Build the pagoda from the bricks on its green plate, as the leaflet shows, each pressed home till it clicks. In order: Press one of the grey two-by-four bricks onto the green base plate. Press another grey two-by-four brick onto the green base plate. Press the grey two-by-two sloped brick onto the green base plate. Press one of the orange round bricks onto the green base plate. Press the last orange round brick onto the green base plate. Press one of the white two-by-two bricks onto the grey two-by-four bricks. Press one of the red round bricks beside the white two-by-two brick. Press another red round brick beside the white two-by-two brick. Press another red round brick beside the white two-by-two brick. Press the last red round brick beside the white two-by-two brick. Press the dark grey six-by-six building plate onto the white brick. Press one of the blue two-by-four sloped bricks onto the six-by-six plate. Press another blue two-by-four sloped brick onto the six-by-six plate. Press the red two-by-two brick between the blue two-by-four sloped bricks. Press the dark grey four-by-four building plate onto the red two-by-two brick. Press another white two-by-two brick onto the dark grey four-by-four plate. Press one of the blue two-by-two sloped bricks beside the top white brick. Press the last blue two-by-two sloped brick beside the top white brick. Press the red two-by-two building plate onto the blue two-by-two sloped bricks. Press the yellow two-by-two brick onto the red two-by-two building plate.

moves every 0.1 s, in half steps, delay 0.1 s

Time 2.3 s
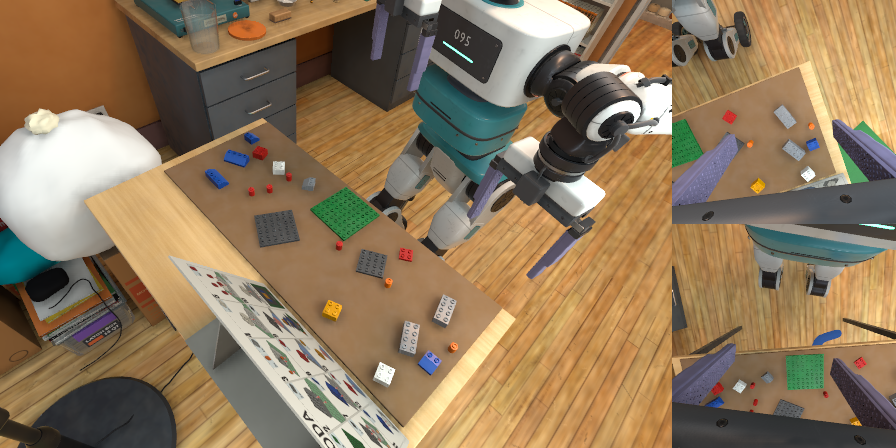C551 R543611445500600500550500414128e506558509 L582626341500600500551500414128e656565354

hold
B505500506
B518500520
B534501537
L498504496 B545502549
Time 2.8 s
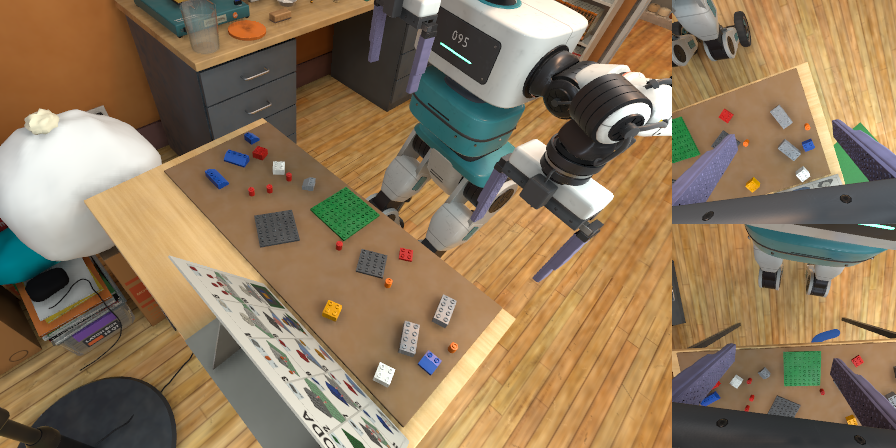C551 R540611440500600500554500416128e502558505 L583626338500600499554500416128e656565353

B548502552
R501500499 B544502548
B532501536
B516501518
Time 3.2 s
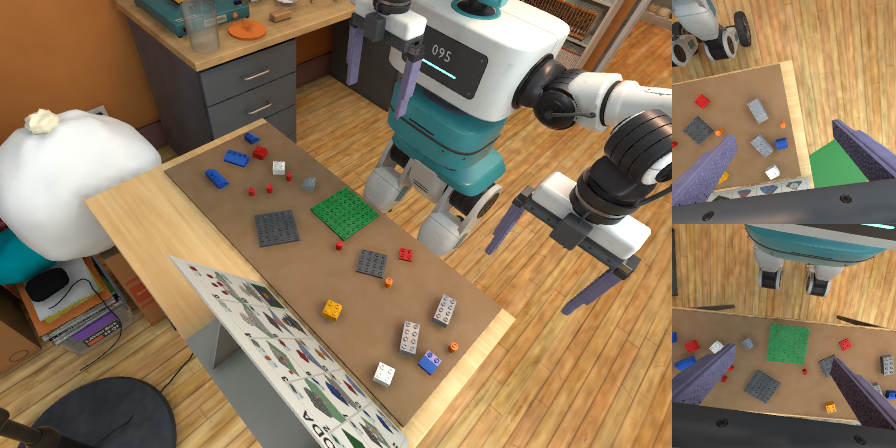C551 R529612417500600500566500425128e483558476 L588627323500600500566500425128e658565350

hold
R502498506 L501496504
hold
hold
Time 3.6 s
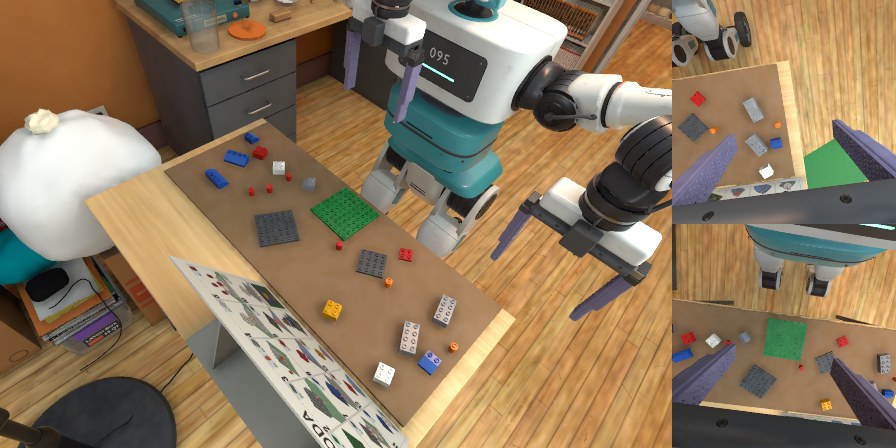C551 R529611415500600500567500426128e480558470 L589626322500600500567500426128e659565349

hold
L500500500
hold
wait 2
L503500500
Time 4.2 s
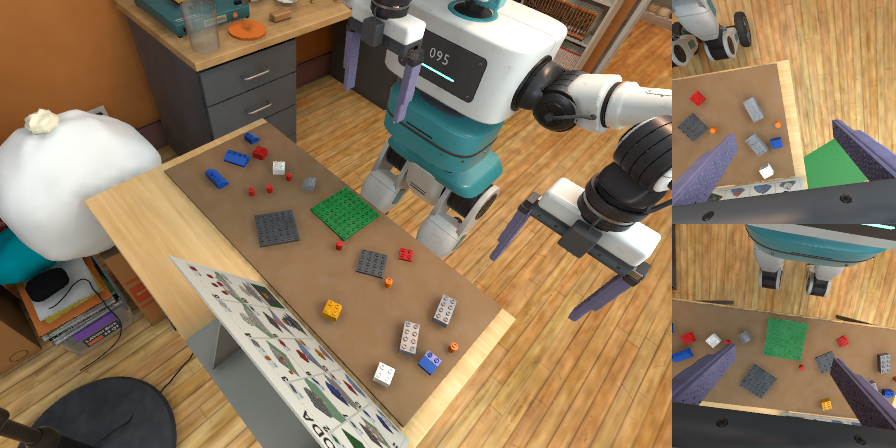C551 R529611415500600500567500426128e480558470 L589626321500600500567500426128e659565349

L506502498500498500500
L510502497500494500500
L515504496501492502500e512504505
L518506493501492502500e516506507
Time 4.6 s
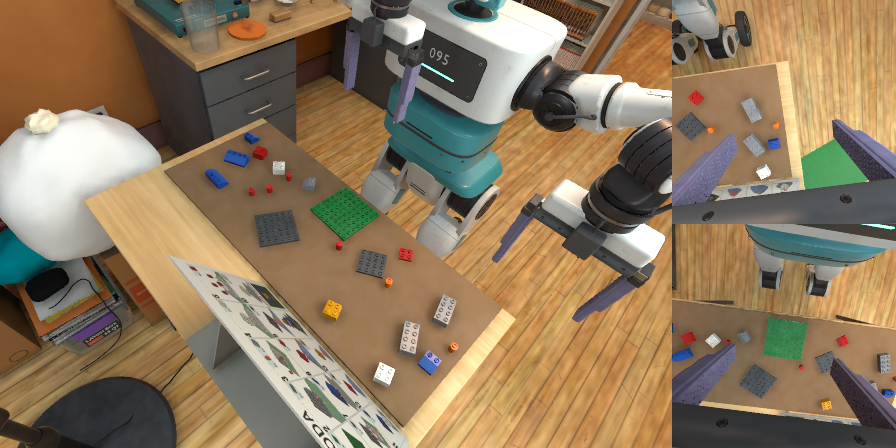C551 R529611415500600500567500426128e480558470 L591627321500600500570500428128e660566349

L521508493500490503500e519510508
L523510494500486503500e523514509
L525512495503486503500e526518510
L526516497503486503500e525522508
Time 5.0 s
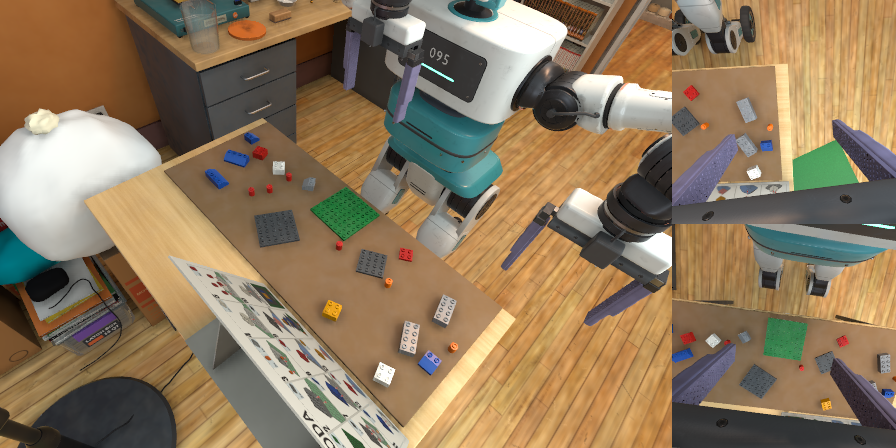C551 R529612415500600500567500426128e480558470 L595629320497600500576502435128e664568351

L526520497503484503500e525524508
L523524499505484503500e524526507
L520526502507484505500e522532505
L515530506507484505500e519532505
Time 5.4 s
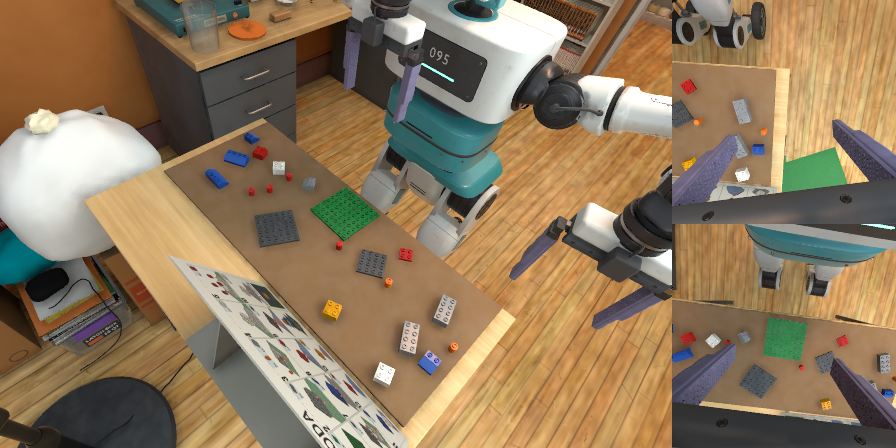C551 R529611415500600500567500426128e480558470 L601634319494600503583507445128e670574353

L509534508507486505500e518536503
L503534510508488506500e513538500
L496536514509490505500e510542497
L488538517508492504500e504546492
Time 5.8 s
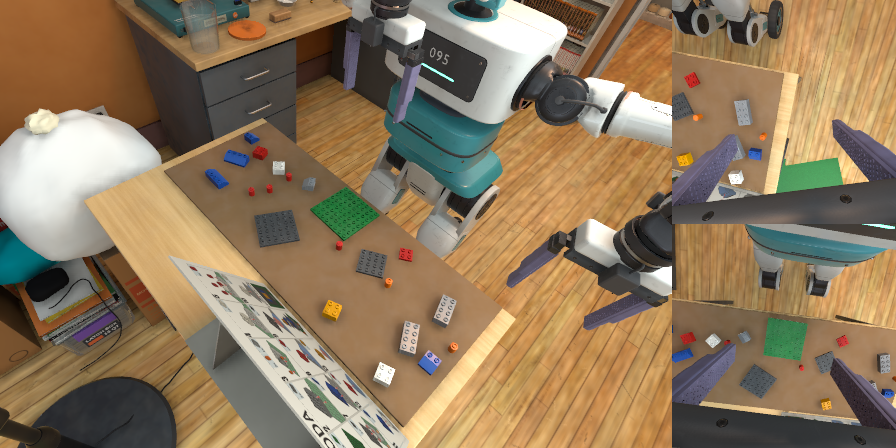C551 R529612415500600500567500426128e479558470 L602641321488599508588514454128e674582354

L480536519508494504500e498546488
L474534522508496504500e494542487
L469532523508498504500e490538485
L465528524507500502500e485536481
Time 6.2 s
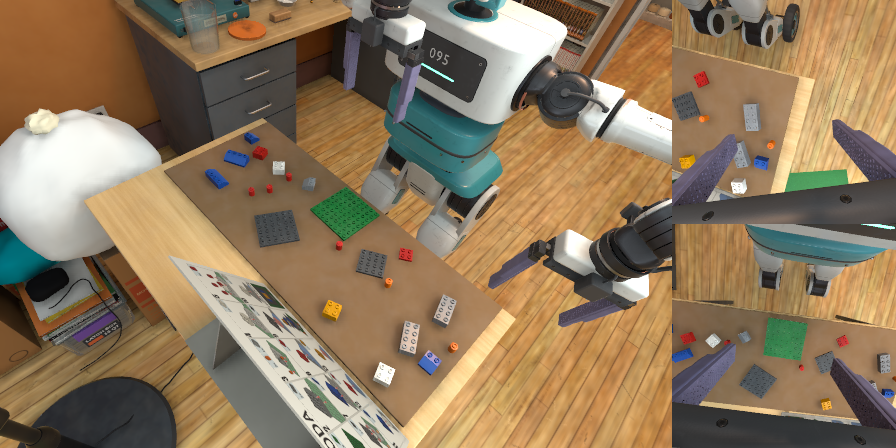C551 R529612415500600500567500426128e480558470 L596650326484598515589521460128e673594351

L461526525506502501500
L459522526503504500500e475528479
Re498496501 L459518526502506499500e473516480
L461514522499506498500e471510477
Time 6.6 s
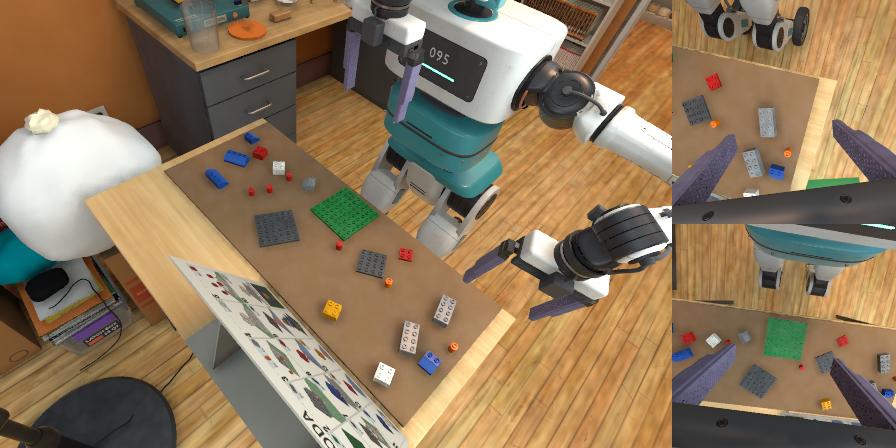C551 R529611415500600500567500426128e480557470 L589654331484597518588522458128e669599347

Re501500502 L457510523497506497500e464506475
L463508521496506495500e465500477
L470506517496506495500e469496479
Re501500502 L475504513493506495500e470490483
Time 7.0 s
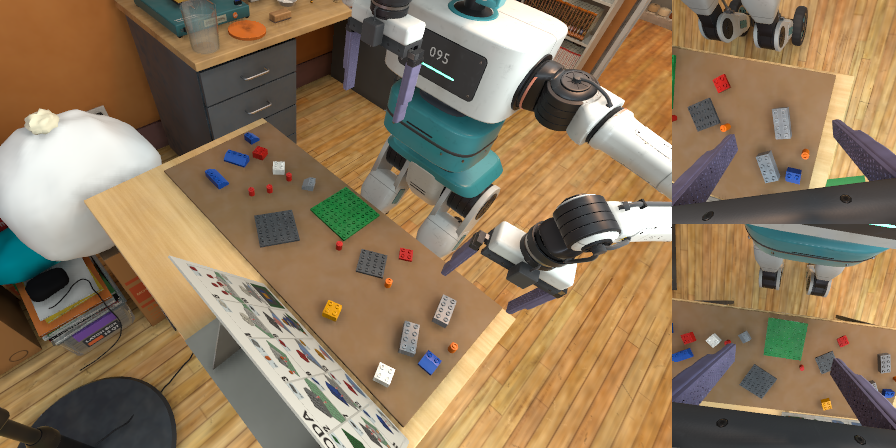C551 R529611415500600500567500426128e480557470 L580657336488598516587518454128e662601342

Re501504502 L476500509491506495500e472486484
L481498508492506494500e471486487
Re500500500 L485498504492504494500e475482489
L490498500491504495500e478478492
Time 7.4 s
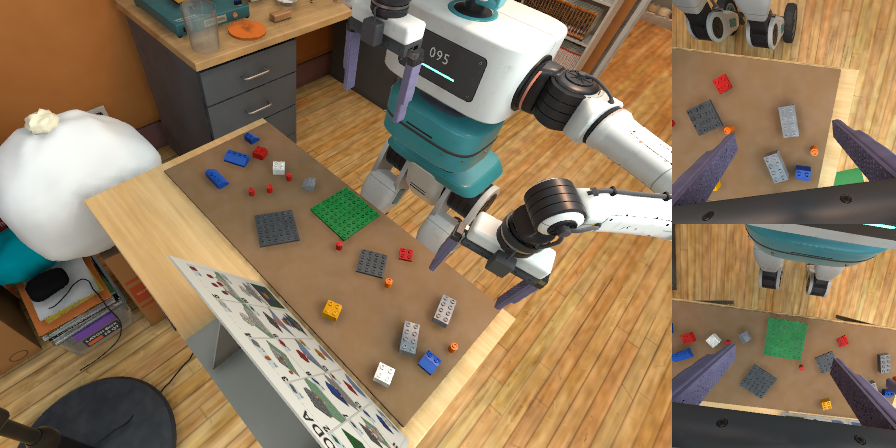C551 R529611415500600500567500426128e480557470 L575657338493599511585511449128e655598338

L492496499491504495500e481484492
L493496498493502495500e485484494
L496498498493502495500
L497496497492502496500e490484498
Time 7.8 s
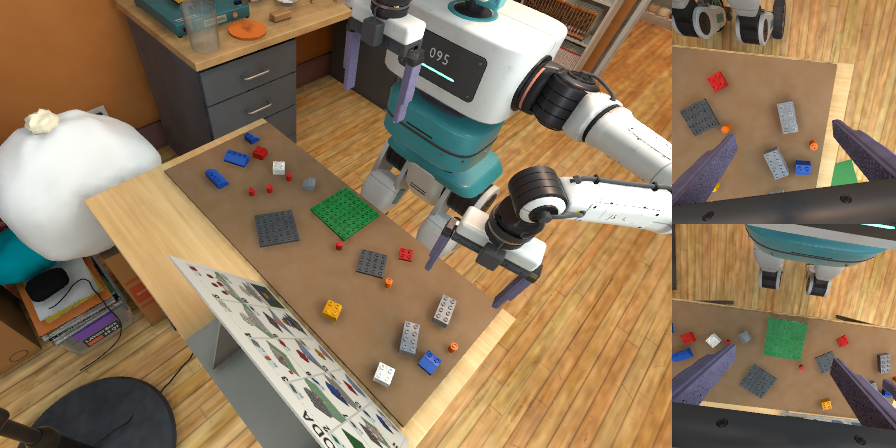C551 R529612415500600500567500426128e480557470 L574656337498600504585504447128e651594336

L497496497
L497498497496500498500
L499500498
hold
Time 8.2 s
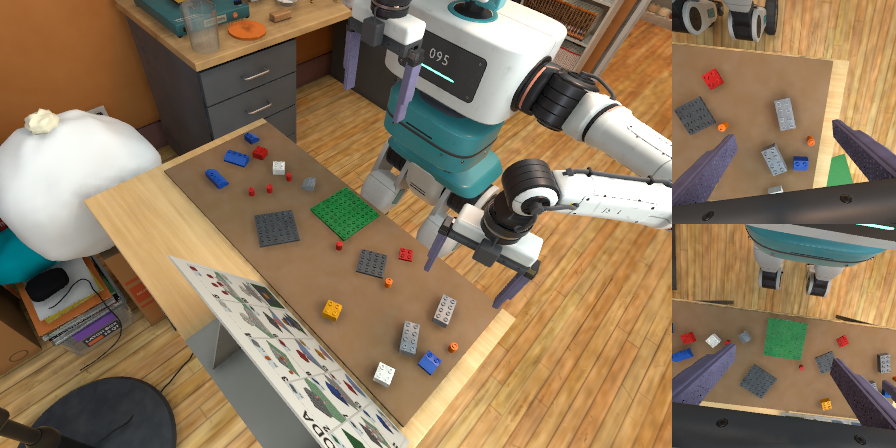C551 R529611415500600500567500426128e480557470 L573656337500600500584500446128e648592336

hold
R489504506500506500460 L500518500500498500460
R474514516500514500460 L500540500500496500460
R453540528500526500460 L501568502500496500460e499512498
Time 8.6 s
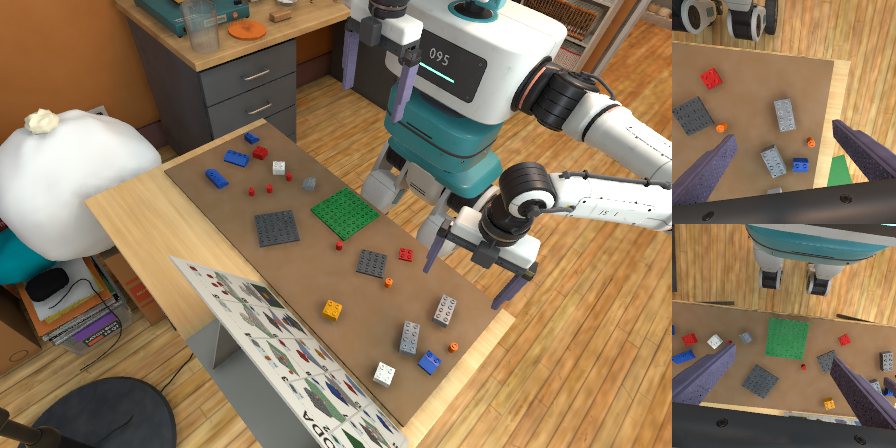C551 R526613417500600500563500423128e478558473 L573660337500600500585500447128e648593336

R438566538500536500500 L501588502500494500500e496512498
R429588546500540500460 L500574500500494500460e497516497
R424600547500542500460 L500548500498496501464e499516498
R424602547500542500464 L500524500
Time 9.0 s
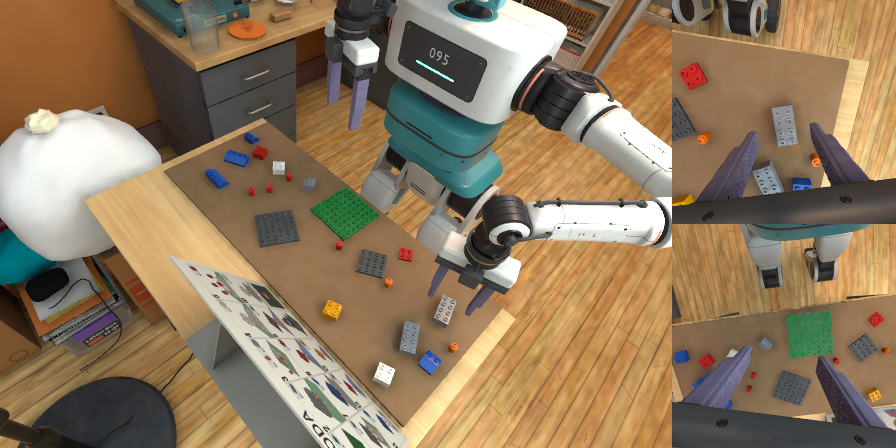C551 R511631426500600500537500407078e469568489 L573676337500600500587500451052e647596335

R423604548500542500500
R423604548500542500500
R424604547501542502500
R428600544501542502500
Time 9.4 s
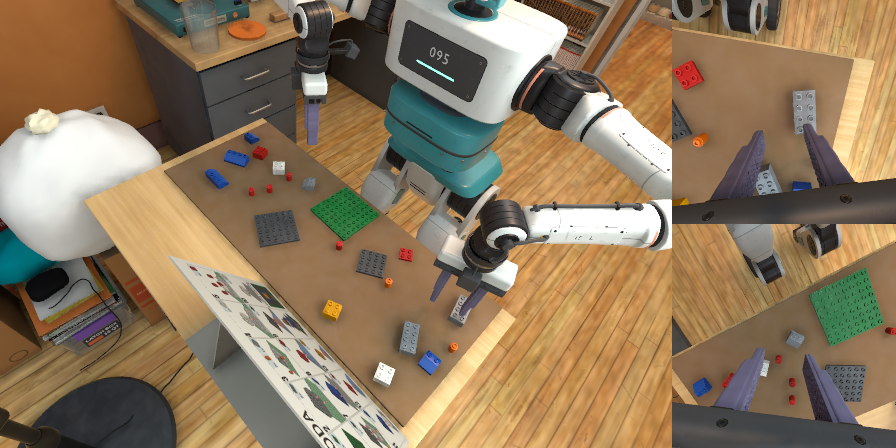C551 R494655437501600500506500400052e464583506 L573676337500600500587500451052e648596335

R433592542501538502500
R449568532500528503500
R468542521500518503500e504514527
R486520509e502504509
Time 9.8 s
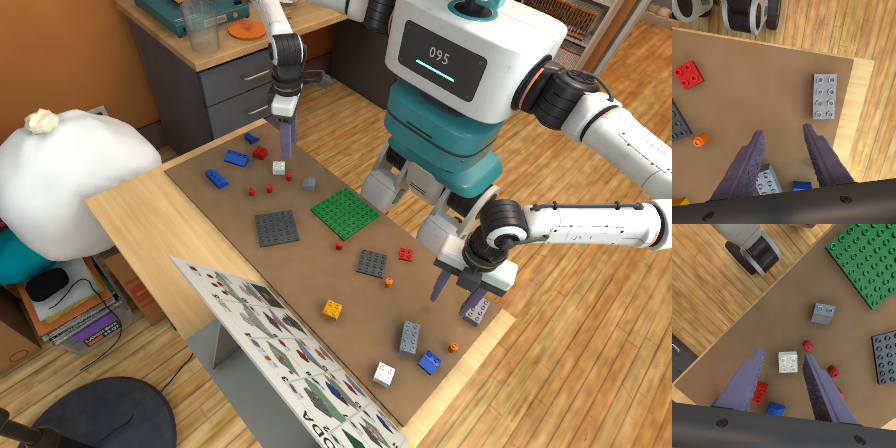C551 R483670444500600500484500401052e465591515 L573676337500600500587500451052e648596335

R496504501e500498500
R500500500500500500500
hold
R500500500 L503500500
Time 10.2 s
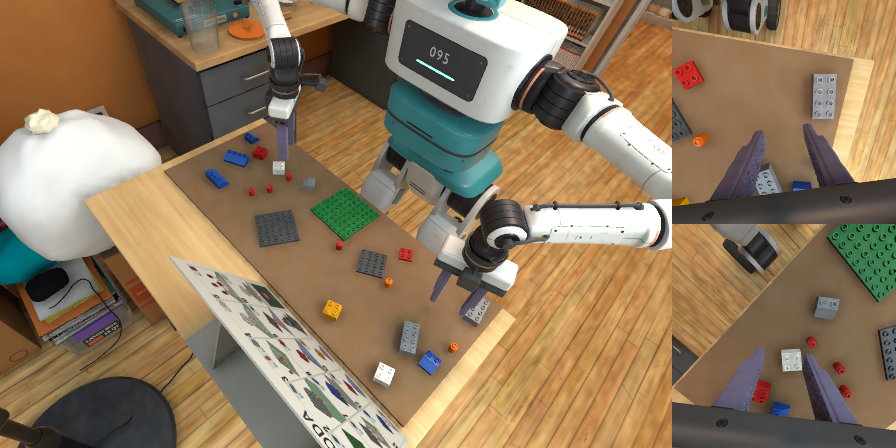C551 R482672444500600500482500402052e465591516 L574676337500600500587500451052e648596335

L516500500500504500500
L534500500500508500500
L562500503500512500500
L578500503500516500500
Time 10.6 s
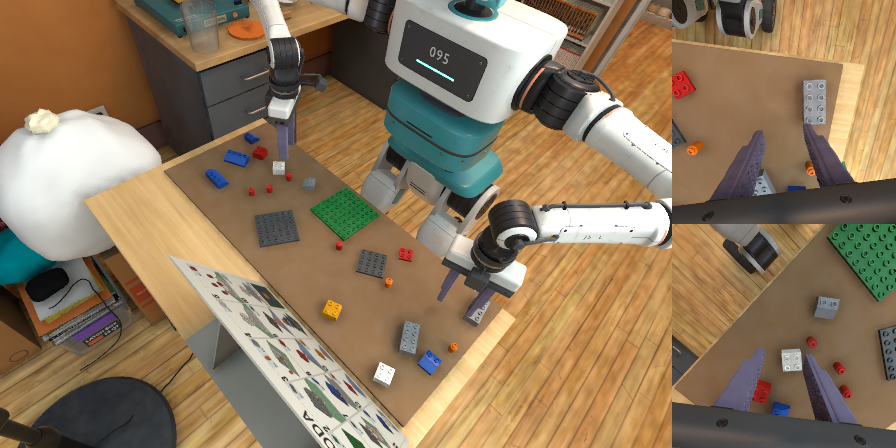C551 R482672444500600500482500402052e465591516 L581676337500600500584500446052e656597339

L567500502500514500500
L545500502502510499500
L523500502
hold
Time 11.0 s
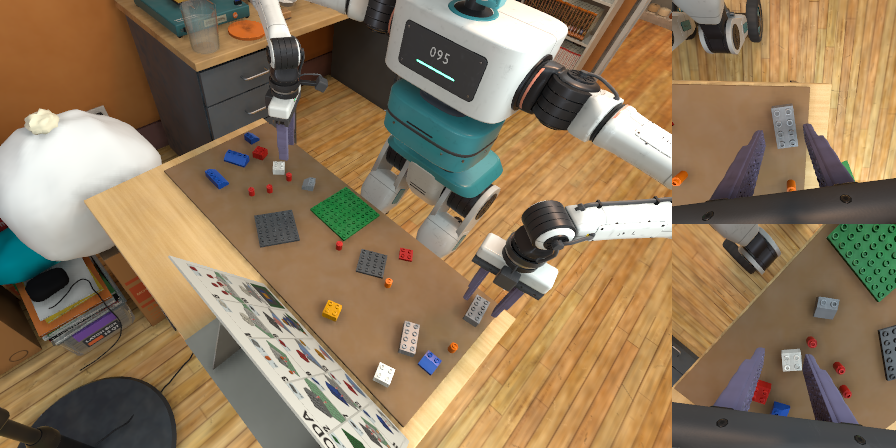C551 R482672444500600500482500402052e465591516 L592676338500600500580500439052e666599345

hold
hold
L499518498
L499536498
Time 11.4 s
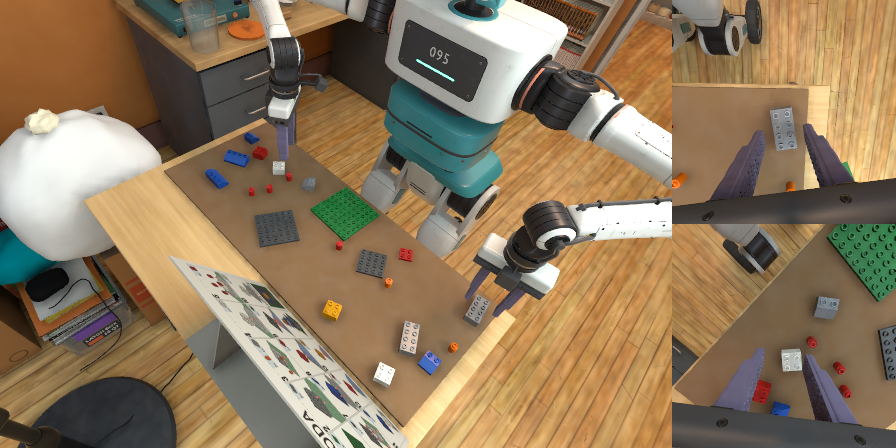C551 R482672444500600500482500402052e465591516 L592677338500600500580500439052e666599345

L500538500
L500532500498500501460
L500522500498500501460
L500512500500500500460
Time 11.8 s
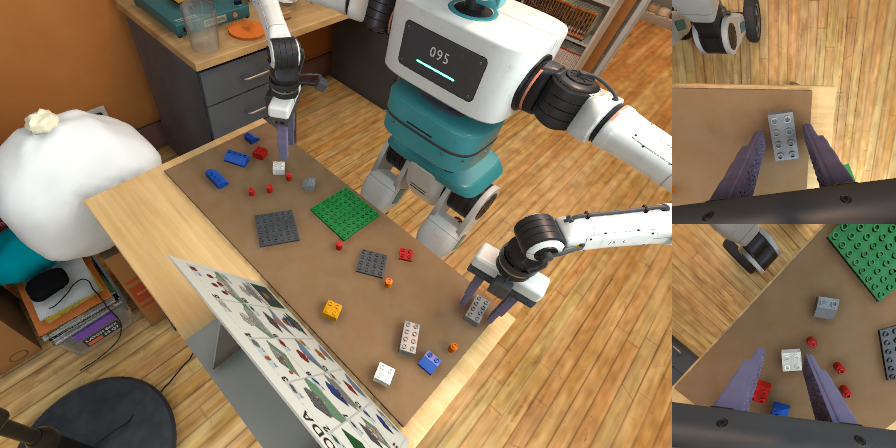C551 R482672444500600500482500402052e465591516 L592685338500600500580500439051e665599344

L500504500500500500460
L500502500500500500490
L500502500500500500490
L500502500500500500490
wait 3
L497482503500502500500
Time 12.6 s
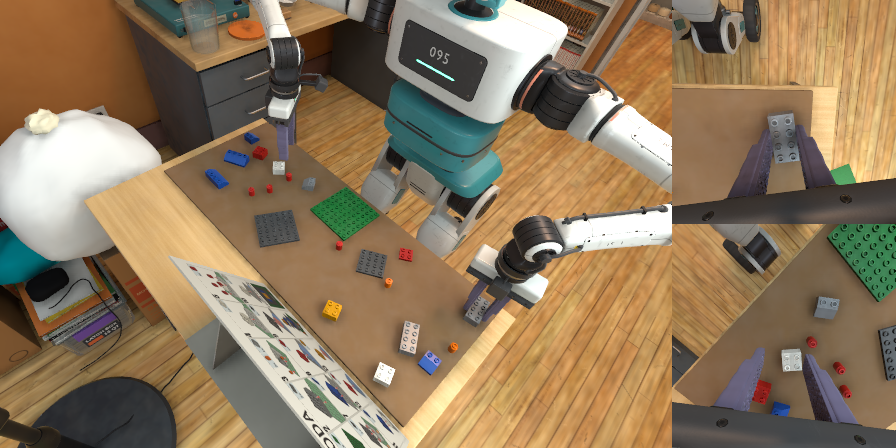C551 R482672444500600500482500402052e465591516 L592685338500600500580500439031e665600344

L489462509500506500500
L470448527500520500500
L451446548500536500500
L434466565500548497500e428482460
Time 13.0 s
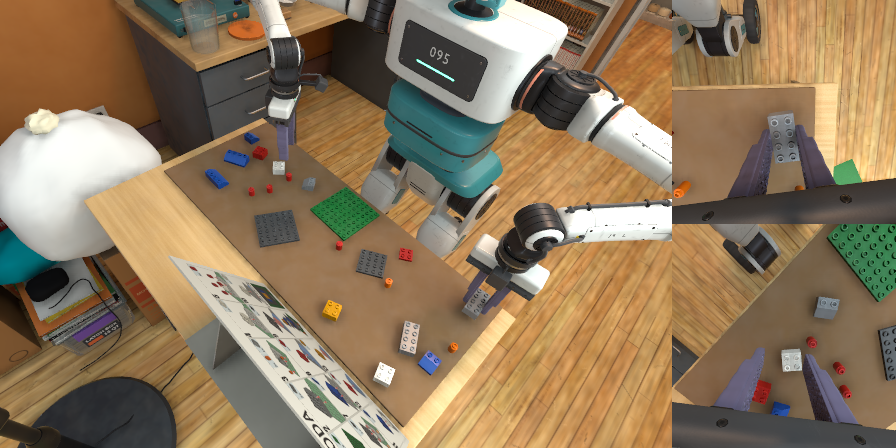C551 R482672444500600500482500402052e465591516 L589678341499600500575500434031e663599343

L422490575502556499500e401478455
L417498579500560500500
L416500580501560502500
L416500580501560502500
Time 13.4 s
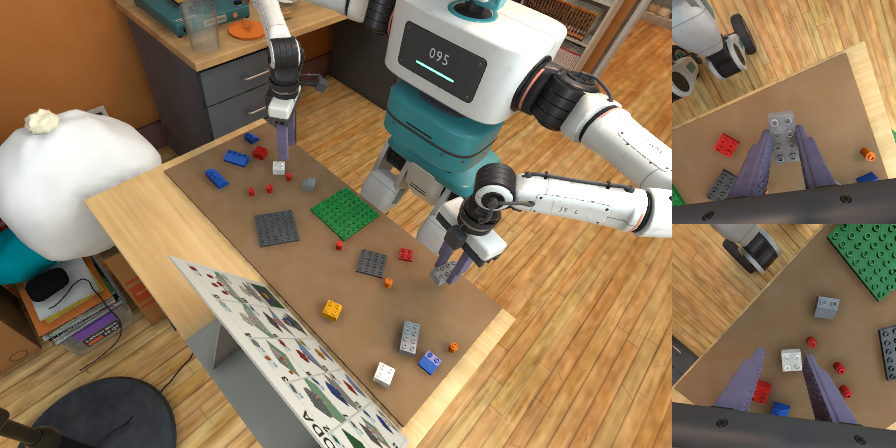C551 R482672444500600500482500402052e465591516 L572674356501600499541499409031e642595333

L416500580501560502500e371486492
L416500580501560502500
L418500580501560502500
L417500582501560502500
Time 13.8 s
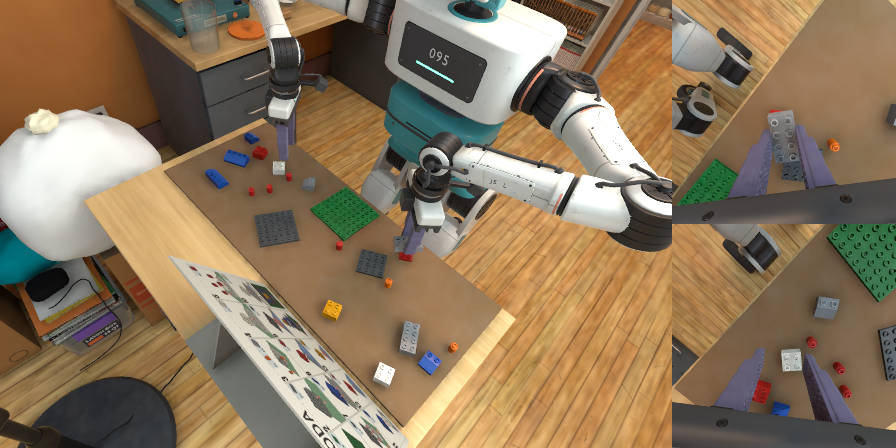C551 R482672444500600500482500402052e465591516 L553674374501600499495499400031e612592331

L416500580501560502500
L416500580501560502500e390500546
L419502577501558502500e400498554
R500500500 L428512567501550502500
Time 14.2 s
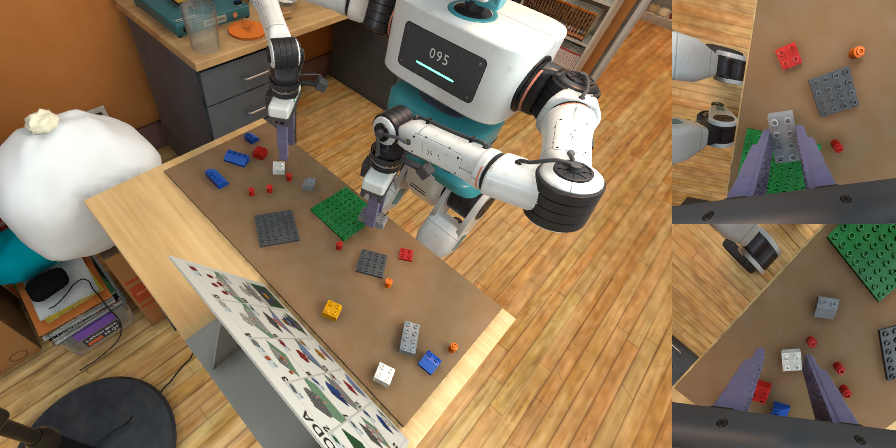C551 R482672444500600500482500402052e465591516 L535674393501600499450500413031e585593340

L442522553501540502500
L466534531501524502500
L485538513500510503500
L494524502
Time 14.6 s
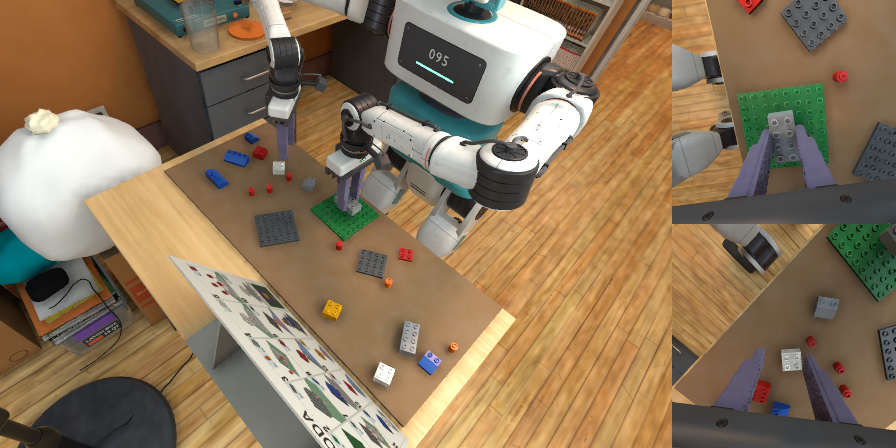C551 R482671444500600500482500402052e465592516 L522679405501600500426501432031e570596350

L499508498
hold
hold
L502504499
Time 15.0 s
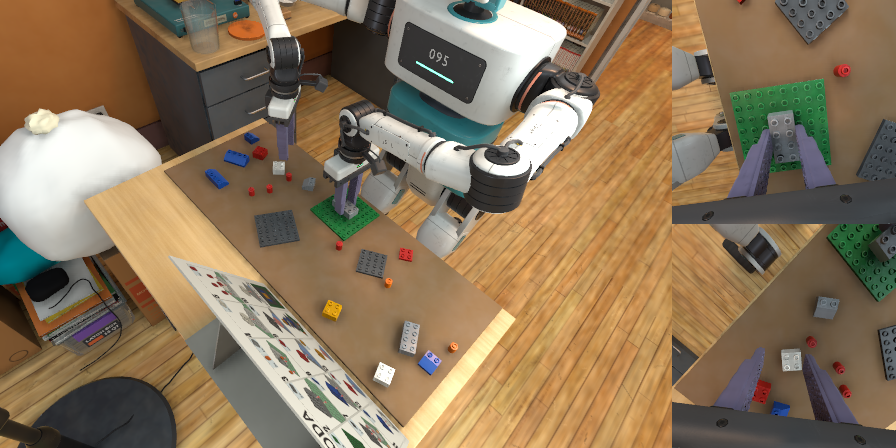C551 R482672444500600500482500402052e465592516 L522682405500600500426500433031e570598350

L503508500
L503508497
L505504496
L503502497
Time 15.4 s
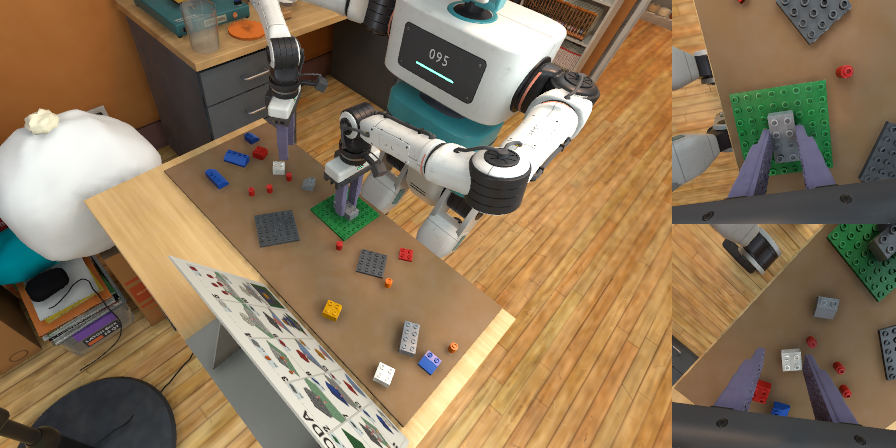C551 R482672444500600500482500402052e465592516 L522683405500600500426500433031e570599350

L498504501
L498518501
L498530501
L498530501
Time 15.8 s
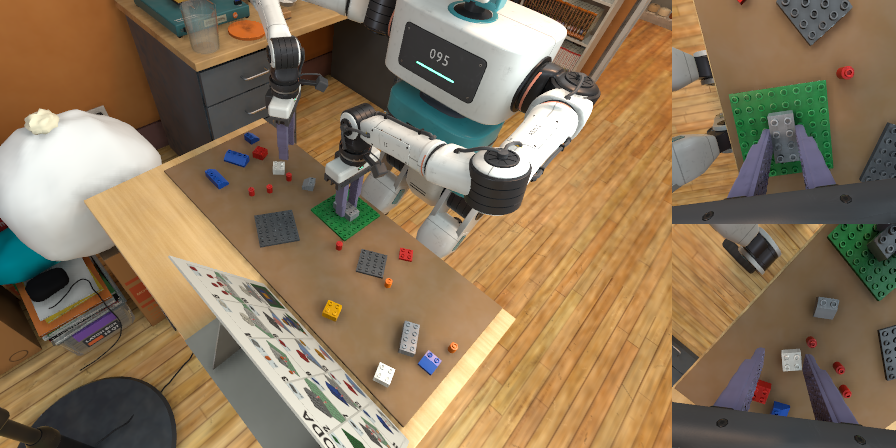C551 R482671444500600500482500402052e465592516 L522684405500600499426499433031e570599350

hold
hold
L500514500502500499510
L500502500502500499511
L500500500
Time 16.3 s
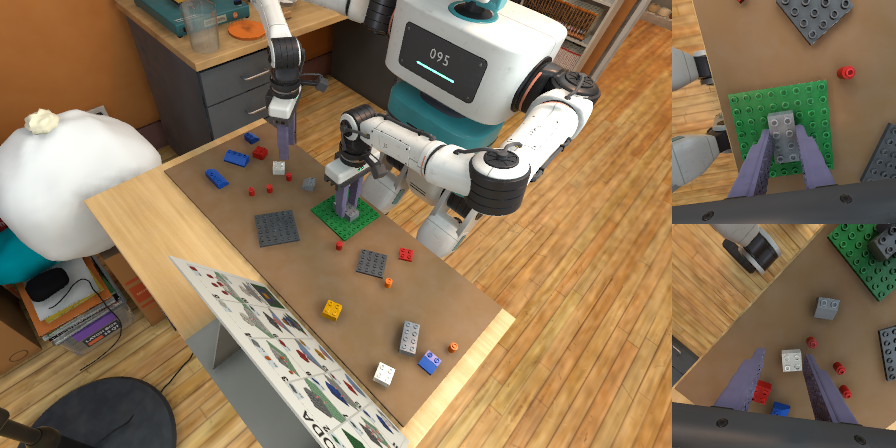C551 R482672444500600500482500402052e465592516 L522684405500600500426500433031e570600350

hold
hold
L500498500
L500480500
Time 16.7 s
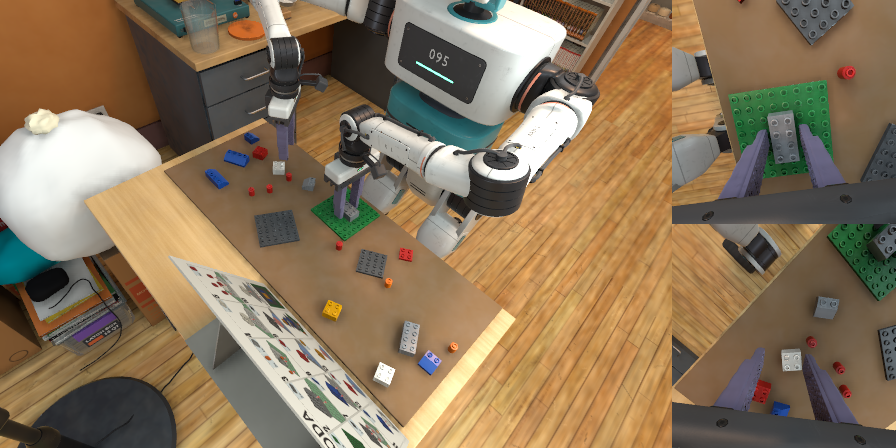C551 R482671444500600500482500402052e465592516 L522684405500600500426500433042e570600350

L500462497
L506456482500496500500e517470486
L512458464500492500540e531466477
L523476434500488500540
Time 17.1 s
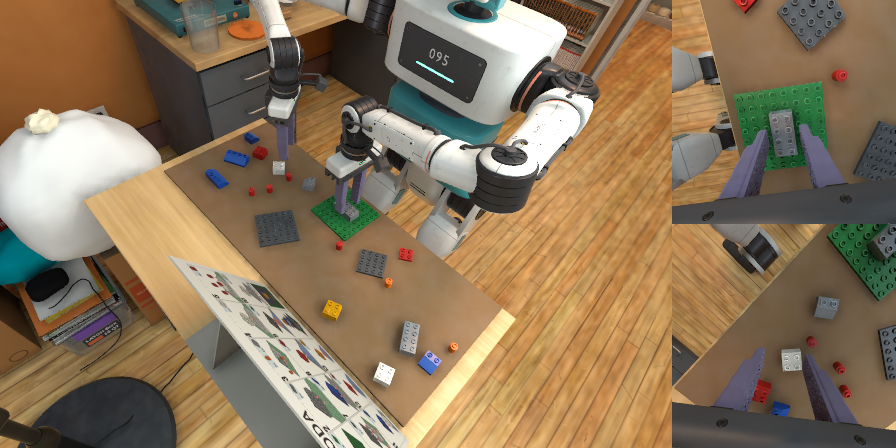C551 R482671444500600500482500402052e465591516 L523676402500600500427500432042e574593347

L535494407500484500540
L539502393500480500540
L542506388500478500530
L541504386499480498500e592500463
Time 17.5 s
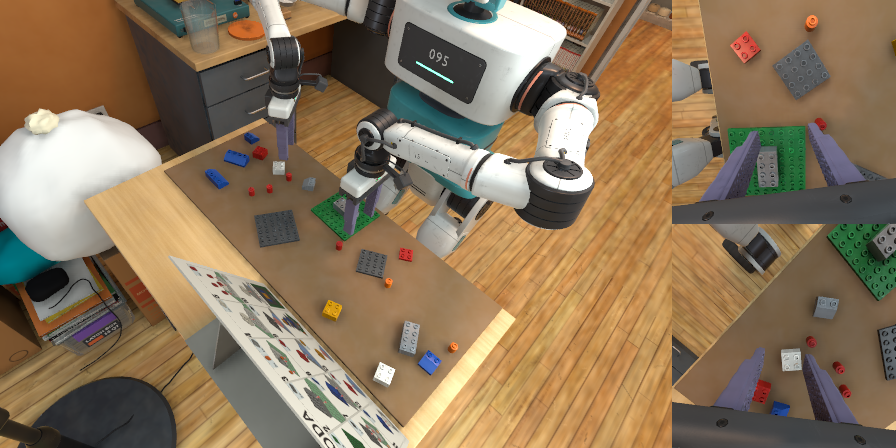C551 R482671444500600500482500402052e465592516 L531674381499600500437500422084e593594336

L540504384499480498500e586498473
L539504384499478498500e580500481
L541506386499478498500e577502486
L539504387500478500500e570504491
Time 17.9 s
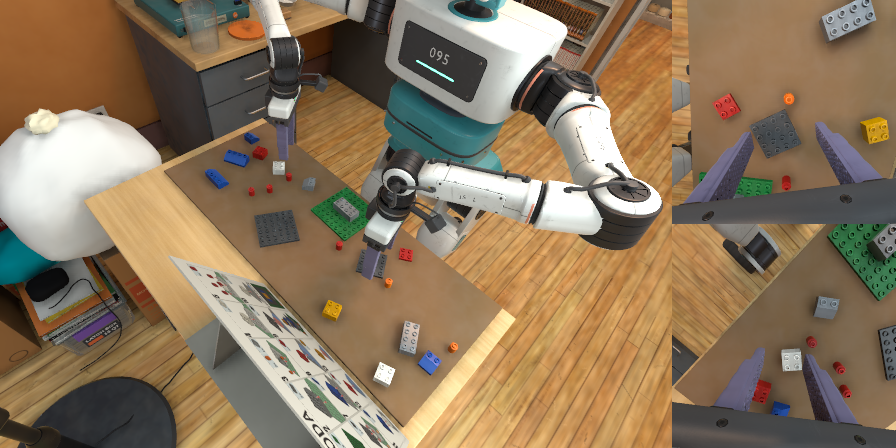C551 R482672444500600500482500402052e465591516 L539675358500600500449500414084e608594332

L539504387500478500500e559502496
L539504390499480498500
L535502398497482500500
L526502424497486500500
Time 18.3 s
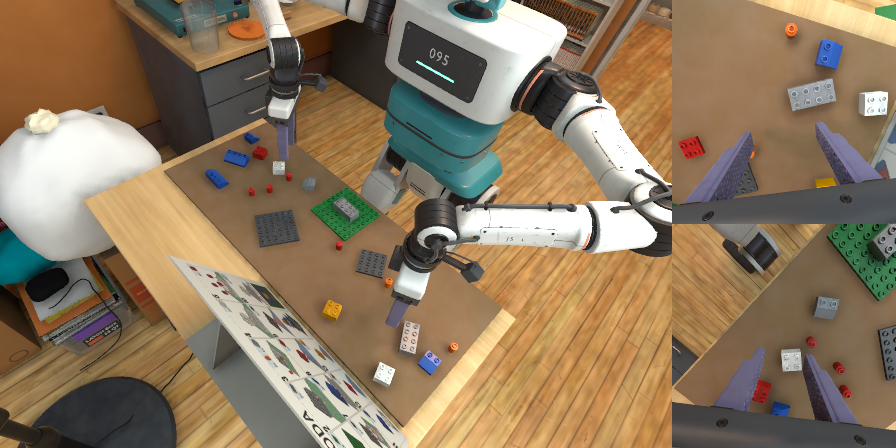C551 R482672444500600500482500402052e465591516 L549676330500600501465501406084e624595331

L517502452499490498500
L508502478
hold
L500500500
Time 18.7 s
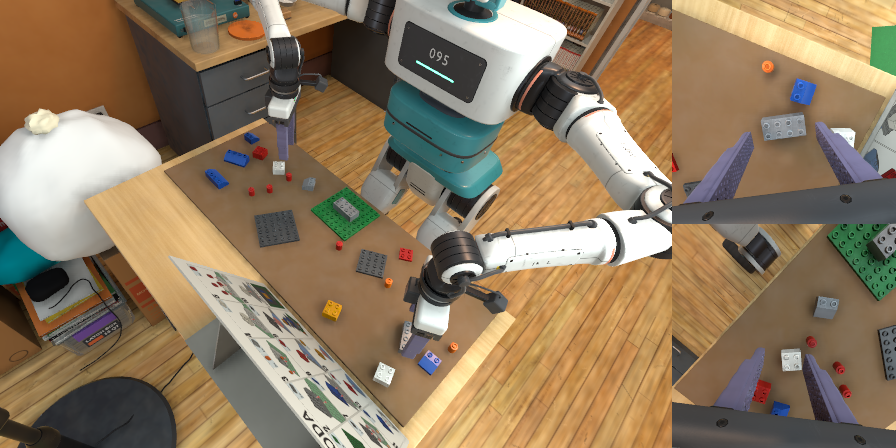C551 R482672444500600500482500402052e465591516 L552676321500600501471501404084e625596331

hold
L500502500
L503518500
L503534500
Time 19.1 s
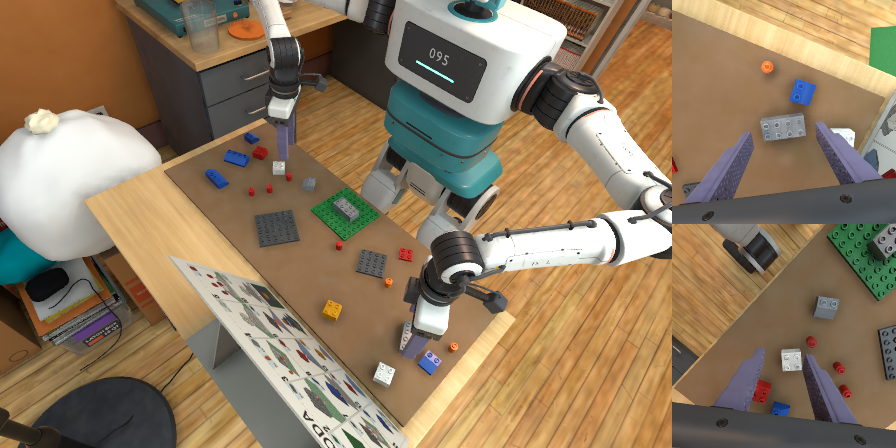C551 R482672444500600500482500402052e465591516 L552677321500600500471500404084e625596331

L502538499
L500532500498500501460
L500520500498500501460
L501512502500500500460
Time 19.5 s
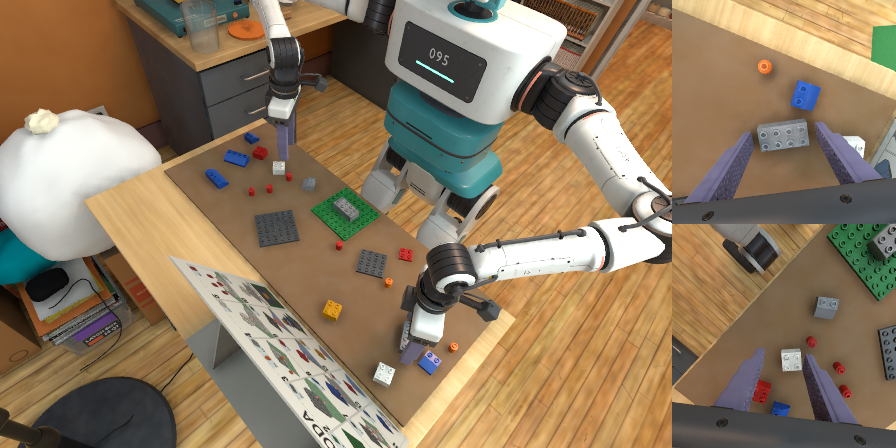C551 R482672444500600500482500402052e465591516 L553685321500600500471500404084e625599331

hold
L500500500500500500460
L500498500500500500490
L499498498500500500490
L499500498500500500490
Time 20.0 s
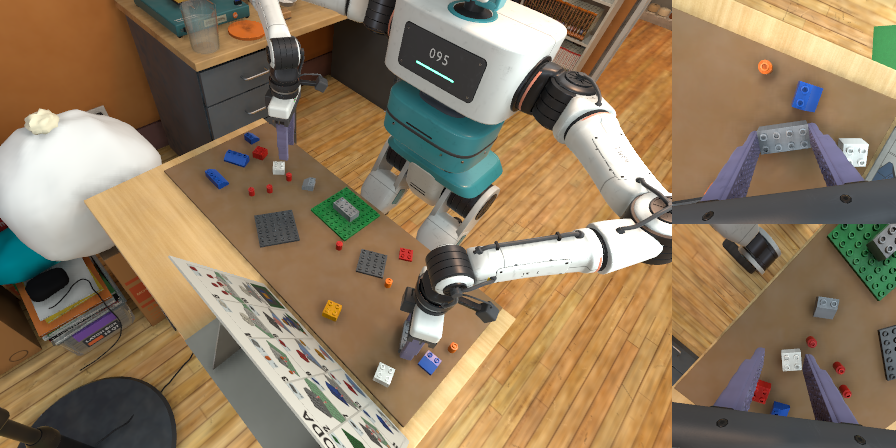C551 R482672444500600500482500402052e465591516 L553686321500600500471500404063e625599331

hold
hold
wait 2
L499480506500498500500
L494460515500494500500e503480500
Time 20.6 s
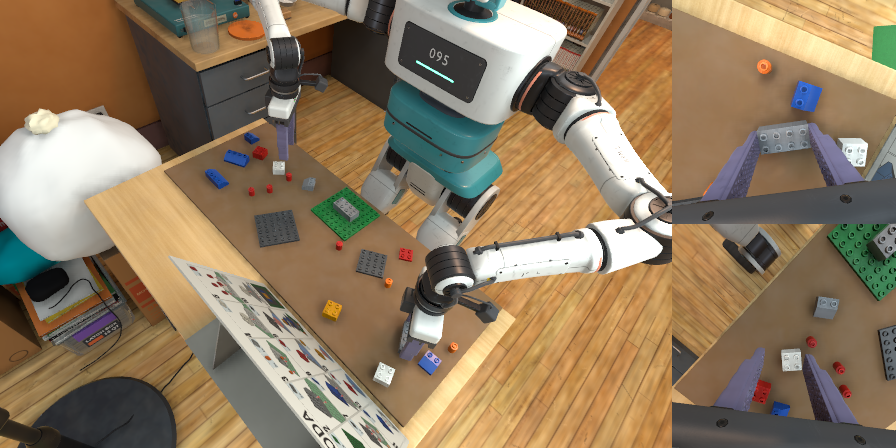C551 R482672444500600500482500402052e465591516 L553685321500600500471500404063e625599331

L481448539500486500500e490472500
L468450568500476500500
L457468592502466499500
L448488610502458499500
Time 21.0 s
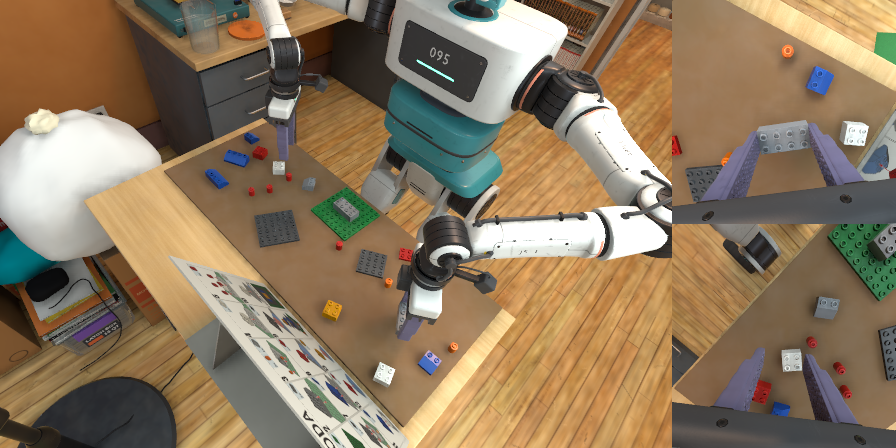C551 R482672444500600500482500402052e465591516 L547674332500600499485499401063e620594331

L448500616502456499500e425492507
L445502615501456502500e418488513
L445500615501456502500
L446500617501456502500
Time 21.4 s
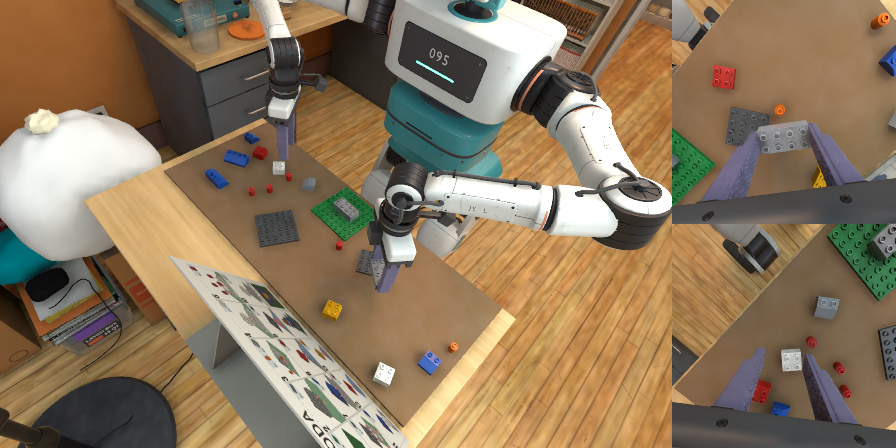C551 R482672444500600500482500402052e465591516 L537674355500600499515499401063e606593332

L446500617501456502500
L446500614501456502500
L448500610501456502500e409500549
L452502602501460502500e418500552
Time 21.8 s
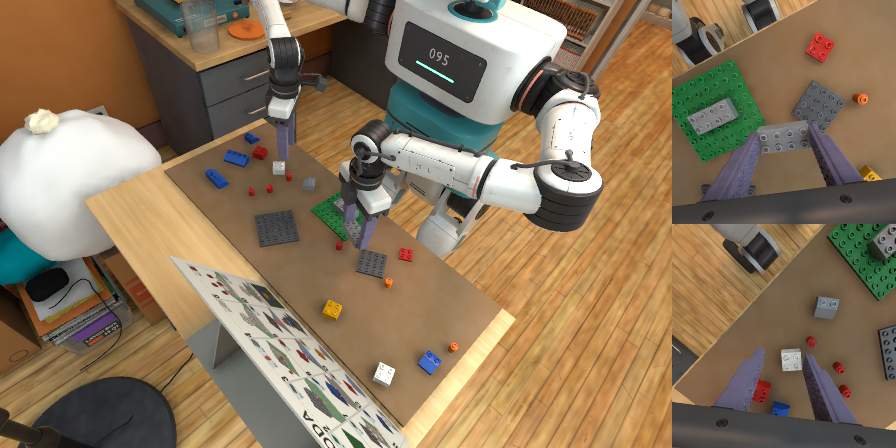C551 R482671444500600500482500402052e465591516 L524674381500600499547499412063e585593340

L464512576501470502500e440504544
Re500498500 L477520548501482502500
L489512522501492502500
L497504505
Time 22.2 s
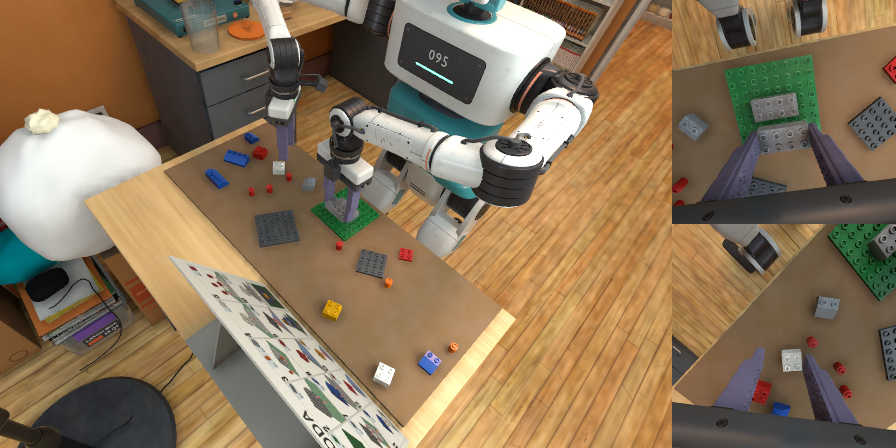C551 R482672444500600500482500402052e465591516 L516676399500600499566499425063e571593350

hold
hold
L502504499
L503512500
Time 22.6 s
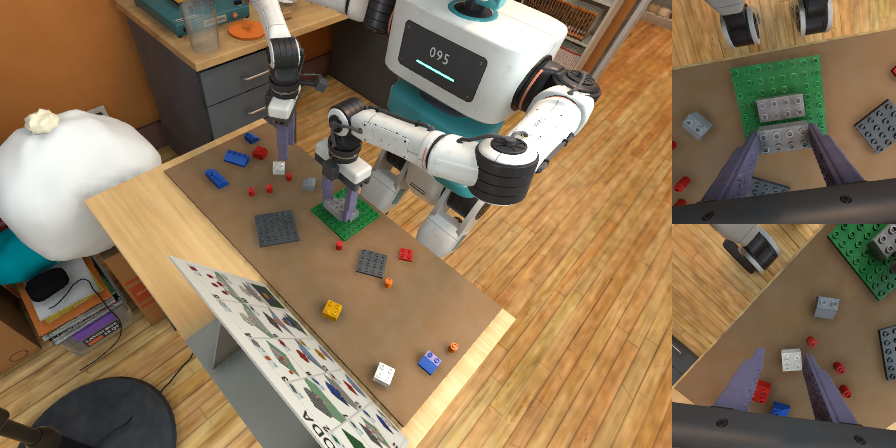C551 R482672444500600500482500402052e465591516 L516677399500600500567500425063e570594350

L501522502
L500528503
L500522500
L500512500
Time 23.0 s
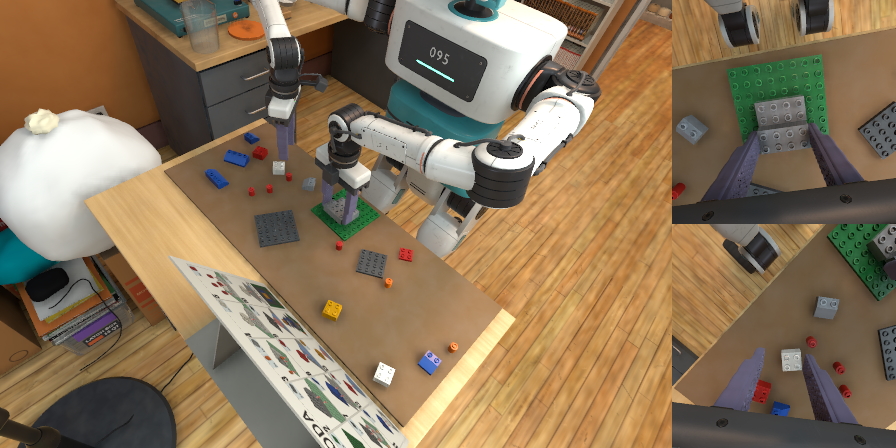C551 R482672444500600500482500402052e465591516 L516681400500600500567500425063e570596350

L504506499
L506504498
L503502500
L498504501
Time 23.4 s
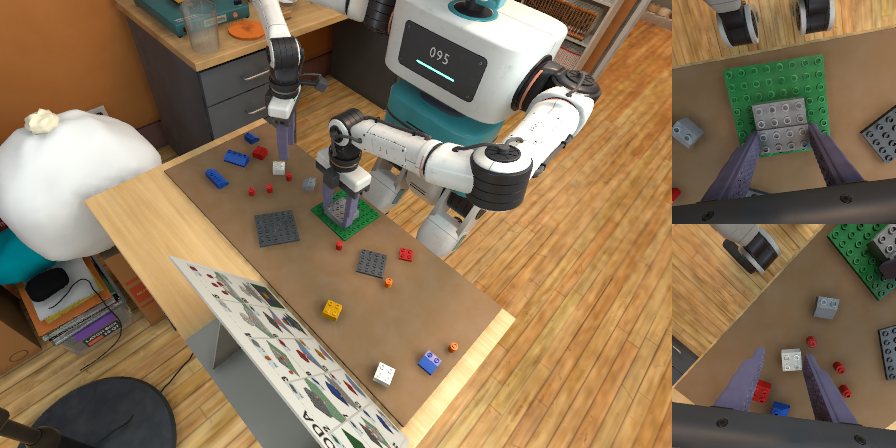C551 R482672444500600500482500402052e465591516 L517683399500600500567500425063e570597350

L498518501
L498530501
L498530501
L500526500
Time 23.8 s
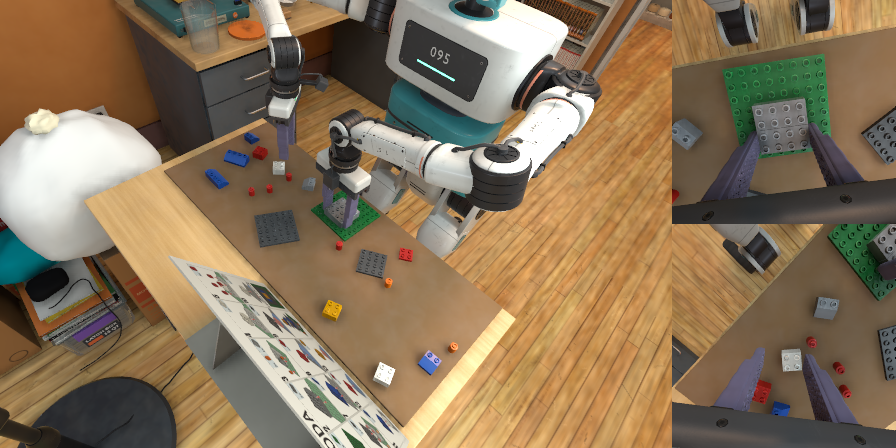C551 R482671444500600500482500402052e465591516 L516684399500600500567500425063e570598350

hold
hold
L500512500500500500510
L500502500
L500500500
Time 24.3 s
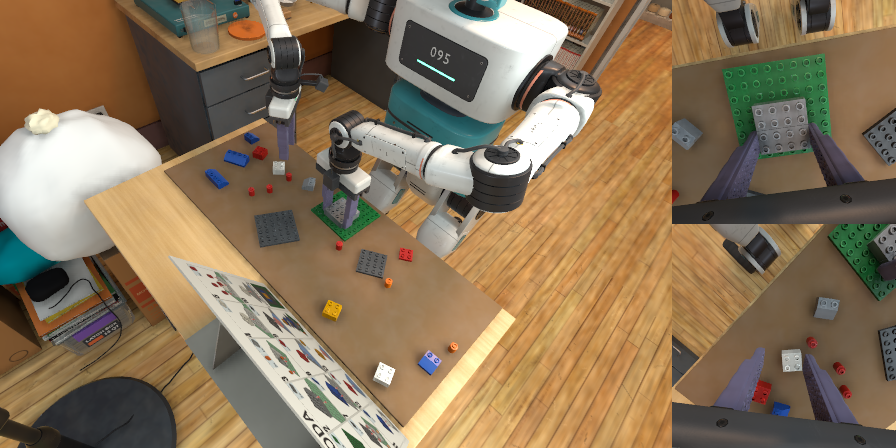C551 R482672444500600500482500402052e465591516 L516684399500600500567500425063e570598350

hold
hold
L500496500
L500480500
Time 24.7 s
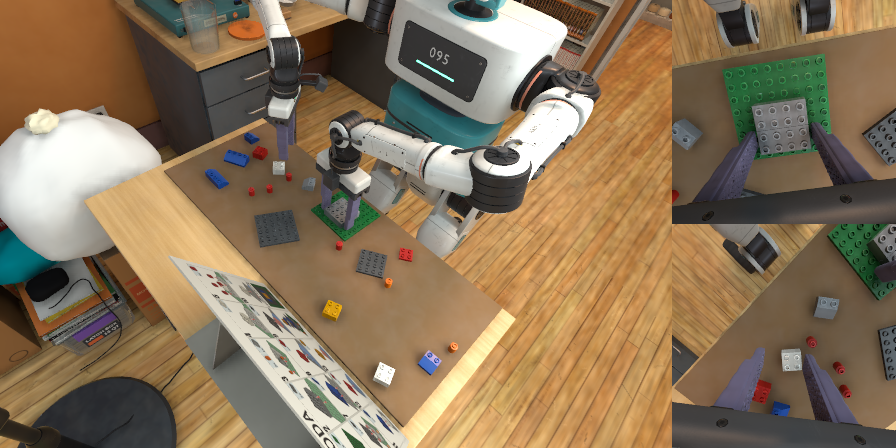C551 R482671444500600500482500402052e465591516 L517684399500600500567500425073e570598350

R503500497 L500466500
R514502486 L502466496
R529504469 L508472488500504497462
R548514445 L525484464499512498500
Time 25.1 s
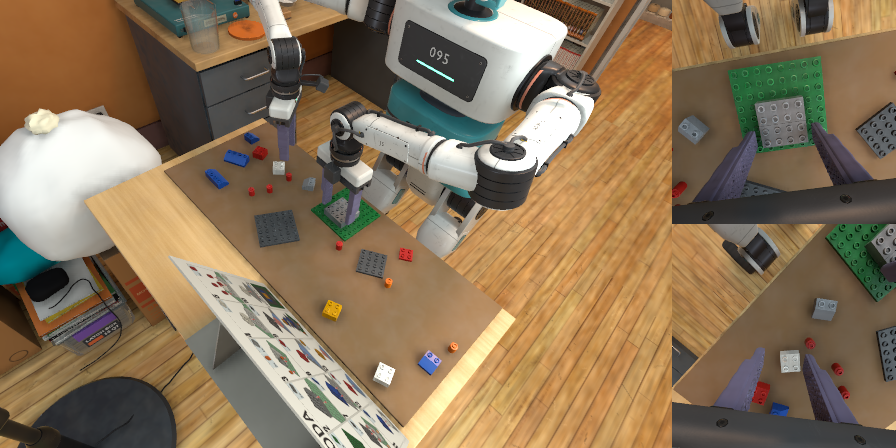C551 R483672443500600500482500402052e464591514 L517678399500600500567500425073e571595349

R564522429 L544496437500522500500
R557520440 L559502415502530499500
R538516458e500500443 L568502400502534499500e602492444
R518510480 L572500396500536500500
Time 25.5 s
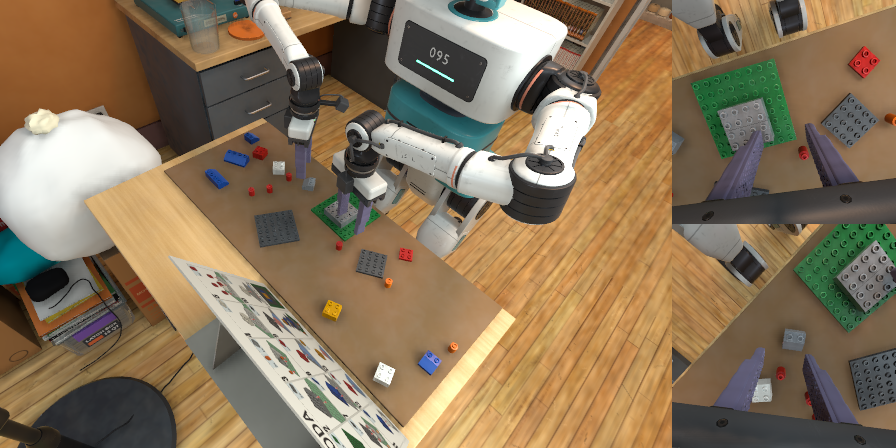C551 R495675430500600501482501402052e462591495 L526676386500600500554500416046e583594341

L572498396499536498500
L574500395499538498500
L574502395499538498500
L572500396499536498500e605498492
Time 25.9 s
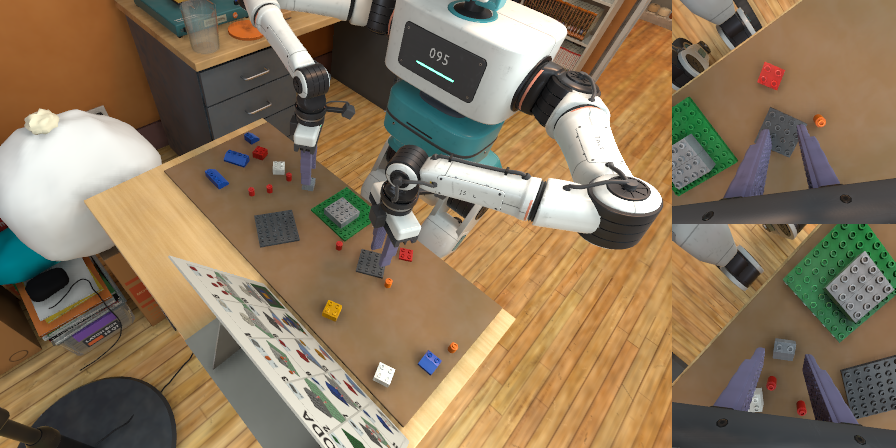C551 R497677428500600500482500402052e463591492 L542676363499600500528500404035e609594332

L572500396499538498500e594496500
L572500396499538498500e593502506
R500500500 L572500396499536498500e581506511
L569500399499536498500e570508512
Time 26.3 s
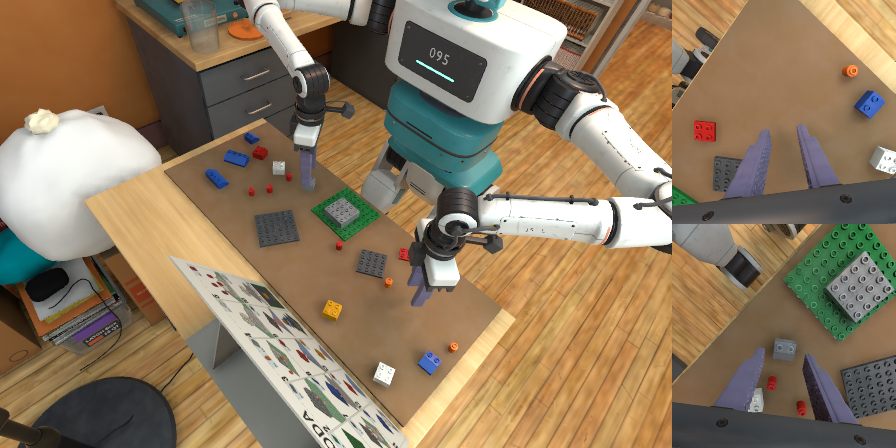C551 R497677428500600500482500402052e463591492 L561676336500600500496500400035e636594332

L564500405499534498500e558506514
L548502429499526498500e540502511
L530500457497516500500
L512498480497508500500
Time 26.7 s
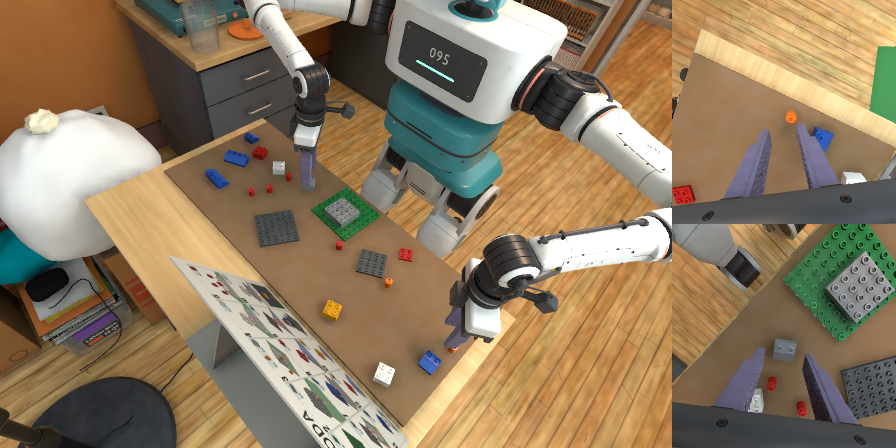C551 R497677428500600500482500402052e463591492 L572677320500600501476501403035e645596334

L503500495
hold
hold
R502518499
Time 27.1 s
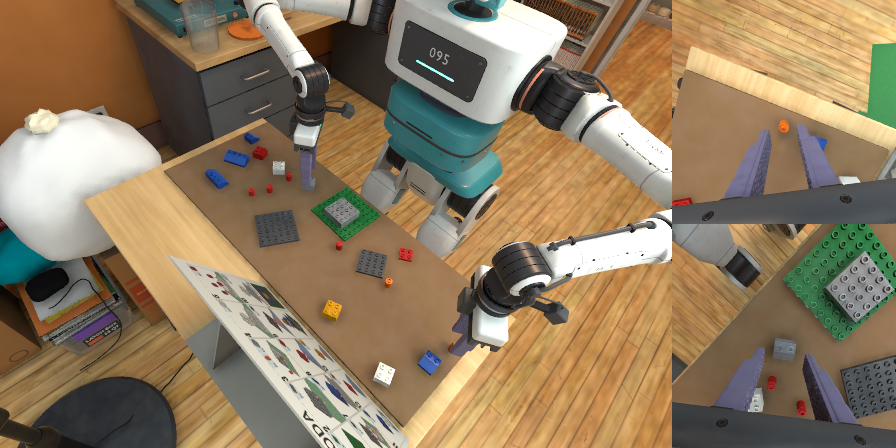C551 R497676428500600500482500402052e463591492 L574676317500600500472500404035e646596335

R502534499
R500538500
R500532500500500500460
R500522500500500500460
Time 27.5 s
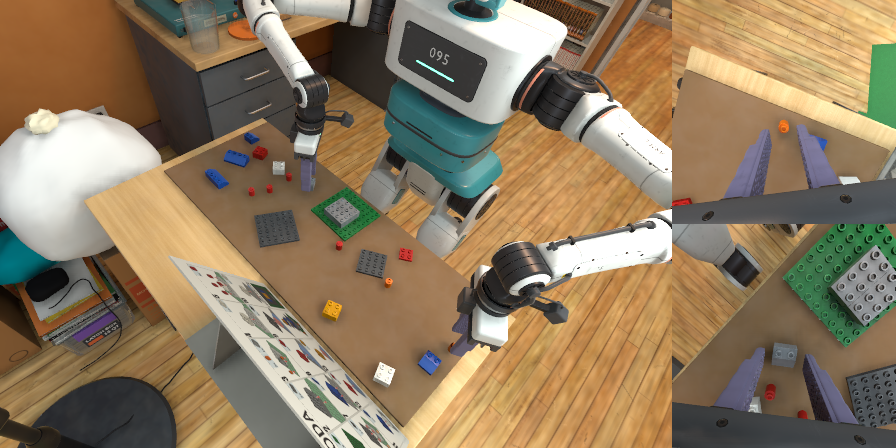C551 R497684427500600500482500402052e462595490 L574676317500600499472499404035e646596335

R500512500500500500460
hold
R500500500500500500466
hold
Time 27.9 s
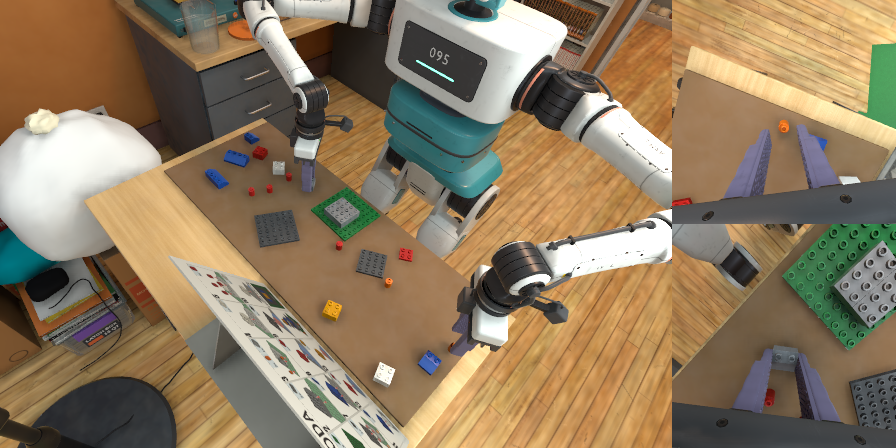C551 R497686427500600500482500402031e462596490 L574676317500600499472500404035e646596335

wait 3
R506480498500510500500
R512460493500524500500
R521450488500544500500
R530450483500562500500
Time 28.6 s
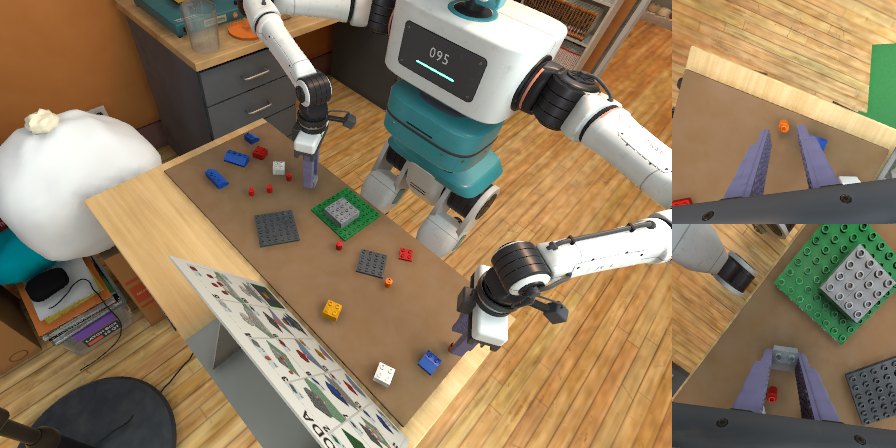C551 R499680426500600500469500405031e463594489 L574676317500600499472499404035e646596335

R536468481500572500500e506480466
R537490479500576500500e507490461
R537500479499576498500e508496462
R537500479499576498500
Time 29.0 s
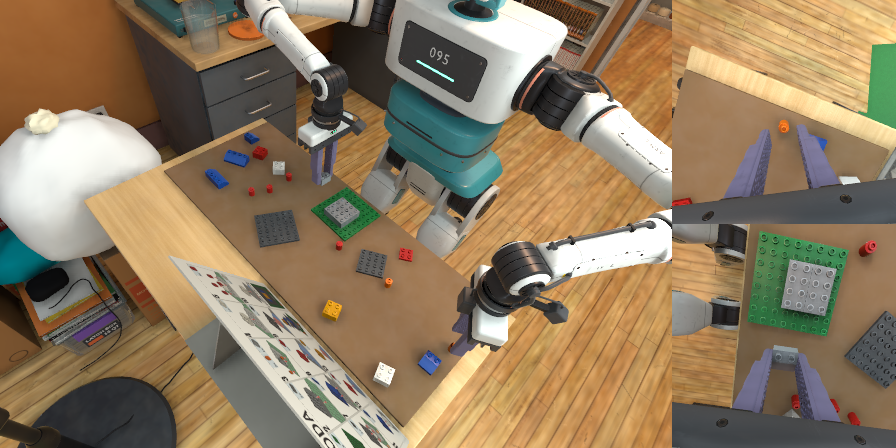C551 R507674422500600500423500436031e464590482 L574676317500600499472499404035e646596335

R537500479500576500500
R537500479500576500500
R535500479499578498500
R535500479499578498500
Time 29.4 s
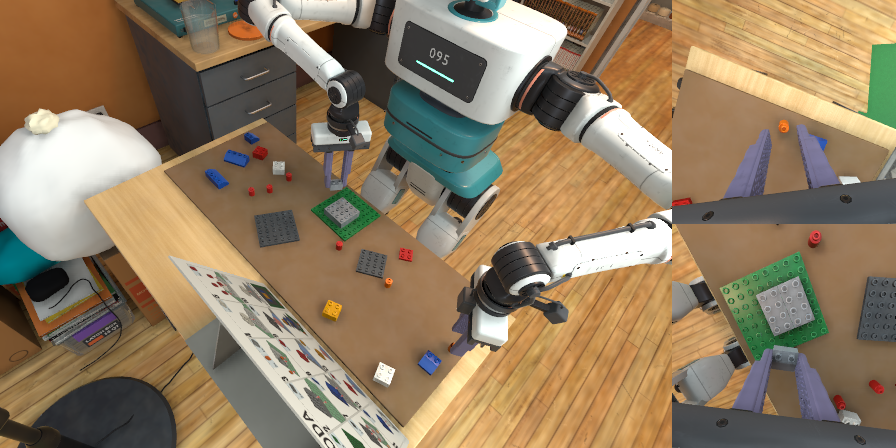C551 R516674417500600500401500490031e466590473 L574676317500600499472499404035e646596335

R537500479500576500500e517496458
R537500479500576500500e518492459
R536500481499574498500
R532502482499568498500
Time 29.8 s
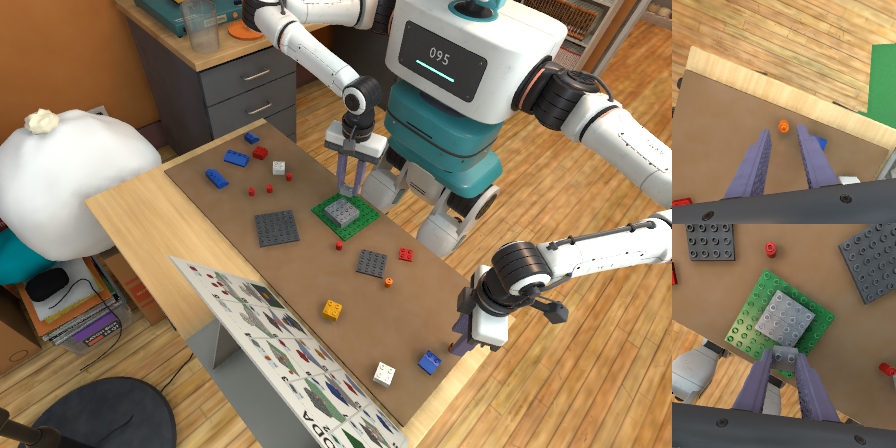C551 R524674413500600500412500547031e470590464 L574676317500600499472499404035e646596335

R524512485500550500500
R516520492500532500500
R507514496500516500500
hold
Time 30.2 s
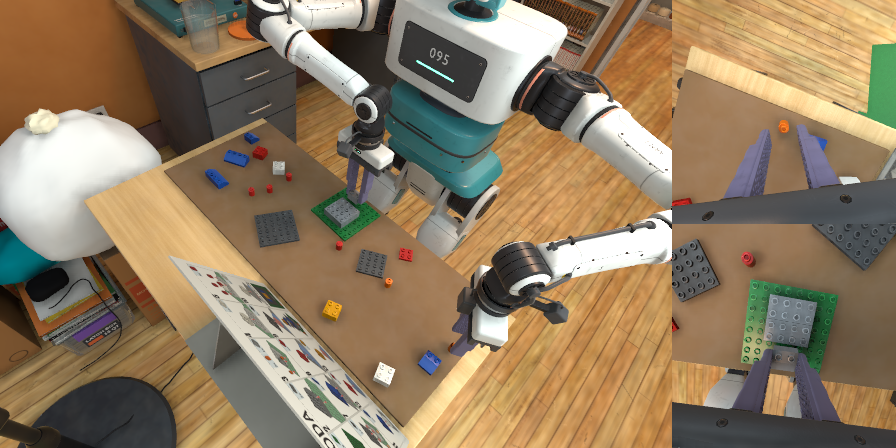C551 R528677410500600500433500574031e473592458 L574676317500600499472500404035e646596335

R500500500
hold
R500502500
R501512502500502500500
R501524502
R500524500
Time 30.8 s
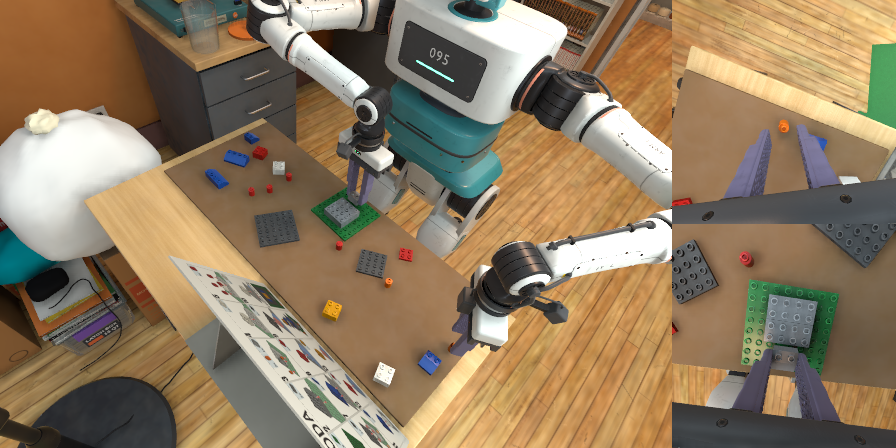C551 R529679410500600500434500575031e473593457 L574676317500600499472499404035e646596335

R500518500
R500512497
R499510498
R496506501
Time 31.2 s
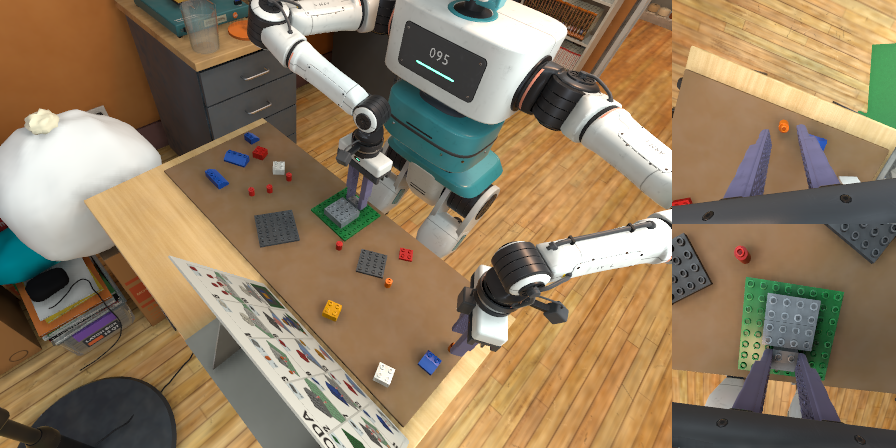C551 R529682410500600500434500575031e473595457 L574676317500600499472499404035e646596335

R494502502
R498502501
R502504499
R502514499
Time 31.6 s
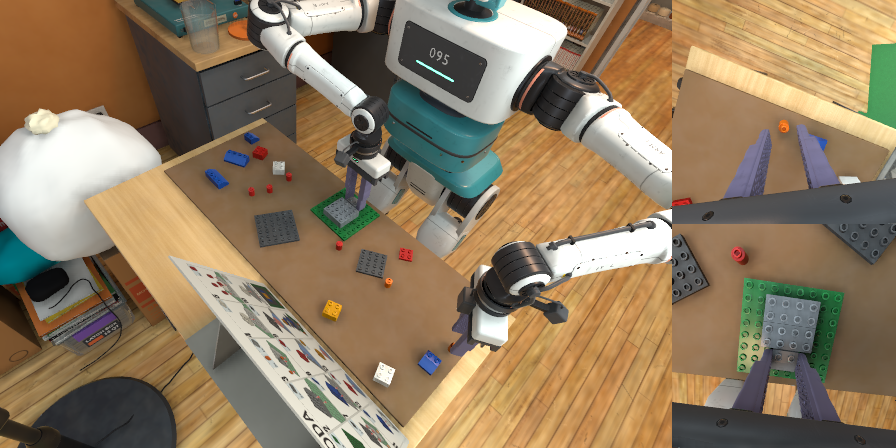C551 R528683410500600500434500575031e473595457 L574676317500600499472500404035e646596335

R503522500
R503520500
hold
hold
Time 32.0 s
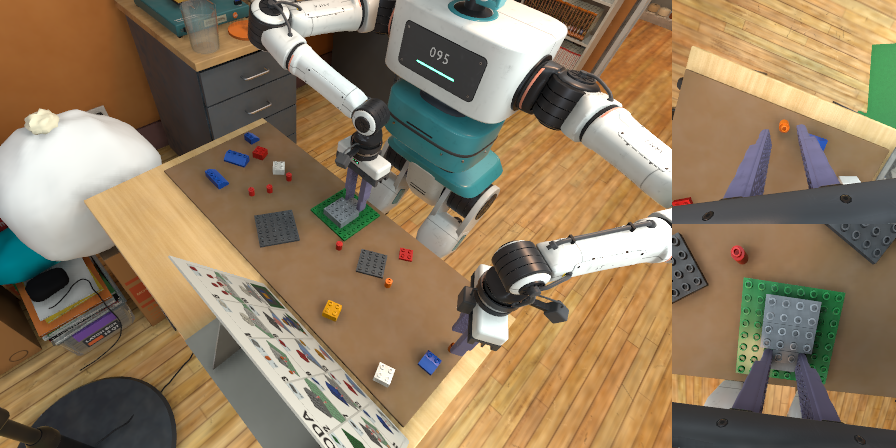C551 R528684410499600500434500575031e473596457 L574676317500600499472499404035e646596335

R500508500500500497510 L500518497
R500502500500500497511 L503536497
R500500500 L502540499
L500532500500500500465
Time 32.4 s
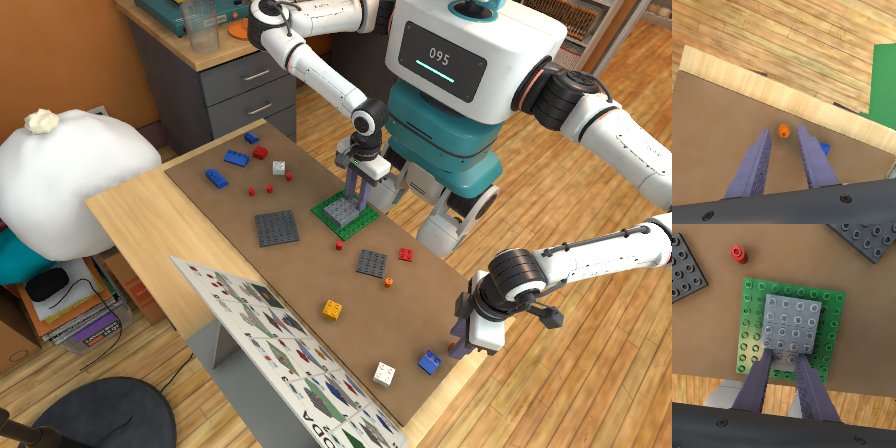C551 R528684410500600500433500575041e473596457 L575682317500600500472500404035e646597334

R500500500500500500500 L500520500
L500510500
L500504500
hold
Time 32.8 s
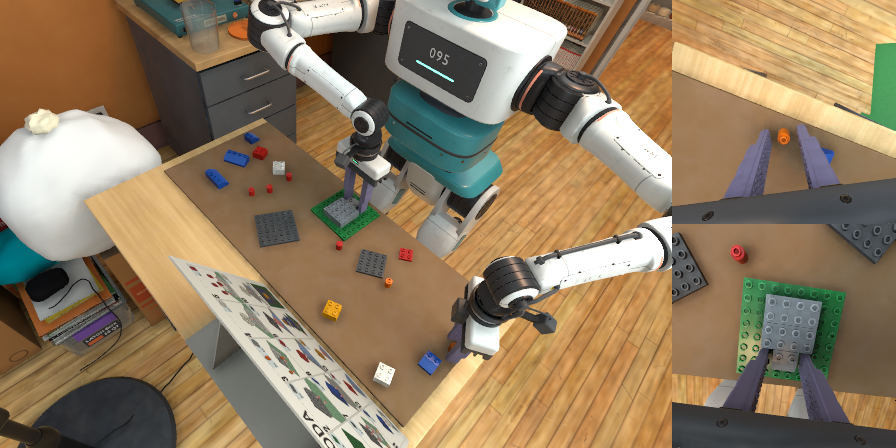C551 R528684410500600500434500575042e473596457 L575685317500600500472500404021e645598334

hold
hold
hold
hold
R500480500 L498482504
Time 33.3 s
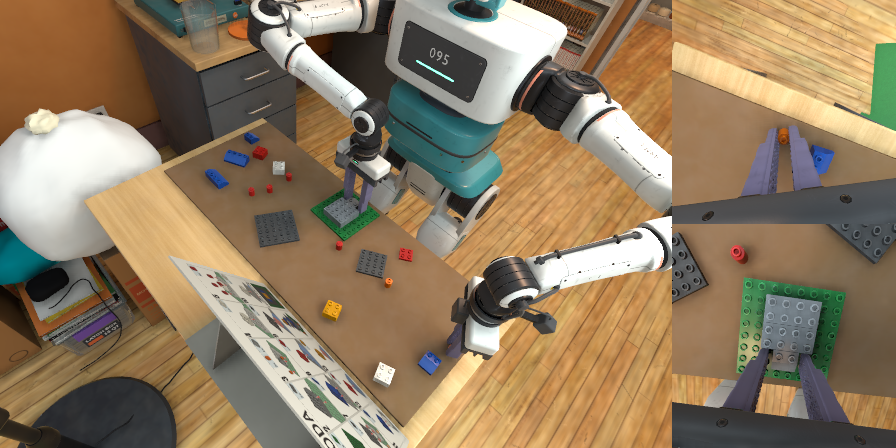C551 R528684410500600500433500575042e473596457 L575685317500600500472500404014e645598334

R498460501500502500500 L495462512
R485454510500506500500 L485448538
R467460520500512500510 L475448567e487480497
R440478537500522500500 L464466592e474480493
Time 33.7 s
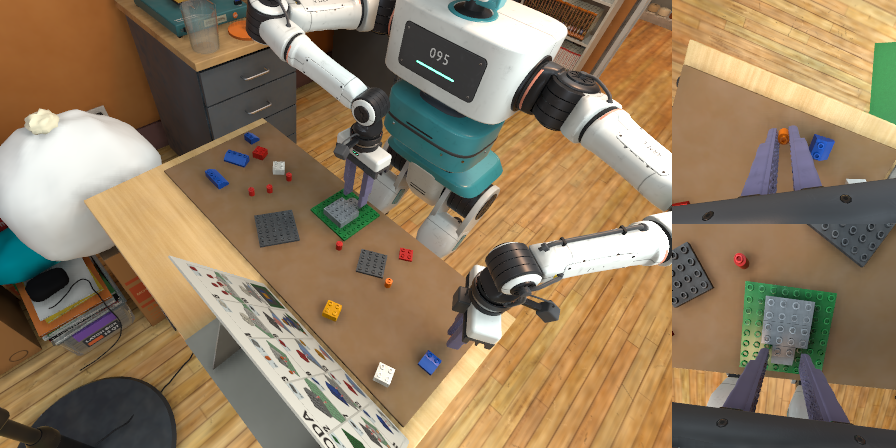C551 R527677411500600500435500576042e472592460 L573678321500600500472500404014e646597334

R415496552500532500500 L457488608502502499500
R403506559502536499500e469494606 L455498615
R398506561503538500500e475498611 L455500615503502500500
R398504561501538502500e483504615 L455502615
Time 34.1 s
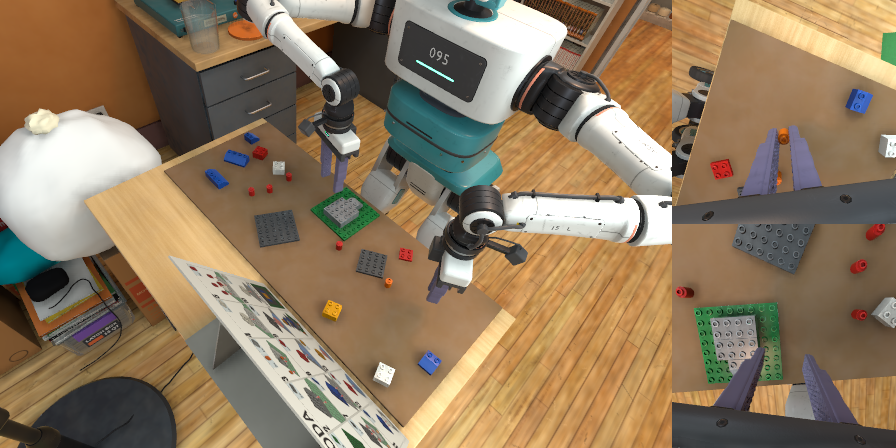C551 R509675421500600500454501589052e465590479 L564674344500600499472499404014e637594332

R399506563500538500500e495504610 L455502615501502502500
R402506560500538500500 L456500614
R408504555501536502500 L454500613e387492510
R431504542501526502500 L454500613e384492520
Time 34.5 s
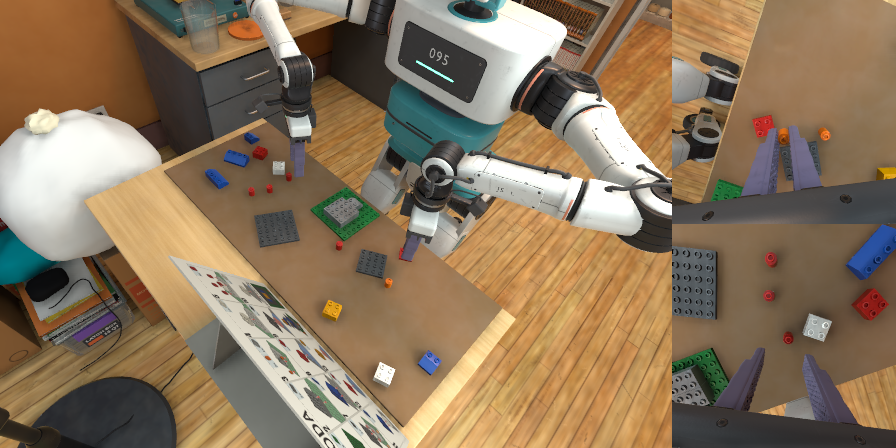C551 R487676435501600499482501598052e463591505 L554674369500600499470499405014e616592331

R456504526501516502500 L456500614503502500500e383498531
R480502511 L458500610e387500542
L459502601e398502546
L470514577501502502500
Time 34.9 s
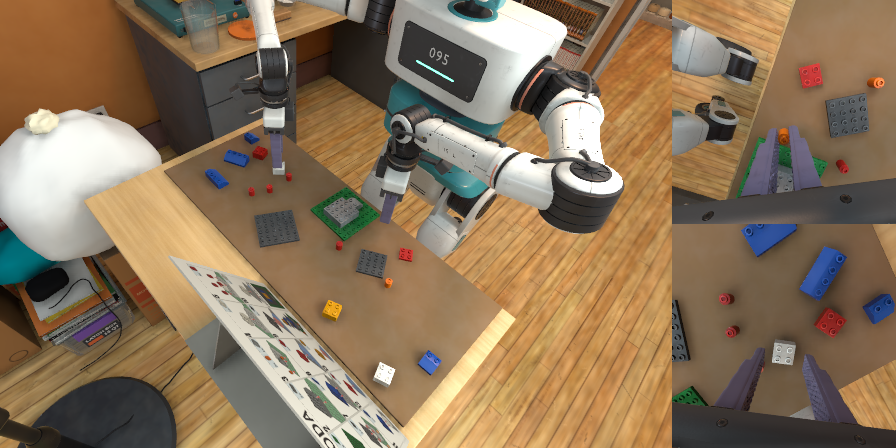C551 R476677441500600500496500600052e464592514 L543674398500600499469500405014e584591341

R500500500 L481520547
L491516520
hold
hold
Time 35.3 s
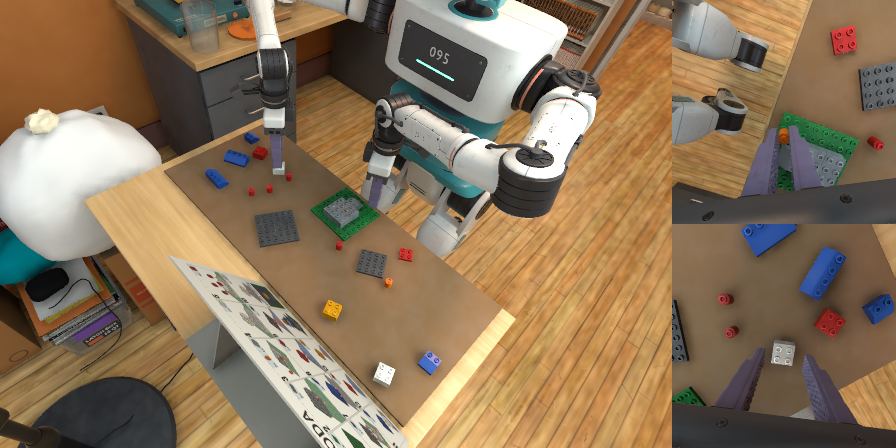C551 R476677442500600500496500600052e464592514 L539677407500600500469500405014e577593344

hold
L500512500
L500524500
L500524500
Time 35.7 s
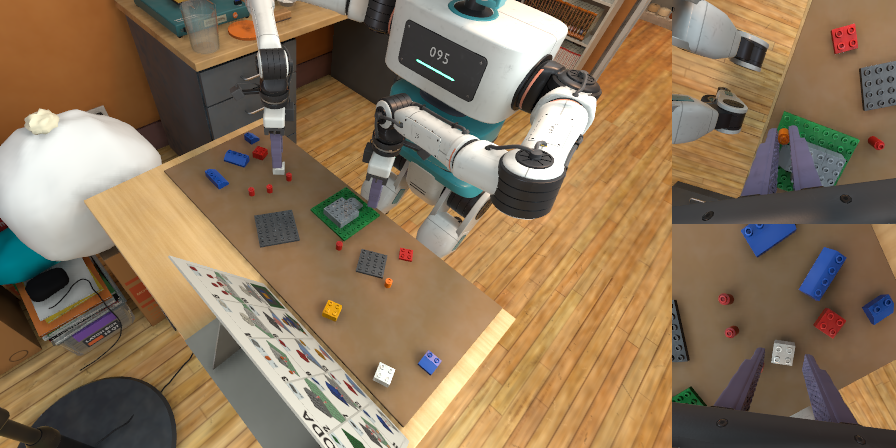C551 R476677442500600500496500600052e464592514 L539679407500600500469500405014e577595344

L500516500
L499512498
L500510500
L503506503
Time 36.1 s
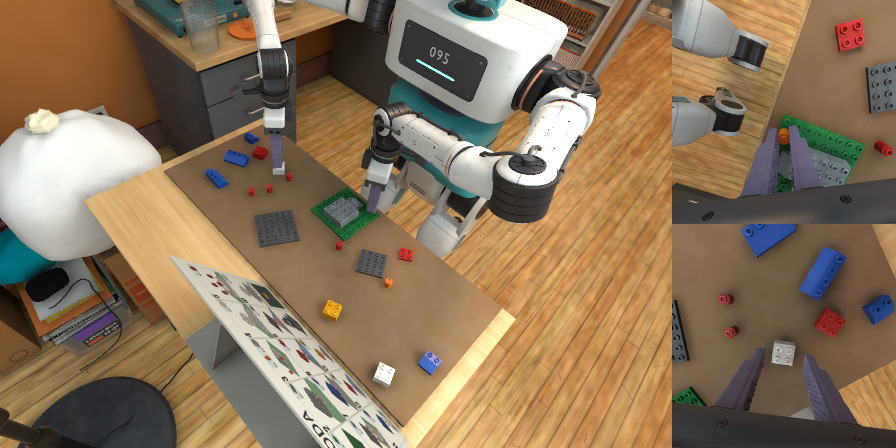C551 R476677441500600500496500600052e464592514 L539682407500600500469500405014e577597344

L504502505
L501502502
L499504498
L497510497
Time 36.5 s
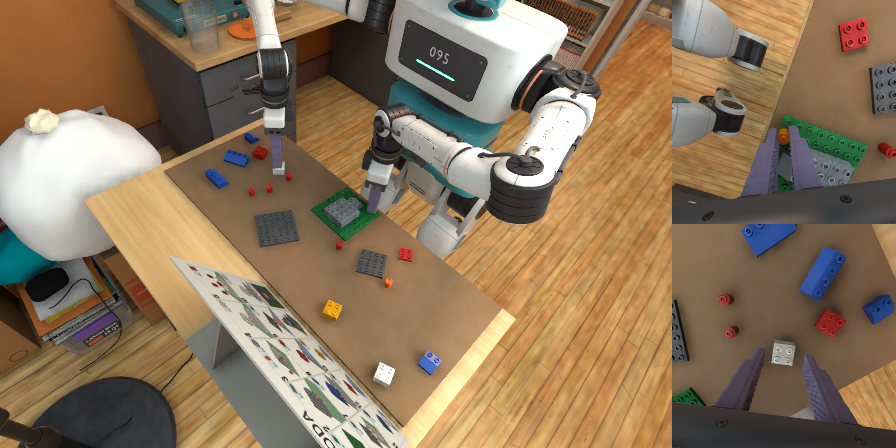C551 R476677441500600500496500600052e464592514 L539683407500600500468500405014e577597345

L499514498
L499510498
L499510498
hold
hold
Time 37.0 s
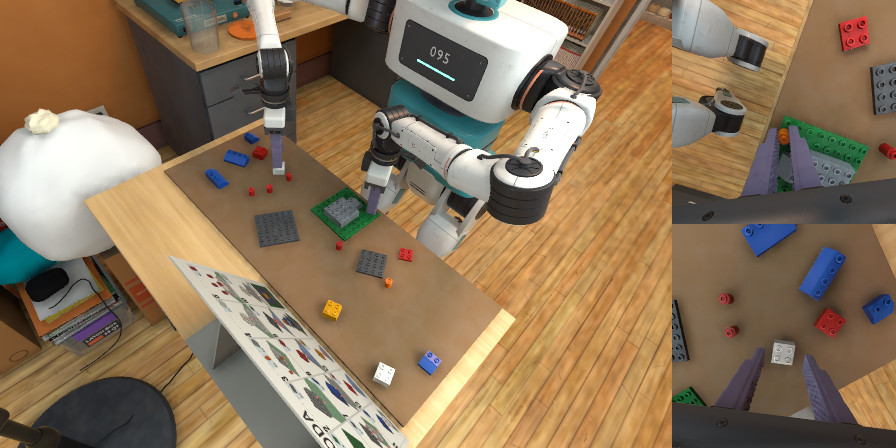C551 R476677442500600500496500600052e464592514 L539684407500600500468500405014e577598345

L500506500500500500510
L500500500500500500511
hold
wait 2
L500496500
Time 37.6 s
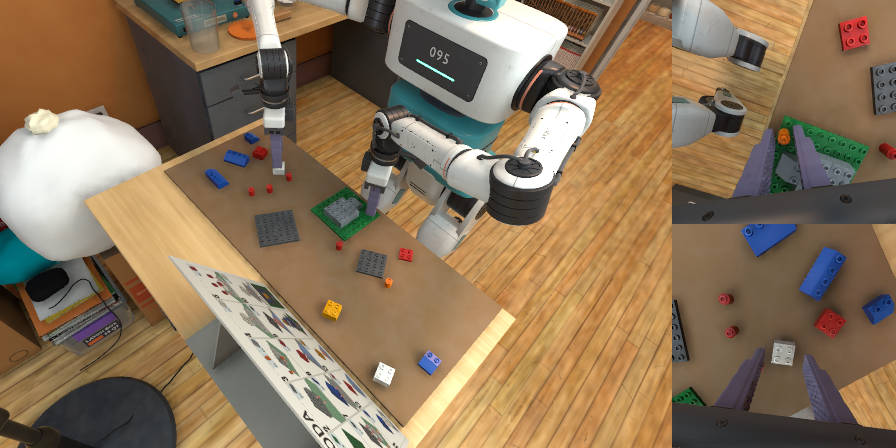C551 R476677441500600500496500600052e464592514 L539684407500600500468500405025e577598345

L500480500
L499466498
L501466494
L503474487500500500510
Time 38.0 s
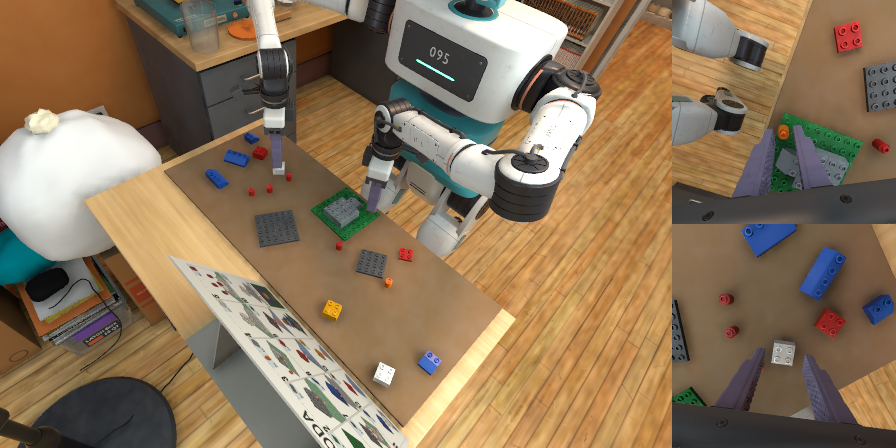C551 R476677441500600500496500600052e464592514 L539679407500600500468500405025e577596344

L504488461500504500500
L507498430499506498500
L511500403500508500500
L511500387500510500500e592490460
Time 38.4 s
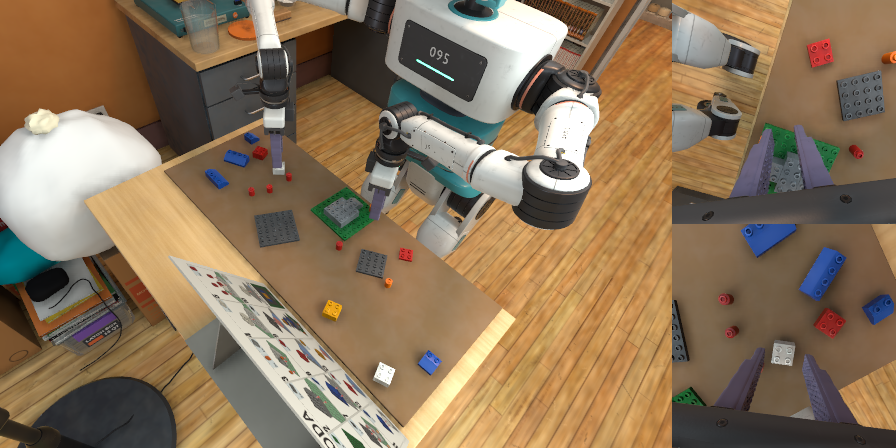C551 R476677441500600500496500600052e464592514 L540676395500600500465500406035e585594340

L510500380500510500500
L511500382499510498500
L511500385499510498500
L512500395500510500500
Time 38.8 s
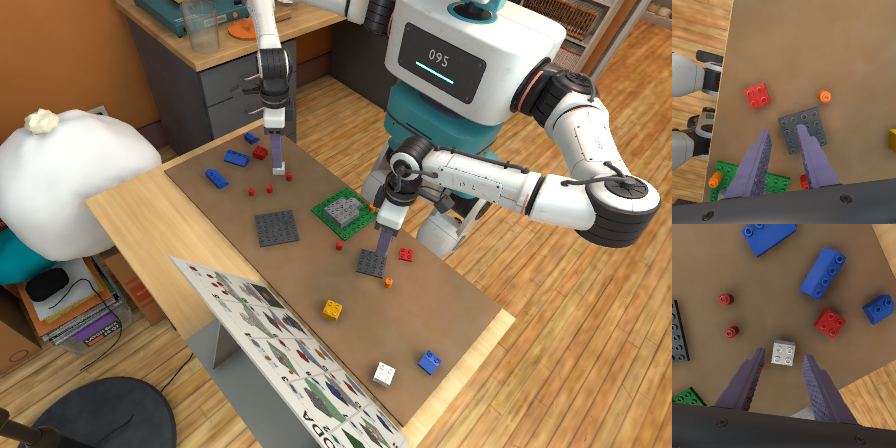C551 R476676441500600500496500600052e464593514 L543676369500600500458500409035e605593333

L508500421
L503500451497504500500e519494498
L501500476
hold
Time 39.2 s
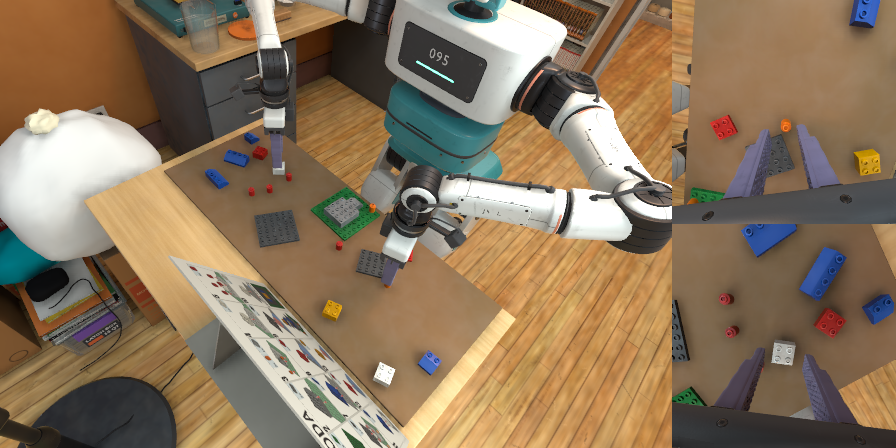C551 R476676441500600500496500600052e464592514 L544676353500600500454500411035e615593331

hold
hold
hold
hold
L502518499
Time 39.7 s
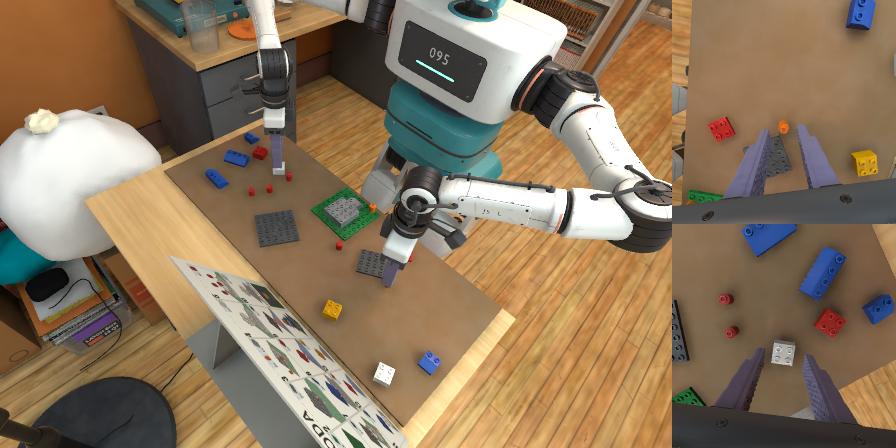C551 R476677441500600500496500600052e464592514 L545676353500600500454500411035e614593331

L503534500
L501538502
L500534500500500500465
L500522500
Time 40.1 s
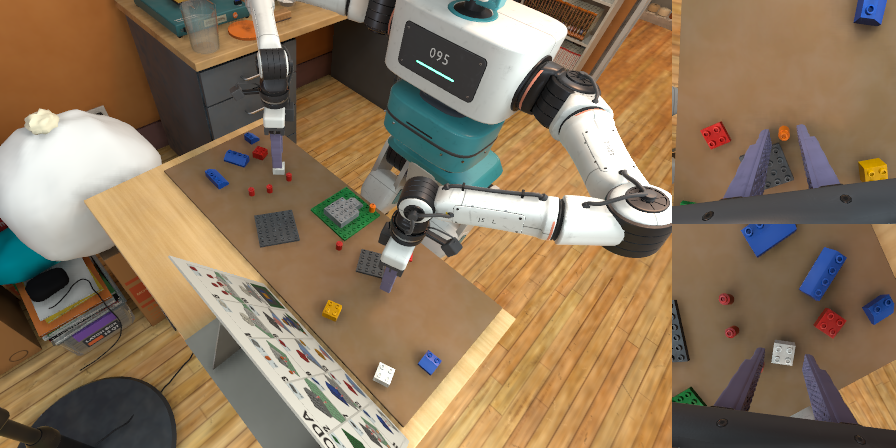C551 R476677441500600500496500600052e464592514 L545683353500600500454500411035e614596331

L500512500
hold
hold
hold
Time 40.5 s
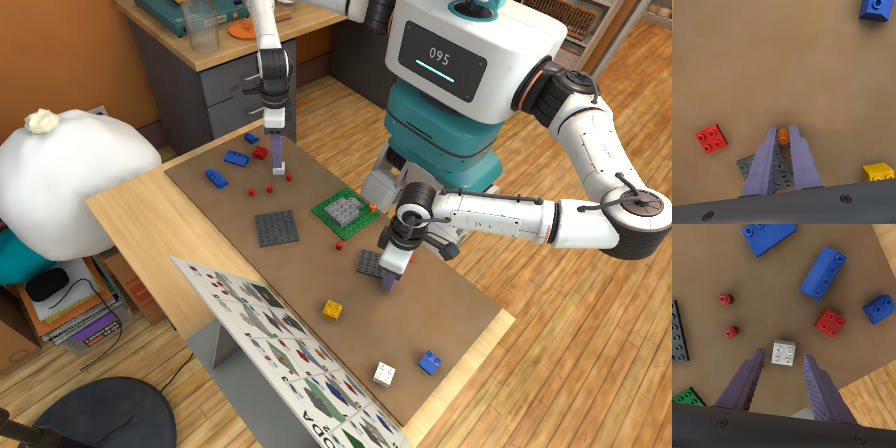C551 R476677441500600500496500600052e464592514 L545686353500600500454500411015e613598331

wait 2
L498480504
L496460514
L489448540500502500500
L482450572500504500500e460472507
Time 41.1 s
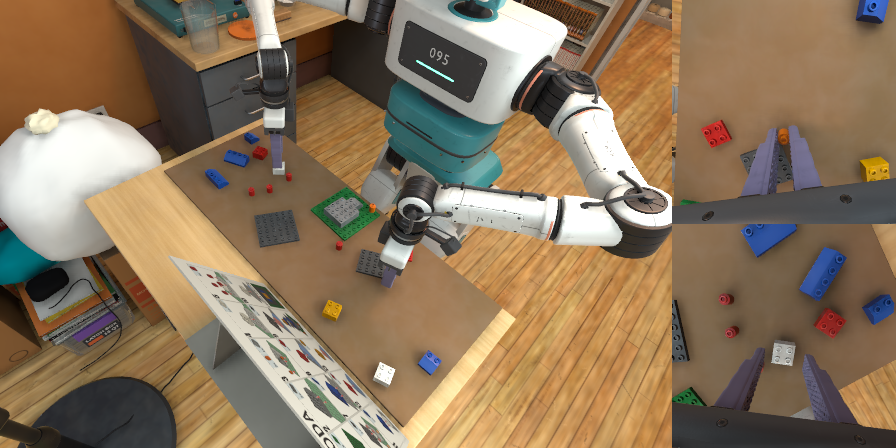C551 R476677441500600500496500600052e464592514 L544680356500600500454500411015e612595331

L472468598500504500500e432474515
L468490615502506499500
L466500622502506499500
L467500623501504502500
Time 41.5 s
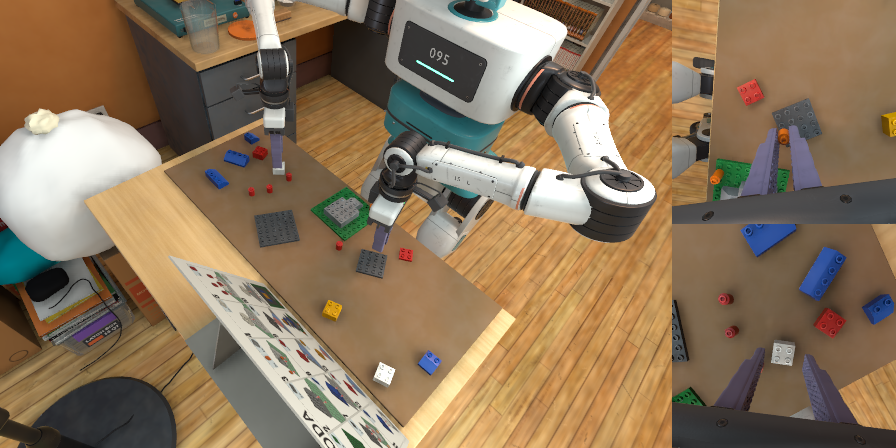C551 R476677441500600500496500600052e464592514 L538674378500600499450500413015e594591336

L467500623501504502500
L466500622501506502500e400496561
L466500619501506502500
L468502609501504502500
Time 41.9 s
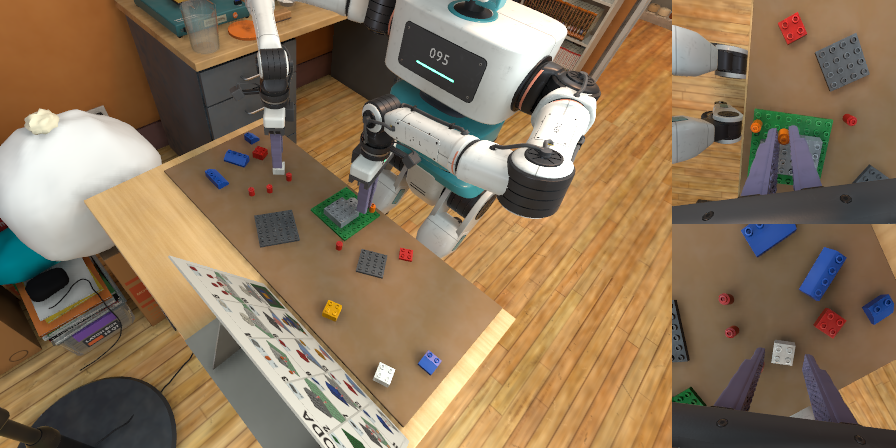C551 R476677441500600500496500600052e464592514 L531674402500600499448499415015e576591345

L479512582503504500500
L487520550
L493516524
hold
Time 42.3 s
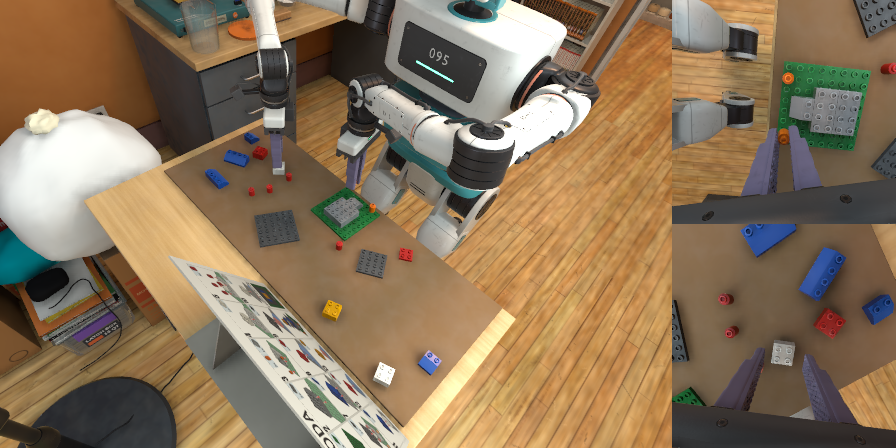C551 R476677442500600500496500600052e464592514 L526676421500600500445500416015e563594358

hold
hold
L500504497
L500512497
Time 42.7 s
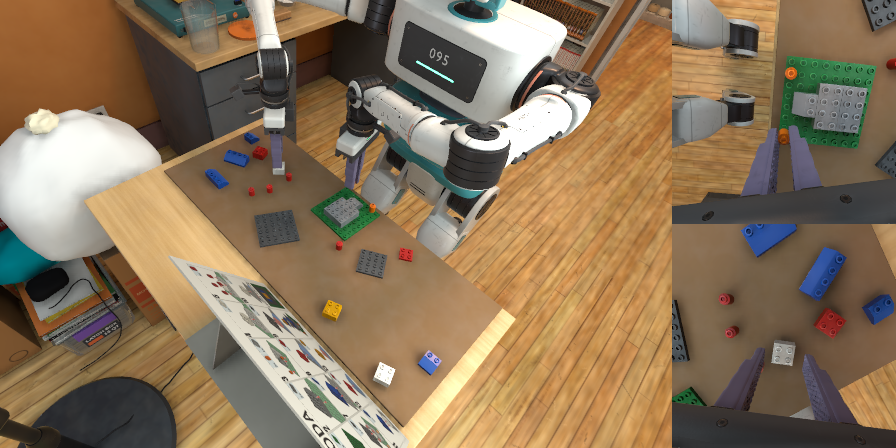C551 R476677441500600500496500600052e464592514 L526677422500600500445500416015e562594358

L500522500
L498526501
L498522501
L500514500
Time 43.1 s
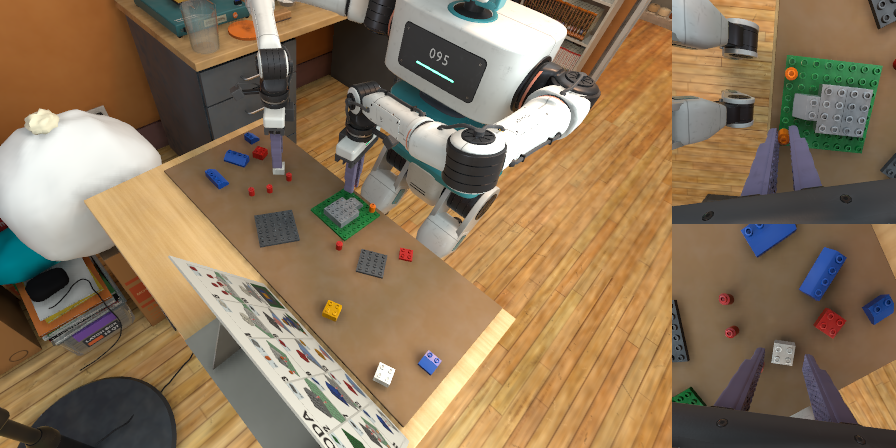C551 R476677441500600500496500600052e464592514 L526682422500600500445500416015e562597358

L503506497
L503502495
L500502497
L498502501
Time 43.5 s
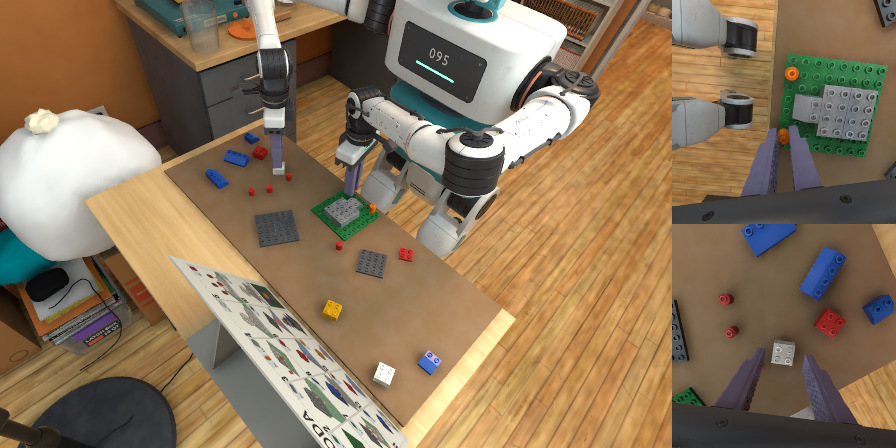C551 R476677441500600500496500600052e464592514 L526683421500600500445500416015e562598358

L497508503
L498514501
L500512500
hold
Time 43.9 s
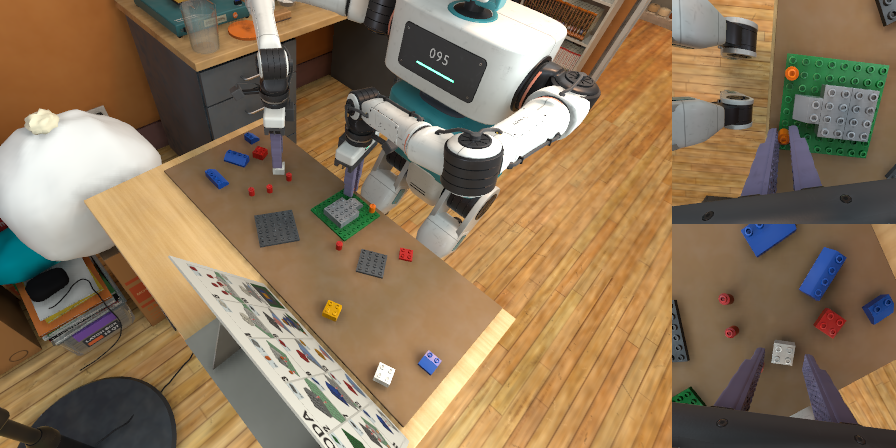C551 R476676441500600500496500600052e464592514 L526684422500600500445500416015e562598358

L500510500500500500500
hold
R500502500 L500510500500500500510
R502516499 L500506500500500500508
R502532499 L500500500500500500511
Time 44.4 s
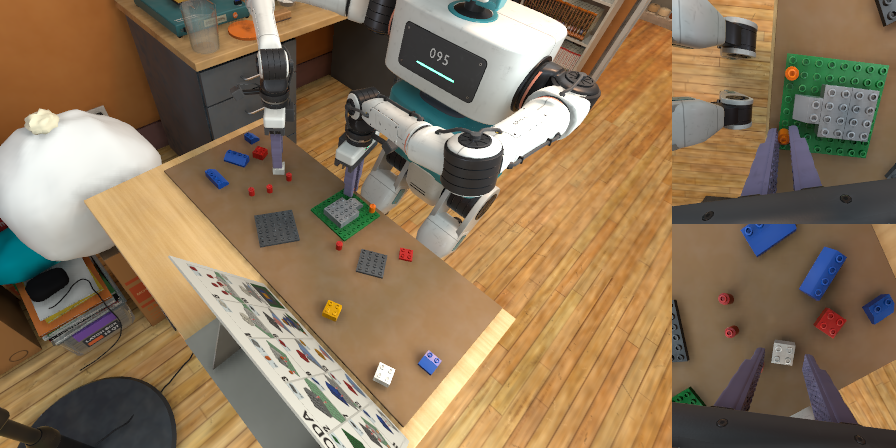C551 R476677441500600500496500600052e464592514 L526684422500600500445500416015e562598358

R500538497
R500534500500500500460
R500522500500500500460
R500510500500500500460
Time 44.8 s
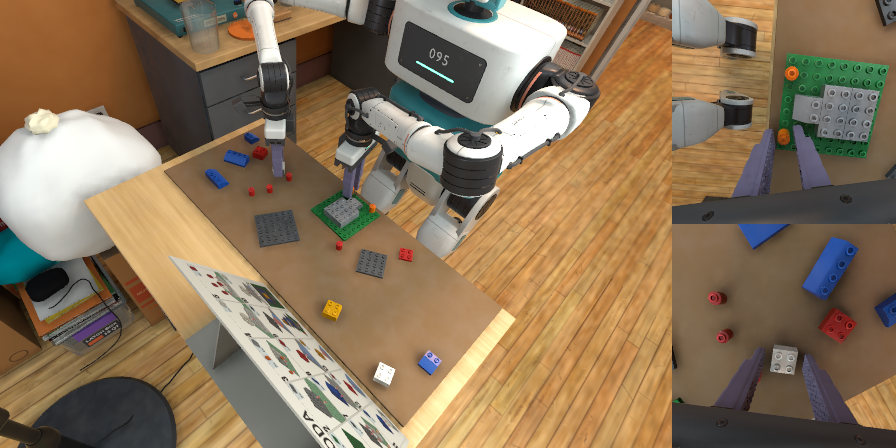C551 R476685441500600500496500600051e464595512 L526684422500600500445500416026e562598358

R500502500500500500460
R500502500500500500490
R500502500500500500490
R500502500500500500490
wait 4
R500482500 L500480500
R503462497 L500460497e505472496
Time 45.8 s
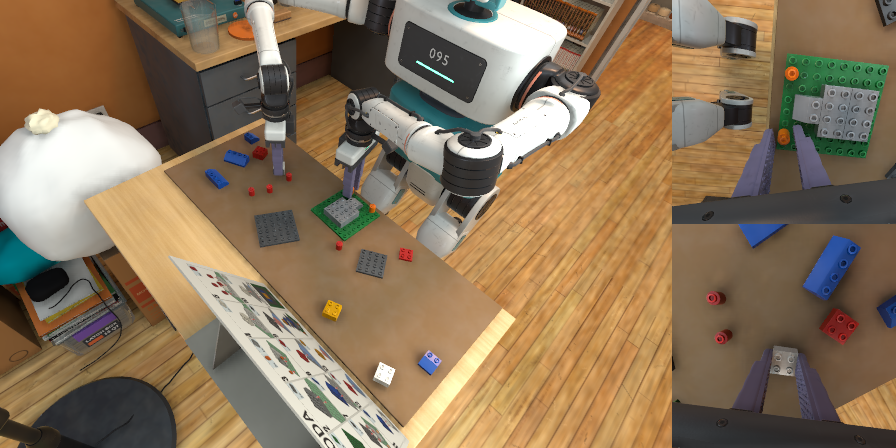C551 R476685441500600500496500600031e464596512 L526684422500600500445500416026e562598358

R514448489500494500500 L503446482500508500500e516466484
R526448476500486500500 L507444461500518500510e531464469
R550466454500476500500 L510464427500532500500
R570490437500468500500 L514486398502544499500
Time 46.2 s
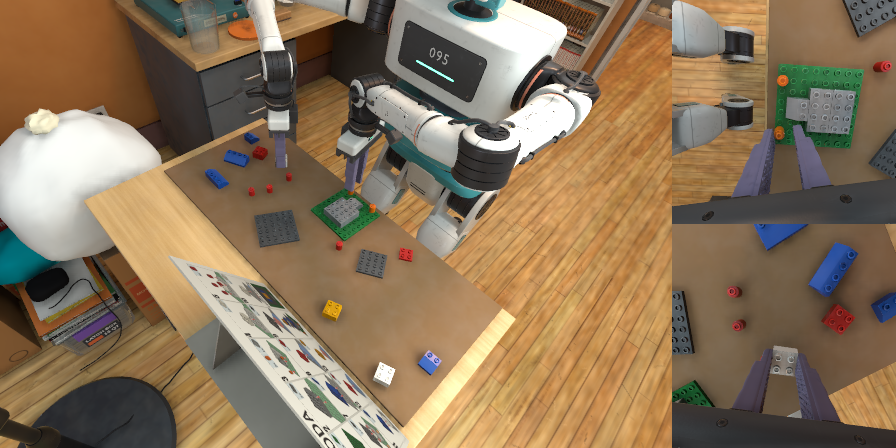C551 R481674437500600500488500599031e463591506 L527672415499600500437499422026e569591351

R579500427500464500500e497490396 L517498379502550499500
R583500421500462500500e505490387 L519500375499554498500
R583500421499460498500e515496386 L518500377497556500500
R584500423499460498500 L518500377498556501500
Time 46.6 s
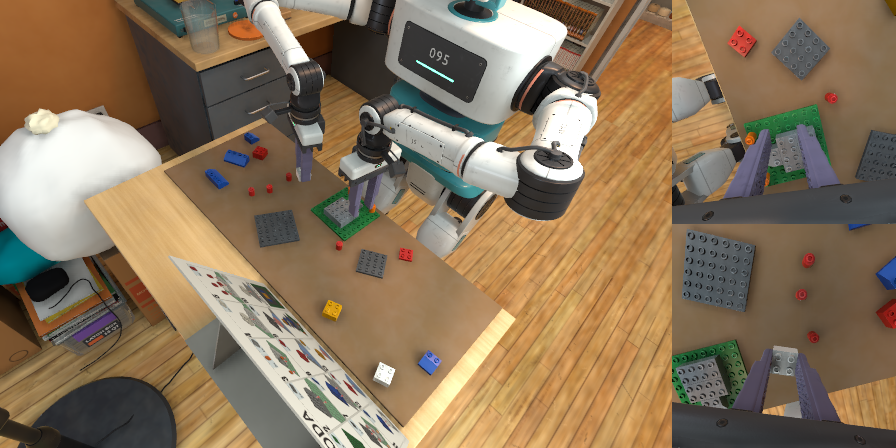C551 R499674421499600501460499592031e464589481 L531671388500600500412500452036e589591338

R581500425499462498500 L519502378500554500500
R575502430499466498500 L516502388499550498500
R556512449499474498500 L512500417497538500500
R534518469497484500500 L508500450498524501500
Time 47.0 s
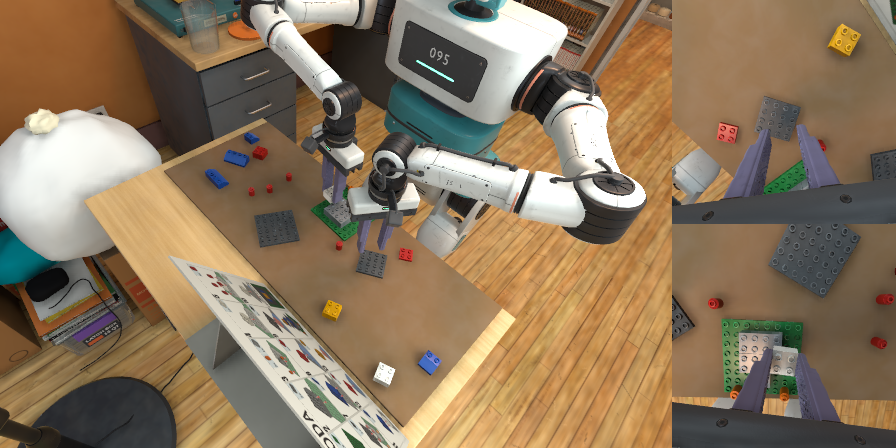C551 R516674405500600501437499577031e471591461 L535671363500600501401500489036e604593333

R514514486 L502500477
L499500496499502498500
R500500500
L500500500
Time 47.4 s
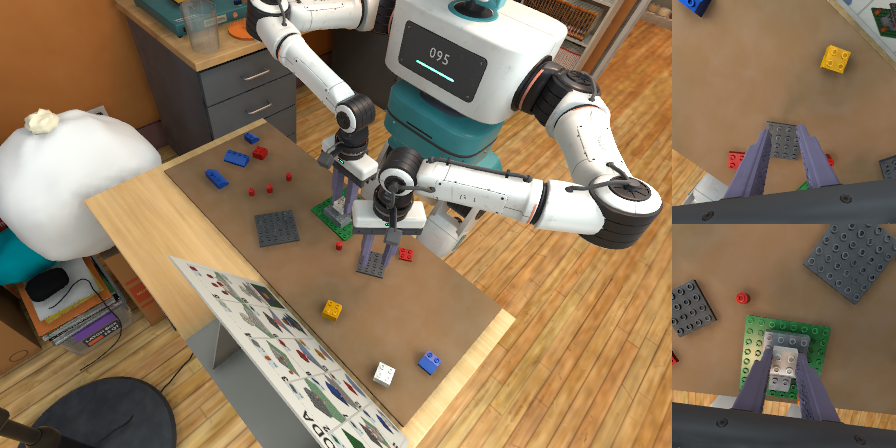C551 R519677402500600500433500574031e473592458 L535671358500600500400500497036e605593332

hold
R500506500
R498510501
R501508502
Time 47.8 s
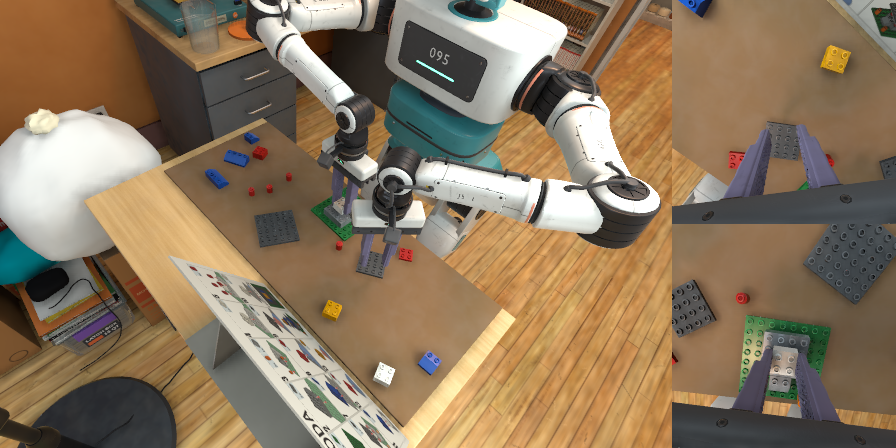C551 R519678402500600500433500574031e472593458 L535671358500600500400500497036e605593332

R503504503
R501502502
R499504498
R499514498
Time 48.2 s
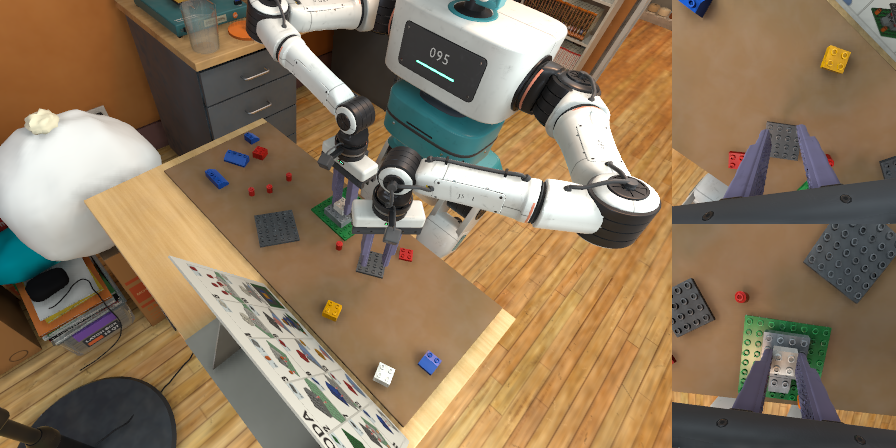C551 R519678402500600500433500574031e472593458 L535671358500600500400500497036e605593332

R499522498
R499520498
hold
hold
R500508500500500500510
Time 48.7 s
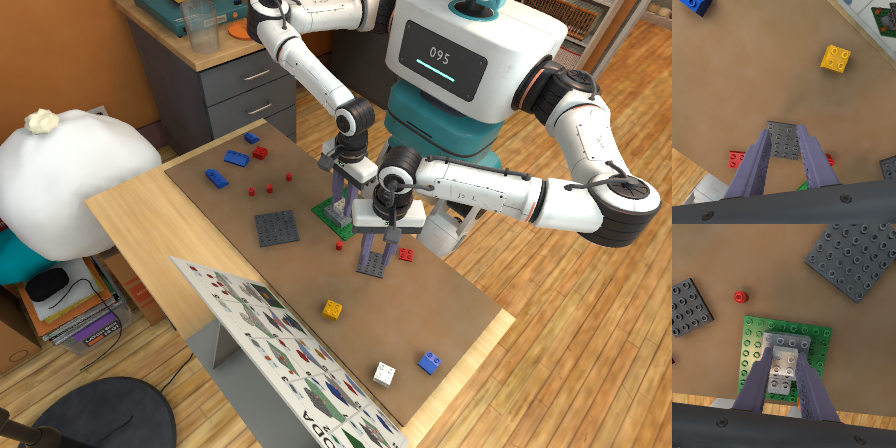C551 R519679402500600500433500574031e473593458 L535671358500600500400500497036e605593332

R500502500500500500511
R500500500
hold
hold
hold
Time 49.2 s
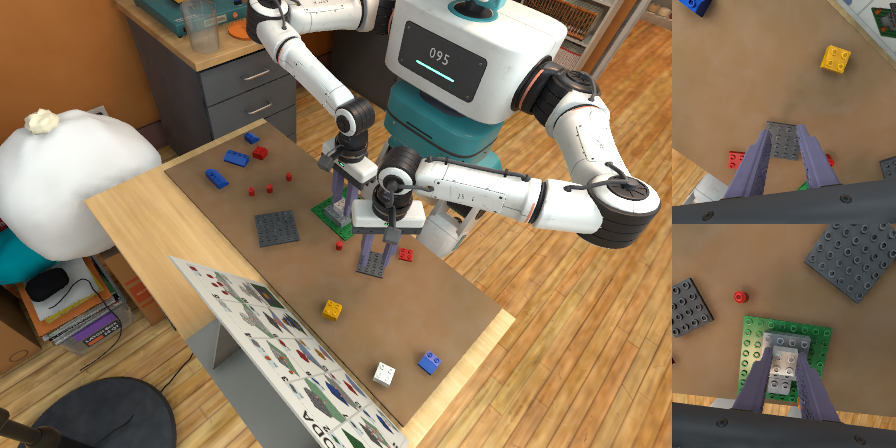C551 R519679402500600500433500574031e473593458 L535671358500600500400500497036e605593332

hold
hold
hold
R500496500
R500480500
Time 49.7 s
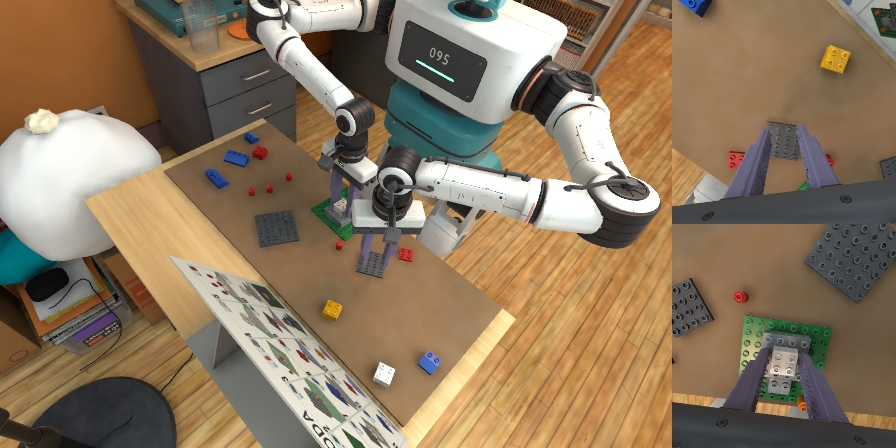C551 R519679402500600500433500574042e473593458 L535671358500600500400500497036e605593332

R497462500 L498500501
R483456504500496500500 L490500510e485492504
R462458511500488500494 L479502522
R433480519502480499500 L461504540
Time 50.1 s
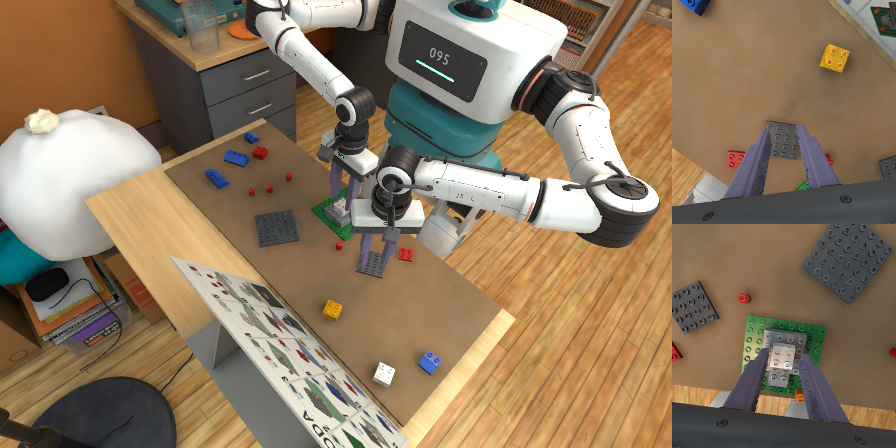C551 R517671403500600500431500573042e471589463 L534672360500600500400500496036e602592333

R404504525500472500500e472498567 L448510556
R388516530500466500500 L443518563
R383516531500466500500 L444520561
R385518533501466502500 L457516546
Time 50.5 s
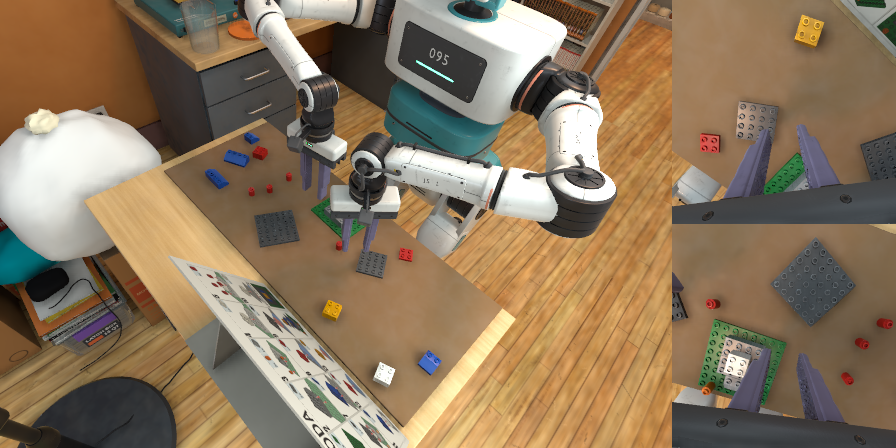C551 R495671409501600500417501555036e465590479 L522674372501600500400501497036e586595339

R385518530500464503500 L475512529
R389516529500466503500 L487506513e488494507
R396516528500468500500 Le498494501
R423512522500476500500 L500498500
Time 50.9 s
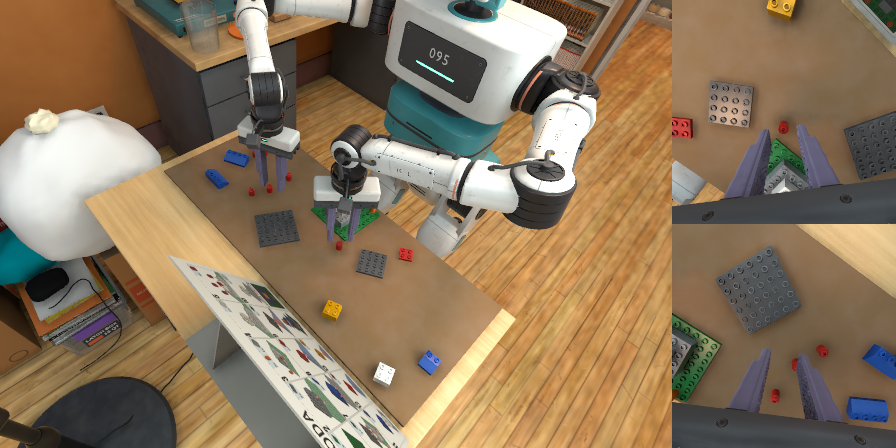C551 R470675415500600500405500532036e463594490 L517676377500600500400500496036e581595342

R453508513501486502500
R478502505500492503500
hold
hold
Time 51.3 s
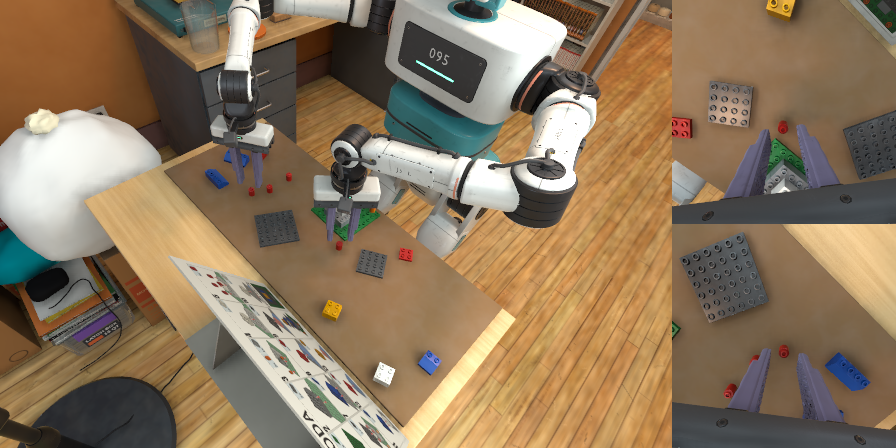C551 R461676418500600500403500522036e462595492 L517676378500600500400500496036e582595342

hold
hold
L502518499
L503536497
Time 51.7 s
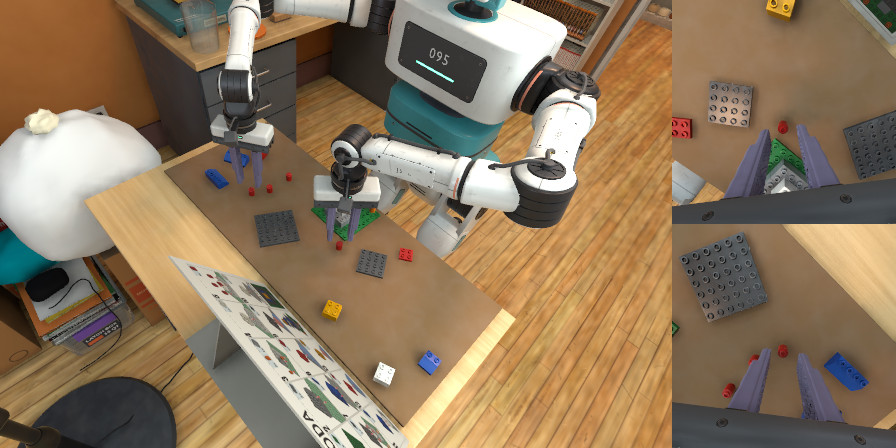C551 R460676418500600500402500522036e462595492 L517677378500600500400500497036e582595342

L502540499
L500534500500502500464
L500522500
L500510500
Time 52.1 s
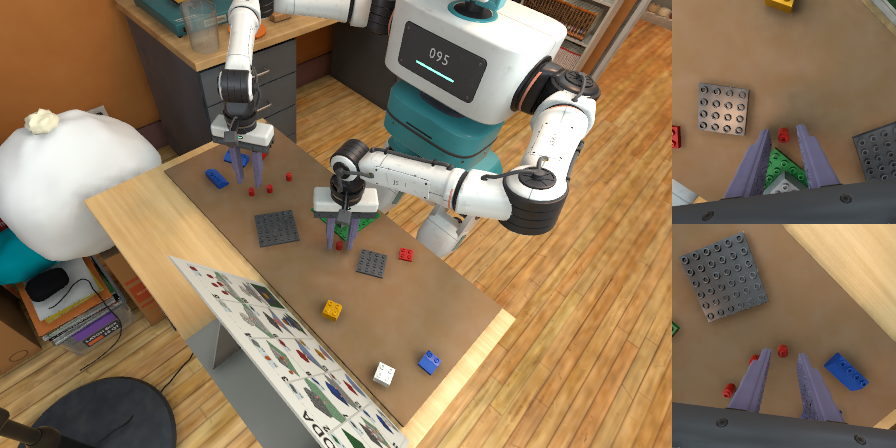C551 R461676418500600500402500522036e462594492 L518685377500600500400500497036e581600342

hold
hold
L500500500
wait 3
L500482503
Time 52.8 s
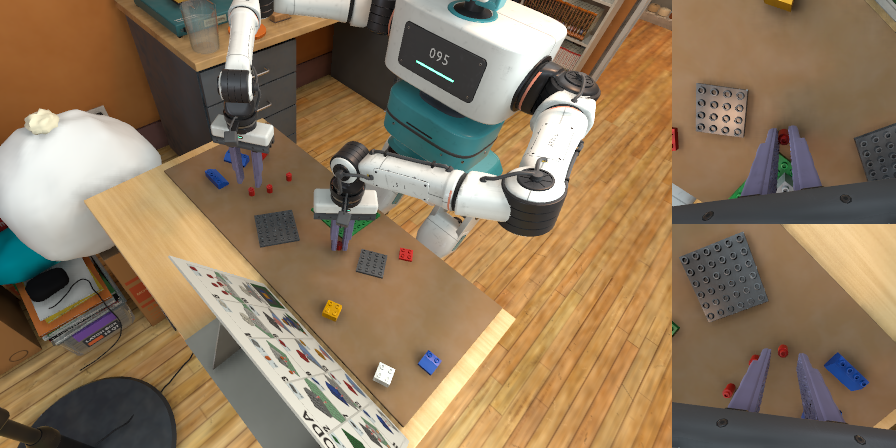C551 R461676418500600500402500522036e462594492 L518685377500600500400500497014e581600342

L499462514500502500500
L500444544500506500500
L505440571500510500500e476460518
L508458569500510500500
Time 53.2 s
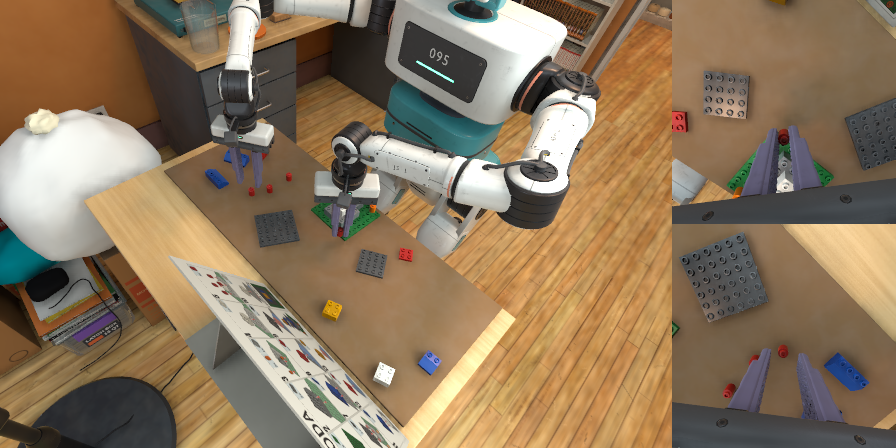C551 R461676418500600500402500522036e462594492 L518674386499600500400499502014e578594344

L508482553500508500500
L504496527
hold
L500500500502500499500
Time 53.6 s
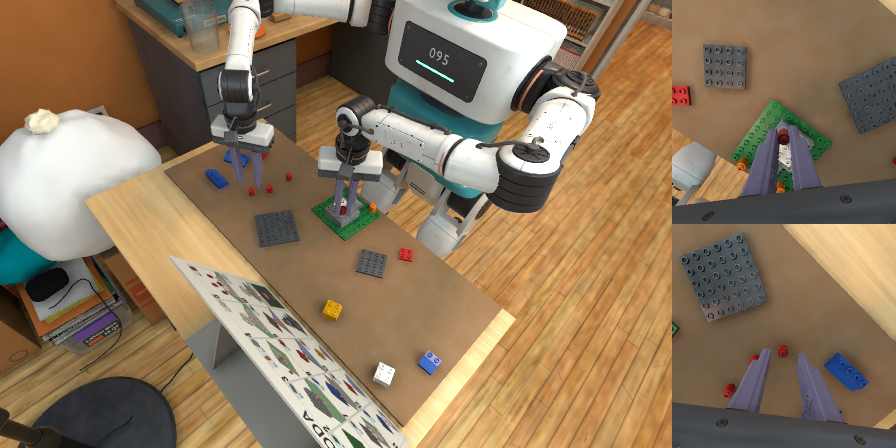C551 R461676418500600500402500522036e462594492 L519672394499600500400499505014e576592346

hold
hold
L501512502
L501524502
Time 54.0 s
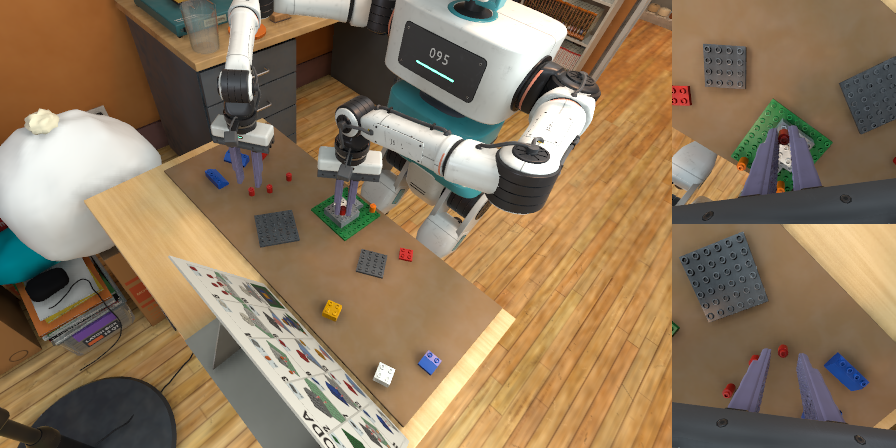C551 R461676418500600500402500522036e462594492 L519673394500600500400500505014e576593346

L502524499
L500518497
L502514499
L500510500
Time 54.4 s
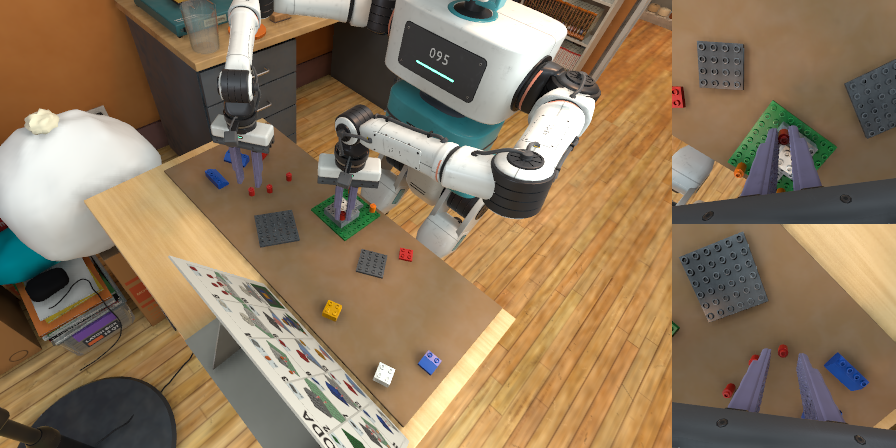C551 R461676418500600500402500522036e462594492 L519677393500600500400500505014e575595346

L497506503
L495504504
L498504501
L502502499
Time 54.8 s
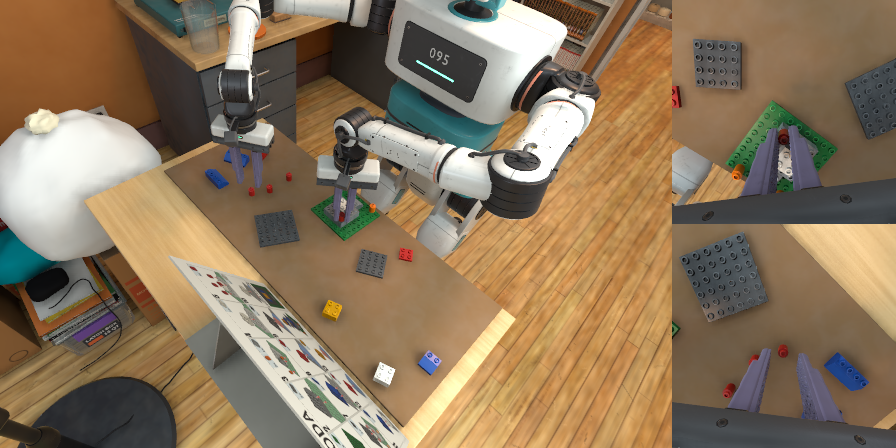C551 R461676418500600500402500522036e462594492 L519678394500600500400500505014e575596346

L503508497
L502516499
L502514499
hold
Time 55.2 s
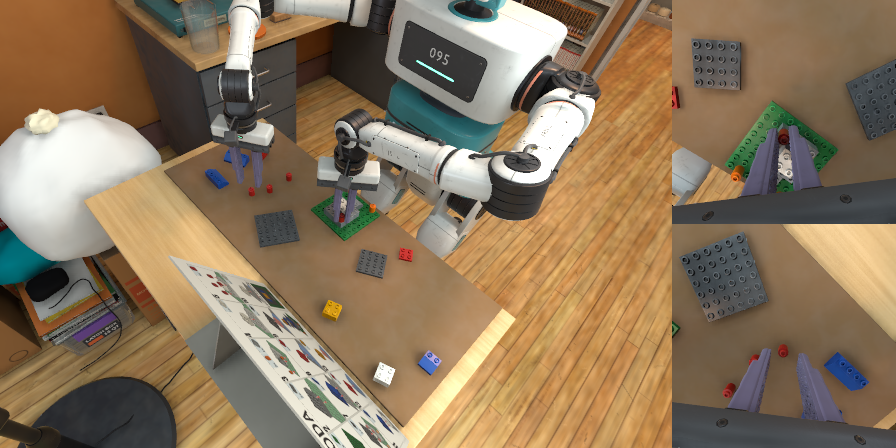C551 R461676418500600500402500522036e462594492 L519679394500600500400500505015e575597346

hold
R500518497 L502506499500500500510
R500536497 L500500500500500500511
R502538499
R500532500500500500464
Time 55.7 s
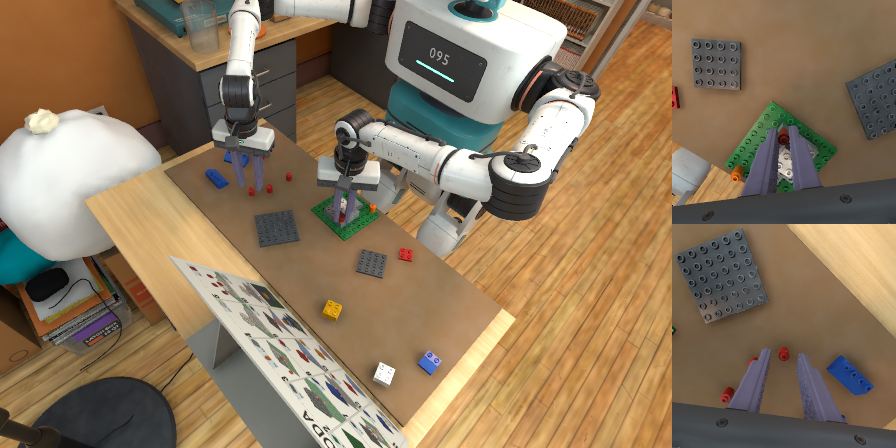C551 R461680418500600500402500522036e462596491 L519679394500600500400500505015e575597346

R500522500
R500510500
hold
hold
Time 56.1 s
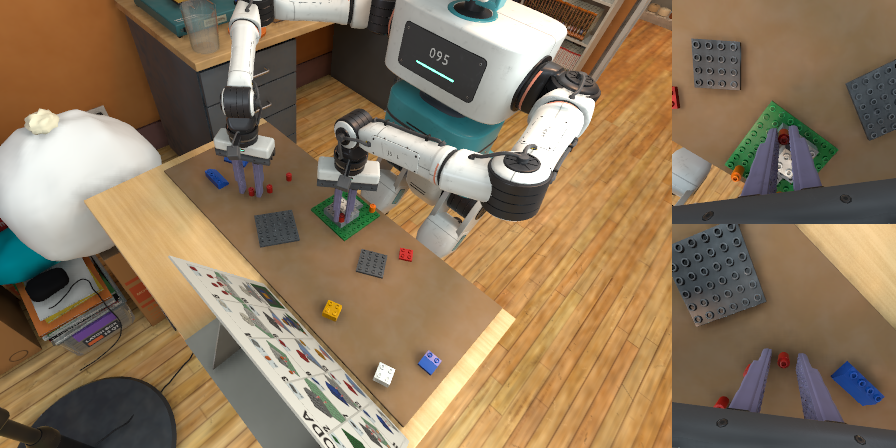C551 R461685418500600500402500522015e462599490 L519679394500600500400500505026e575597346

hold
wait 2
R504482499 L500480500
R516460497 L502464499
R545442494500496500500 L503464495
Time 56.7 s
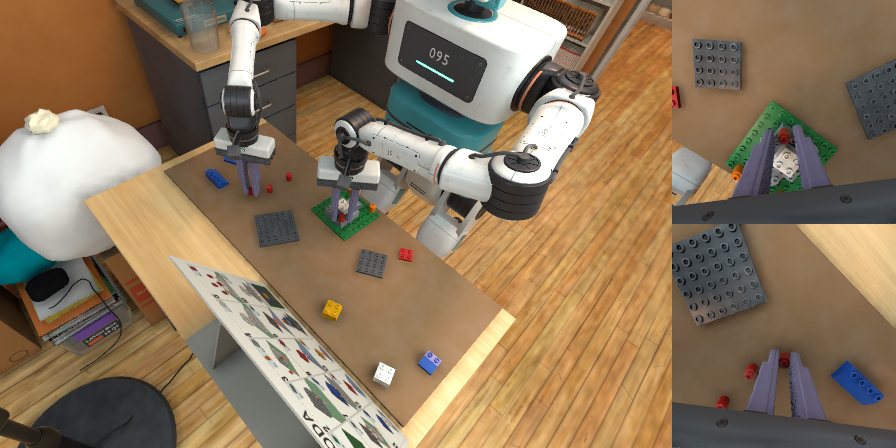C551 R462683418500600500402500522015e462597491 L519676394500600500400500505026e576595345

R578438490500492500500e502466490 L508474488500502500540
R606460487502492499500e506468472 L526486466500504500540
R625484485502490499500e507484455 L546496439500508500540e559494464
R631498486502490499500e509494446 L563500417500510500540e587492454
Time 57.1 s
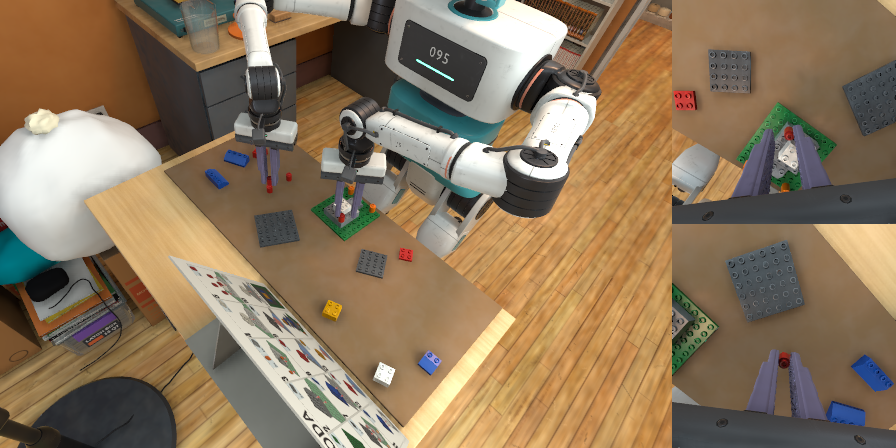C551 R477672416500600499402500518015e463591488 L522671390499600500400499507033e580593343

R631500486502490499500 L573498403500512500529e607496453
R628500485500490497500 L579500398500514497500e613500461
R618498486499490498500 L578500397500514497500
R588500490499492498500 L575500402499514498500
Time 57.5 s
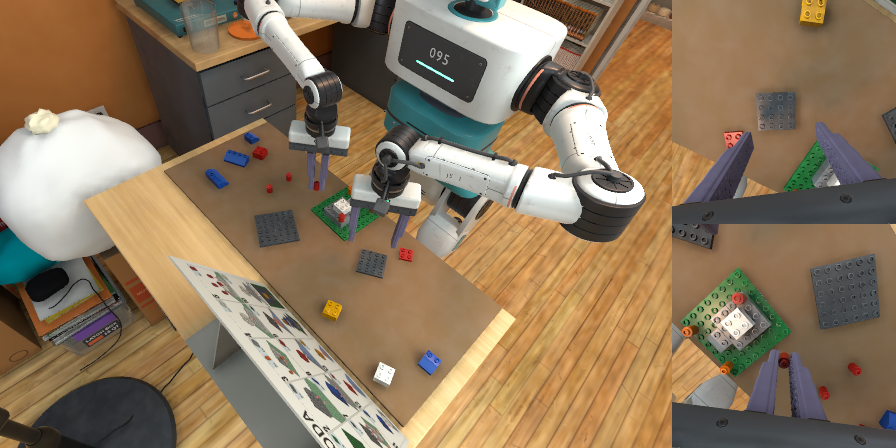C551 R506672412499600500400499510015e466590474 L537671369499600500401499516084e603592333

R555502494 L571502410499512498500
R525500495500498497500 L553502433499508498500
R506500498 L532500458499506498500
L515500480
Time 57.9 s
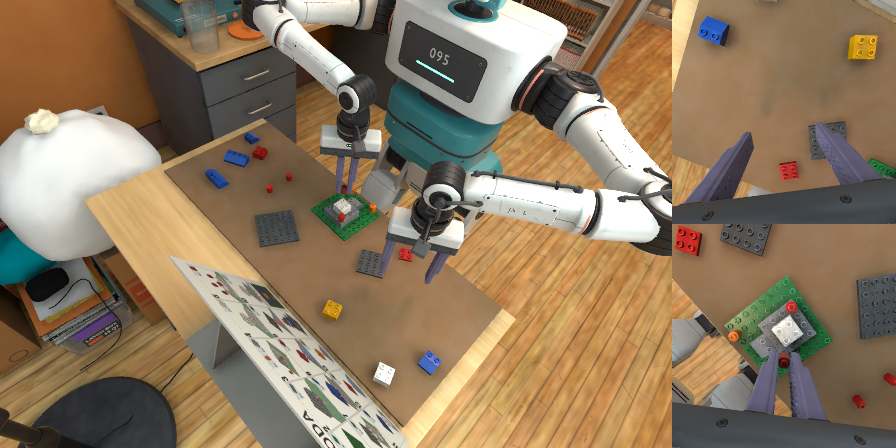C551 R520672411500600500400500506015e470590465 L552671350499600500403499525084e625594331

hold
hold
hold
R500512500
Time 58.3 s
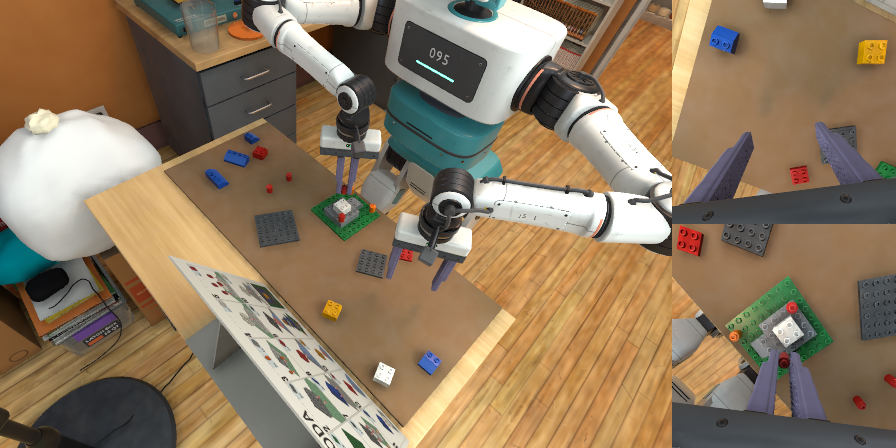C551 R520672411500600500400500506015e470590465 L554671348500600500404500526084e627594331

R498524501
R500524500
R500518500
R500514500
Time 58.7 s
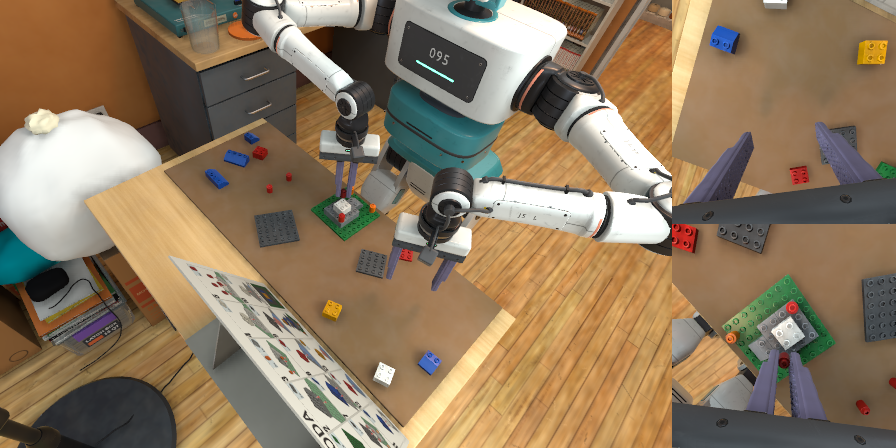C551 R520676411500600500400500506015e469592464 L554671348500600500404500526084e627594331

R500510500
R499506498
R497502497
R499502498
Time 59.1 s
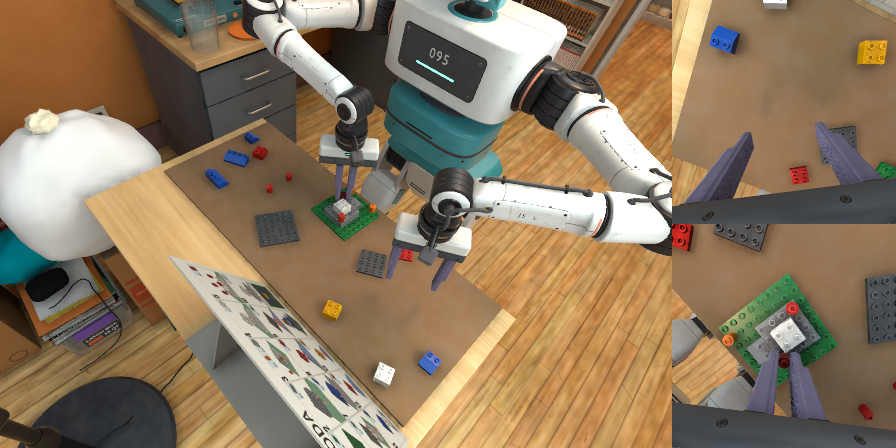C551 R520678411500600500400500506015e470593464 L554671348500600500404500526084e627594331

R501504502
R501510502
R501514502
R501512502
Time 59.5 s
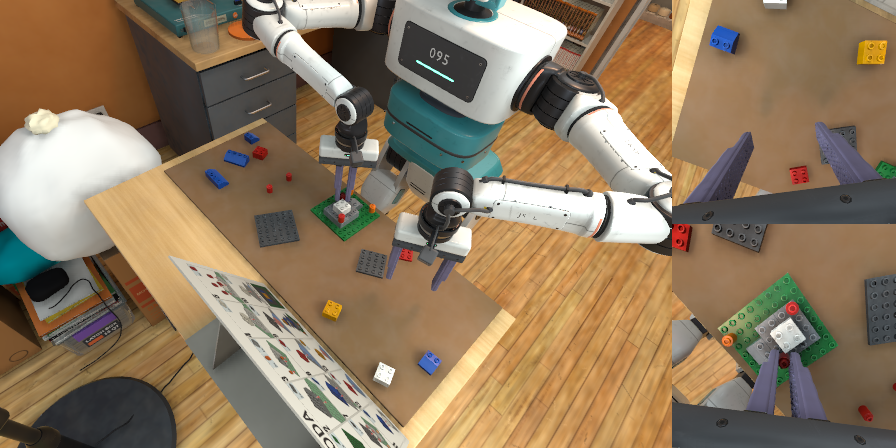C551 R519679410500600500400500506015e469594464 L554671348500600500404500526084e627594331

hold
L499500498
hold
R501510502500500500510
R501506502500500500508
R500500500502500499511
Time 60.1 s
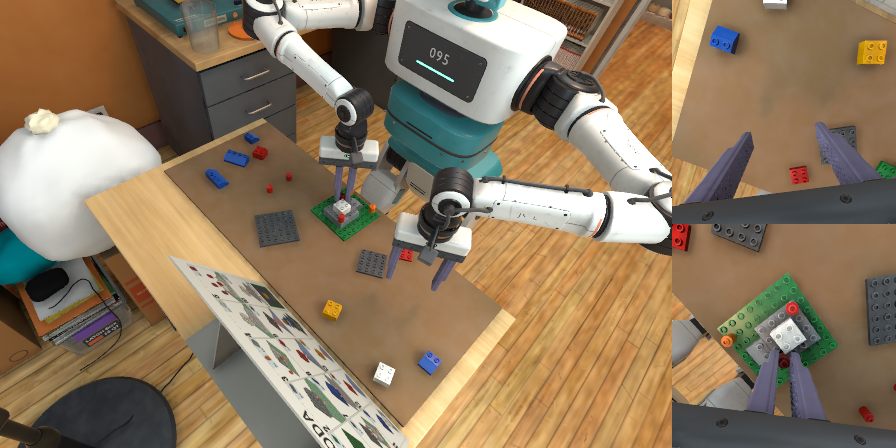C551 R519679410500600500400500506015e470594464 L554671348500600500404500526084e627594331

hold
R499494498
R500480500
R500466500
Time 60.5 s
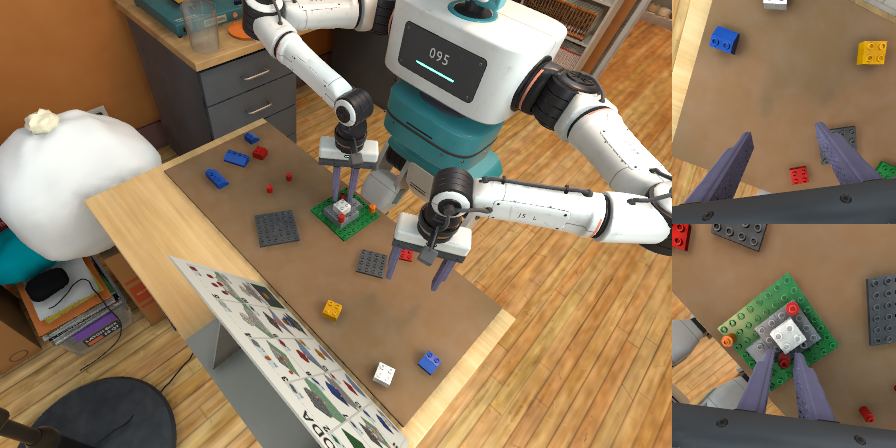C551 R519679410500600500400500506026e470594464 L554671348500600500404500526084e627594331

R497466503500502500500
R488474507500506500510
R464486522500520500500
R437496539500536500500
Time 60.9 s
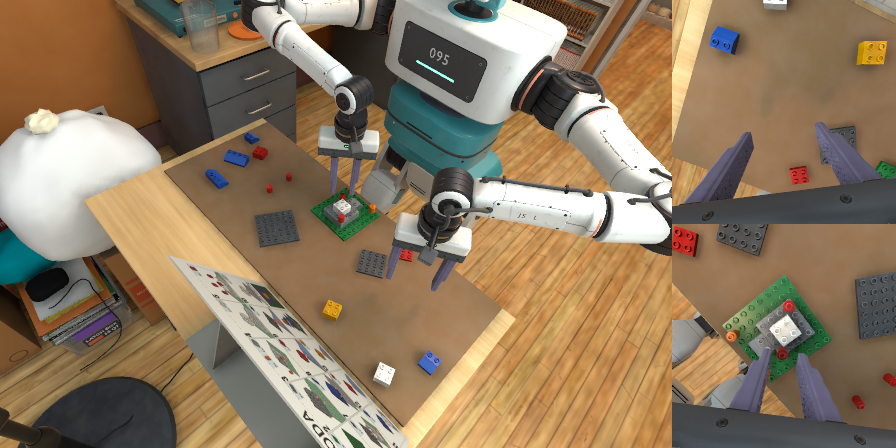C551 R518672411500600500400500508036e469590466 L554671348500600500404500526084e627594331

R414504556500550500500e474496594
R400508564501558502500
R399516566501560502500
R408522561500556500500
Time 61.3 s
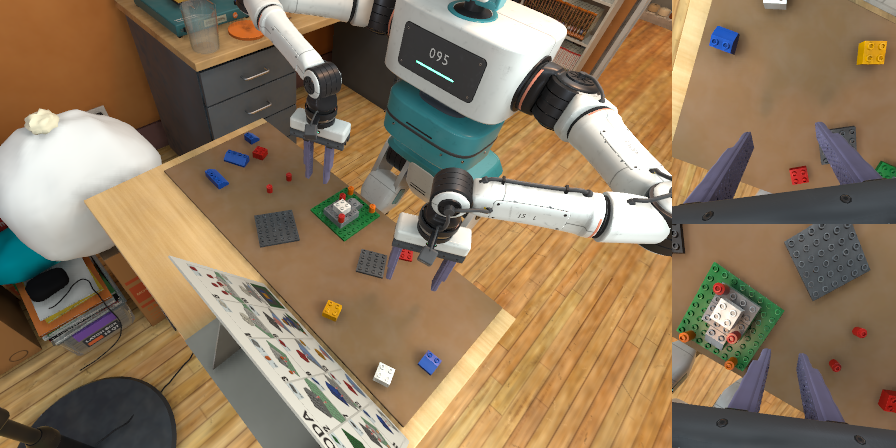C551 R500672422500600500410500543036e463590486 L554671348500600500404500526084e627594331

R430520544500540500500
R456514528503524500500
R479506512501512502500
R494502502501504502500
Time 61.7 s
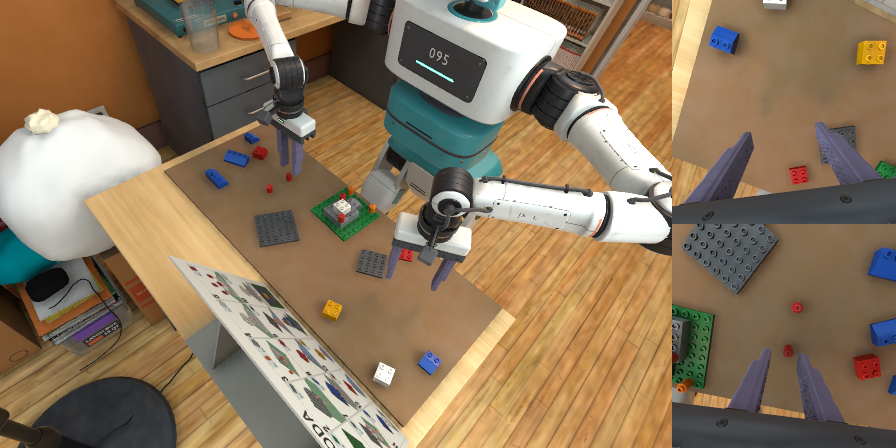C551 R484676433501600500429501570036e463593504 L554671348500600500404500526084e627594331

hold
R500500500
R500502500
R502516499
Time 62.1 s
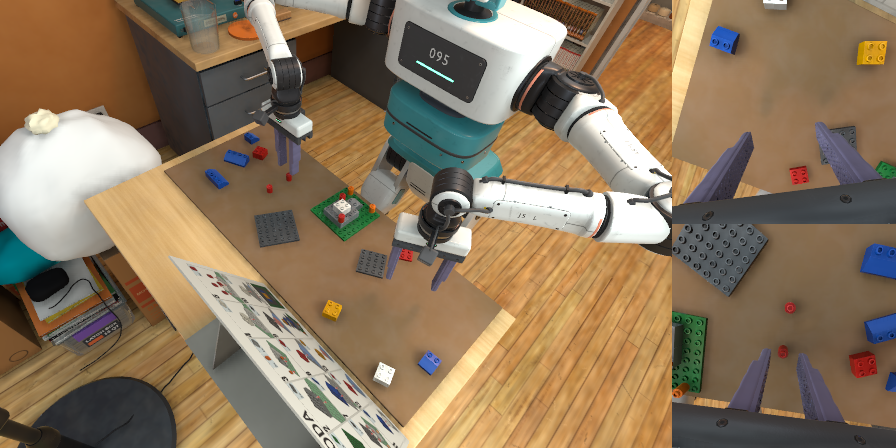C551 R484677433500600500429500571036e463593503 L554671348500600500404500526084e627594331

R503532497
R502538499e498510494
R500534500500500500464e500508490
R500522500
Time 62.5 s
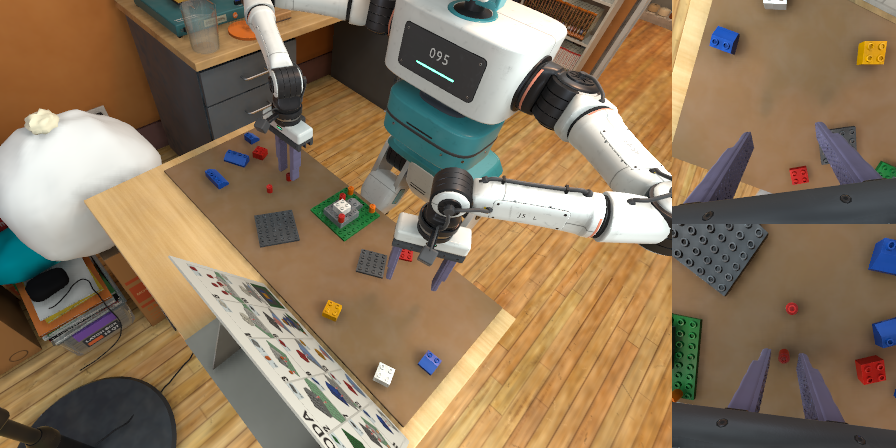C551 R484683433500600500429500570036e462596501 L554671348500600500404500526084e627594331

R500510500
hold
hold
hold
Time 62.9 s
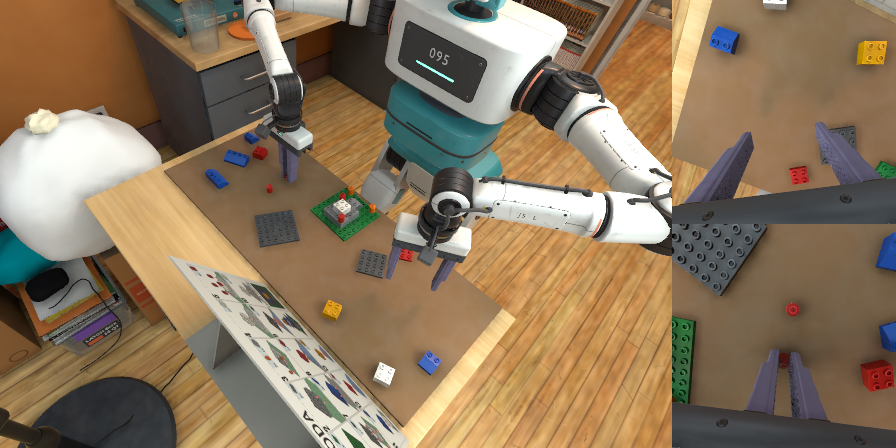C551 R484685433500600500429500571015e462596501 L554671348500600500404500526084e627594331

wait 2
R502482496500502500500
R510462490500508500500
R527446470500524500500
R546440446500542500500
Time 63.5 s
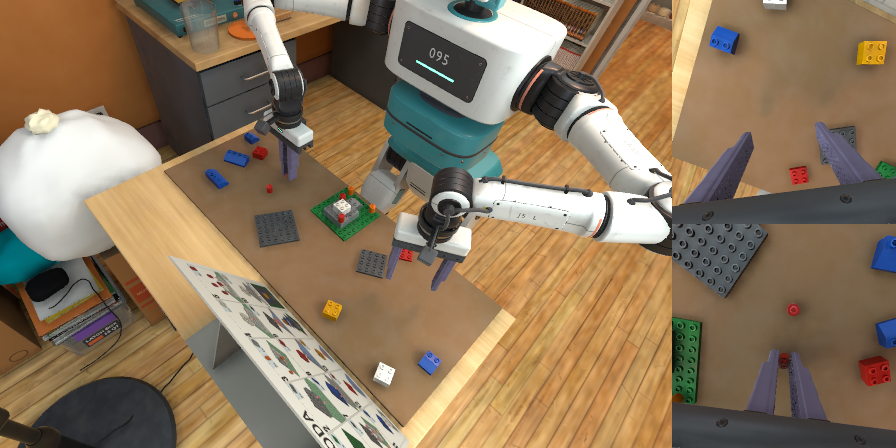C551 R485681432500600500431500573015e462595501 L554671348500600500404500526084e627594331

R564458427500558500500
R575482415500568500500e515482389
R576496414500568500500
R570498419499564498500
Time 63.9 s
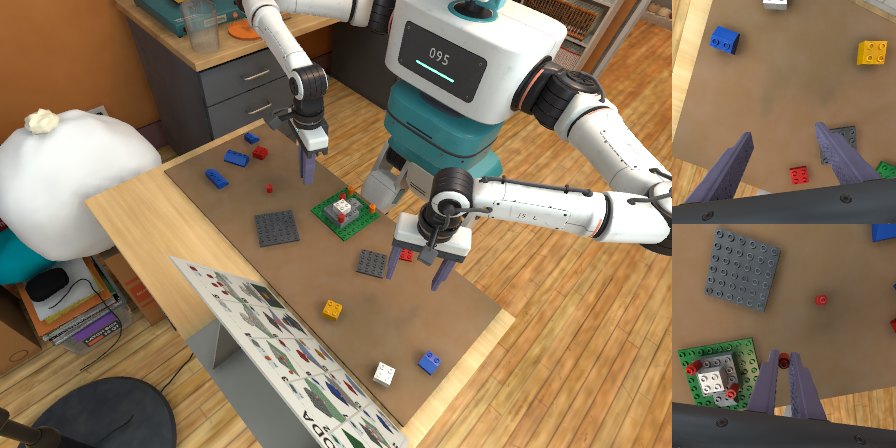C551 R498672417500600501467499594015e464590482 L554671348500600500404500526084e627594331

R553500441499550498500
R532500463497530500500
R514500483497514500500
R503500495
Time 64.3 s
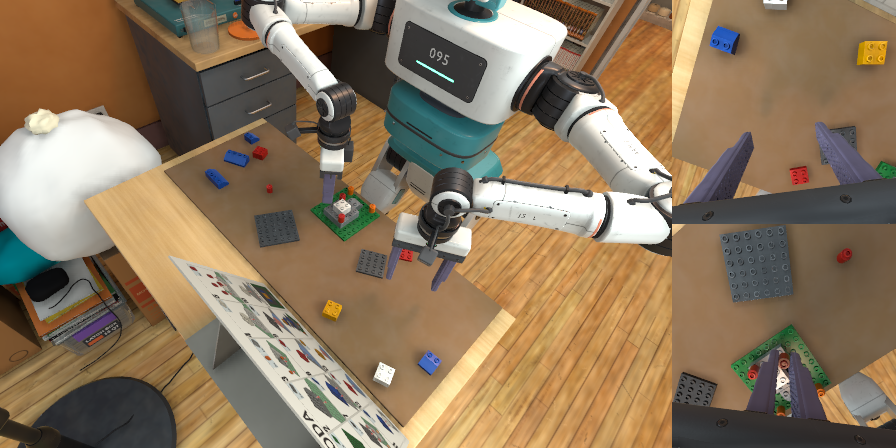C551 R510672403500600500504500600015e470590465 L554671348500600500404500526084e626594331

hold
hold
R500506500
R499512498
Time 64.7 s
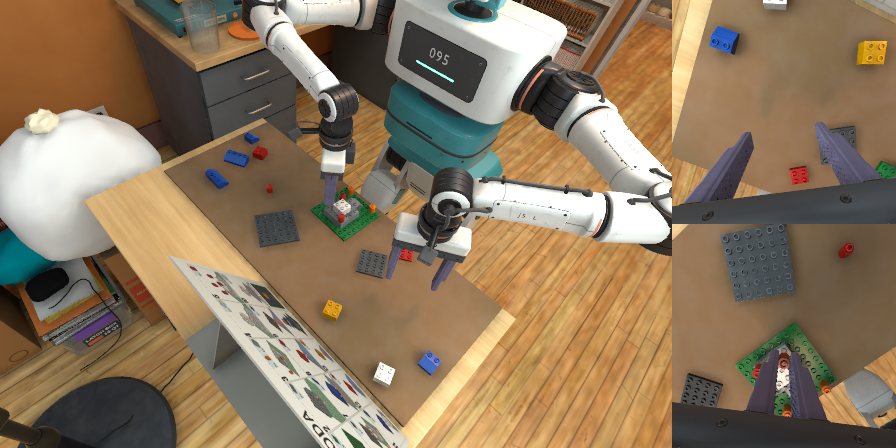C551 R511672402500600500506500600015e470590464 L554671348500600500404500526084e627594331

R499520498
R500528500
R502524499
R500514500
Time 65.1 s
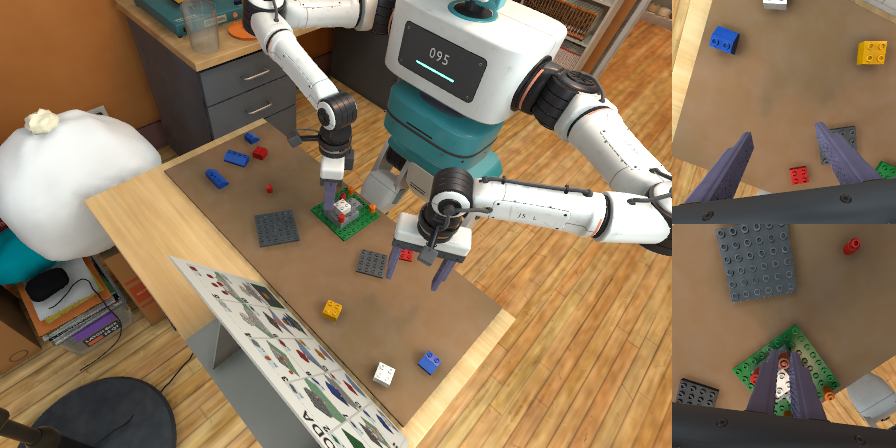C551 R511677402500600500505500600015e470593463 L554671348500600500404500526084e627594331

R498506504
R497504505
R498504501
R502504499
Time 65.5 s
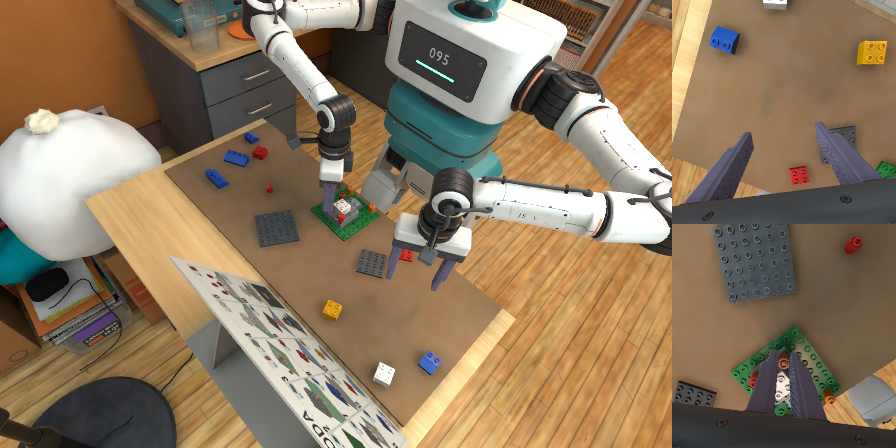C551 R510678403500600500505500600015e470593464 L554671348500600500404500526084e627594331

R502510499
R502516499
hold
hold
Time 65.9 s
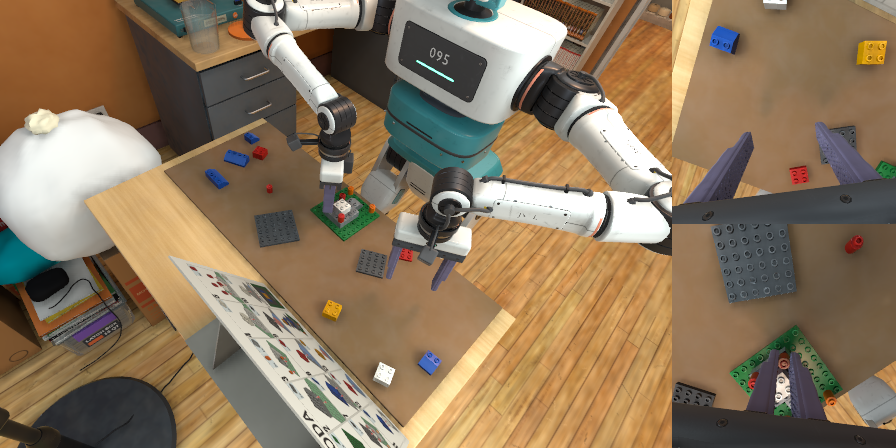C551 R510679403500600500505500600015e470594463 L554671348500600500404500526084e627594331

hold
R500506500500500500510
R500500500500500500511
hold
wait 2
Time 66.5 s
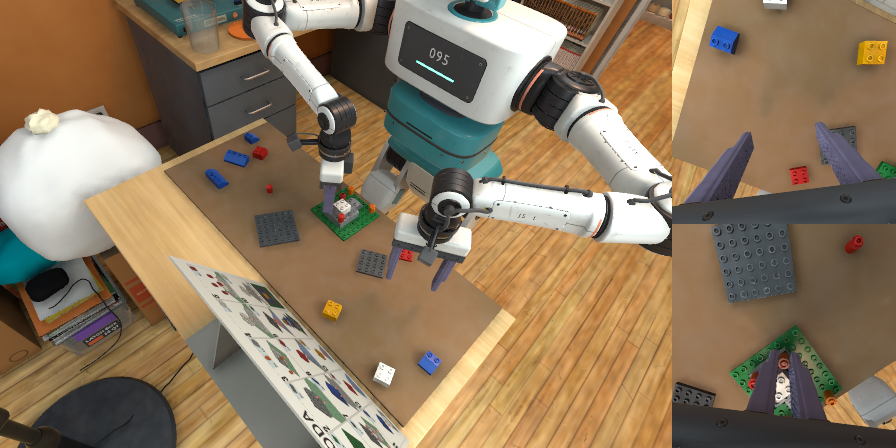C551 R510679403500600500505500600015e470594463 L554671348500600500404500526084e627594331

R500496500
R500480500
R497466500
R485466507
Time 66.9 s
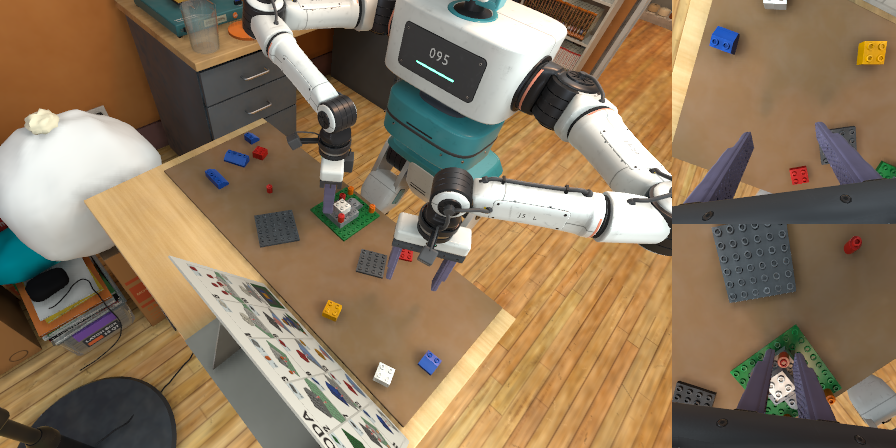C551 R510676402500600500505500600026e470592464 L554671348500600500404500526084e627594331

R469474515502500499510
R443486529502498499500
R421498539500498500500e476496569
R408504545500498500500e479498575
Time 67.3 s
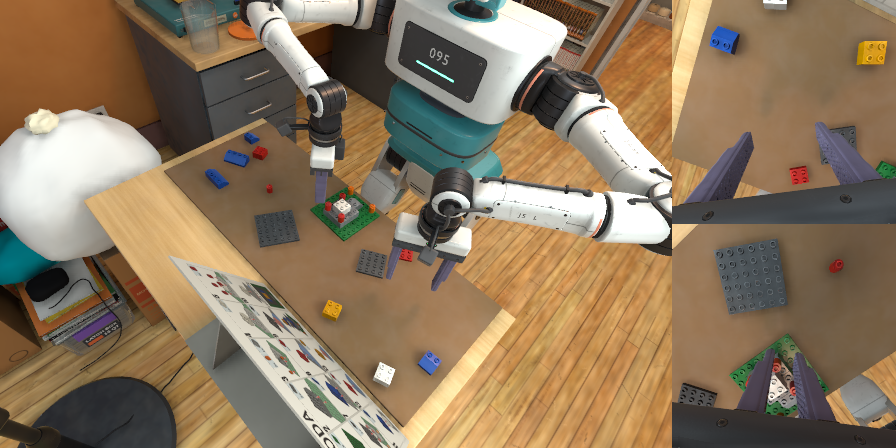C551 R503671406500600500505500600026e467590471 L554671348500600500404500526084e627594331

R403508546500496500500e483502576
R405516545
R412522544501498502500
R436520532
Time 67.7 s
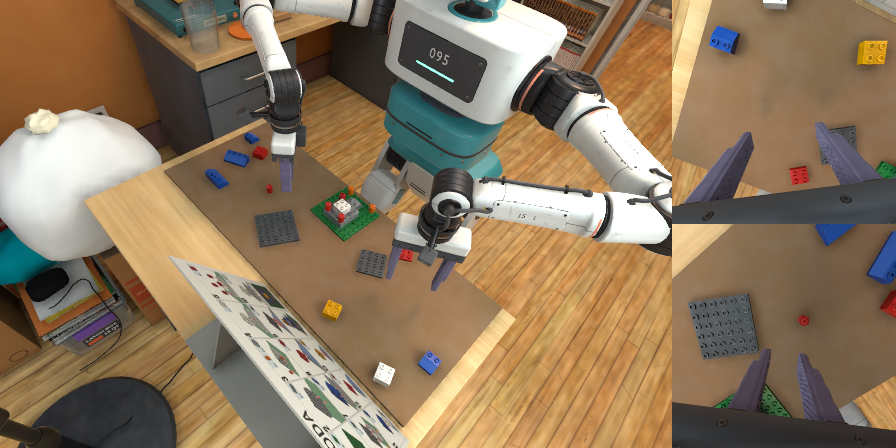C551 R482673416501600500503500600036e463591488 L554671348500600500404500526084e627594331

R458512519
R481506508
hold
hold
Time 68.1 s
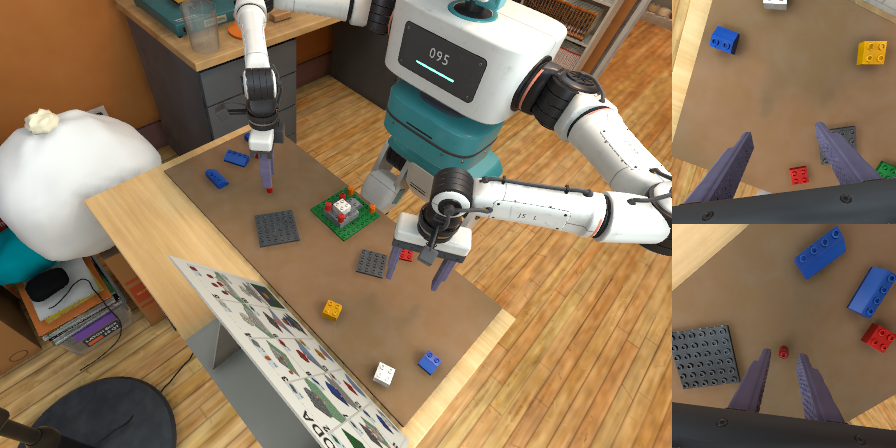C551 R472676421500600500502500600036e462593494 L554671348500600500404500526084e627594331

hold
R502518499
R502534499
R503538500
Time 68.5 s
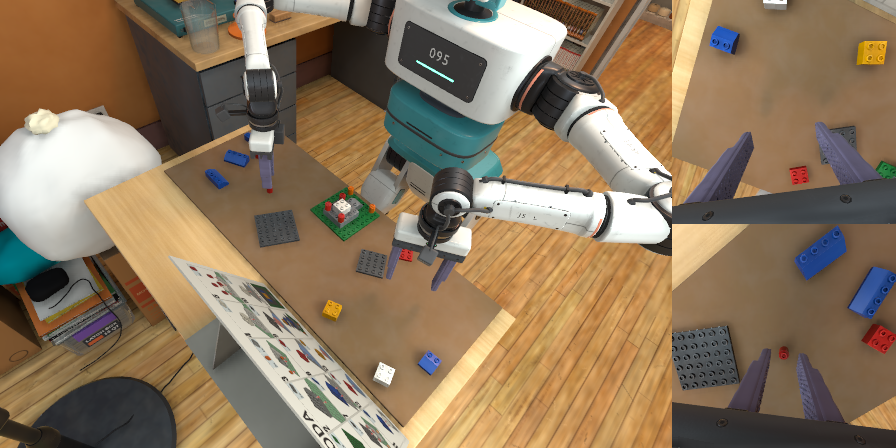C551 R472678421500600500502500600036e462594493 L554671348500600500404500526084e627594331

R502532499499498498464
R500522500
R500512500
hold
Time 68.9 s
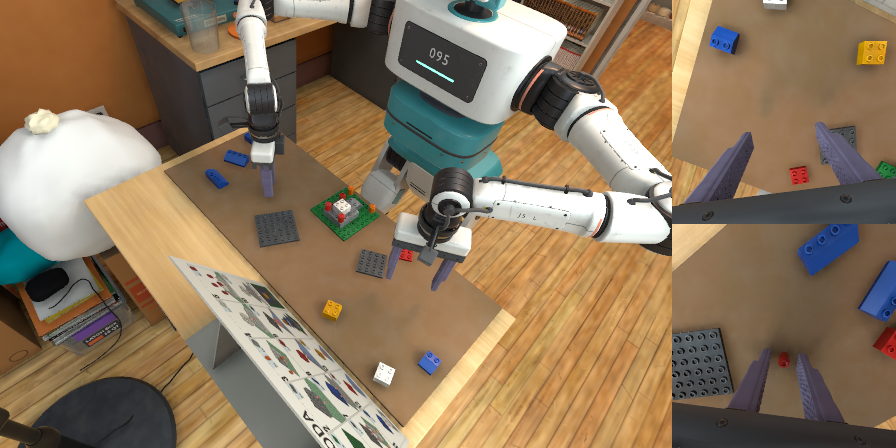C551 R472685421501600500501500600036e462597493 L554671348500600500404500526084e627594331

hold
hold
hold
hold
R504482499
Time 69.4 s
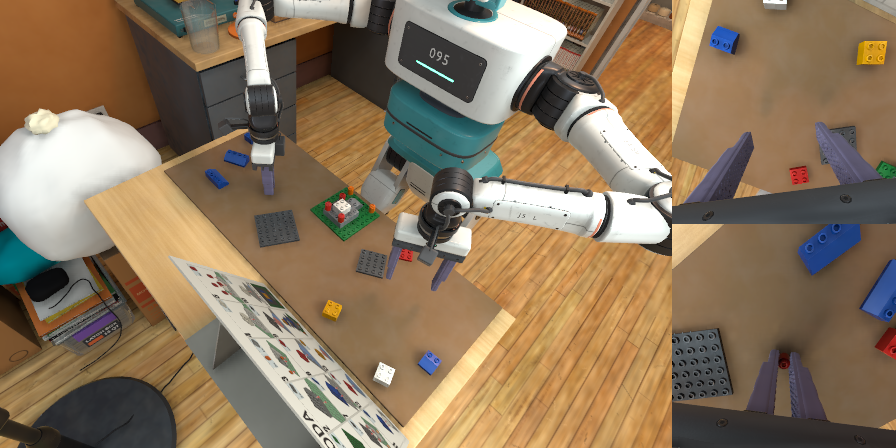C551 R472686421501600500501500600015e462597493 L554671348500600500404500526084e627594331

R515462496
R541436484500502500500
R572420474e506456466
R600436464501502502500
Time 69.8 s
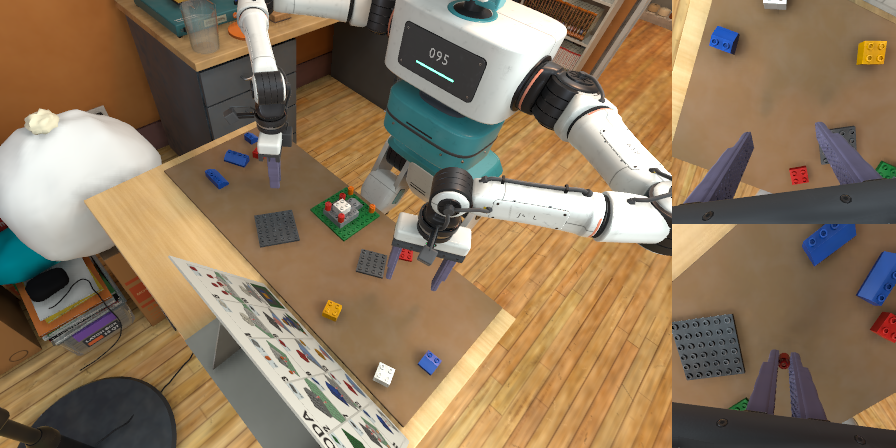C551 R479675419500600499502500600015e462594492 L554671348500600500404500526084e627594331

R616462459
R623484458502502499500
R622494456500502497500
R619504459499502498500
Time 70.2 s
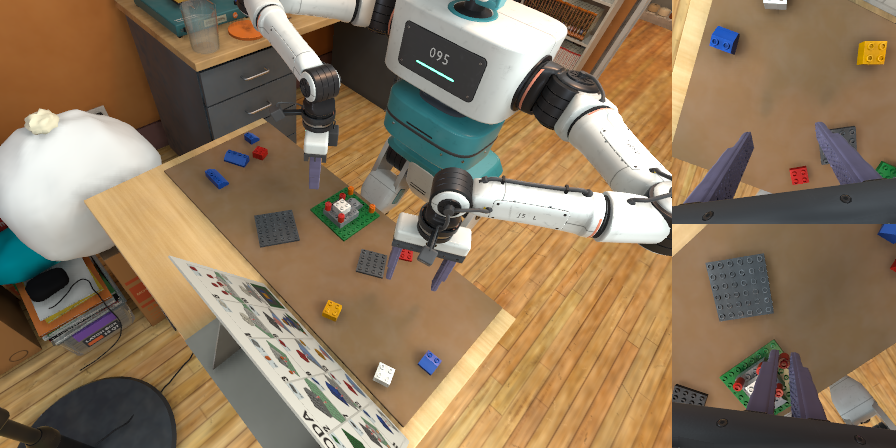C551 R505667410499600501504499600015e466587475 L554671348500600500404500526084e626594331

R610508461499502498500e543498410
R582520471e536506431
R550530482499502498500e524516457
R522522492e510514481
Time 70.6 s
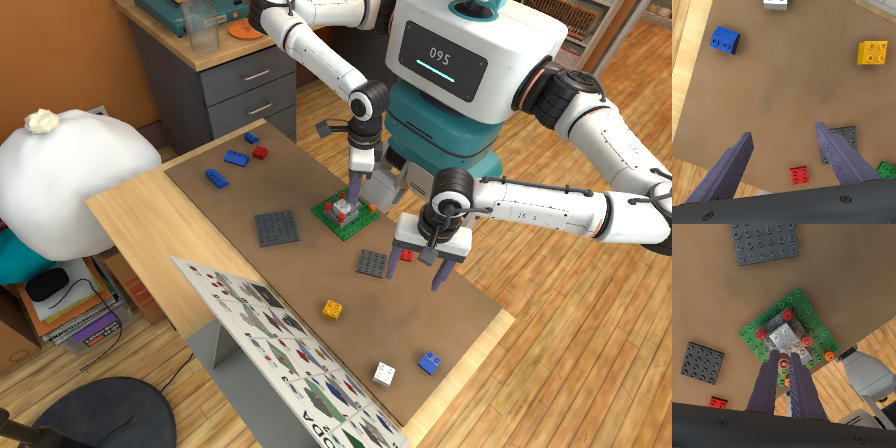C551 R526670402499600501505499600015e475587456 L554671348500600500404500526084e626594331

Re500500500
Le503494500
hold
R500500500
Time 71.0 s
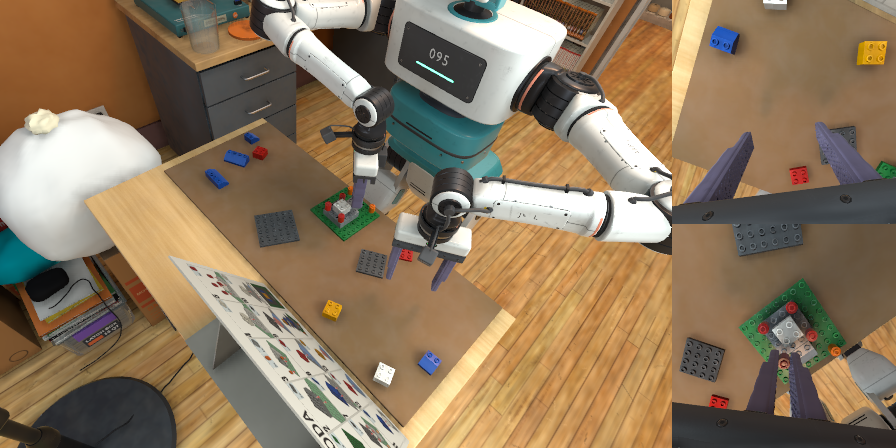C551 R527672402500600500506500600015e476589454 L554671348500600500404500526084e627593331

R500502500
R500514500
R500524500
R500522500
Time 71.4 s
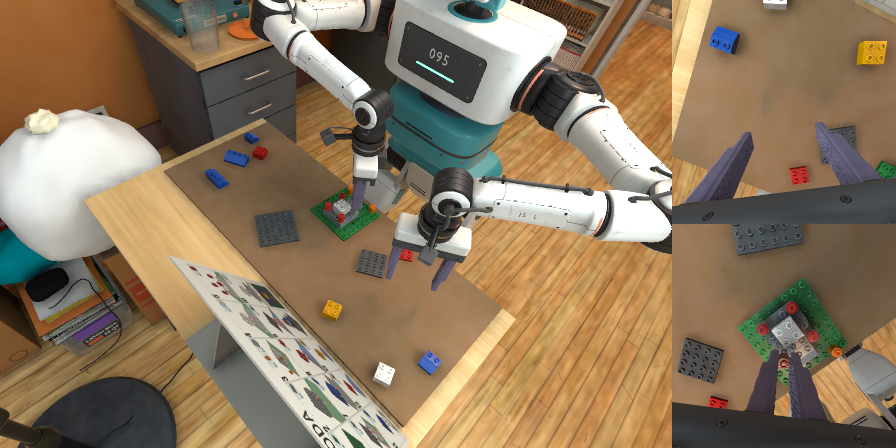C551 R527675402500600500506500600015e476590453 L554671348500600500404500526084e626593331

R502516499
R502514499
R500510500
R497506503
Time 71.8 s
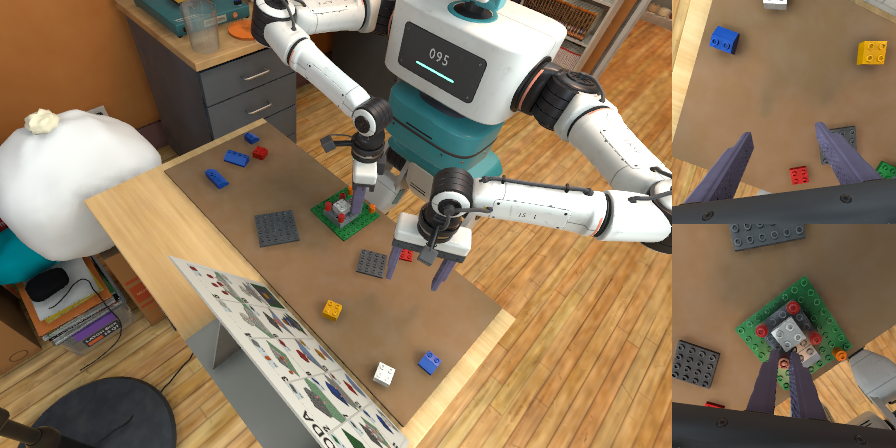C551 R528678401500600500506500600015e476592453 L554671348500600500404500526084e626593331

R495504504
hold
R502502499
R502508499
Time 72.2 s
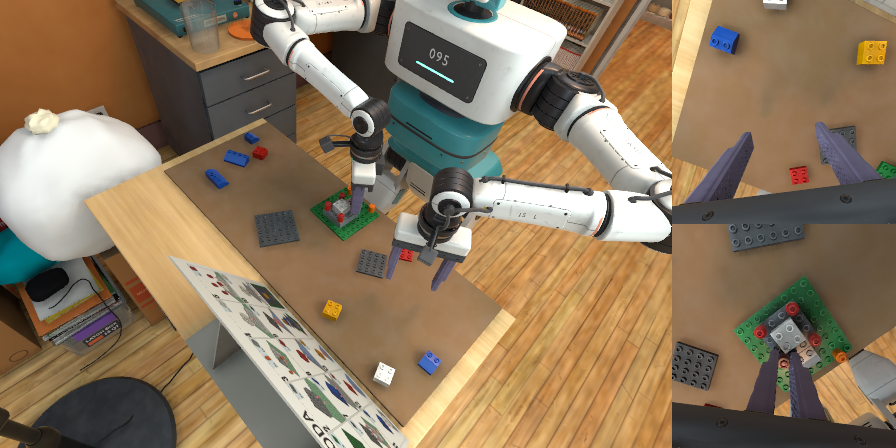C551 R527679402500600500506500600015e476592453 L554671348500600500404500526084e626593331

R502514499
R500512500
hold
R500510500
hold
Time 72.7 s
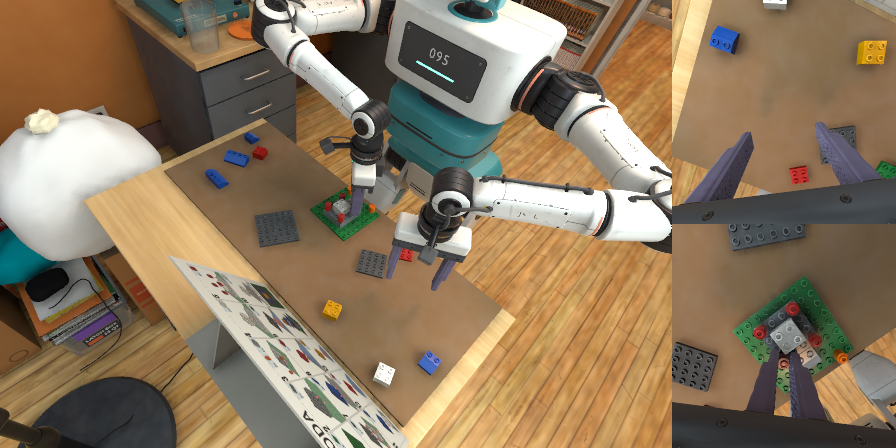C551 R527679402500600500506500600015e476592453 L554671348500600500404500526084e626593331

R500510500500500500510
R500506500500500500508
R500500500500500500511
hold
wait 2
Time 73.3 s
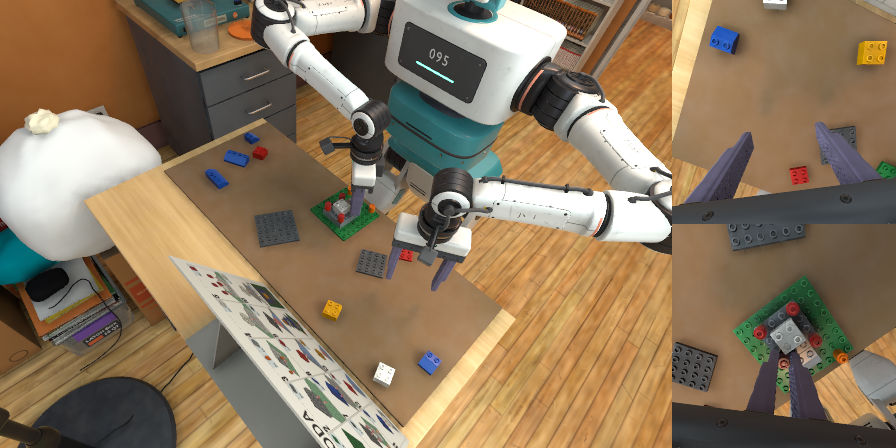C551 R527679402500600500506500600015e476593453 L554671348500600500404500526084e626593331

hold
hold
R500496500
R500480500
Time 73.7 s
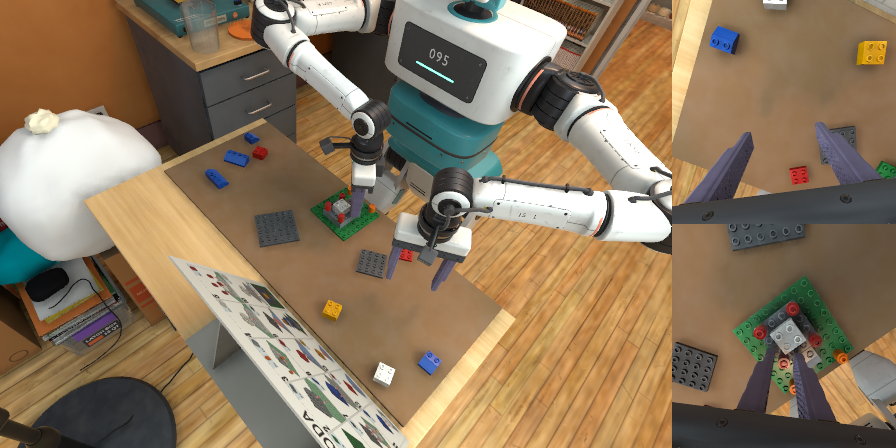C551 R527679402500600500506500600026e476592453 L554671348500600500404500526084e626593331

R497462500
R482456497500496500500
R461460491500492500540
R428482482502488499540
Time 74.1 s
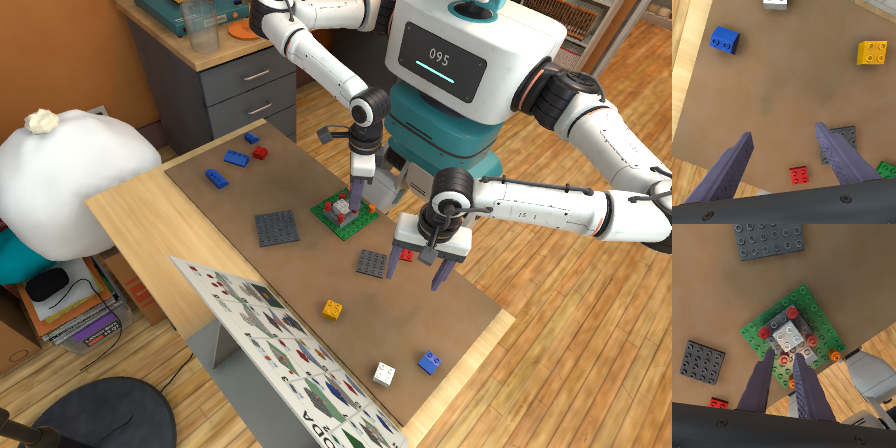C551 R523670401500600500503500600026e474588456 L554671348500600500404500526084e626593331

R400506476502482499540
R383520475500478500540
R379522473498476501540
R382522473498478501540
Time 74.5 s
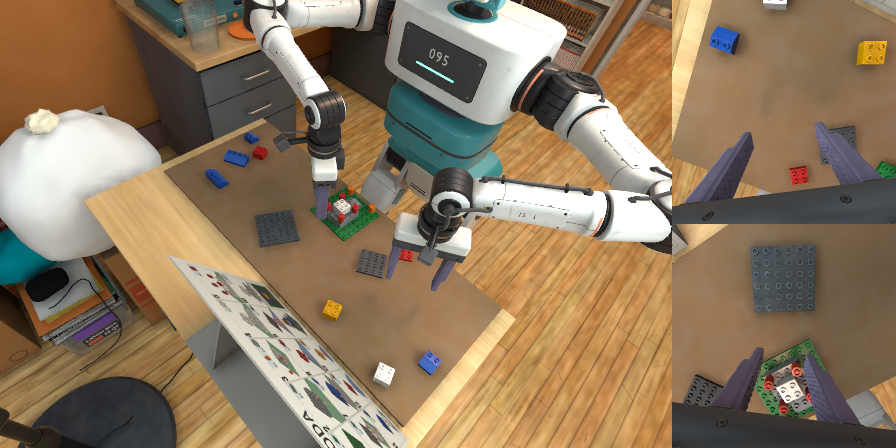C551 R502672396501600500489500599065e471591462 L554671348500600500404500526084e626593331

R390520474498480501540
R418514479498484501532
R450508487500490503500
R476504493500494503500
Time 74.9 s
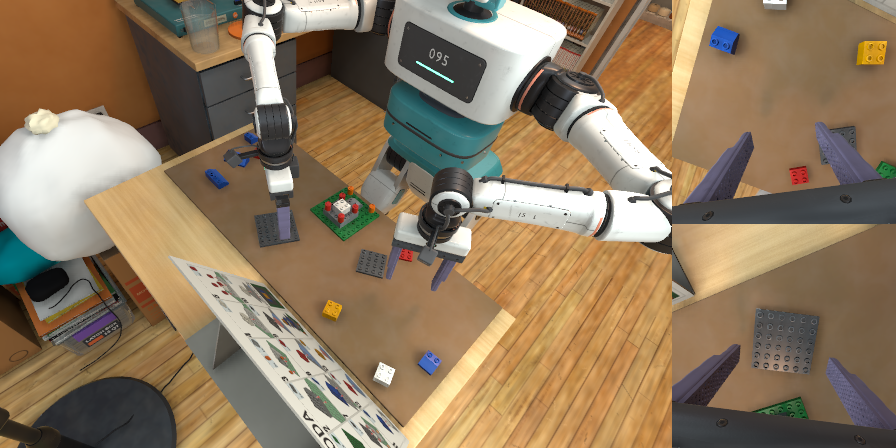C551 R481676391501600500476500597116e469595464 L554671348500600500404500526084e626593331

hold
hold
hold
R502520499
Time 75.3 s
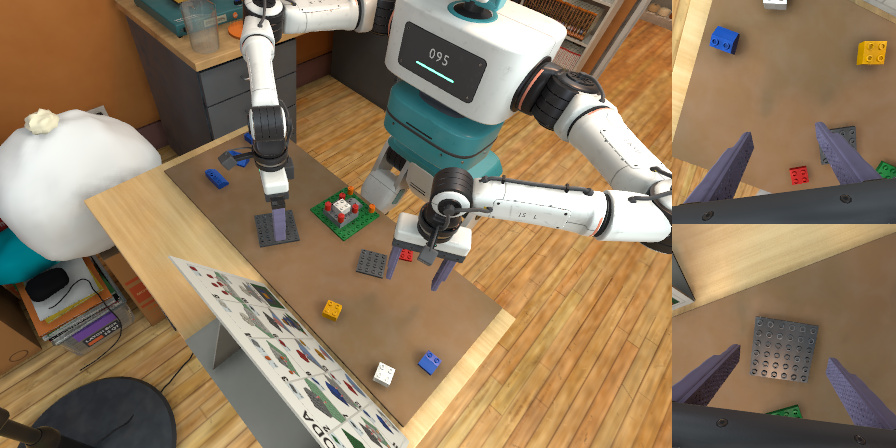C551 R479676390500600500474500597116e470596464 L554671348500600500404500526084e626593331

R503538497
R503542497
R502536499500500500460
R501524502500500500460
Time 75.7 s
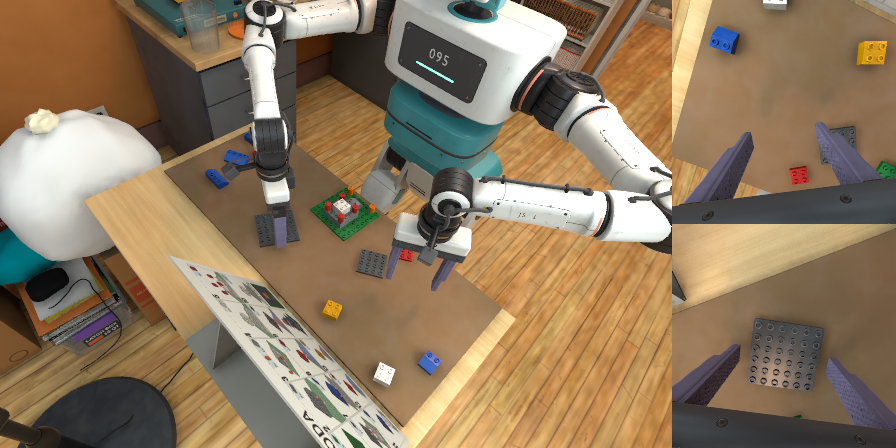C551 R479684390500600500474500597116e470599463 L554671348500600500404500526084e626593331

R500512500500500500460
hold
R500502500
R500500500498500501460
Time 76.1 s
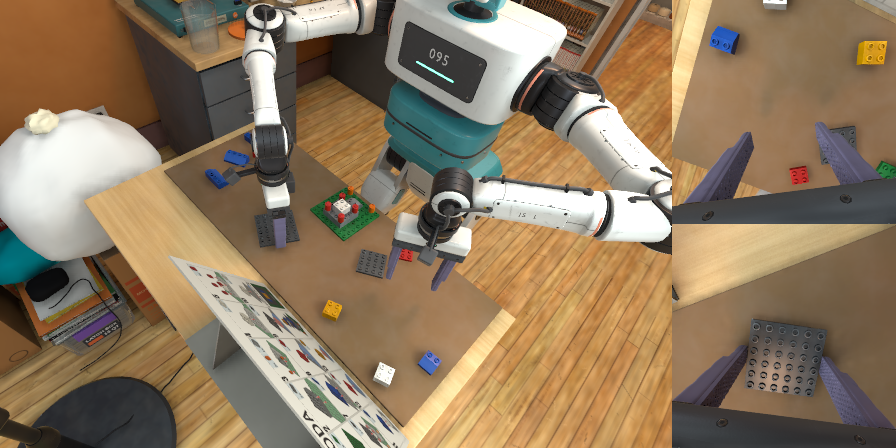C551 R479686390500600501474499597095e470601462 L554671348500600500404500526084e626593331

R500500500498500501490
R500500500500500500490
R500502500500500500490
hold
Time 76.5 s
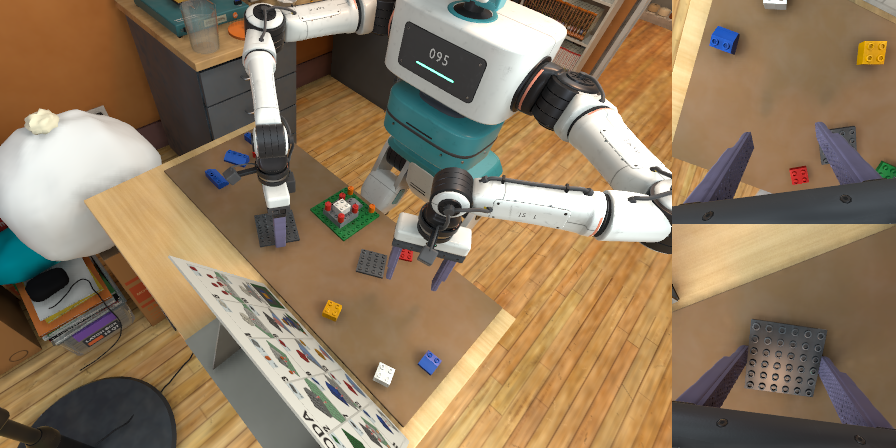C551 R479686390500600500474500597095e470601462 L554671348500600500404500526084e626593331

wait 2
R504482502e497484503
R514460504500496500500e498470504
R540436511500486500500
R569426521500476500500
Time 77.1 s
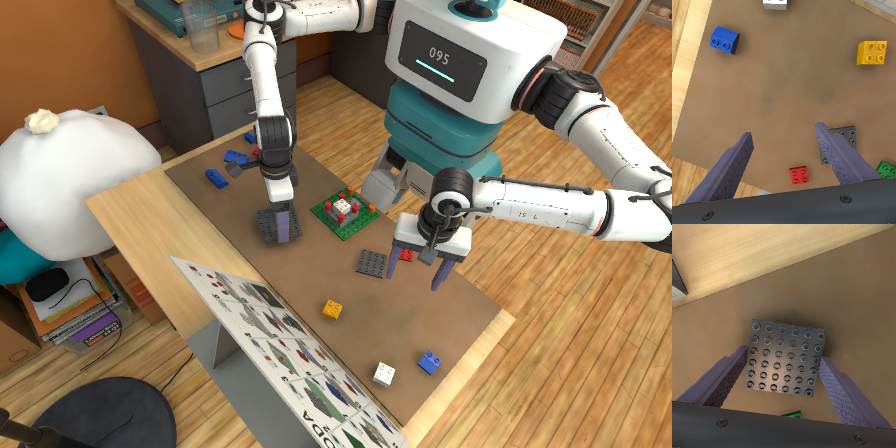C551 R482680391500600500471500596095e470598463 L554671348500600500404500526084e626593331

R593446527500468500500
R610474533502464499500
R613492534502462499500
R604498531502464499500
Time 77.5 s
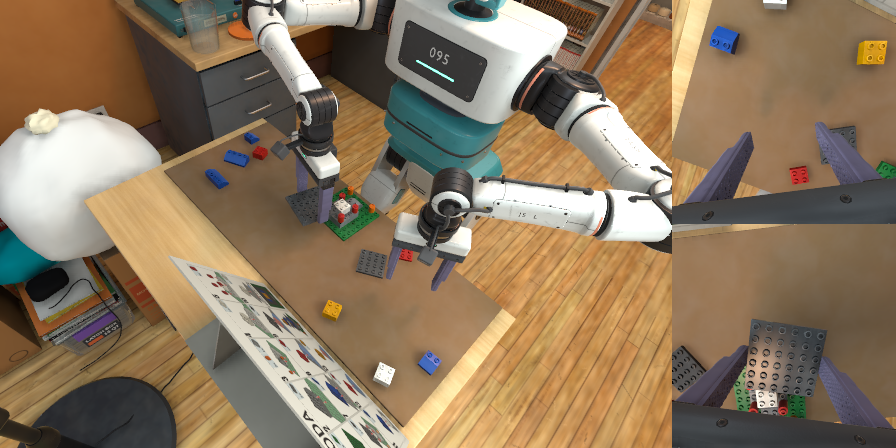C551 R504671397499600499448500586095e470591464 L554671348500600500404500526084e626593331

R579510523502474499500
R551518515502484499500
R525514508500492497500
hold
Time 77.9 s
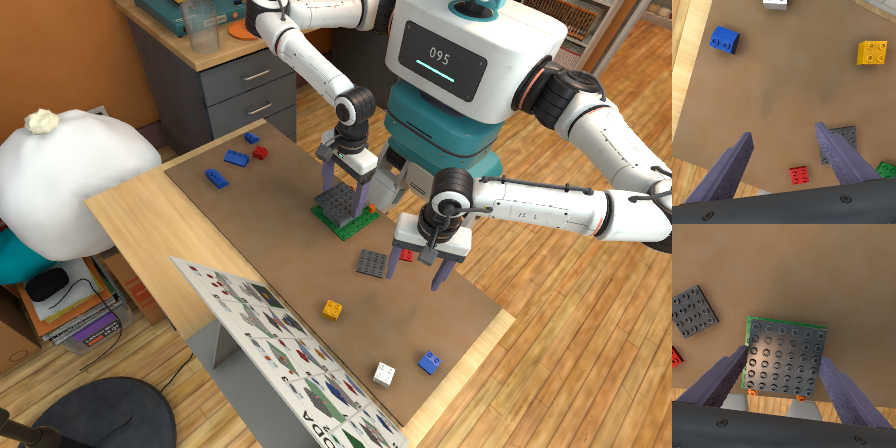C551 R519673402499600500434500575095e472591459 L554671348500600500404500526084e626593331

hold
hold
R500504500
R498510501
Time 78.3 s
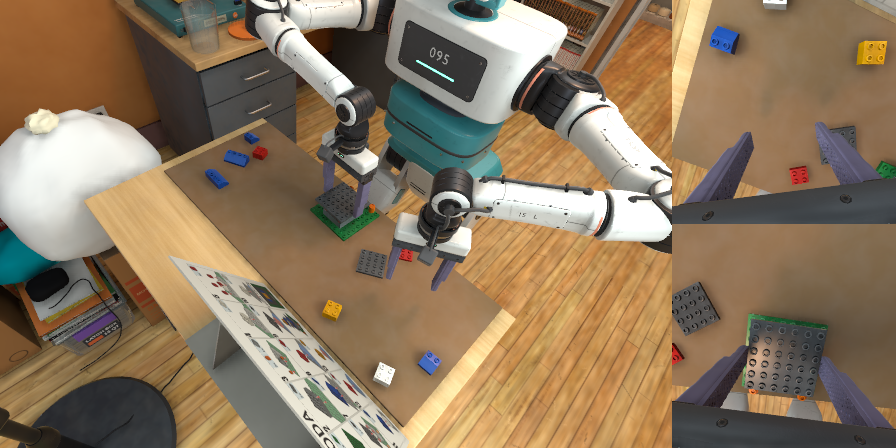C551 R519673402500600500434500575095e472591459 L554671348500600500404500526084e626593331

R497508500
R497504497
hold
R501504502
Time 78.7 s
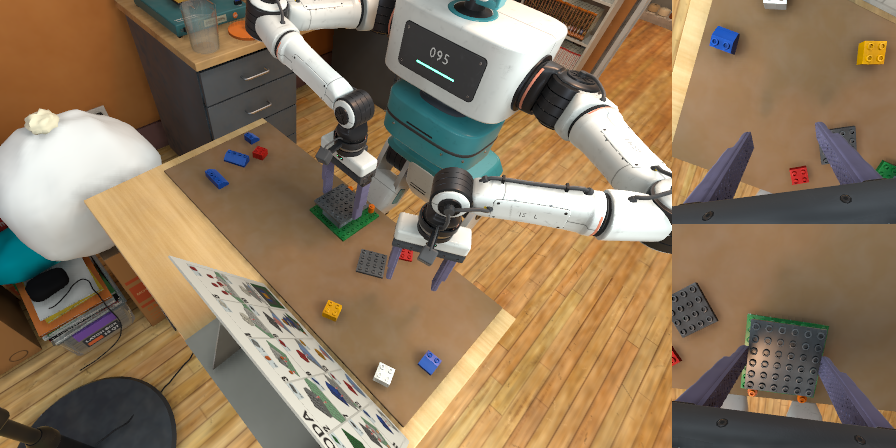C551 R518674402500600500434500575095e472592459 L554671348500600500404500526084e626593331

R501518502
R501530502
R501530502
hold
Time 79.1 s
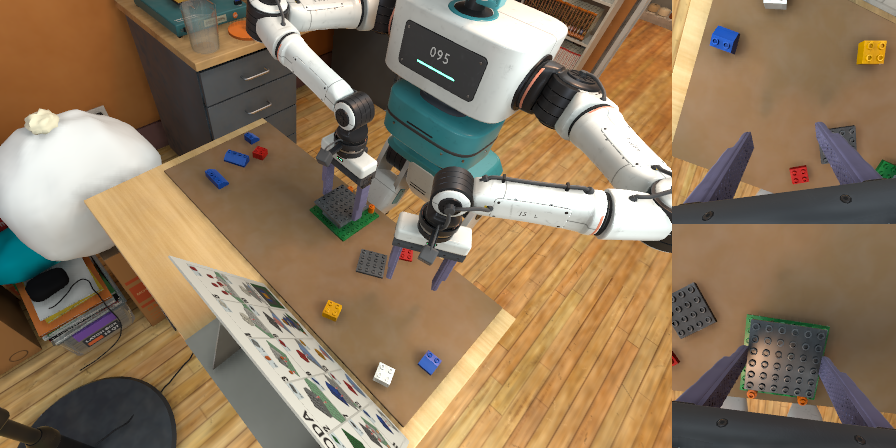C551 R518676402500600499434501575095e472593459 L554671348500600500404500526084e626593331

hold
R501510502502498499510
R500502500
R500500500
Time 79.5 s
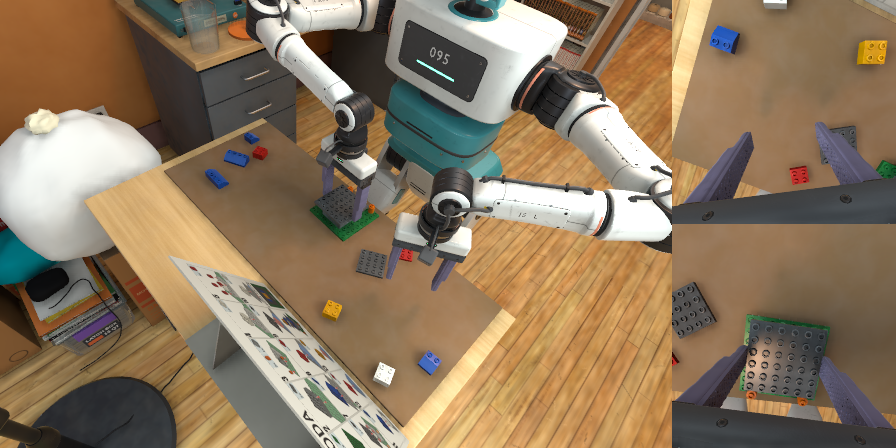C551 R518676402500600500433500575100e472593459 L554672348500600500404500526084e626593331

hold
hold
R500496500
R500480500
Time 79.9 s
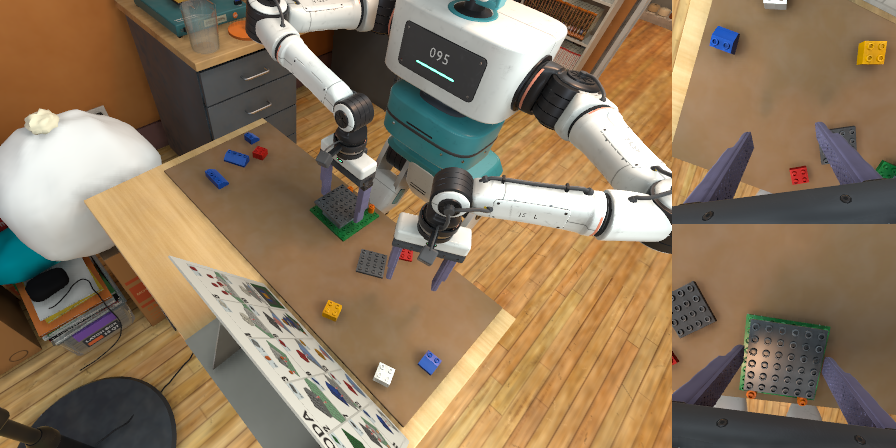C551 R519676402500600500433500574105e472593459 L554671348500600500404500526084e626593331

R498464501
R484464506
R463472512500500500478
R435488522e478488552
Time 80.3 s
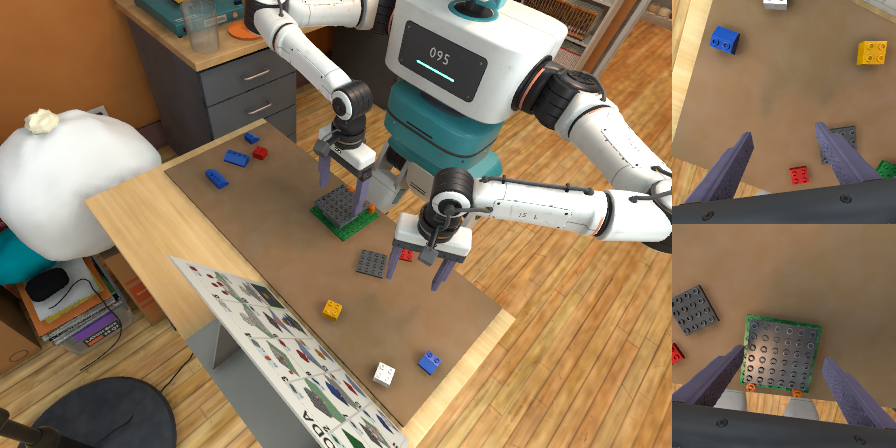C551 R516669403500600500433500574105e471590461 L554671348500600500404500526084e626593331

R407502532
R393508537
R388512538501500502500
R387514536
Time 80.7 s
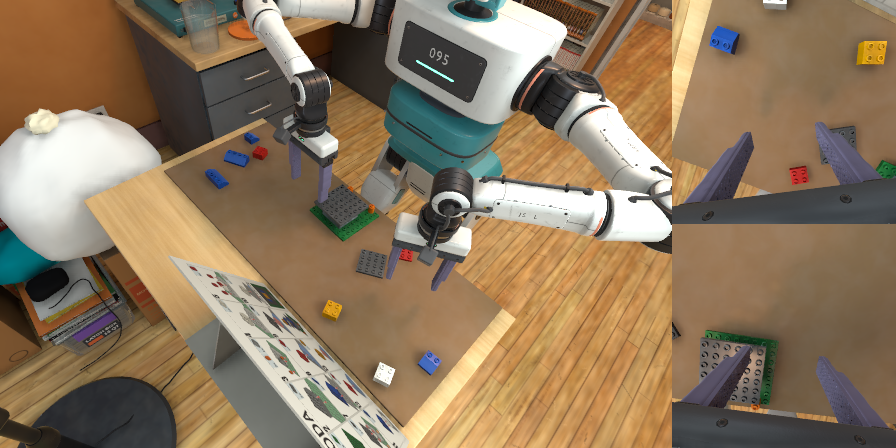C551 R492670411501600500433501574083e464590480 L554671348500600500404500526084e626593331

R387514536
R387514539
R387514539
R388514538e498504538
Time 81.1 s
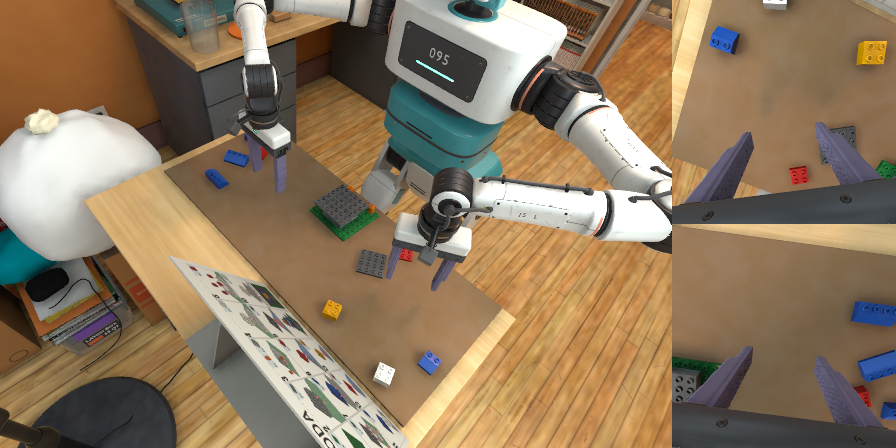C551 R470673418500600500433500574083e463593491 L554671348500600500404500526084e626593331

R388512538501498502500
R392510535
R400512533
R425510525
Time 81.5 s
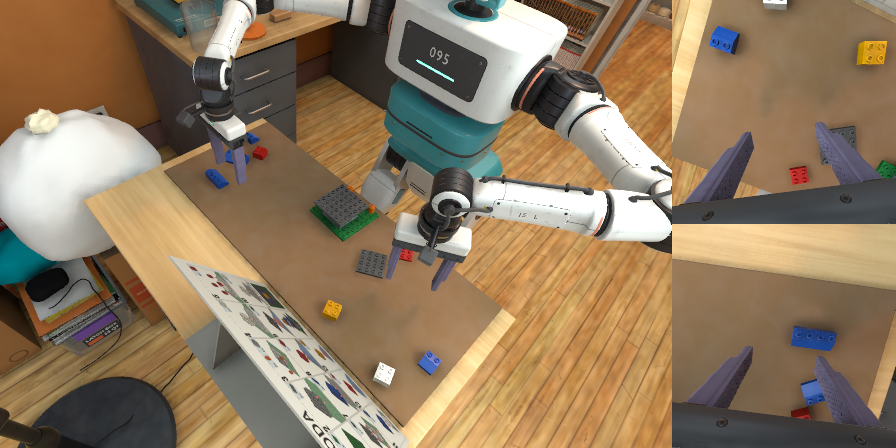C551 R445675426501600500432500574083e462595498 L554671348500600500404500526084e626593331

R453506515
R478502505
hold
hold
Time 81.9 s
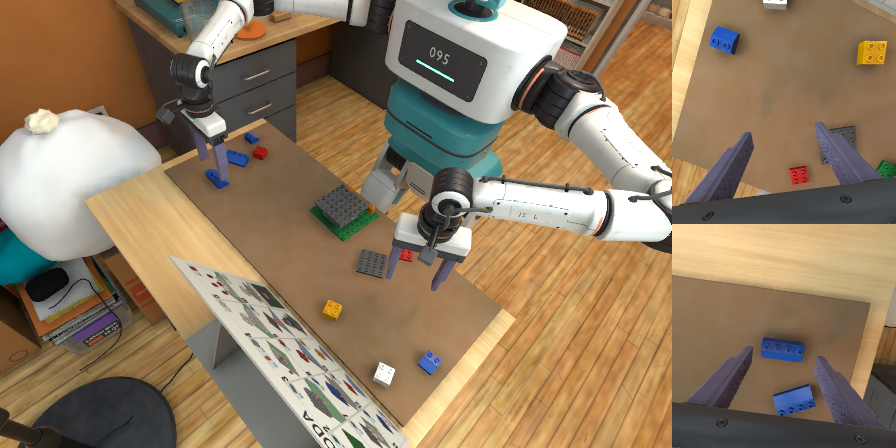C551 R436677429500600500432500574083e462596498 L554671348500600500404500526084e626593331

hold
R502516499
R503534497
R502540499
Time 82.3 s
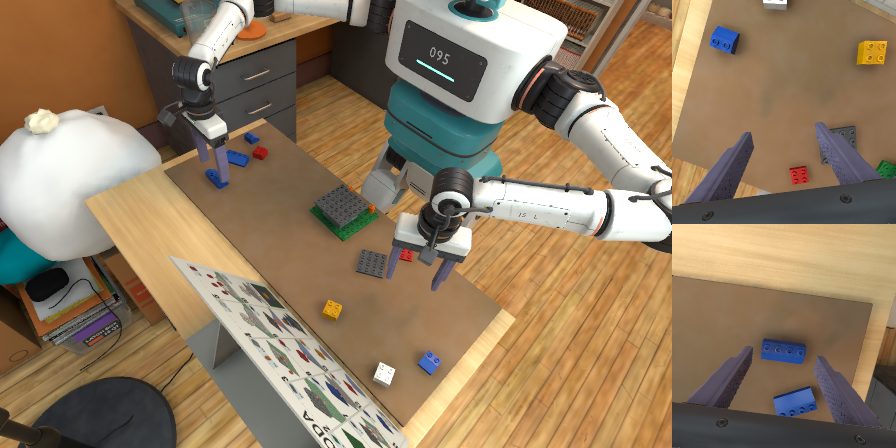C551 R437680429500600500432500574083e462598498 L554671348500600500404500526084e626593331

R500532497500500500460
R502522499500500500460
R500510500498500501460
R500504500
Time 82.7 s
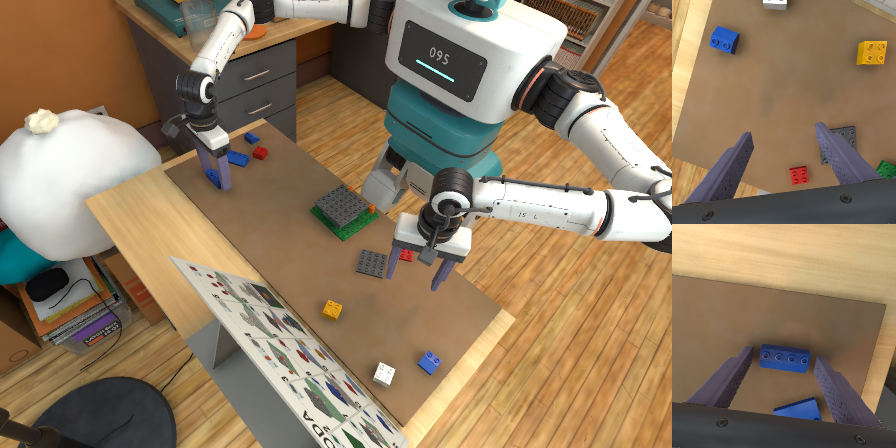C551 R437685429500600500432500574074e462600497 L554671348500600500404500526084e626593331

R501502502500500500460
R501500502502500499490
R500500500500500500490
R500502500500500500490
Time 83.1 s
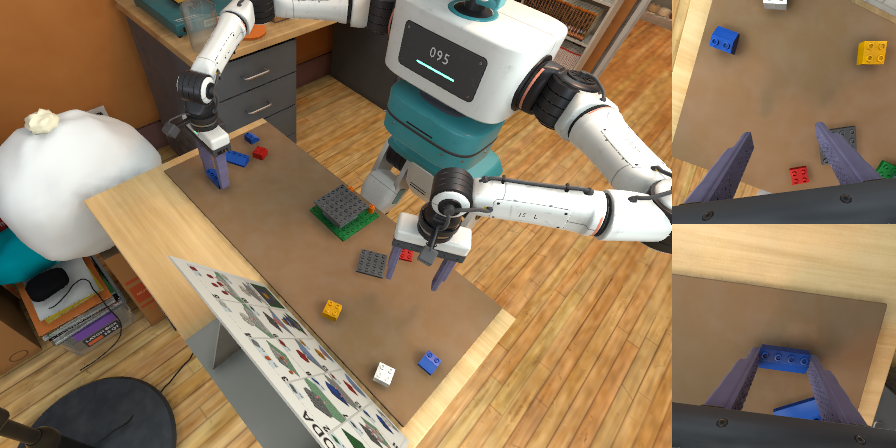C551 R437685429500600500433500574063e462600497 L554671348500600500404500526084e626593331

hold
hold
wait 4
R504482499500498500500
R513460497500492500500
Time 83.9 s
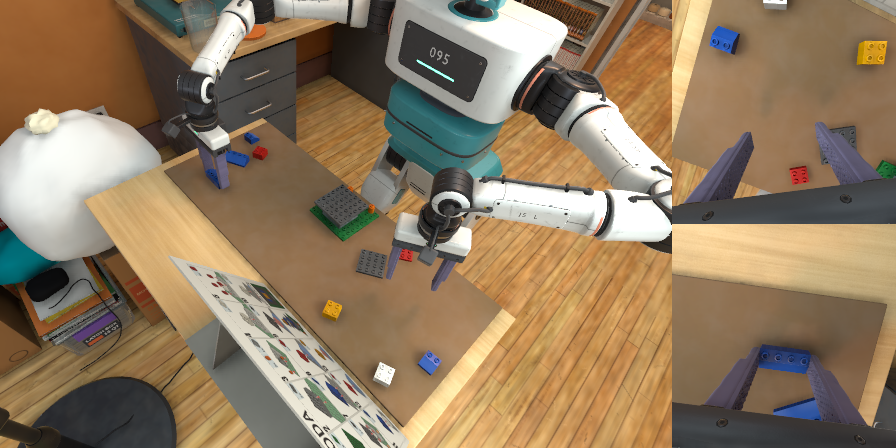C551 R437684429500600500432500573063e462599498 L554671348500600500404500526084e626593331

R538432487500478500500
R569420477500462500500e501462502
R595438471500446500500e502464493
R611468468502436499500
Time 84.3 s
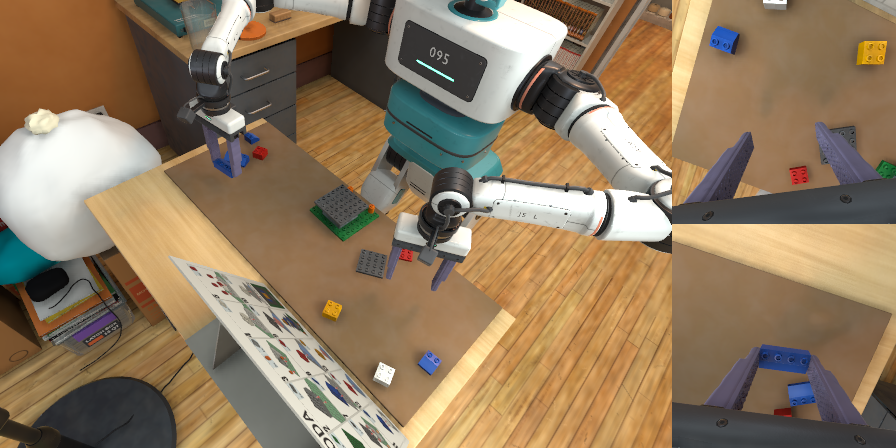C551 R448670425499600499418499557063e462594499 L554671348500600500404500526084e626593331

R616488464502434499500
R619496462500434497500
R620500463500434497500
R618500464500434497500
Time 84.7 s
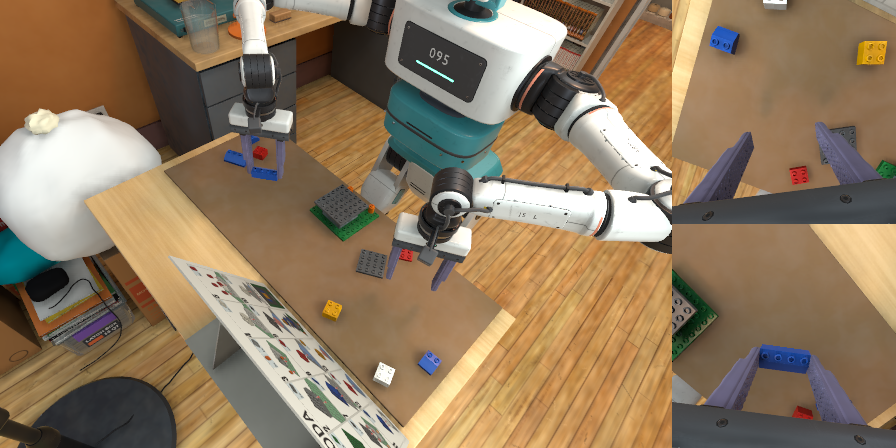C551 R474668417499600500400499509063e463591492 L554671348500600500404500526084e626593331

R617500463500434497500
R616500464499434498500e517494424
R614500465499438498500e522492423
R605502467500442500500
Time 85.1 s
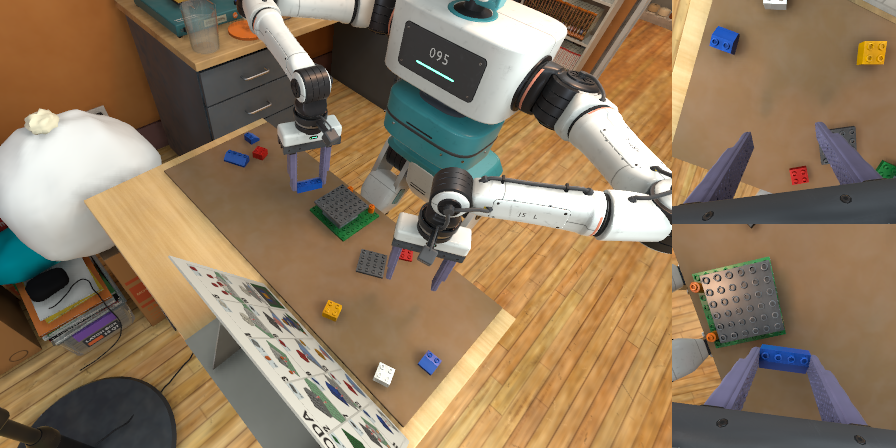C551 R504668409500600500412500453063e466590473 L554671348500600500404500526084e626593331

R579510476499456498500
R548516486499474498500
R522512495499488498500
R506506498
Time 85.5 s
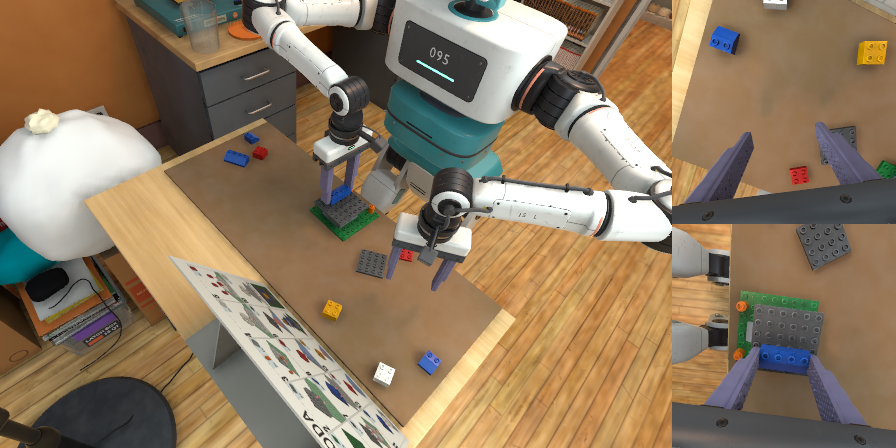C551 R516670405500600500425500434063e470591463 L554671348500600500404500526084e626593331

hold
hold
R497502500
R497504497
R497504497
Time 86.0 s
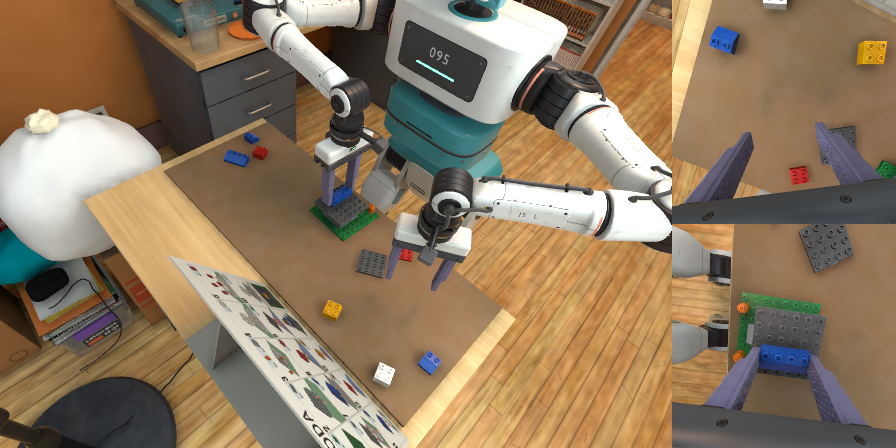C551 R516671405500600500425500434063e470591463 L554671348500600500404500526084e626593331

R500506500
R503504503
R504502505
R501502502
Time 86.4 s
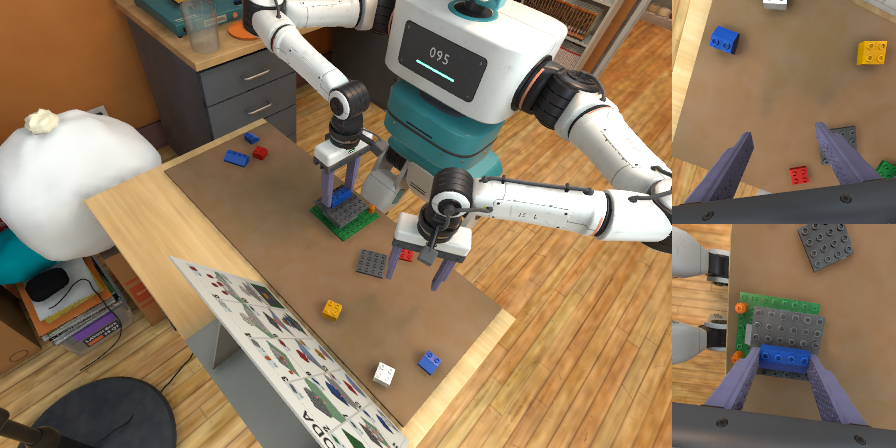C551 R516672405500600500425500434063e470592463 L554671348500600500404500526084e626593331

R499506498
R499518498
R499530498
R499532498
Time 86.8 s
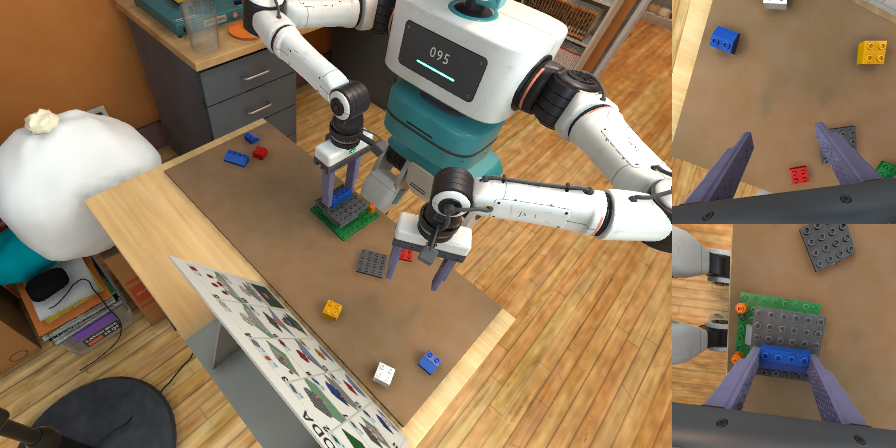C551 R516672405500600500425500434063e470592463 L554671348500600500404500526084e626593331

hold
hold
R499512498500500500510
R500502500500500500511
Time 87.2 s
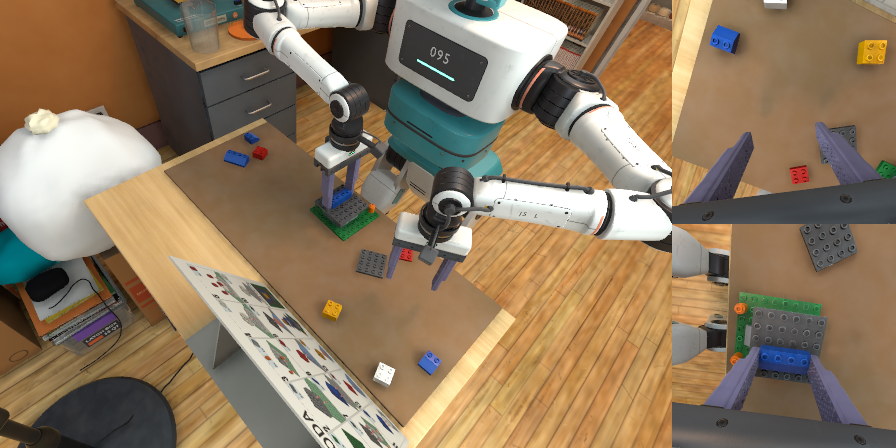C551 R516673405500600500425500434063e470593463 L554671348500600500404500526084e626593331

R500500500
hold
hold
R500496500
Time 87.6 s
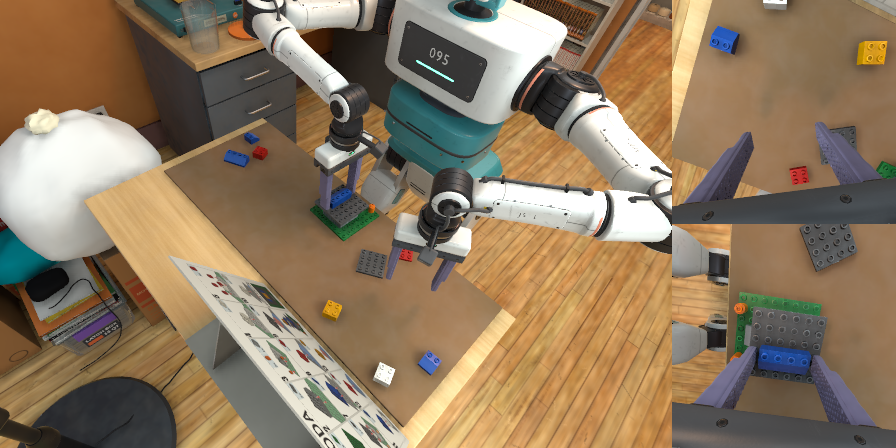C551 R516673405500600500425500434074e470593463 L554671348500600500404500526084e626593331

R500482500
R500466500
R497464503500502500500
R488472507500506500510
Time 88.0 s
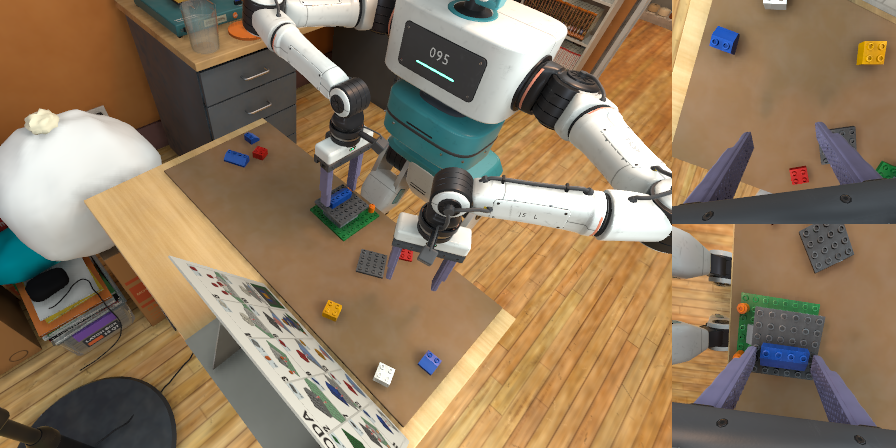C551 R516668405500600500425500434074e470590464 L554671348500600500404500526084e626593331

R464488522500516500500
R438502538500526500500
R417512553500536500500e473500584
R402516563500544500500
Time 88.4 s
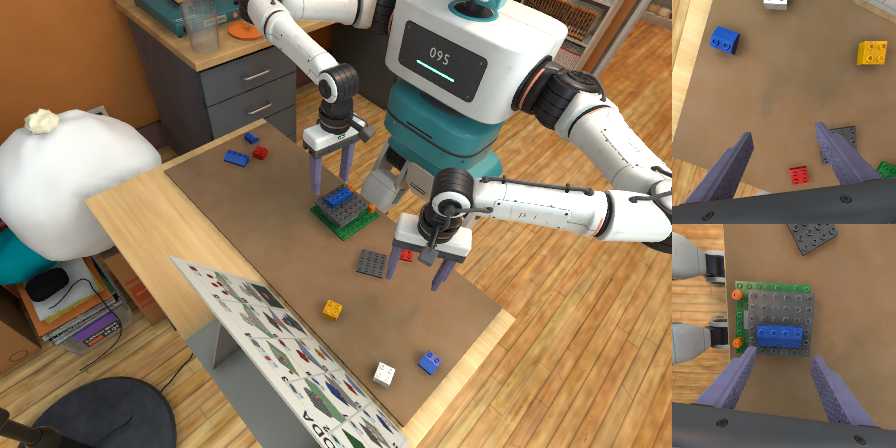C551 R506666411500600499416500446077e465589478 L554671348500600500404500526084e626593331

R396518565501546502500
R396520565503546500500
R396518565502546499500
R396518565500546500500
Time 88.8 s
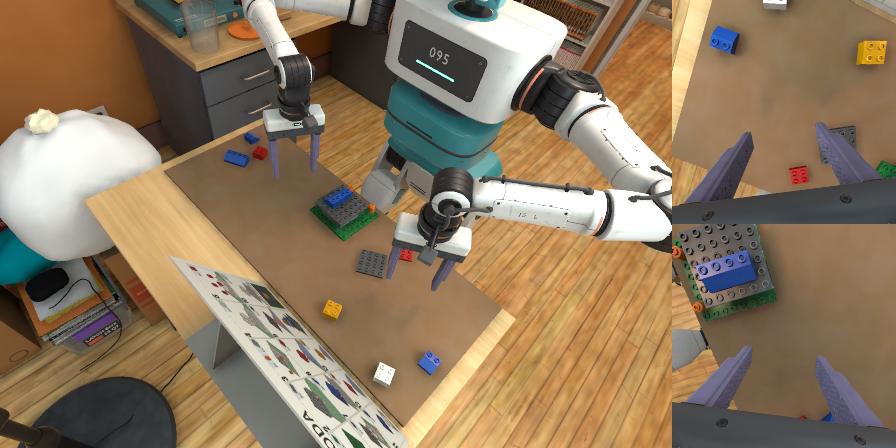C551 R483670426501600500402500479084e462593500 L554671348500600500404500526084e626593331

R397518567501544502500e508506576
R399518566501544502500
R400516561501544502500
R406516559501542502500
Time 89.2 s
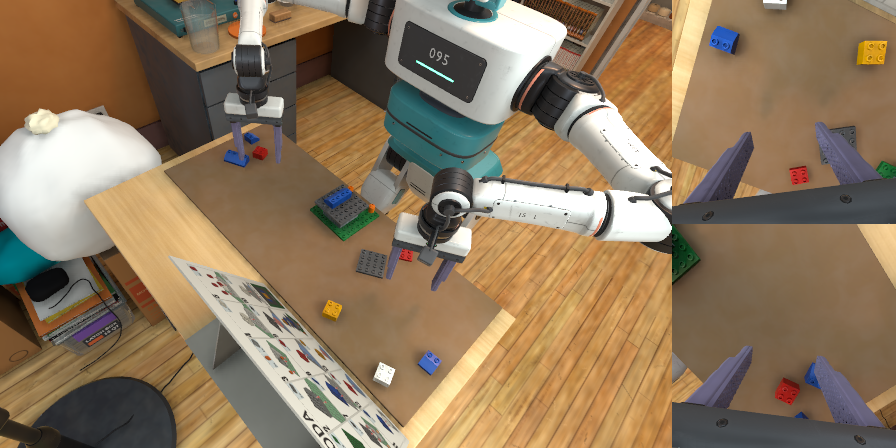C551 R460674440501600500401501514084e465595516 L554671348500600500404500526084e626593331

R430512544501530502500
R458508527501518502500
R480502511501508502500
R494500502
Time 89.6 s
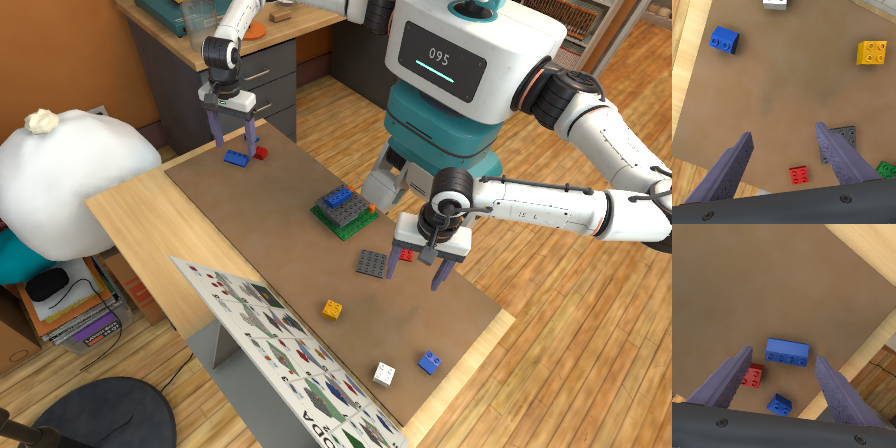C551 R447677449501600500406501533084e466596520 L554671348500600500404500526084e626593331

hold
hold
R503518497
R503534497
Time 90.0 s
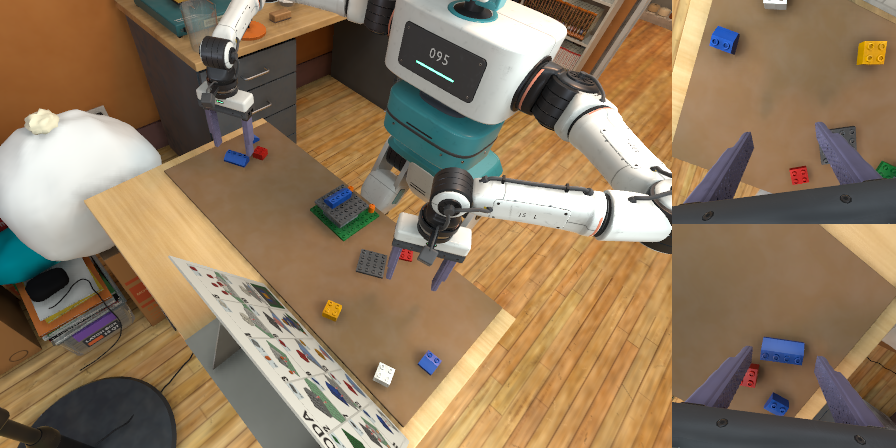C551 R446677449500600500406500534084e466596520 L554671348500600500404500526084e626593331

R502538499
R502532499498500501460
R502522499498500501460
R500510500500500500460
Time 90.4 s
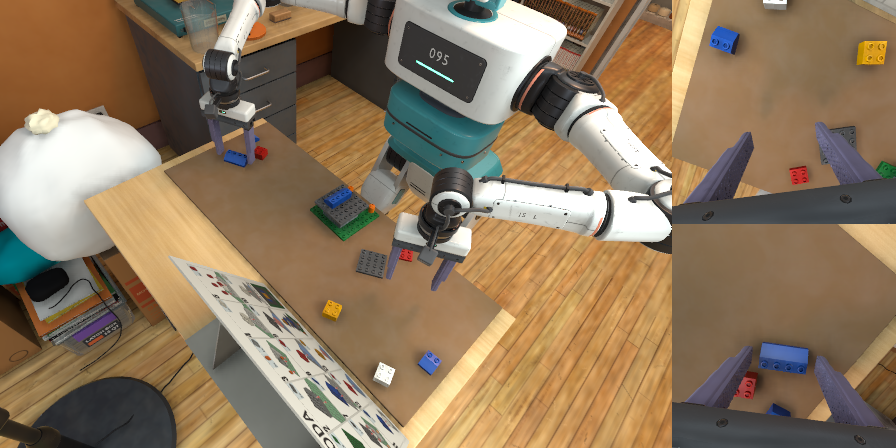C551 R446684449500600500406500534084e465599519 L554671348500600500404500526084e626593331

R500504500500500500460
R500502500500500500490
R500502500500500500490
R500502500500500500490
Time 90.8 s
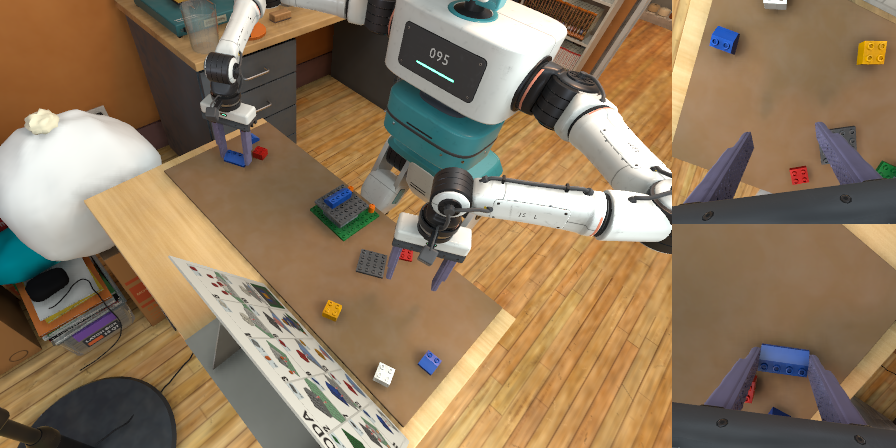C551 R446685449500600500406500534063e465599519 L554671348500600500404500526084e626593331

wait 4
R503484497
R512462493500496500500e501482502
R533430478500486500500e499468493
R555408463502476499500
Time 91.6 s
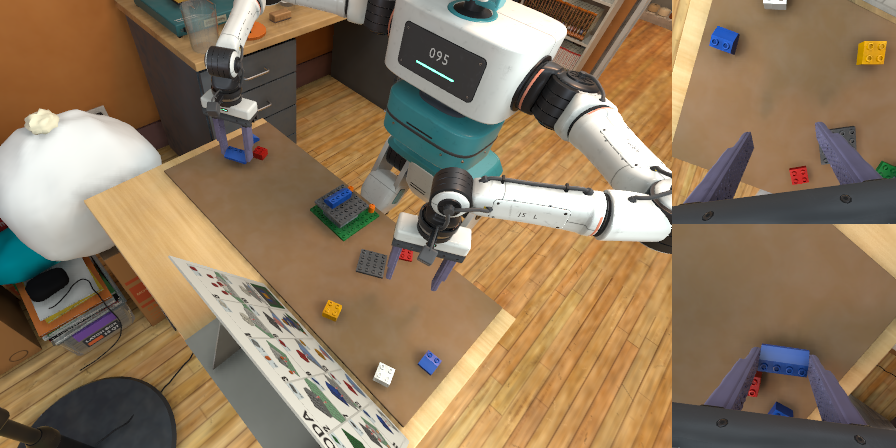C551 R449679447500600500405500532063e465597519 L554671348500600500404500526084e626593331

R575418449502468499500
R591442441502464499500
R597470435502462499500
R596490434499460498500
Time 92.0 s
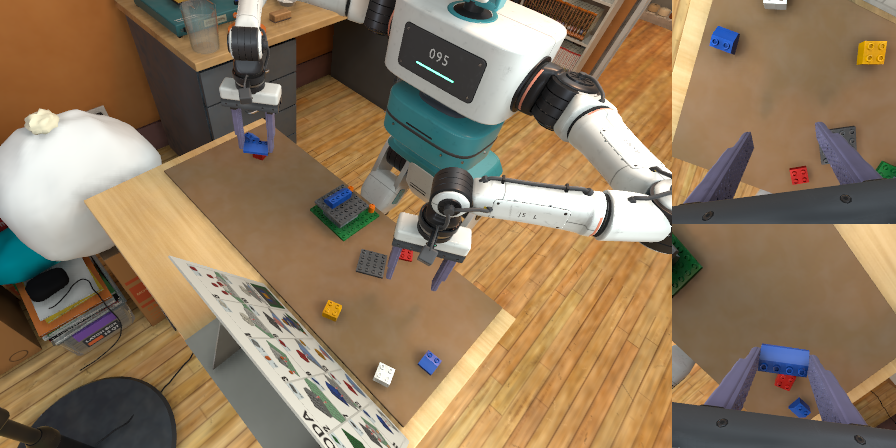C551 R466663435499600500400499507063e464591512 L554671348500600500404500526084e626593331

R596500437499460498500
R596500437499460498500e500488415
R597500435499460498500e506486407
R596500437499462498500
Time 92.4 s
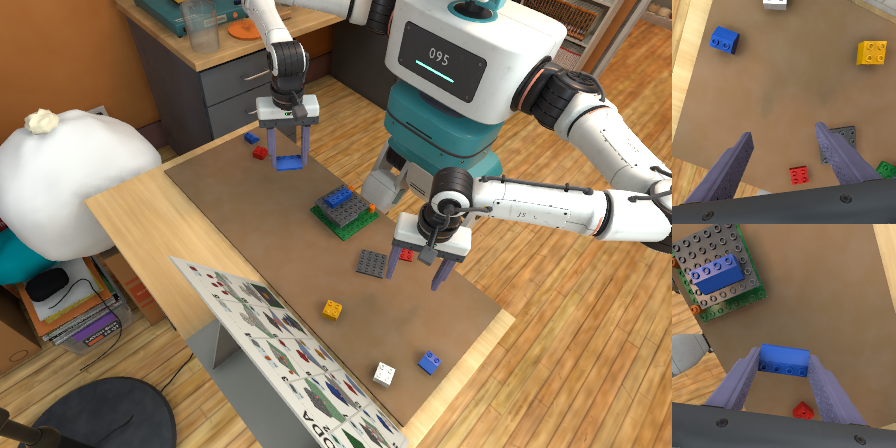C551 R488663421499600501403500476063e463588494 L554671348500600500404500526084e626593331

R596500437499462498500
R594500435499460498500
R591500438499462498500
R585500443499466498500
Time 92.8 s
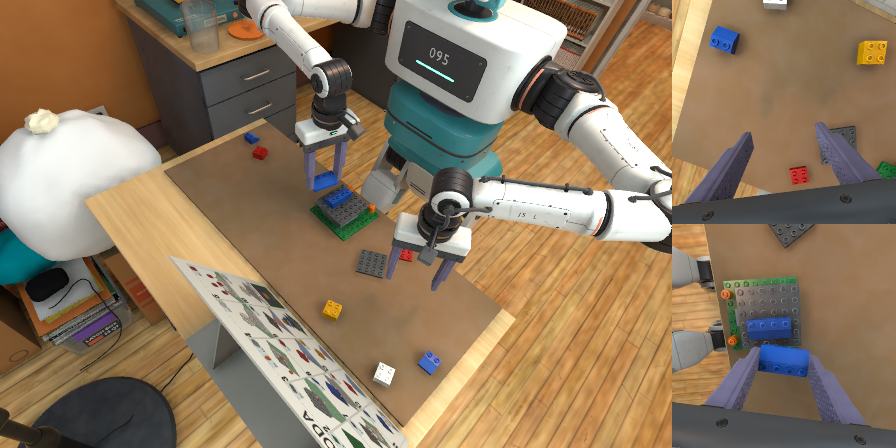C551 R509663407500600501415500448063e467587472 L554671348500600500404500526084e626593331

R564510458499474498500
R539518475499484498500
R517512489
R505504496498498501500
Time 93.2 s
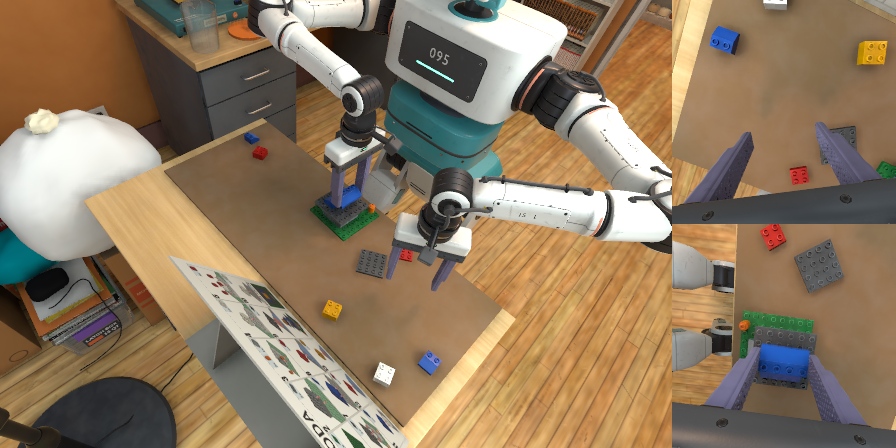C551 R522665399500600501425501434063e474589457 L554671348500600500404500526084e626593331

R500500500
hold
hold
hold
R500512500
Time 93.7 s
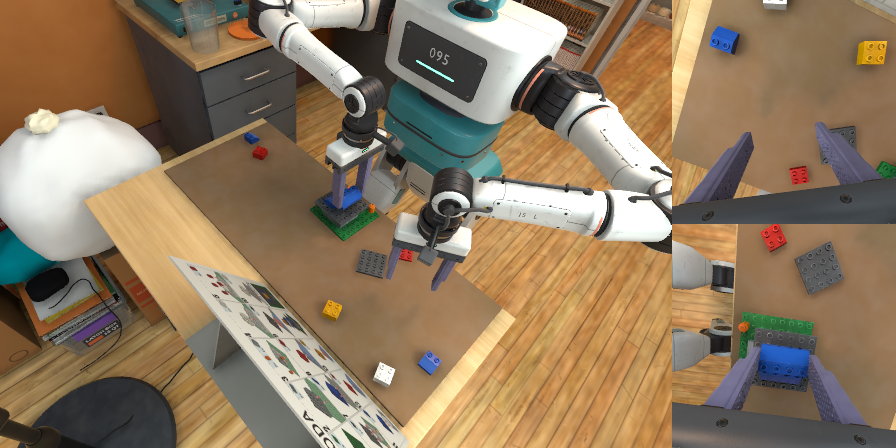C551 R522665399500600500425500433063e474589456 L554671348500600500404500526084e626593331

R500524500
R498524501
R497518500
R499512498
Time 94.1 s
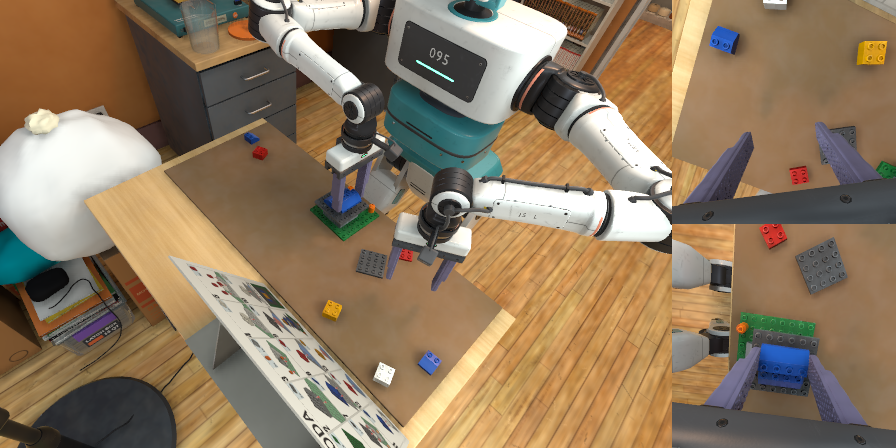C551 R521669399500600500425500434063e474591456 L554671348500600500404500526084e626593331

R500510500
R501508504
R502504506
hold
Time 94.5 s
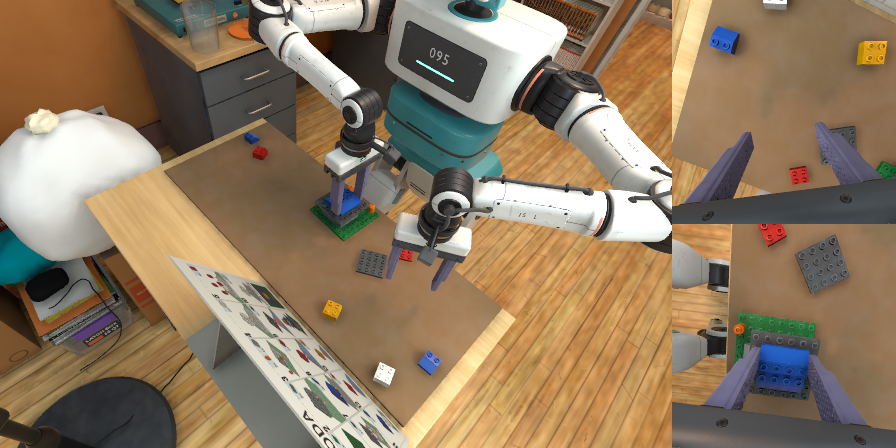C551 R521671399500600500425500434063e474592456 L554671348500600500404500526084e626593331

R498506501
R499518498e500500500
R499530498e502508496
R499530498
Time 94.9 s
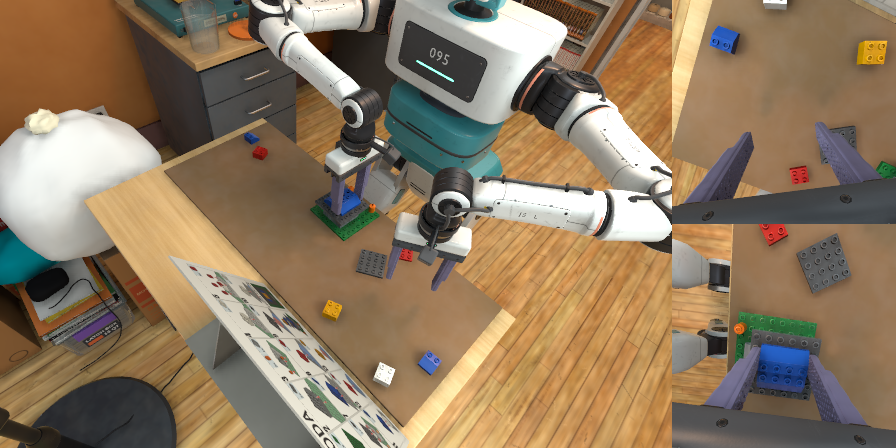C551 R522672399500600500425500434063e474592456 L554671348500600500404500526084e626593331

hold
hold
hold
R500510500500500500510
R500502500500500500511
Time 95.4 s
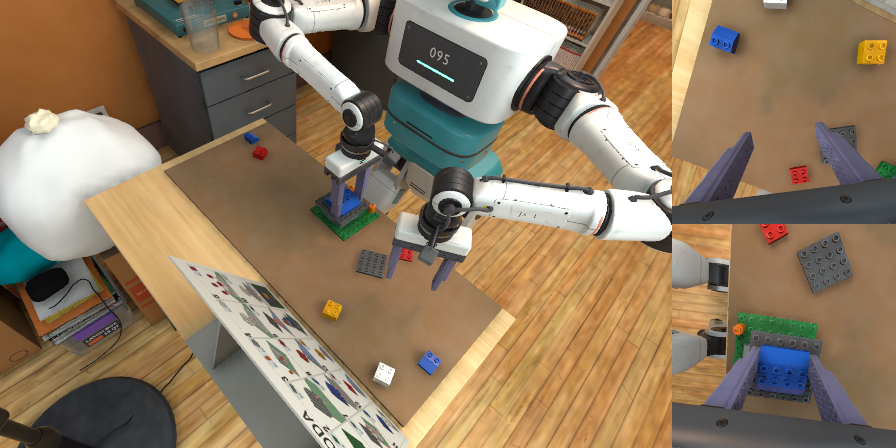C551 R522673399500600500425500434063e474593456 L554671348500600500404500526084e626593331

R500500500
hold
hold
R500496500
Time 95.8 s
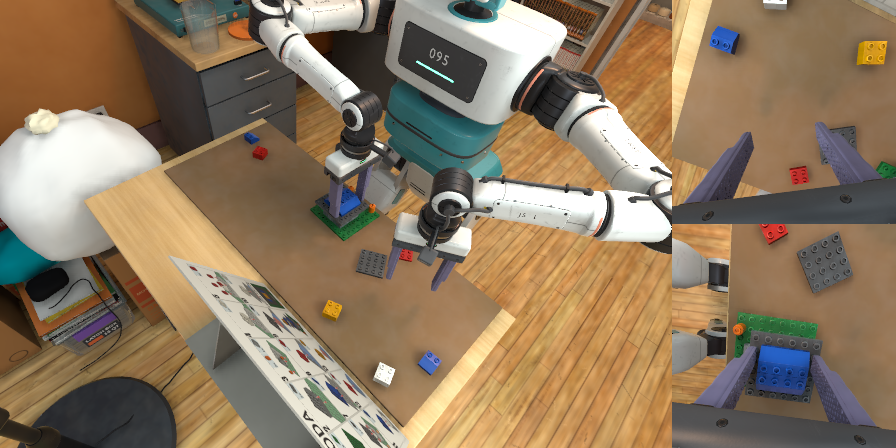C551 R522673399500600500425500434074e474592456 L554671348500600500404500526084e626593331

R500480500
R500464500
R497464503
R489474509500498500478
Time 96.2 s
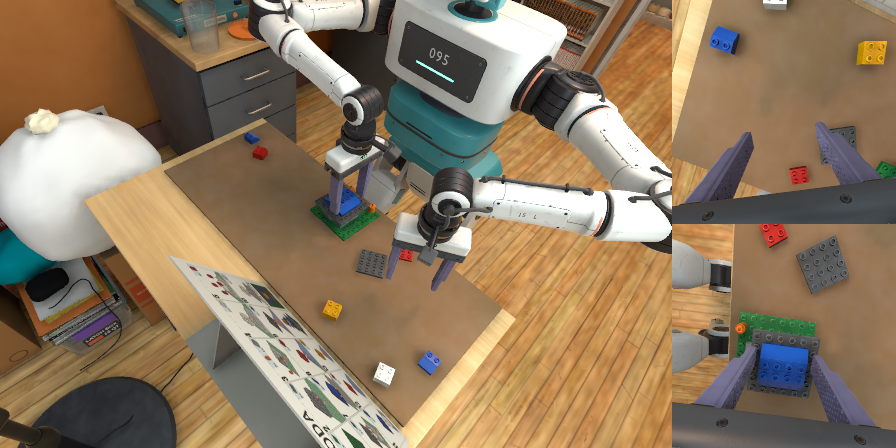C551 R522669399500600500425500434074e474590456 L554671348500600500404500526084e626593331

R470488527500492500500
R447502549500488500500
R428512570500486500500
R417518582500482500500
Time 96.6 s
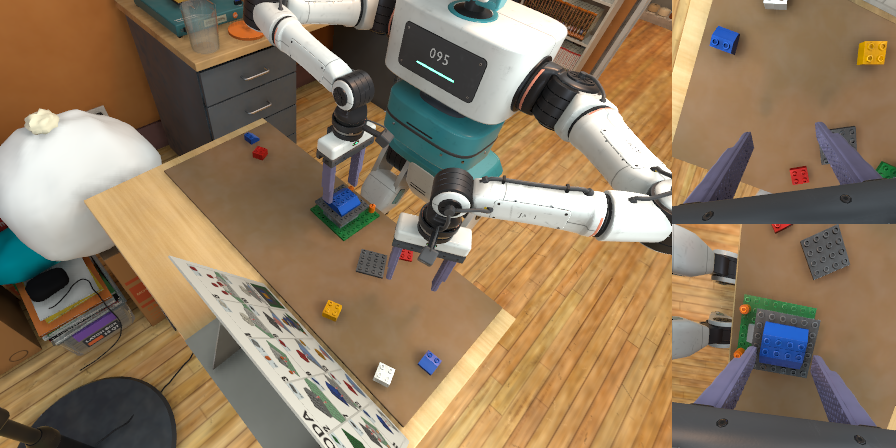C551 R515666405500600500429499430071e470589465 L554671348500600500404500526084e626593331

R411518584500480500500
R411518584503480500500e481510615
R411518584503482500500e492506613
R412518585501482502500e502506615
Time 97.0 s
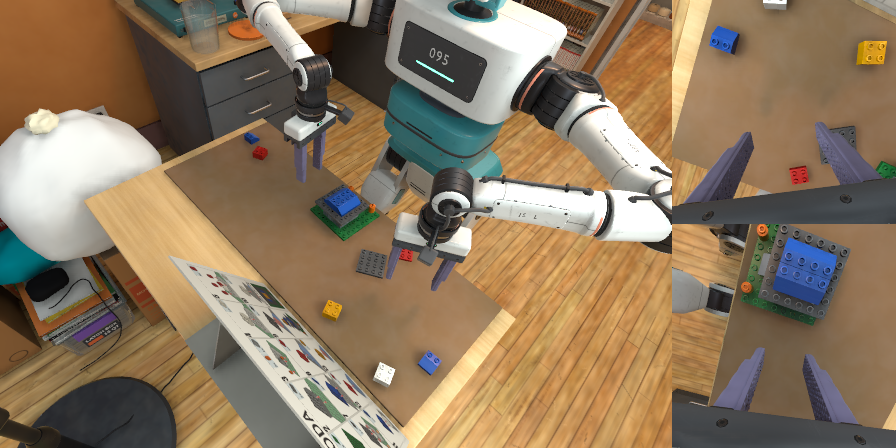C551 R493670426500600499442500419052e462592498 L554671348500600500404500526084e626593331

R412518585501480502500
R411518584501480502500
R414518581503482500500
R420516576503482500500
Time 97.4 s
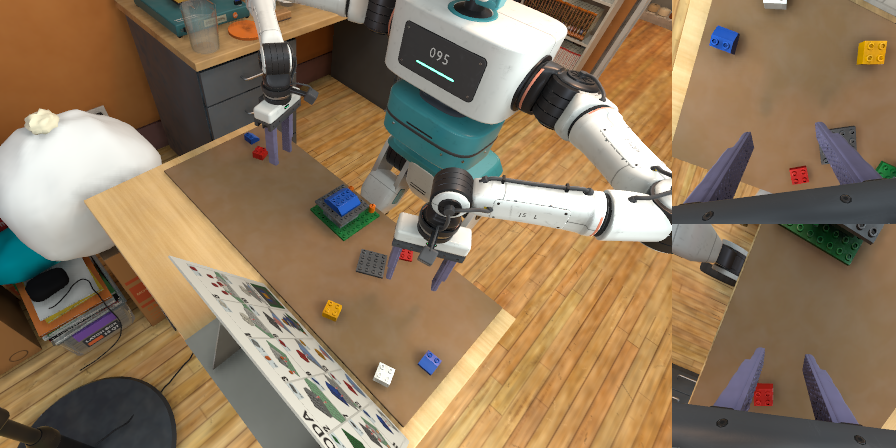C551 R476674443500600499453499412052e465595517 L554671348500600500404500526084e626593331

R441512557501486502500
R464508535501492502500
R484504516
R495500504
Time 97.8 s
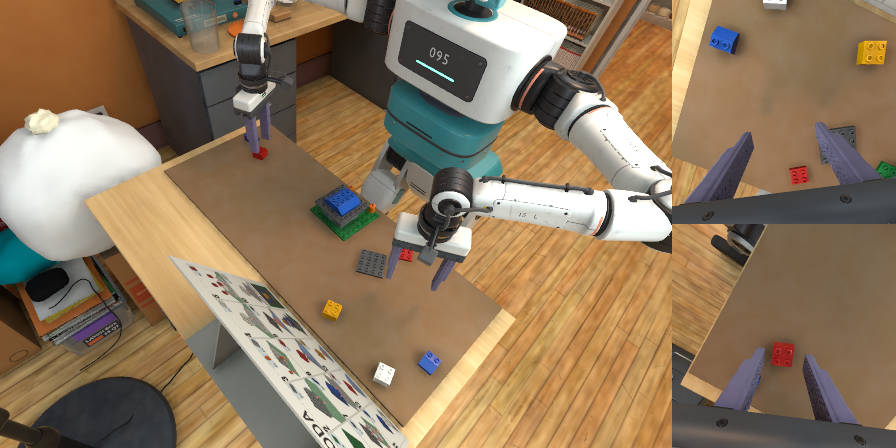C551 R462677456501600500462500407052e469597530 L554671348500600500404500526084e626593331

hold
hold
R500518497
R502534496
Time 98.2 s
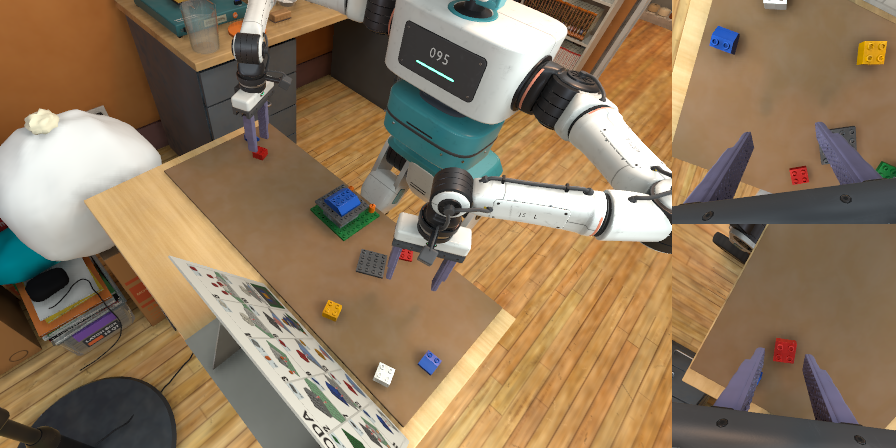C551 R462677456500600500462500408052e469597530 L554671348500600500404500526084e626593331

R502538499
R502532499498500501460
R500522500498500501460
R500510500500500500460
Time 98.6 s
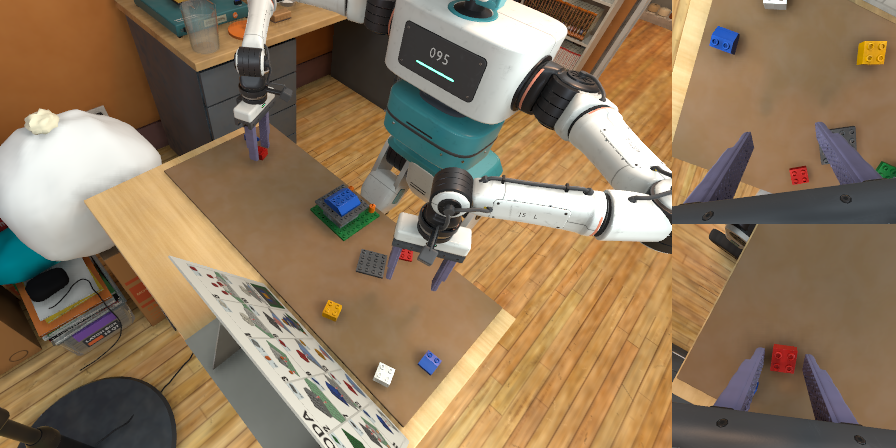C551 R462685456500600500462500408052e469599528 L554671348500600500404500526084e626593331

R500504500
R500502500500500500469
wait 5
R503490497
R511474491500502500500e498486494 Le500502500
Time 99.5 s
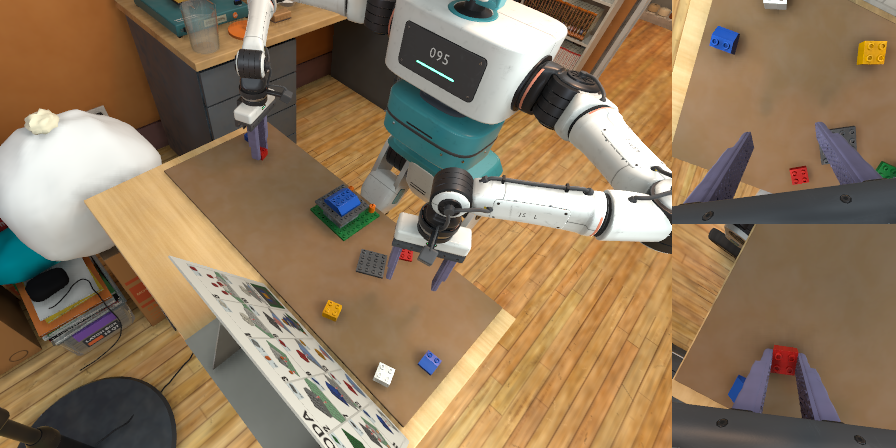C551 R462685456500600500462500408031e469599528 L554671348500600500404500526084e626593331

R530448473500506500500
R549428452500510500500
R567424434502516499500
R578430425502518499500
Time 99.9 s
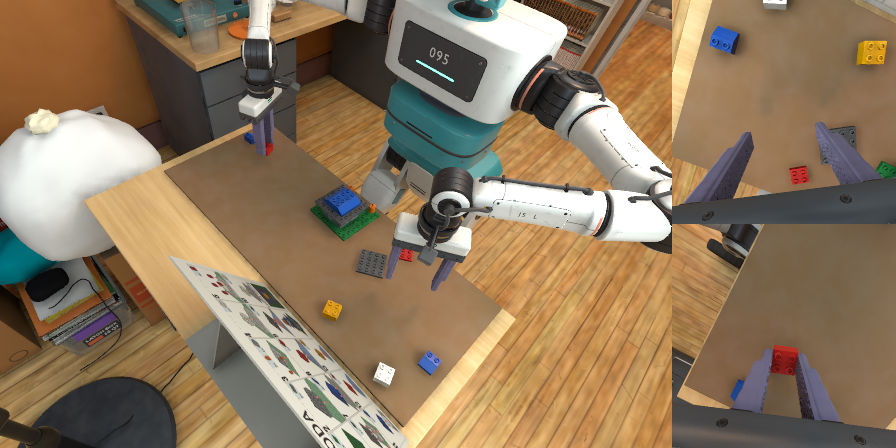C551 R468675449499600499458499409031e467596524 L554671348500600500404500526084e626593331

R583450421500520500500e480470407
R586474422499520498500e488470398
R586490422499520498500
R584498420499520498500
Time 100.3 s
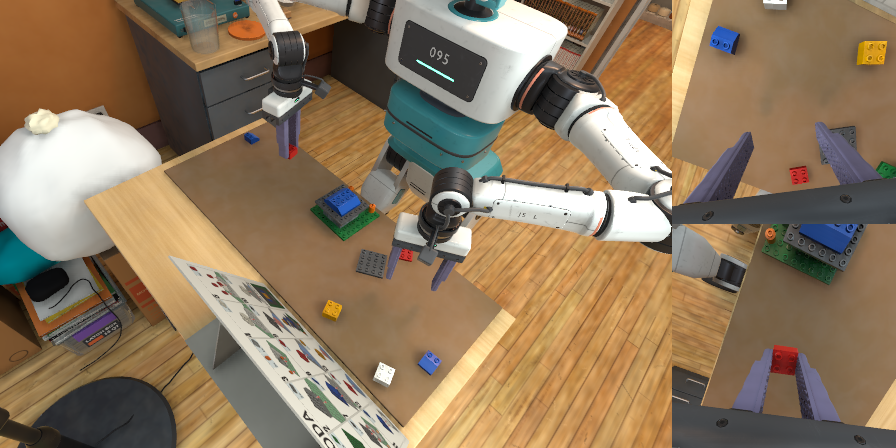C551 R489663430499600501443500418031e463588496 L554671348500600500404500526084e626593331

R584500420499520498500
R583500421499518498500
R581500423499518498500
R575502428497518500500e535490407
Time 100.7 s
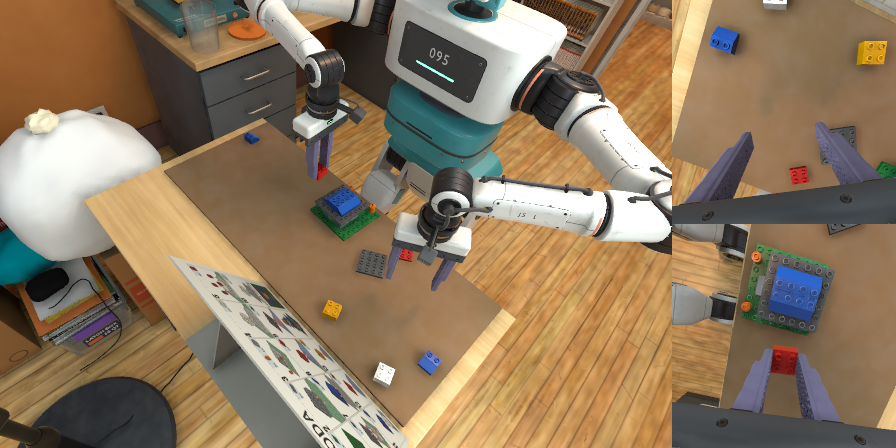C551 R505663415499600501433501426031e466587477 L554671348500600500404500526084e626593331

R555510447497514500500
R533516468497508500500
R514512486
R505504496499500498500
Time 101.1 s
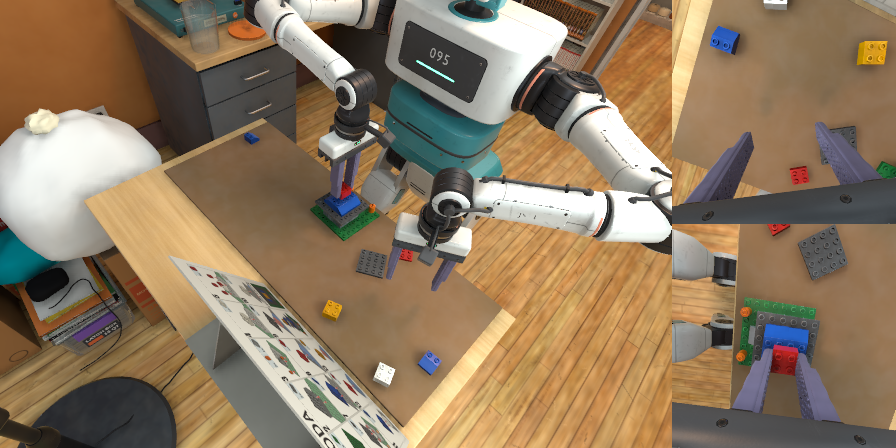C551 R518665403499600501425500434031e472587461 L554671348500600500404500526084e626593331

hold
hold
R500504500
R500508500
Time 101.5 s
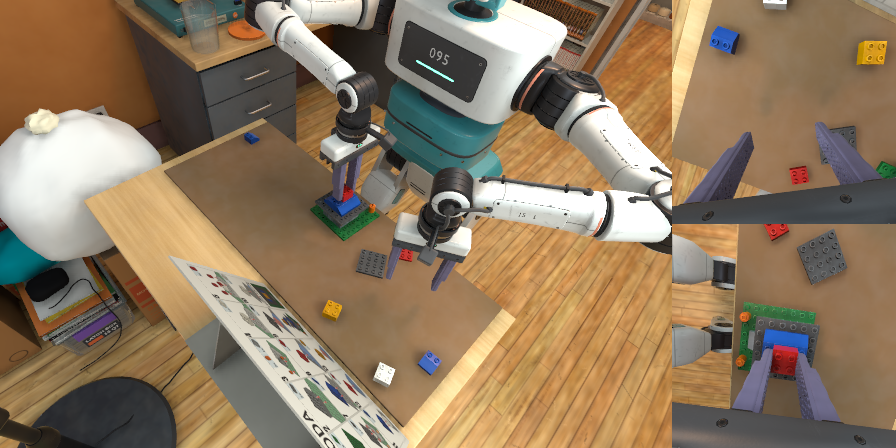C551 R519666402500600500425500434031e472587460 L554671348500600500404500526084e626593331

R498508501
R495504504
R497504503
R502504499
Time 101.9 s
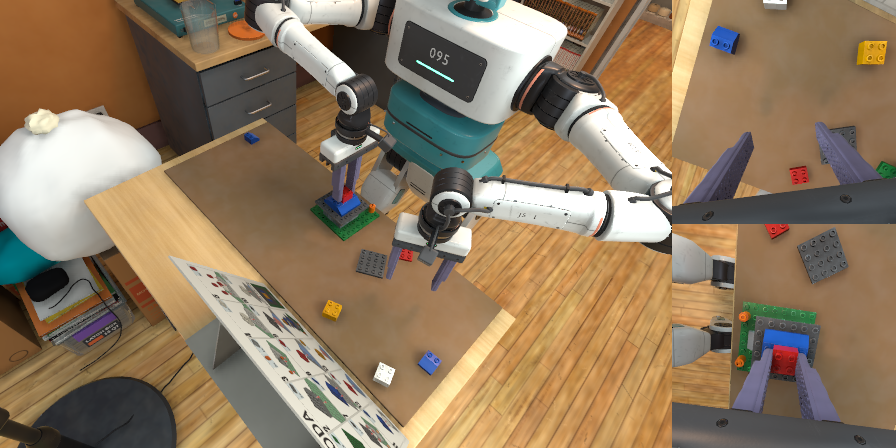C551 R519667402500600500425500434031e472588460 L554671348500600500404500526084e626593331

R502514499
R502522499
R502520499
hold
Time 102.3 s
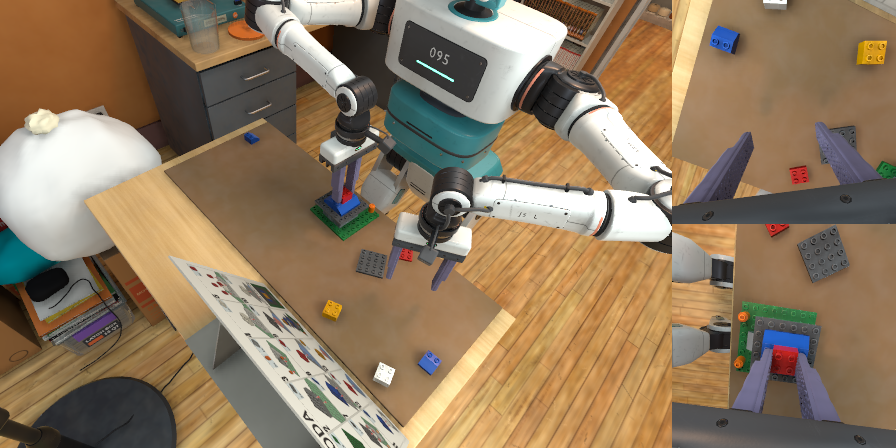C551 R519668402500600500425500434031e472588460 L554671348500600500404500526084e626593331

hold
R500508500500500500510
R500502500500500500511
R500500500
hold
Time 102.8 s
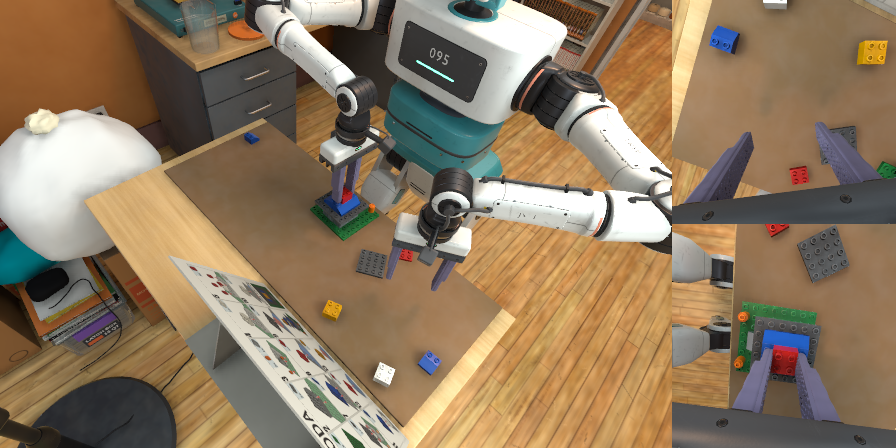C551 R519668402500600500425500434042e472588460 L554672348500600500404500526084e626593331

hold
R500496500 L498500501
R497480503500502500500 L490500510
R490460510500506500500 L479502522
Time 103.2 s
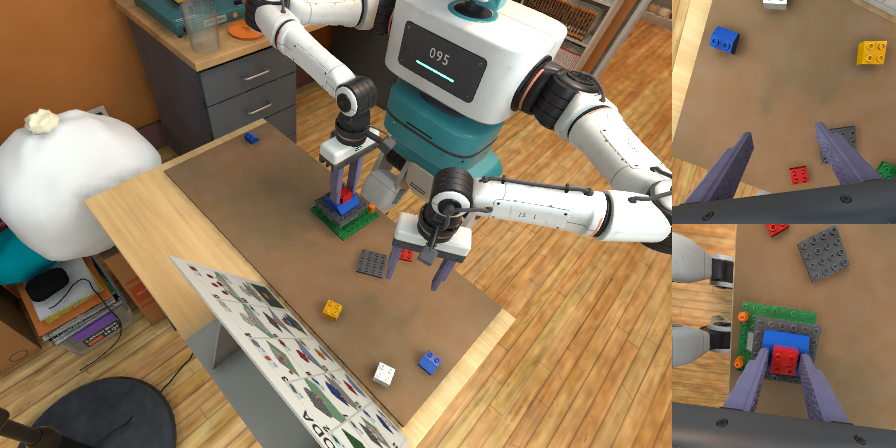C551 R519668402500600500425500434042e472588460 L554671348500600500404500526084e626593331

R470440530500518500500 L463506541
R451428551500532500510 L449512555
R432454572502544499500 L443518563
R421492583502550499500 L444520561e421502511
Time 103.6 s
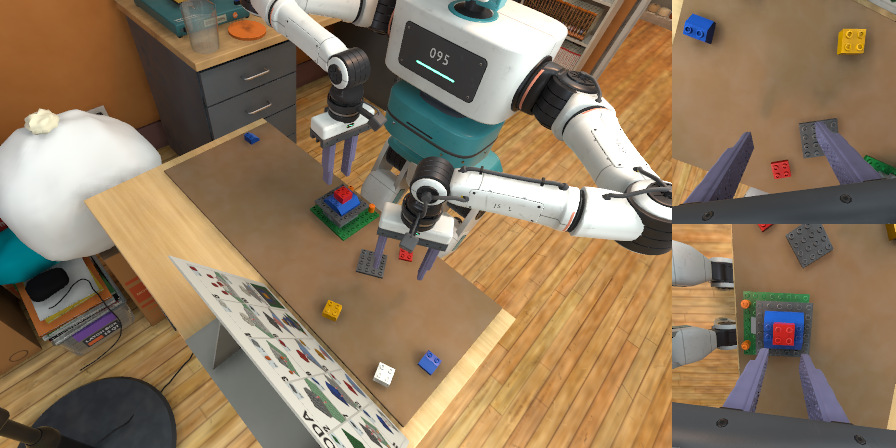C551 R512655409499600499417499445042e469582470 L546673356500600500404500526084e616594331

R416520590502554499500 L457516546
R416534590501554502500 L475510529
R418540589501554502500 L489506515
R416538587501554502500e507526616
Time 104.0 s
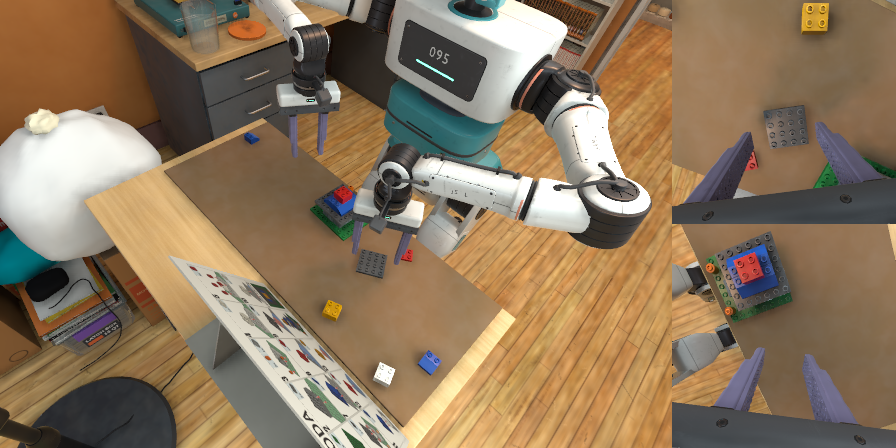C551 R492659431500600499401500488052e463587504 L537676367501600500404501526084e602595333

R416538587503554500500e517526608
R416538587503554500500e524526602
R416540590501554502500e532526595
R416538587501554502500
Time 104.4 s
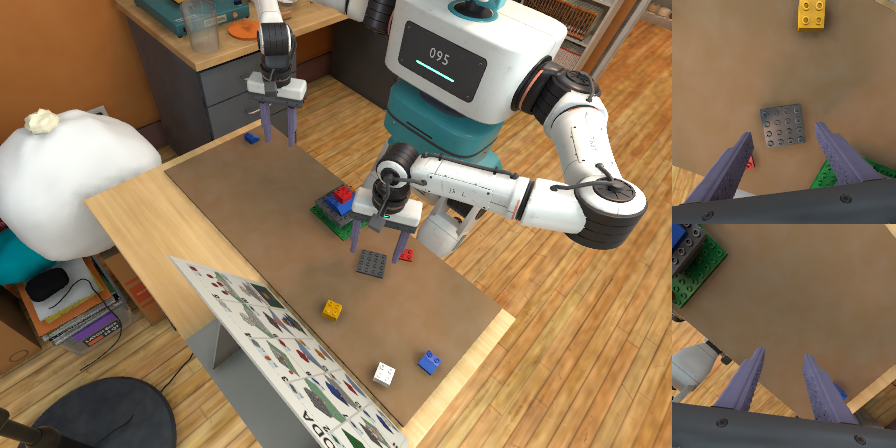C551 R475666448500600500403500525052e467592522 L537676367500600500404500526084e602595333

R419538585500552500500 L500500500
R424534578501548502500
R445524559501536502500
R465516536501522502500
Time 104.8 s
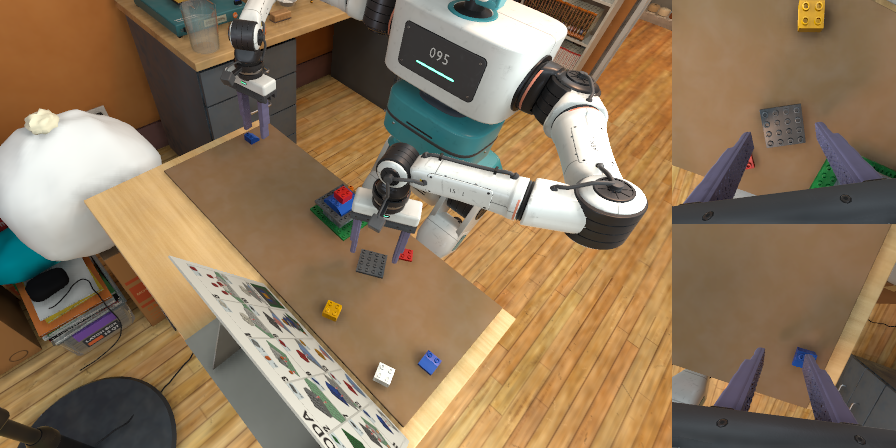C551 R456675468501600500423501564052e476598541 L536676367500600500404500526084e602595333

R483508517501510502500
hold
hold
hold
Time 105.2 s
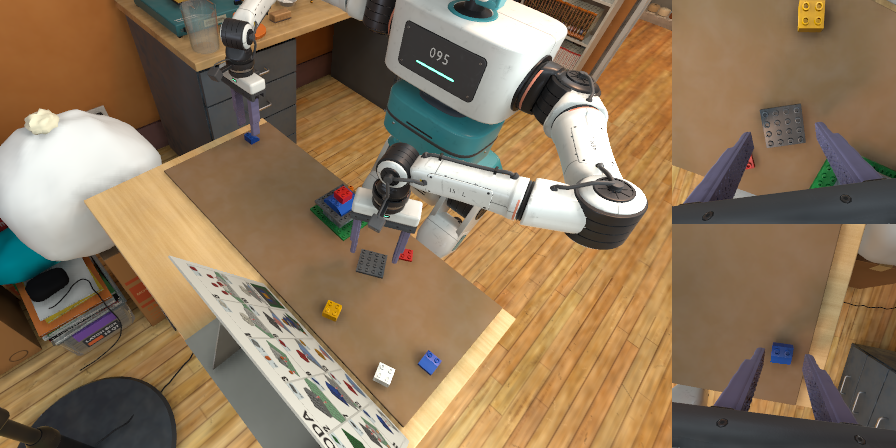C551 R453677472500600500428500569052e477598542 L536676367500600500404500526084e602595333

hold
L500520500
L502538499
L502544499
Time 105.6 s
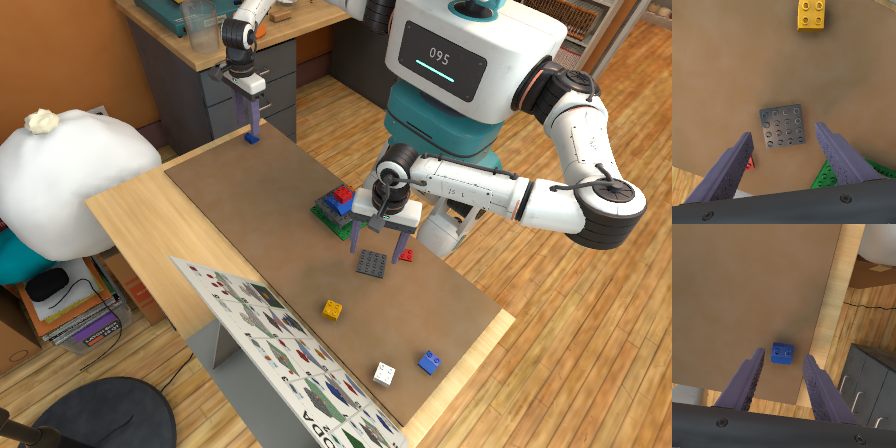C551 R453677472500600500427500569052e477598542 L536678367500600500404500526084e602596333

L500536500500500500460
L500524500500500500460
L500512500498500501460
hold
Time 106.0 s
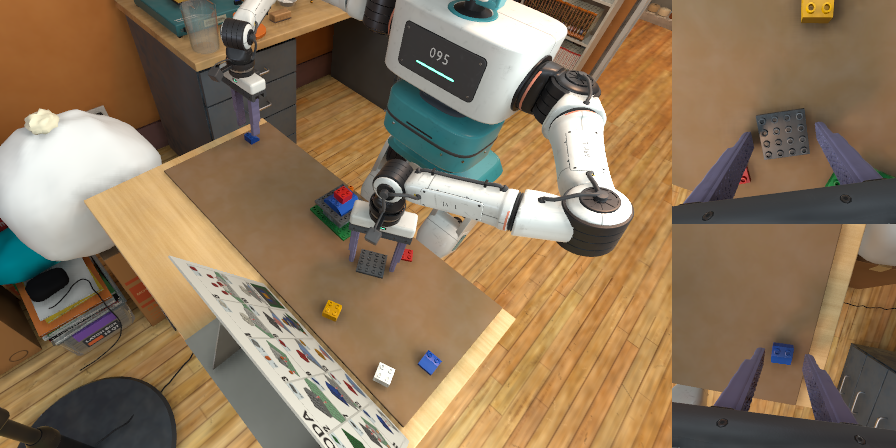C551 R453677472500600500427500569052e477598542 L537686367500600500404500526082e601600333

L500502500501500502460
L500500500501498502490
L502500499500500500490
L500500500500500500490
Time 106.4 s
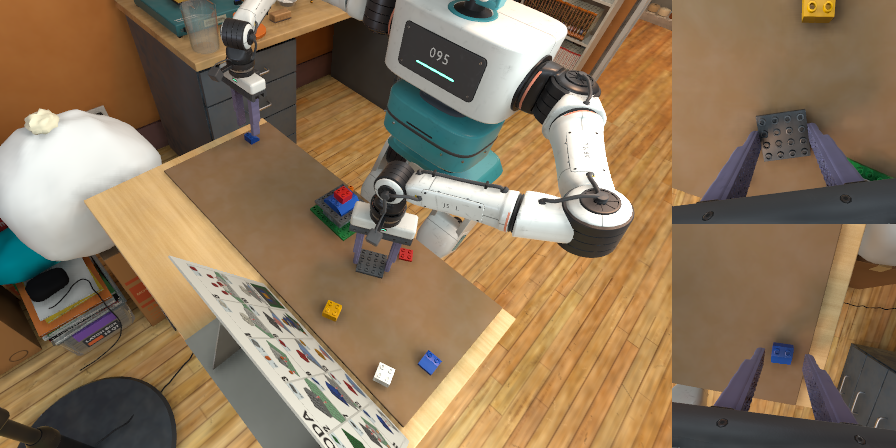C551 R453677472500600500427500569052e477598542 L537686367499600500403500526063e602600333

hold
hold
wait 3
L500484503500502500500
L495462509500506500500e493476504
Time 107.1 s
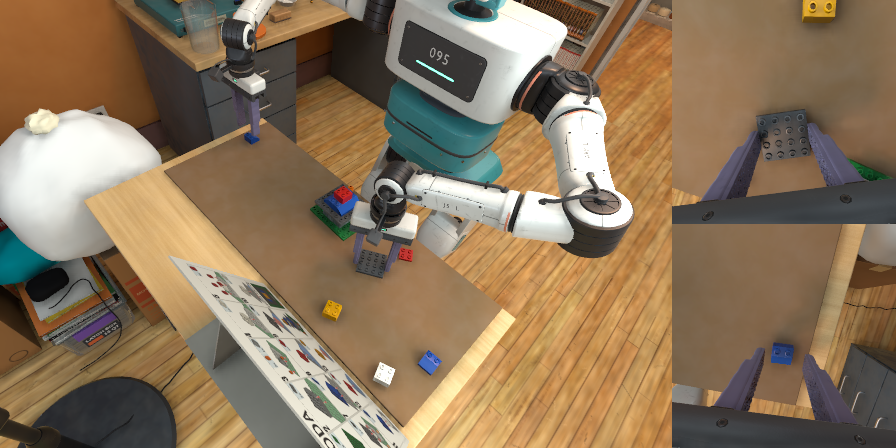C551 R453677472500600500427500569052e477598542 L537685367499600500403499526063e602600333

L484430531502514499500e478460508
Re500496500 L474406553500524497500e459452516
L463404572499534498500e442452524
L456418585500540500500e426462535
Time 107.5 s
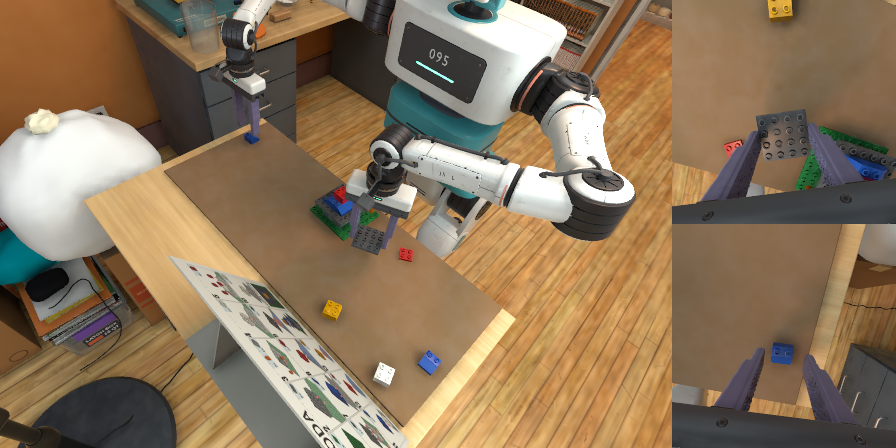C551 R453676472500600500427500569052e477598542 L532669376500600500408500539063e597593335

L456452591500542500500e422476541
L456482588500542500500e423490545
L460500577503536500500e433500545
L468508562503528500500e448504538
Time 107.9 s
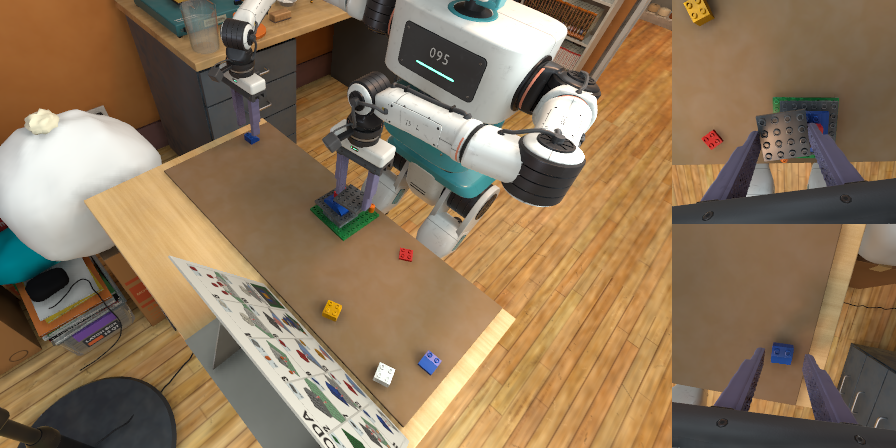C551 R453677472500600500427500569052e477597542 L522660395500600499425501567063e579586344

L481510537501518502500e469506523
L491508515500508503500e489510506
L498504504e497504503
hold
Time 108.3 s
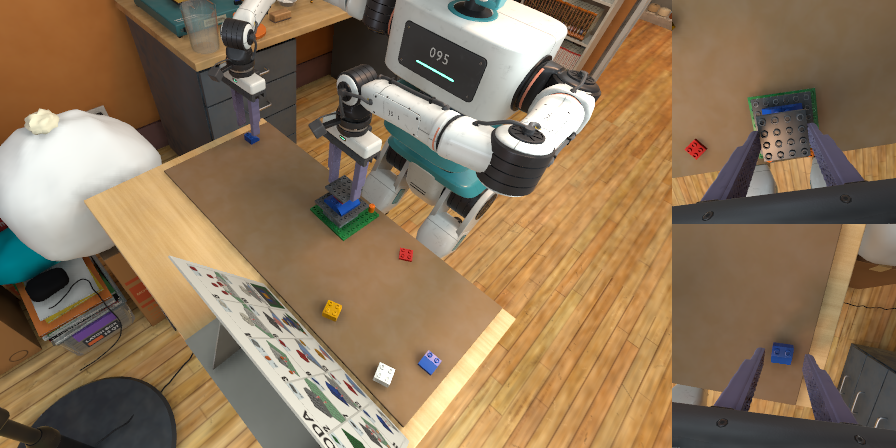C551 R453677472500600500427500569052e477598542 L519662402500600500433500575063e572588349

hold
L500500500
hold
L500506500
L500510500
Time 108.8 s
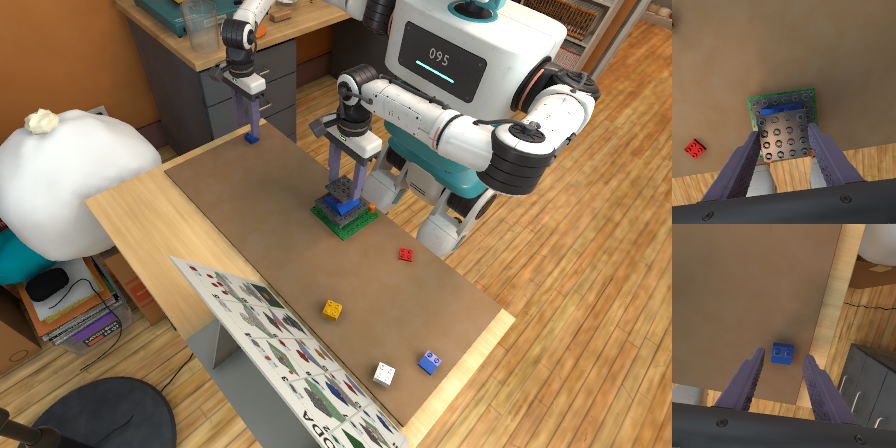C551 R453677472500600500427500569052e477598542 L519662402500600500433500575063e572587350

L499508498
L497502497
L499502498
L501504502
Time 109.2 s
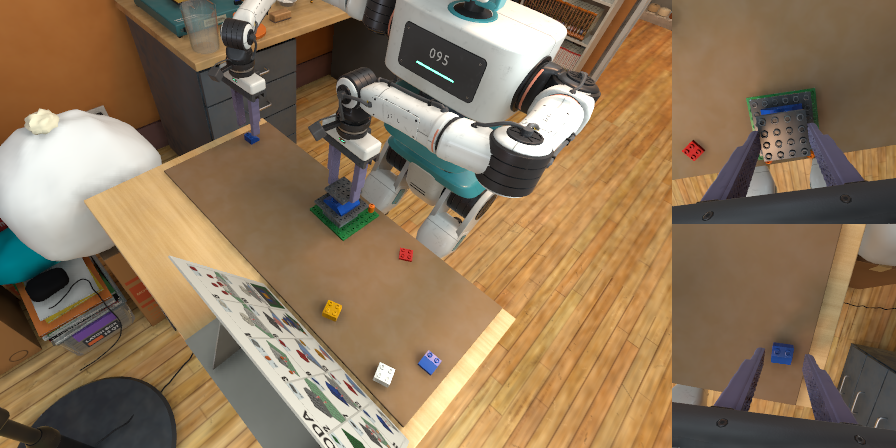C551 R453677472500600500427500569052e477598542 L518663402500600500433500575063e572588349

L501512502
L501522502
L501522502
hold
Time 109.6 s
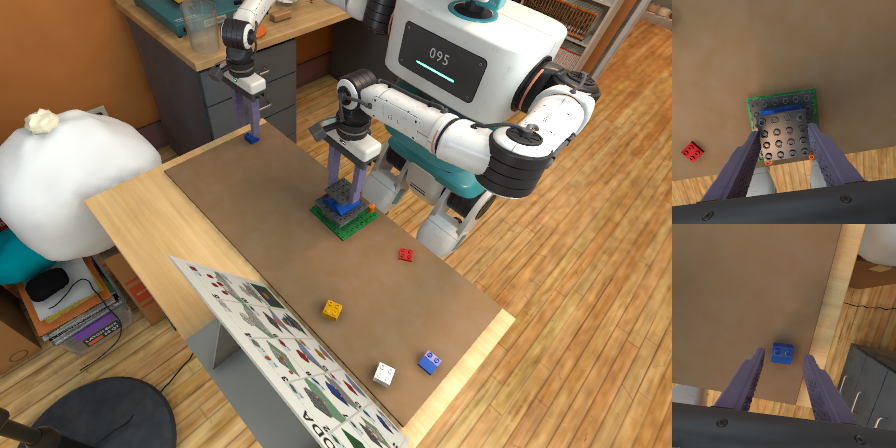C551 R453676472500600500427500569052e477598542 L518664402499600500433500575063e571589350

hold
L501508502502500499510
L500502500502500499511
L500500500
R500498500
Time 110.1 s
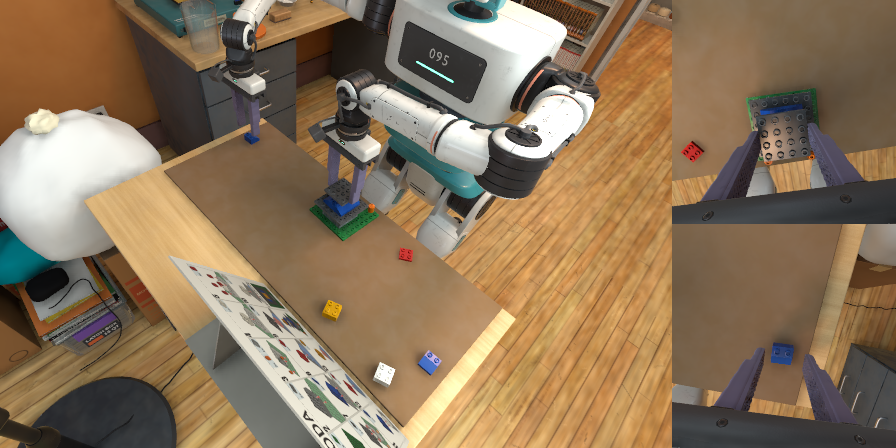C551 R453677472500600500427500569052e477598542 L518664402500600500433500575063e571589349

hold
L500496500
L502480496
L503466485
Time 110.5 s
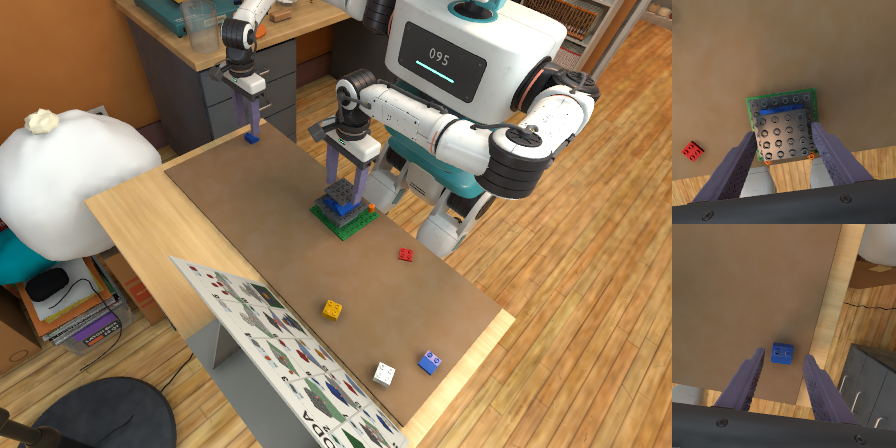C551 R453676472500600500427500569052e477598542 L519662402500600500433500575074e572588349

L507464458500496500500
L513472427500490500478
L521492400500488500500e565498457
L524510382500486500500e572506456
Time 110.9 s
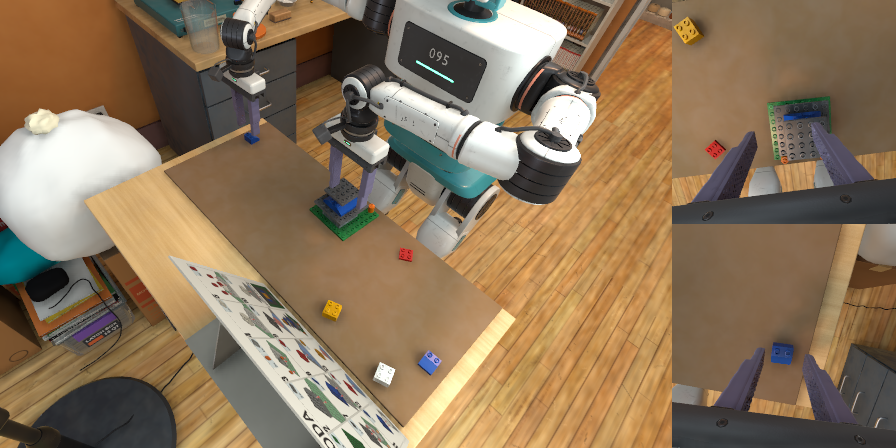C551 R453677472500600500427500569052e477598542 L521657390499600500430499571074e578586345

L523522374500486500500e573514460
L523528374499486498500e565516469
L523532374499486498500
L523530374500486500500
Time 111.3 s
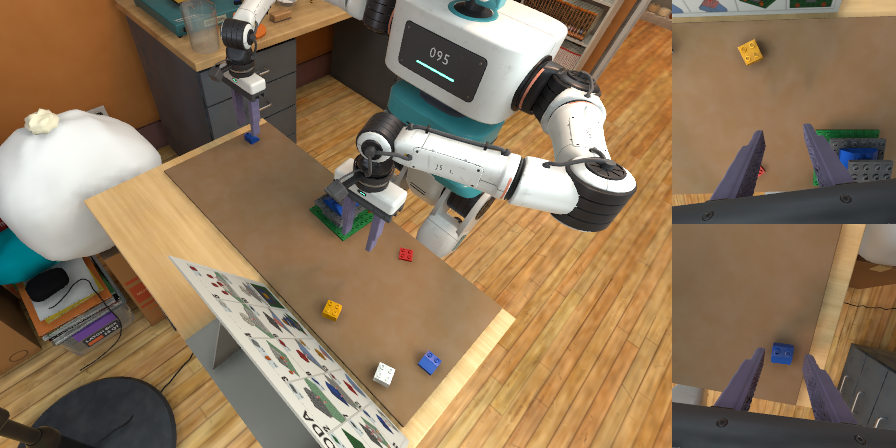C551 R453677472500600500427500569052e477597542 L526662362500600501423500563052e595589336

L523532374498486501500
L523532374497486500500
L523532374499486498500e526512494
L523530374498486501500e517508496
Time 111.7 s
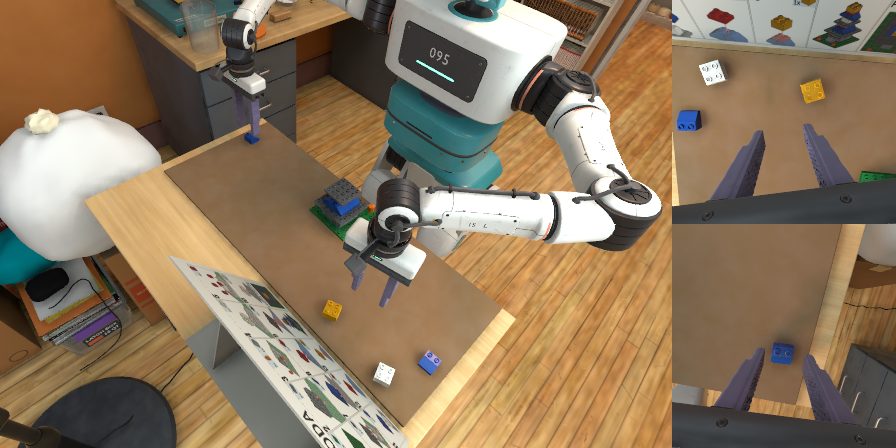C551 R453676472500600500427500569052e477597542 L532669334500600501416500554052e606594332

L522528378498486501500
L519526388497486500500
L513520419497490500500
L508512450498494501500
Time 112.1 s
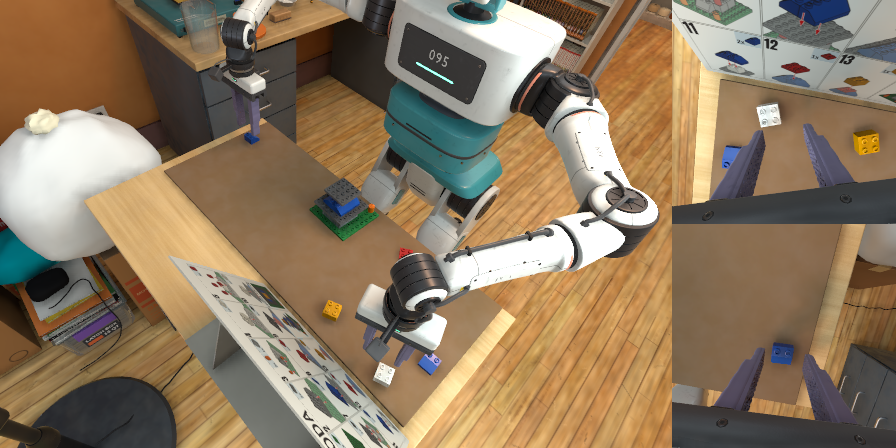C551 R453676472500600500427500569052e477598542 L537675308500600501411500545052e607598332

L501506476
hold
hold
hold
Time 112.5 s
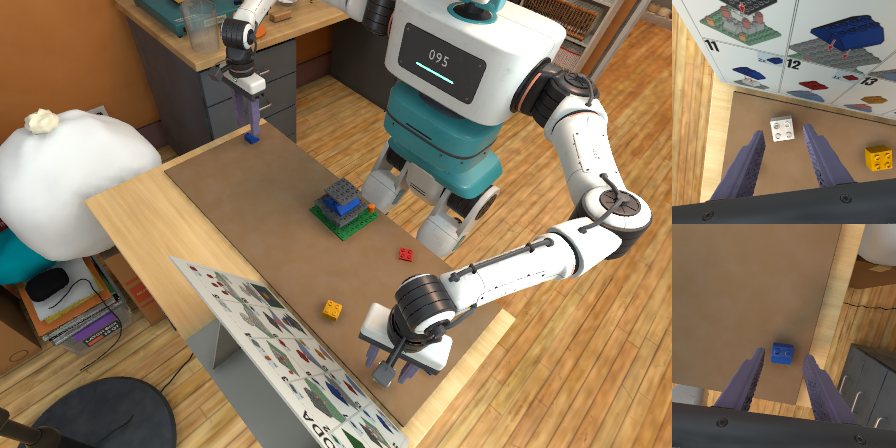C551 R453677472500600500427500569052e477598542 L537677303500600501410500544052e606599332

hold
hold
L503516500
L506534498
L504540499
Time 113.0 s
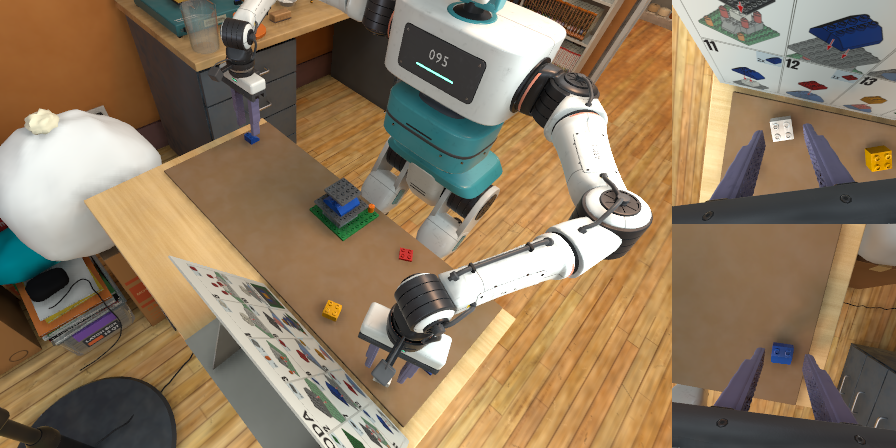C551 R453677472500600500427500569052e477598542 L538678303500600500410500544052e606600332

L502534499500500500460
L500522500500500500460
L498512501500500500460
hold
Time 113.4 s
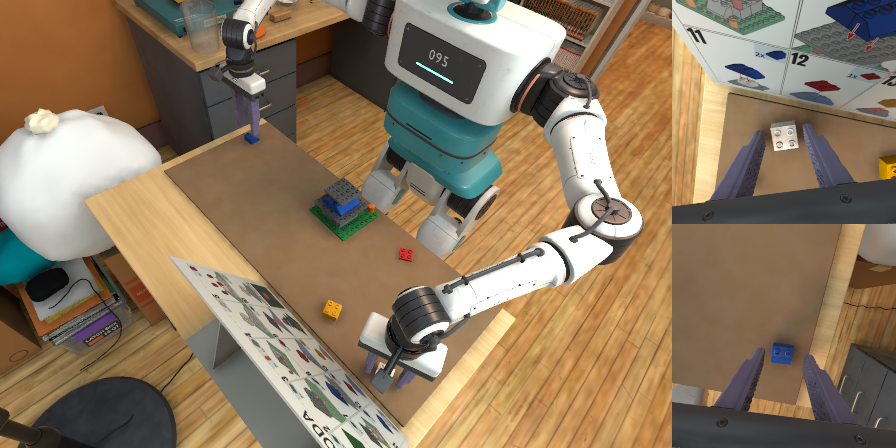C551 R453677472500600500427500569052e477598542 L538685303500600501410500544052e606603332

L500500500
L500500500500500500466
hold
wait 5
L500488503
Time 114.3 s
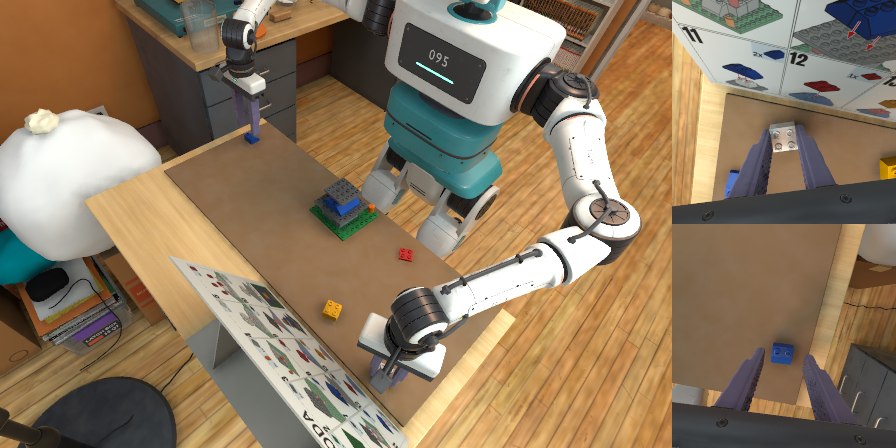C551 R453677472500600500427500569052e477598542 L538686303500600500410500544031e606604332

L497474513e507478499
L492454540500504500500
L488436570500508500500
L482428595500512500500
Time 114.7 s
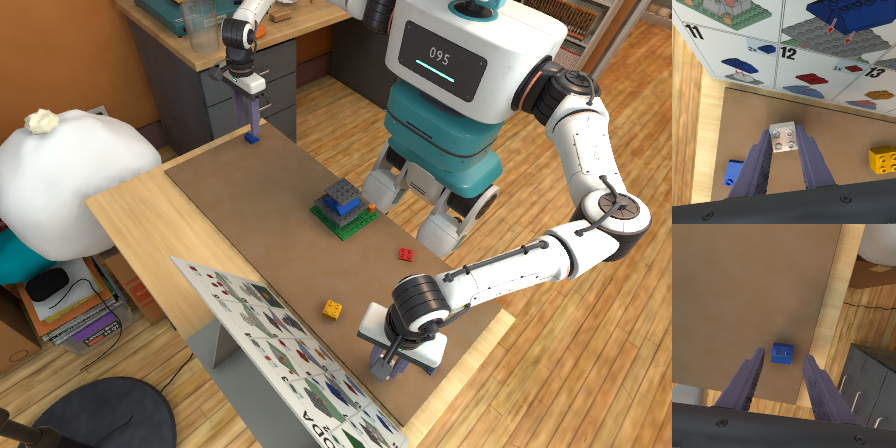C551 R453676472500600500427500569052e477597542 L537680308500600500411499545031e607600332

L478424612502514499500
L477428617502514499500e484460506
L477436620502512499500
L479456619502512499500
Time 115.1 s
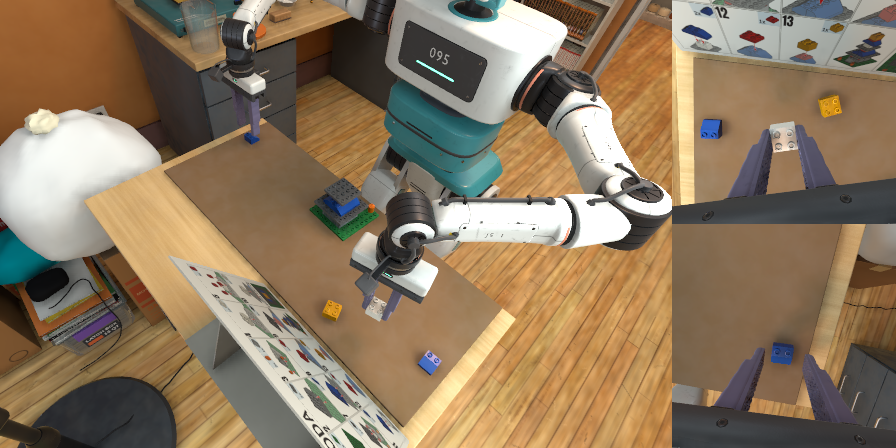C551 R453677472500600500427500569052e477598542 L532662334499600499416500554031e607590332

L477476620502514499500
L477490620502514499500
L476498618502514499500e441490520
L477500617503514500500e439488524
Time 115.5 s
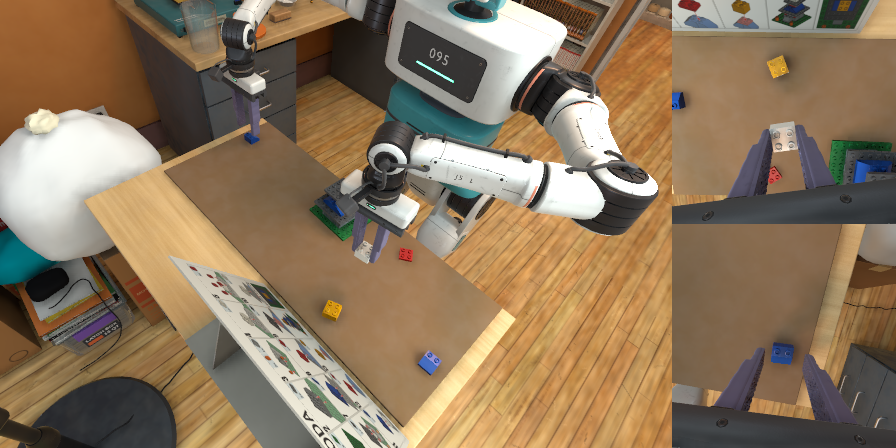C551 R453676472500600500427500569052e477598542 L527657361500600499422500563031e595587336

L477500617503514500500e438490528
L477500617503514500500
L476500616500512500500
L480500602500512500500
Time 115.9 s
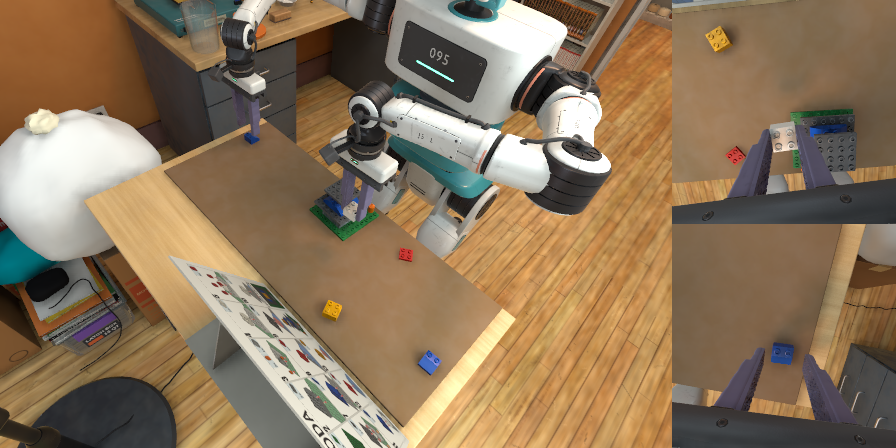C551 R453677472500600500427500569052e477597542 L522657384500600500429500570031e584586341

L484502581501510502500
L490510547
L495516519503502500500
L499512506
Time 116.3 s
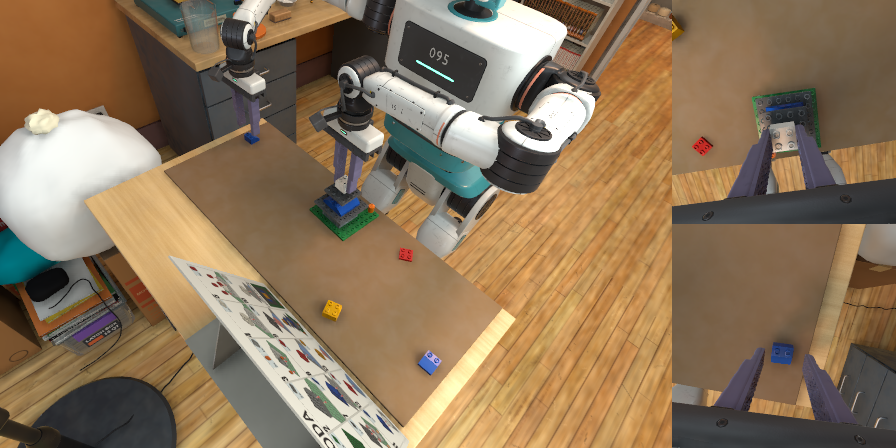C551 R453677472500600500427500569052e477597542 L519658402500600500433500575031e572587349

hold
hold
L499506498
L499510498e498498501
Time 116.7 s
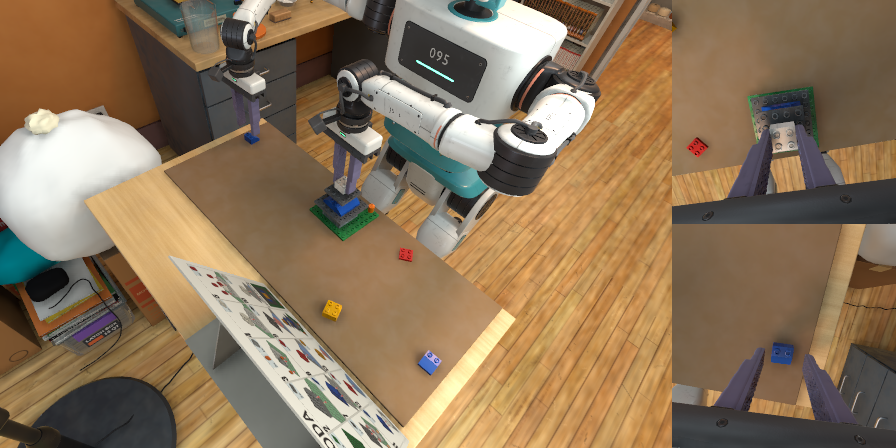C551 R453677472500600500427500569052e477597542 L519660402500600501434499575031e572588349

L500508497
L502502496
L502502499
L498504501
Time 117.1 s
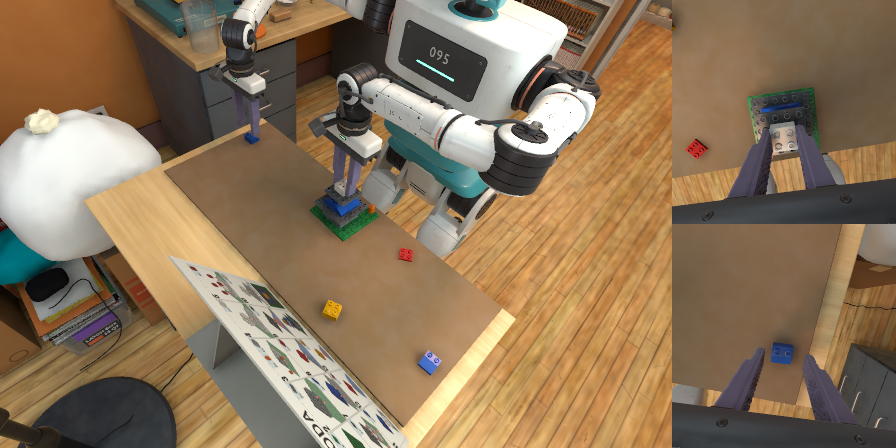C551 R453677472500600500427500569052e477597542 L519661402500600501434499575031e572587349

L498514501
L498522501
L498520501
hold
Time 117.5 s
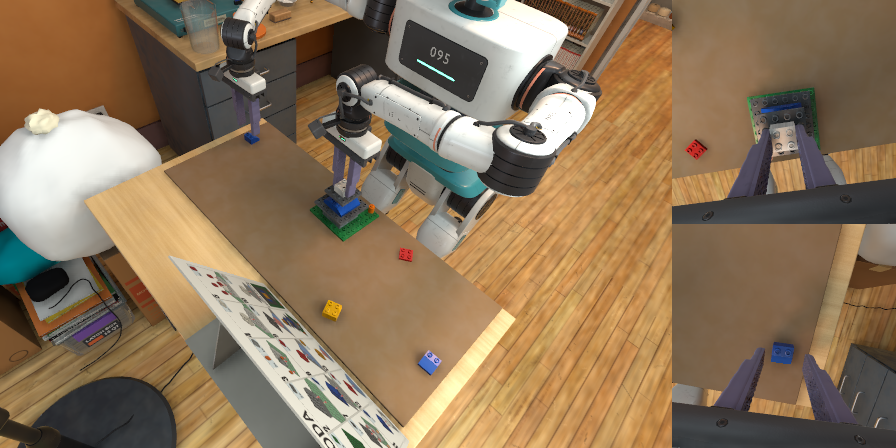C551 R453676472500600500427500569052e477597542 L519662402500600500434500575031e572588349

hold
R500518497 L500510500500500500510
R502534496 L500502500500500500511
R500538497 L500500500
R500532500500498500460
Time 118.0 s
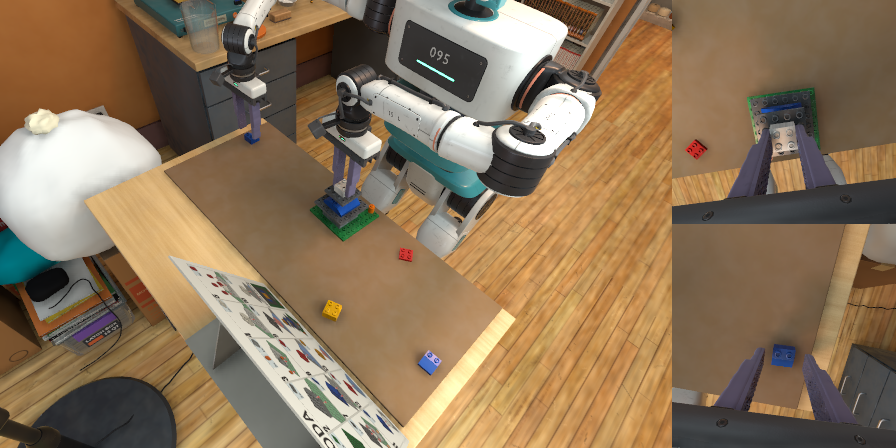C551 R453680471500600500427500569052e476598541 L519662402500600500434500575031e572588349

R500522500500500500460
R500510500500500500460
R500504500
R500502500500500500460
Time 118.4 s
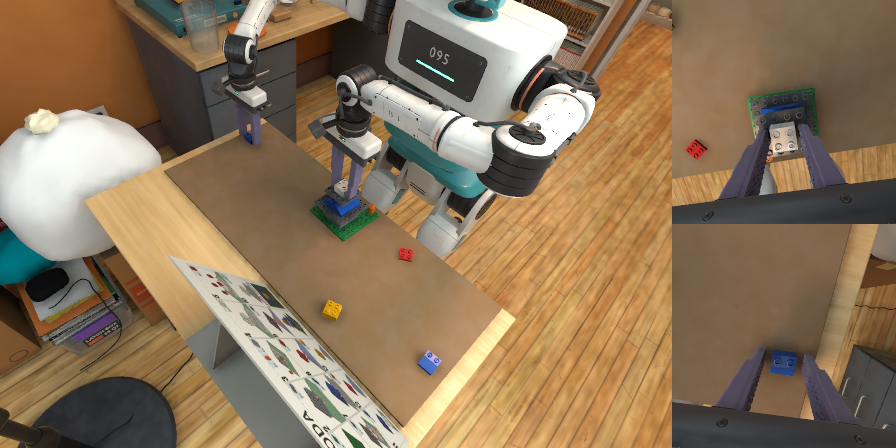C551 R453685471500600500427500568031e475598540 L519662402500600500434500575042e572588349

hold
R500500500
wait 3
R500494500 L500480500
R502484499500498500500 L500460497
R513468487500492500500 L507450484
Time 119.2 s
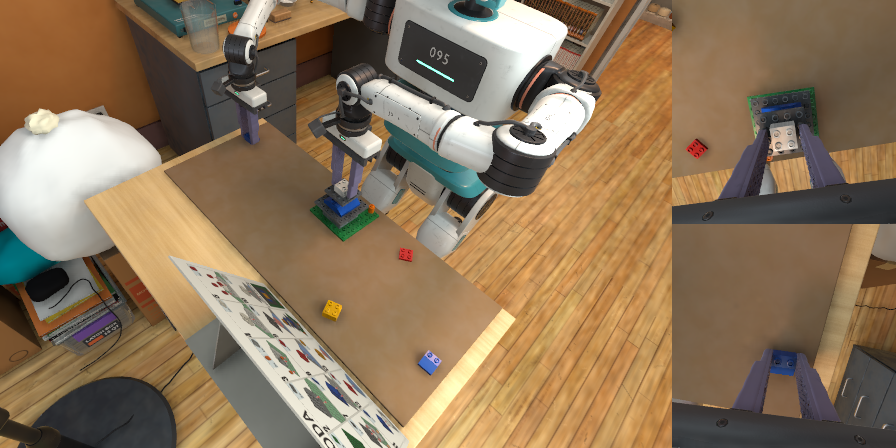C551 R453684471500600500427500568031e475598540 L519658402500600500434500575042e573586349

R527456470500482500500 L518450465500498500510
R552450444500466500500 L529472435e554484465
R574448423500452500500 L540502410500498500500e574498455
R582448411500446500500 L547520397
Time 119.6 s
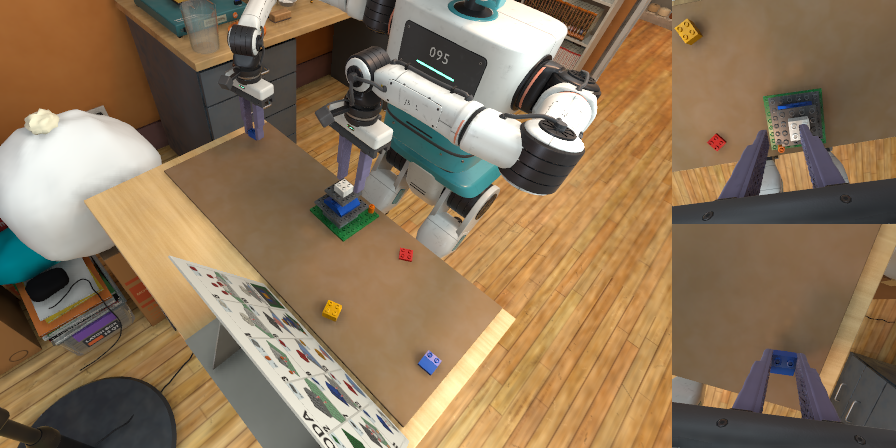C551 R462675462500600500415500552031e471596534 L523651391499600500433499574042e584583342

R587448407500442497500e462466407 L550530391500496500500
R587448407500442497500e467458397 L552536390
R587448407499442498500 L550536391499498498500
R587450407499442498500 L550536391499496498500
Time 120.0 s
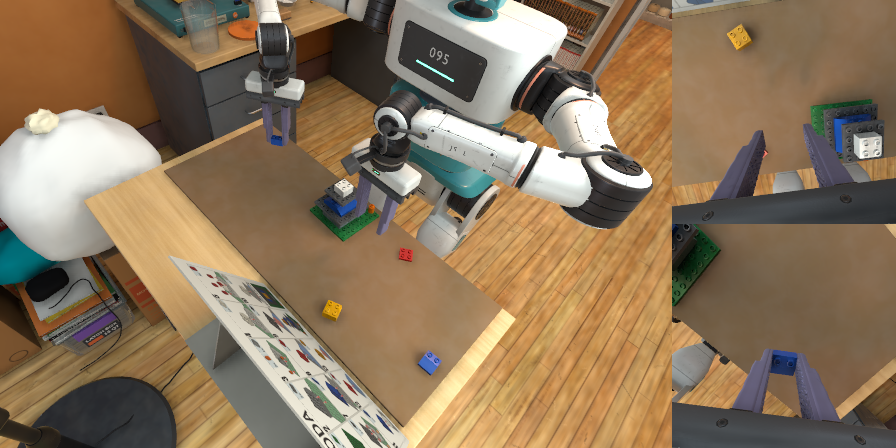C551 R479664444500600501401500516031e465589517 L533657370499600501431499573052e600587334

R587452407499442498500 L550536391
R589462406499442498500 L549536390499498498500e573518491
R587472407499442498500 L549536390499496498500e564514496
R584486410499444498500 L550536391e561516499
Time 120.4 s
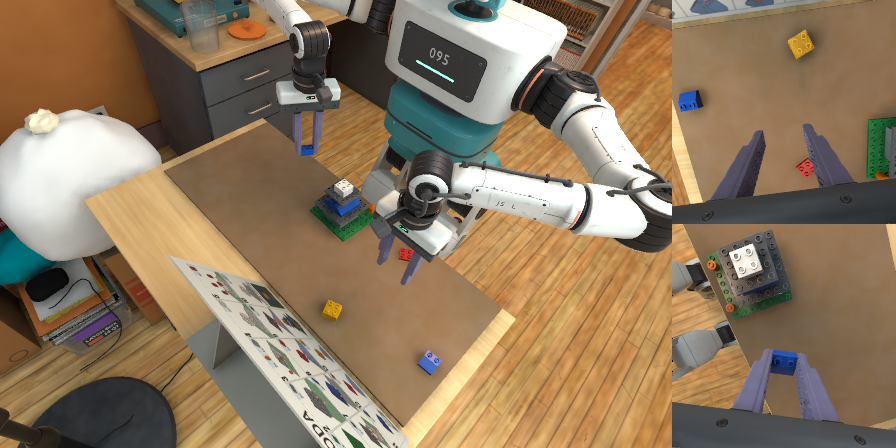C551 R498654423500600501404500471031e464582490 L545665345500600501430499571052e618593331

R577498418499450498500 L550536394500496500500e551514502
R557510437497462500500e527502426 L547534394
R535518461497476500500 L543530402497498500500
R514512483497490500500 L532522429497498500500
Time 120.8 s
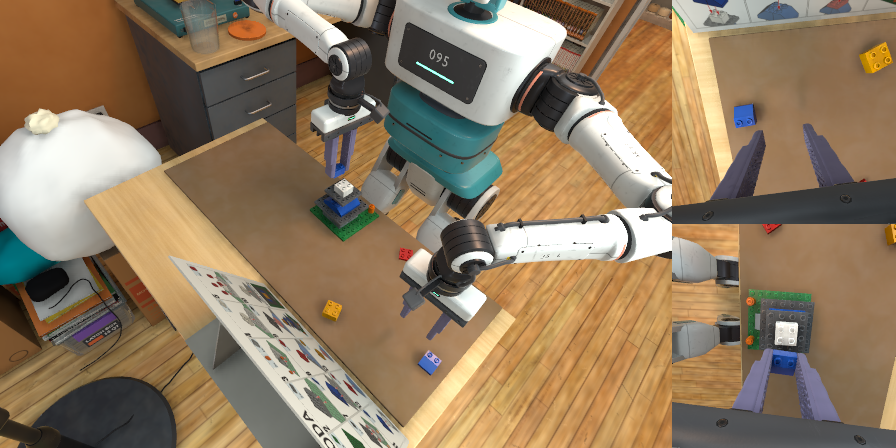C551 R516653405500600501423500436031e472581464 L557673318500600501428499569052e631596331

R505506496499498498500 L520516455
L508506478
hold
hold
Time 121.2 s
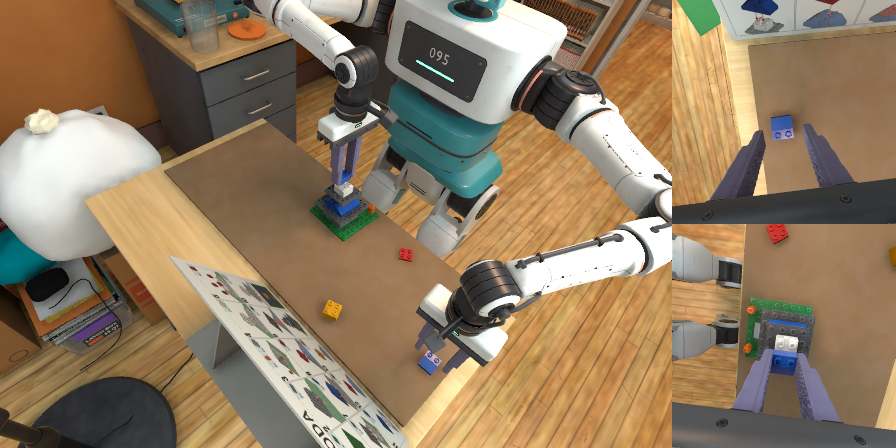C551 R517654404500600500425500434031e472581464 L561677310500600501427500569052e632597331

hold
hold
R499506498
R499510498500498500500
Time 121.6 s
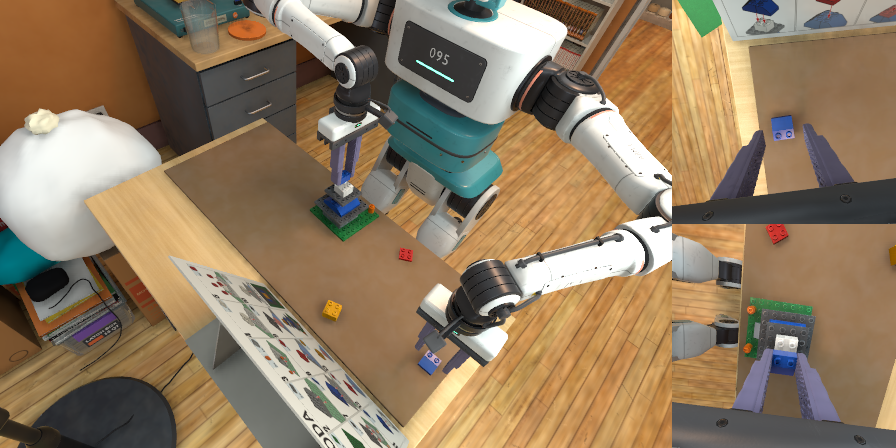C551 R517655404500600500425500434031e472582463 L561676310500600500427500569052e632597331

R497508503
R495504504
R498502501
R502504499
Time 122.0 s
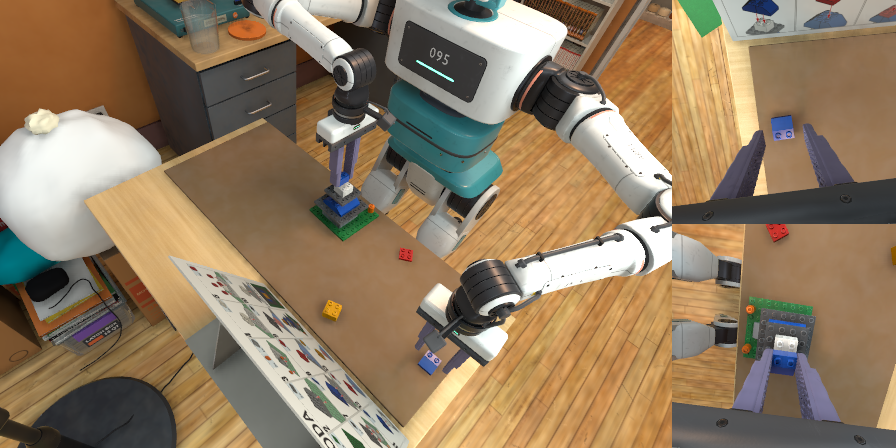C551 R517656404500600500426500433031e471582464 L561676310500600500427500569052e632597331

R502510499
R502516499
R502514499
hold
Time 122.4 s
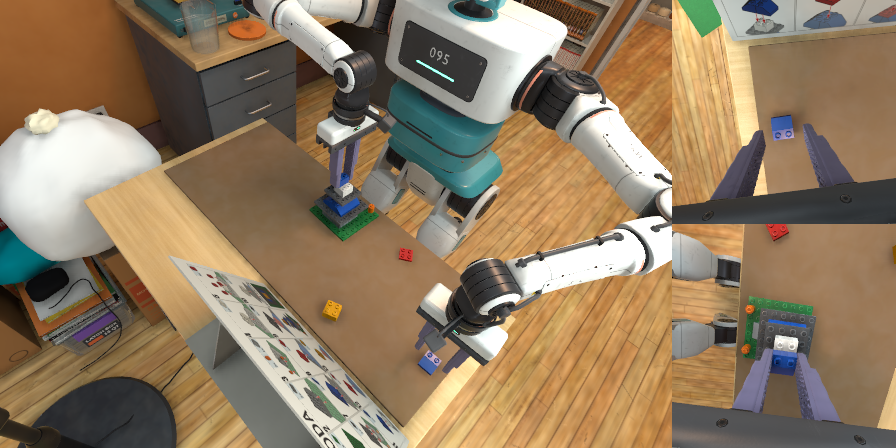C551 R517657404500600500426500433031e471583463 L561676310500600500427500569052e632597331

hold
R500506500500500500510 L502518499
R500500500500500500511 L504536499500498500500
L504540499
L502532499500500500460
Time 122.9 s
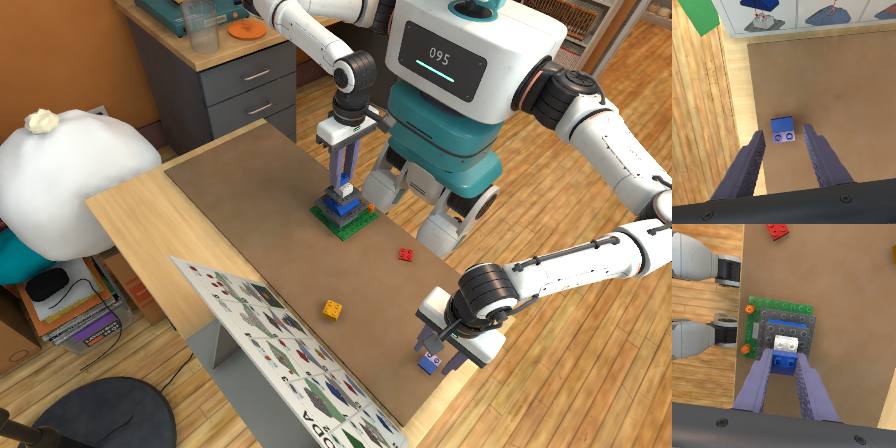C551 R517657404500600500426500433033e472583463 L561680310500600500427500568052e632599331

L500520500500500500460
L500512500498500501460
hold
L500502500500500500462
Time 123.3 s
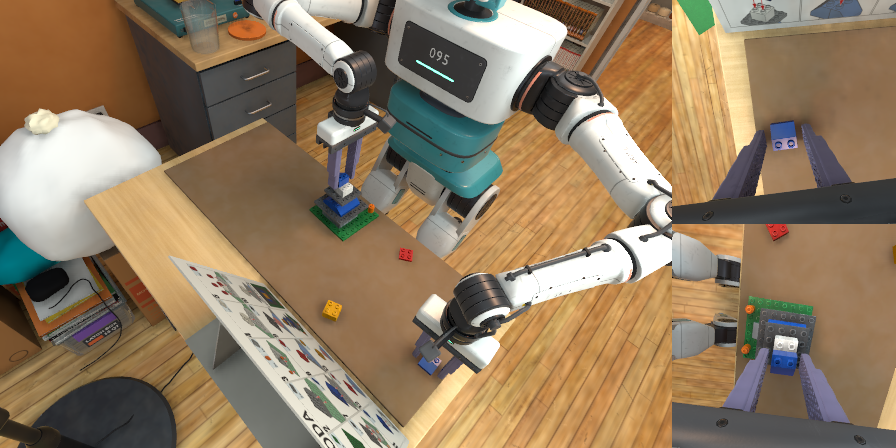C551 R517657404500600500426500433042e472583463 L562686310500600500427500568031e632601331

L500500500
hold
hold
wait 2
R497480503 L500494500
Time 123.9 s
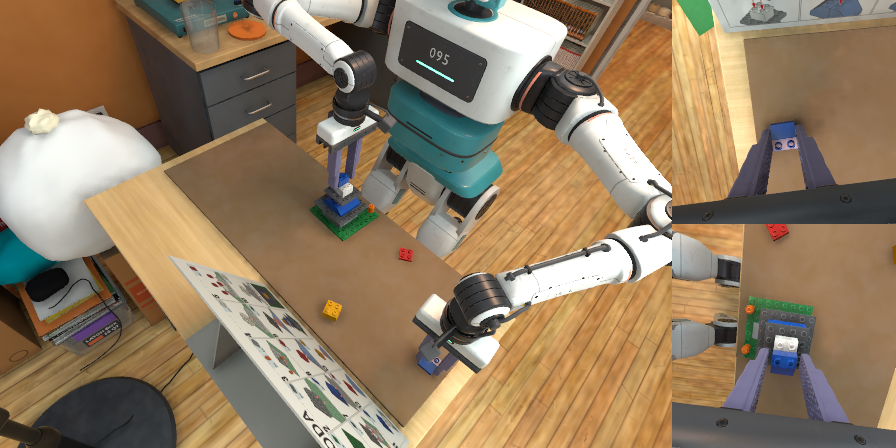C551 R517657404500600500426500433042e471583463 L562686310500600500427500568031e631601331

R490462510 L500484503500498500500
R473464530 L494470515500492500500
R454474551500500500528 L484458534500484500500
R437492568 L471452563500472500500
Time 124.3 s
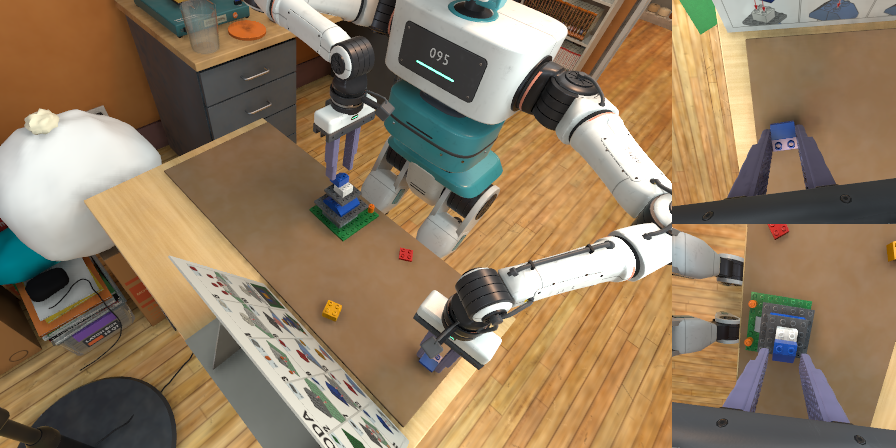C551 R514651407500600500426500433042e470580468 L561682311500600500425500566031e632600331

R426506580 L459452588502460499500
R421516586 L453452601502452499500
R421518586e489518615 L452452605502450499500e455474499
R424518586e500518614 L453452606502450499500e446470498
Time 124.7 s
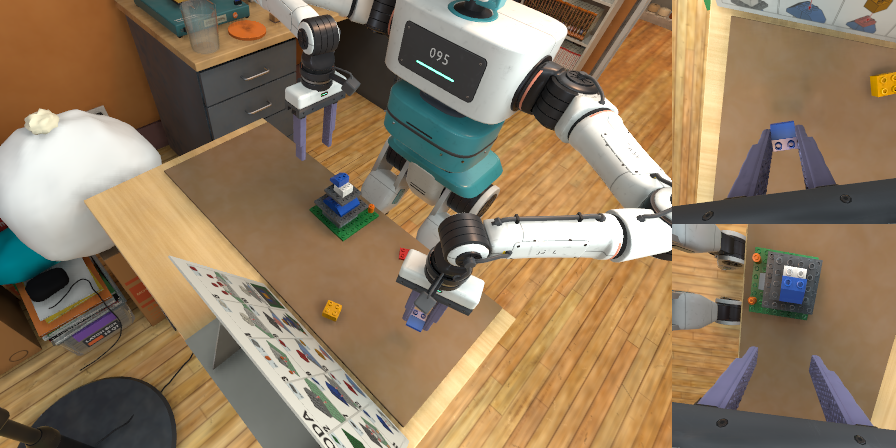C551 R498651424500600499426500433070e464583491 L553671329500600500409500542031e628596331

R422516585e508524610 L453450606500450500500e440474503
R424516581e514526602 L453452606501448502500e434470508
R430516576e521520589 L453452606503448500500
R449512558e518518563 L453454606502448499500
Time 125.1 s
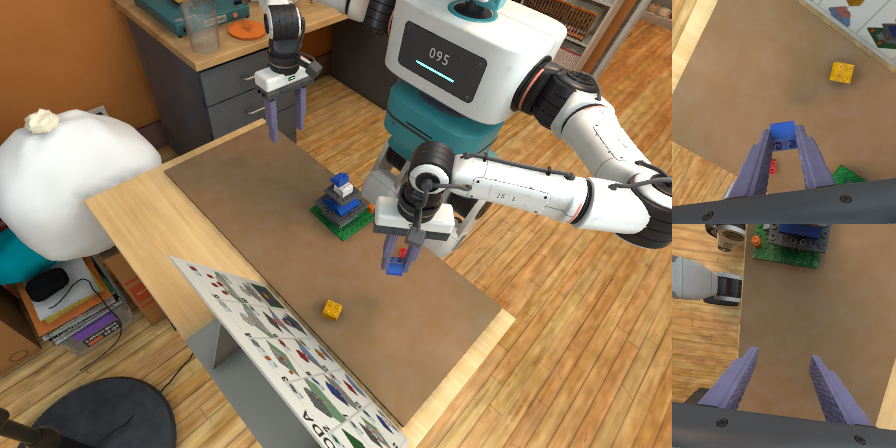C551 R479655445501600499426500433070e467590522 L541659355500600499400500499031e610588332

R467506535e512512537 L452458605502448499500
R484504516 L450468606501450502500
R495502504 L452480605501450502500
L453490601501450502500
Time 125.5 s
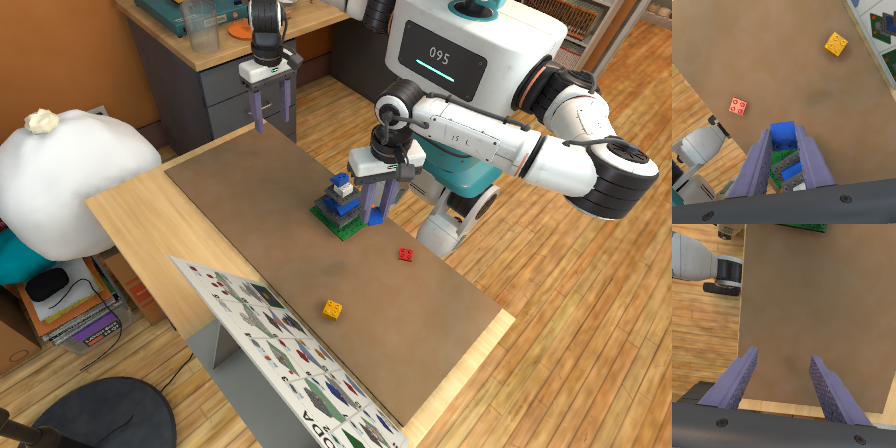C551 R473657452500600500426500433070e468591527 L530650379500600499408500461031e590581339

L457498595501454502500
L468500571501466502500
L482500544501478502500
L492500519
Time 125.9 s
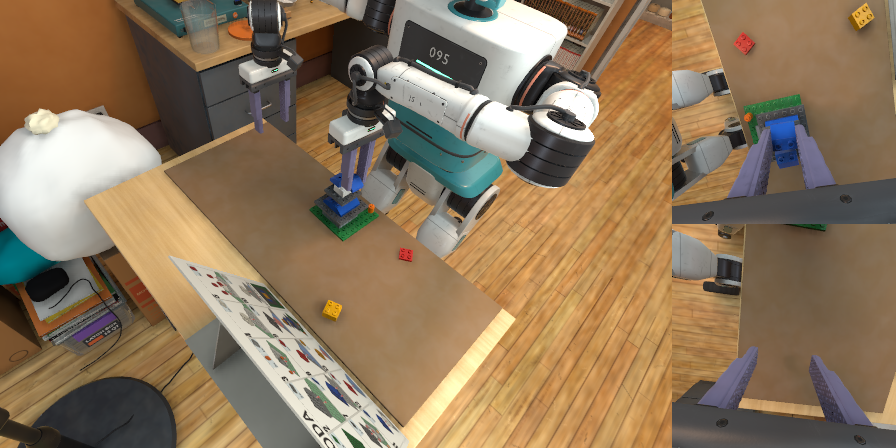C551 R472657452500600500426500433070e468591527 L522650398500600499424500436031e577579348

hold
hold
hold
L500514500e498500501
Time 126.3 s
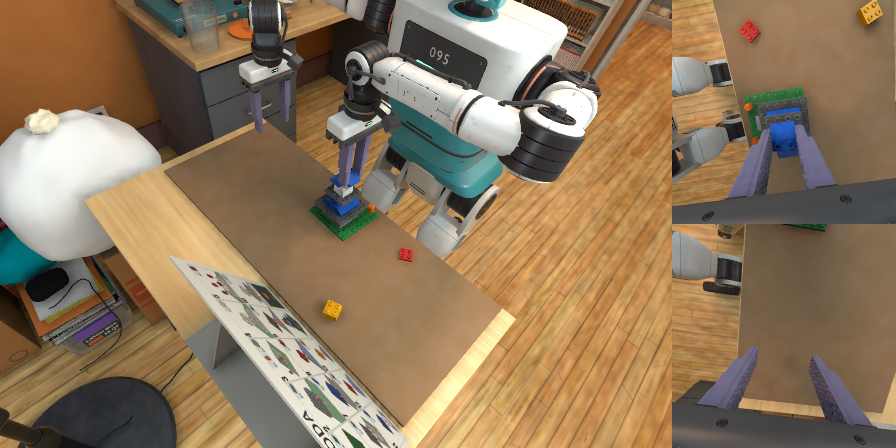C551 R473657452500600500426500433070e468591527 L521650399499600500425499434031e576579348

L500524500
L500522500
L499518498
L499514498
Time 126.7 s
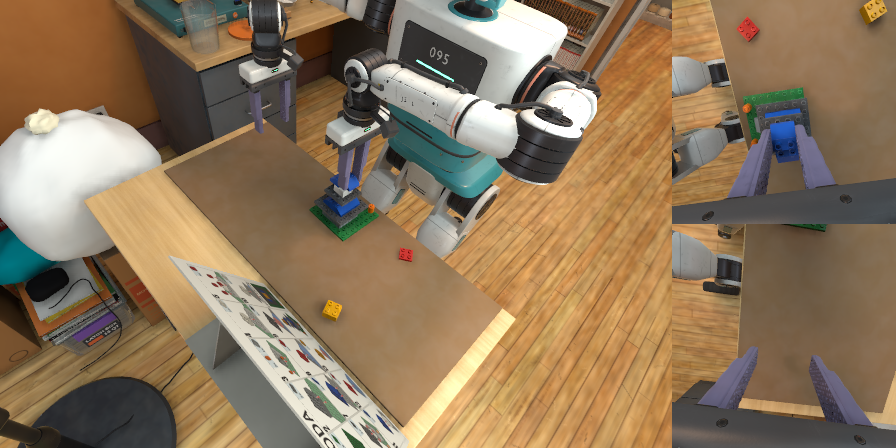C551 R472657452500600500426500433070e468591527 L521653399500600500425500434031e576580348

L500510500
L501506504
L502504506
L501504502
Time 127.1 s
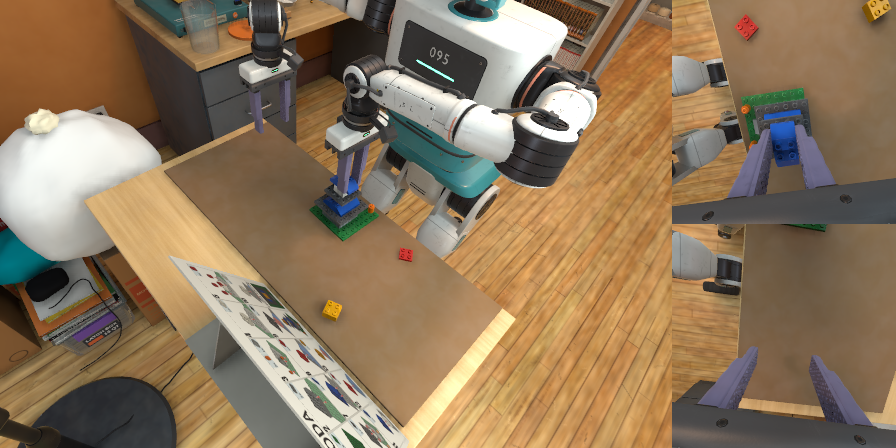C551 R473657452500600500426500433070e468591527 L521656399499600500425499434031e576581348

L499504498
L499510498
L499518498
hold
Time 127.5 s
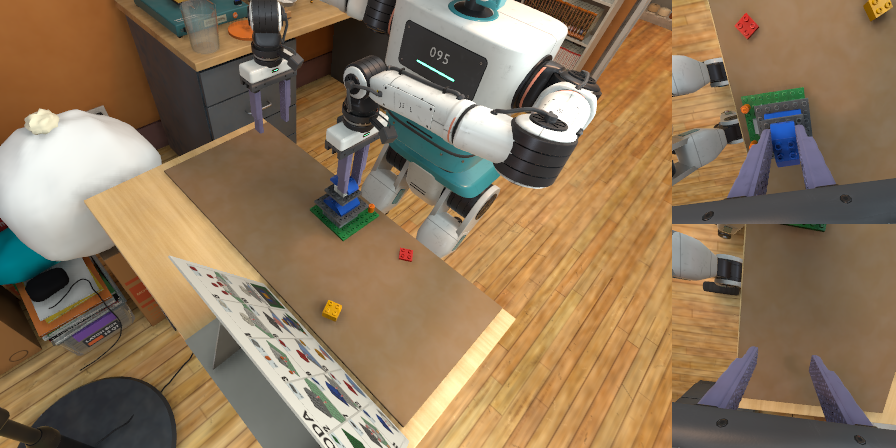C551 R473657452500600500426500433070e468591527 L521657399500600500425500434031e575582348

hold
hold
L500506500500500500510
L500502500500500500511
L500500500
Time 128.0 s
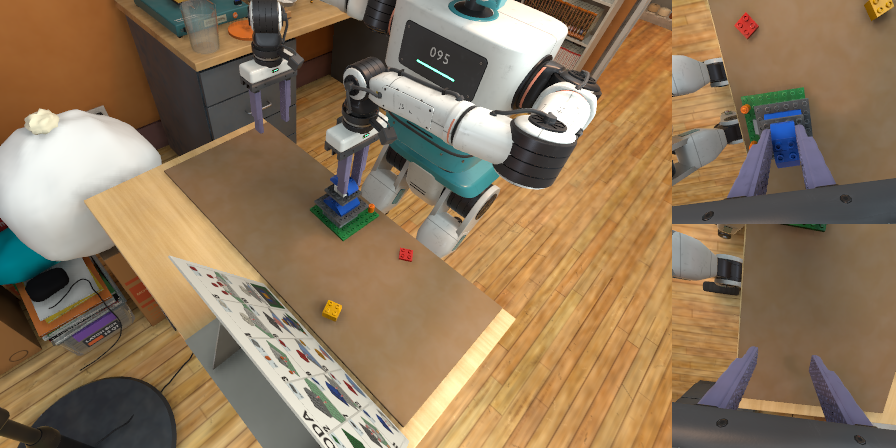C551 R473657452500600500426500433070e468591527 L521657399500600500425500434031e575582348

hold
hold
L500496500
L500480500
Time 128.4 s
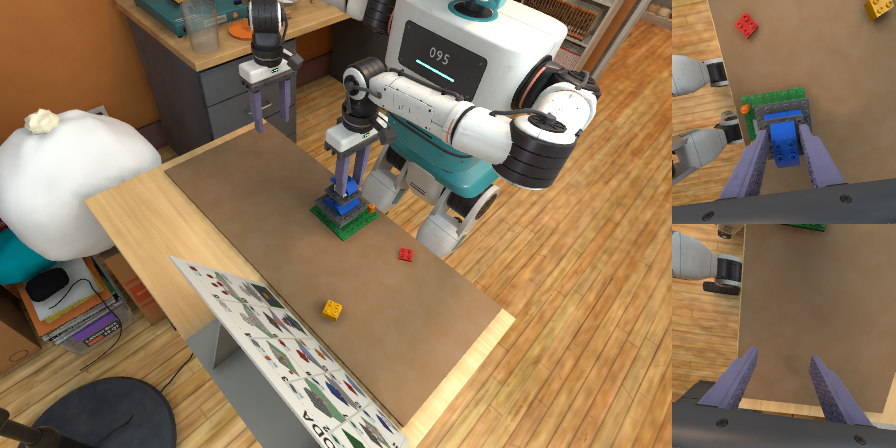C551 R472657452500600500426500433070e468591527 L521657399500600500425500434042e575582348

L503464497500498500500
L512458490500492500500
L530466480500486500510e533476486
L556508461499474498500e556492467
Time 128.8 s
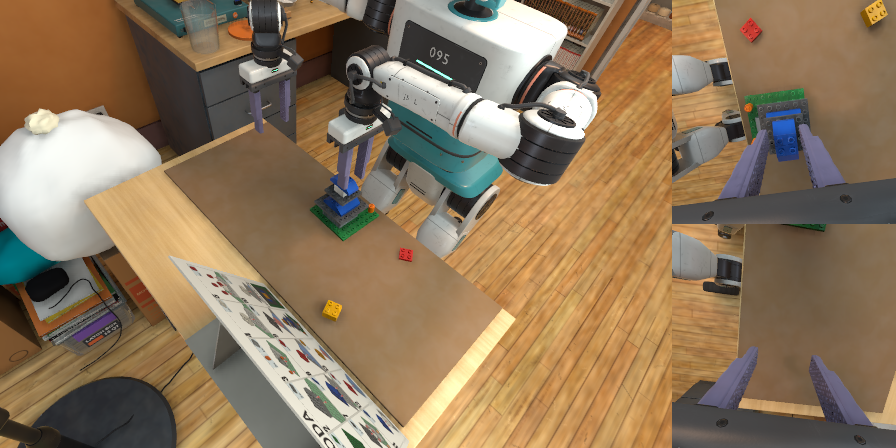C551 R472657452500600500426500433070e468591527 L523649398499600500428500431042e580578346

L576552445499462498500e574518452
L588576437500458500500e589534447
L593582436500456500500e601538450
L592580439502456499500e605542460
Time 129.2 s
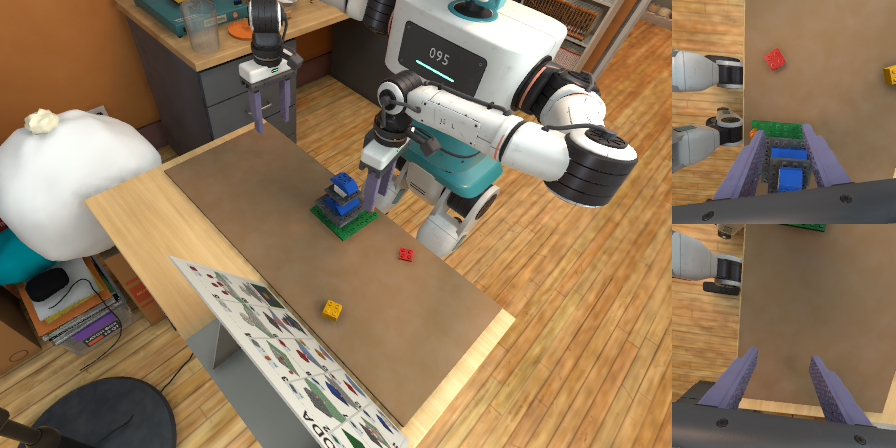C551 R472657452500600500426500433070e468591527 L538659387499600499447499415052e594582338

L585574443502460499500e598538474
L562556456499470498500e573530484
L538534474499482498500
L518516488499492498500
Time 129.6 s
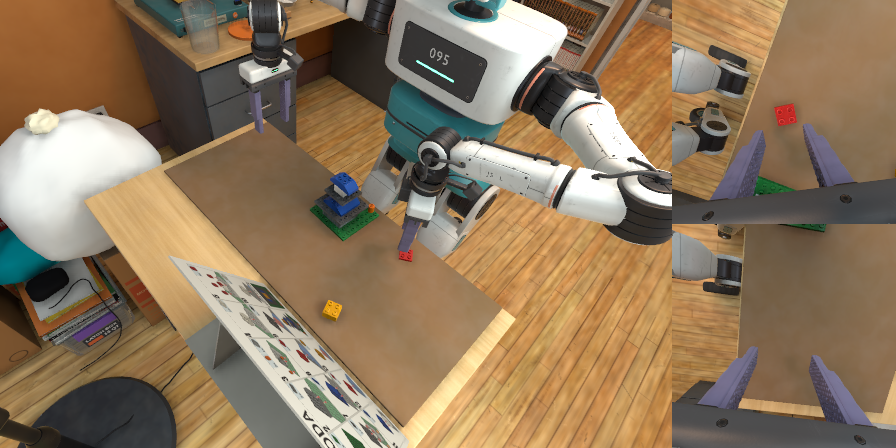C551 R473656452500600500426500433070e468591527 L557675375499600500476500403052e617591331

hold
hold
hold
L498520501
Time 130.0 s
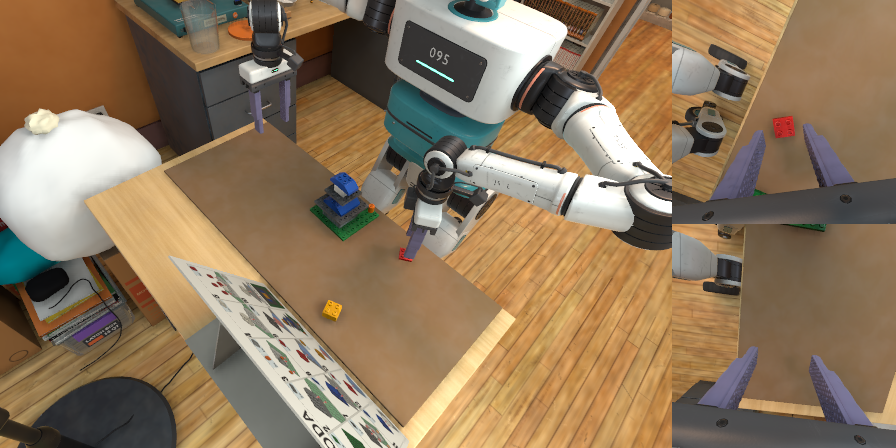C551 R473657452500600500426500433070e468591527 L558676374500600500478500403052e617591331

L498538501
L497542500
L498538501500498500460
L500524500500498500460
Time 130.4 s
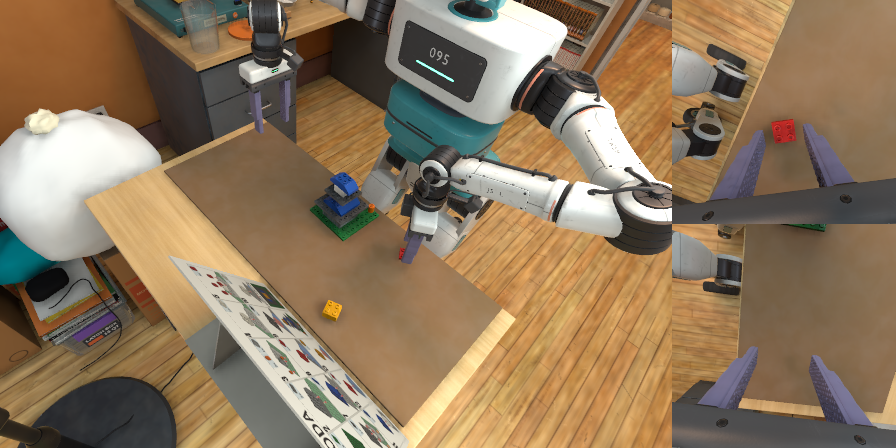C551 R473657452500600500426500433070e468591527 L558684374500600500478500402052e615596331

L500512500500500500460
hold
L500502500500500500460
L500500500500500500490
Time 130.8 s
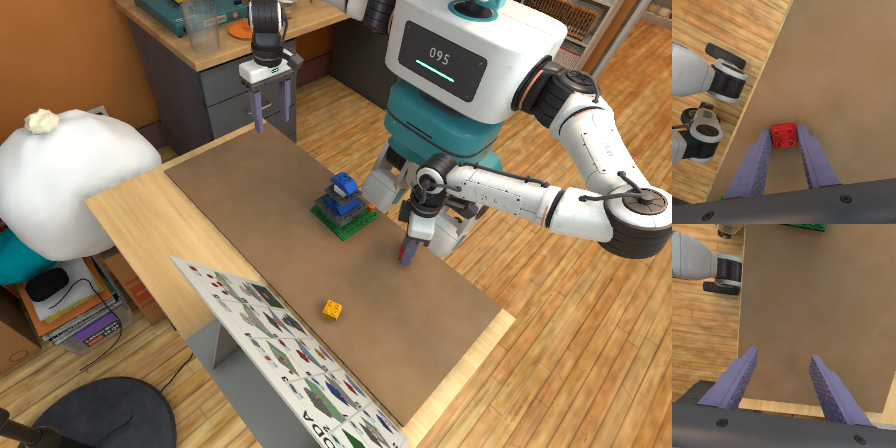C551 R473657452500600500426500433070e468591527 L558687374500600500478500402031e615597331

L500500500500500500490
L500500500500500500490
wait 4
L500488500
L500472500
L497450503500502500500e506472501
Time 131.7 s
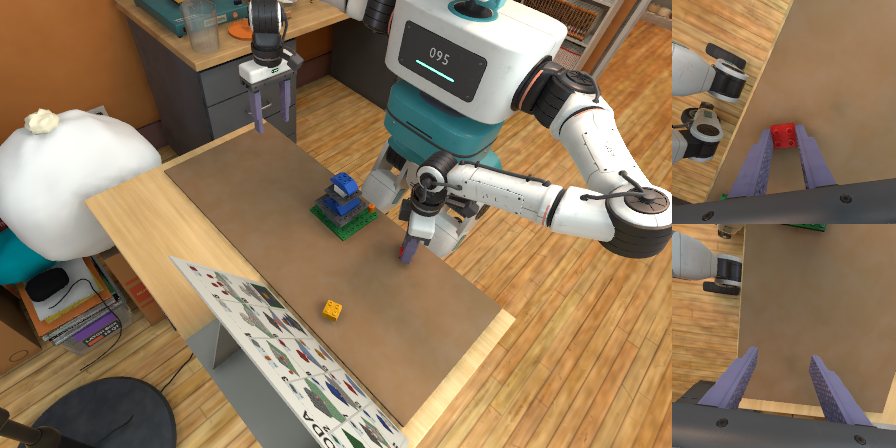C551 R473657452500600500426500433070e468591527 L558684374500600500478500402031e615595331

L489432506500504500500e501458502
L470422520500514500500
L450418536500524500500
L430418553500532500500
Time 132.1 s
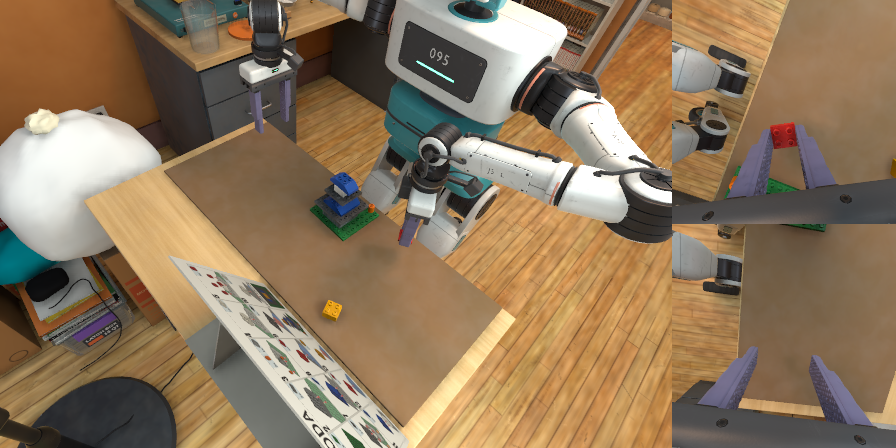C551 R473657452500600500426500433070e468592527 L551667378499600500468499405031e609586333

L416420562502538499500
L412428563502540499500e399460544
L412440563500538500500e406466549
L416462562500538503500e413484551
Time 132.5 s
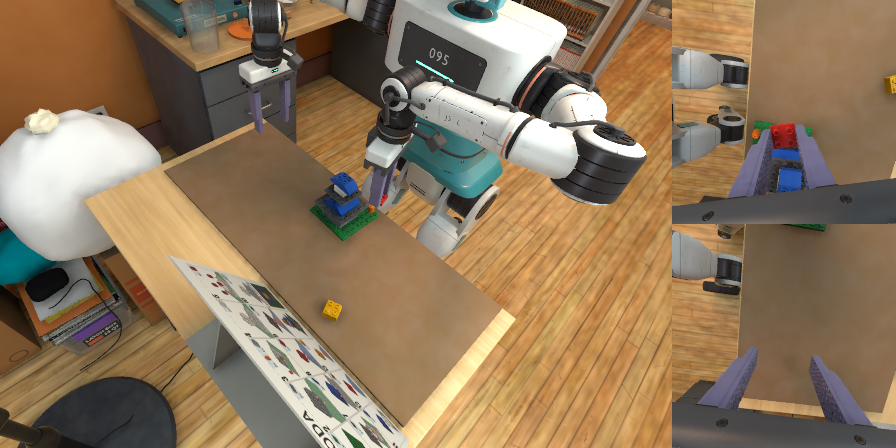C551 R472657452500600500426500433070e468592527 L534652390501600500445500417031e592579339

L422484556500536503500e423498548
L442506540501526502500e445504537
L464518525501516502500e467510522
L483514511
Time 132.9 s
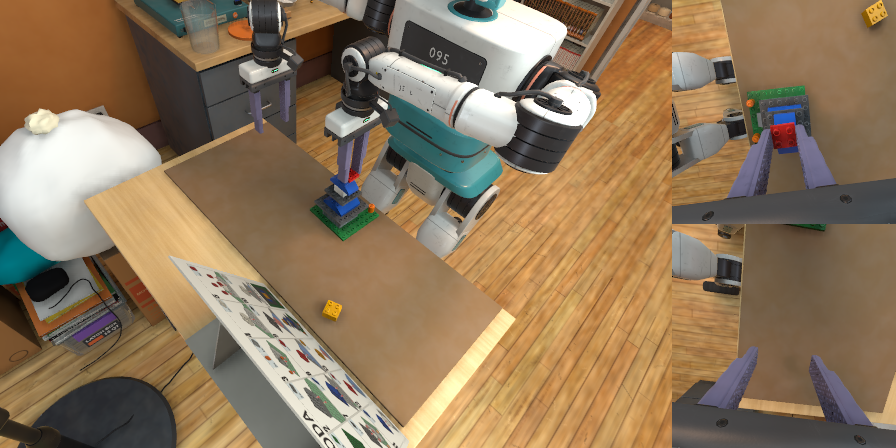C551 R472657452500600500426500433070e468591527 L520650401501600500427501432031e575577350

L494504502
hold
hold
L500506500
L500510500
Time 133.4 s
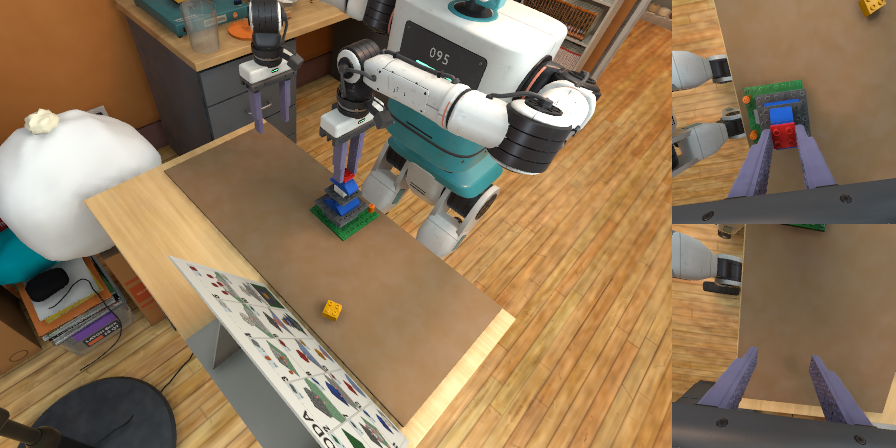C551 R473657452500600500426500433070e468591527 L518651402500600500426500433031e573578351

L502508499
L503504497
hold
L500504500
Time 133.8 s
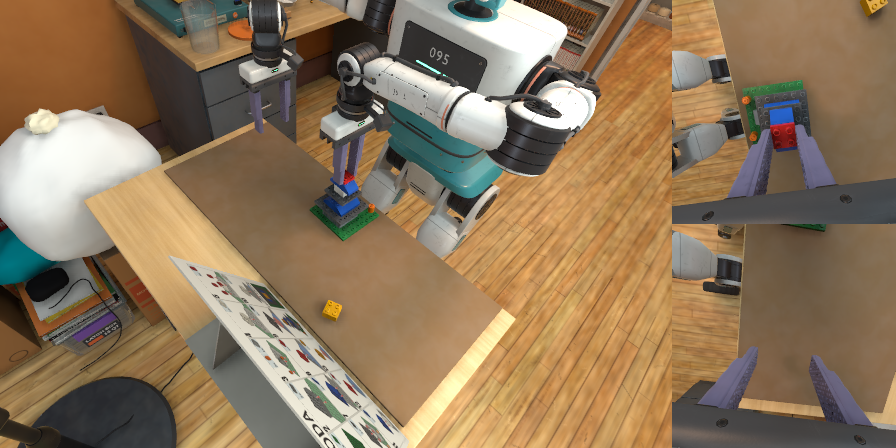C551 R473657452500600500426500433070e468591527 L518652402500600500426500433031e573579351

L498514501
L498522501
L498520501
hold
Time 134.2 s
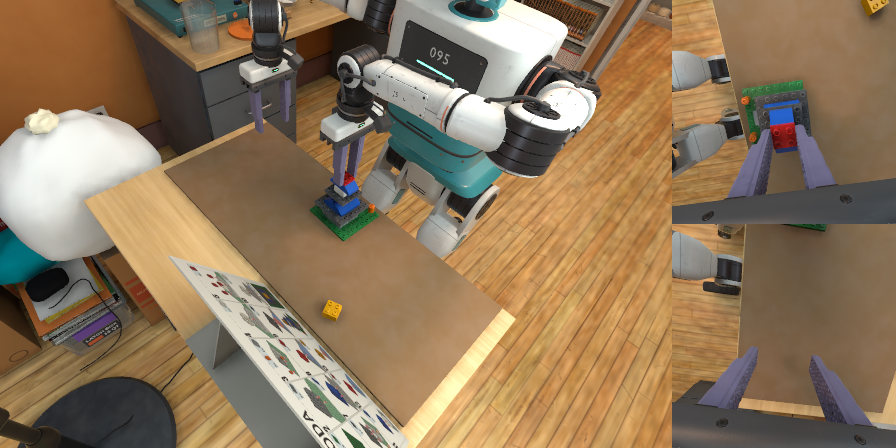C551 R473656452500600500426500433070e468591527 L518653402500600500426500433031e573580351

hold
L500508500500500500510
L500502500500500500511
L500500500
hold
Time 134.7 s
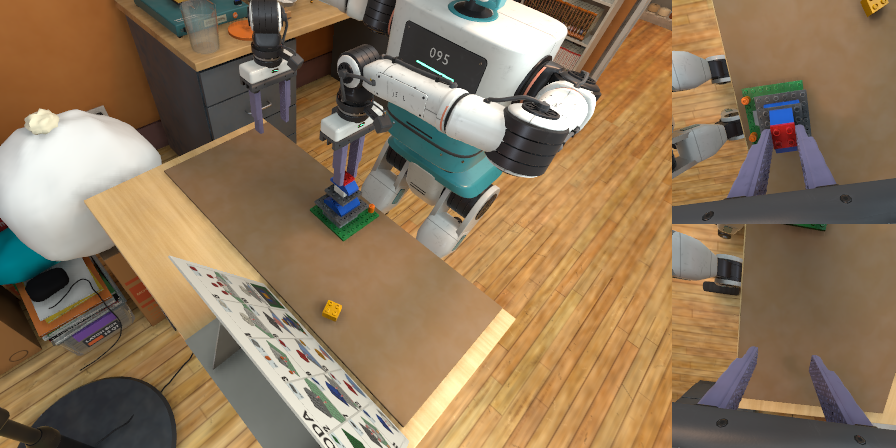C551 R473657452500600500426500433070e468592527 L518653402500600500426500433031e573580351

hold
L500496500
L499480496
L499466486501498502500
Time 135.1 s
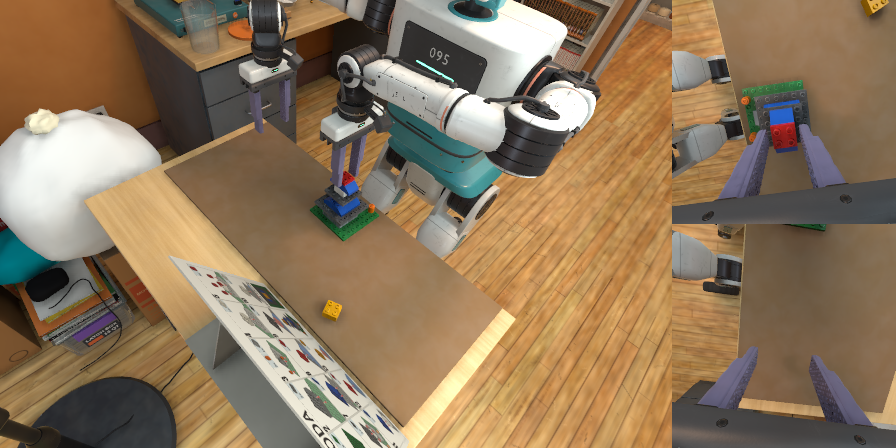C551 R472657452500600500426500433070e468591527 L519652402500600500426500433042e573579351

L495468460500492500500
L492480431500488500510
L492510405500484500500
L491540388500480500500e542522466
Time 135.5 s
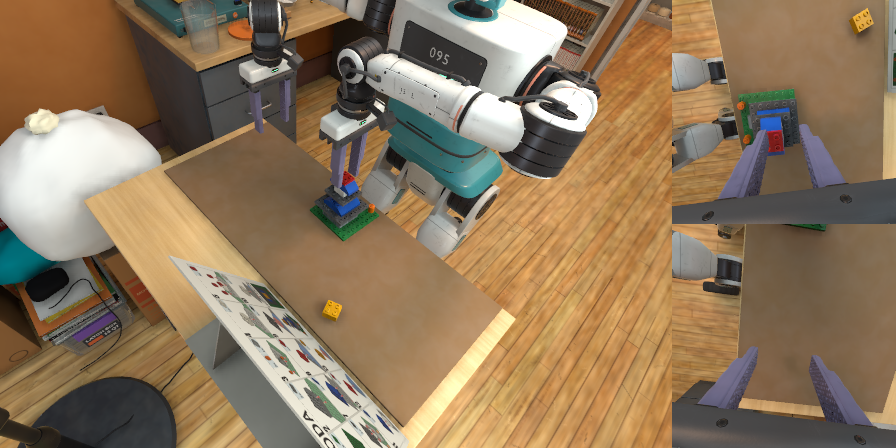C551 R472657452500600500426500433070e468591527 L517647391500600500430500428042e580579346

L489558382500478500500
L490564381500478500500
L490568381498478501500
L489568382497478500500
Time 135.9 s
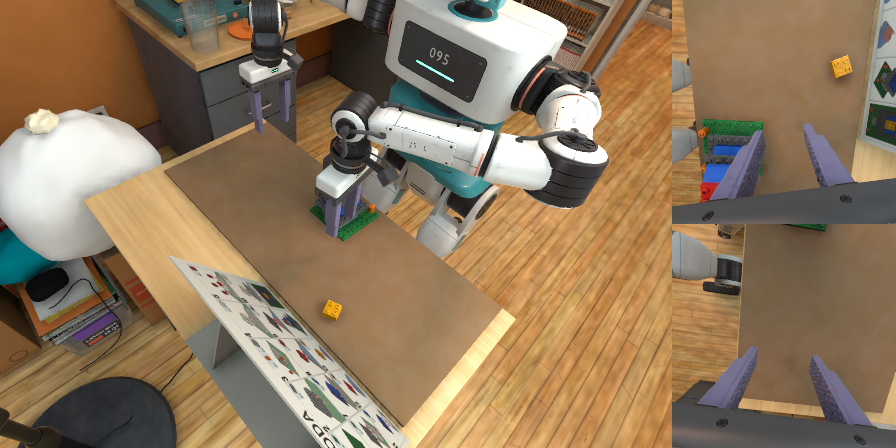C551 R473657452500600500426500433070e468591527 L515658368500600501442501419052e585585341

L490566387498480501500e506532492
L490560394498480501500
L492544421498486501500
L495528453498492501500
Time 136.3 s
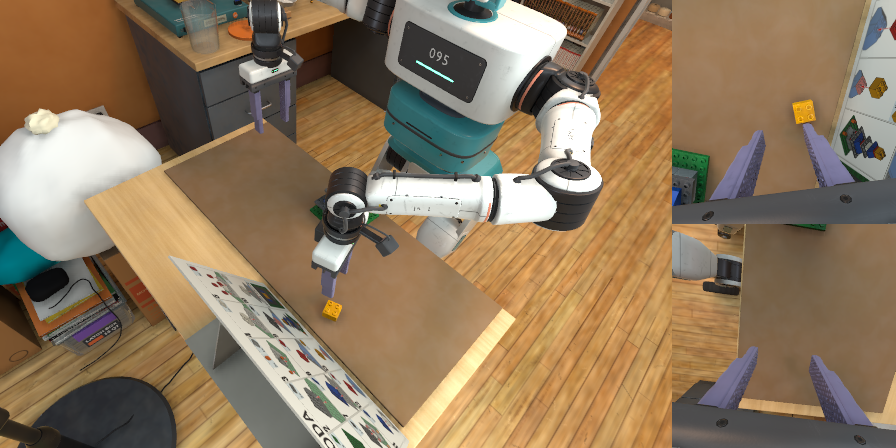C551 R473657452500600500426500433070e468592527 L514672342500600501456501410052e587594339

L495512478
L498504494
hold
hold
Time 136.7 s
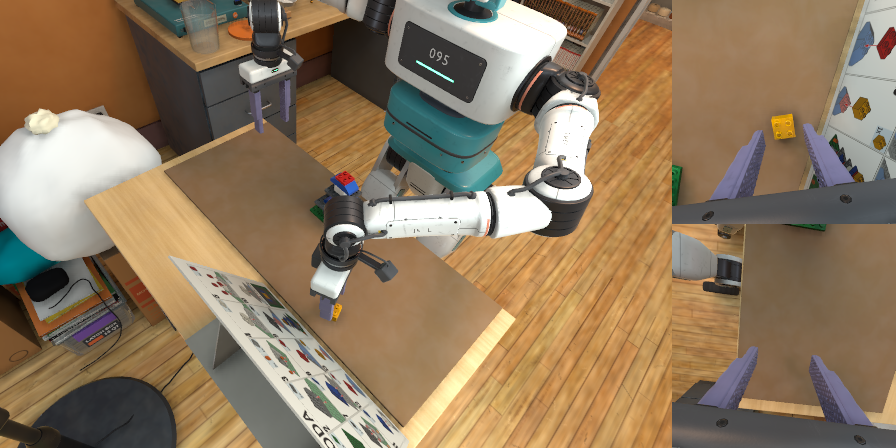C551 R472657452500600500426500433070e468592527 L513676336500600500459500409052e587596339

hold
L502516499
L502534499
L502540499
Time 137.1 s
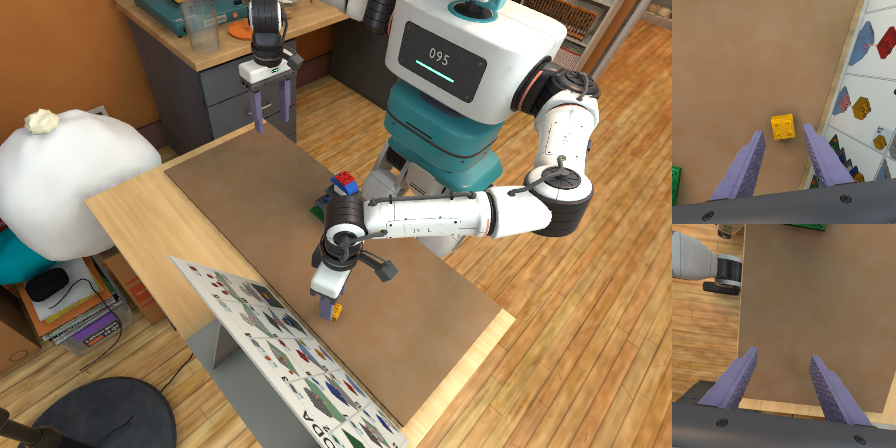C551 R473657452500600500426500433070e468592527 L513678336500600500459500409052e587597339

L501534502500500500460
L500522500500500500460
L500512500500500500460
hold
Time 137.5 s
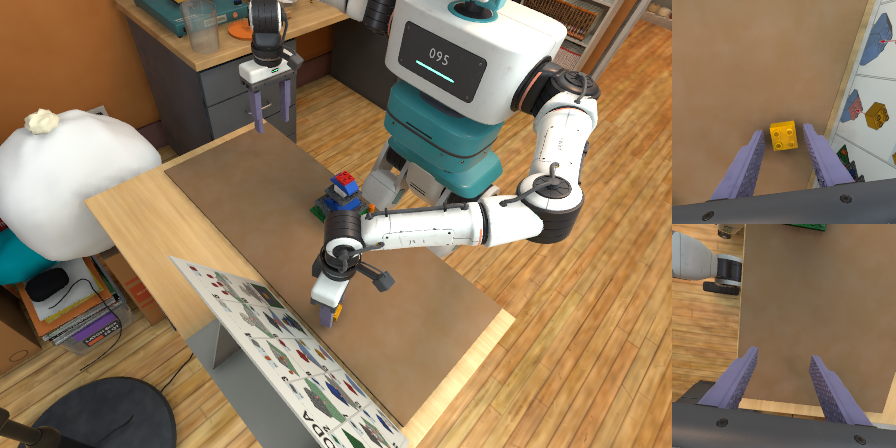C551 R473657452500600500426500433070e468592527 L513685335500600500459500409052e586601339

hold
L500498500500500500462
hold
L500500500
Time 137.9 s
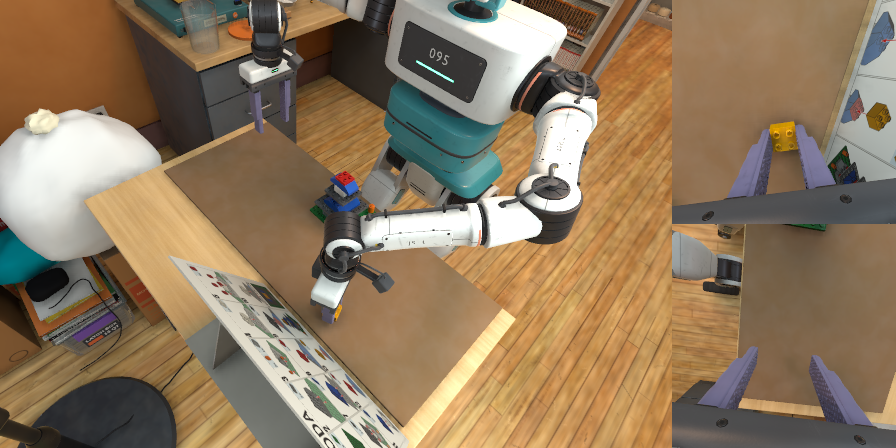C551 R473657452500600500426500433070e468592527 L513686335500600500459500409031e586601339

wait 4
L500490500
L500476503
L500456516500502500500
L502440534500506500500e506462498
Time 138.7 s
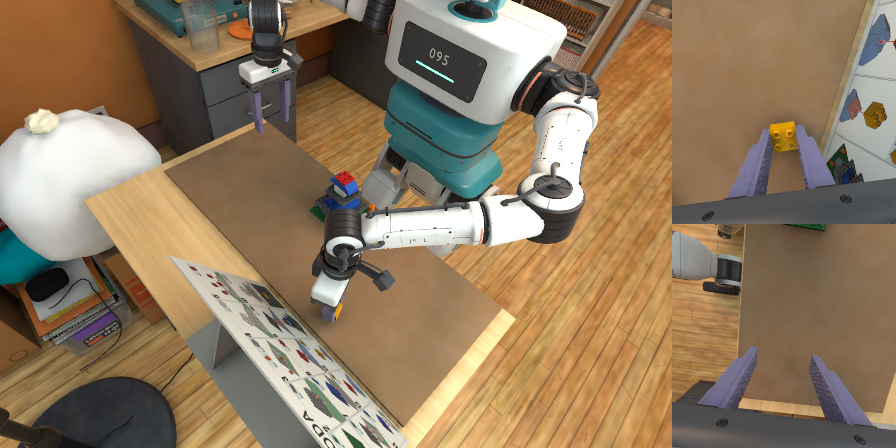C551 R473657452500600500426500433070e468592527 L513682336500600500459500409031e587599338

L507432562500510500500e509454498
L509428589500516500500
L507428603500520497500
L508428607500520497500
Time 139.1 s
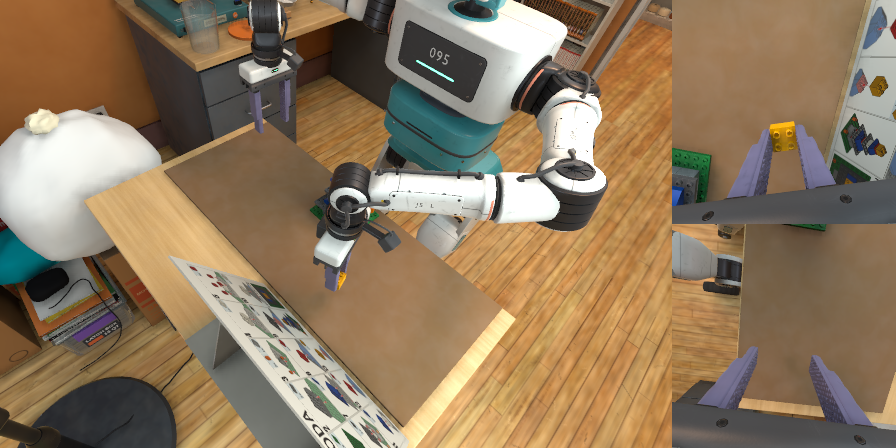C551 R473657452500600500426500433070e468591527 L514668349499600499452499412031e589591338

L508428610502520499500
L509430609502520499500e477458522
L509442609502520499500e470460527
L508456610502518499500e466468531
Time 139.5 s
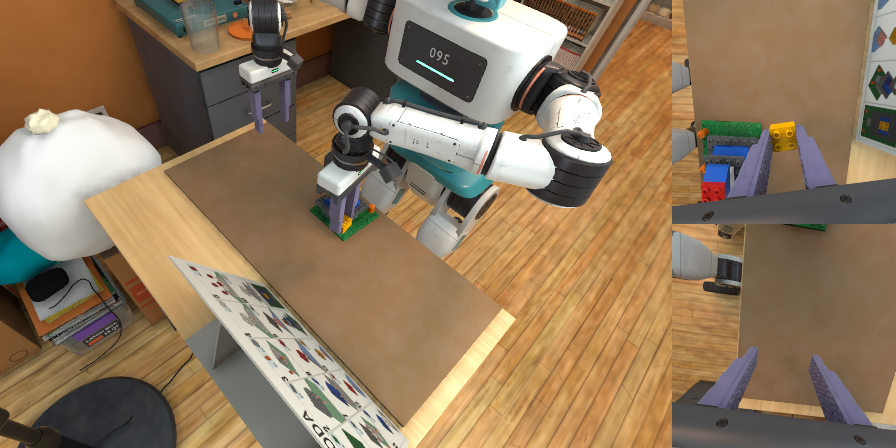C551 R473657452500600500426500433070e468591527 L516652373499600499439499421031e584582342

L508474605502518499500e461480532
L508490597502518499500e463488531
L506508573503514500500e471496524
L503518544503508500500e480506514
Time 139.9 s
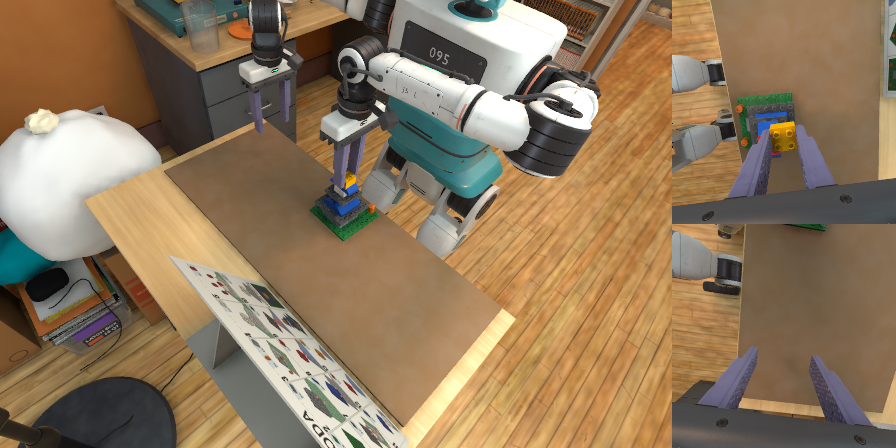C551 R473657452500600500426500433070e468592527 L518646398500600499427499432031e575576350

L501512520
hold
hold
hold
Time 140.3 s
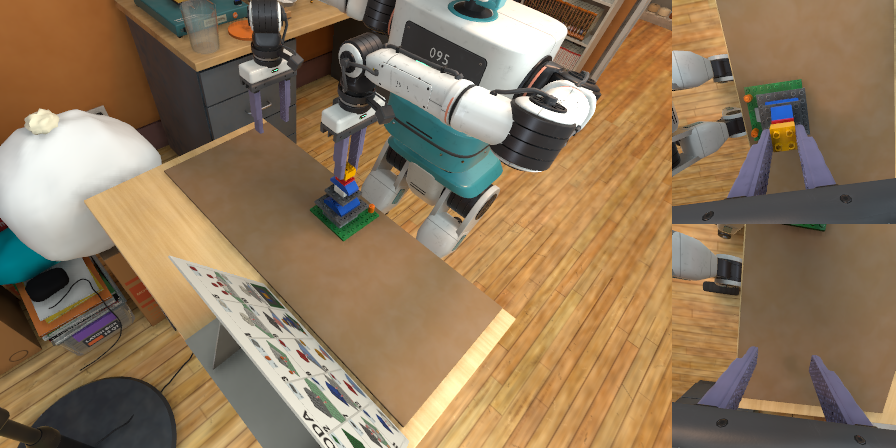C551 R473657452500600500426500433070e468591527 L518648402500600500426500433031e573577351

L500506500
L500510500
L502508496
L503504495
hold
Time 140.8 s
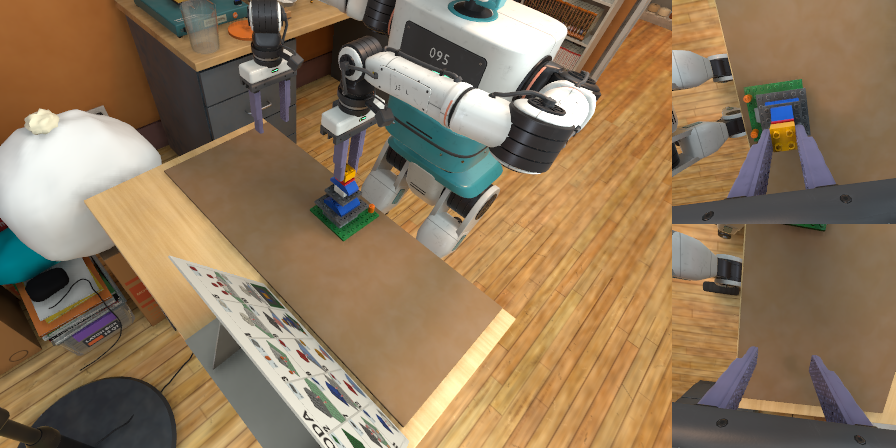C551 R473657452500600500426500433070e468591527 L519649402500600500426500433031e574578351

L498504501
L498512501
L498522501
L498520501
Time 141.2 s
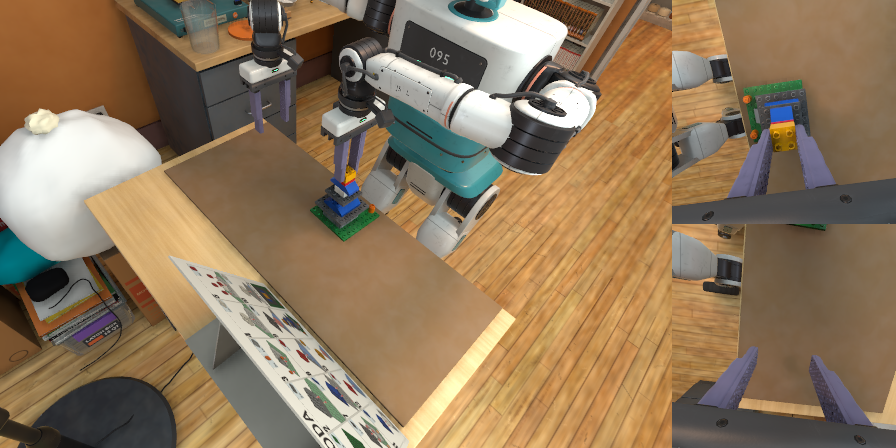C551 R473657452500600500426500433070e468591527 L519650402500600500426500433031e573579351

hold
hold
L500508500500500500510
L500502500500500500511
L500500500
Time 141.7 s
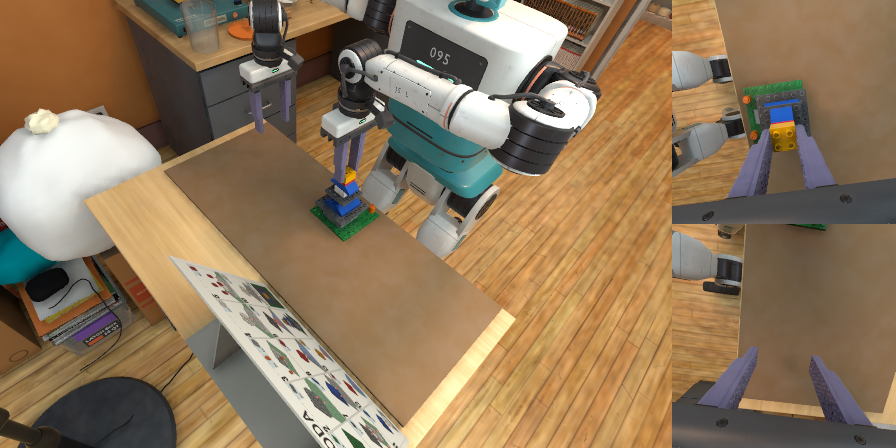C551 R473657452500600500426500433070e468592527 L519650402500600500426500433031e573579351

hold
hold
L500496500
L503480497
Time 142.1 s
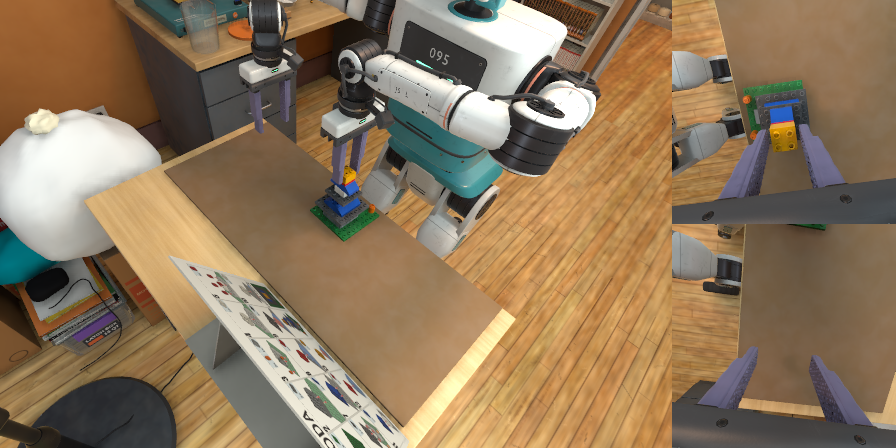C551 R473657452500600500426500433070e468591527 L519650402500600500426500433042e573579351

L510460490
L528440471
L553430451500500500525e566468467
L573452432e590478455
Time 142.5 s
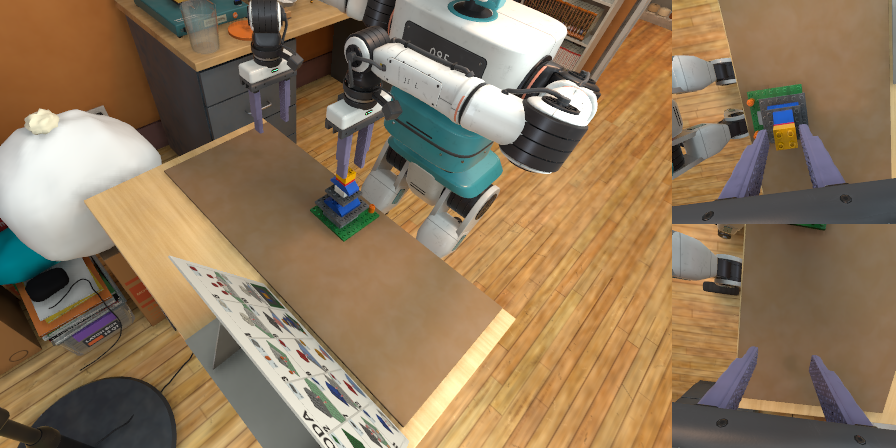C551 R472657452500600500426500433070e468591527 L522642399500600500426500433042e578575348

L584482420
L588502415
L589512416
L586514419e612526470
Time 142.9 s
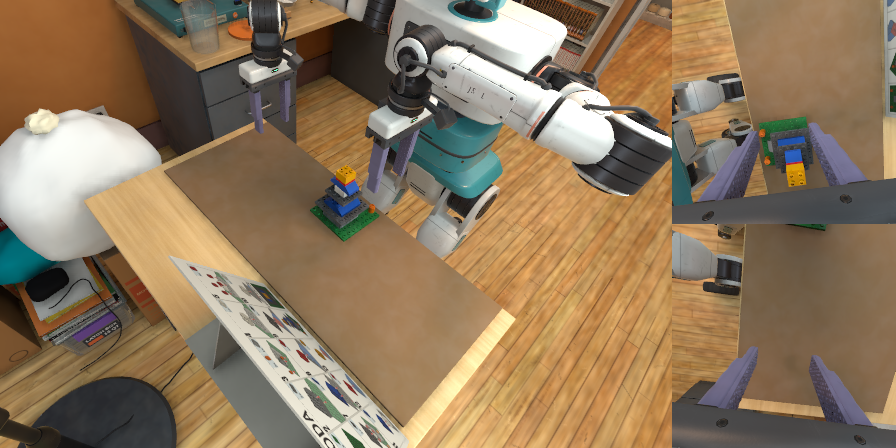C551 R473657452500600500426500433070e468592527 L542636380499600500426499433067e607577335

L578514425e607522482
L561512445
L539508465
L517502483
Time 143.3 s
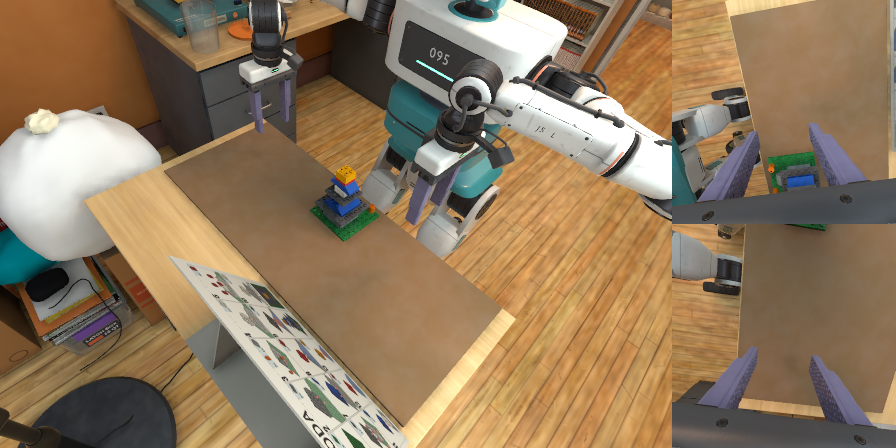C551 R473657452500600500426500433070e468591527 L556639366499600500426499433067e624580333

hold
hold
hold
hold
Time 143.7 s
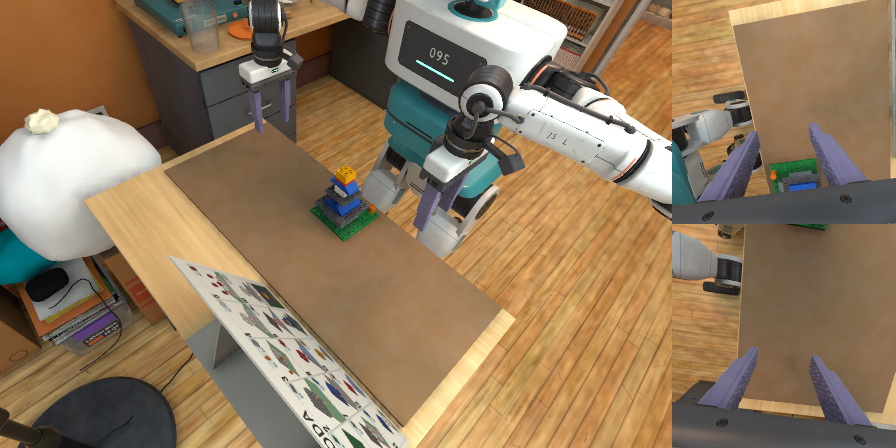C551 R473657452500600500426500433070e468591527 L559639364500600500426500433067e626581333

hold
hold
hold
hold
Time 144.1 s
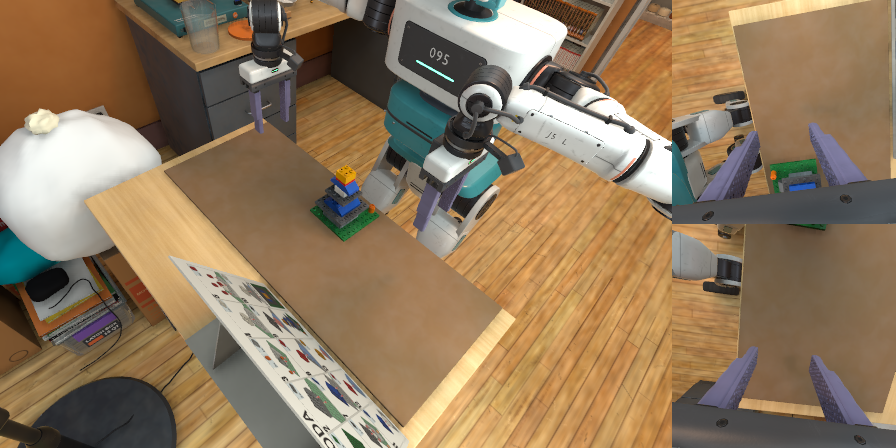C551 R473657452500600500426500433070e468591527 L559639364500600500426500433067e626581333

hold
hold
hold
hold
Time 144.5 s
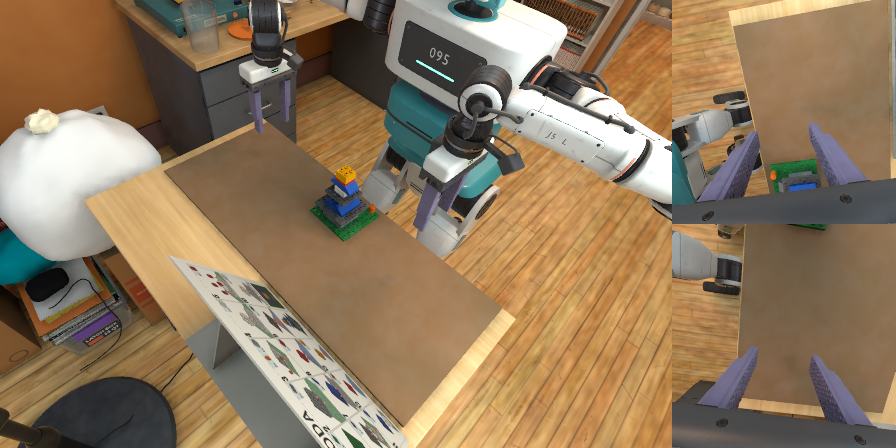C551 R473657452500600500426500433070e468591527 L559639364500600500426500433067e626581333

done
